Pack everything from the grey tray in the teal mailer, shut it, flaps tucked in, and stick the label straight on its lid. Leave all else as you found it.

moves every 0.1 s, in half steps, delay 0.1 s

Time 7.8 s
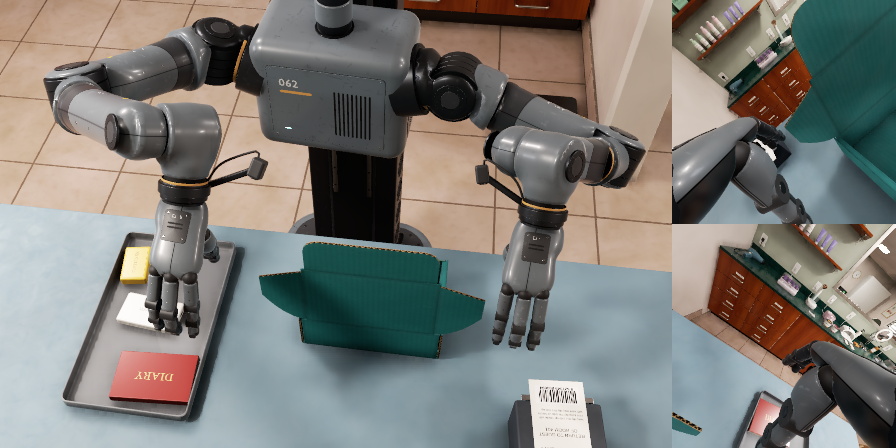C551 R442718394500600500475500403096t517487622i529606624m506607625r482607621e391703477 L552737398500600500525500597096t517513622i529394623m506393625r482393621e607745474

hold
R500496500 L500496500
R500486500e500486500 L500486500e500486500
R500472500e500472500 L500472500e500472500
R501460501e500460500 L499460501e500460500
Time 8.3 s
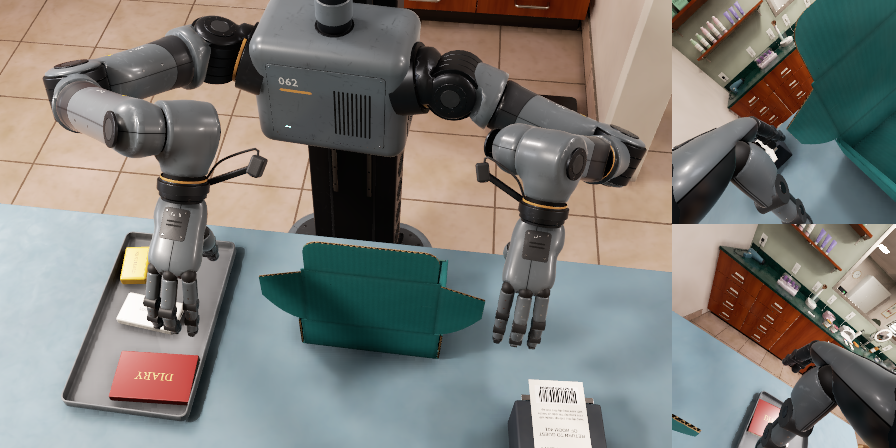C551 R442715393500600500475500403096t517487622i529606624m506607625r482607621e391700477 L552734398500600500525500597096t517513622i529394623m506393625r482393621e607742474

R500450503e501456499 L500450503e500454497
R500448500e503454500 L501448501e500452497
R500454500e503458500 L500454500e500456497
R500462500e500462500 L500462500e500462500
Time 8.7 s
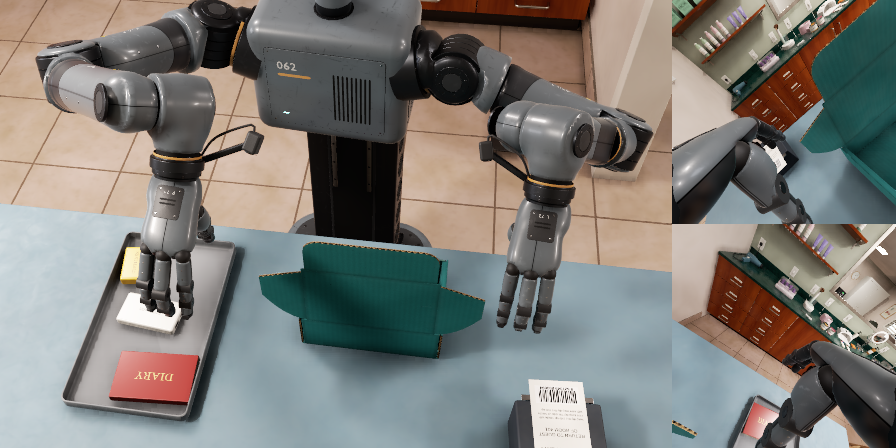C551 R442704394500600500475500403096t517487622i529606624m506607625r482607621e392690477 L552723398500600500525500597096t517513622i529394623m506393625r482393621e607732473

R500462500e500462500 L500462500e500462500
R500464500e500464500 L500464500e500464500
R499464501e499464501 L500466500e500464500
R500466500e497464500 L500466500e500466500
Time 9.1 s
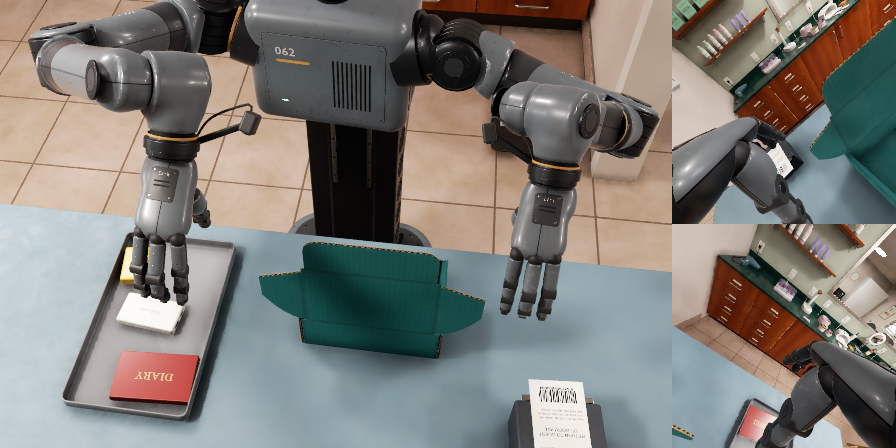C551 R442696394500600500475500403096t517487622i529606624m506607625r482607621e392682477 L552715398500600500525500597096t517513622i529394623m506393625r482393621e607724474

R500460500e500460500 L500460500e500460500
R500462500e500462500 L500462500e500460500
R499462501e500462500 L499462501e500462500
R500464500e500462500 L499462501e500464500
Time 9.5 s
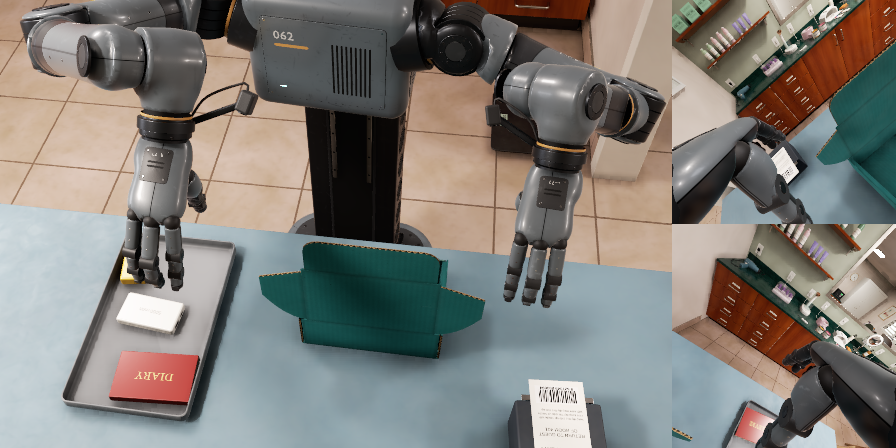C551 R442688394500600500475500403096t517487622i529606624m506607625r482607621e391674477 L552707398500600500525500597096t517513622i529394623m506393625r482393621e607716474

R500462500e500462500 L500462500e500464500
R500470500e497466500 L500470500e500468503
R501480501e496474501 L500482500e500476506
hold
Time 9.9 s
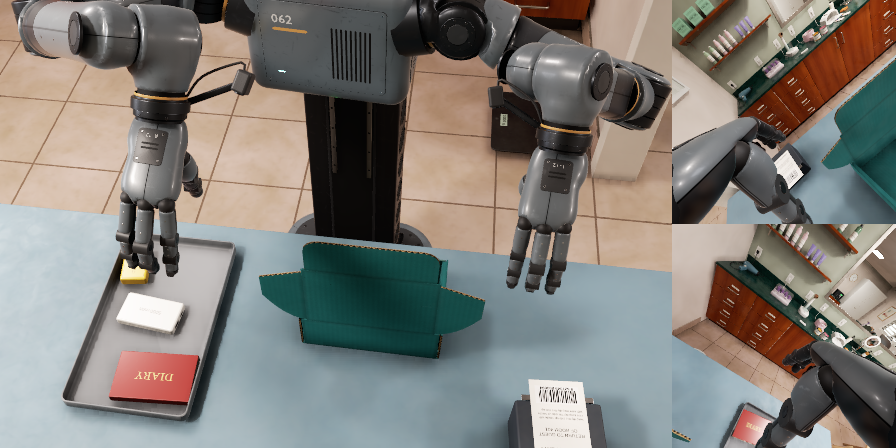C551 R442681394500600500475500403096t517487622i529606623m506607625r482607621e391666477 L552701398500600500525500597096t517513622i529394623m506393625r482393621e607709474

hold
hold
hold
hold
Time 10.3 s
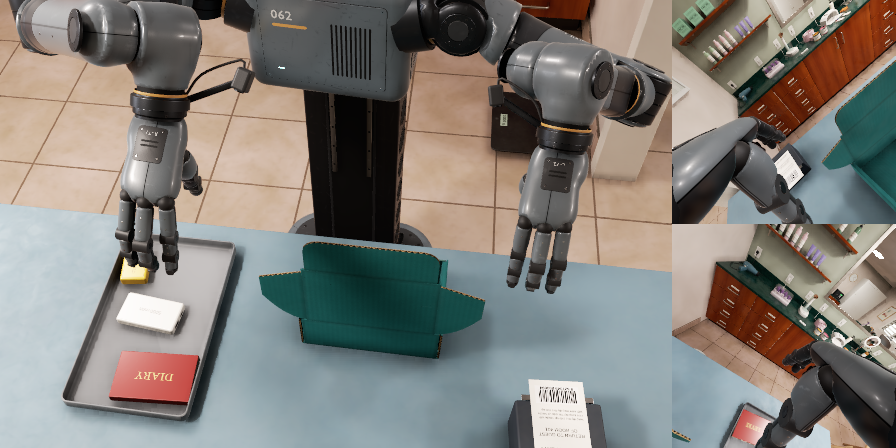C551 R442681394500600500475500403096t517487622i529606624m506607625r482607621e391666477 L552701398500600500525500597096t517513622i529394623m506393625r482393621e607709474

B497500501
B487500505
B472500511
B458499516
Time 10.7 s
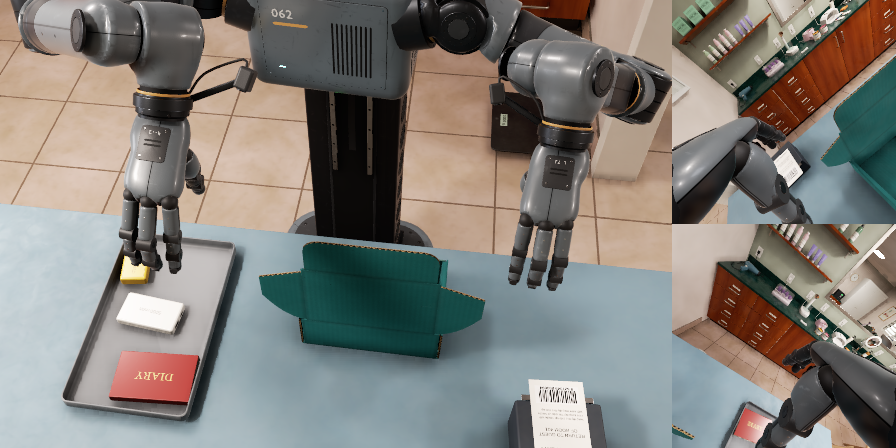C551 R445682397501600501476501403096t517487622i529606623m506607625r482607621e393666482 L555701403500600501524499597096t517513622i529394623m506393625r482393621e609709481

R506490517 B450499519
B449499519
B456499516
B469500511
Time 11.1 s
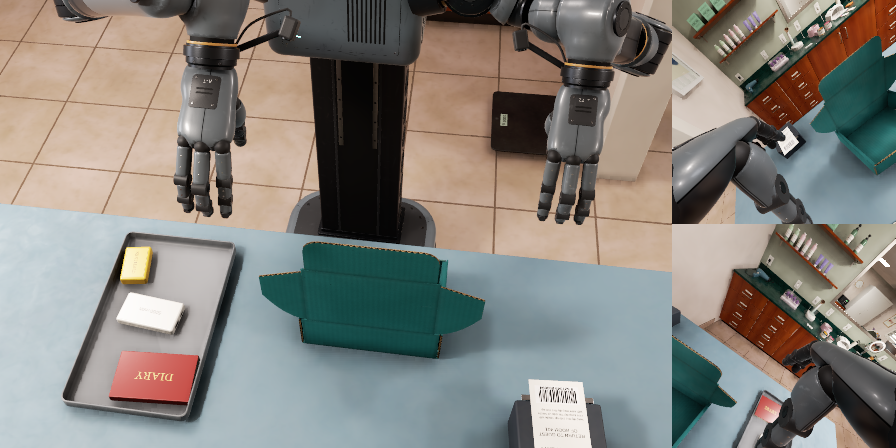C551 R459680418500600499482499402096t517487622i529606623m506607625r482607621e401666496 L568700430500600499518501598096t517513622i529394623m506393625r482393621e617709508

B486500503
hold
hold
hold
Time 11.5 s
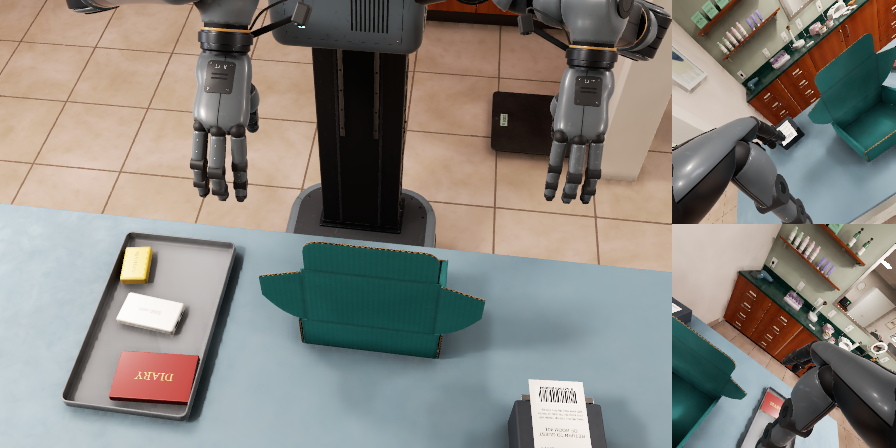C551 R459682419500600500482500402096t517487622i529606623m506607625r482607621e402666499 L568701432500600500518500598096t517513622i529394623m506393625r482393621e618709512

hold
hold
hold
hold
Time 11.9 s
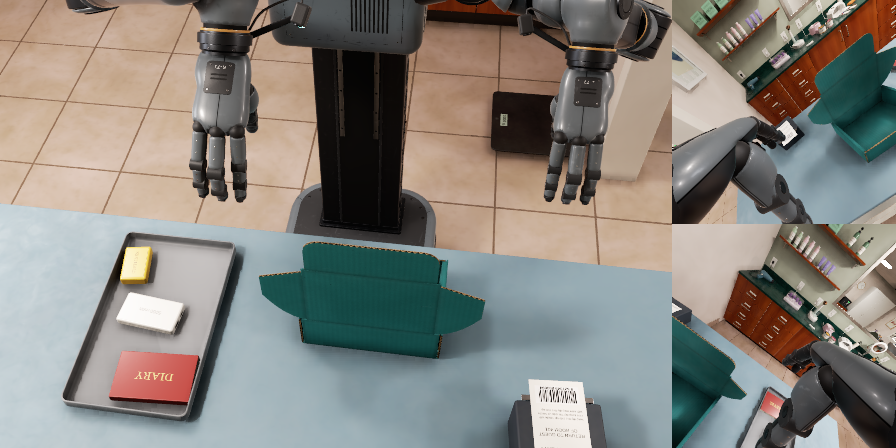C551 R460681420500600500482500402096t517487622i529606623m506607625r482607621e402666499 L569700432500600500518500598096t517513622i529394623m506393625r482393621e618709512

hold
R501500501
R507498504500502494500
R513500504500502489500
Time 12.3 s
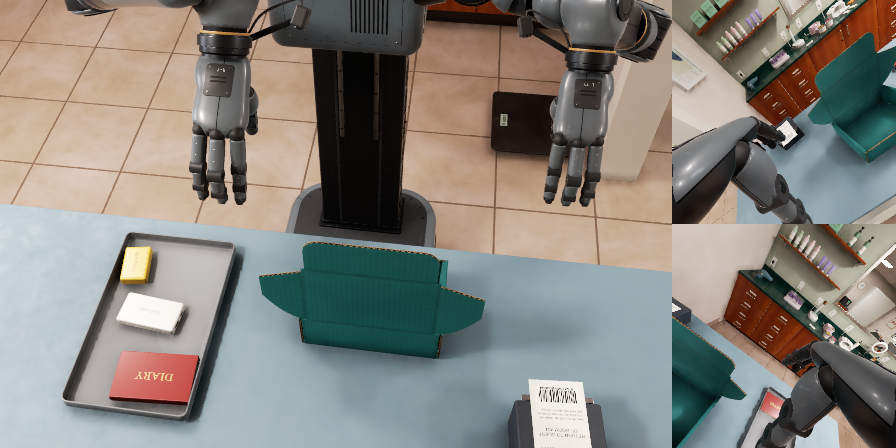C551 R460681420502600500482500402096t517487622i529606623m506607625r482607621e402666499 L569701432500600500518500598096t517513622i529394623m506393625r482393621e618709512

R517502503499504482500e493504504
R523502506499506476500e490502507
R531500509502508470500e489508506
R537498511503510463500e489508506
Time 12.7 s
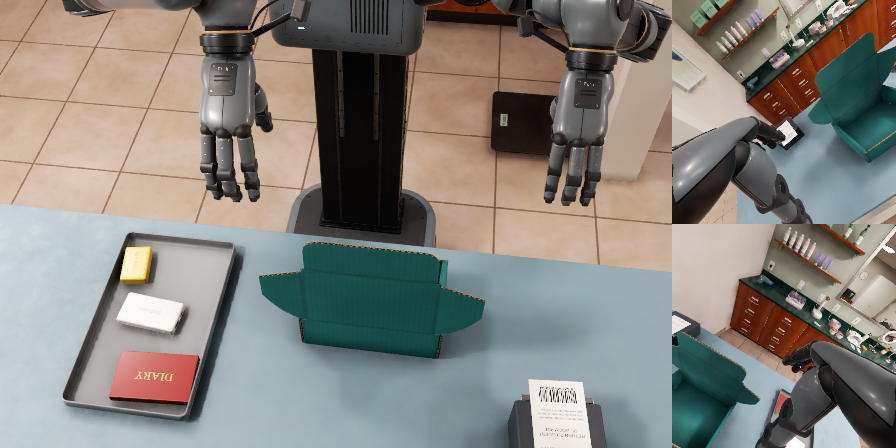C551 R466682421519598500478504403096t517487622i529606623m506607625r482607621e400668500 L569701432500600500518500598096t517513622i529394623m506393625r482393621e618709512

R541496516504514456500e486508508
R544492519507516451500e483514508
R548486520512518443500e482514510
R548480523516520439500e482512513
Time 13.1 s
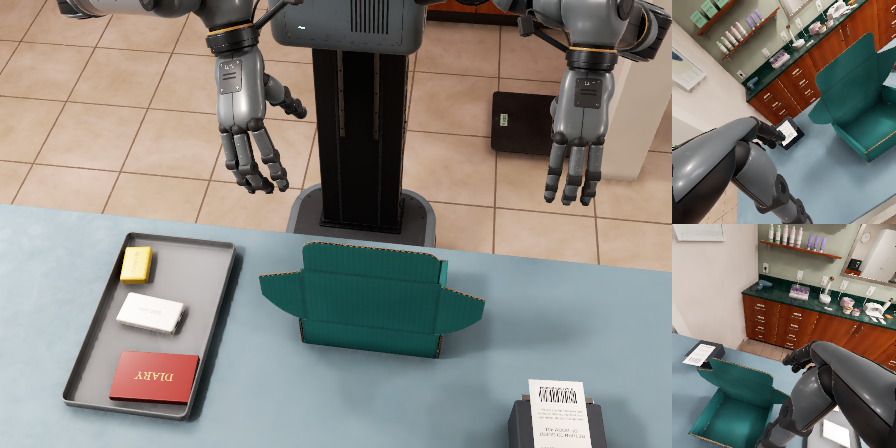C551 R479679425558582500470521407096t517487622i529606623m506607625r482607621e397670502 L569701432500600500518500598096t517513622i529394623m506393625r482393621e618709512

R549474527521524434500e480514514
R547466530527526428500e479514515
R542458531534528424500e477516517
R534452528541528422500e477518517
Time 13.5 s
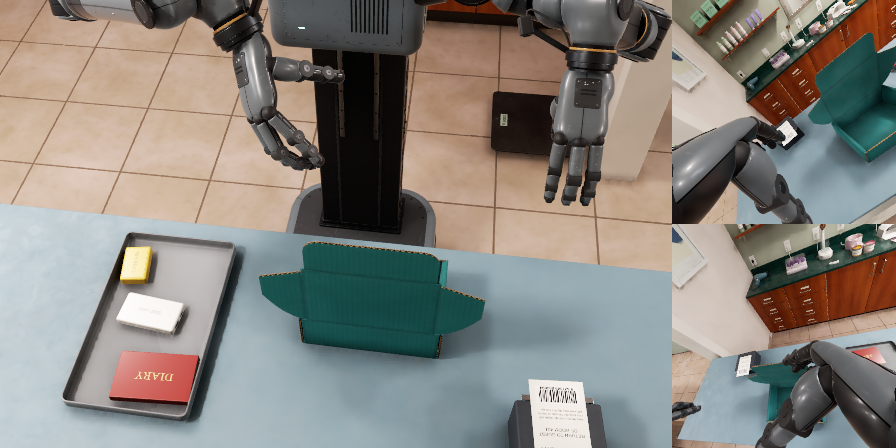C551 R489671430588547499472552419096t517487622i529606623m506607625r482607621e393673505 L569701432500600500518500598096t517513622i529394623m506393625r482393621e618709512

R527448527550530420500e477520517
R518444524558532417500e476518521
R507444521567530417500e477516523
R496442516575530414500e476520524
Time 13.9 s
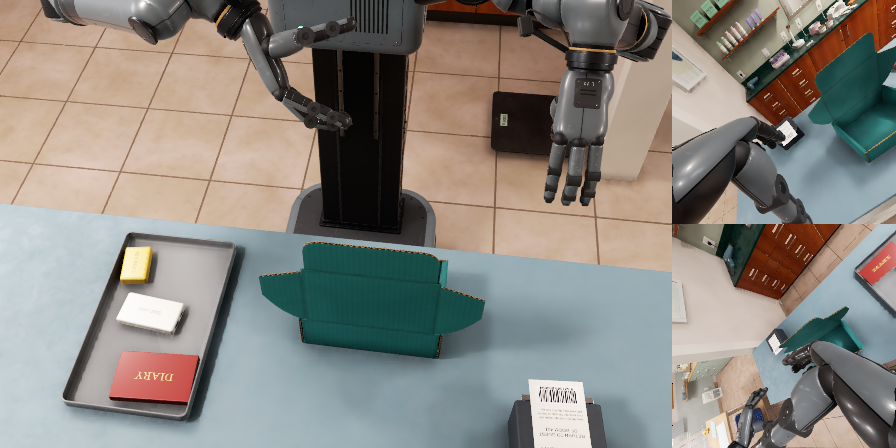C551 R493655435597484480507592461096t517487622i529606623m506607625r482607621e388676509 L569701432500600500518500598096t517513622i529394623m506393625r482393621e618709512

R484442507581528411500e477518525
R475446500585526410500e477520525
R460446491592526403500e474520531
R445446481595526394500
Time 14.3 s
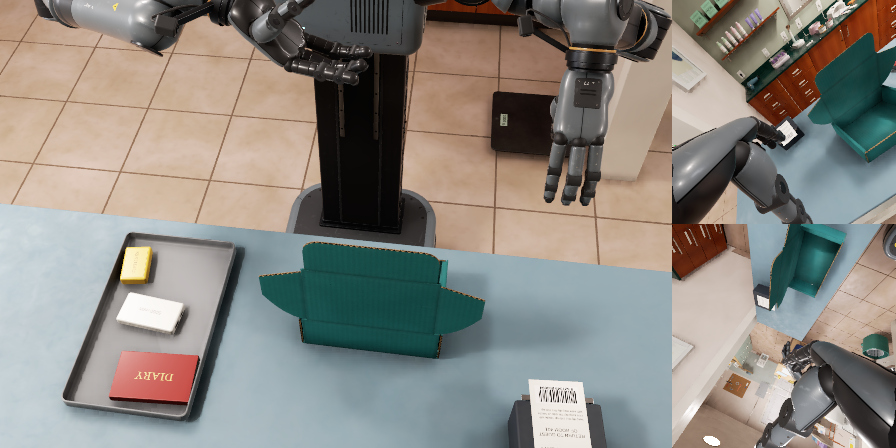C551 R485642433563452439567573512096t517487622i529606623m506607625r482607621e383680515 L569701432500600500518500598096t517513622i529394623m506393625r482393621e618709512

R425452467590528391500
R407466452577530396500
R391484442565534401500
R376510437558538408500
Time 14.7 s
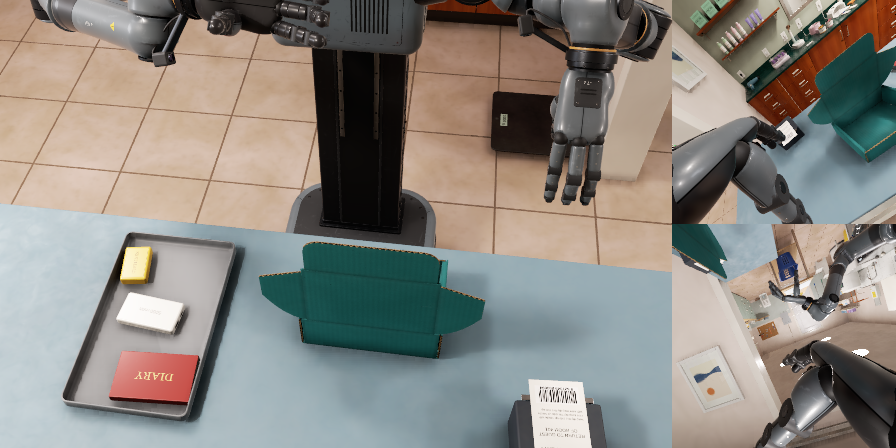C551 R462637421510469405599495512096t517487622i529606623m506607625r482607621e379686521 L569701432500600500518500598096t517513622i529394623m506393625r482393621e618709512

R369536439557542415500e489548520 Le500500500
R367562449557542421500e490550521
R373586460558542428500e493548518
R380604473558542434500e494546520
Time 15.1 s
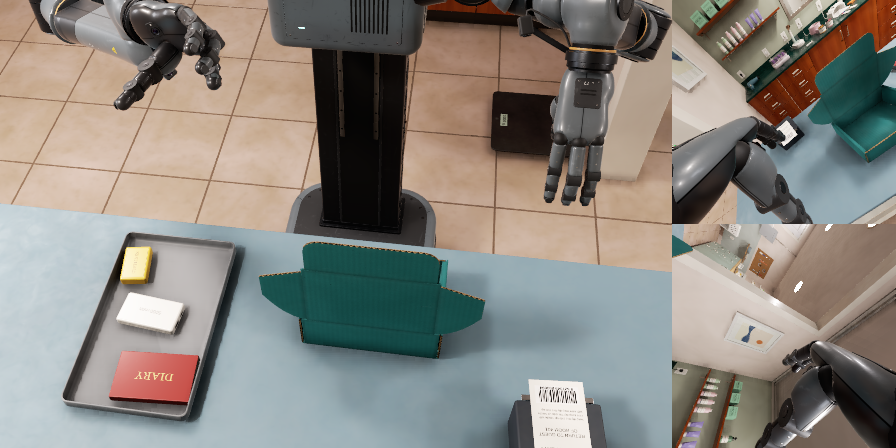C551 R436651412478511403582449475096t517487622i529606623m506607625r482607621e376696526 L569701432500600500518500598096t517513622i529394623m506393625r482393621e618709512

R393618488558542439500e493536524
R405624504558540445500e493536527
R418624519555538451500e494532525
R432624534554536455500e497532523
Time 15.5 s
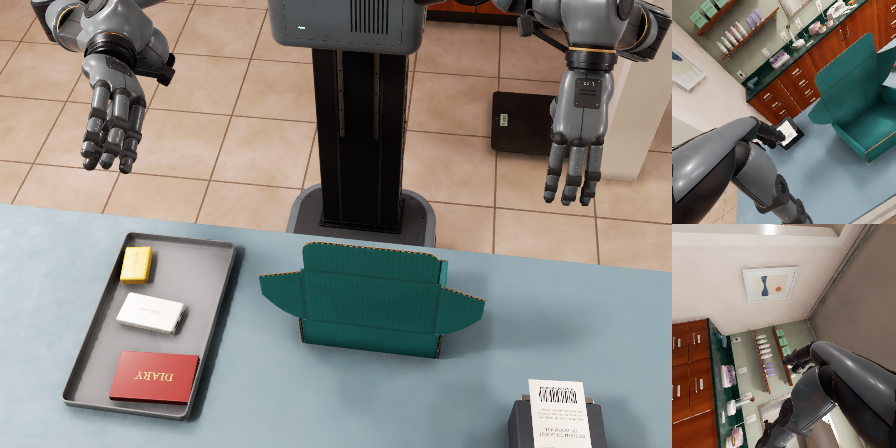C551 R415679413468561427544441432096t517487622i529606623m506607625r482607621e375703531 L569701432500600500518500598096t517513622i529394623m506393625r482393621e618709512

R443620542552534462500e497528523
R456614546550532465500e499526521
R463610551548530466500e500526520
R472602551545526469500e500526520
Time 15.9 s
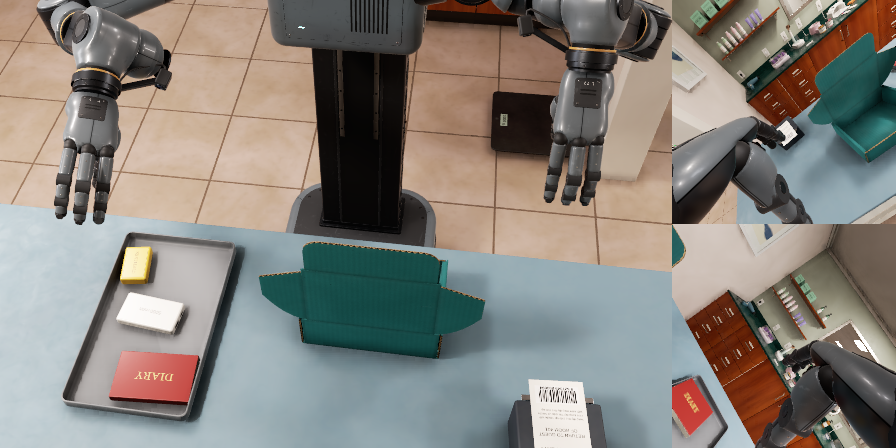C551 R405705424477590462510463408096t517487622i529606623m506607625r482607621e374710537 L569701432500600500518500598096t517513622i529394623m506393625r482393621e618709512

R477596551543524469500e501526518
R483584548537522472500e503526517
R489568542531520477500e503522514
R494554534524516482500e504518507
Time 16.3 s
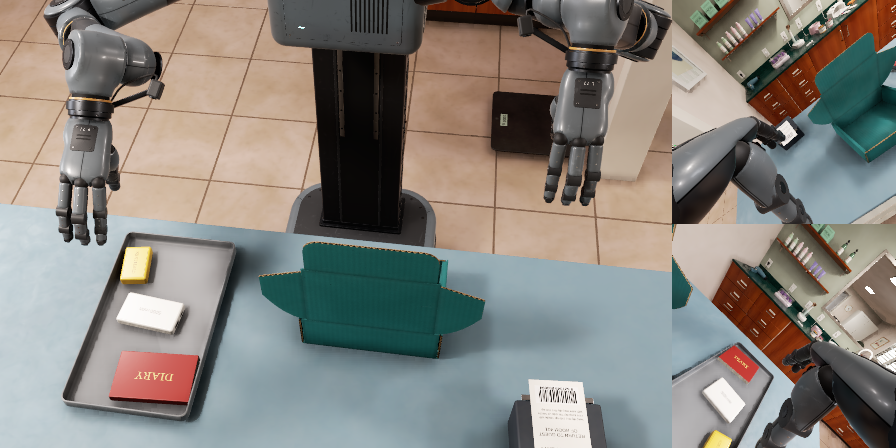C551 R402724436494599491489490401096t517487622i529606623m506607625r482607621e375715541 L569701432500600500518500598096t517513622i529394623m506393625r482393621e618709512

R496536524518510487500
R499522516510506493500
hold
R500502503501500499500
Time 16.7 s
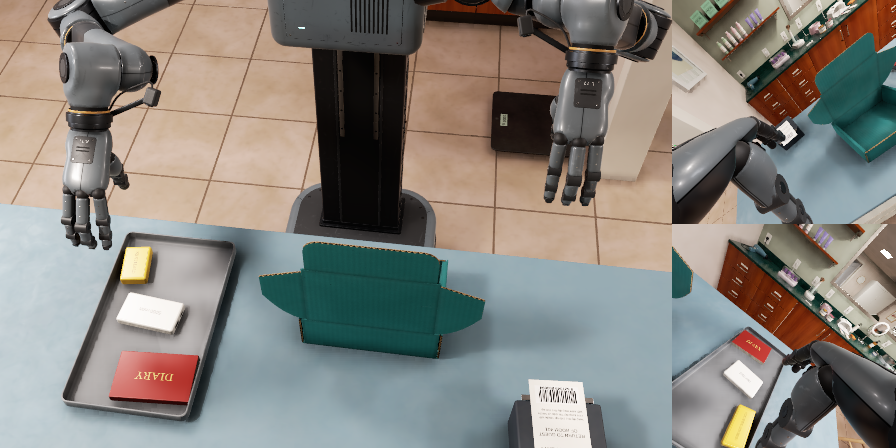C551 R402730440500600499483499401096t517487622i529606623m506607625r482607621e375717542 L569701432500600500518500598096t517513622i529394623m506393625r482393621e618709512

hold
hold
L489512474503500514500t500499500i500501500m500501500r500501500
L478524449506500528500t500494502i499506501m500507500r501507500
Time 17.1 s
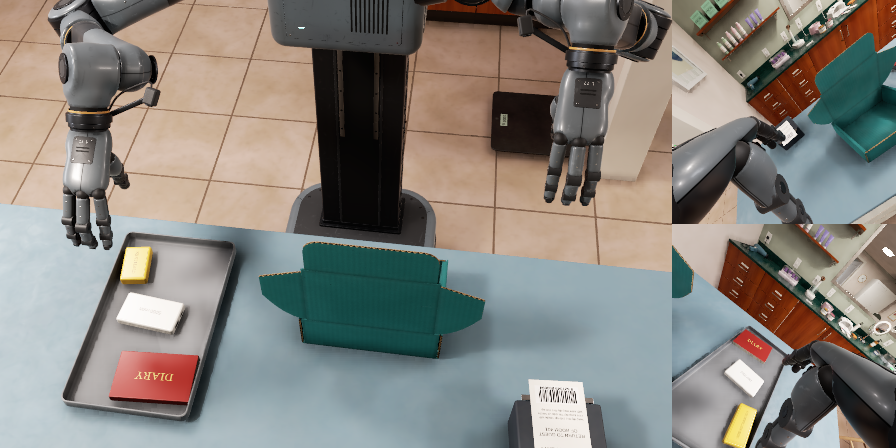C551 R402730440500600500483500401096t517487622i529606623m506607625r482607621e375717542 L568701430496600501518500598096t517513622i529394624m506393625r482393621e617709511

R500500497 L473530436506500534500t500489502i499511501m500512500r501512500
L472532435506498534500t500486501i499514501m500512500r501512500
L472532438504498535500t500487500i499513500m500512500r501512500
L471530439504500535500t500490499i499512500m500512500r501512500
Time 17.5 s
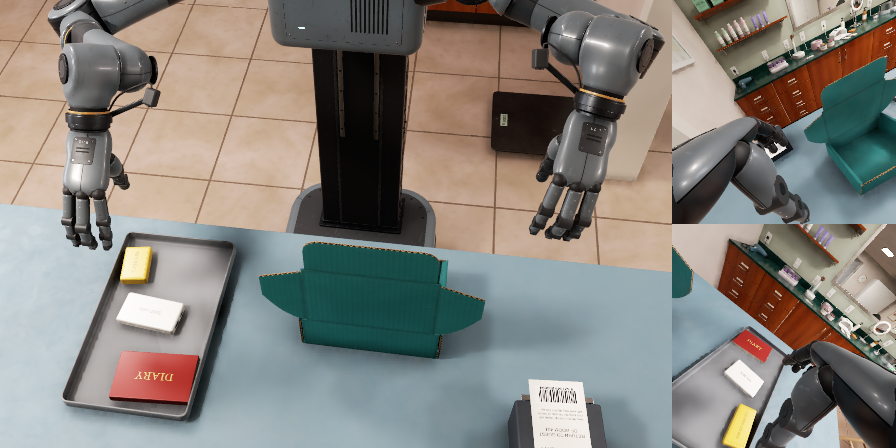C551 R402730440500600500483500401096t517487622i529606623m506607625r482607621e375717542 L561708417471596505517500599074t517498624i528410625m506407625r483407621e613715505

L471530439504500535500t500490500i499511500m500512500r501512500
L471532436506498537500t500487500i499512500m500512500r501512500
L472534438507498535500t500487500i499512500m500512500r501512500
L472534438506498534500t500489500i499512500m500512500r501512500
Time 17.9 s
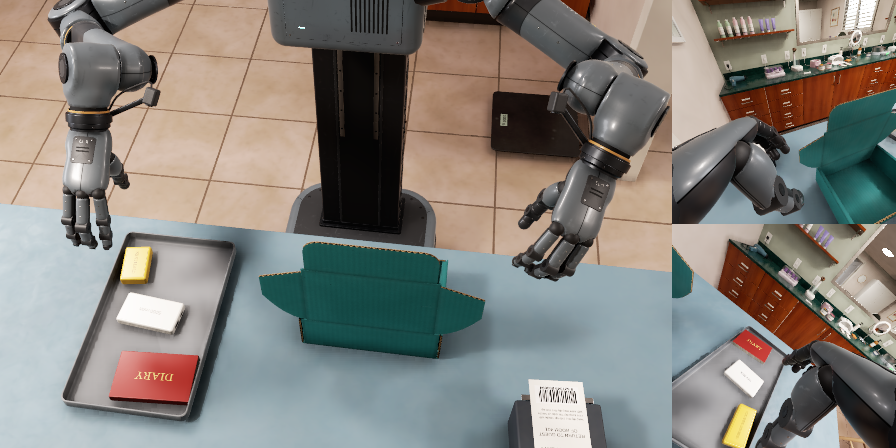C551 R402730440500600500483500401096t517487622i529606623m506607625r482607621e375717542 L554714404447584510517499598045t517484624i526424625m506422625r485422621e606721498

L471532439503498534500t500491500i499505500m500511500r501510500
L472530443503498531500t500492500i500505500m500505500r500505500
L482520465503498520500t500497500m500504500r500503500
Lt500497500
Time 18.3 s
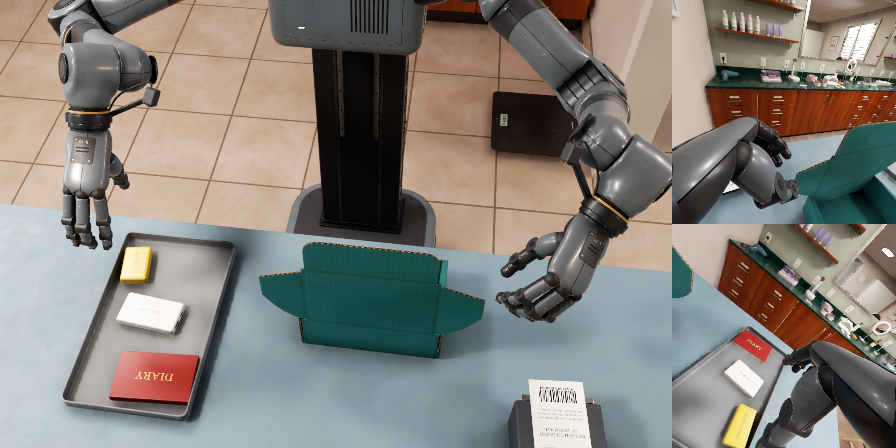C551 R402730440500600500483500401096t517487622i529606623m506607625r482607621e375717542 L548720392431571512517499599027t517475624i525432625m506432625r486432621e598726492

Lt500496499i500504499m500503499
Lt500499500i500501500m500501500
hold
Lm500499500
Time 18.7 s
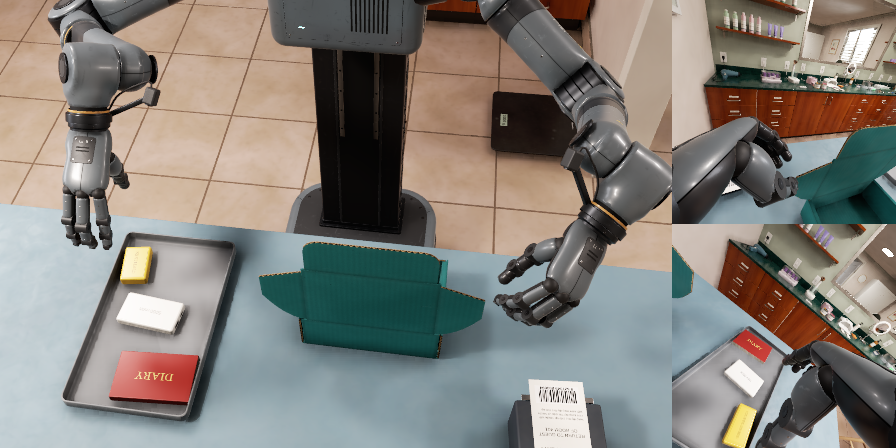C551 R402730440500600500483500401096t517487622i529606623m506607625r482607621e375717542 L548719392430571512516500599023t517473623i525434625m506434625r486432621e598726492

R507516484500502500500t500505501i499495501m500494500r501494500
R520544460500506500500t500511502i499489501m500489500r501489500
R530564442500510500500i499489501m500488500r501488500
R534570435500510500500t500507500i499490500m500488500r501489500
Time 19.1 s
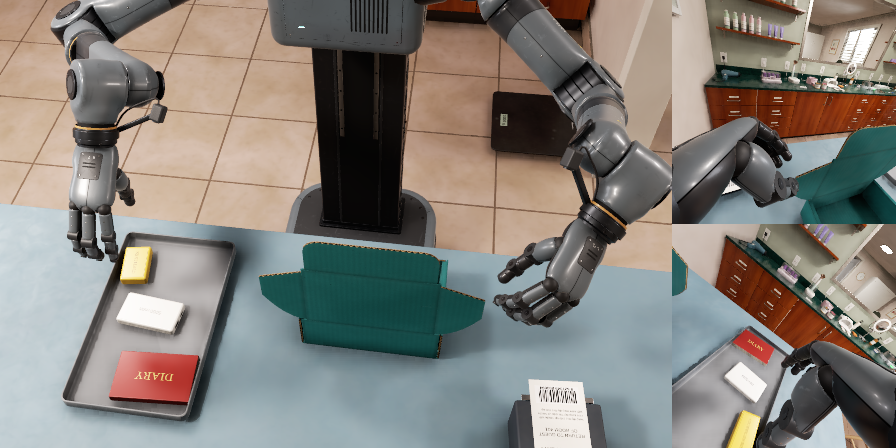C551 R405738433500600500479500402084t517496624i528596625m506597625r483597621e378720536 L548719393431571511516500599024t517474624i525433625m506433624r486432621e598726492

R534570435500510500500t500504500i500495500m500495500r500495500
R533570436499510501500t500504500i500496500m500496500r500496500
R526554452i500499500m500499500
R513526479499502501500t500510501i500495501m500497500
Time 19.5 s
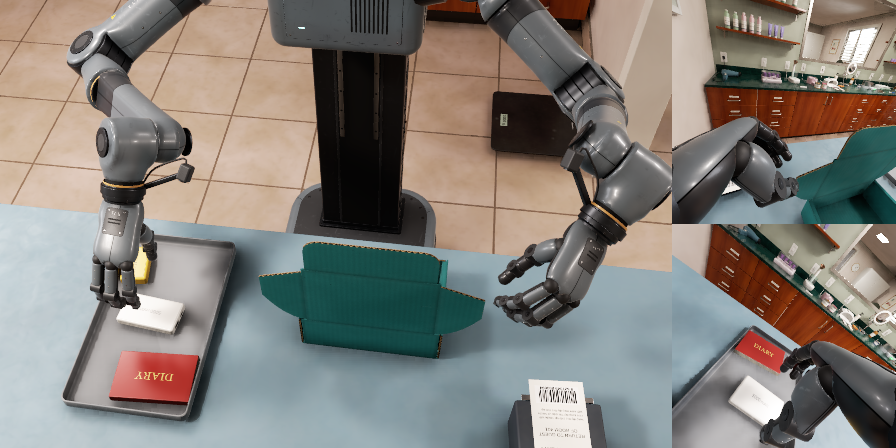C551 R412752420500600501474501404073t517501624i528590625m506591625r483591621e385726525 L548720392431571512516500599024t517474624i525433625m506433624r486432621e598726492

R501506496t500501500i500499500m500499500
Rt500508500i500495500m500497500
Rt500498499i500502499m500501500
Rm500501500
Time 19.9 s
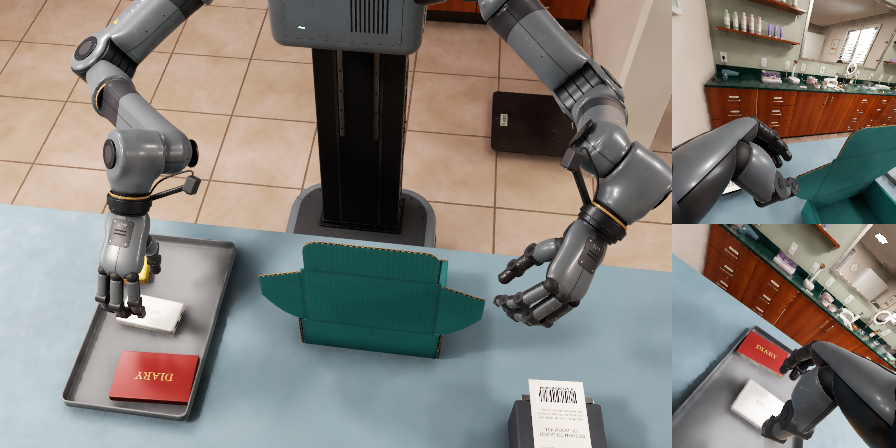C551 R412753419499600500473500404065t517507624i527588625m506589625r484590621e386727524 L548719392431571512516500599024t517474624i525433625m506433624r486432621e598726492

R500506500
R501536501i500501500
R500566503
R499572501
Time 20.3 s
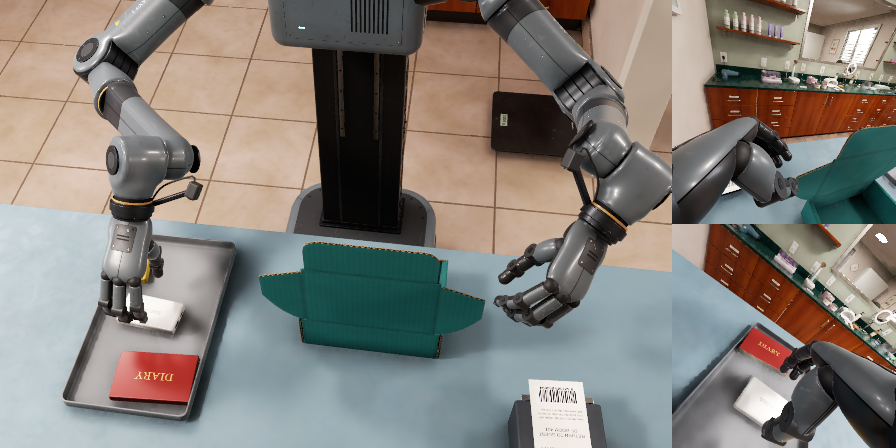C551 R412762419499600500473500404069t517504623i527590624m506590625r484590621e387729526 L548719392430571512516500599024t517474624i525433625m506433624r486432621e598726492

R500560500
R500532500
R501510501
hold
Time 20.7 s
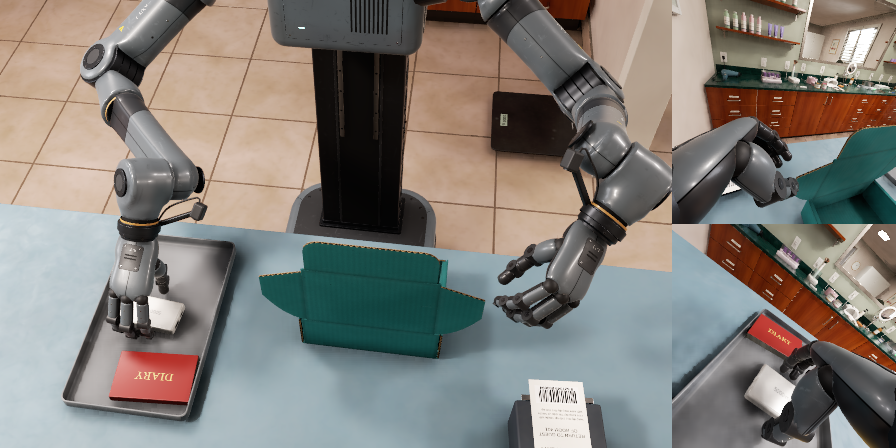C551 R412768419499600500473500404069t517504623i527590625m506590625r484590621e388732527 L548720392431571512516500599024t517474624i525433625m506433624r486432621e598726492

hold
hold
R500504500
R500508500
R500510500
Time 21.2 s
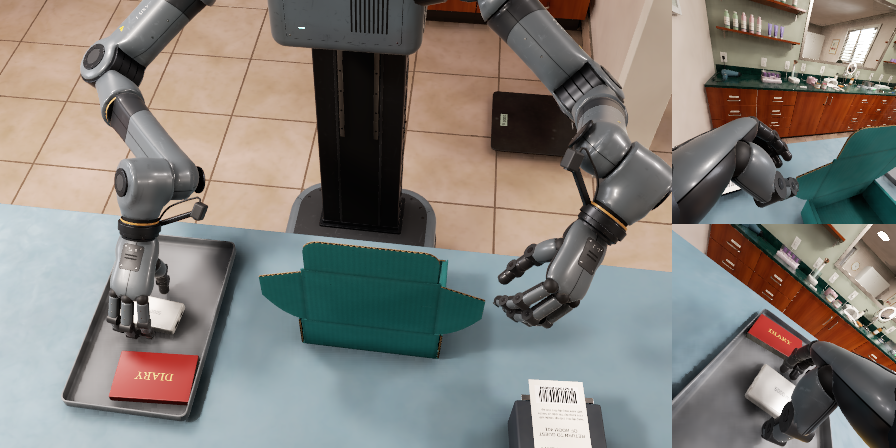C551 R412769419499600500473500404069t517504623i527590625m506590625r484590621e388733528 L548720392431571512516500599024t517474624i525433625m506433624r486432621e598726492

R500508500
R500510500
R499512501
R500500500
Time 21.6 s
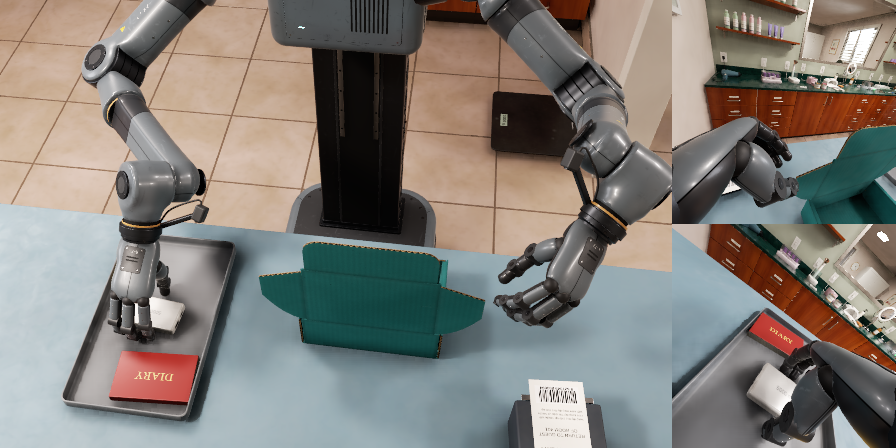C551 R412770419499600500473499404070t517504623i527590625m506590624r484590621e388733528 L548719393430571512516500599024t517474624i525433625m506433624r486432621e598726492

hold
hold
R499500501
hold
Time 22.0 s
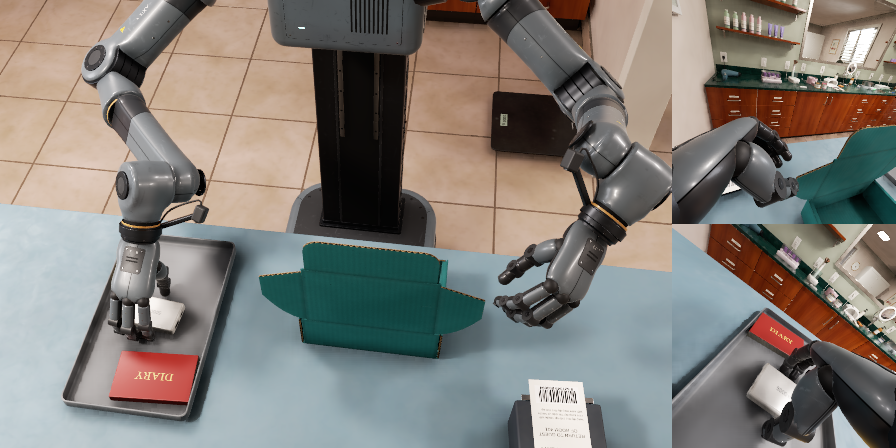C551 R412770419499600500473500404069t517504623i527590625m506590624r484590621e388733528 L548720392431571512516500599024t517474624i525433625m506433624r486432621e598726492

hold
Rt500505500i500495500m500496500r500496500
R499500501500502497500t500511500i499490500m500490500r501491500
Rt500513500i499487500m500488500r501488500
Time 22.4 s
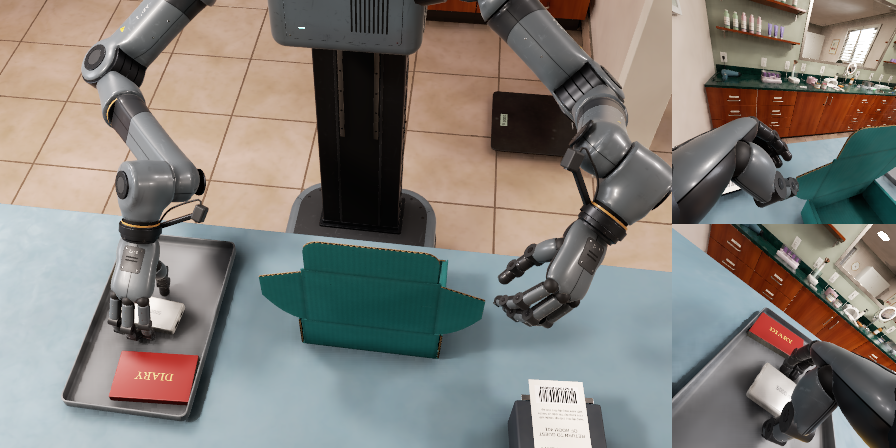C551 R412770419500600500473500404061t517508623i527585625m506587625r484586621e388733528 L548720392430571512516500599024t517474624i525433625m506433624r486432621e598726492

Rt500505500i499495500m500489500r501490500
Rt500499500i500502500m500499500r500499500
Rt501515498i499493499m500498499r500499500
Rt502533494i499484498m500495499r500497499
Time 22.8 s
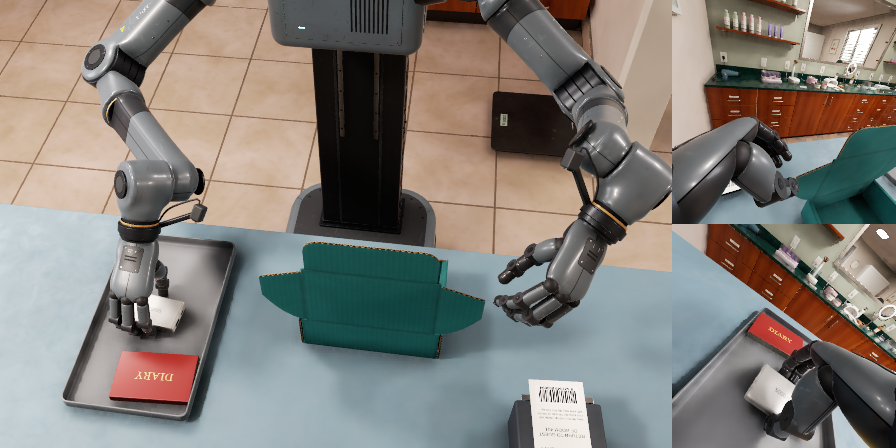C551 R412770419500600500472500404052t517512623i527580624m506581624r484581621e388733528 L548719392430571512516500599024t517474624i525433625m506433624r486432621e598726492

Rt503543488i498476495m500489497r500495499
Rr500494499
Ri498475495m500487497
R500494500t503537490i498477496m500488498
R500470500t503533492i498479497m500489498r500495499
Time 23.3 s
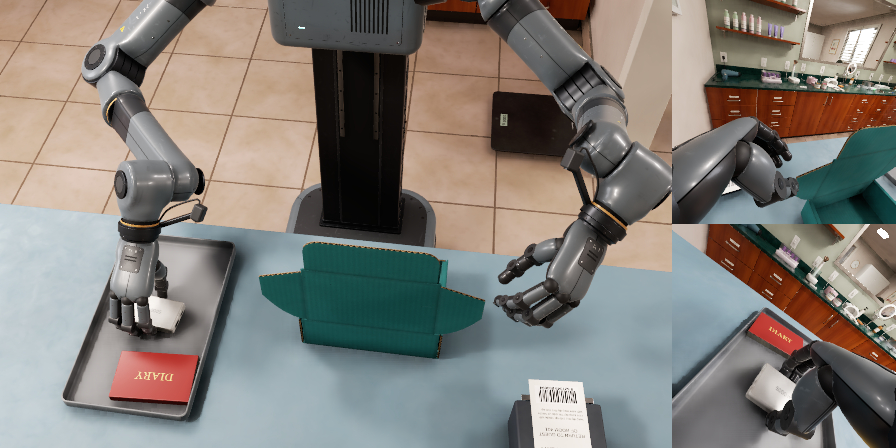C551 R412769419501600500472500404050t517514623i527580624m506581624r484581621e388733528 L548720392431571512516500599024t517474624i525433625m506433624r486432621e598726492

R504442499t502529493i499482497m500490498
R523430494500498500500t502525495i499485498m500492499r500496500
R545432495500494500500t502522496i499487498m500493499r500497500
R569440493500492500500t502520497i499488498m500494499
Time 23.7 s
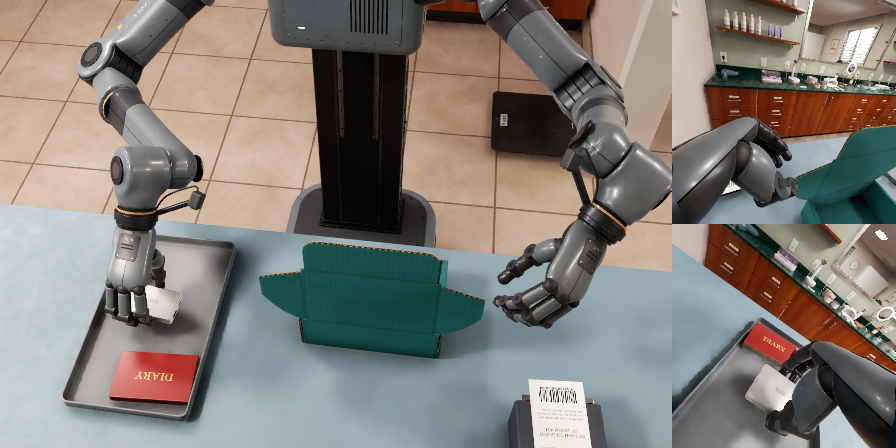C551 R417756419501600500474500403050t517513623i527580625m506581625r484581621e388730524 L548719392431571512516500599024t517474624i525433625m506433624r486432621e598726492

R586448496500492500500t502519497
R596460509500492500500
R597470524500494500500t502524496i499487498m500493499
R596480537500494500500t502528495i499484498m500492499e521504479
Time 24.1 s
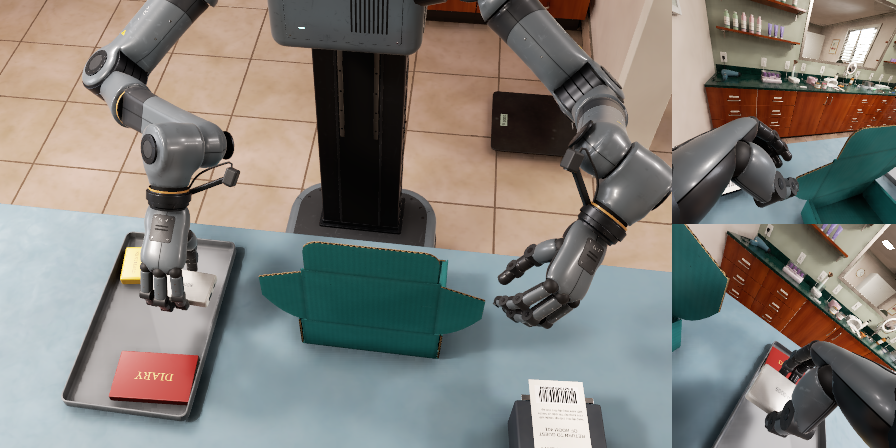C551 R434748419501600500479500402051t517513623i527580625m506580624r484581621e394730516 L548720392431571512516500599024t517474624i525433625m506433624r486432621e598726492

R597484544t502531493i499483497m500491498r500496500e523504477
R597490539500496500500
R600492527
R602494509t503530494
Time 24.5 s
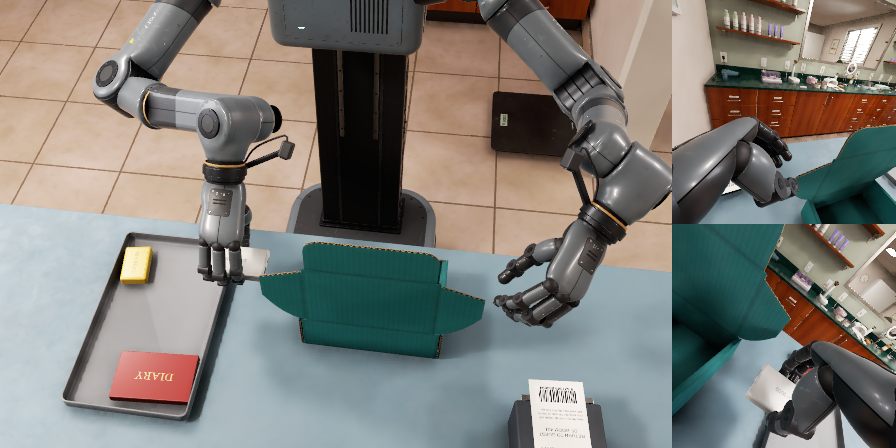C551 R455745427500600499482499402050t516513623i527580625m506580625r484581621e400731510 L548719392431571512516500599024t517474624i525433625m506433624r486432621e598726492

R606496496501498499500t503529494
R605498483
R605500478t503527495i499485498m500492499
R606500476t503526495m500493499e578480451
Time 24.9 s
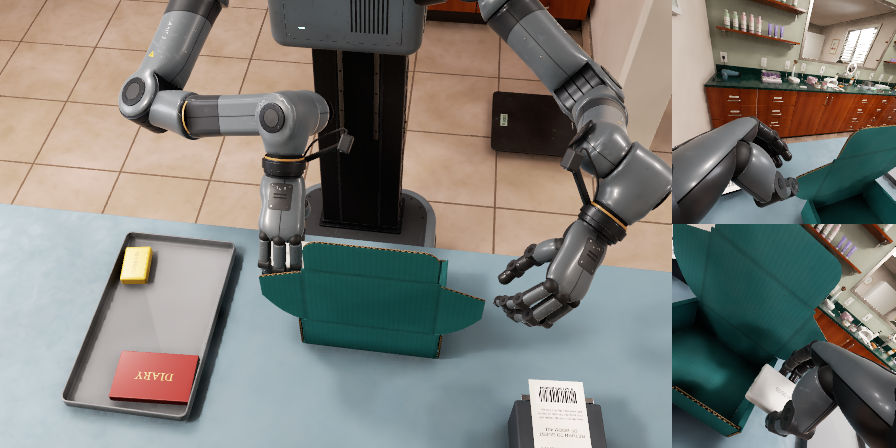C551 R481745425501600500482500402050t517513624i527580624m506580624r484580621e416730499 L548720392431571512516500599024t517474624i525433625m506433624r486432621e598726492

R606500476t502525495i499486498e579476458
R608500475e586474462
R603504476t502524496e578464465
R592512479500498500500e561452468
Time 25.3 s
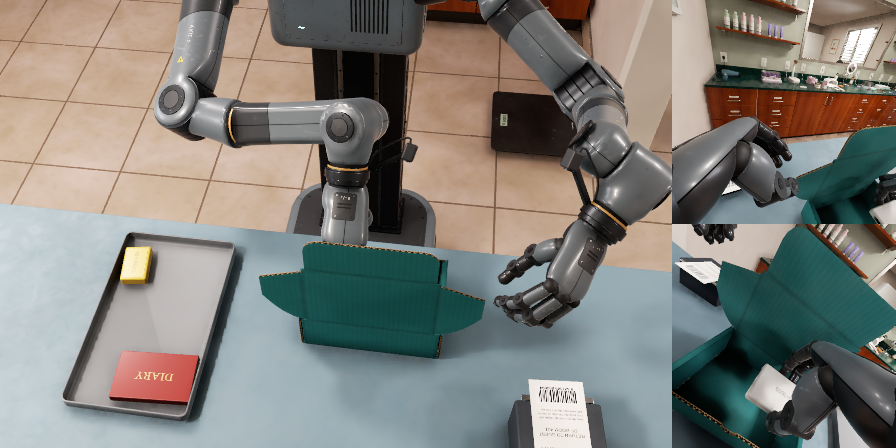C551 R501745420500600500483501402050t517513623i527580625m506580625r484580621e434724490 L548720392431571512516500599024t517474624i525433625m506433624r486432621e598726492

R574524480t502525495e547454476
R542550486499500499500e525484492
R514570492e508514506
R500578494t502527495i499485498m500492498e500528511
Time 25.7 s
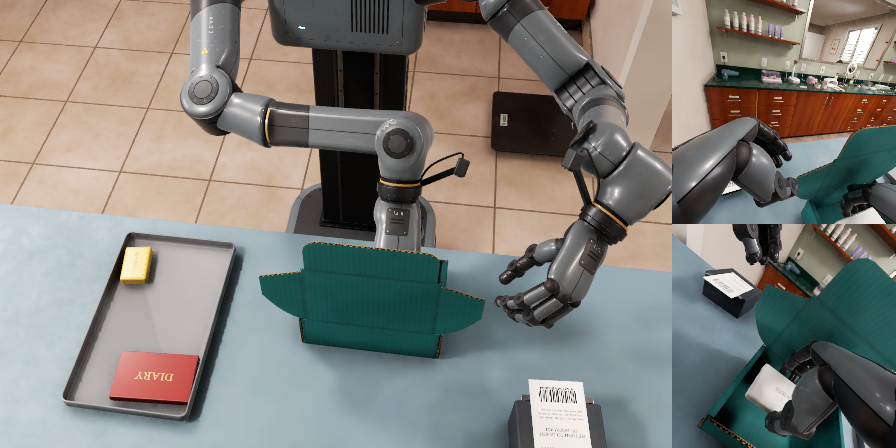C551 R515753417500600500483500401050t517513623i527580625m506580625r484580621e441719488 L548720392430571512516500599024t517474624i525433625m506433624r486432621e598726492

R496572496
R497560497
R499544499t501521497i499488499m500494499r500497500
R500522500t500507500i500496500m500498500r500499500
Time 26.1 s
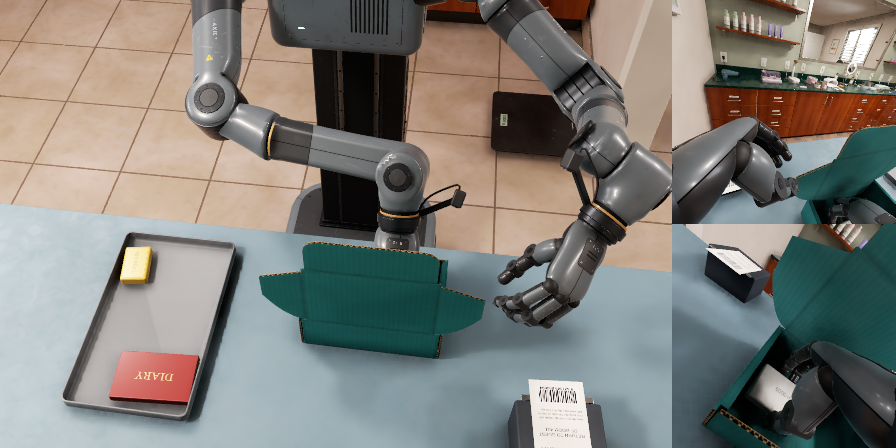C551 R514768416500600500483500401050t517513623i527580625m506580625r484580621e442724490 L548720392431571512516500599024t517474624i525433625m506433624r486432621e598726492

Rt500499500i500501500m500501500r500501500
Rt500499500
R500500500t500499500i500502500m500502500r500502500
Rt500499500i500502500m500503500r500503500
Rt500494500i501506500m500506500r499506500
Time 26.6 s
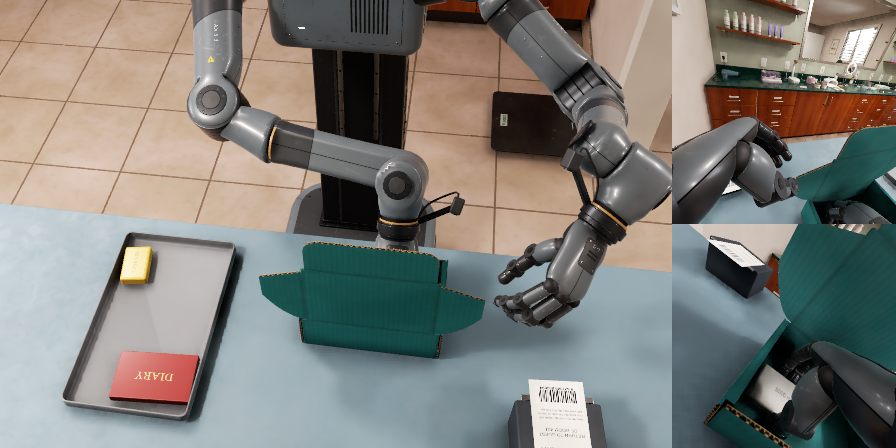C551 R514770416500600500483500401055t517510624i527582625m506582625r484582621e442725490 L548720392431571512516500599024t517474624i525433625m506433624r486432621e598726492

Rm500506500
Rt500496500i500503500m500503500
Rt500499500
Rt500501500
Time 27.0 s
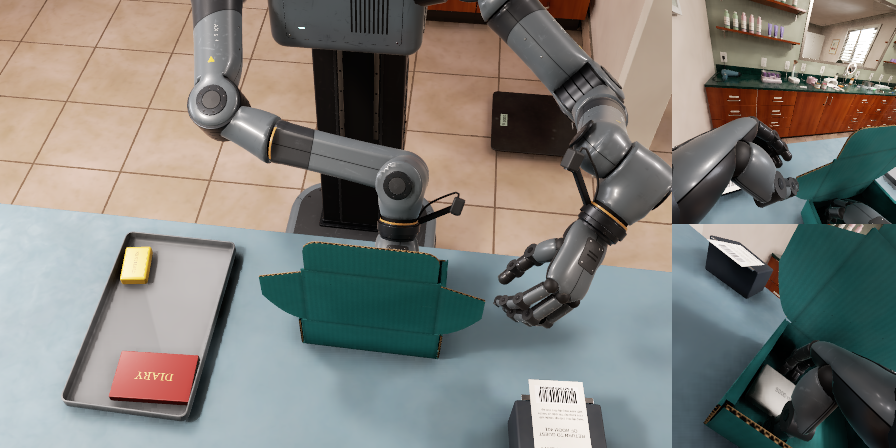C551 R514770416500600500483500401065t517506624i527587625m506587625r484587621e442725490 L548720392430571512516500599024t517474624i525433625m506433624r486432621e598726492

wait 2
R499468499
R499438499
R499424499
R499424501t500497500i500504500m500503500r500503500e497466486
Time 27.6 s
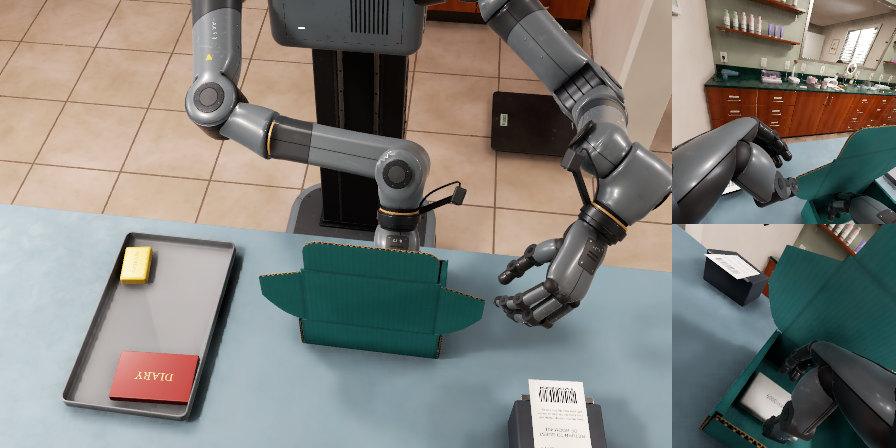C551 R514759415501600500483500401064t517506624i527587625m506587625r484587621e441721488 L548720392430571512516500599024t517474624i525433625m506433624r486432621e598726492

R491424506t500492500i501509500m500508500r499508500
R480432511i501508500
R450458518
R421480522
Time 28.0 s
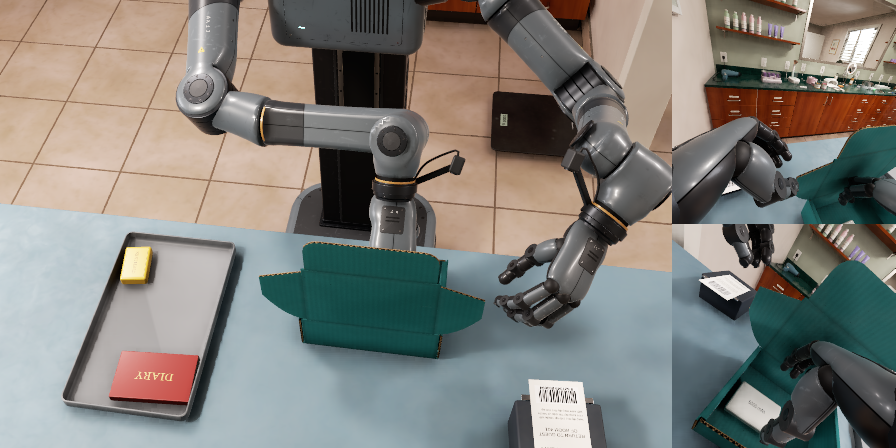C551 R507745418501600500483500401080t517498624i528595625m506595625r483595621e436717487 L548720392430571512516500599024t517474624i525433625m506433624r486432621e598726492

R402496524e412516522
R398500525e409516531
R397502526e411516538
R399502526e415512542
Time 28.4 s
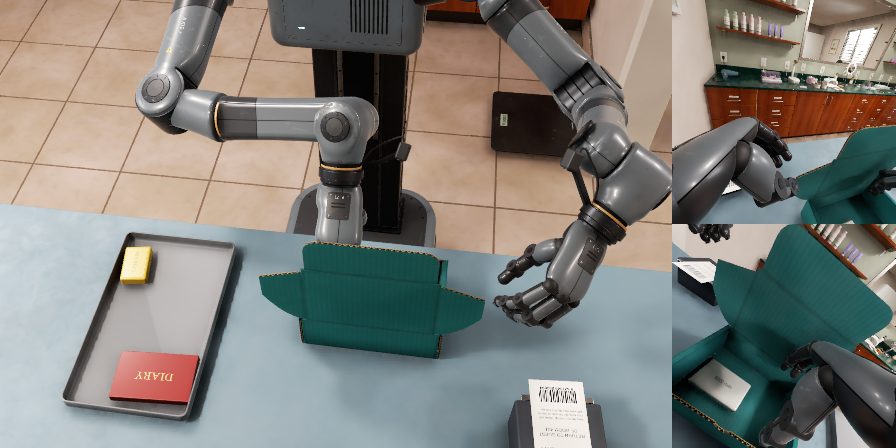C551 R488745423501600499483500401081t517498624i528595625m506595625r483595621e416721494 L548720392430571512516500599024t517474624i525433625m506433624r486432621e598726492

R398502525
R398502525
R398502525
R397504526
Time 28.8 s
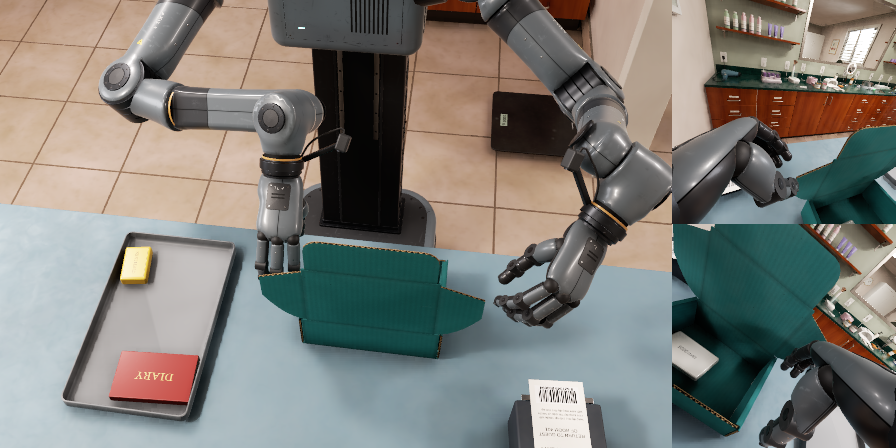C551 R466745429501600500483500401081t517498624i528595625m506595625r483595621e399723505 L548719392430571512516500599024t517474624i525433625m506433624r486432621e598726492

R398508525501498501500e429494570
R399510524501494501500e430486575
R399510524500492500500e437482579
R399514524500492500500e442480583
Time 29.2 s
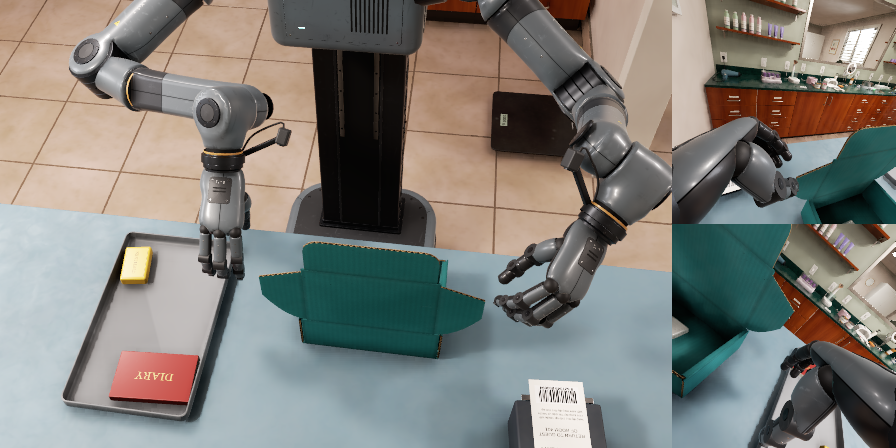C551 R444747434501600500487500401081t517498624i528595625m506595625r483595621e385721522 L548720392430571512516500599024t517474624i525433625m506433624r486432621e598726492

R399514524500492500500
R399514524500494500500
R399512524500494500500
R399514524501492501500
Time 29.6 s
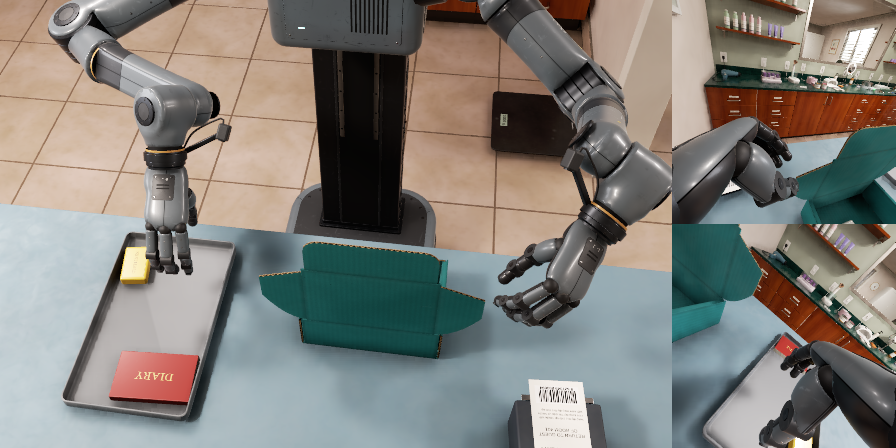C551 R422750439501600500493500400081t517498624i528595625m506595625r483595621e375715540 L548719392430571512516500599024t517474624i525433625m506433624r486432621e598726492

R399514524501492501500
R407512522500494500500
R441508514500496500500
hold
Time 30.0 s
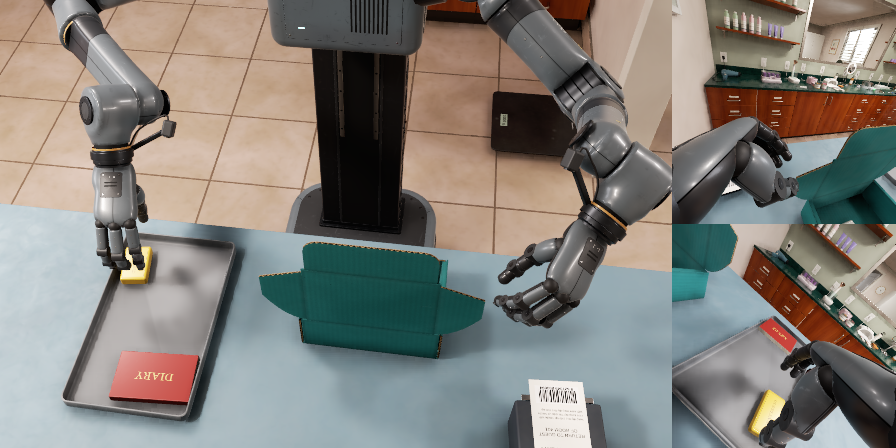C551 R404752444501600500498500400081t517498624i528595625m506595625r483595621e371707553 L548719393431571512516500599024t517474624i525433625m506433624r486432621e598726492

hold
hold
hold
R497528500
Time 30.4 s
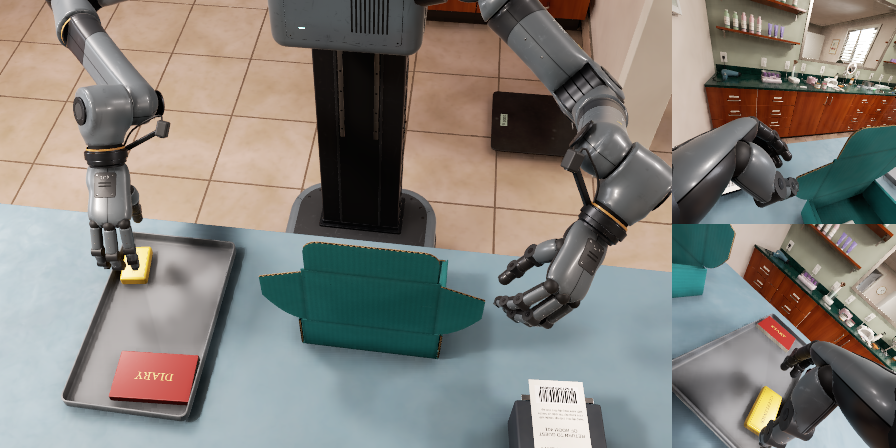C551 R404752443500600500498500400081t517498624i528595625m506595625r483595621e371707552 L548720392430571512516500599024t517474624i525433625m506433624r486432621e598726492

R497556500500502500500
R499560499
R500546497e504516499
R501526501e501506501
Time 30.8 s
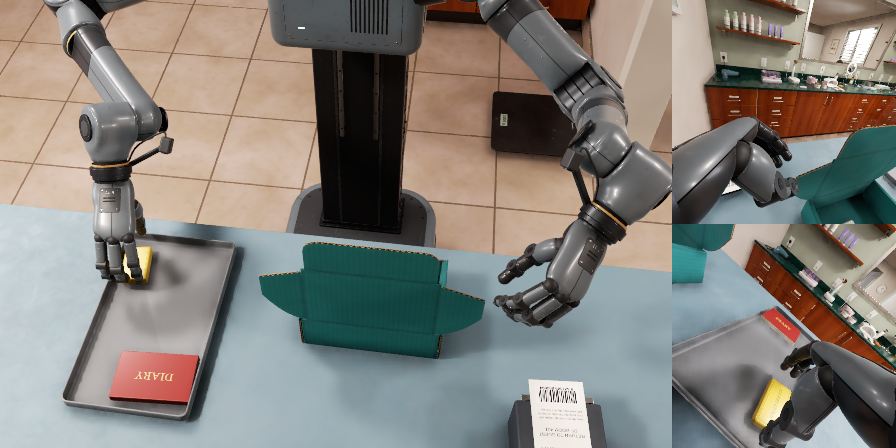C551 R403764443500600501497501400081t517498624i528595625m506595625r483595621e372712552 L548719392431571512516500599024t517474624i525433625m506433624r486432621e598726492

hold
R500500500
hold
hold
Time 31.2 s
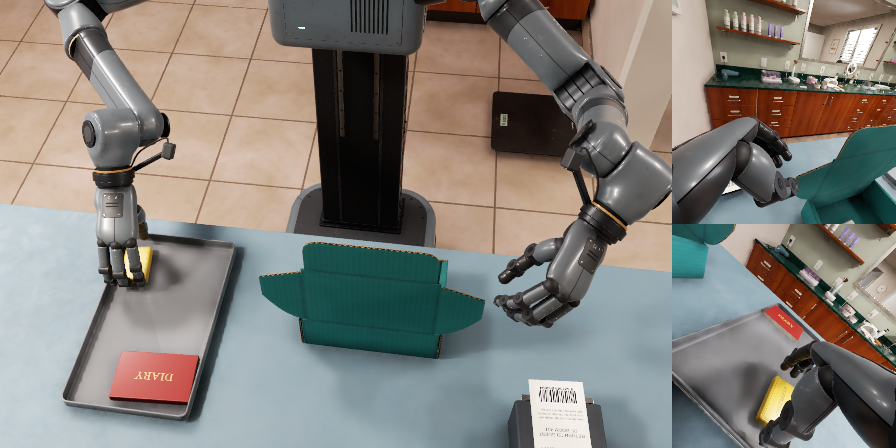C551 R403764443500600500497500400081t517498624i528595625m506595625r483595621e372712552 L548720392431571512516500599024t517474624i525433625m506433624r486432621e598726492

R500504500
R500508500
R499512501
R501512501
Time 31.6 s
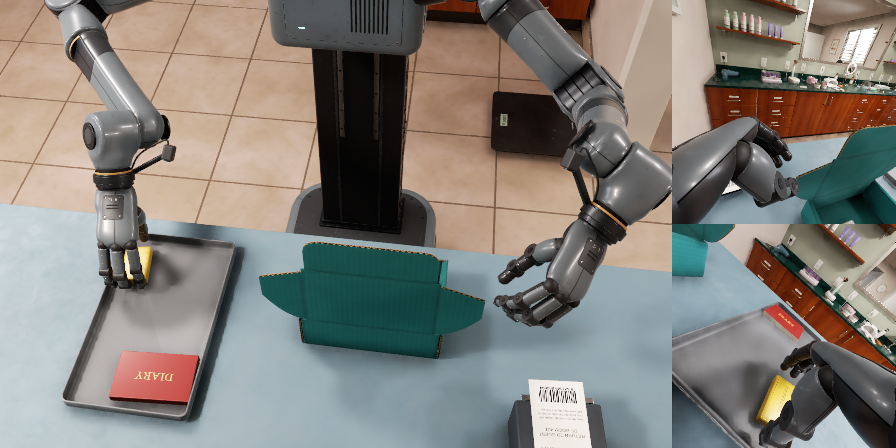C551 R403766443500600500497500400081t517498624i528595625m506595625r483595621e372713552 L548719392431571512516500599024t517474624i525433625m506433624r486432621e598726492

R501510501
R500508500
R500508500
R500508500
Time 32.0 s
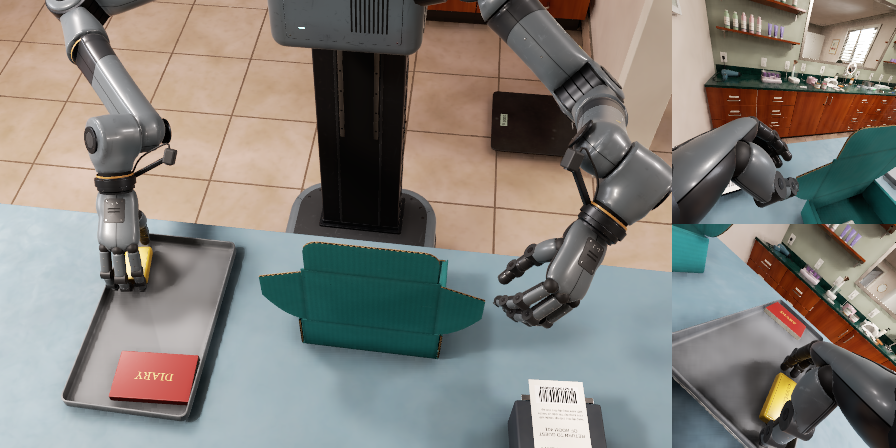C551 R403768443500600500497500400081t517498624i528595625m506595625r483595621e372714553 L548719392431571512516500599024t517474624i525433625m506433624r486432621e598726492

R500508500
R500508500
hold
hold
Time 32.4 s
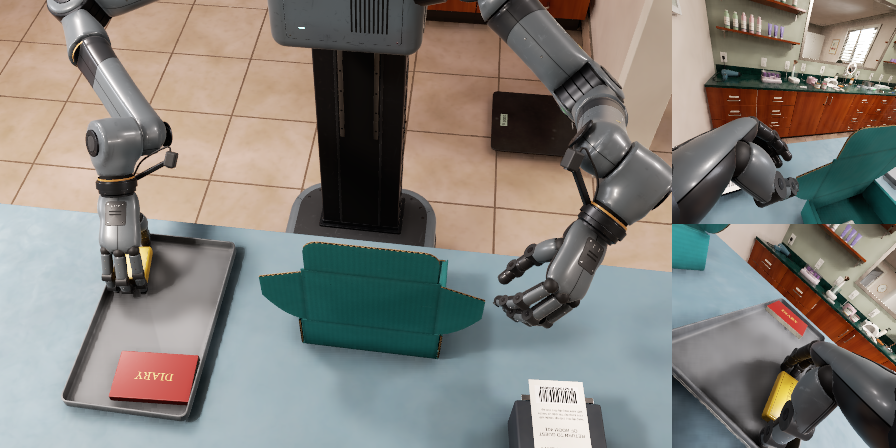C551 R403769443500600500497500400081t517498624i528595625m506595624r483595621e373715553 L548719392430571512516500599024t517474624i525433625m506433624r486432621e598726492

Rt500502500i500498500m500497500r500498500
Rt500508500i499492500m500491500r501493500
Rt500512500i499489500m500488500r501489500
Rt500502500i500500499m500499500r500494500
Rt500510500i500496500m500498500r500496500
Rt501527498i499488500m500494499
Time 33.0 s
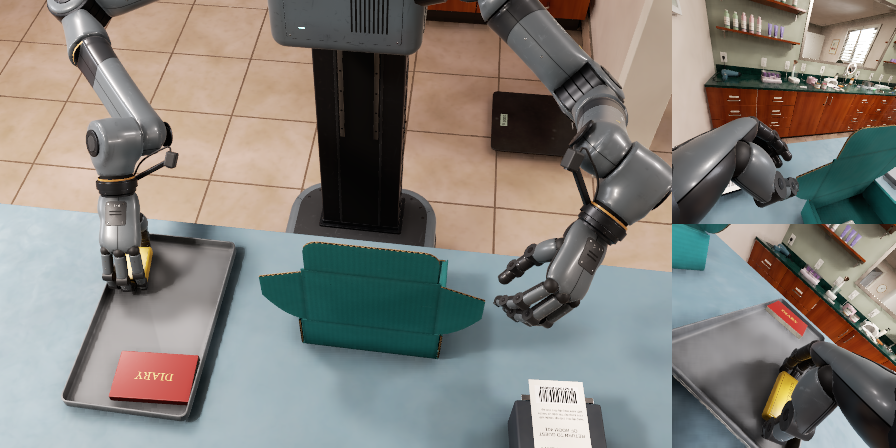C551 R403769443500600500497500400069t517503624i527589624m506588624r484587621e373715553 L548719392430571512516500599024t517474624i525433625m506433624r486432621e598726492

Rt503542493i498477499m500489499r500495500
Rt503542492i498478498m500488499r500494499
Rt503543490i498475497m500485498
Rt503542491r500493500
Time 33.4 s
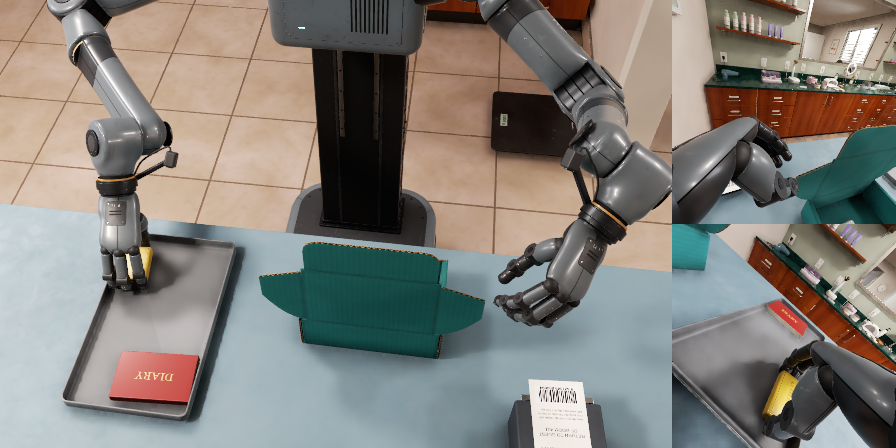C551 R403769443500600500497500400064t517507624i527587625m506588624r484588621e373715553 L548719392430571512516500599024t517474624i525433625m506433624r486432621e598726492

Rt503540491i498476497m500486498
Rt503537493i498478498m500487499
Rt503533495i499481499m500489499r500494500
Rt502528496i499484499m500490499r500495500
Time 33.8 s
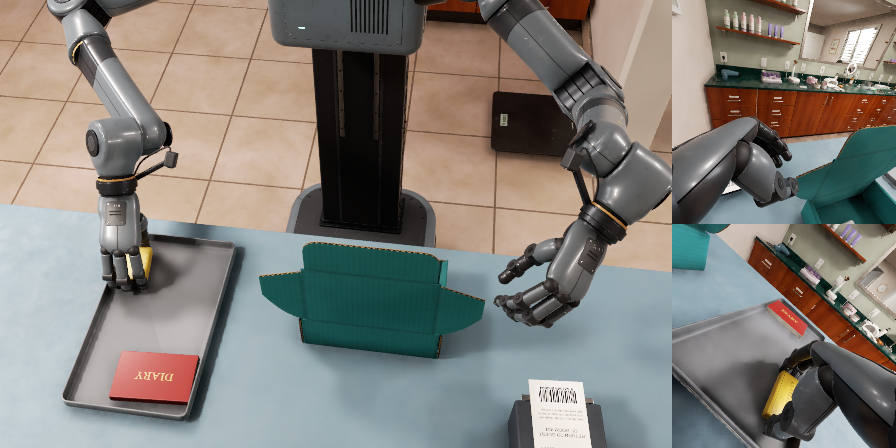C551 R403769443500600500497500400064t517506624i527587625m506587624r484587621e373715553 L548719392430571512516500599024t517474624i525433625m506433624r486432621e598726492

Rt502525497i499486499m500492499r500496500
Rt502522498i499487499
Rt502521499i499488500m500493500
R499496501
R499472501t502524498
R504446499t502532496i499483499m500490499r500496500
R523438494500502500500t503539493i498479498m500488498r500495500
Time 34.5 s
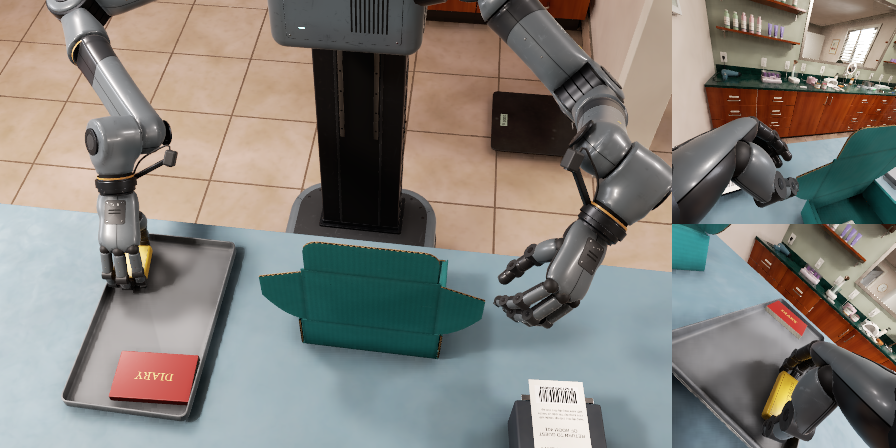C551 R403766443500600500497500400065t517506624i527587625m506587625r484587621e372712552 L548720392431571512516500599024t517474624i525433625m506433624r486432621e598726492

R545448489500504500500t503540492r500494500
R572460482500504500500i498478497m500487498
R591470478500506500500t503538493i498479498m500488498
R599474475500508500500t503537493
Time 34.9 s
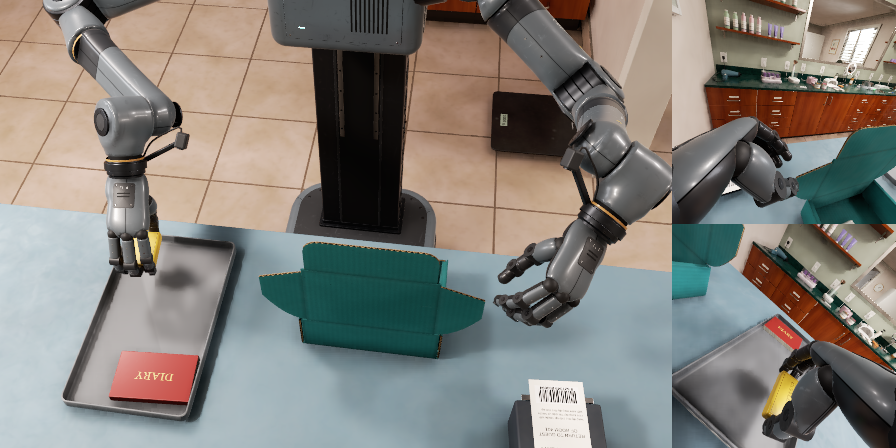C551 R418755440500600500493500400064t517507624i527587625m506587625r484587621e374716543 L548719392431571512516500599024t517474624i525433625m506433624r486432621e598726492

R601474476500508500500t502534494i499482498m500489498r500495500
R599474478500506500500t502531496i499483499m500490499
R599474478500506500500t502529496i499485499m500491499r500496500
R598476476500506500500t502527497i499486499m500492499e551510415
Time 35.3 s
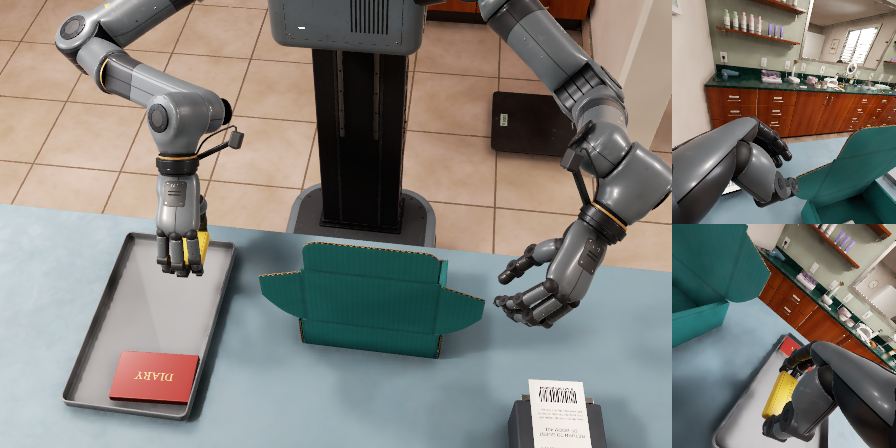C551 R437750435500600500488500401064t517506624i527587625m506587625r484587621e383722525 L548720392431571512516500599024t517474624i525433625m506433624r486432621e598726492

R602476475500506500500t502525497i499487499e557504415
R599480475499506499500
R602486475499504499500t501524498r500497500
R602492475
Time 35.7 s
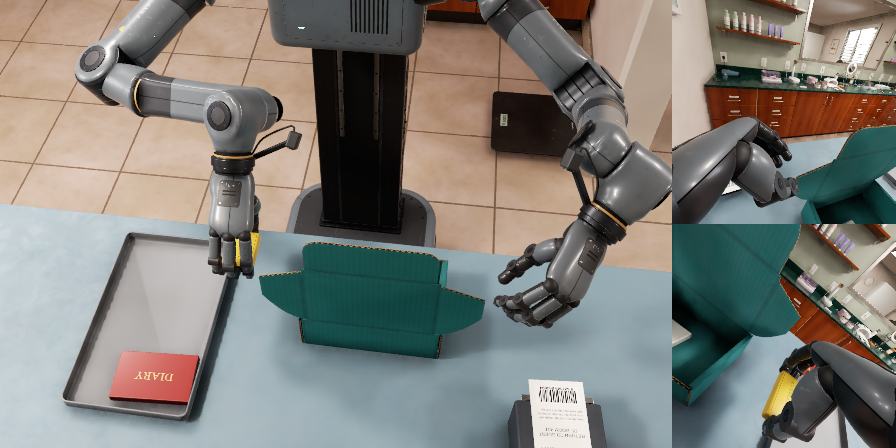C551 R458745429501600500483500401064t517506624i527587625m506587625r484587621e397724508 L548720392431571512516500599024t517474624i525433625m506433624r486432621e598726492

R601498474m500492499
R601500474t501527497i499486499r500496500
R598504474t502530496i499485499m500491499e577488449
R586514476t502532496i499484499e567490462
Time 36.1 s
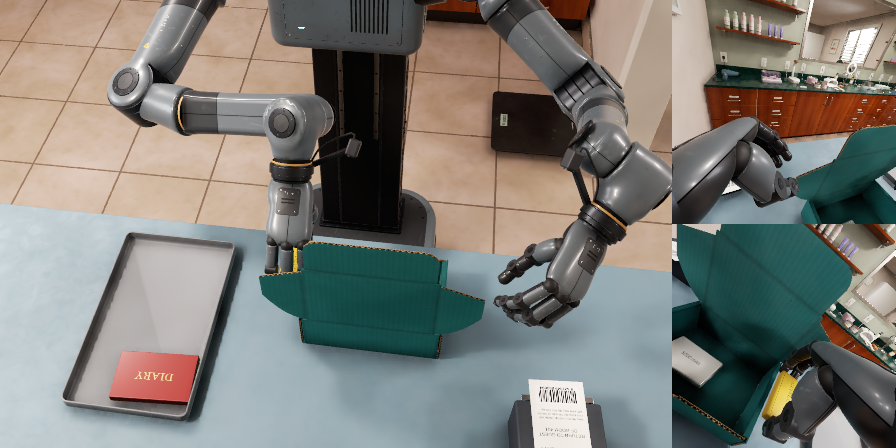C551 R483745423500600500483500401064t517506624i527586625m506587624r484587621e414722495 L548720392431571512516500599024t517474624i525433625m506433624r486432621e598726492

R565530480i499484499m500490499
R535552487t502531496i499484499
R510572493
R499576496
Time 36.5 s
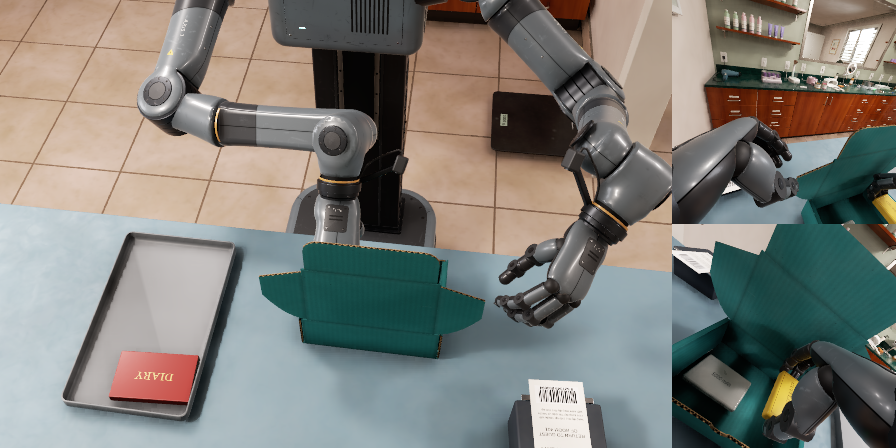C551 R493754420500600500483500401064t516506624i527586625m506587624r484587621e422725494 L548720392430571512516500599024t517474624i525433625m506433624r486432621e598726492

R497572497
R500556497e500514508
R500542497t502523498i499488499m500493499r500497500
R499522499500500500500t501508500i500496500m500498500r500499500
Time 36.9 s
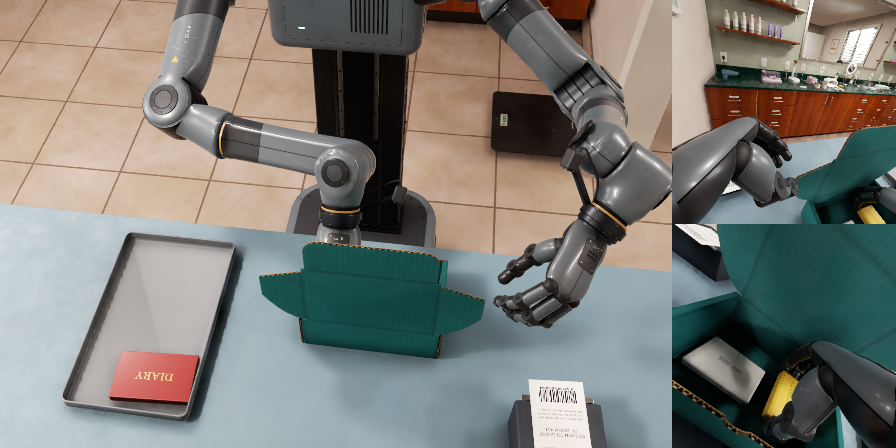C551 R492768419500600500483500401064t517506624i527586625m506587624r484587621e422729496 L548719392431571512516500599024t517474624i525433625m506433624r486432621e598726492

Rt500499500i500501500m500501500r500501500
Rt500499500i500501500m500501500r500502500
Rt500499500i500502500m500502500r500502500
Rt500498500i500502500m500503500r500503500
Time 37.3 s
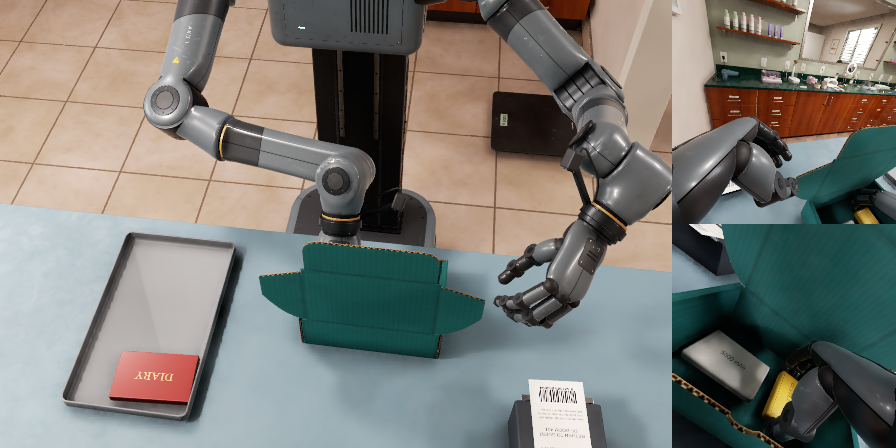C551 R492770419500600500483500401069t517503623i527588624m506589624r484589621e422729496 L548720392431571512516500599024t517474624i525433625m506433624r486432621e598726492

Rt500495500i501506500m500506500r499506500
Rr500505500
Rt500497500i500503500m500504500r500503500
Rm500503500
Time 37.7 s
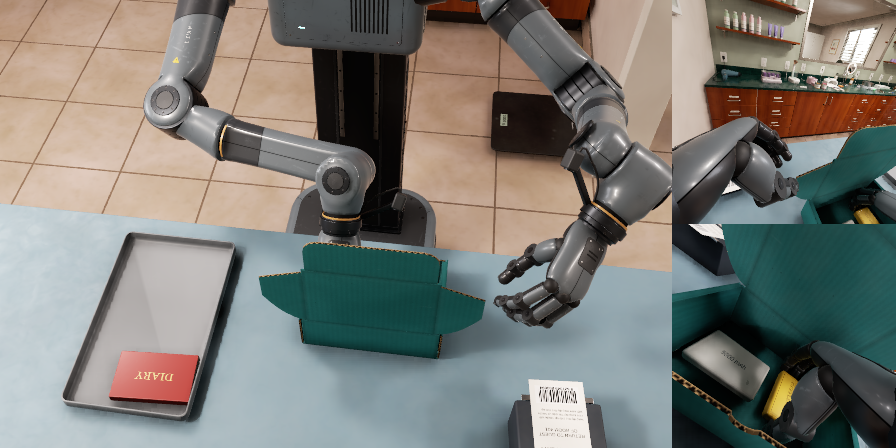C551 R492770419500600500483500401079t517499623i528594624m506594625r483594621e422729496 L548720392430571512516500599024t517474624i525433625m506433624r486432621e598726492

Rt500501500
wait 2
R500468500
R500438500
R499424501m500499500
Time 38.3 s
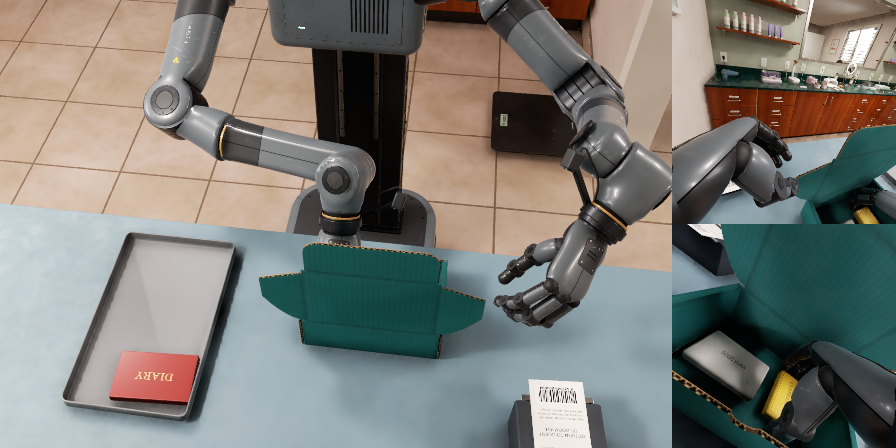C551 R492765419501600500483500401078t517500623i528594625m506596625r483594621e422727495 L548720392431571512516500599024t517474624i525433625m506433624r486432621e598726492

R497426503t500497500i500503500m500501500r500503500
R491428506t500494500i501506500m500504500r499506500e493470487
R482434513
R450456521
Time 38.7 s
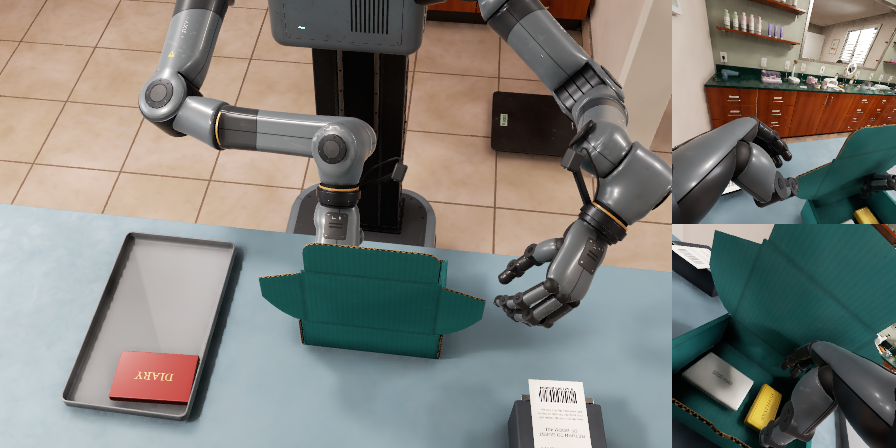C551 R491749420501600500483500401086t516495623i528598625m506598625r483598622e420722493 L548719392430571512516500599024t517474624i525433625m506433624r486432621e598726492

R422480527
R405496529
R404500528e423504548
R404502522e426498551
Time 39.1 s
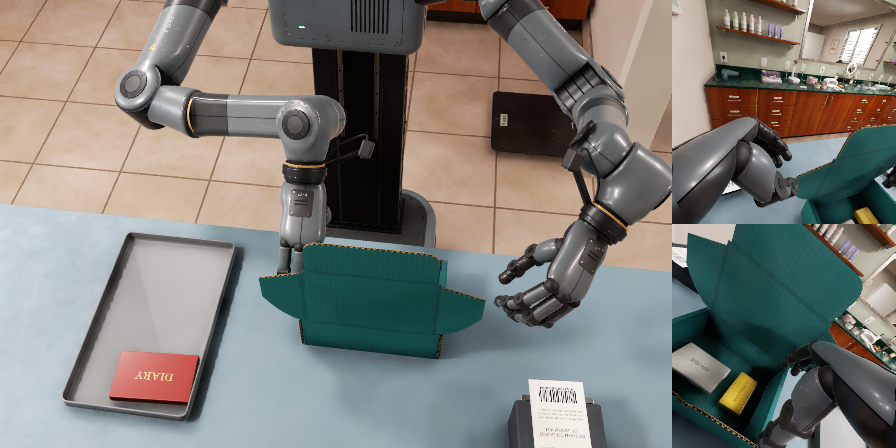C551 R474745426501600500483500401089t516494623i528600624m506599625r483600622e404723502 L548719392430571512516500599024t517474624i525433625m506433624r486432621e598726492

R407502511
R411504490
R414506470
R418508452500498500500
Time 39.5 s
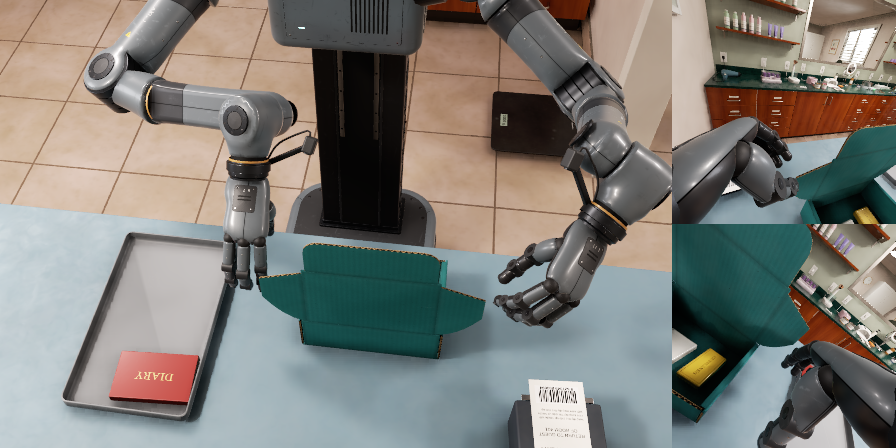C551 R454746426501600500483500401090t516494623i528600624m506599625r483600622e393722511 L548719392430571512516500599024t517474624i525433625m506433624r486432621e598726492

R421512437
R430512429500498500500
R437512425499496501500
R444512418499496501500e516480473
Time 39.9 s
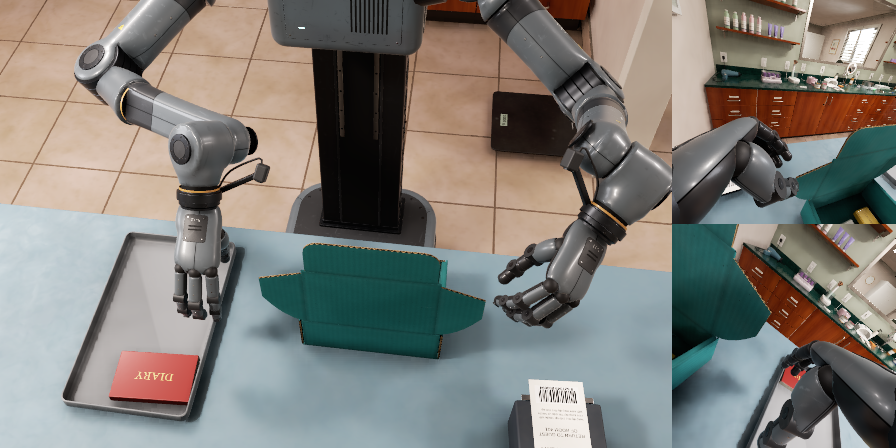C551 R438748412501600501485501401090t516494623i528600624m506599625r483600622e393720510 L548719392431571512516500599024t517474624i525433625m506433624r486432621e598726492

R451514414499496501500
R454514411
R458514415497496500500
R476506448
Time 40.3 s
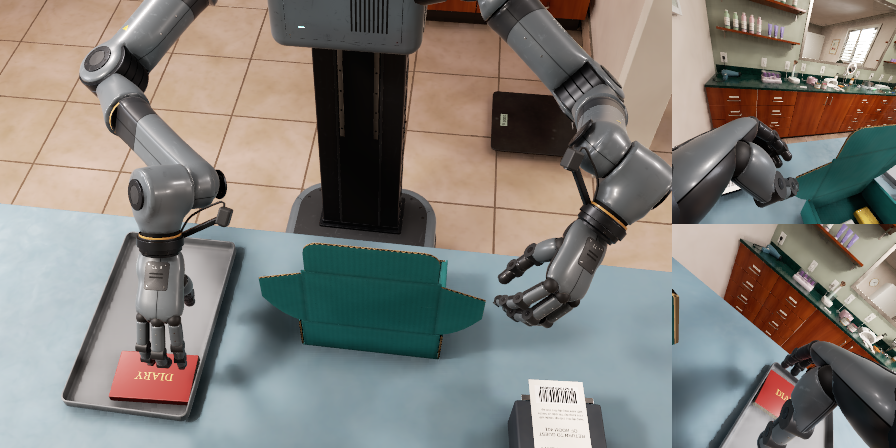C551 R427752394501600501488501401090t516494623i528600624m506600625r483600622e400716501 L548720392431571511516500599024t517474624i525433625m506433624r486432621e598726492

R493502482
hold
hold
R489528503
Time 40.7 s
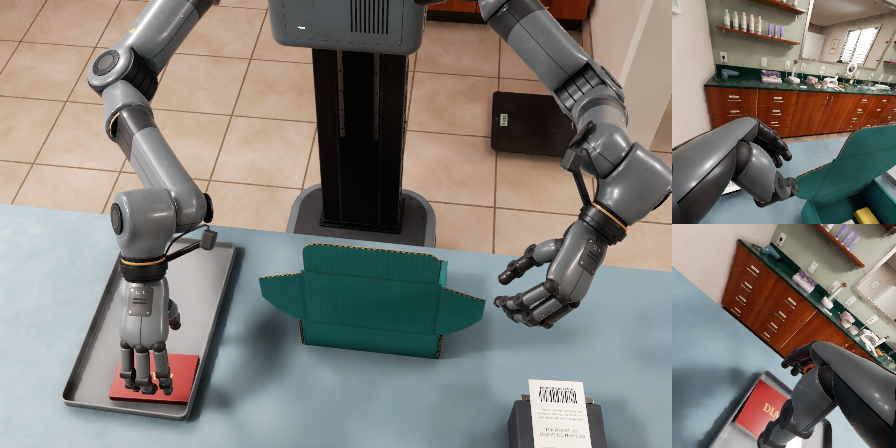C551 R425752389501600500489500401089t516494623i528600624m506600625r483600622e401715500 L548719392431571512516500599024t517474624i525433625m506433624r486432621e598726492

R477556503
R480560503
R493546501
R499526501
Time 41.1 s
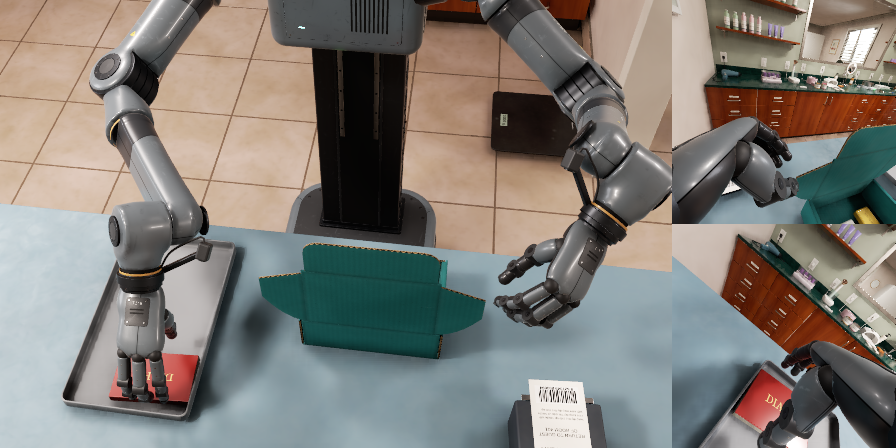C551 R421763390501600500489500401090t516494623i528600624m506600625r483600622e401720502 L548720392431571512516500599024t517474624i525433625m506433624r486432621e598726492

R501508501
hold
hold
R499500501
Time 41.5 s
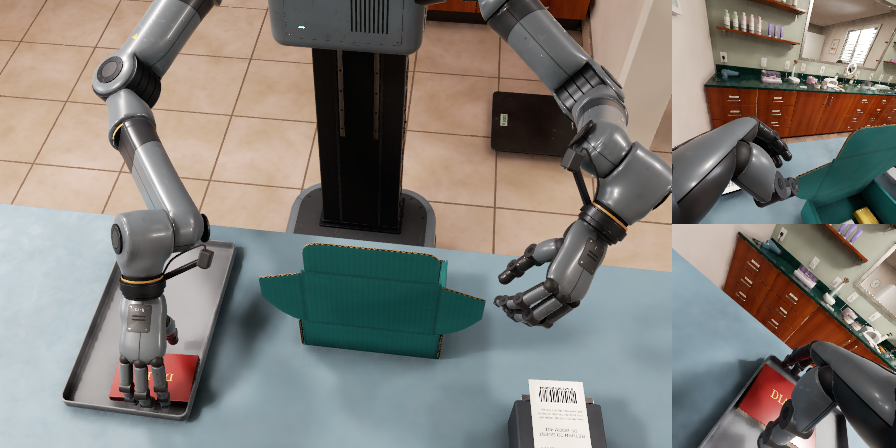C551 R421764390500600500489500401090t516494623i528600624m506600625r483600622e401720502 L548720392430571512516500599024t517474624i525433625m506433624r486432621e598726492

R500504500
R500508500
R501510501
R500510500
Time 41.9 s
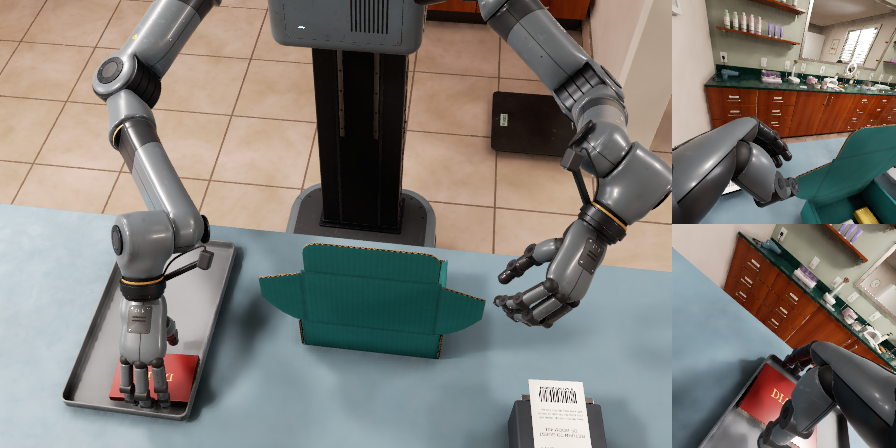C551 R421766390500600500489500401090t516494623i528600624m506600625r483600622e402721502 L548720392430571512516500599024t517474624i525433625m506433624r486432621e598726492

R500512500
R499512501
R500510503
R500508503
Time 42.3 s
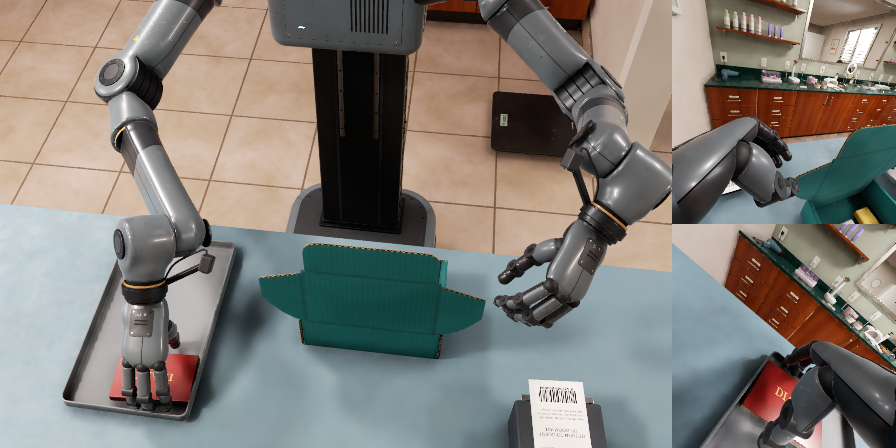C551 R421768390500600500489500401090t516494623i528600624m506600625r483600622e402722502 L548720392431571512516500599024t517474624i525433625m506433624r486432621e598726492

R500508503
R500508503
hold
hold
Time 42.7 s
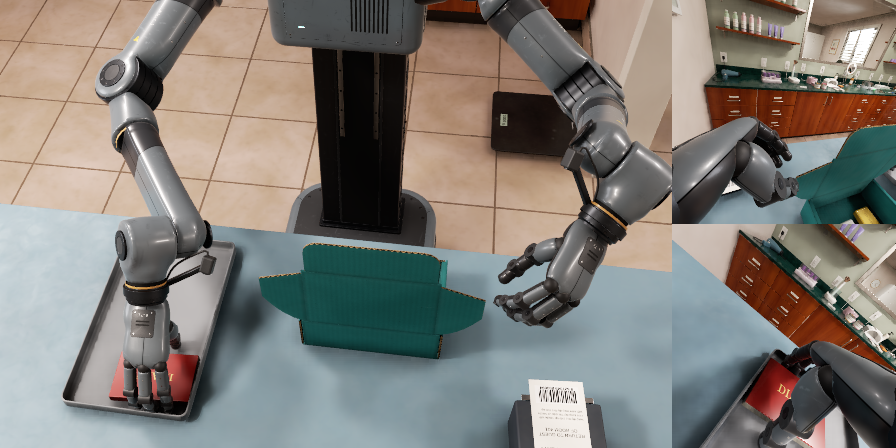C551 R421769391500600499489499401090t516494623i528600624m506600625r483600622e402722503 L548719393430571512516500599024t517474624i525433625m506433624r486432621e598726492

hold
Rt500506500i499493500m500494500r500496500
Rt500512500i499488500m500489500r501490500
Rt500506501i500497501m500498500r501493500
Rt501518501i499491501m500495500r501494499
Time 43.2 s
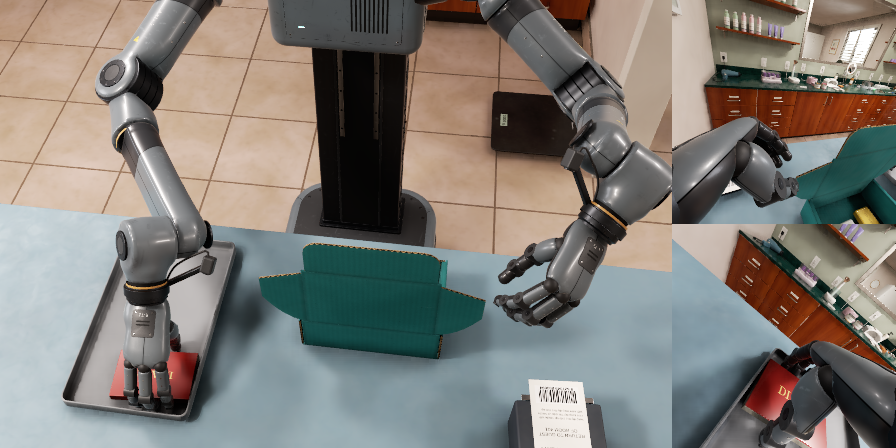C551 R421770390500600499489499401077t517500623i528592625m506594624r483594621e402722503 L548720392431571512516500599024t517474624i525433625m506433624r486432621e598726492

R499500501t502535499i499483501m500492500r500497500
Rt503545494i498476499m500488499r500495500
Rr500493500
R499500499i498476499m500487499
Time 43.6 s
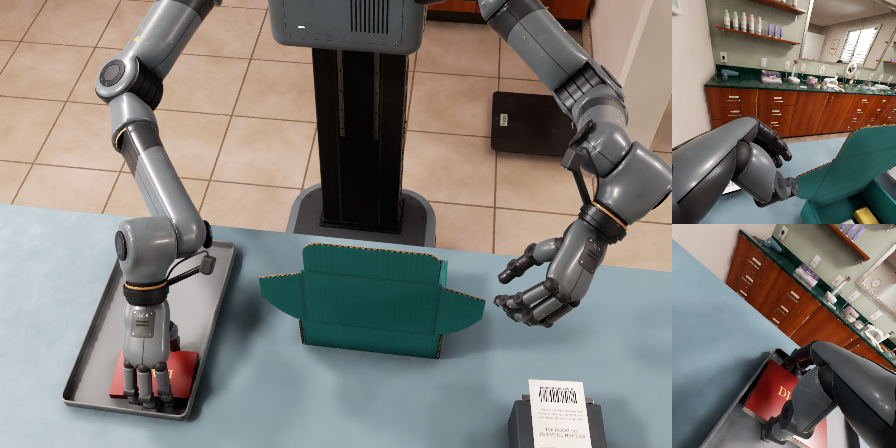C551 R421770391500600500489500401074t517502624i528592625m506593624r483594621e402722503 L548719392430571512516500599024t517474624i525433625m506433624r486432621e598726492

hold
R499500499i498476499
Ri498476499
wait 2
R499470501
R501442504e484476499
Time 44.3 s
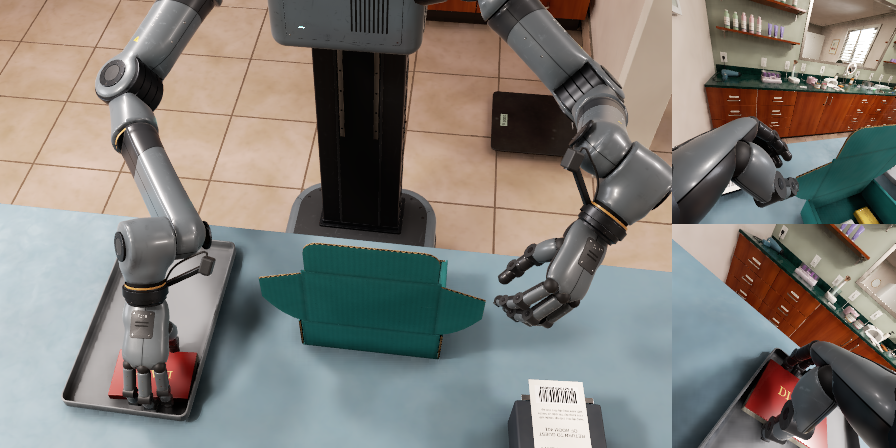C551 R421769391500600500489500401073t517503624i528592625m506593624r483594621e401722503 L548720392431571512516500599024t517474624i525433625m506433624r486432621e598726492

R511432517500502500500e477474503
R527444535
R542450554500502500500
R553458571501504501500
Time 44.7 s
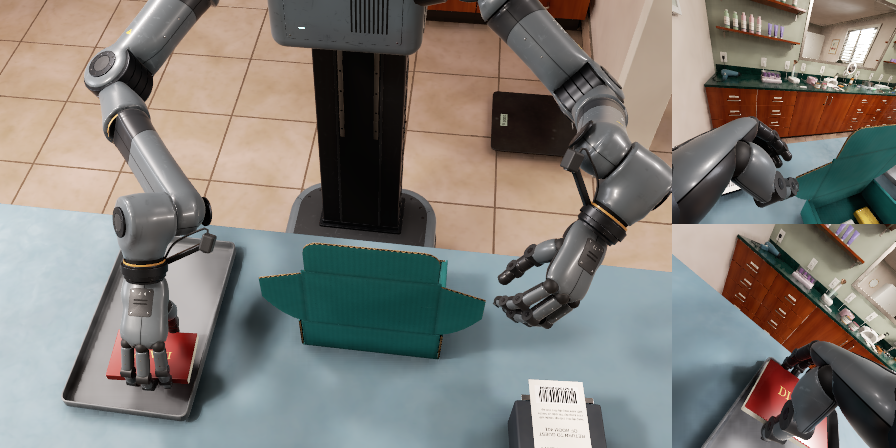C551 R425756396500600499488499401073t517503624i528592625m506593624r483594621e396718506 L548720392430571512516500599024t517474624i525433625m506433624r486432621e598726492

R559466577503504500500
R565468577501504499500
R569474575
R573480574503502500500
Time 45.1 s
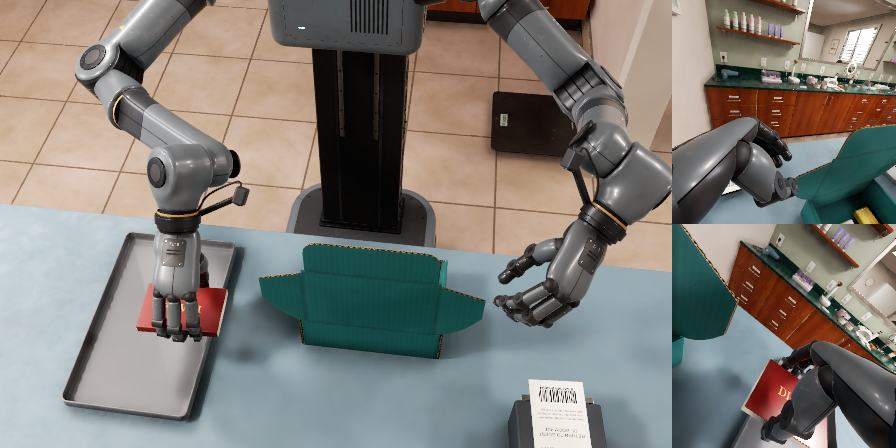C551 R438749411501600499485499401073t517503624i528592625m506593624r483594621e392721511 L548719392430571512516500599024t517474624i525433625m506433624r486432621e598726492

R576482568503502500500e504506499
R582486563501502499500e513506490
R586490547e527506476
R590494529501502501500
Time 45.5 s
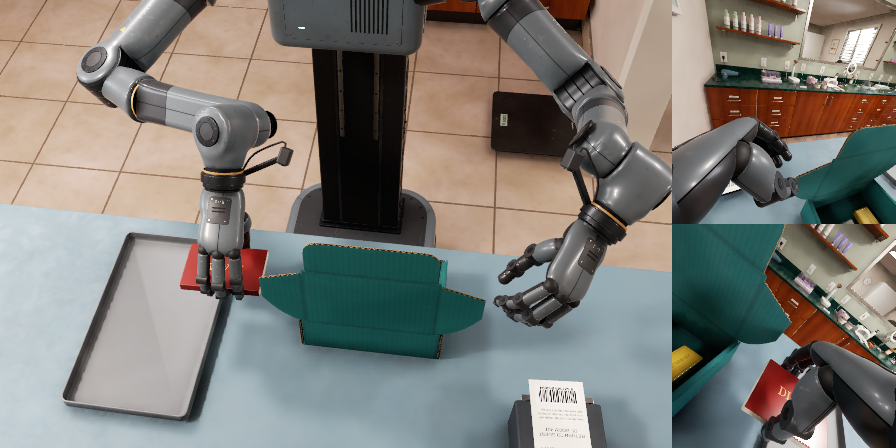C551 R455745425501600499483500401073t517503624i528592625m506593624r483594621e395722509 L548719392431571512516500599024t517474624i525433625m506433624r486432621e598726492

R595496505
R600500488
R600502479
R601500476
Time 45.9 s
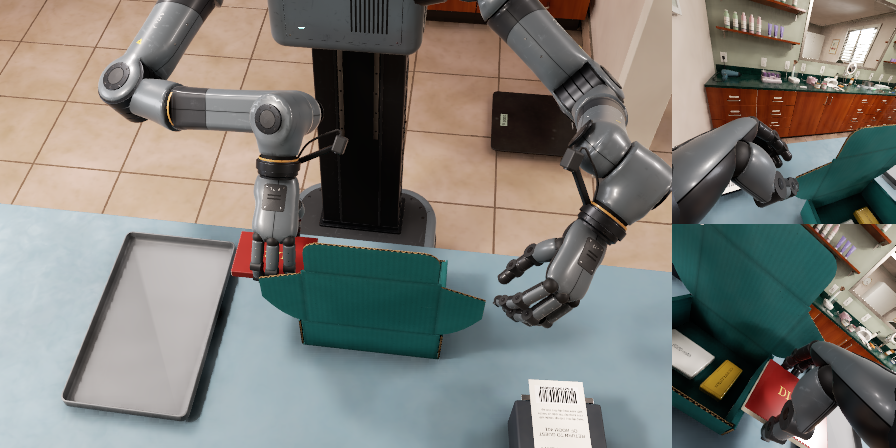C551 R478745425500600500482500402073t517503624i528592625m506593624r483594621e410723498 L548720392431571512516500599024t517474624i525433625m506433624r486432621e598726492

R601500476
R601502476e581482462
R596504478e578480468
R588510478e575484476
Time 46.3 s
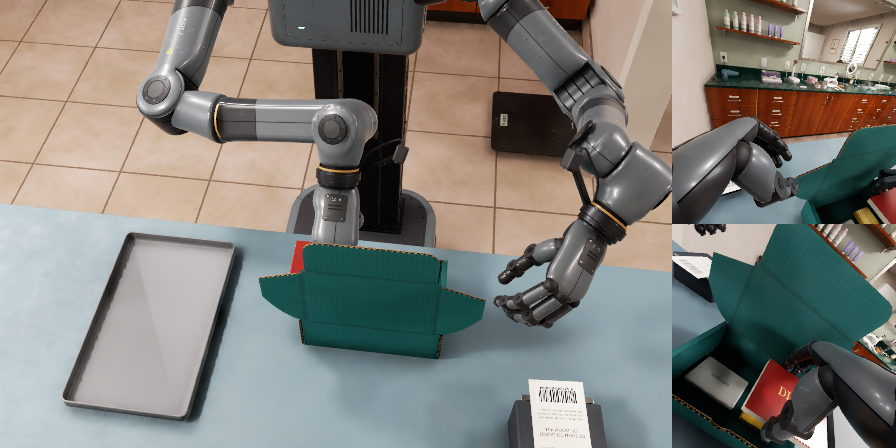C551 R497745420500600500482500402073t517503624i528592625m506593624r483594621e428719489 L548719392431571512516500599024t517474624i525433625m506433624r486432621e598726492

R561534482
R530556487
R507566493500500497500t502542494i498476499r500492501
R499564496
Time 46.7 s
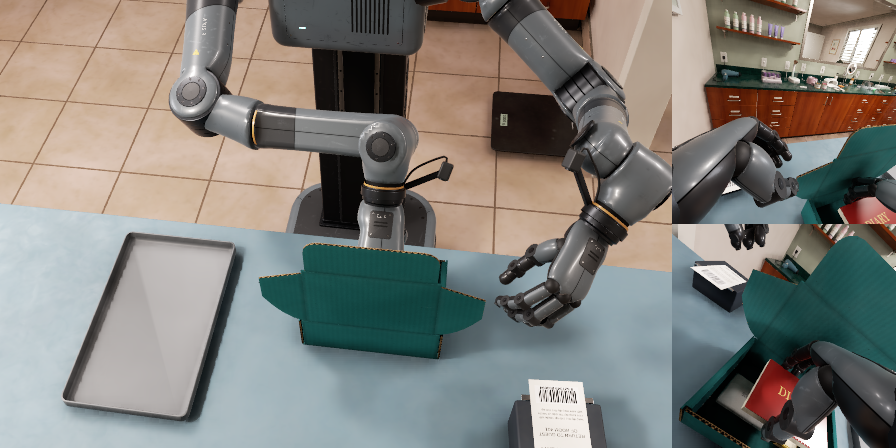C551 R508754417499600500482500402073t517503624i528592625m506593624r483594621e436721489 L548720392430571512516500599024t517474624i525433625m506433624r486432621e598726492

R497556497
R499544499t502532497i499482500m500491500r500494500
R500522500t501511500i500494500m500497500r500498500
Rt500499500i500501500m500501500r500501500
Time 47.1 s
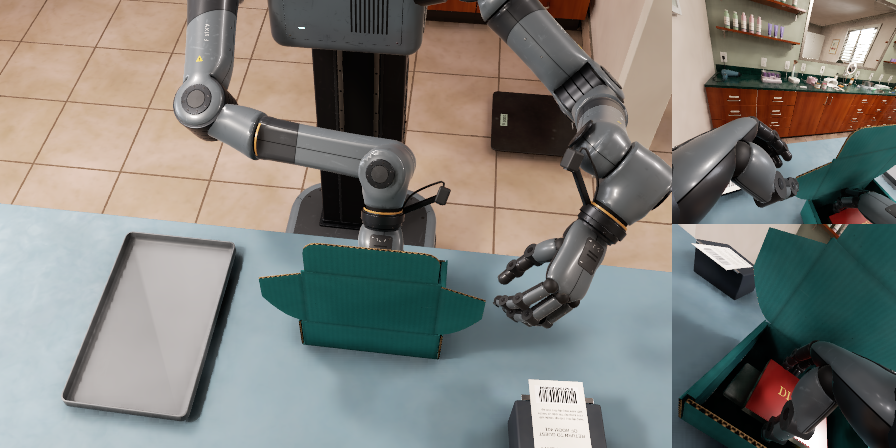C551 R508765416500600500482500402074t516502624i528592625m506593624r483594621e436725491 L548720392431571512516500599024t517474624i525433625m506433624r486432621e598726492

Rt500499500i500502500
Rt500499500i500502500m500502500r500502500
Ri500502500m500502500r500502500
Rt500500501m500502500
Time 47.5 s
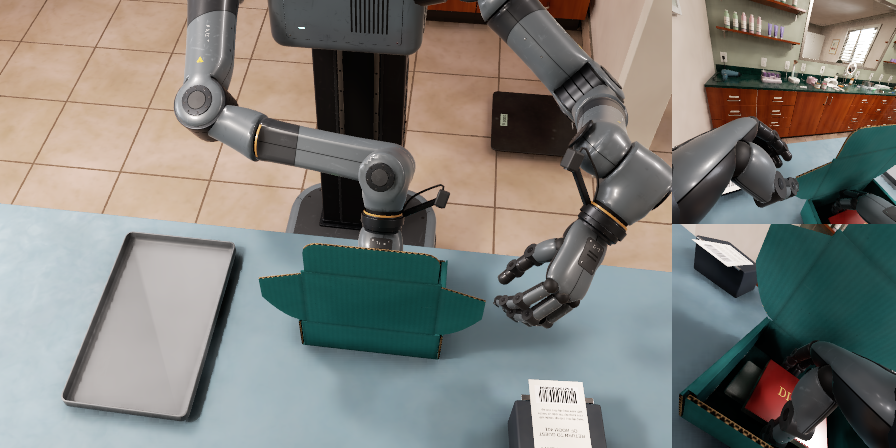C551 R508765416500600500482500402079t516499624i528594625m506595624r483596621e436725491 L548720392431571512516500599024t517474624i525433625m506433624r486432621e598726492

Rm500502500
Ri500499501
hold
Ri500499500
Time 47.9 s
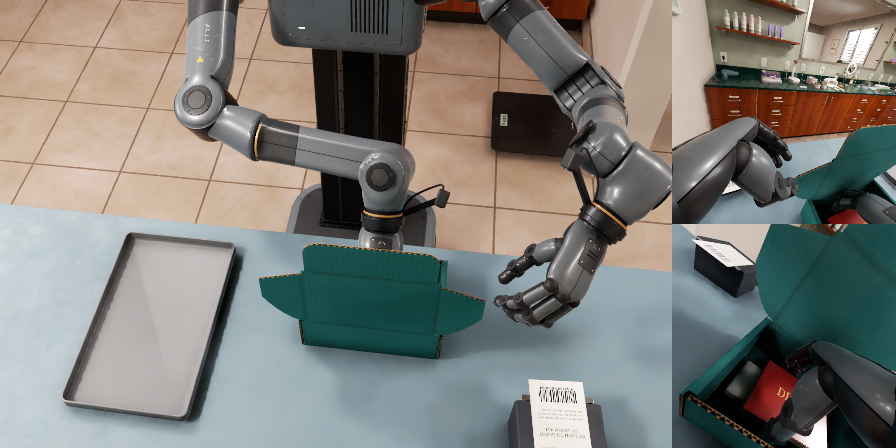C551 R508765416500600500482500402080t516499625i528595626m506596625r483597621e436725491 L548720392430571512516500599024t517474624i525433625m506433624r486432621e598726492

hold
Rt501497499i500503499m500502500r500501500
R499496499t501499500i500502500m500501500
R500470497t501504500i500499500m500499500e499484493
R499442496t500499500i500501500m500501500e496472487
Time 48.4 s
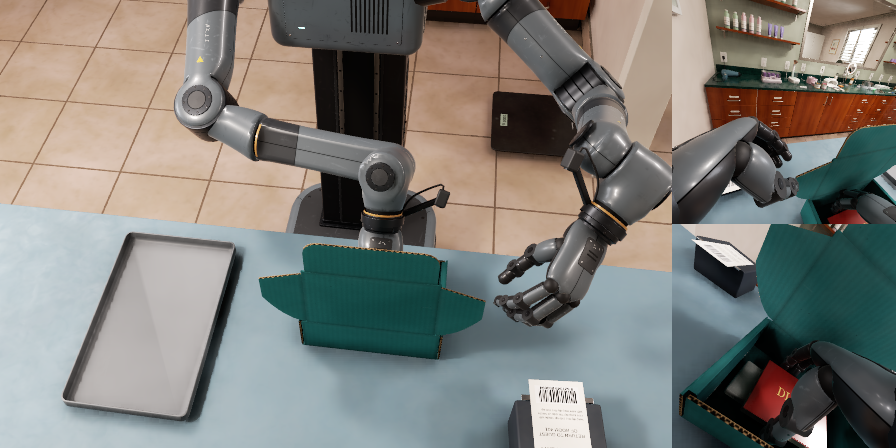C551 R508764416500600500482501402083t517497624i528597625m506596625r483597621e436724490 L548720392430571512516500599024t517474624i525433625m506433624r486432621e598726492

R497426500t500498499
R499420504499500501500t500498499i500500499m500498500r500498500
R497416508493498501500t500505499i499493499m500491499r501492500
R494414511487498501500t500510500i499489500m500489500r501488500
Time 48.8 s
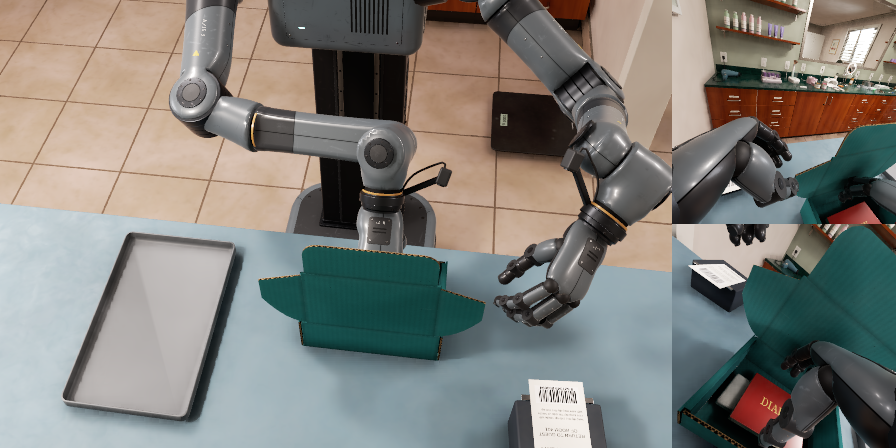C551 R508748416500600499482499402081t517498624i528596625m506595625r483596621e435718487 L548720392430571512516500599024t517474624i525433625m506433624r486432621e598726492

R490412513483500503500t500511500i499488500m500488500r501488500e483470491
R487412513479500504500t500511500i499487500m500488500r501488500e483468491
R486410511477500506500t500510500i499489500m500488500r501488500e482468493
R487414510477500506500t500510500i499488500m500488500r501488500
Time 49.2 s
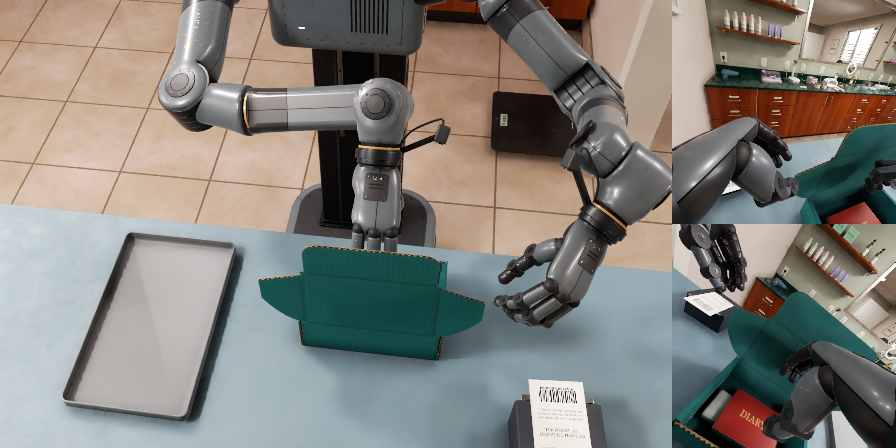C551 R505729418498599484483484403053t517511624i527581625m506580625r484581621e431712486 L548719392430571512516500599024t517474624i525433625m506433624r486432621e598726492

R487416501476500504500t500509500i500495500m500495500r500495500
R487422490479500504500t500509500i500495500m500496500r500495500
R487430473482500504500t500503499i500497499
R489438458483500503500t501514497i499488498m500493499
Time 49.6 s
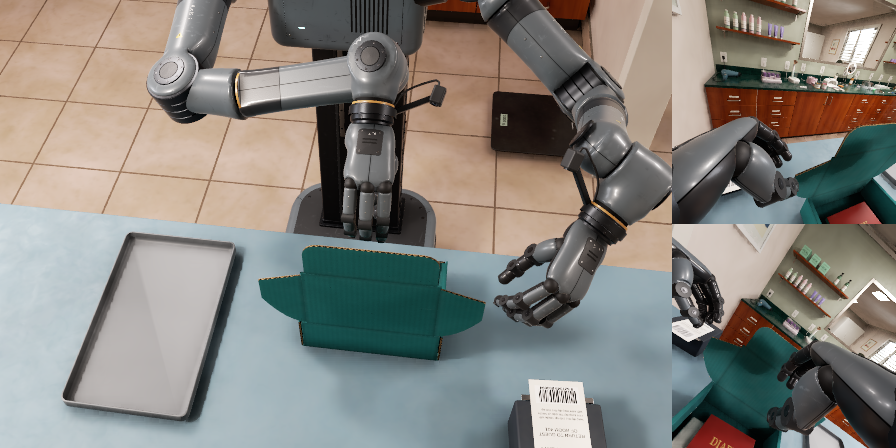C551 R503711417495595468484468407034t517521624i526572625m506572625r485572621e429705485 L548719392430571512516500599024t517474624i525433625m506433624r486432621e598726492

R490450448486500503500t500500499i500499500m500499500e503468494
R490462445487500501500t500510498i500496499m500497499e503468494
R492488446492500500500t499496501i500505501m500502500
R492514455
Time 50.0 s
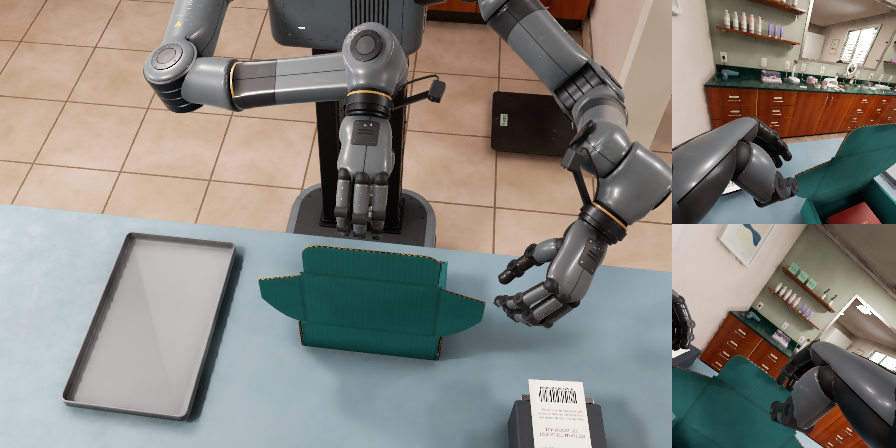C551 R500701405493591459484459410022t517528622i525567624m506568624r485571621e430699483 L548720392431571512516500599024t517474624i525433625m506433624r486432621e598726492

R494516472
Rt500497501
hold
hold
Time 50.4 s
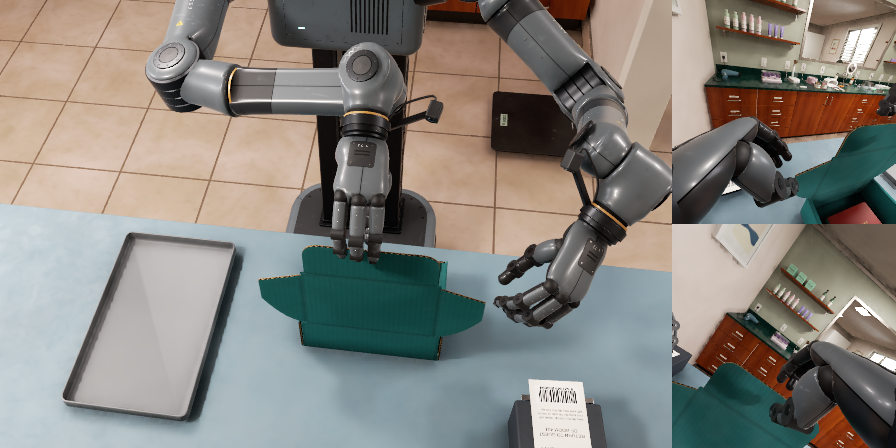C551 R499703400494591459485458410029t517524623i526570625m506570624r485570621e431700483 L548720392431571512516500599024t517474624i525433625m506433624r486432621e598726492

hold
R499510496t500503500i500498500m500498500r500497500 L489504500t500499500i500501500r500501500
R499522493t500506500i499492500m500492500r500495500 L480506500500498500500m500501500
R499526493i499490500m500491500r500495500 L486504500r500501500
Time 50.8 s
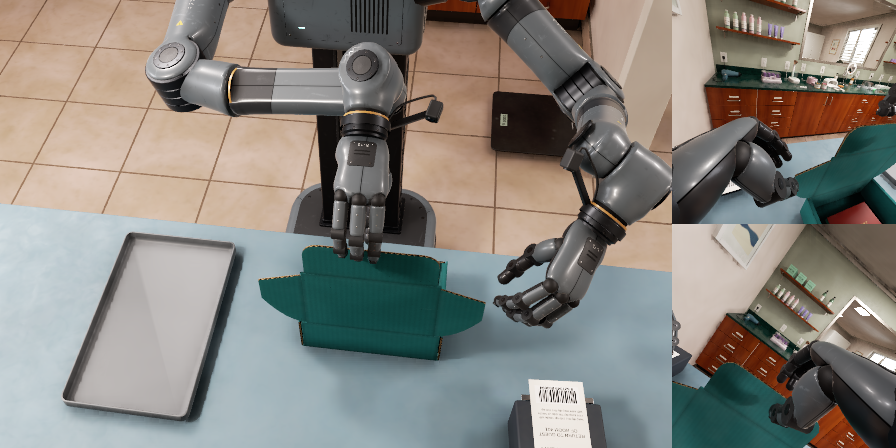C551 R499704399494591458484458411028t517525624i526569625m506569624r485569621e431701484 L546720392430571512516500599024t517474624i525434625m506433624r486433621e597727492

R500524494t500505500i500495500m500496500r500494500
R500512497t500504500i500496500m500497500r500494500
R500504500t500504500
Rt500503499i500497499m500499500
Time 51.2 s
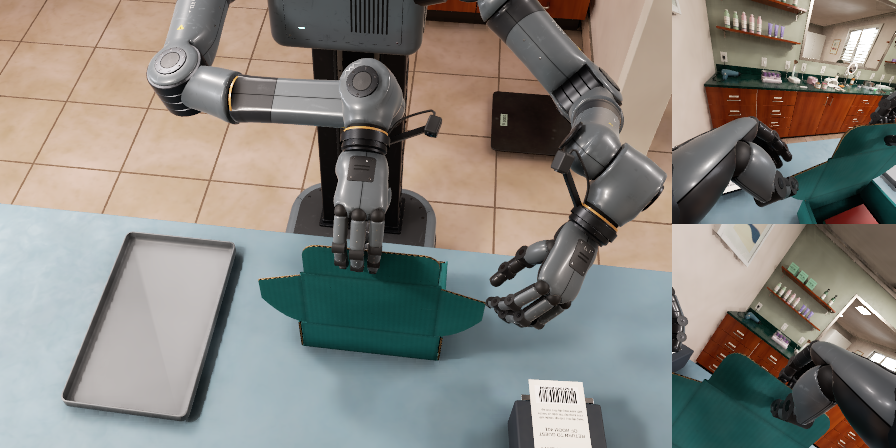C551 R499709398493591459485458411014t517531624i525561625m506562624r486562621e431703484 L545720392430571511516500599023t517473624i525434625m506434624r486433621e597727492

Rt501510497i499493498m500497499r501493500
Rt500504500i500495500m500496500r500495500
Rt500502501i500498501r501494500
Rt500495502i500503501m500496501r500499499
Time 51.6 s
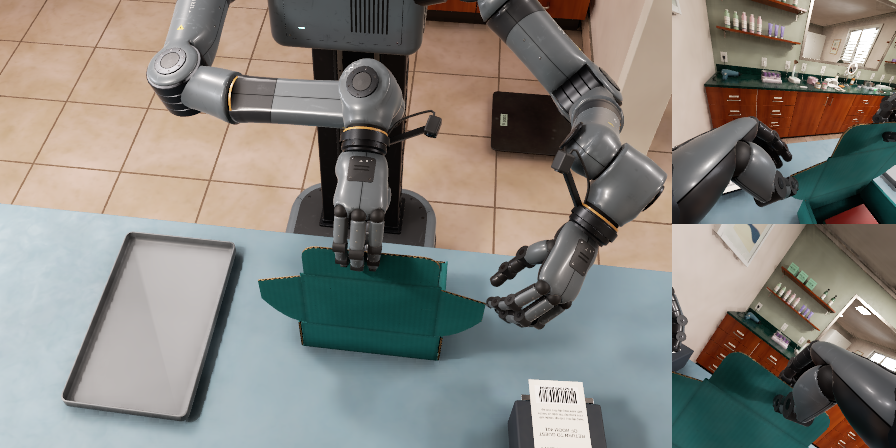C551 R499709398494591458484458411004t517537623i524556624m506558624r487557622e431703484 L545720392430571511515500599023t517473624i525434625m506434624r486433621e597727492

Rt500495500m500496500
Rm500495500
Rt500508498i500496499m500499499
Rt502520495i499489497m500497498r500499500
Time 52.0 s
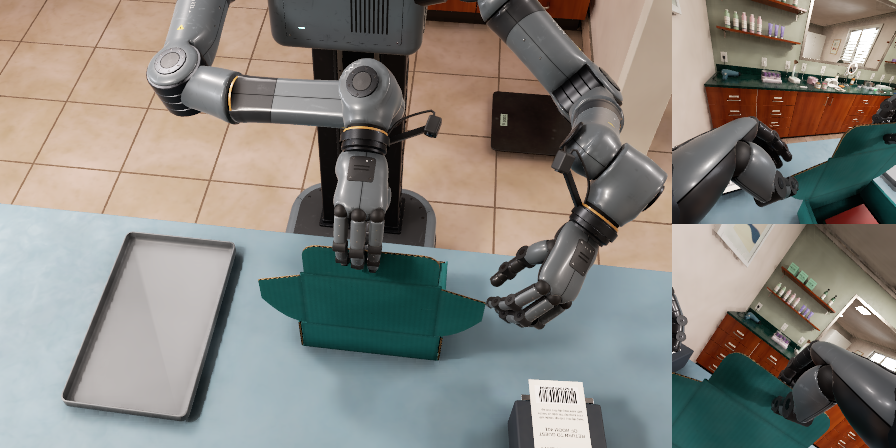C551 R499709398494591459485458411007t517532623i525559625m506553625r487556621e431703484 L545720392430571511515500599023t517473624i525434625m506434624r486433621e597727492

Rt500501500i500498500m500498500
Rt500498501i500500501m500500501r500501500
Rt501508497i500496498m500497498r500498499
Rt502521492i499490496m500495497r500497499
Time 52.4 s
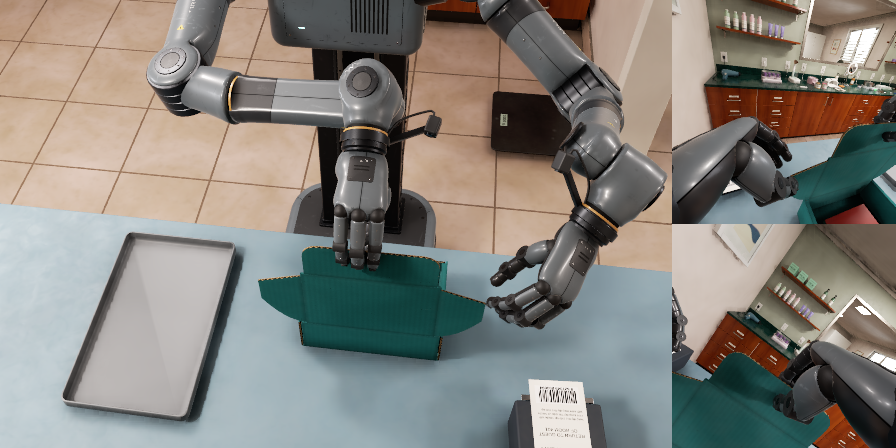C551 R499708398494591459485458411003t517535623i524555625m506554625r487556621e431703484 L545720392430571511515500599023t517473624i525434625m506434624r486433621e597727492

R501500501497500500500t503527488i499487494m500493496
R501500510486500503500m500493496r500497499
R501502521475500506500i499487494m500492496r500496498
R503506528469500506500m500491496
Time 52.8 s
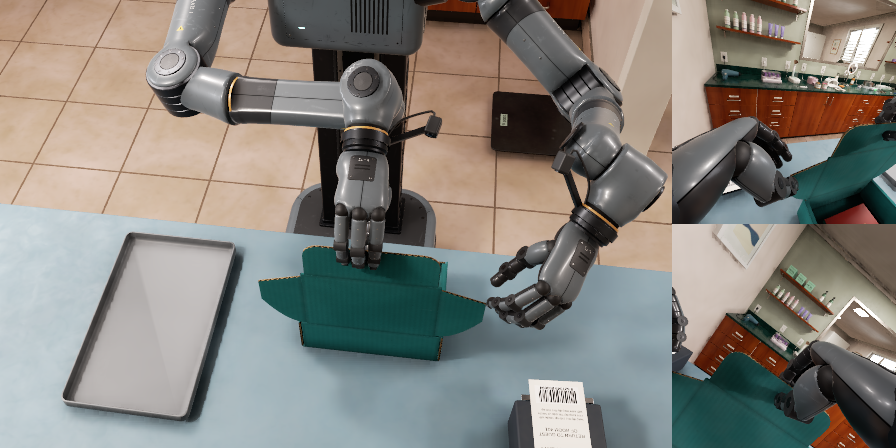C551 R500709399492588452485452414000t516539622i524554624m506554624r487556621e429705485 L545720392430571511515500599023t517473624i525434625m506434624r486433621e597727492

R504508527467502504500e480516508
R504514527467502504500e484514507
R506518525469500506500
R504524524472500506500
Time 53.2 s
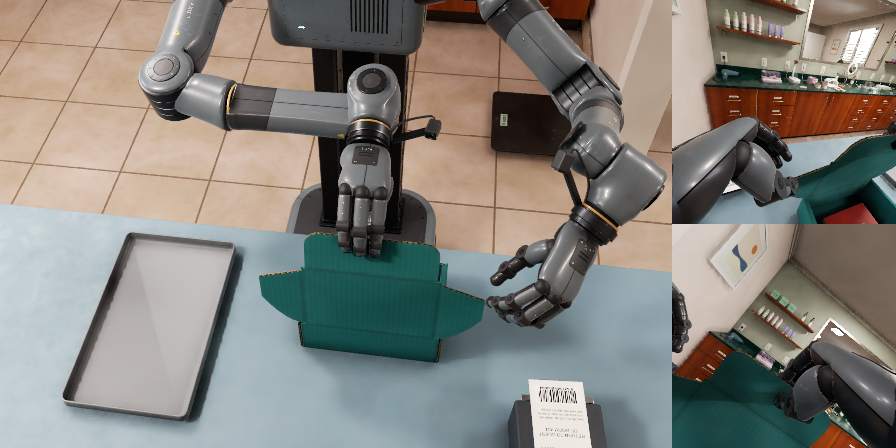C551 R500710405489573433487432428000t516539622i524554624m506554625r487556621e425708486 L545720392430571511515500599023t517473624i525434625m506434624r486433621e597727492

R503528520473500504500
R503534517476500504500
R503540511479502504500t504522490m500491495
R501544504482502504500
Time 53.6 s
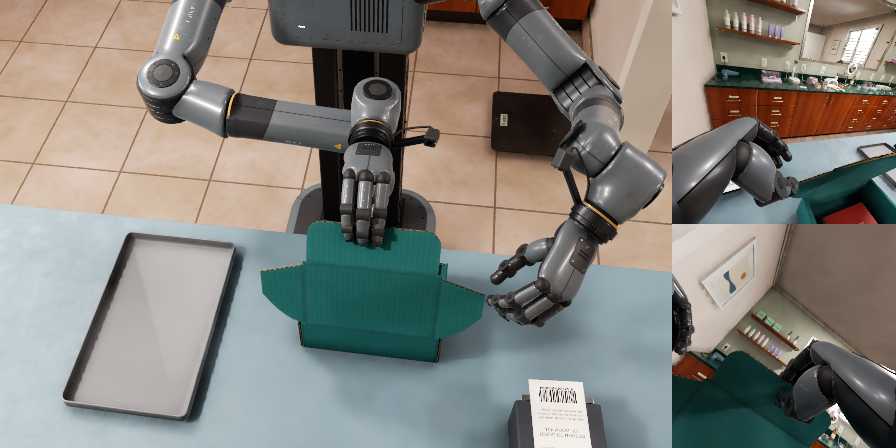C551 R501712410487557419490418444000t516541621i524555624m506555625r487557621e423712488 L545720393430571511515500599023t517473624i525434625m506434624r486433621e597727492

R501548501483502503500t503515494i499488495m500491496r500496499
R500552500486500503500t501505499i500496499m500496499r500499500e501514504
R500550503489500503500t500499500i500501500m500500501r500501500
R500546503t500500499i500502500m500501500r500503500
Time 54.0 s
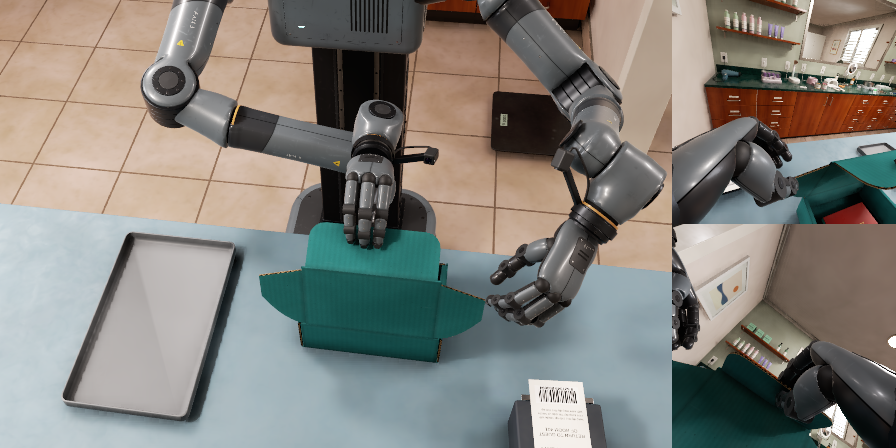C551 R502719412486545412492411456000t516539622i524555624m506555625r487556621e424715489 L545720393430571511515500599023t517473624i525434625m506434624r486433621e597727492

R501546501t500500499i500502500m500502500r500503500
R500546497t500500499i500502500m500500499r500503500
R499542496t500500499i500501499m500499498r500503500
R500510503506500500500t501493500i501505499m500504498r499508500e499498499
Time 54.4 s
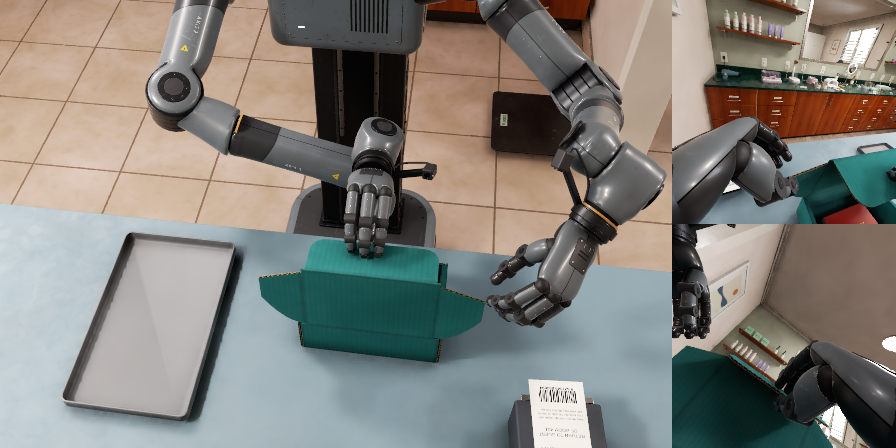C551 R502726414485542411493409458012t516535622i525561625m506565627r486560621e425719490 L545720393430571511515500599023t517473624i525434625m506434624r486433621e597727492

R499476513510500499500t501492500i501506499m500501496r499506500e492486497
R489454528517500497500t501491501i501506500e476484501
R474448539524500496500t500497501i500504500m500500498e465486507
R457450545528500494500t500500501i500501500m500499499e453488513
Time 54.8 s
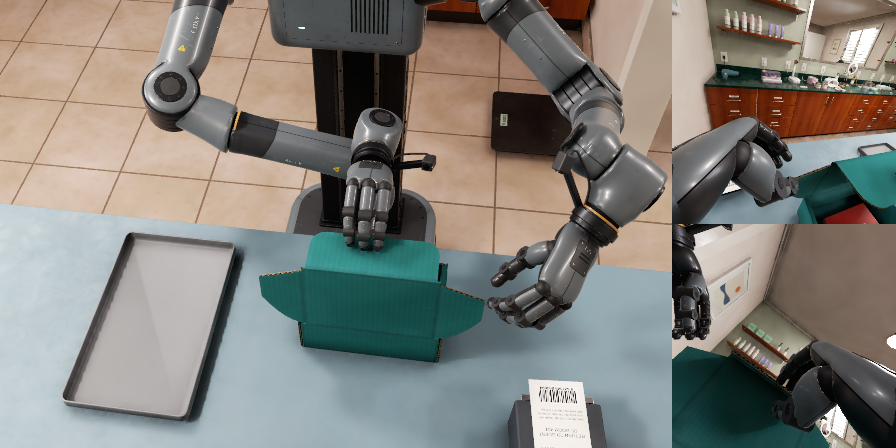C551 R501721418486550415491414450025t517526623i525568624m506567624r486566621e420716490 L546721392430571511515500599023t517473624i525434625m506434624r486433621e597727492

R446458542533500493500i500499500m500499500e449488517
R435470528533498490500i500498500m500499501e436492527
R428482512531494486500e428496538
R422488504531492483500e425496546
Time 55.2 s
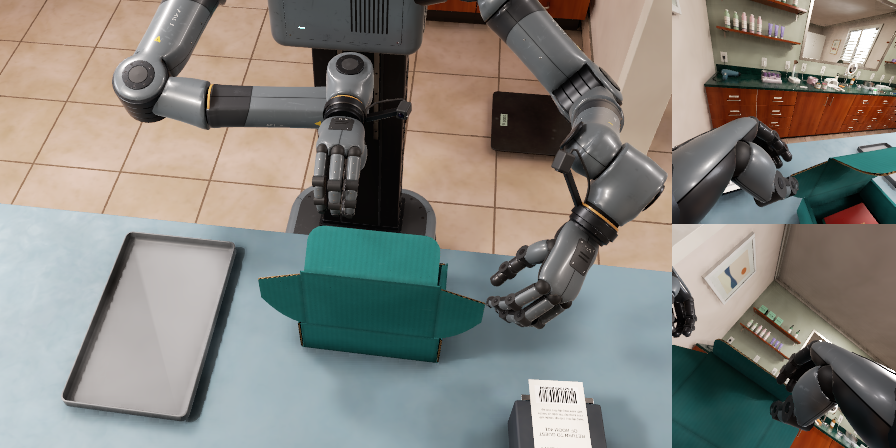C551 R488714426492570429487428431023t517527624i525567624m506566624r486566621e406714496 L545720392430571511515500599023t517473624i525434625m506434624r486433621e597727492

R418490500531492483500e429492551
R419492498528492483500e430488555
R421494497528492483500e439484555
R424496494531492483500e447484552
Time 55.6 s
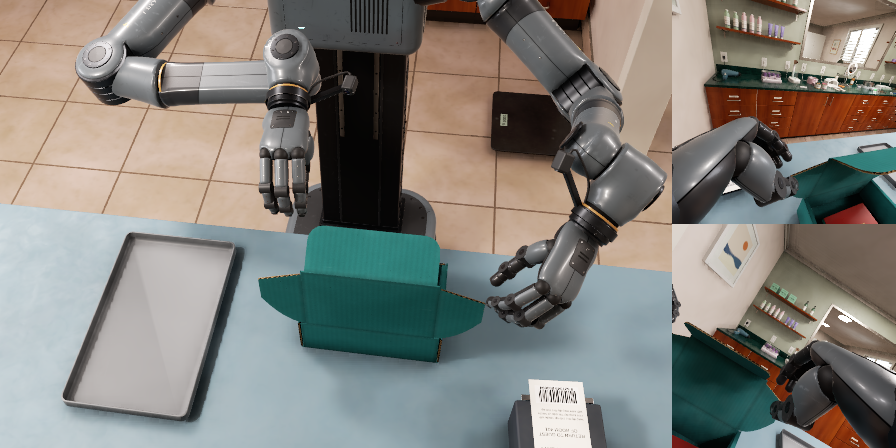C551 R471713426506584447484448416022t517527624i525567624m506566624r486566621e391712508 L545720392430571511516500599023t517473624i525434625m506434624r486433621e597727492

R431498490530492482500e456480546
R443504483526492480500
R459508476521494476500
R472514469517494472500 L500500500
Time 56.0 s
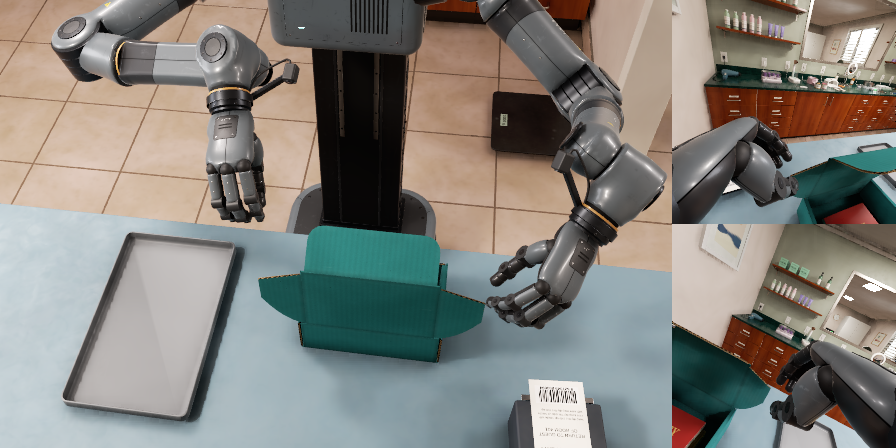C551 R458713424522591466484469406022t517527624i525567624m506566624r486566621e384709516 L545720392430571511515500599023t517473624i525434625m506434624r486433621e597727492

R480518463513494468500
R486520460511496466500
R489522458511496466500
R492522455511496466500
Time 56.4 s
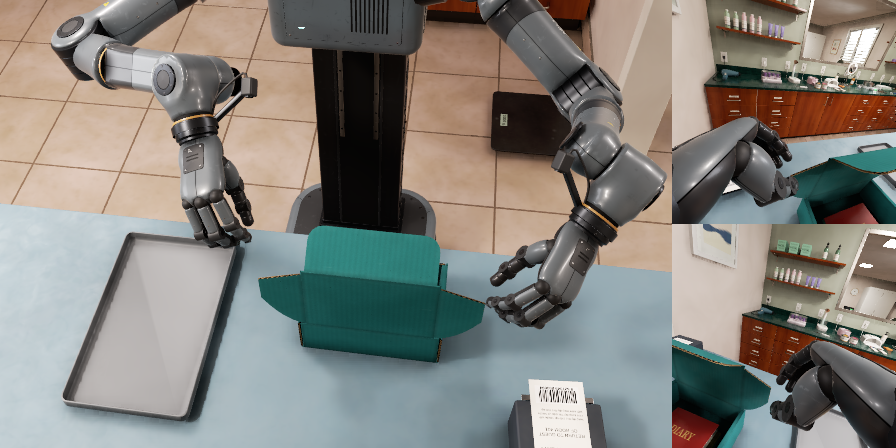C551 R455717415548585478482485403022t517527624i525567624m506566624r486566621e384713517 L545720392430571511515500599023t517473624i525434625m506434624r486433621e597727492

R495524455511496466500
R496524456511496466500
R495524460511496469500
R496514476507498482500
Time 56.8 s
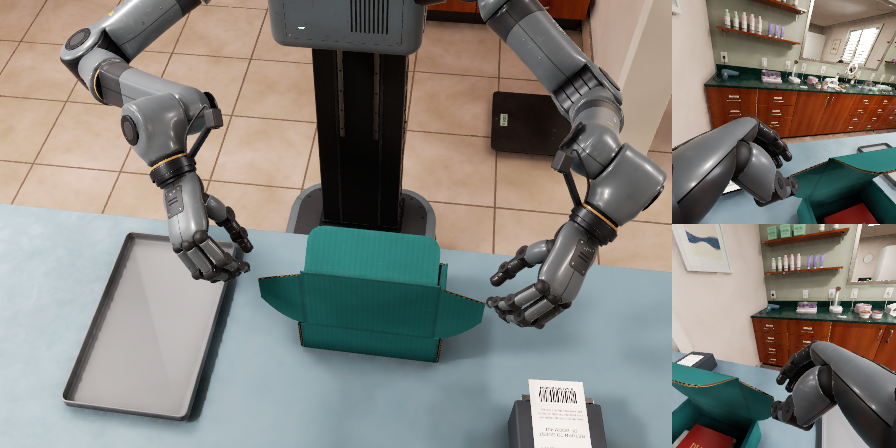C551 R455722407566574487483497402022t517527624i525567624m506566624r486566621e388718514 L545720392430571511515500599023t517473624i525434625m506434624r486433621e597727492

hold
R500498500
hold
R503502500t500501500i500499500m500499500r500499500 L497504500t500499500i500501500m500501500r500501500
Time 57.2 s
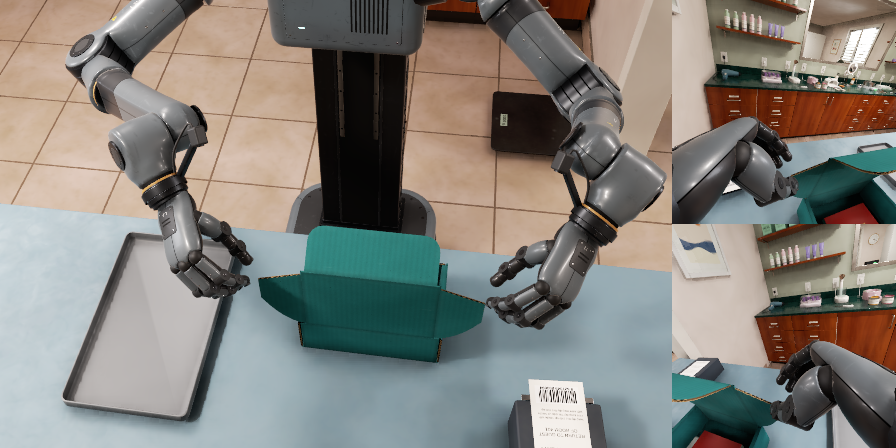C551 R455723405570570488483500401022t517527624i525567624m506566624r486566621e388718514 L545720392430571511515500599023t517473624i525434625m506434624r486433621e597727492

R518520496t500503499m500499500 L480520500t500496499i500503499
R537538494t501508498i500497499r500496500 L463538503t500498500i500503500r500502500
R544542493t500504500i500497500m500496500 L459542504500502500500t500496500i500504500m500504500r500505500
R541540493r500497500 L462540504t500501500i500499500m500499500
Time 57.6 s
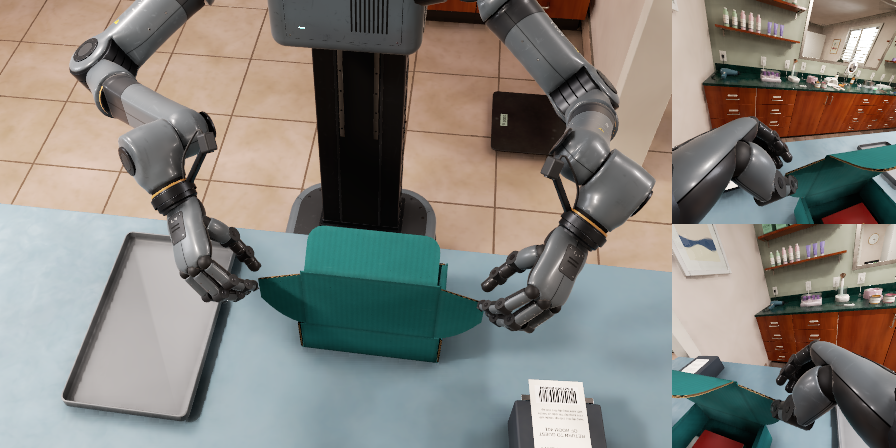C551 R460728404570570488483500401016t517532622i525565624m506565624r486564621e392721512 L540726393431571511516500599018t517470623i525437625m506435624r486435621e595730493

R531530494i500498501 L470530504t500493499i500503499m500502500
R523522497i500501500m500500501 L477520506t500499500i500501500m500502500r500501500
R511512500t501507498i500497499m500498499 L487510504t500496499i500502500m500501500
Rt500501500i500498500m500499500 Lt501491497i500506498m500503499
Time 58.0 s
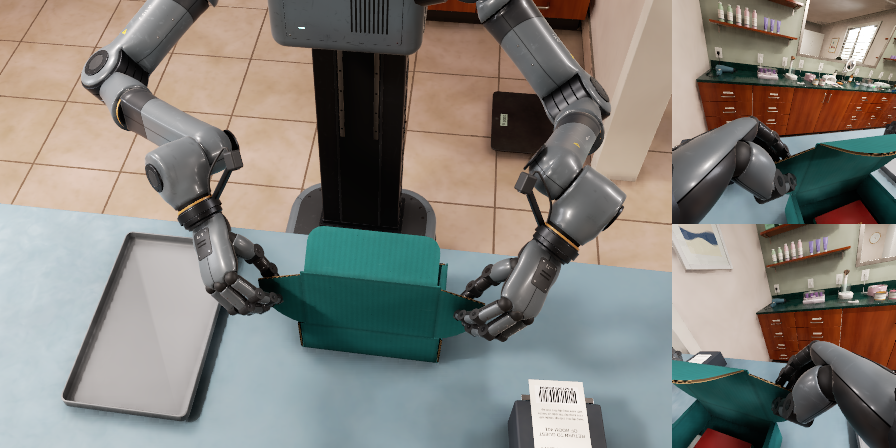C551 R466734403570570488483500401014t517532623i525563624m506562625r486562621e395724511 L534732393431571512516500599013t517467623i525439624m506437624r486439621e594733493

Rt500504499i500498500 Lt500501500i500500501m500501500
Rt501507498i500496499m500498499r500495500 Lt500499500i500501500r500504500
Rt501514495i499492497m500496498 Lt500496499i500502499m500501499
Rt502515494i499492497m500495498 Lt501486496i499508497m500504499r500504500
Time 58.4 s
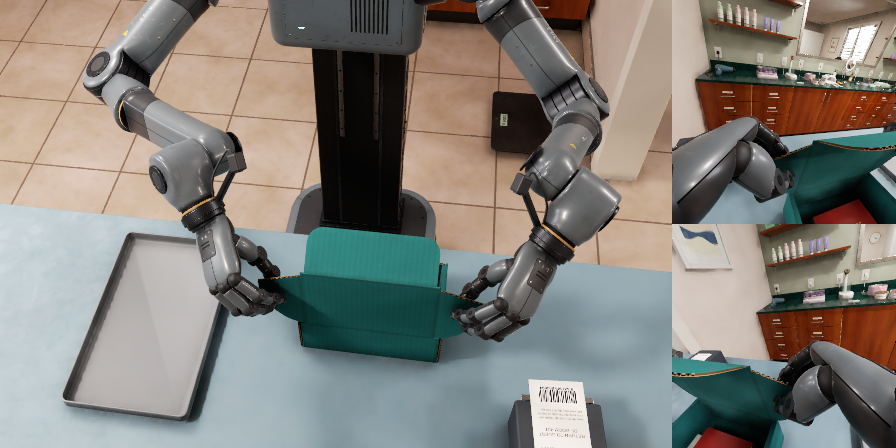C551 R466734403570570488483500401005t517538622i525559624m506560624r486560621e394724511 L534732393431571512516500599009t517465622i525440624m506438624r486440621e594733493

Rt501511496r500498500 Lt501485495i499508497m500505498
Rr500497499 Li499507498r500502500
Ri500495499 Li499509497r500504498
R500500500500504500500t501510496i500494498m500497499r500497499 L501500501500498500500
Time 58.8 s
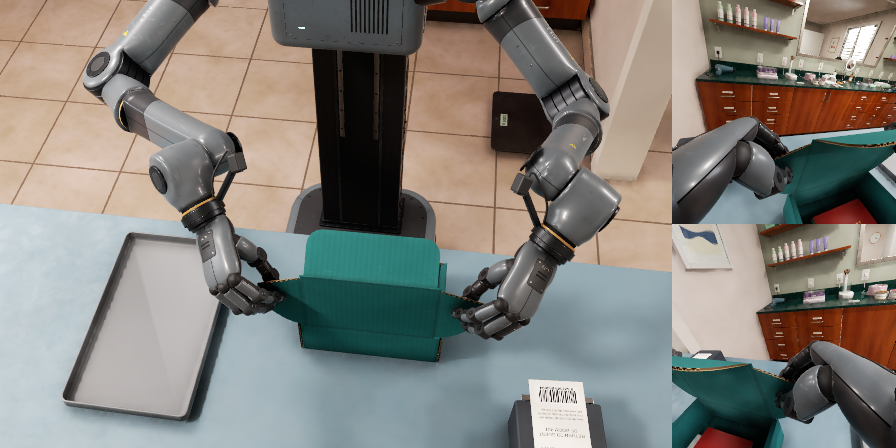C551 R466734403570570488483500401000t517542621i524557623m506558623r486558621e394724511 L534732393431571512516500599000t517458621i524443623m506442623r487443621e594733493

R500500506500516500500 L501500507500486500500m500503500
R501500513500528500500t501511496e500516511 L501500513500472500500t502490496r500502499
R504500516500534500500 L501498518500466500500i499509497
R506500517500536500500m500497499 L500498517500466500500t501489496
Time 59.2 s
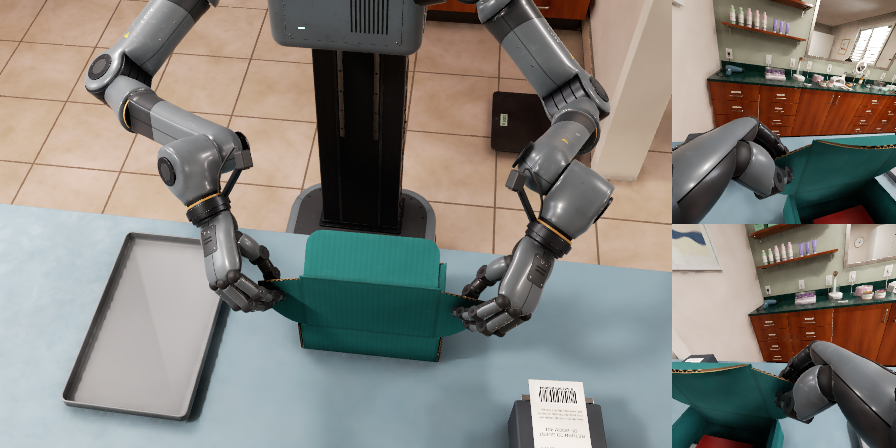C551 R466734405567571476466500406000t517542621i524556623m506558623r486558621e395728513 L534732395430571500499500600000t518458621i524444623m506443624r487443621e596736499

R507500516501534499500 L499498516500466500500m500503499
R507500513501534499500t502511496i500494498m500496499 L496498516499466501500
R508500511500534500500 L494498517499466501500t502487495
R511500514500536500500r500495498 L494498517500466500500
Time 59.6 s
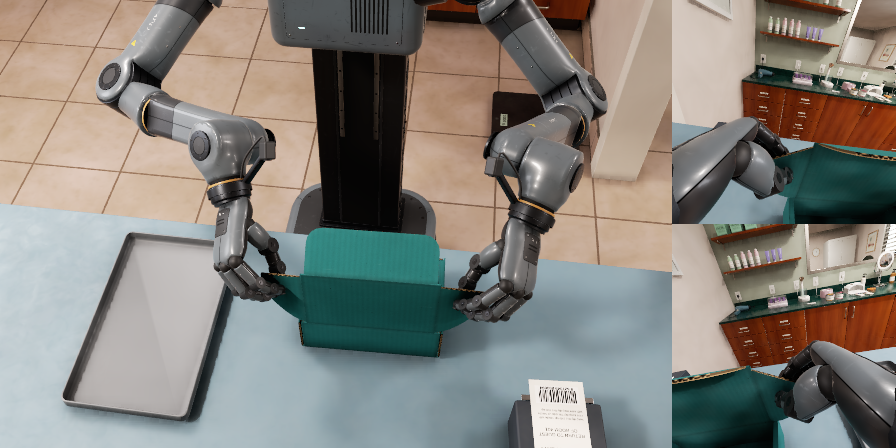C551 R467734407558571460443500418000t517542621i524556623m506558624r486559621e400733513 L534732397432571481473500596000t517459621i524445623m506443624r486441621e596741504

R513500513501536499500 L491498517500466500500
R513502513501534499500t502512495e533510482 L490500516500466500500
R514502511501534499500r500496498e535506479 L489500514500464500500
R514502509501534499500e541506476 L487500513500466500500
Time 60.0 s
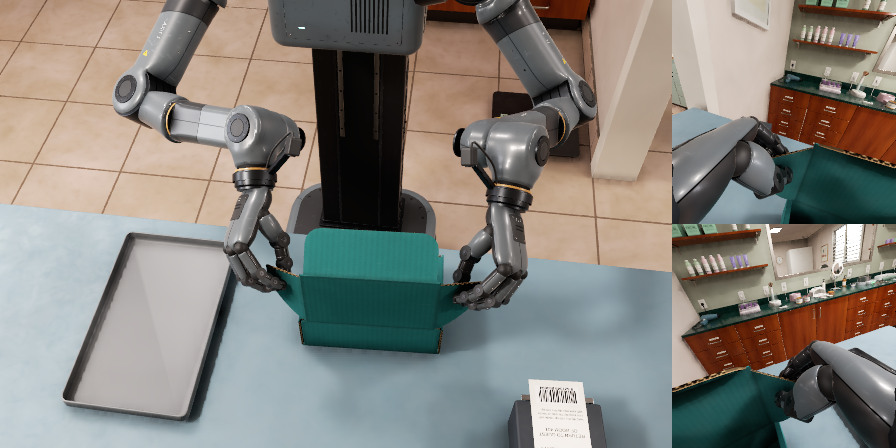C551 R469734409548570447426500433000t517542621i524556623m506557624r486558621e407736510 L534732400438571466452501588000t517458621i524445624m506442624r486441621e592745506

R516502507500534500500 L486500511501466501500e476512490
R517502506500534500500 L486500511501466501500
R517502506501534499500m500496498r500497499 L486500511500466500500
R517502506503532500500t502509497i500495499m500497499r500498499 L483500511500468500500t502491497i499507498r500503499
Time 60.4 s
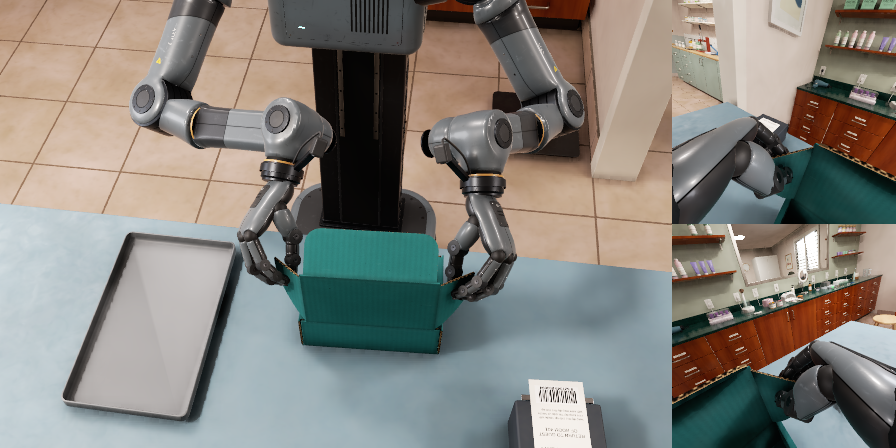C551 R471734411533570436411500454000t517542621i524556623m506557624r486558620e416738505 L532732402449571451431501572000t517458621i524444624m506442624r486441621e586748504

R516504507503520500500t501503499i500498500m500499500r500499500 L486502511500480500500t501497499i500502499m500501499r500501500
R516504507t500499500i500501500m500501500r500501500 L489502511t500501500i500499500m500499500r500499500
R517504509m500501500 L487502513t500501500m500498500r500498500
R520502506500500500500t500498500i500501499m500502500r500502500 L482500513t500502500i500499500m500498500r500497500
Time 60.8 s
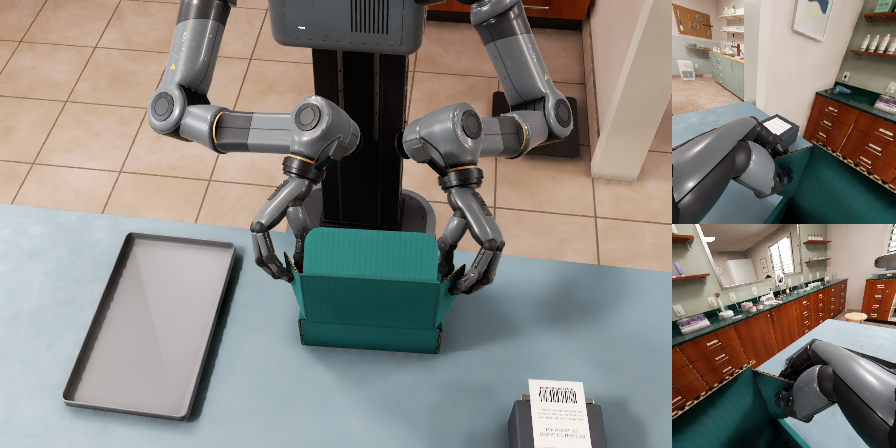C551 R473734412524571433406500466001t517541621i525558624m506559624r486559621e421738503 L531732404456571444422501563001t517459621i525442624m506441624r486441621e583749503

R523502506t500497500i500501499m500502500r500503500 L480500511t500503500i500499499m500498500r500497500
R523502506t500492501i500505500m500506500r499506500 L479500513t500507501i500497499m500495500r499494500
R523502506t500490501i501507500m500508500r499506500 L479500513t500510501i500496499m500493500r499494500
R523500503t499490502i501507501m500505501e509494492 L477500511t500510501i500497499m500493500e496498493
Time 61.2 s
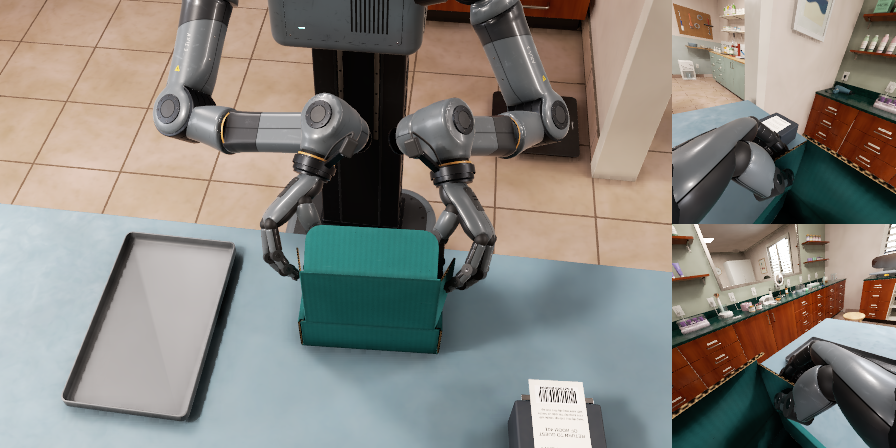C551 R477734414523570433406500467011t517536622i525565624m506563624r486564621e424738502 L528732407456571444422501563012t517463622i525434625m506436624r486436621e582750503

R520500500i500504500 L479502507t500508501i500499499m500497500
R517502497t500496501i500501500r500501500 L483502503
R516502499 L487502501i500504499m500501500
R511502500t500498500i500497500 L489500503i499506499
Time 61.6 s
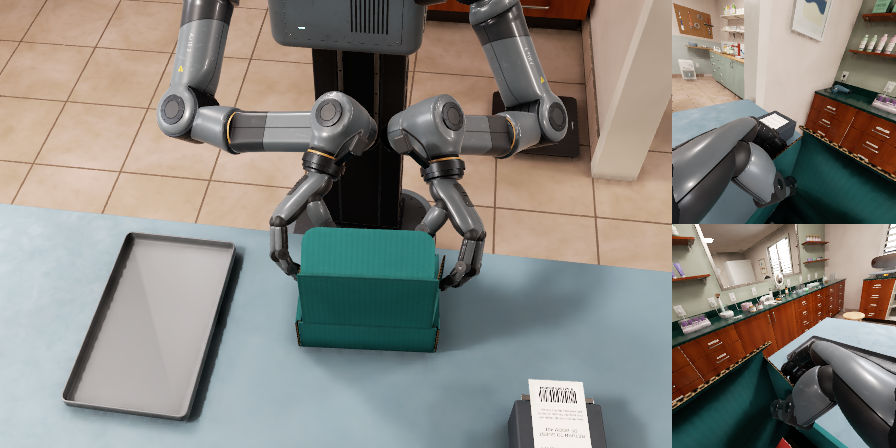C551 R481734414523570433406500467026t517528623i526574625m506567625r486567621e426737501 L525732408456571444422501563027t517473623i526427625m506432624r486433621e581750502

Ri500495500 Li499507499
R504502499i499494500 Li499508499
Ri499493500 Li499509499
Ri499493499 L494502500i499509499
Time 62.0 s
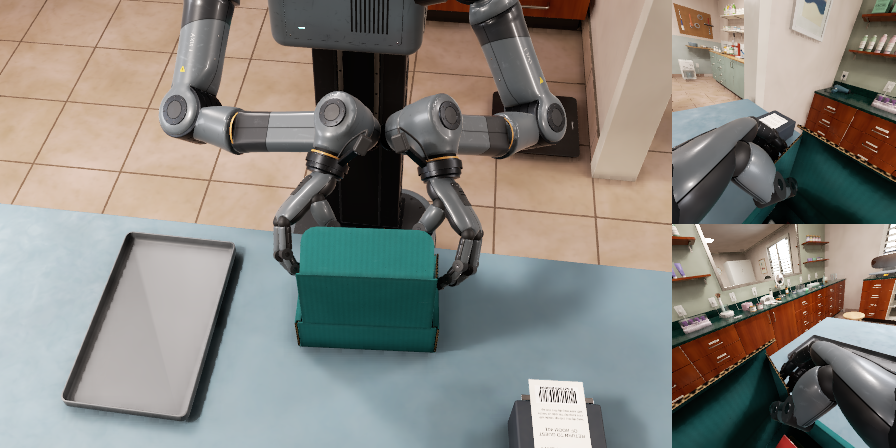C551 R481734414523570433406500467026t517527623i526573625m506567625r486567621e426737500 L524732408456571444422501563026t517473623i526429625m506432624r486433621e581750502

hold
Ri499493499 Li499508499
hold
hold
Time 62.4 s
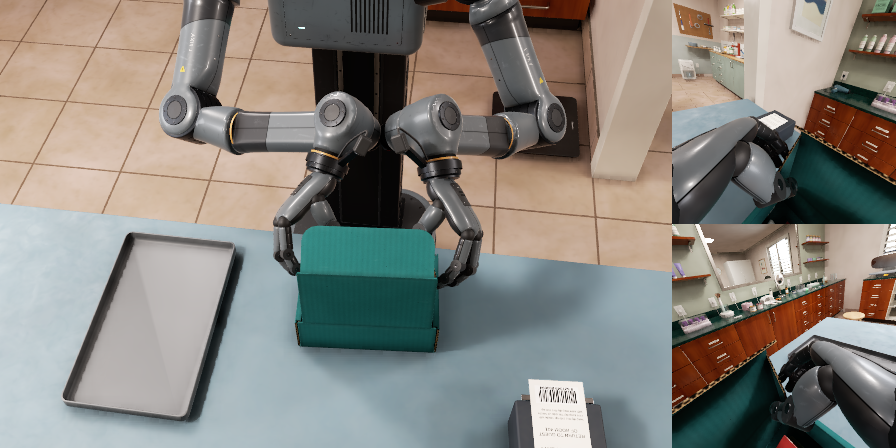C551 R481734414523570433406500467025t517527623i526570625m506567625r486567621e426737500 L524732408456571444422501563024t517473623i525432625m506433624r486433621e581750502

Ri499494498
Ri499494498
R500502503t500496500i500497498m500504499r500504500 L500500500t500505501i500502499m500496501r500496500
R480498514t500491500i500505499m500510499r499509500 L521498504t500510500i500495499m500491500r499490500
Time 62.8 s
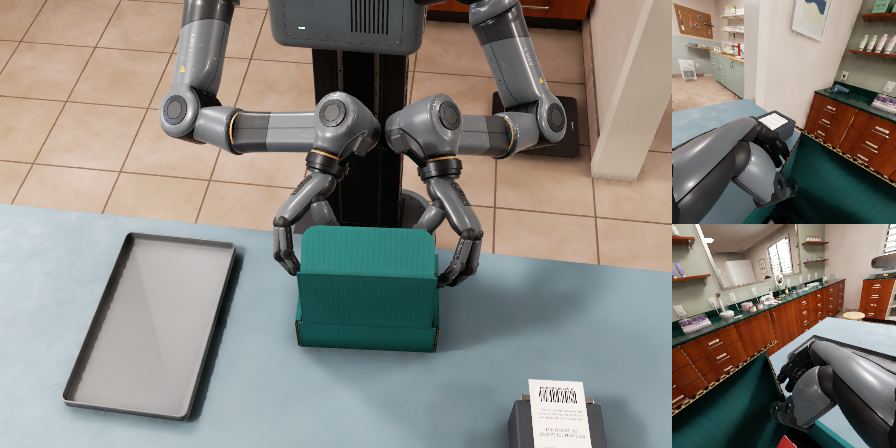C551 R481734414524570433406500467025t517526623i525568624m506567625r486568621e426738501 L524732408456571445422501563025t517474623i525433625m506432624r486432621e581750502

R459488524501494499500t500491500i501508500m500510500r499510500 L545488509501504499500t500510500i501493499m500491500
R449468528500490500500i501509500 L557468512501508499500i501492499
R446454528501486501500t500497500i501506500e445494521 L557454509500514500500i501494500e541484516
R453466524501478501500i500502501e439494527 L551466506500522500500
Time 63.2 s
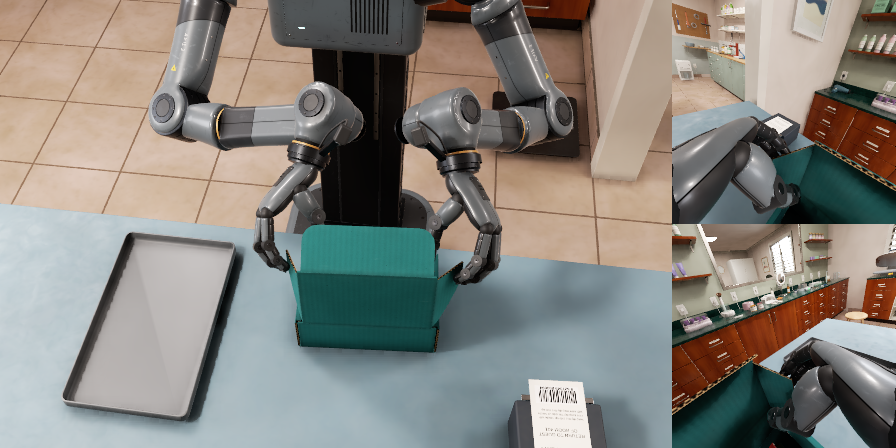C551 R472730419527570434407501462043t517518623i526577624m506577625r485577621e416739505 L533727410454571447425501566042t517483623i526426624m506423624r485423621e588748506

R465488518500472500500i500499501e440502539 L542486506501528499500i500498501
R472502517500468500500e443506548 L535500507501532499500
R473508518500466500500i500499500e443504554 L531508509500534500500
R474510517500466500500e446502554 L527512507500534500500
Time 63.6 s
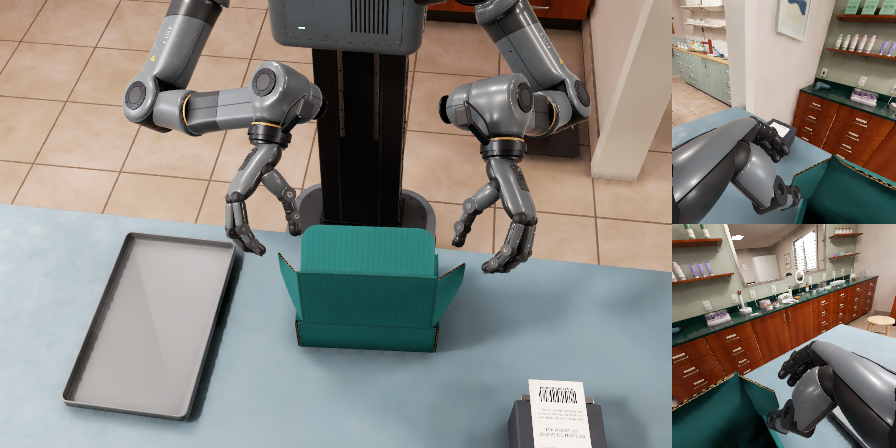C551 R464728424542571443420501441044t517517623i526577625m506577625r485578621e404739515 L543725412442571460444500583044t517484623i526423625m506423624r485423621e596747514

R477510514499466501500e450498552 L525512506500534500500
R482510507499466501500 L523510500500534500500
R483508500499466499500 L517510494501534501500
R487508496499466493500 L513510490501532507500
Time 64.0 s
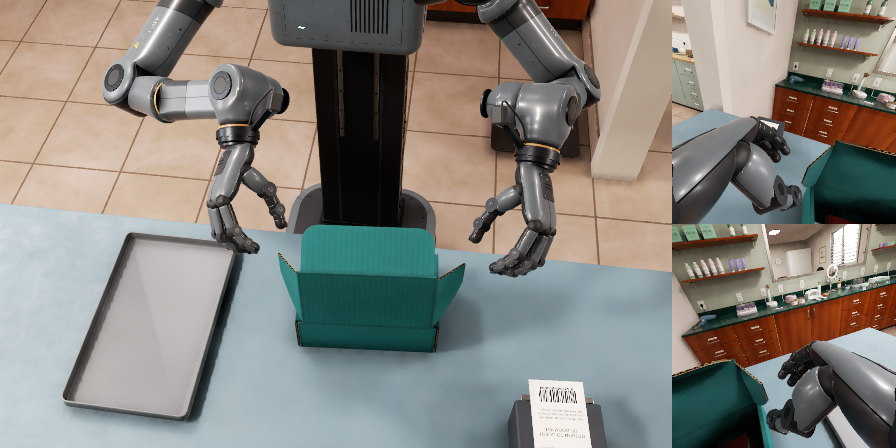C551 R461730426554571454435500424044t517516623i526577625m506577625r485578621e394738525 L547727413434571475464500593044t517484623i526423625m506423624r485423621e600745518

R489508491499468487500 L509508489501530513500
R490508487497470483500 L504508484504528516500
R492506483496472482500 L501508482504528518500
R493506479496472482500 L499506479504528518500
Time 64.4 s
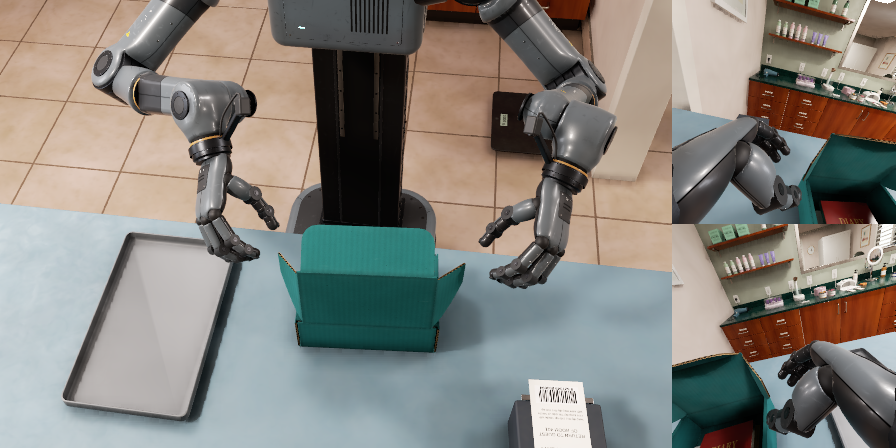C551 R460731424570564468455504411044t517516623i526577625m506577625r485578621e390737531 L548728411424565492487496599044t517484623i526423625m506423624r485423621e600743516

R496506476496470482500 L494508477503530517500
R499506473496470482500 L492506475503530517500
R499506473497472483500 L492506475504528518500
R500506472497472483500 L492506475504528518500
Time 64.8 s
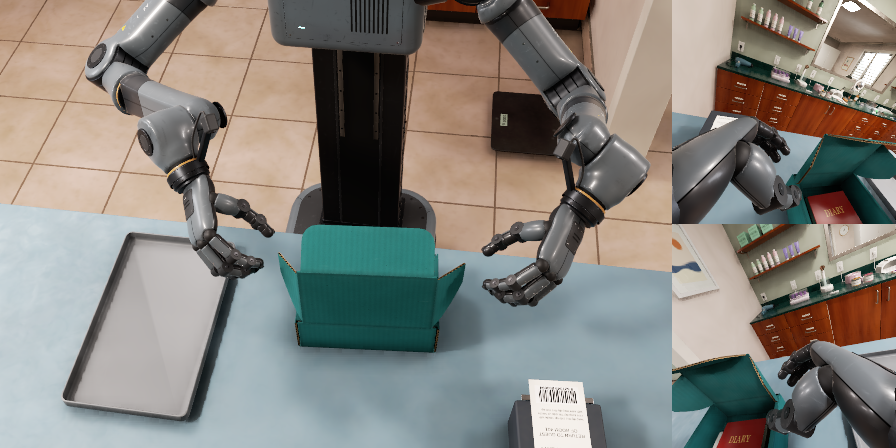C551 R460732420583553483477506403044t517516623i526577625m506577625r485578621e388734530 L546729407416553512510494599044t517484623i526423625m506423624r485423621e597741507

R500506472496472482500 L492508475503528517500
R500506472496472482500 L490508473503528517500
R500506472497470483500 L490506473504528518500
R500506472497470483500 L489506474504528518500
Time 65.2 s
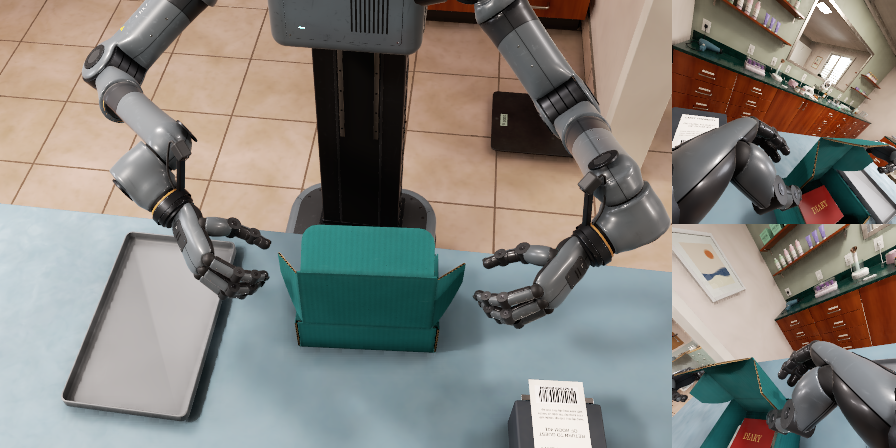C551 R460733414592540501499505400044t517516623i526577625m506577625r485578621e391732522 L544730402414541532532495594044t517484623i526423625m506423624r485423621e590737494

R503506472497470483500 L489508474503528517500
R503506472497470483500 L490506473503528517500
R504504476496474484500 L492504477503526514500
R503502489499484490500 L494504489503516508500
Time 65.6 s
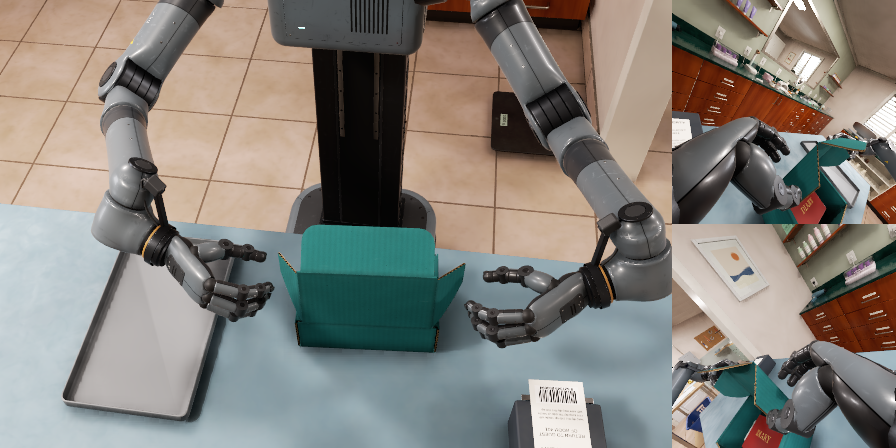C551 R460734409594528521522501402044t517516623i526577625m506577625r485578621e402732510 L541731397419528551553499585044t517484623i526423625m506423624r485423621e581727480

R500500497
hold
hold
hold
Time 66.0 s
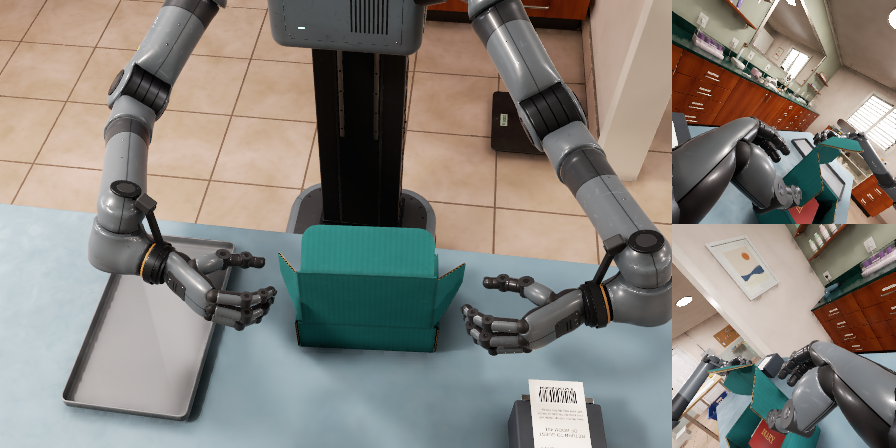C551 R461733408593525525526500403044t517516623i526577625m506577625r485578621e403732508 L541731397420526555557500582044t517484623i526423625m506423624r485423621e580725478

hold
R499502499 L500502497
hold
hold
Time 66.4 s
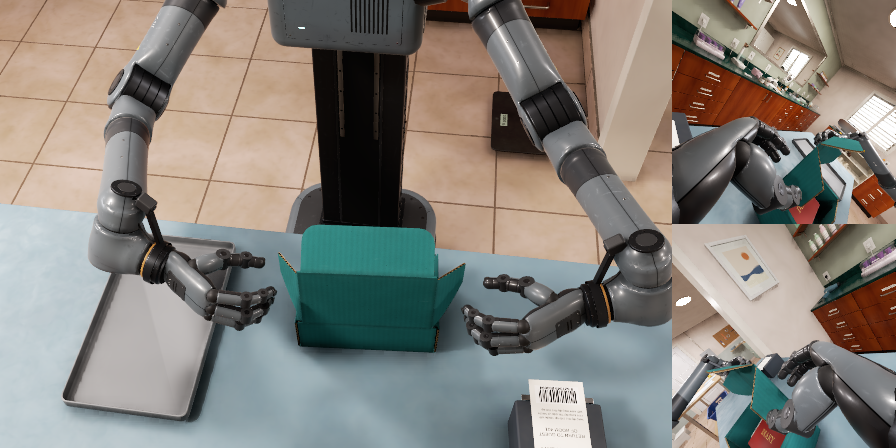C551 R461734408593525525526500403044t517516623i526577625m506577625r485578621e403732508 L541731396420526555556500583044t517484623i526423625m506423624r485423621e579724478

hold
R503500497 L496500501
R523500486497492500500 L482500513500492500500
R544500479497484500500 L465500527499486501500
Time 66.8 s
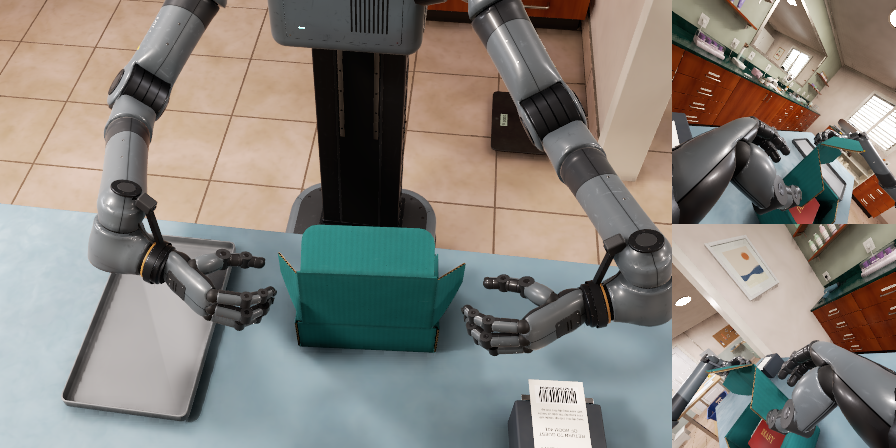C551 R462734407593525527528500404044t517516623i526577625m506577625r485578621e405731506 L539731397419526553555499584044t517484623i526423625m506423624r485423621e580728480

R555498487497486500500 L459500530499488501500
R554498500 L459498524499494501500
R548500506496500501500e506506500 L458498517497498500500
R544500507493502501500 L456500513496500501500
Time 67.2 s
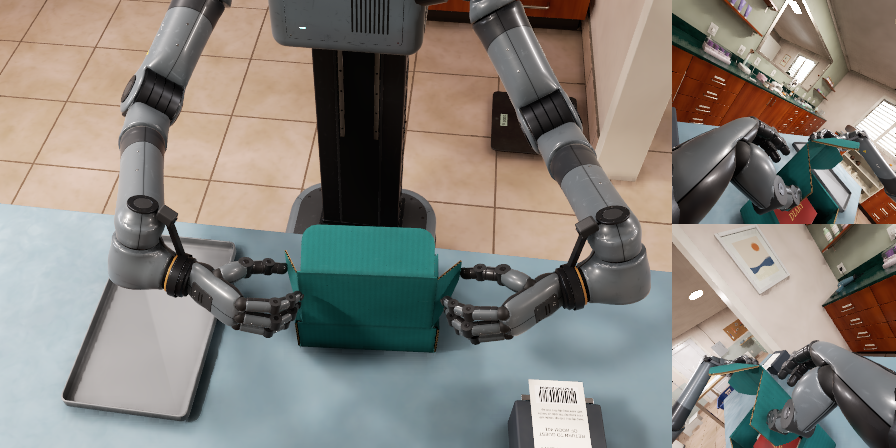C551 R472734406591526533534498406044t517516623i526577625m506577625r485578621e411730501 L532731401416527548550501587045t517484623i526423625m506423624r485423621e582738488

R530504513483500503500 L458500511496500501500
R514506523473496504500 L462502513496500501500
R506508528467496504500 L477504520484502501500
R504508530466496503500 L491504525473504501500t501498501
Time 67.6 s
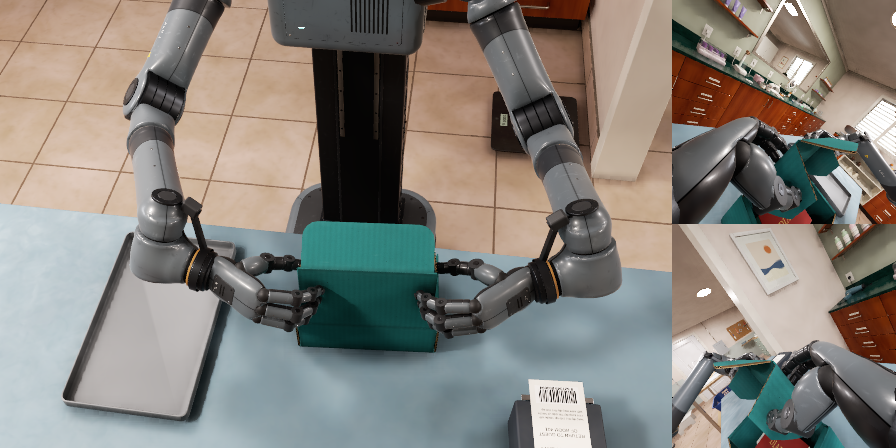C551 R477735409590533529536485408045t517516623i526578625m506577625r485578621e410734505 L523732404416528547550504587046t516485623i526423625m506423624r485423621e580742491

R506510528466494503500 L498506527467504501500t501497501
R507510527467494504500i500498500 L501506527466506503500
R507512524467492507500 L501510527466506503500t501497500
R507514521467490507500i500497500 L498510527467506501500
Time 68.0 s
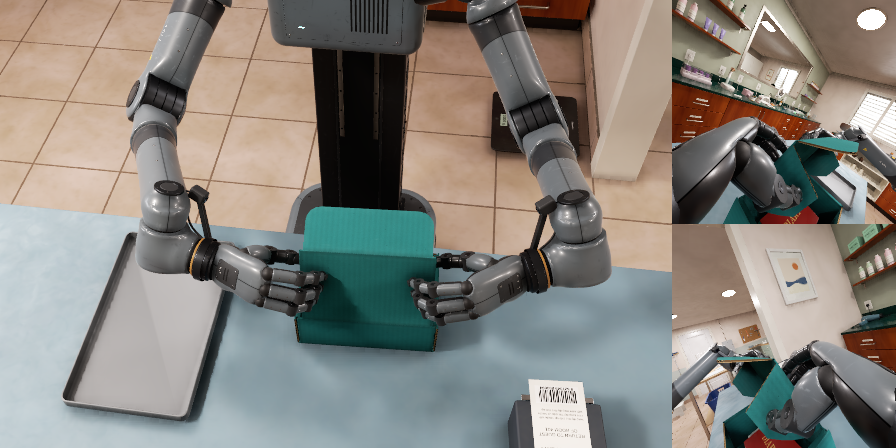C551 R478737414588542523540464416045t517516623i526579625m506577625r485578621e410739510 L523733409417538542553526581044t517484624i526423625m506423624r485423621e580746496

R507516521467492507500 L497512525467508498500
R506518520469492508500t500502501i500497500 L497514523467510498500
R506518520469492508500i500497500 L499514521467510498500i500501500
R504520518469494508500t500502500i500496500 L499514521467508498500t500498499
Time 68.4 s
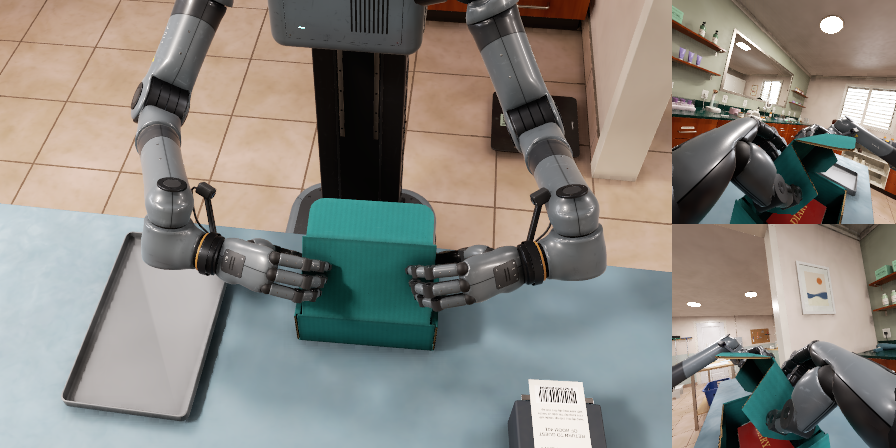C551 R479740418583552517547447430046t517515624i526578625m506577625r485578621e411742512 L523737414420548535557545569045t517484624i526422625m506423624r485423621e579749500

R499520516470492513500e493504510 L497514520467506498500
R493518516473488515500t500502499i500496499 L499516518467508496500
R484516513476486518500i500495499 L506516514469510494500
R479516510477488520500 L511516511472512491500
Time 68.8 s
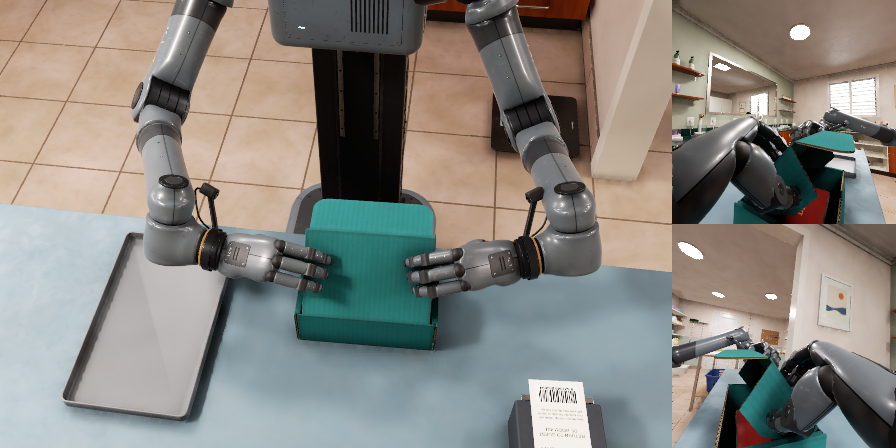C551 R478744422577563510557438446045t517516624i526578625m506577625r485578621e409742513 L523740418423558526562558553045t517484623i526422625m506423624r485423621e579751502

R484518510474492517500i500495500 L517514509475514486500t500497500
R491520511472494514500t500499500 L521512507475514483500i500503499
R496522510469498508500 L517514509472510489500t500499500
R499526510467500504500 L510518510469506494500t500501500
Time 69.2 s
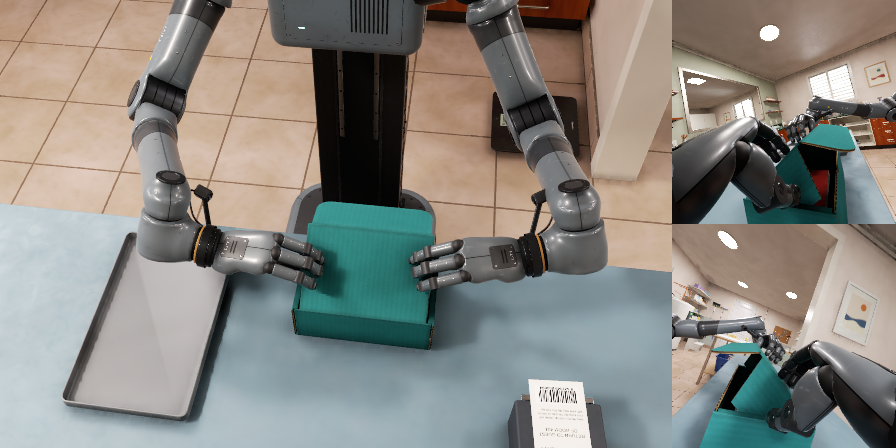C551 R475748424569572500567436462044t517517623i526578625m506577625r485578621e408743516 L527744420431570520572561534042t517481623i526423624m506423624r485423621e581750502

R500528511467500504500 L504522510467502498500t500502500
R500528511467500504500 L501526510467500501500i500499500
R500518506480500503500 L500526511467500501500
Ri499494499 L501524510469500503500
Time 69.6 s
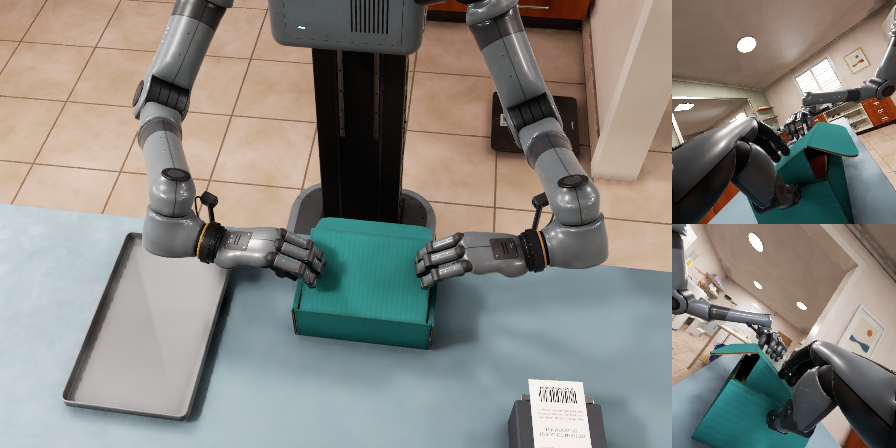C551 R475754425567572483569431478044t517517623i526578625m506577625r485578621e409748521 L528749422432573503572567518043t517483623i526424624m506423624r485423621e580754508

L501516507480500503500
Li500500501
Li500501501
Ri500498500
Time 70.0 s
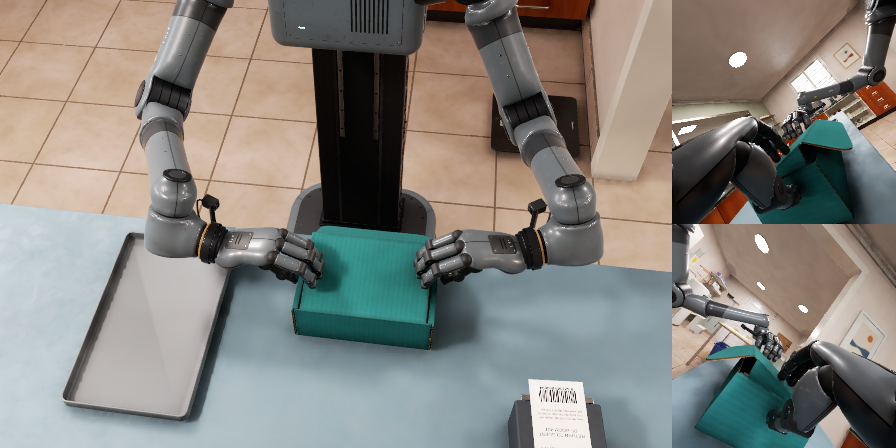C551 R475754425567572483569431479042t517517623i526574624m506577625r485578621e409748521 L529751422431572494571569509044t517483623i526422625m506423624r485423621e580755510

Ri500499500
hold
R499500501i500500499 Li500501500
Ri500501500
hold
Ri500501501
Ri500501500
R501498501i500501500 Li500501500
R497492500507500499500i500501500 L501494499508500497500
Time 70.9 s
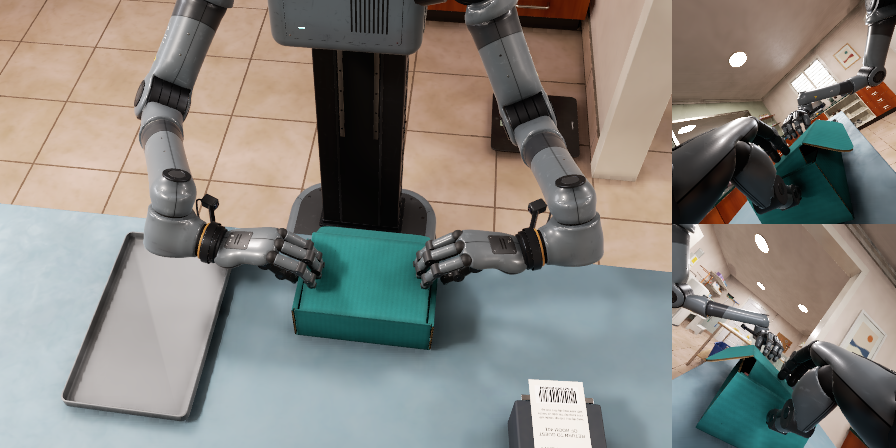C551 R475754425567572483569431479043t517517623i526576624m506577625r485578621e409748521 L529751422431572494571569510044t517483623i526423625m506423624r485423621e580755510

R492482497523500497500 L506482494523500497500
R486474494533500496500 L511474492531500497500
R483472494537500497500 L516474493535500496500i500502499
R470472496535500499500t500494500i501506500m500505500r500505500 L530474487535500496500
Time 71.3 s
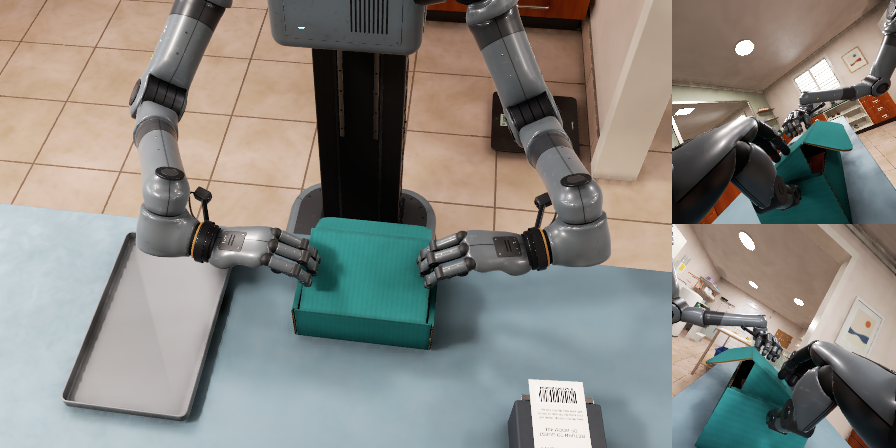C551 R472749425569573498567435464044t517517623i526577625m506577625r485578621e407744518 L531747422433573510573564523044t517483623i526423625m506423624r485423621e582751505

R452472497531500497500t500492500i501508500m500508500r499508500 L550476479533500499500
R452472500523508500500e467476501 L545478458520500492500
R473464507514520509500e457484525 L520480429503500477500i500499500
R493458513507530516500r500501500 L495480409492500469500
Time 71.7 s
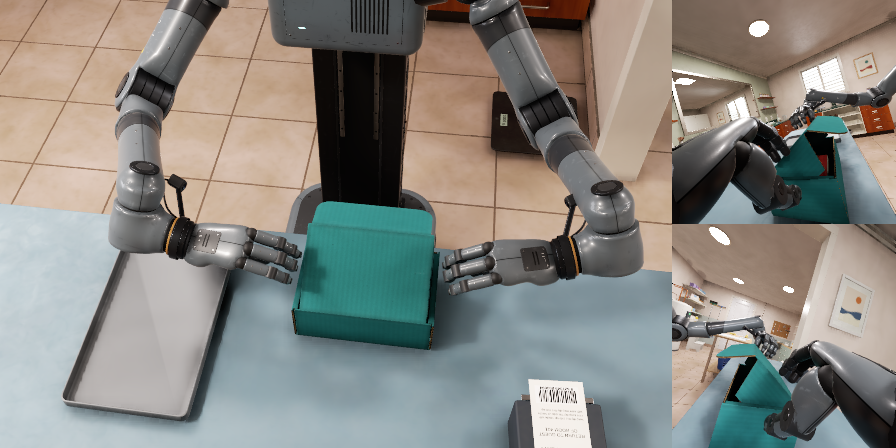C551 R464741426567574505565446446059t517509623i527584625m506585625r484585621e400739518 L539742410441578521579552532043t517483623i526424624m506423624r485423621e584741493

R507454516504532516500 L481482404487500467500
R511454517503532514500 L468490414486500469500
R513454516504532516500 L452504432487500473500
R514454514504532516500 L432520457489500477500
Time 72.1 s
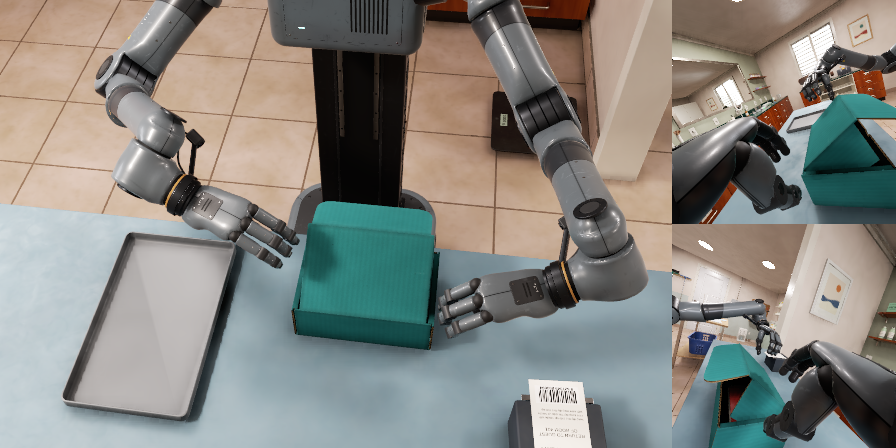C551 R465733428558581493557454432059t517509623i527584625m506585625r484585621e392735525 L533741394456589515588538528044t517483623i526424624m506423624r485423621e576726478

R514452514503532514500 L412532483490500482500
R515454516503532514500 L402540498492500483500
R517456514504532516500 L397544504493500484500
R523462511504532516500 L395546502492500486500
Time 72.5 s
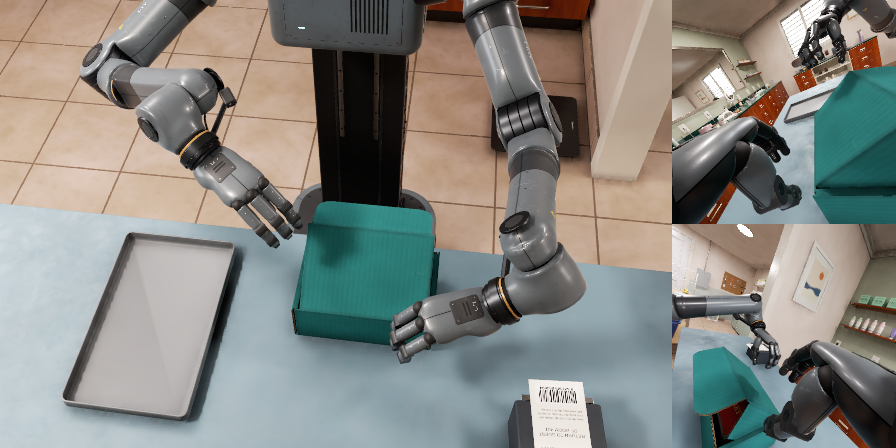C551 R468723431545588483544462418059t517509623i527584625m506585625r484585621e388730524 L513749392469594511592527527044t517483623i526424624m506423624r485423621e568729476

R528468509504534516500 L398546502492500486500
R537476506504534516500 L421534503494500489500
R547484502504532516500 L460516503
R559494500504532516500
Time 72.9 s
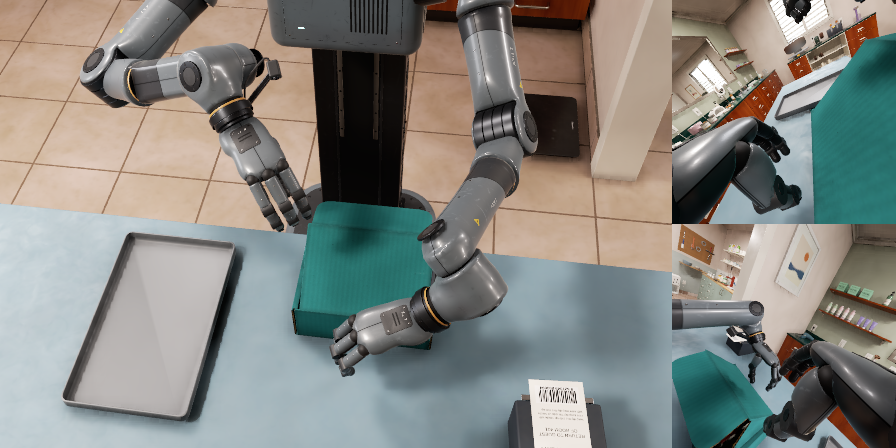C551 R475718432529593477526469408059t517509623i527584625m506585625r484585621e393727514 L497756392477597508594521526044t517483623i526424624m506423624r485423621e560730475

R571502497504532516500
R578508496506532517500
R578512493504532518500
R578512493503532517500
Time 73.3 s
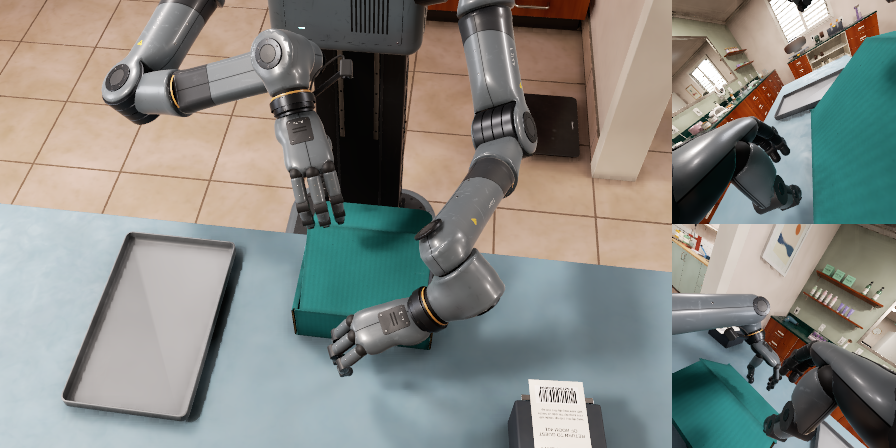C551 R492720430509596475503474403060t517509623i527584625m506585625r484585621e409722498 L498756392476597508594521526044t517483623i526424624m506423624r485423621e560730475

R579512495504532516500
R562510497503524511500e578470459
R528504500501512507500e535482482
R503500500
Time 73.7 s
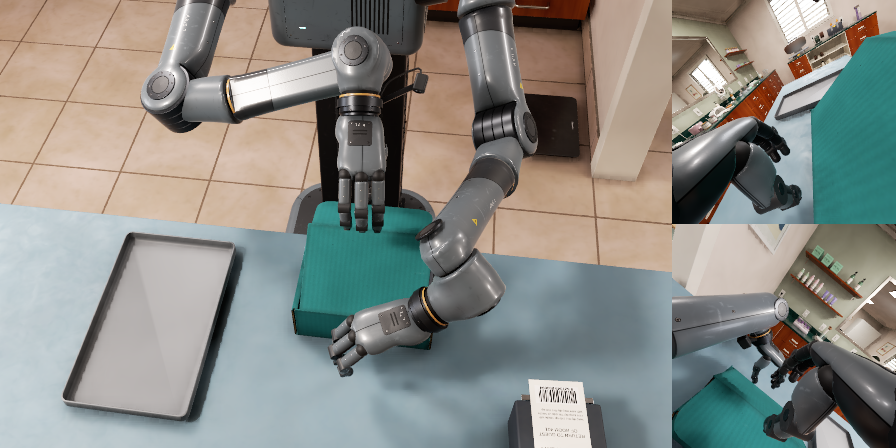C551 R503721430498597476491476403060t517509623i527584625m506585625r484585621e425717489 L498756392476597507594521526044t517483623i526424624m506423624r485423621e560730475

hold
hold
hold
hold
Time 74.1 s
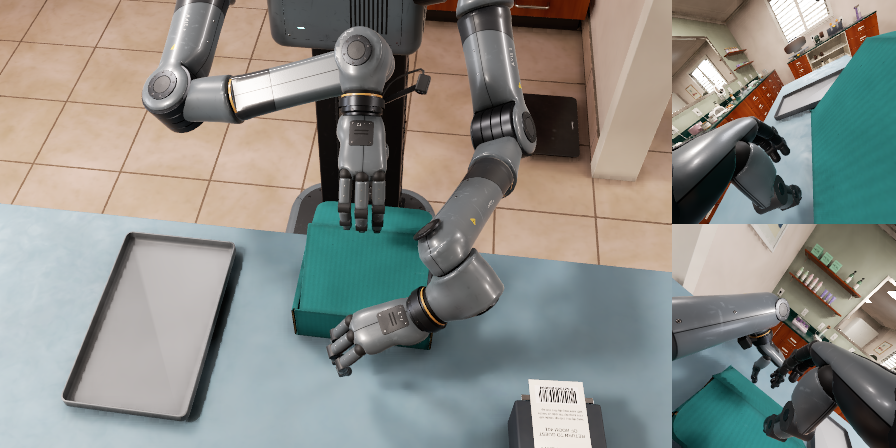C551 R502721430498597476491476403060t517509623i527584625m506585625r484585621e425717489 L498756392476597508594521526044t517483623i526424624m506423624r485423621e560730475

R501500501 L501498501
hold
hold
L501500501
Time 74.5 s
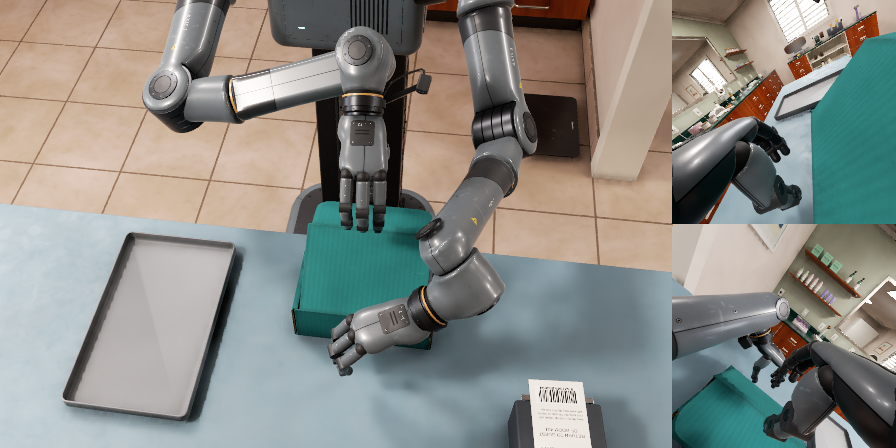C551 R502721430498597476491476403060t517509623i527584625m506585625r484585621e425717489 L498756393476597507594521526044t517483623i526424624m506423624r485423621e560731475

hold
R501504501 L499500501
R501522507501504499500 L489504508500504500500
R501542513503508500500 L479508518500508500500
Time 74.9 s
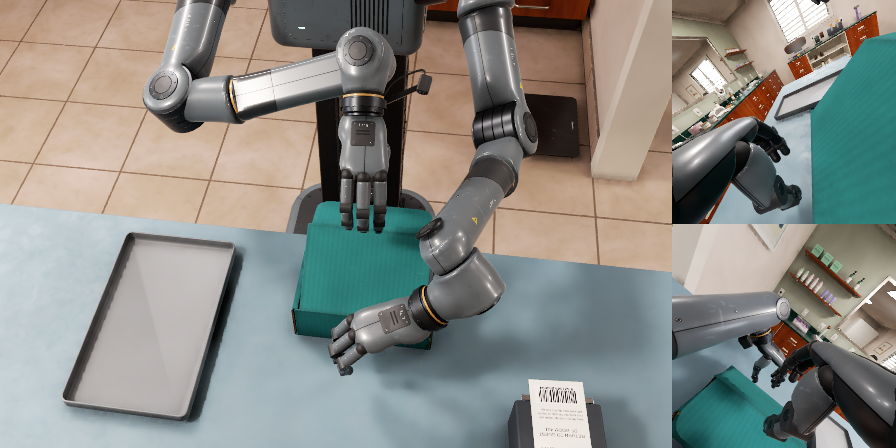C551 R503723430498597477490476403060t517509623i527584625m506585625r484585621e426718489 L497756393476597508595521525044t517483623i526424624m506423624r485423621e560731476

R501552516503508500500 L474510523500508500500
R503554514504508499500 L476510521500508500500
R501548507504508499500 L477508520500508500500
R500542494 L480506520500506500500
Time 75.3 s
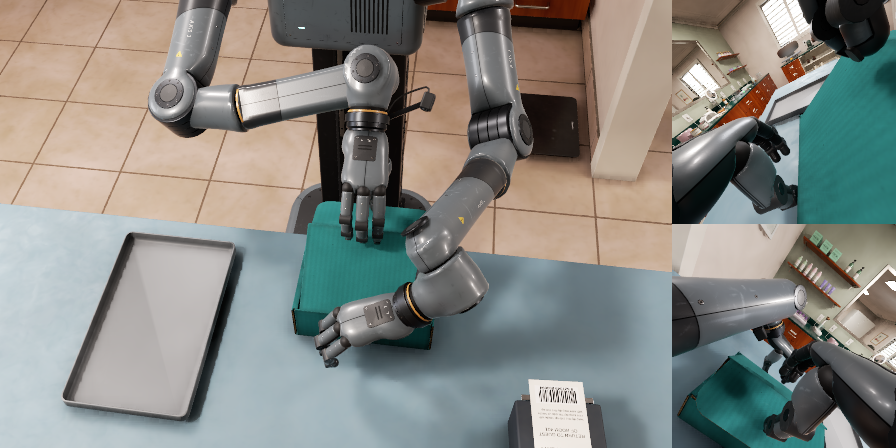C551 R503735433497598479483479404060t517508623i527584625m506585625r484585621e426723491 L491759398477597509596521518044t517483623i526424624m506423624r485423621e559733477

R497534480504502499500 L489504517
R494528472e497498500 L497502511
R493522467503500500500 L501502507
R493518467503500500500
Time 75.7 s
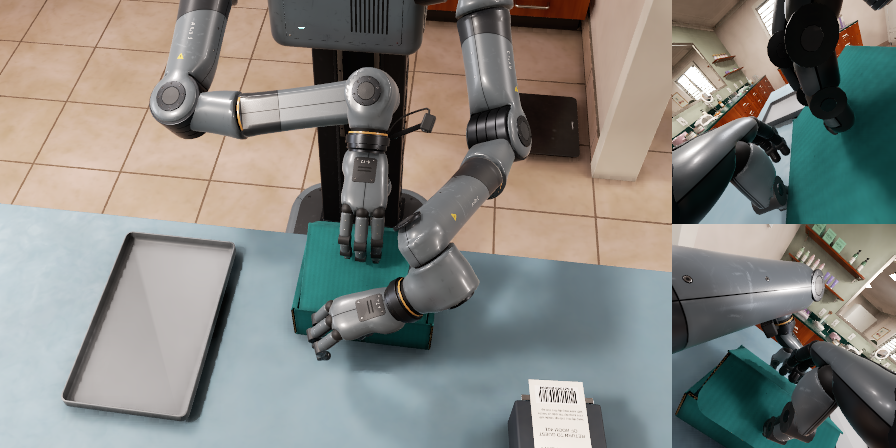C551 R502741428497598482483482403064t517505623i527584625m506585625r484585621e426724492 L491759400477597509596521518043t515483623i526424624m506423624r485423621e559734478

R494514472t500505501 Lt503501501
R496512482t500507501 Lt504502501
R497518494497500500500t500508501
R500524506t501510500 Lt505502500
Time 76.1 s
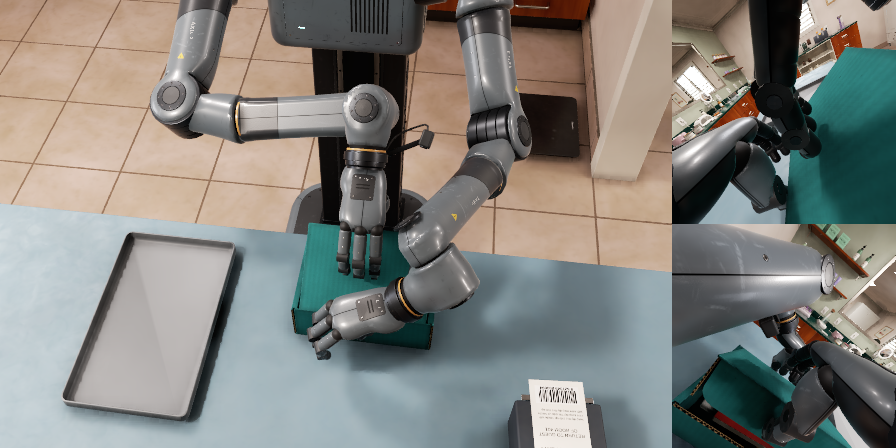C551 R502744425497599483483483403064t516504624i527584625m506585625r484585621e426724492 L491759400477597509596521517043t514483624i526424624m506423624r485423621e559734477

R501526510t501510500
R501522513t501504500i500505500m500505500r500504500 Lt505502500
R507514513500500500500t501498501i501509500m500509500r499508500
R511510511503500500500t501496501i501509500m500508500 Lt505501501
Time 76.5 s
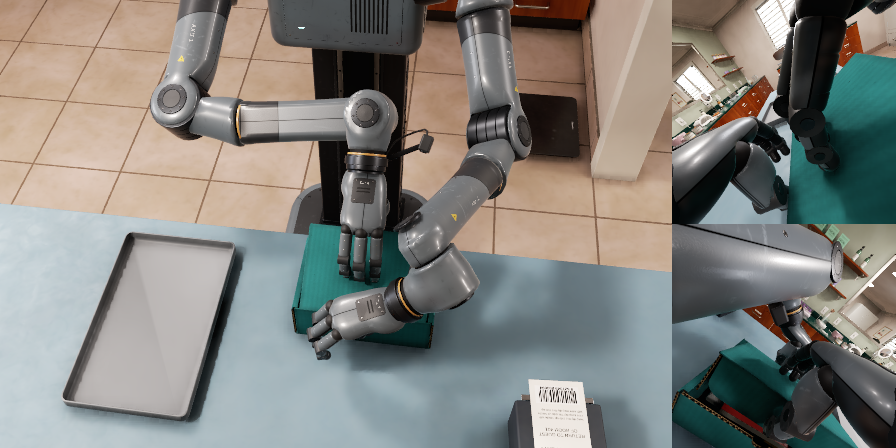C551 R503748427497598482483482403071t516504624i528591625m506592625r483591621e426727493 L491759400477597510596521517044t517484623i526424624m506423624r485423621e559734478

R514506509t501497501i501507500m500506500
R514502509504500499500t501499500
R511504514506500500500m500501500 Lt502500500
R507506516507500499500t500503500i500496500m500498500r500496500
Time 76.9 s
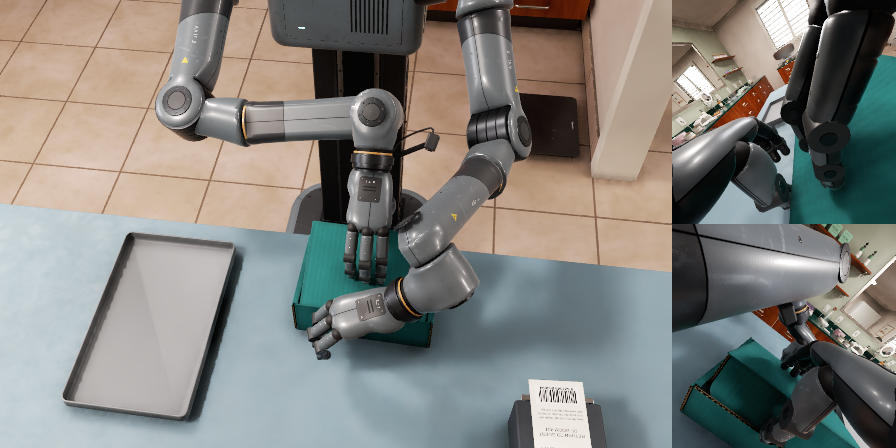C551 R505749429498599485482485403080t517501624i528597624m506598624r483593621e428727493 L491759401477597510596521518045t520484624i526424624m506423624r485423621e559734478

R506514517510500499500t500504501i499494501m500495501 Lt498500499
R503522517510500499500m500495501 Lt497499499
R503526514507498499500t500504500i500494501m500495500r500503500e496506504
R503524511t500504500m500494500
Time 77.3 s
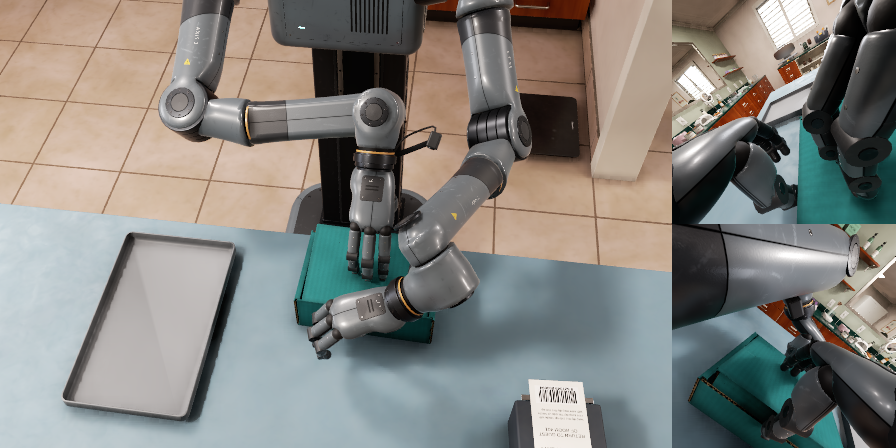C551 R506752432499599490482490402074t517505625i528592625m506598625r484590621e428729494 L491759400477597509596521518044t518484623i526424624m506423624r485423621e559735478

R501516507504500499500t500501500r500498500 Lt499500500
R500512503t500501500 L499498499
R500492500t500501500 L499494487
R500474500t500503500i500498500m500495500 L496490479
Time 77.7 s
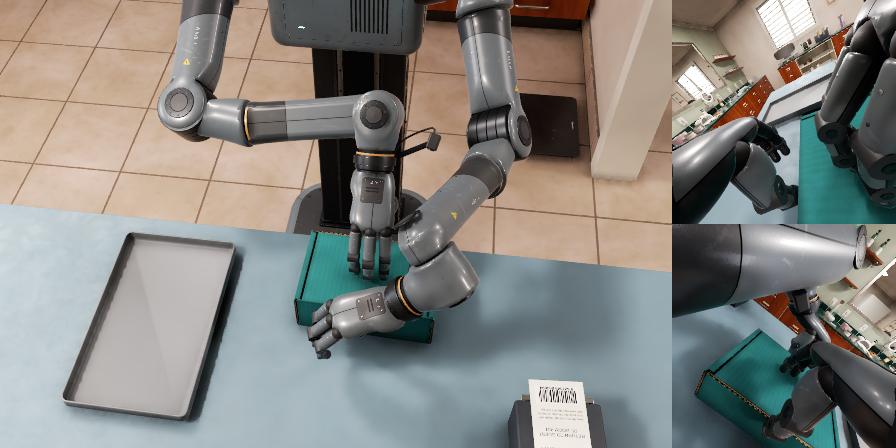C551 R506752433499600491483491402070t517506625i527590625m506594624r484589621e428729494 L491759400477597509596521518044t517484623i526424624m506423624r485423621e558734477

R500460500t500504500i500498500m500496500r500505500 L496486476
R499460501500500500500t500493499i500504499m500501500 L496486479
R499474501t500492499 L499492487
L500498494
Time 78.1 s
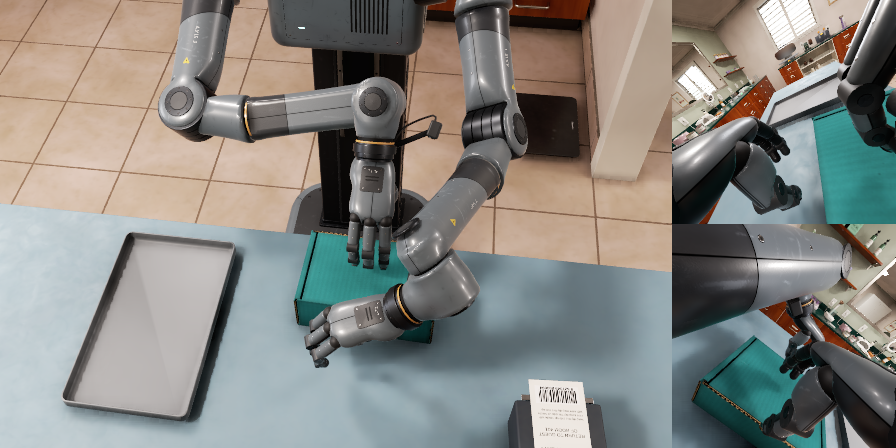C551 R506745433499600491482491402073t517503624i528592625m506593624r483593621e429727493 L490756395477597510596521518044t517484623i526424624m506423624r485423621e556729474

hold
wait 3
L499500501
R499500501
L499500501
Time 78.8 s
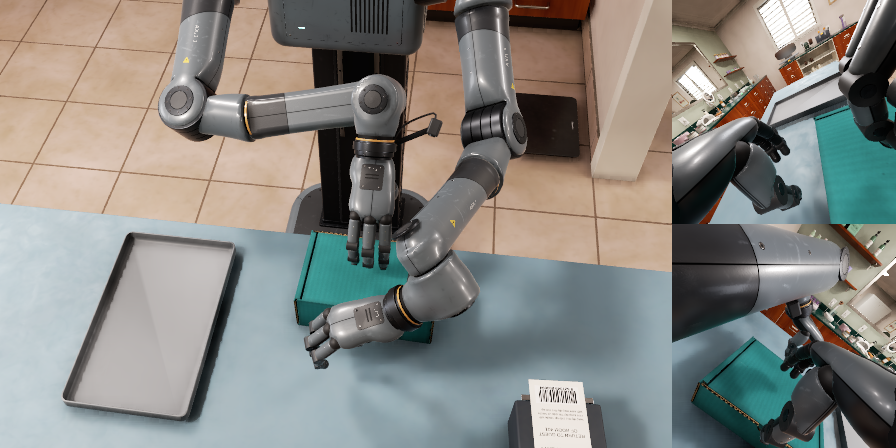C551 R506745433499600491482491402077t517500624i528593624m506593624r483593621e429727493 L490756395477597509596521518044t517484623i526424624m506423624r485423621e555729474

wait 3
Lt500501500i500498501
Lt500507501i501491502m500495501r500506498
Lt500517501i501484502m500485502r502522487
Lt500525499i502476499m500476501r502533468
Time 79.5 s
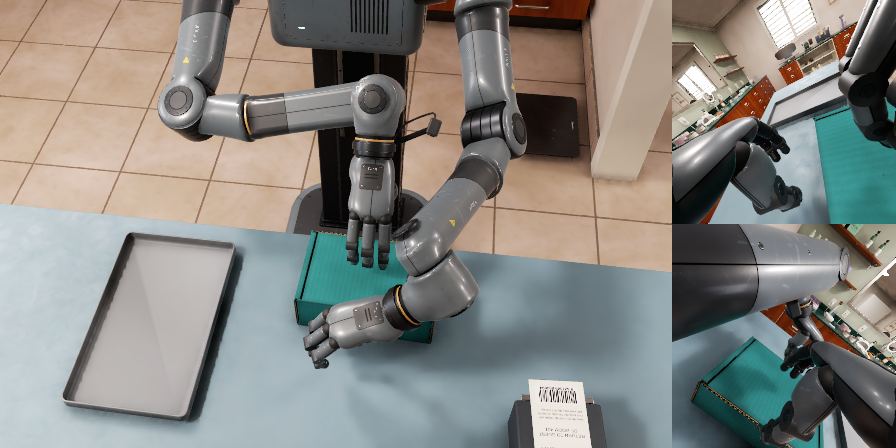C551 R505745433499600491482491402077t517500624i528593624m506593624r483593621e429727493 L490756395477597509596521518058t517490624i527415626m506417626r485431618e555729474

Lt500523498i502479497m500476499r502530454
Lm500484498r500514462
Lr500504478
Lr500500492
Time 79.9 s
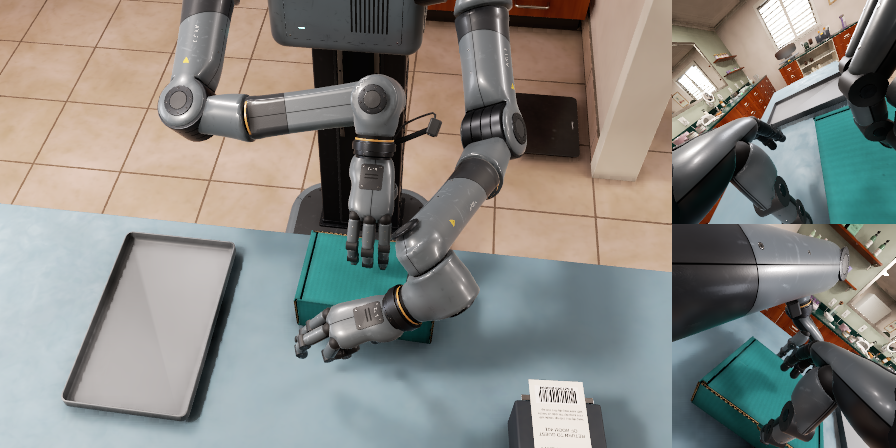C551 R505745433499600491482491402077t517500624i528593624m506593624r483593621e429727493 L490756395477597509596521518096t517512622i529394623m506394625r487460571e555729474

Lr500500496
hold
hold
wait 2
R483498500499486499500 L504464490t500490502i499508502m500504500
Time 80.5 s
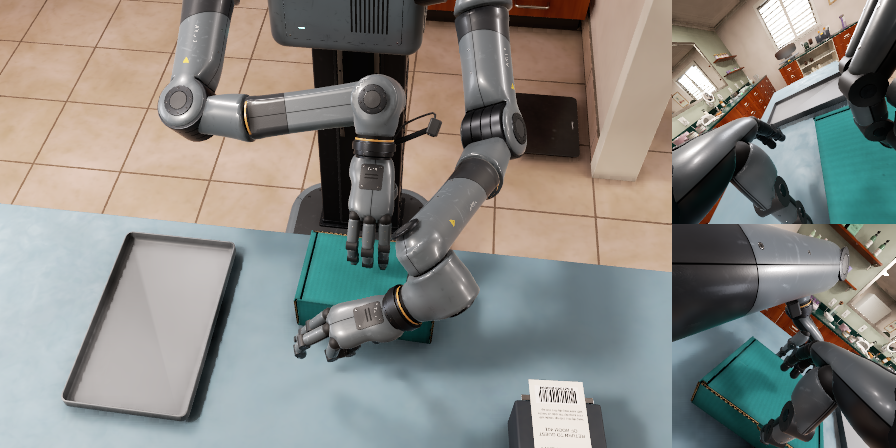C551 R505745433499600491482491402077t517500624i528593624m506593624r483593621e429727493 L490756395477597509596521518096t517513622i529394623m506393624r487460567e555729474

R469498500496472499500 L513432482t500485502i499514501m500509500
R458498500494466497500 L528428486496492504500t500483501i499515501m500512500
R459496501496466496500e429498528 L545448497491484506500t500488500i499511500m500512500
R463496503497466497500e431494529 L565464506489478508500t500489500i499511500m500512500
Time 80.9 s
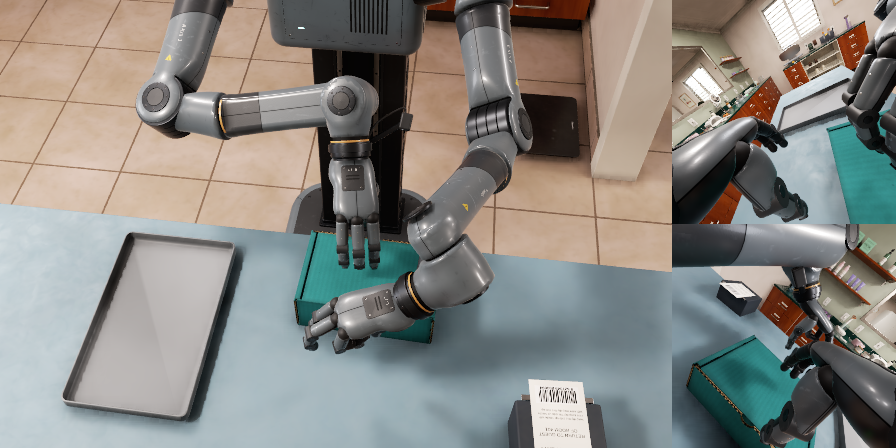C551 R498745433503599489505488401077t517500624i528593624m506593624r483593621e415727498 L495743393475597505594524523072t517495624i528410625m506405624r487460567e560727473

R465496501496466499500 L578472510486472511500t500487500i499512500m500512500
R463496500494466497500 L578478513483470511500t500484500i499511500m500512500
R460498500496466496500 L576478514483470511500t500487500i499512500m500512500
R459498501496468496500 L573478514484472510500i500505500m500512500
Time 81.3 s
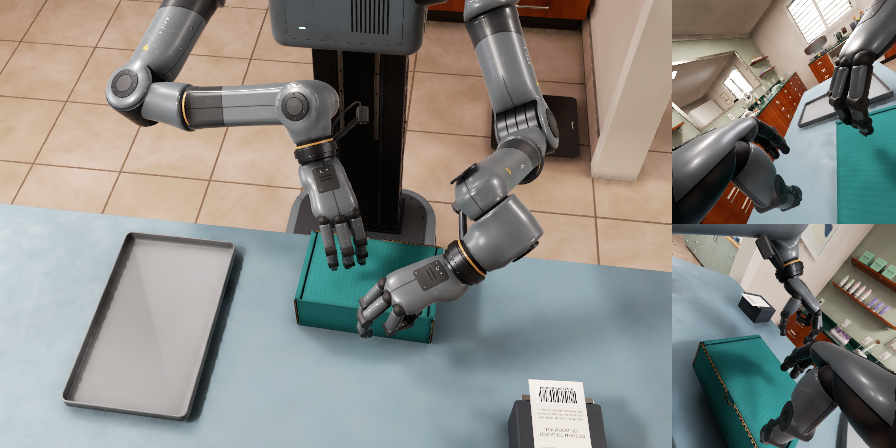C551 R490744433508599487530485406077t517500624i528593624m506593624r483593621e402726505 L512738394468594487585535539042t517480624i526424625m506420625r487460567e574738485

R460496500494468497500 L576480514484472510500t500499500i499505500m500510500
R460498500496466499500 L575482513484472513500t500499500i500503500m500505500
R463498500497466497500 L572484510484472513500i500502500m500500499
R460498500497468497500 L569490507484470510500t500492498i500505499m500502499r500500498
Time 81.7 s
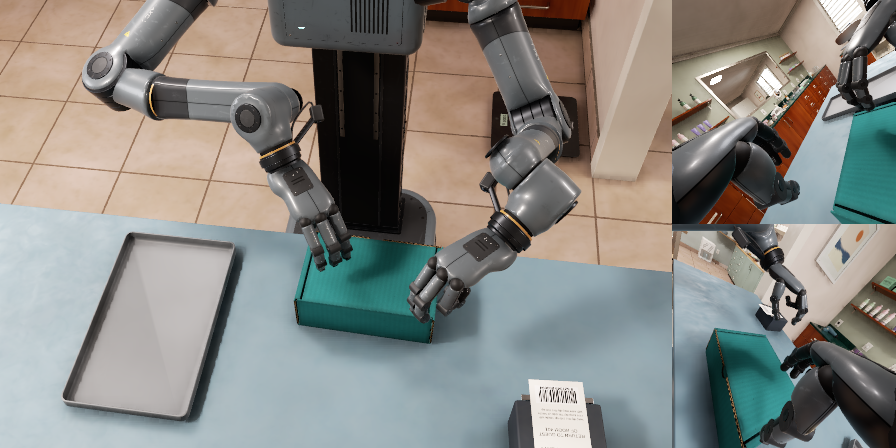C551 R482744433514598486553481417077t517500624i528593624m506593624r483593621e392723512 L528733396465588469572547551032t517477624i526429625m506429624r487460567e582746497

R460498500496468496500 L561498504484470510500t500498500i500502500m500501500r500501500
R460498500496466496500 L555506502484470510500t500494499i500504499m500504500r500500499
R462500498496466499500 L551512497484470510500t500503501i500499501m500499501r500500501
R463502500496466499500 L551516495483470511500t500503500i500498500m500500501
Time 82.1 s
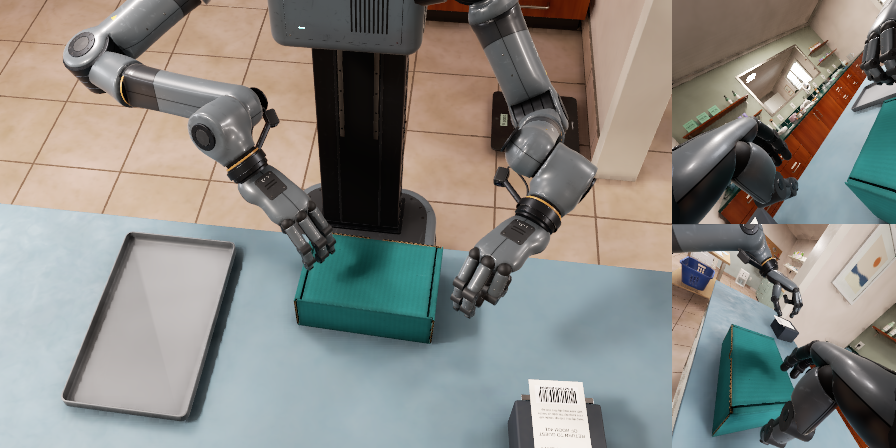C551 R474743433519597487571477434077t517500624i528593624m506593624r483593621e385717518 L541734396468581451555558560024t517472623i525432624m506431624r487460566e583753510

R465506501497468497500 L547520493483472511500
R465510501497468497500 L545522492484472510500i500499500
R466516503497466497500e494492506 L545522492484470510500
R467520504494466497500 L545522492483470511500
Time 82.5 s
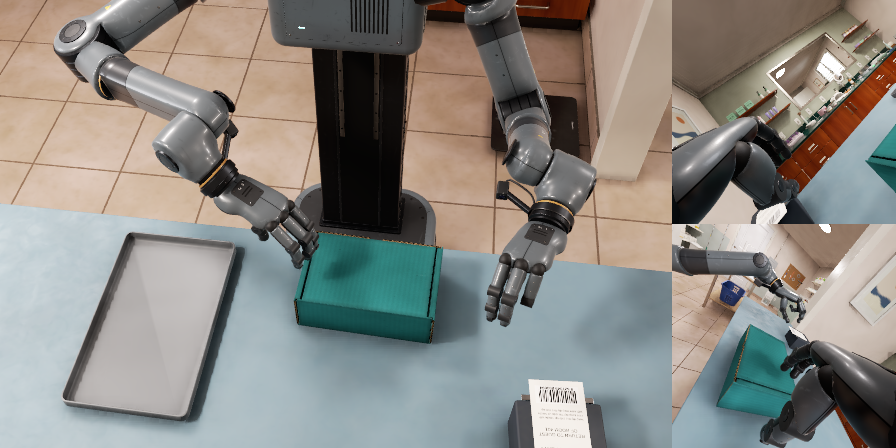C551 R466745434524597490585474454077t517500624i528593624m506593624r483593621e383714520 L551738394474572435536569562030t517476623i526430625m506430625r487460567e577760519

R469524506494466497500 L545522492482470510500
R472524506497466497500 L545522492483470508500
R475524506497468497500 L544522490484468510500e448520521
R484514504499480499500 L540522489484470510500e449514517
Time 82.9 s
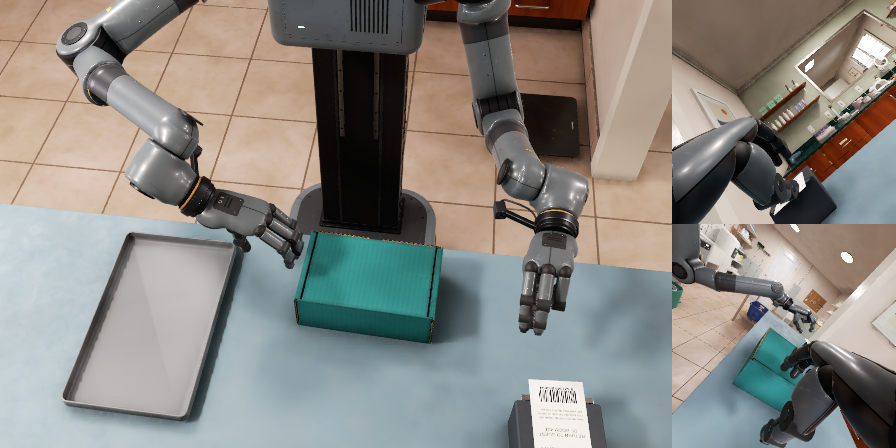C551 R460750435529595493593470477077t517500624i528593624m506593624r483593621e384717520 L562742391485561422516579559030t517476623i526430625m506430625r487460567e567764526

L537528486484472510500e443510508
L523536477490482507500
L509544472
R501502499 L504530479
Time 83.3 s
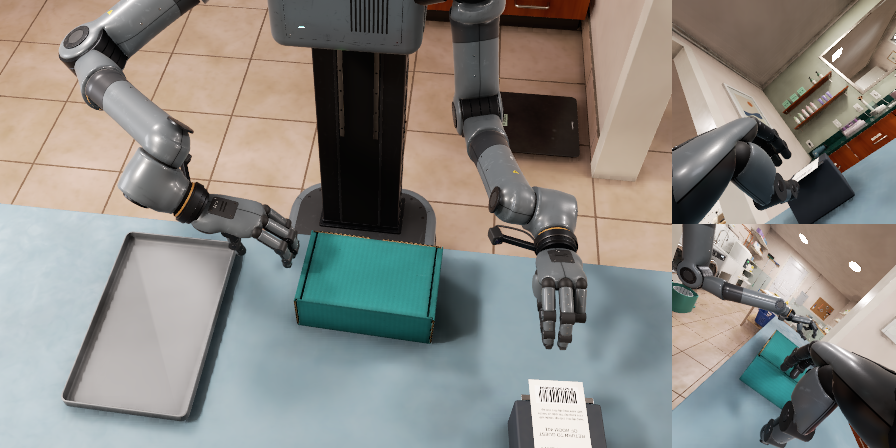C551 R459751436529595494593470480077t517500624i528593624m506593624r483593621e384718519 L567750387493555417504584554030t517476623i526430625m506430625r487460567e560765525

hold
hold
L497498503
hold
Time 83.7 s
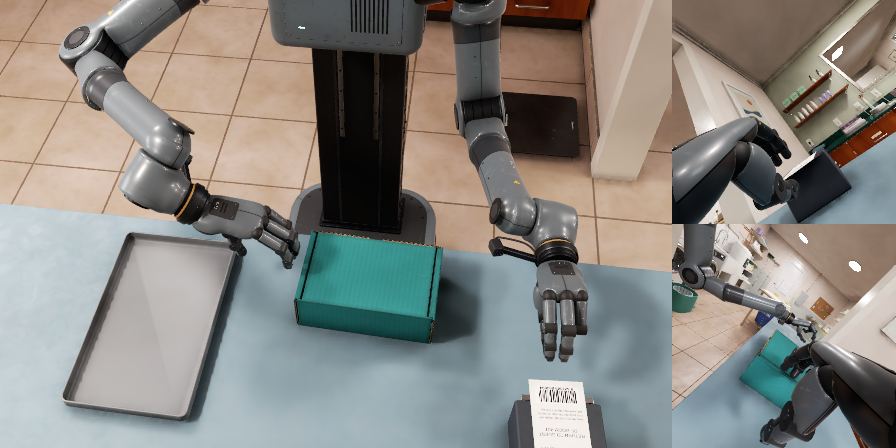C551 R460751435529596494593470480077t517500624i528593624m506593624r483593621e384718519 L567751386493555416505584554030t517476623i526430625m506430625r487460567e560765525

Rt517509502i501509498m500504500r500501500
Rt544532496i502523493m500516500r499509499
Rt556558479i504538482m500538493r497528494 L500500500
Rt539576460i504539475m500546485r496536487 L500500500
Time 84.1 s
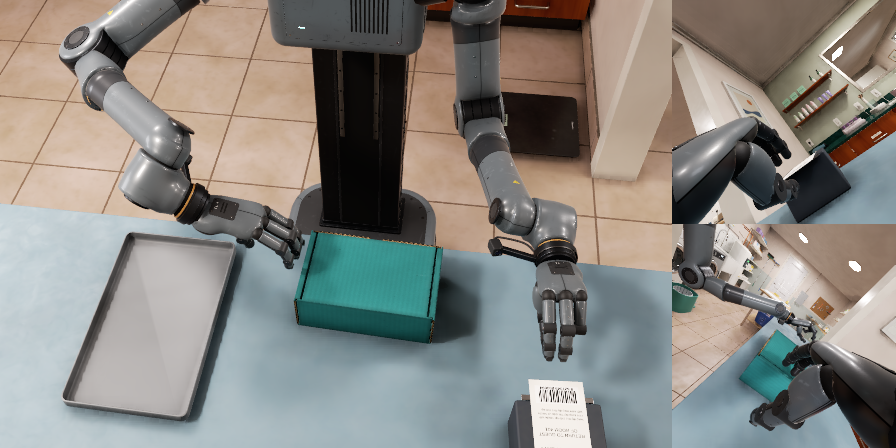C551 R460751435529596494593470480070t559527621i530616618m506611624r482604620e384718519 L567751386493555417505584554030t517476623i526430625m506430625r487460567e560765525

Rt498577453i503525481m500537482r496538479
Rt482551468i501512489r497524483
Rt479525486i501505495m500510491
Rt490506498m500507493r499505495
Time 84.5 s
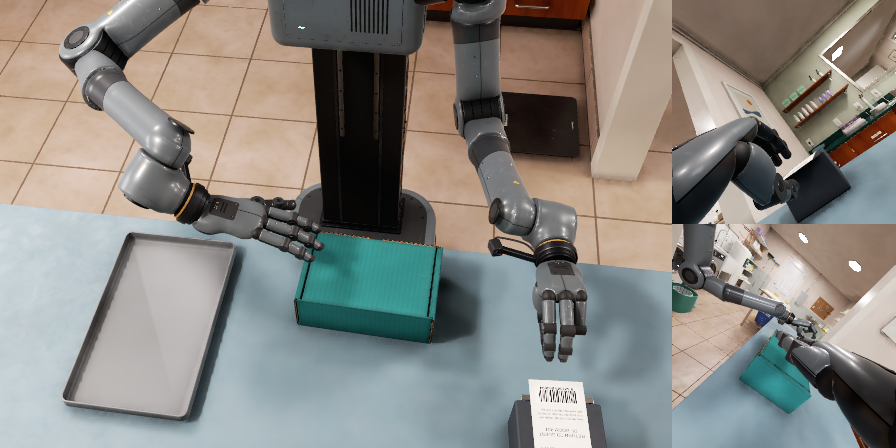C551 R460751435529596494593470480027t560602574i533643597m506650605r478642599e384718519 L567751386493555417505584554030t517476623i526430625m506430625r487460567e560765525

Rt496502499i500501499 L500500497i500501500m500501500
Rt500500499 L499500484
Rt500500499 L496502470t500498501i500503500m500504500
L496504465t500498500i500502500m500502499
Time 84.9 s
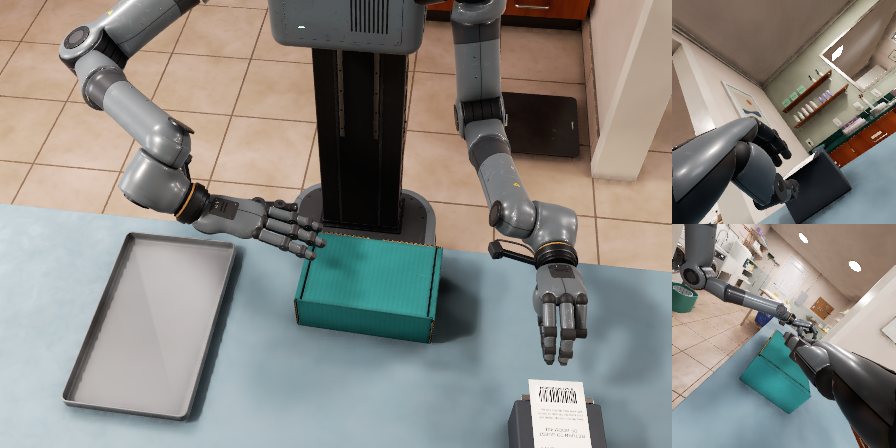C551 R460751435529596494593470480028t558603574i533643597m506653601r478644597e384718519 L567752381493555417505584554027t517476624i525432625m506432625r487460567e560765522

L497502466t501492499i500505499m500505498r500500498
L499500473t500499500i500501500m500501500r500500501
L499500479t500494499i500503499m500503499r500500499
L499500487t499501501i500500501m500499501r500500501
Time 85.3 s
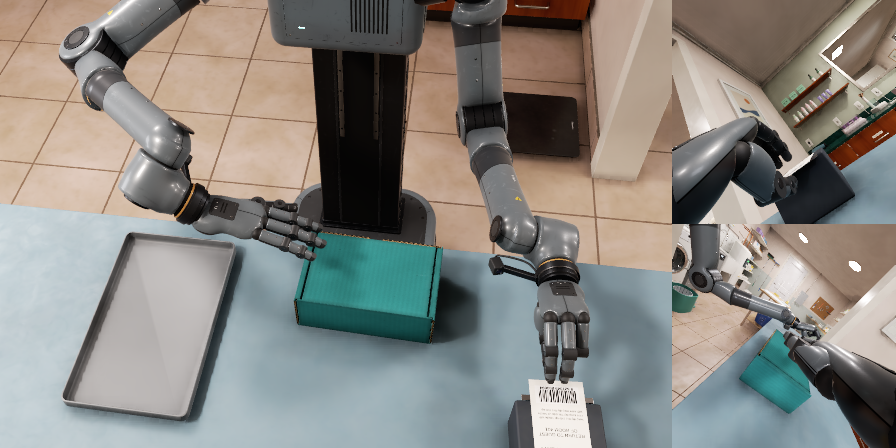C551 R460751435529596494593470480028t558603573i533643597m506653601r478644597e384718519 L566752376493555417505584554021t517472623i525434624m506435624r487460566e560763516

hold
L500500500499500499500
Lt500498500i500503500m500502500
Lt500494500i499507500m500505500
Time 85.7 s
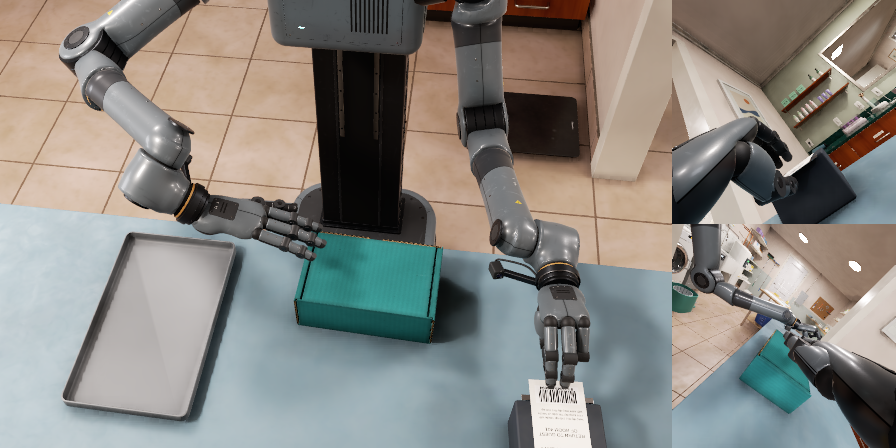C551 R460751435529596494593470480028t558603573i533643597m506653601r478644597e384718519 L566752375493554416505584554021t517472624i525435625m506434625r487460567e560763515

hold
Lt500495500i499507499m500505500
Lt500495500i499508499m500505500
Lt500495500m500505500
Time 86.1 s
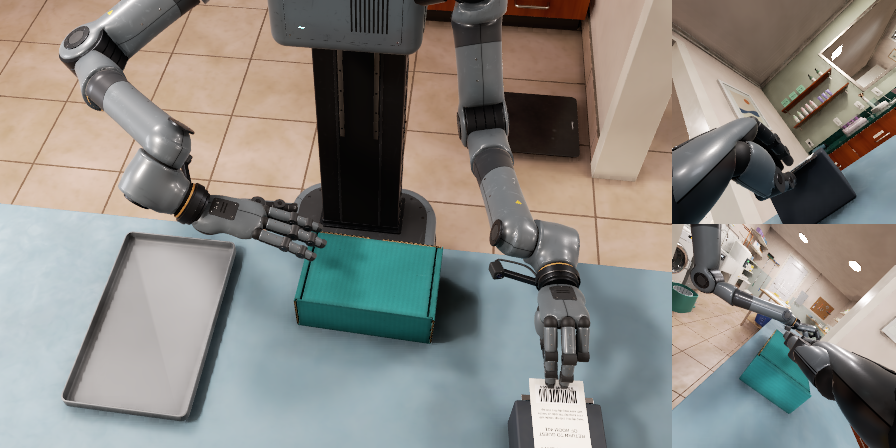C551 R460751435529596494593470480028t558603573i533643597m506653601r478644597e384718519 L566752375493554416505584554007t517465624i524444625m506441625r487460567e560763515

Lt500495500i500505500m500505500
Lt500494500m500505500
Lt500498500i500501500m500503500
L500500500t501492497i500504498m500502498r500500499
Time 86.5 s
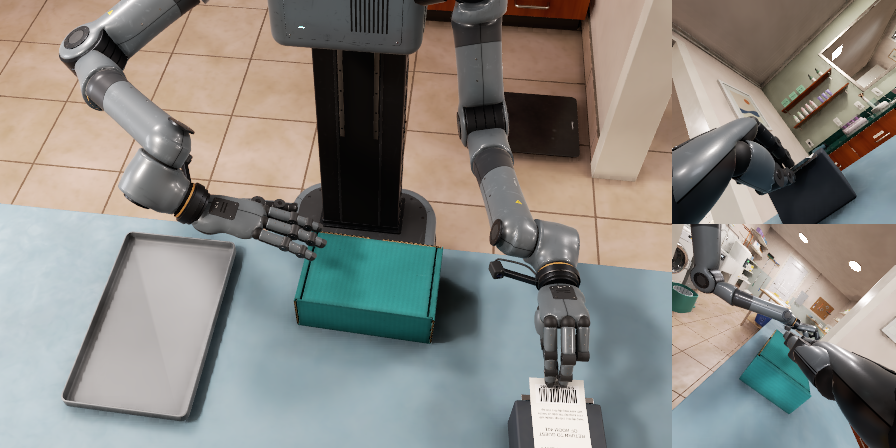C551 R460751435529596494593470480028t558603573i533643597m506653601r478644597e384718519 L566752376493554416505584554000t516462625i524447625m506446625r487460567e560763515

Lt502485493i499508496m500505496r500500497
Lt503480491i499511495m500507495
Lr500500497
Lt502482493m500507497r500500497
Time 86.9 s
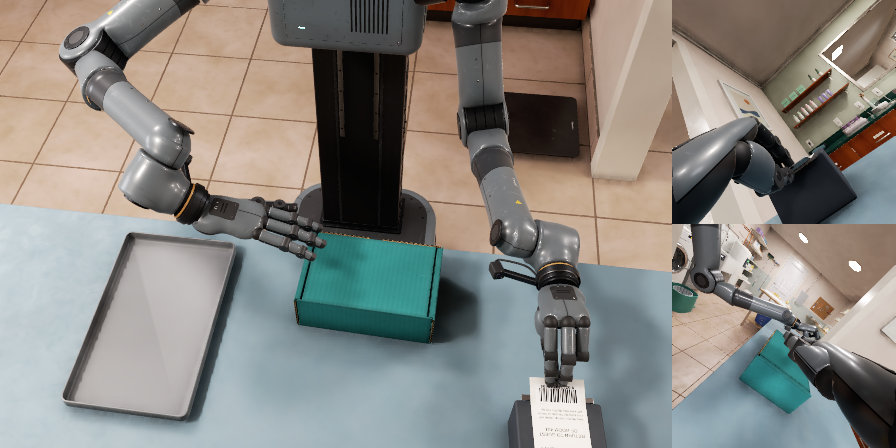C551 R460751435529596494593470480028t558603573i533643597m506653601r478644597e384718519 L566752375493554416505584554000t517460623i524447625m506446623r487460564e560763515

Lr500500497
Li499511496r500500497
Lr500500497
L500498503
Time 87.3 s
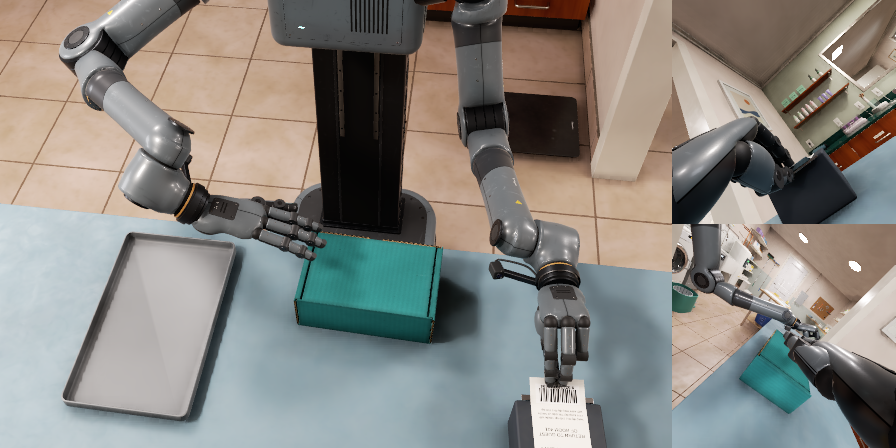C551 R460751435529596494593470480028t558603573i533643597m506653601r478644597e384718519 L566752375493554416505584554000t516460623i524447625m506447624r487460559e560763515

L501476516r500499498
L501454530
L497442540503506500500
L490442538504512499500i499511495r500499499e544498516
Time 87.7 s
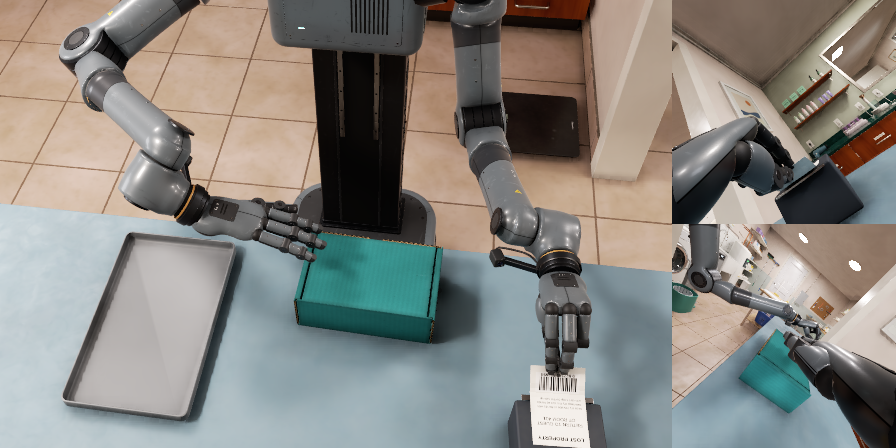C551 R459751435529596494593470480028t558603573i533643597m506653601r478644597e384718519 L566744380492555417506584555000t516459623i524448625m506447624r487459558e560764518

L481450530508522497500e578488510
R501500499 L474458525513530496500e596476503
L467458527516534496500e602466498
L465456530516534496500e595458493
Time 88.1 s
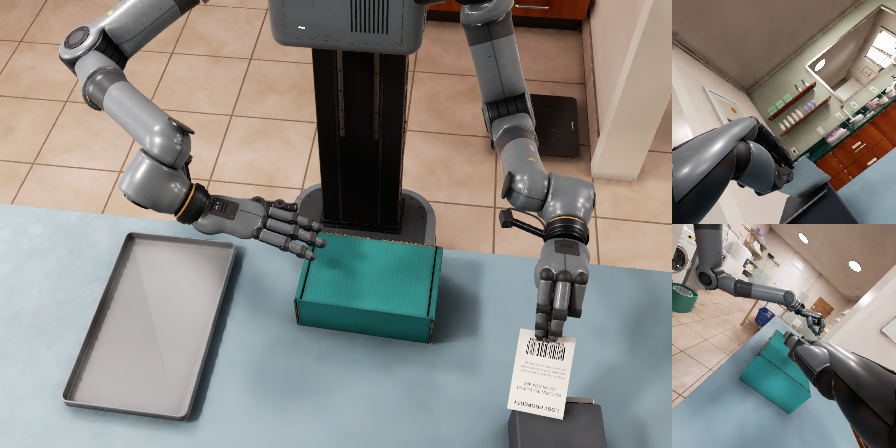C551 R460751435529596494593470480028t558603573i533643597m506653601r478644597e384718519 L559733388476563426521578559000t516459623i524448624m506447624r487458557e578759519

L465456530513534496500e586452488
L466462528513534496500e574450486
L466470528513536496500e561452485
L466474528510536499500
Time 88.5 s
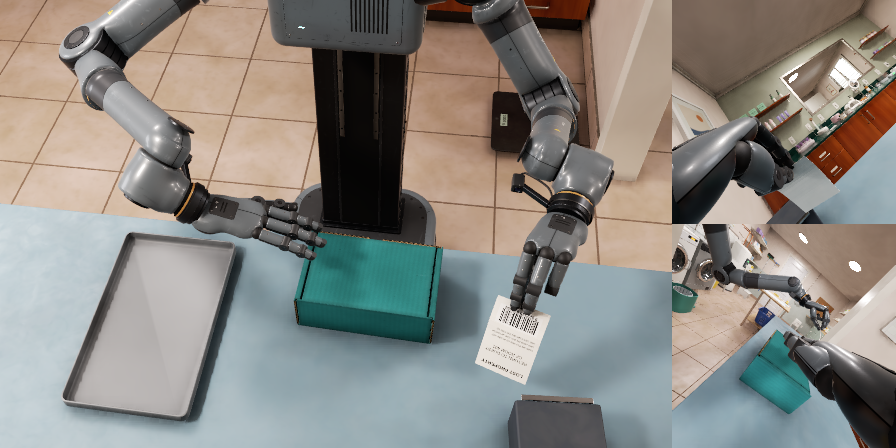C551 R460751435529596494593470480028t558603573i533643597m506653601r478644597e384718519 L552727394463570438537572559000t516459623i524448624m506447624r487458557e594749517

L465484530506536500500
L463490531503536500500
L463494531500538500500
L463498531500538500500t504484493r500499499
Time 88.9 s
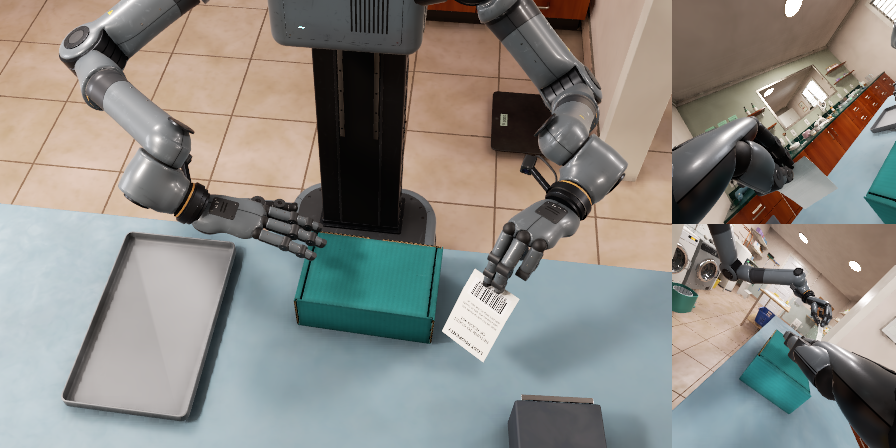C551 R460751435529596494593470480028t558603573i533643597m506653601r478644597e384718519 L543724401449571452552570549000t516459623i524448624m506447624r487458557e599744514

L462500530501536501500
L460500531501536501500
L459500532500538503500
L457500531499538501500
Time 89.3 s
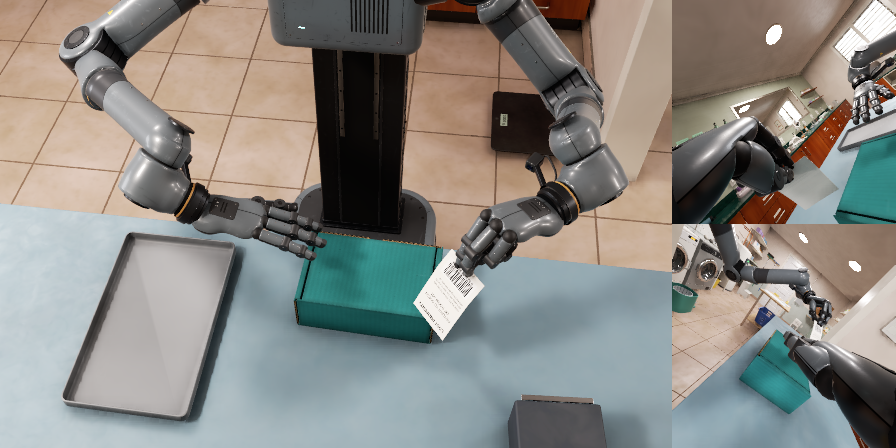C551 R460751435529596494593470480028t558603573i533643597m506653601r478644597e384718519 L533725410436571470564571530000t517459623i524448624m506447624r486457556e597743510

L455502528500538500500
L453504527501536501500
L449506528501534507500
L445508527500534508500
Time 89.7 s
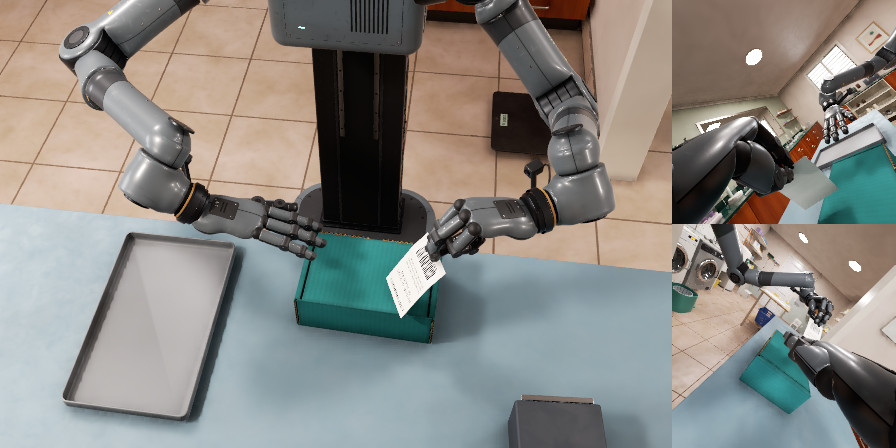C551 R460751435529596494593470480028t558603573i533643597m506653601r478644597e384718519 L524725416430570485568572514000t517459623i524448624m506447624r486457556e593743504

L442508527500536508500
L438508525501536510500
L438510525501536510500
L439512524500534508500
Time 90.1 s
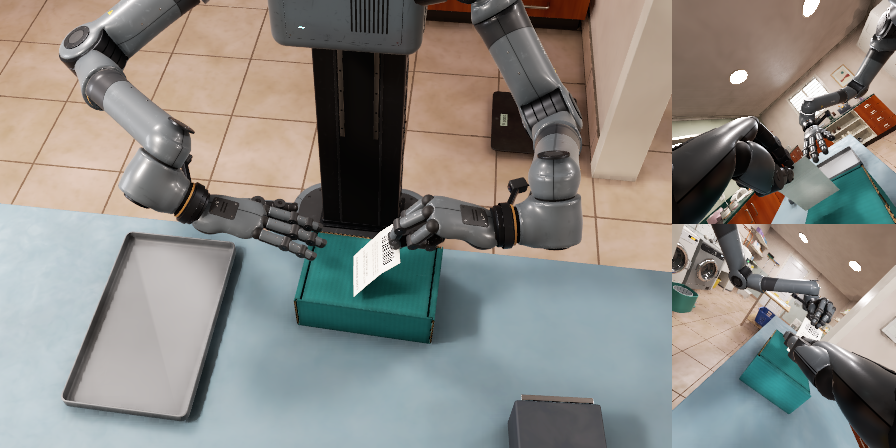C551 R460751435529596494593470480028t558603573i533643597m506653601r478644597e384718519 L509727423423564508563577494000t517459623i524448624m506447624r486457556e584744496

L456520518501524516500
L476528510503514523500
L496536504503506520500
L510540499503502514500
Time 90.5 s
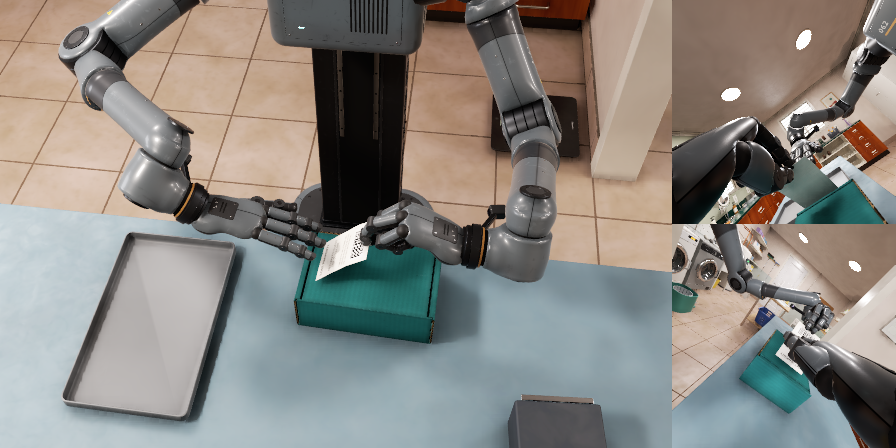C551 R459751435529596494593470480028t558603573i533643597m506653601r478644597e384718519 L504733425417554516552584489000t517459623i524448624m506447624r486457556e576747495

L520540497503500508500
L524538496
L524536496
L524532496
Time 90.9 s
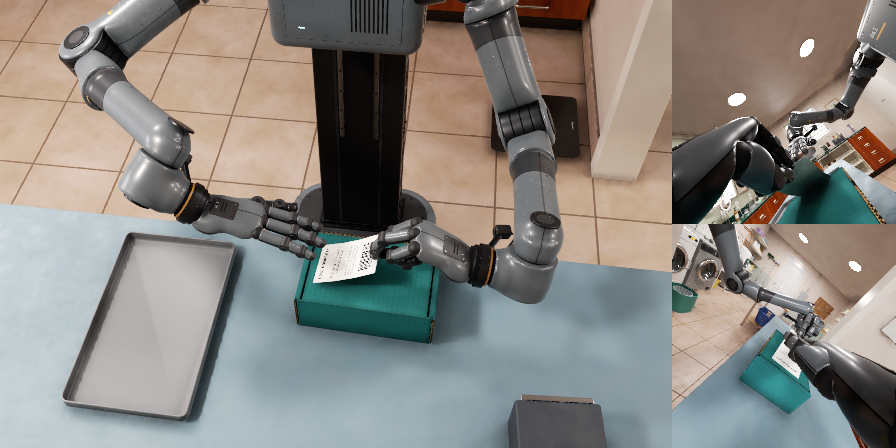C551 R460751435529596494593470480028t558603573i533643597m506653601r478644597e384718519 L508741424415550517549587490000t517459623i524448624m506447624r486457556e576749497

L524528496
L523522497
L514512497
L504504499
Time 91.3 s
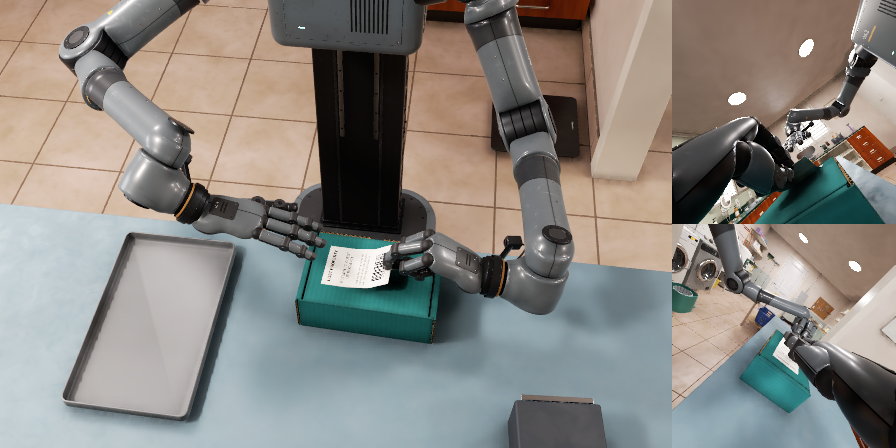C551 R460751435529596494593470480028t558603573i533643597m506653601r478644597e384718519 L513746423415550517549587491000t517459623i524448624m506447624r486457556e576749497

hold
hold
R525520497
R550540493 Lt503484494i499512495
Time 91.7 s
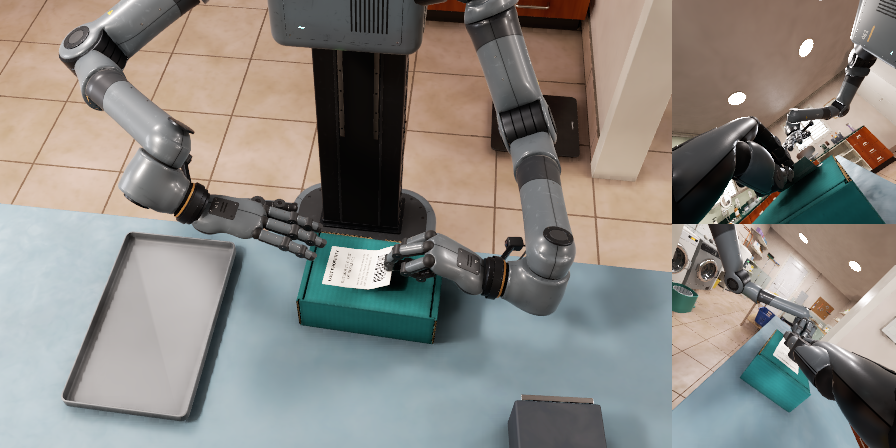C551 R461752435529595494593470480028t558603573i533643597m506653601r478644597e385719519 L513746423415550517549587490000t517459623i524448624m506447624r486457556e576748497

R558548490
R552546490
R535542496
R516538499
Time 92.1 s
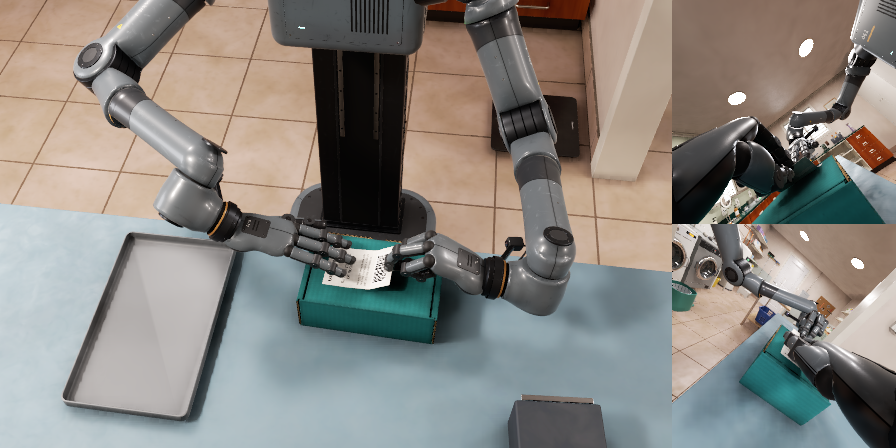C551 R472763434529596495594471480028t558603573i533643597m506653601r478644597e391724515 L513746423415550517549587490000t517459623i524448624m506447624r486457556e576748497

R506530500
R501524501e501504501
R501524501i500499500m500499501
R500526500i500499500 Lt502488496i499509496m500505498
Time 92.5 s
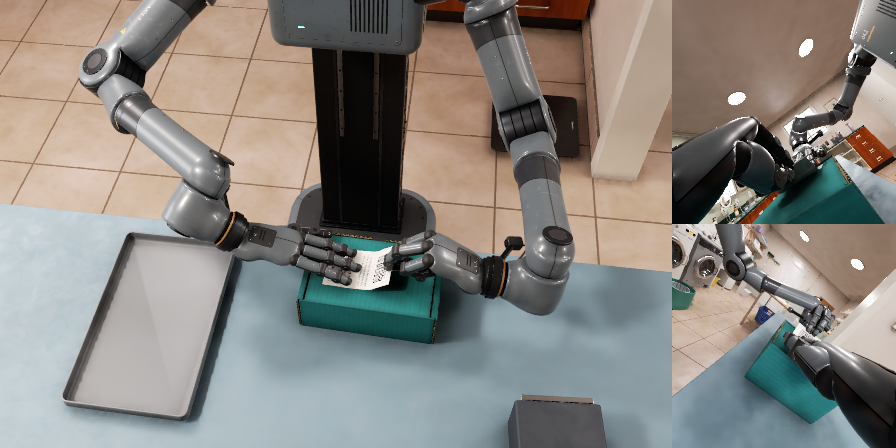C551 R473767433530595493593469480030t558603573i533644595m506656597r478646595e392726515 L512746424415550517549586490000t517460623i524449624m506447624r486457556e576748497

R500522500 Lt501496499i500503499m500502499
Rm500495505r500497504 Lt500501500i500499500m500499500
Ri500497504m500495506r501496505 Li500498500
Rm500494507 Lt500501500i500497500m500498500
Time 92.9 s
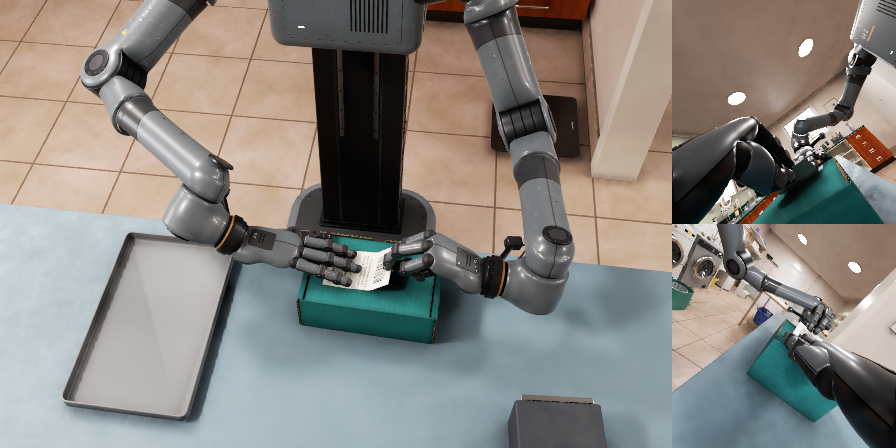C551 R473769433532595493592467480031t558603573i534645593m506657596r478647593e392727516 L512746424415550517549587490000t516462623i524448624m506446624r486457556e576748497

Ri499496505m500493509 Lt500501499i500497500m500497500
Ri500497503m500492510r501495506 Lt500505499i501492500m500494500r500501502
Ri500497504r501494506 Lt501509499i501490500m500492500r500501505
Rm500492509r501494507 Lt501509500m500493501r500501505
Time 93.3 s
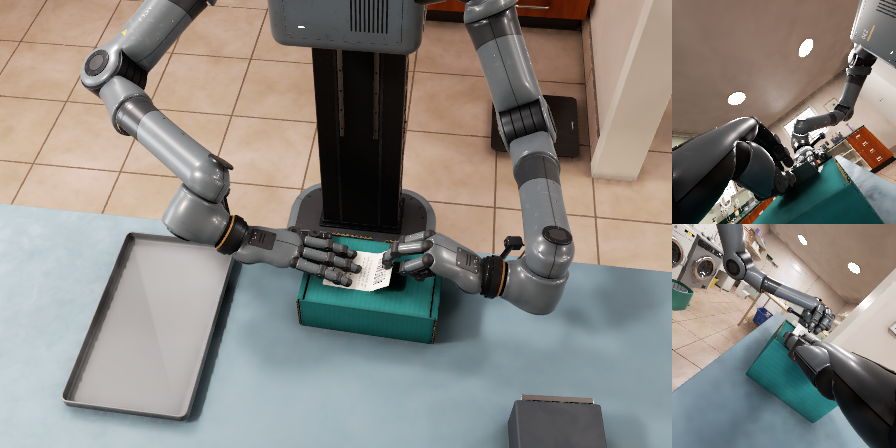C551 R473768433532594492592467480030t558603573i533644595m506656598r478646595e392727515 L512746424415550517549587490012t516468623i525440624m506440624r487458558e576748497

Rm500492509r501494507 Lt501506500r500501505
Ri500496504m500491510 Lt501503500r500501505
Ri500496504r501494507 Lr500501504
Rm500491510r501493507 Lt501499500r500501503
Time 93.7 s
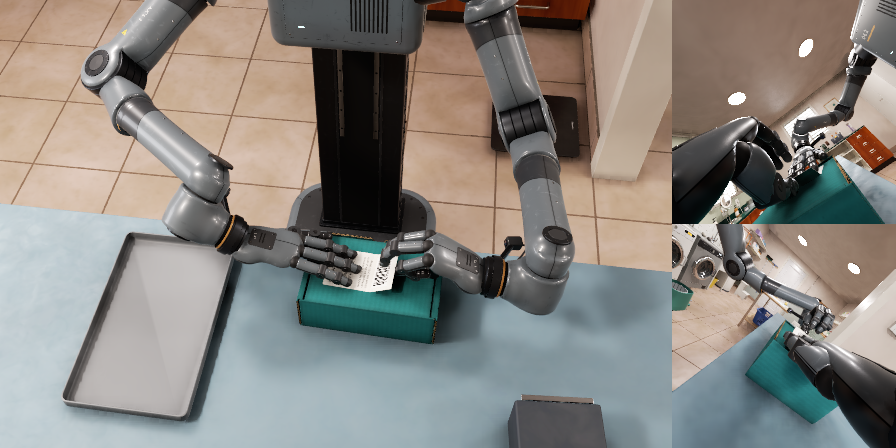C551 R473768433532594492592467481029t558603573i533643596m506654600r478645596e392727515 L512746424415550516549587490023t516476623i525436624m506436625r487459565e576748497

Ri500497504 Lt502498500r500501502
Rm500491510 Lt502497500
L503500497t502497500
R497520503m500491509r501494507 L508500497t501497500
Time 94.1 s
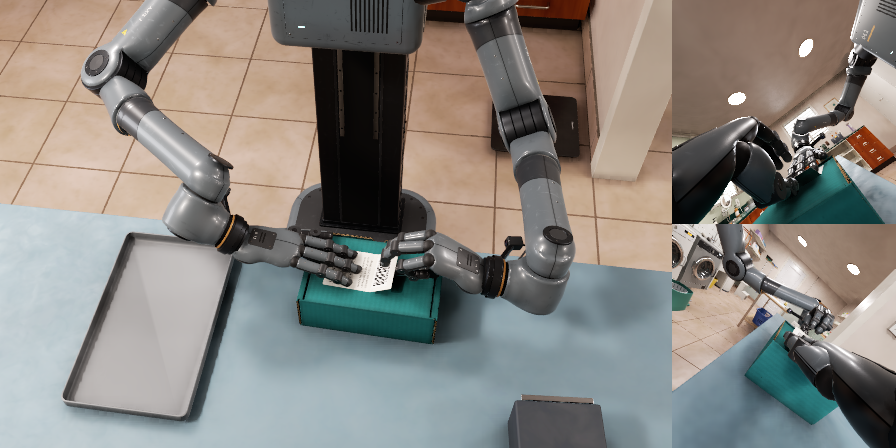C551 R473768433533594492592466481029t558603573i533643597m506654601r478644597e392727515 L513746423415550516549587490021t517474624i525436624m506436625r487460566e576748497

R497522503r501493507 L514498497t501497500
Rm500490509r501494507 L518498496t501496500
Ri500498503m500490510 L520498494t500497500
L516500493
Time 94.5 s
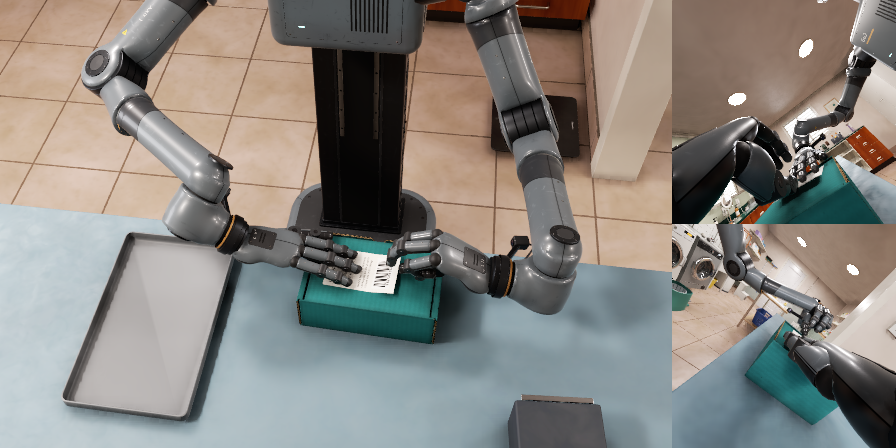C551 R474768433533594492592466481029t558603573i533643597m506653600r478645597e392727516 L516745423415550516549587490018t518471624i525436624m506436625r487460567e577748496

Ri500498502m500490510 L516498493t499500500
Rr501493507 L521498493
L528496492500500497500
Rm500489511 L534494492497500486500
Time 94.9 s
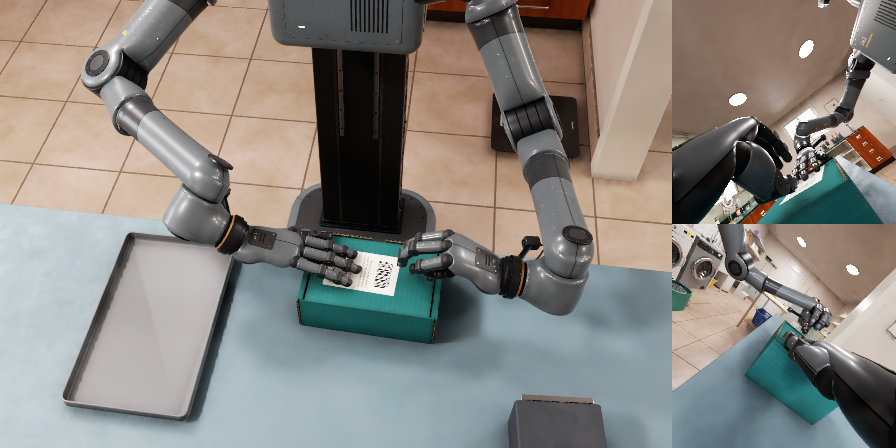C551 R474768433533594492592466481029t558603573i533643596m506653600r478644597e392727516 L522744422416552516551586490018t517470624i525436624m506436625r487460567e579746496

Ri500497503m500489511 L537492492496500473500e537472492
L537492492494500469500
Rm500489512r501493507 L540492492493500467500
L540494492494502466500
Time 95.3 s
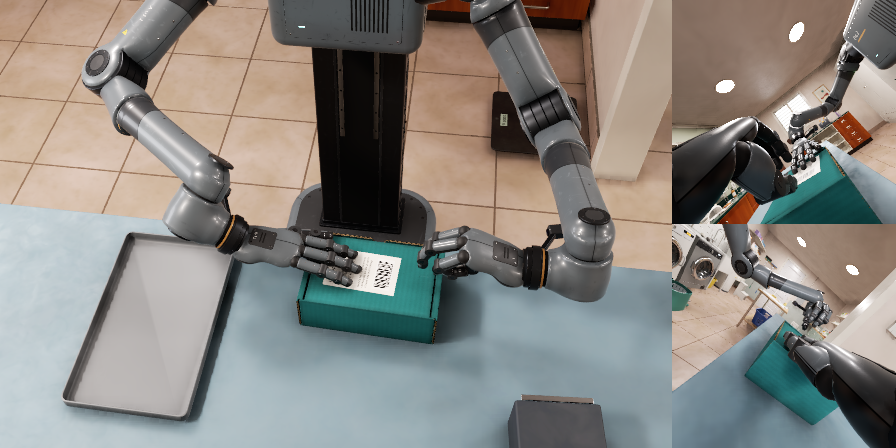C551 R474768433533594492592466481028t558603573i533643597m506653601r478644597e392727516 L531743421431571513569571486018t517471624i525436624m506436625r487460567e586740494

L537494492494500466500
Rr501493508 L533496493493500467500
Rm500490511 L530502496493500467500
R496516501m500489511 L523512500494500469500
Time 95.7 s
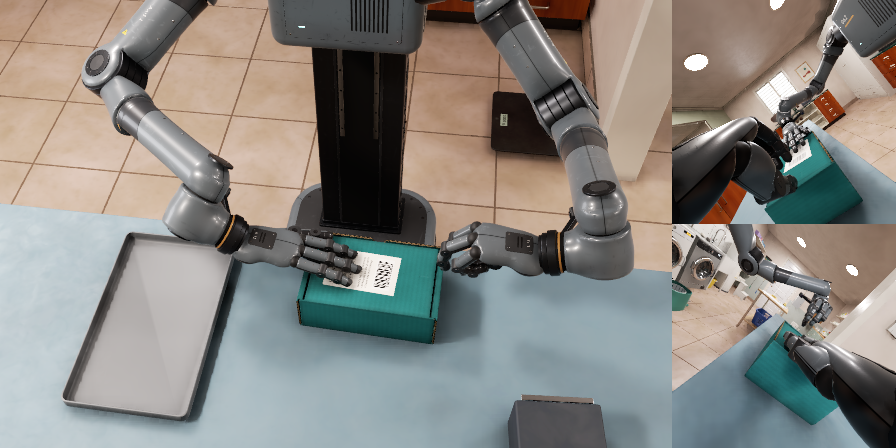C551 R474768433533594492592466481028t558603573i533642597m506654601r478644597e392727516 L538743420447584510583554484018t517471624i525436624m506436625r487460567e592734493

R496512501m500488511r501493507 L516518504494502469500
R496508501m500486513 L511524506493502467500
R496506501i500499501m500489510 L507524507494500469500
Rm500491509r501496505 L503516506497500480500
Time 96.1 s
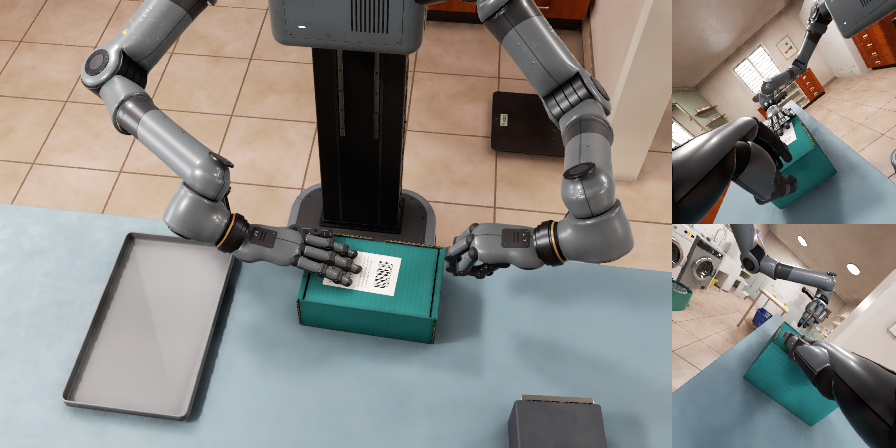C551 R474767433532594492592467481026t558603573i533641599m506651604r478642600e392726515 L541748421469595506593532482018t517471624i525436624m506436625r487460567e595732494

R494512503i500501499m500492508r500497504
Ri500502498m500492507
Rm500492507r500497503
hold
Rr500497502
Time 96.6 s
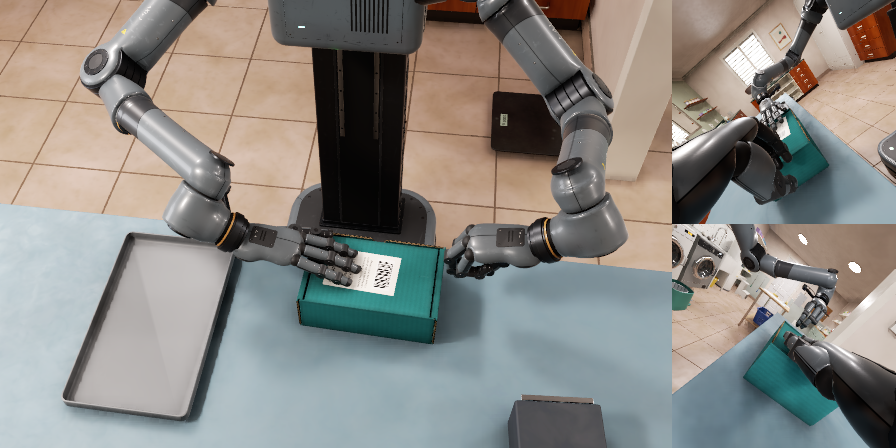C551 R473767433531595493593468480027t558603573i533642597m506651603r478643599e392726515 L542748422472596506594529481018t517471624i525436624m506436625r487460567e595732494

L497502497
hold
Rr500497502
Rm500492508r500497503
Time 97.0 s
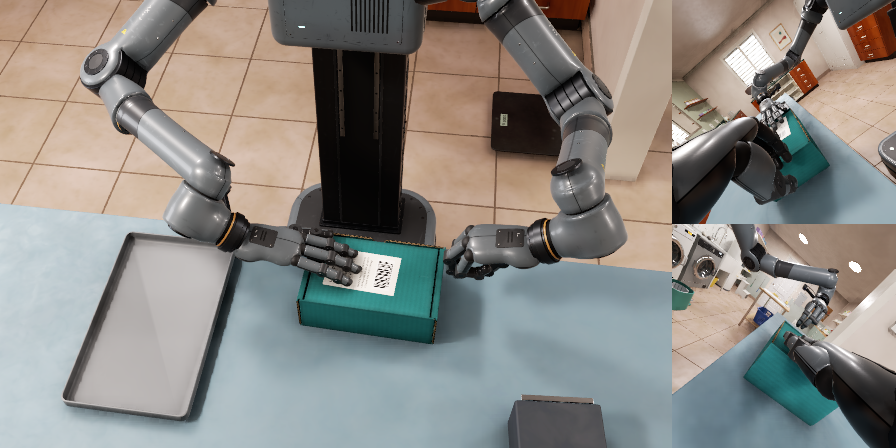C551 R473767433531595493593468480028t558603573i533642597m506652602r478643598e392726515 L541748421472596506594529481018t517471624i525436624m506436625r487460567e595732494

hold
Rm500493508r501496504
Lt504498500i500496501m500499500
Rm500493507r500497504 Lt528486497i502477501m500488503r500500507
Rr501496504 Lt546468485i505448492m500457503r500491532
Rm500494506r500497504 Lt546452469i507436480m500429490r497451552
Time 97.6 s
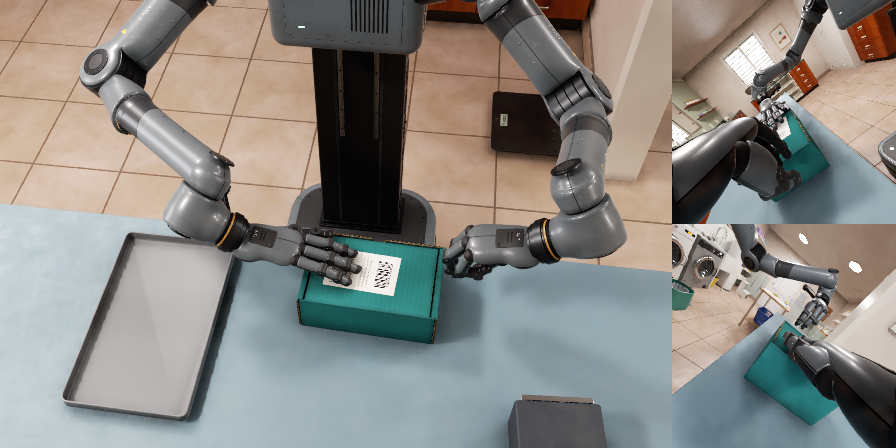C551 R473767433531595493593468480028t558603573i533642597m506652602r478643598e392726515 L541748421472596506594529481026t544459621i527413625m506422629r487461577e595732494

Rr500498502 Lt522444458i505450476m500433480r492408532
Lt498455464i503475483m500453475r492408501
Rr500499502 Li501490491
Li501492492m500491491r498482487
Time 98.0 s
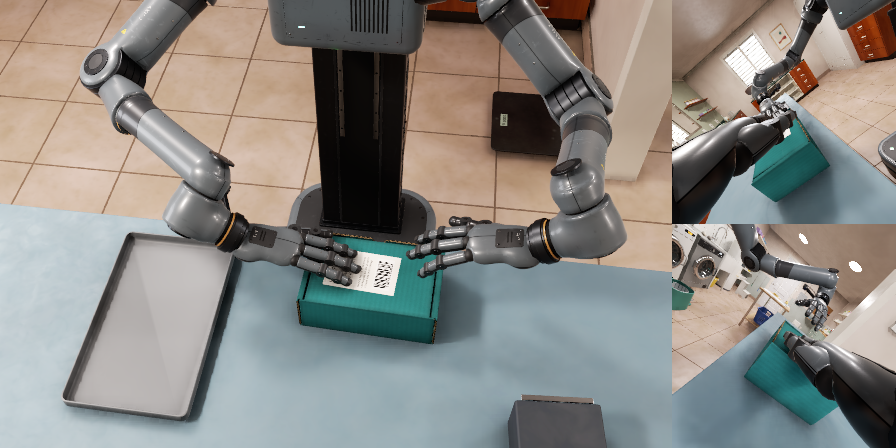C551 R473767433531595493593468480028t558603573i533642597m506653602r478644597e392726515 L541748421472596506594529481029t565402577i533363602m506350605r479364605e595732494

Rr500498502 Lt493495497m500497496r499492492
Rm500494507r500499501 L483512503m500498497
Rr500498502 L452530508t499499499i500499499
Rm500494506r500499501 L433542512t500500499m500497496
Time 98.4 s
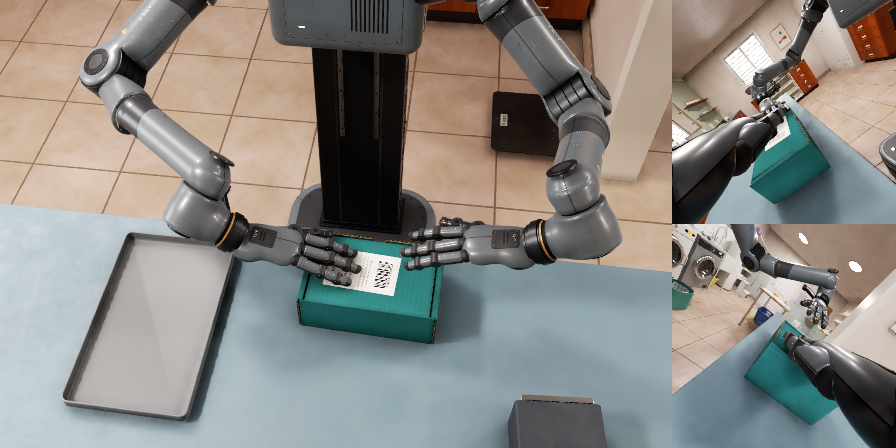C551 R473767433531595493593468480028t558603573i533642597m506653602r478643598e392726515 L537751422472596506594529481027t559397574i533357596m506350605r478356598e594734494

Rm500495505r500499500 L431546512t499500500
L445546510
L466544506
Rr500500499 L484536504499500501500
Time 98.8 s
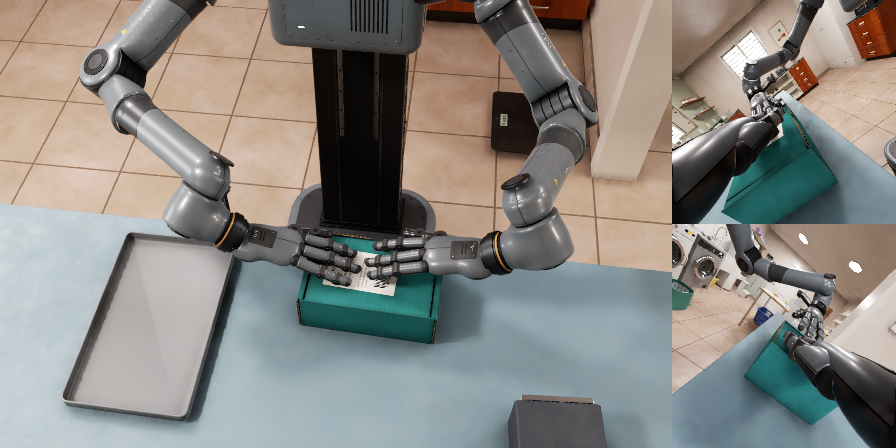C551 R473767433531595493593468480028t558603573i533642597m506653602r478643598e392726515 L525761424472596506594528481027t558397574i533357597m506350605r478356597e590739495

Rr500500499 L496530501
Rr500500499 L497524500
Rr500500498 Lm500499498
Rr500500497 Lm500500499
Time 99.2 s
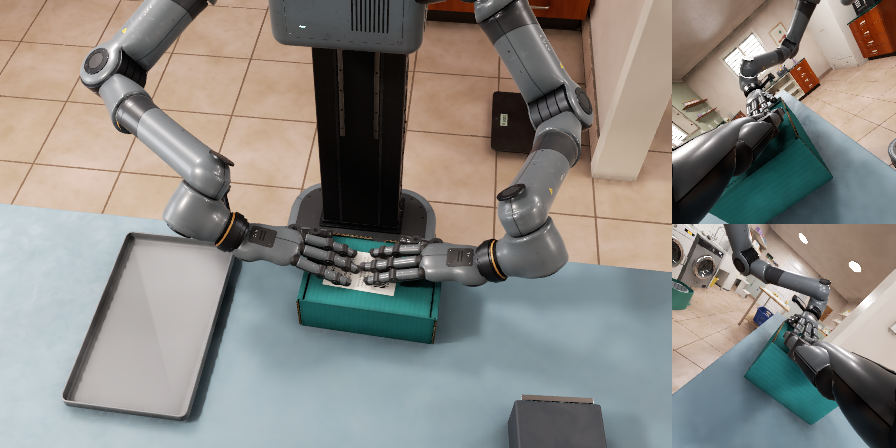C551 R473767433531595493593468480028t558603573i533642597m506652602r478644598e392726515 L525765425469595505593531482029t558397574i533357597m506347601r478355597e589740497

Rr500501496
Rr500502496 Lm500503503
Rm500495505r500500497 Lm500500498
Rm500495505r500498503 Lm500501498
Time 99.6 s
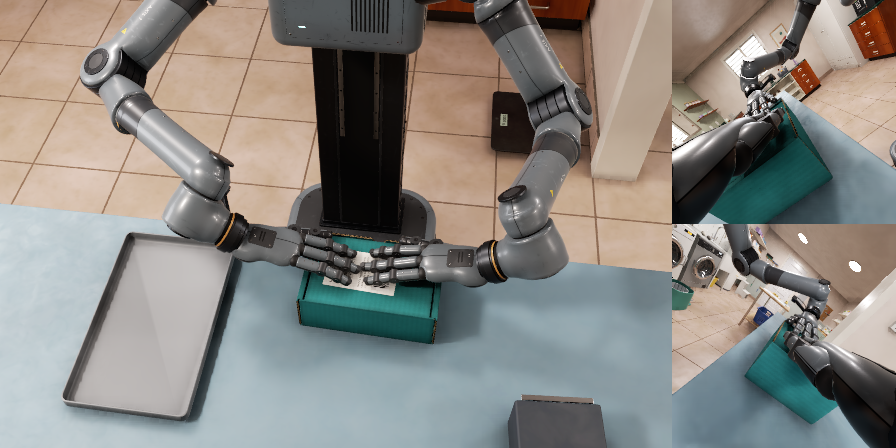C551 R473767433531595493593468480028t558603573i533643596m506653601r478645594e392726515 L525765425469595505593532482029t558397574i533357597m506347601r478355597e589740497

R494508503r500498504 L503508497
R484508504 L513508496m500503500
R472508506r500498503 L524506493i500499499m500502500
R467506507r500499501 L530504493m500501501r500503503
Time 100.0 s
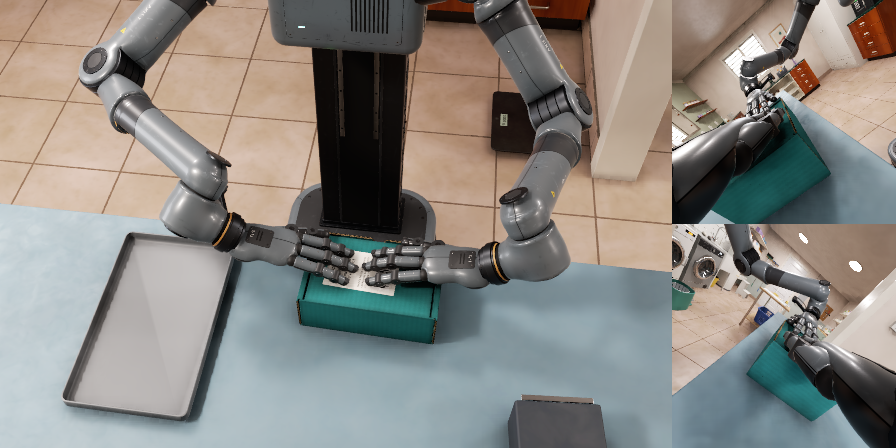C551 R469767434531595493593469480029t558603573i533643596m506654600r478645596e391726517 L528765424470595505593531481030t558397574i534356595m506346597r478354595e590740497

R469506506501500504500m500494507r500499502 L531504494i500500499m500501502
R470508504 L533504493i500501501m500502503r500504504
R476500504 L527496493i500502502m500502504
R483484503r500498503 L516482496m500503504
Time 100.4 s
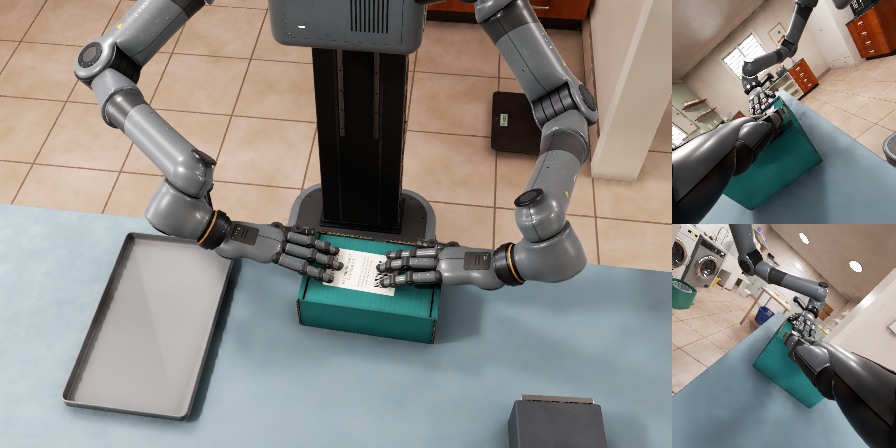C551 R465767435530595493593469480029t558603573i533643596m506653601r478645596e388725519 L533765423470595505593530481029t558397574i533357597m506346599r478355596e591738497

R484462501m500494507r500496504 L513462496i500500499m500502504r500503504e514480492
R479442504r500499500 L520442494i500497496m500500501r500500501
R462434510m500502497r500500499e474462511 L537434492i500497496r500499499
R443434514m500504495r500504495 L557434489r500498498
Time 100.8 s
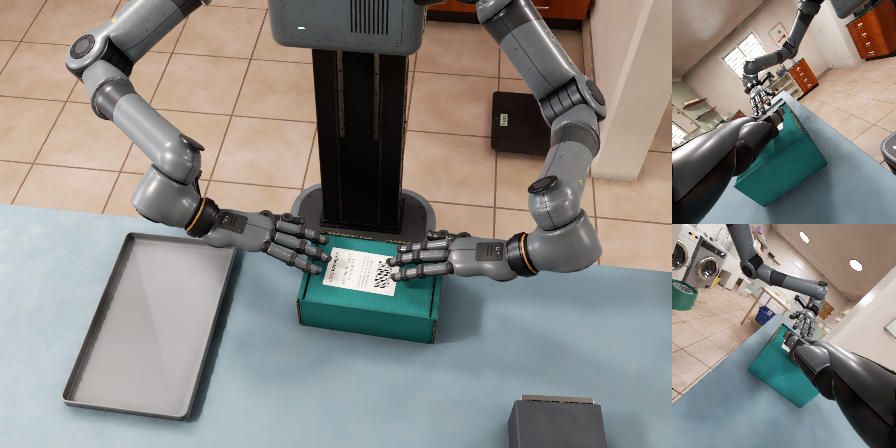C551 R460756436529595493593470480026t558603573i533643596m506648607r479640602e384720521 L538754422472596505594529481027t558397574i533359599m506348601r478357598e595734495

R431436515m500505494 L571434486i500497496
R425438515 L575436485
R439450512 L559450486
R470476507 L528476494501500499500
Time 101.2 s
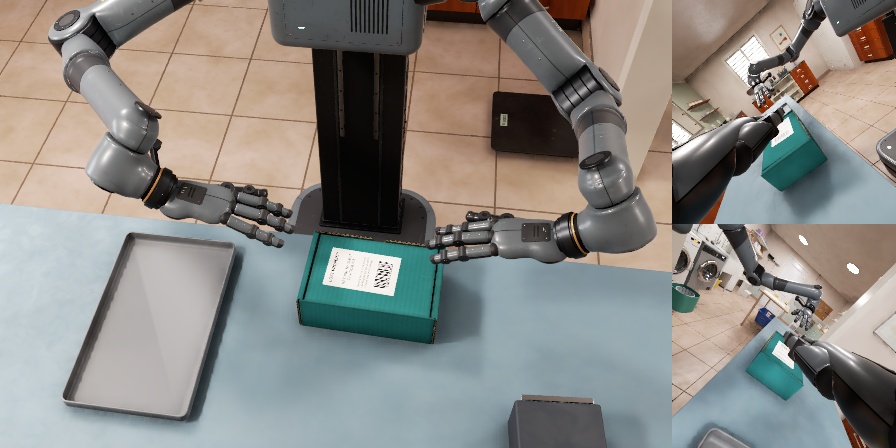C551 R445743440529595493593470480028t558603573i533643596m506653601r478641601e379713527 L553740419471596505594529481028t558397574i533359599m506347601r478355597e598726492

hold
hold
hold
hold
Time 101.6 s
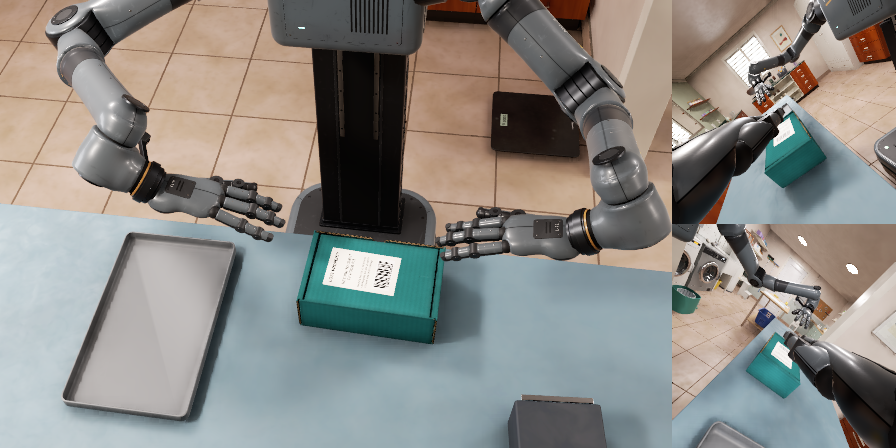C551 R444743439529595494593470480028t558603573i533643596m506653601r478641601e379713527 L553740419472596506594529481028t558397574i533359599m506347601r478355597e598726492

hold
hold
hold
hold
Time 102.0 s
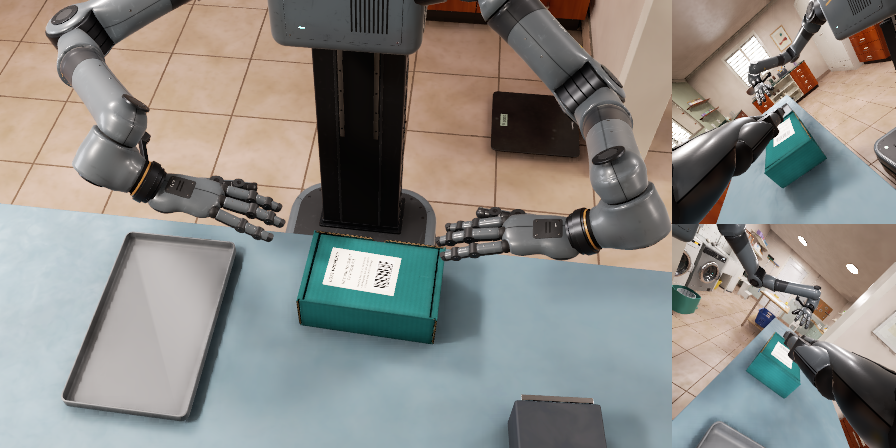C551 R444743440529595494593470480028t558603573i533643596m506653601r478641601e379713527 L553740419472596506594529481028t558397574i533359599m506347601r478355597e598726492

hold
hold
hold
hold
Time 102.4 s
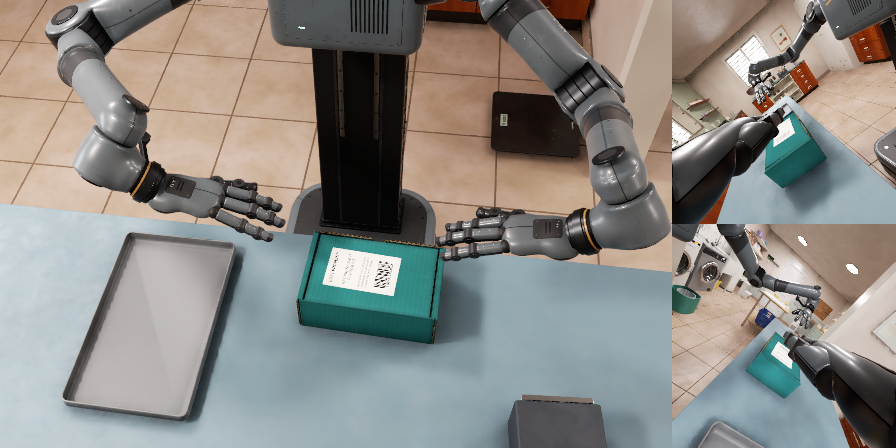C551 R444743440529595494593470480028t558603573i533643596m506653601r478641601e379713527 L553740419472596506594529481028t558397574i533359599m506347601r478355597e598726492

hold
hold
hold
hold
hold
hold
hold
hold
Rr500499500
Rr500503496
hold
hold
hold
hold
hold
hold
hold
hold
hold
hold
hold
hold
hold
hold
Rr500499500
Rr500503496
hold
hold
hold
hold
hold
hold
hold
hold
hold
hold
hold
hold
hold
hold
Rr500499500
Rr500503496 Li500498498
hold
hold
Li500498497
hold
hold
Li500498498
Li500498498
hold
Li500499498
hold
hold
Li500498498
Li500498498
Rr500499500
Rr500503496 Li500499499
hold
hold
hold
hold
hold
hold
hold
hold
hold
hold
hold
hold
hold
Rr500499500
Rr500503496
hold
hold
hold
hold
hold
hold
hold
hold
hold
hold
hold
hold
hold
Rr500499500
Rr500503496
hold
hold
hold
hold
hold
hold
hold
hold
hold
hold
hold
hold
hold
Rr500499500
Rr500503496
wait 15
Rr500499500
Rr500503496
hold
hold
hold
hold
hold
hold
hold
hold
hold
hold
hold
hold
hold
Rr500499500
Rr500503496
done
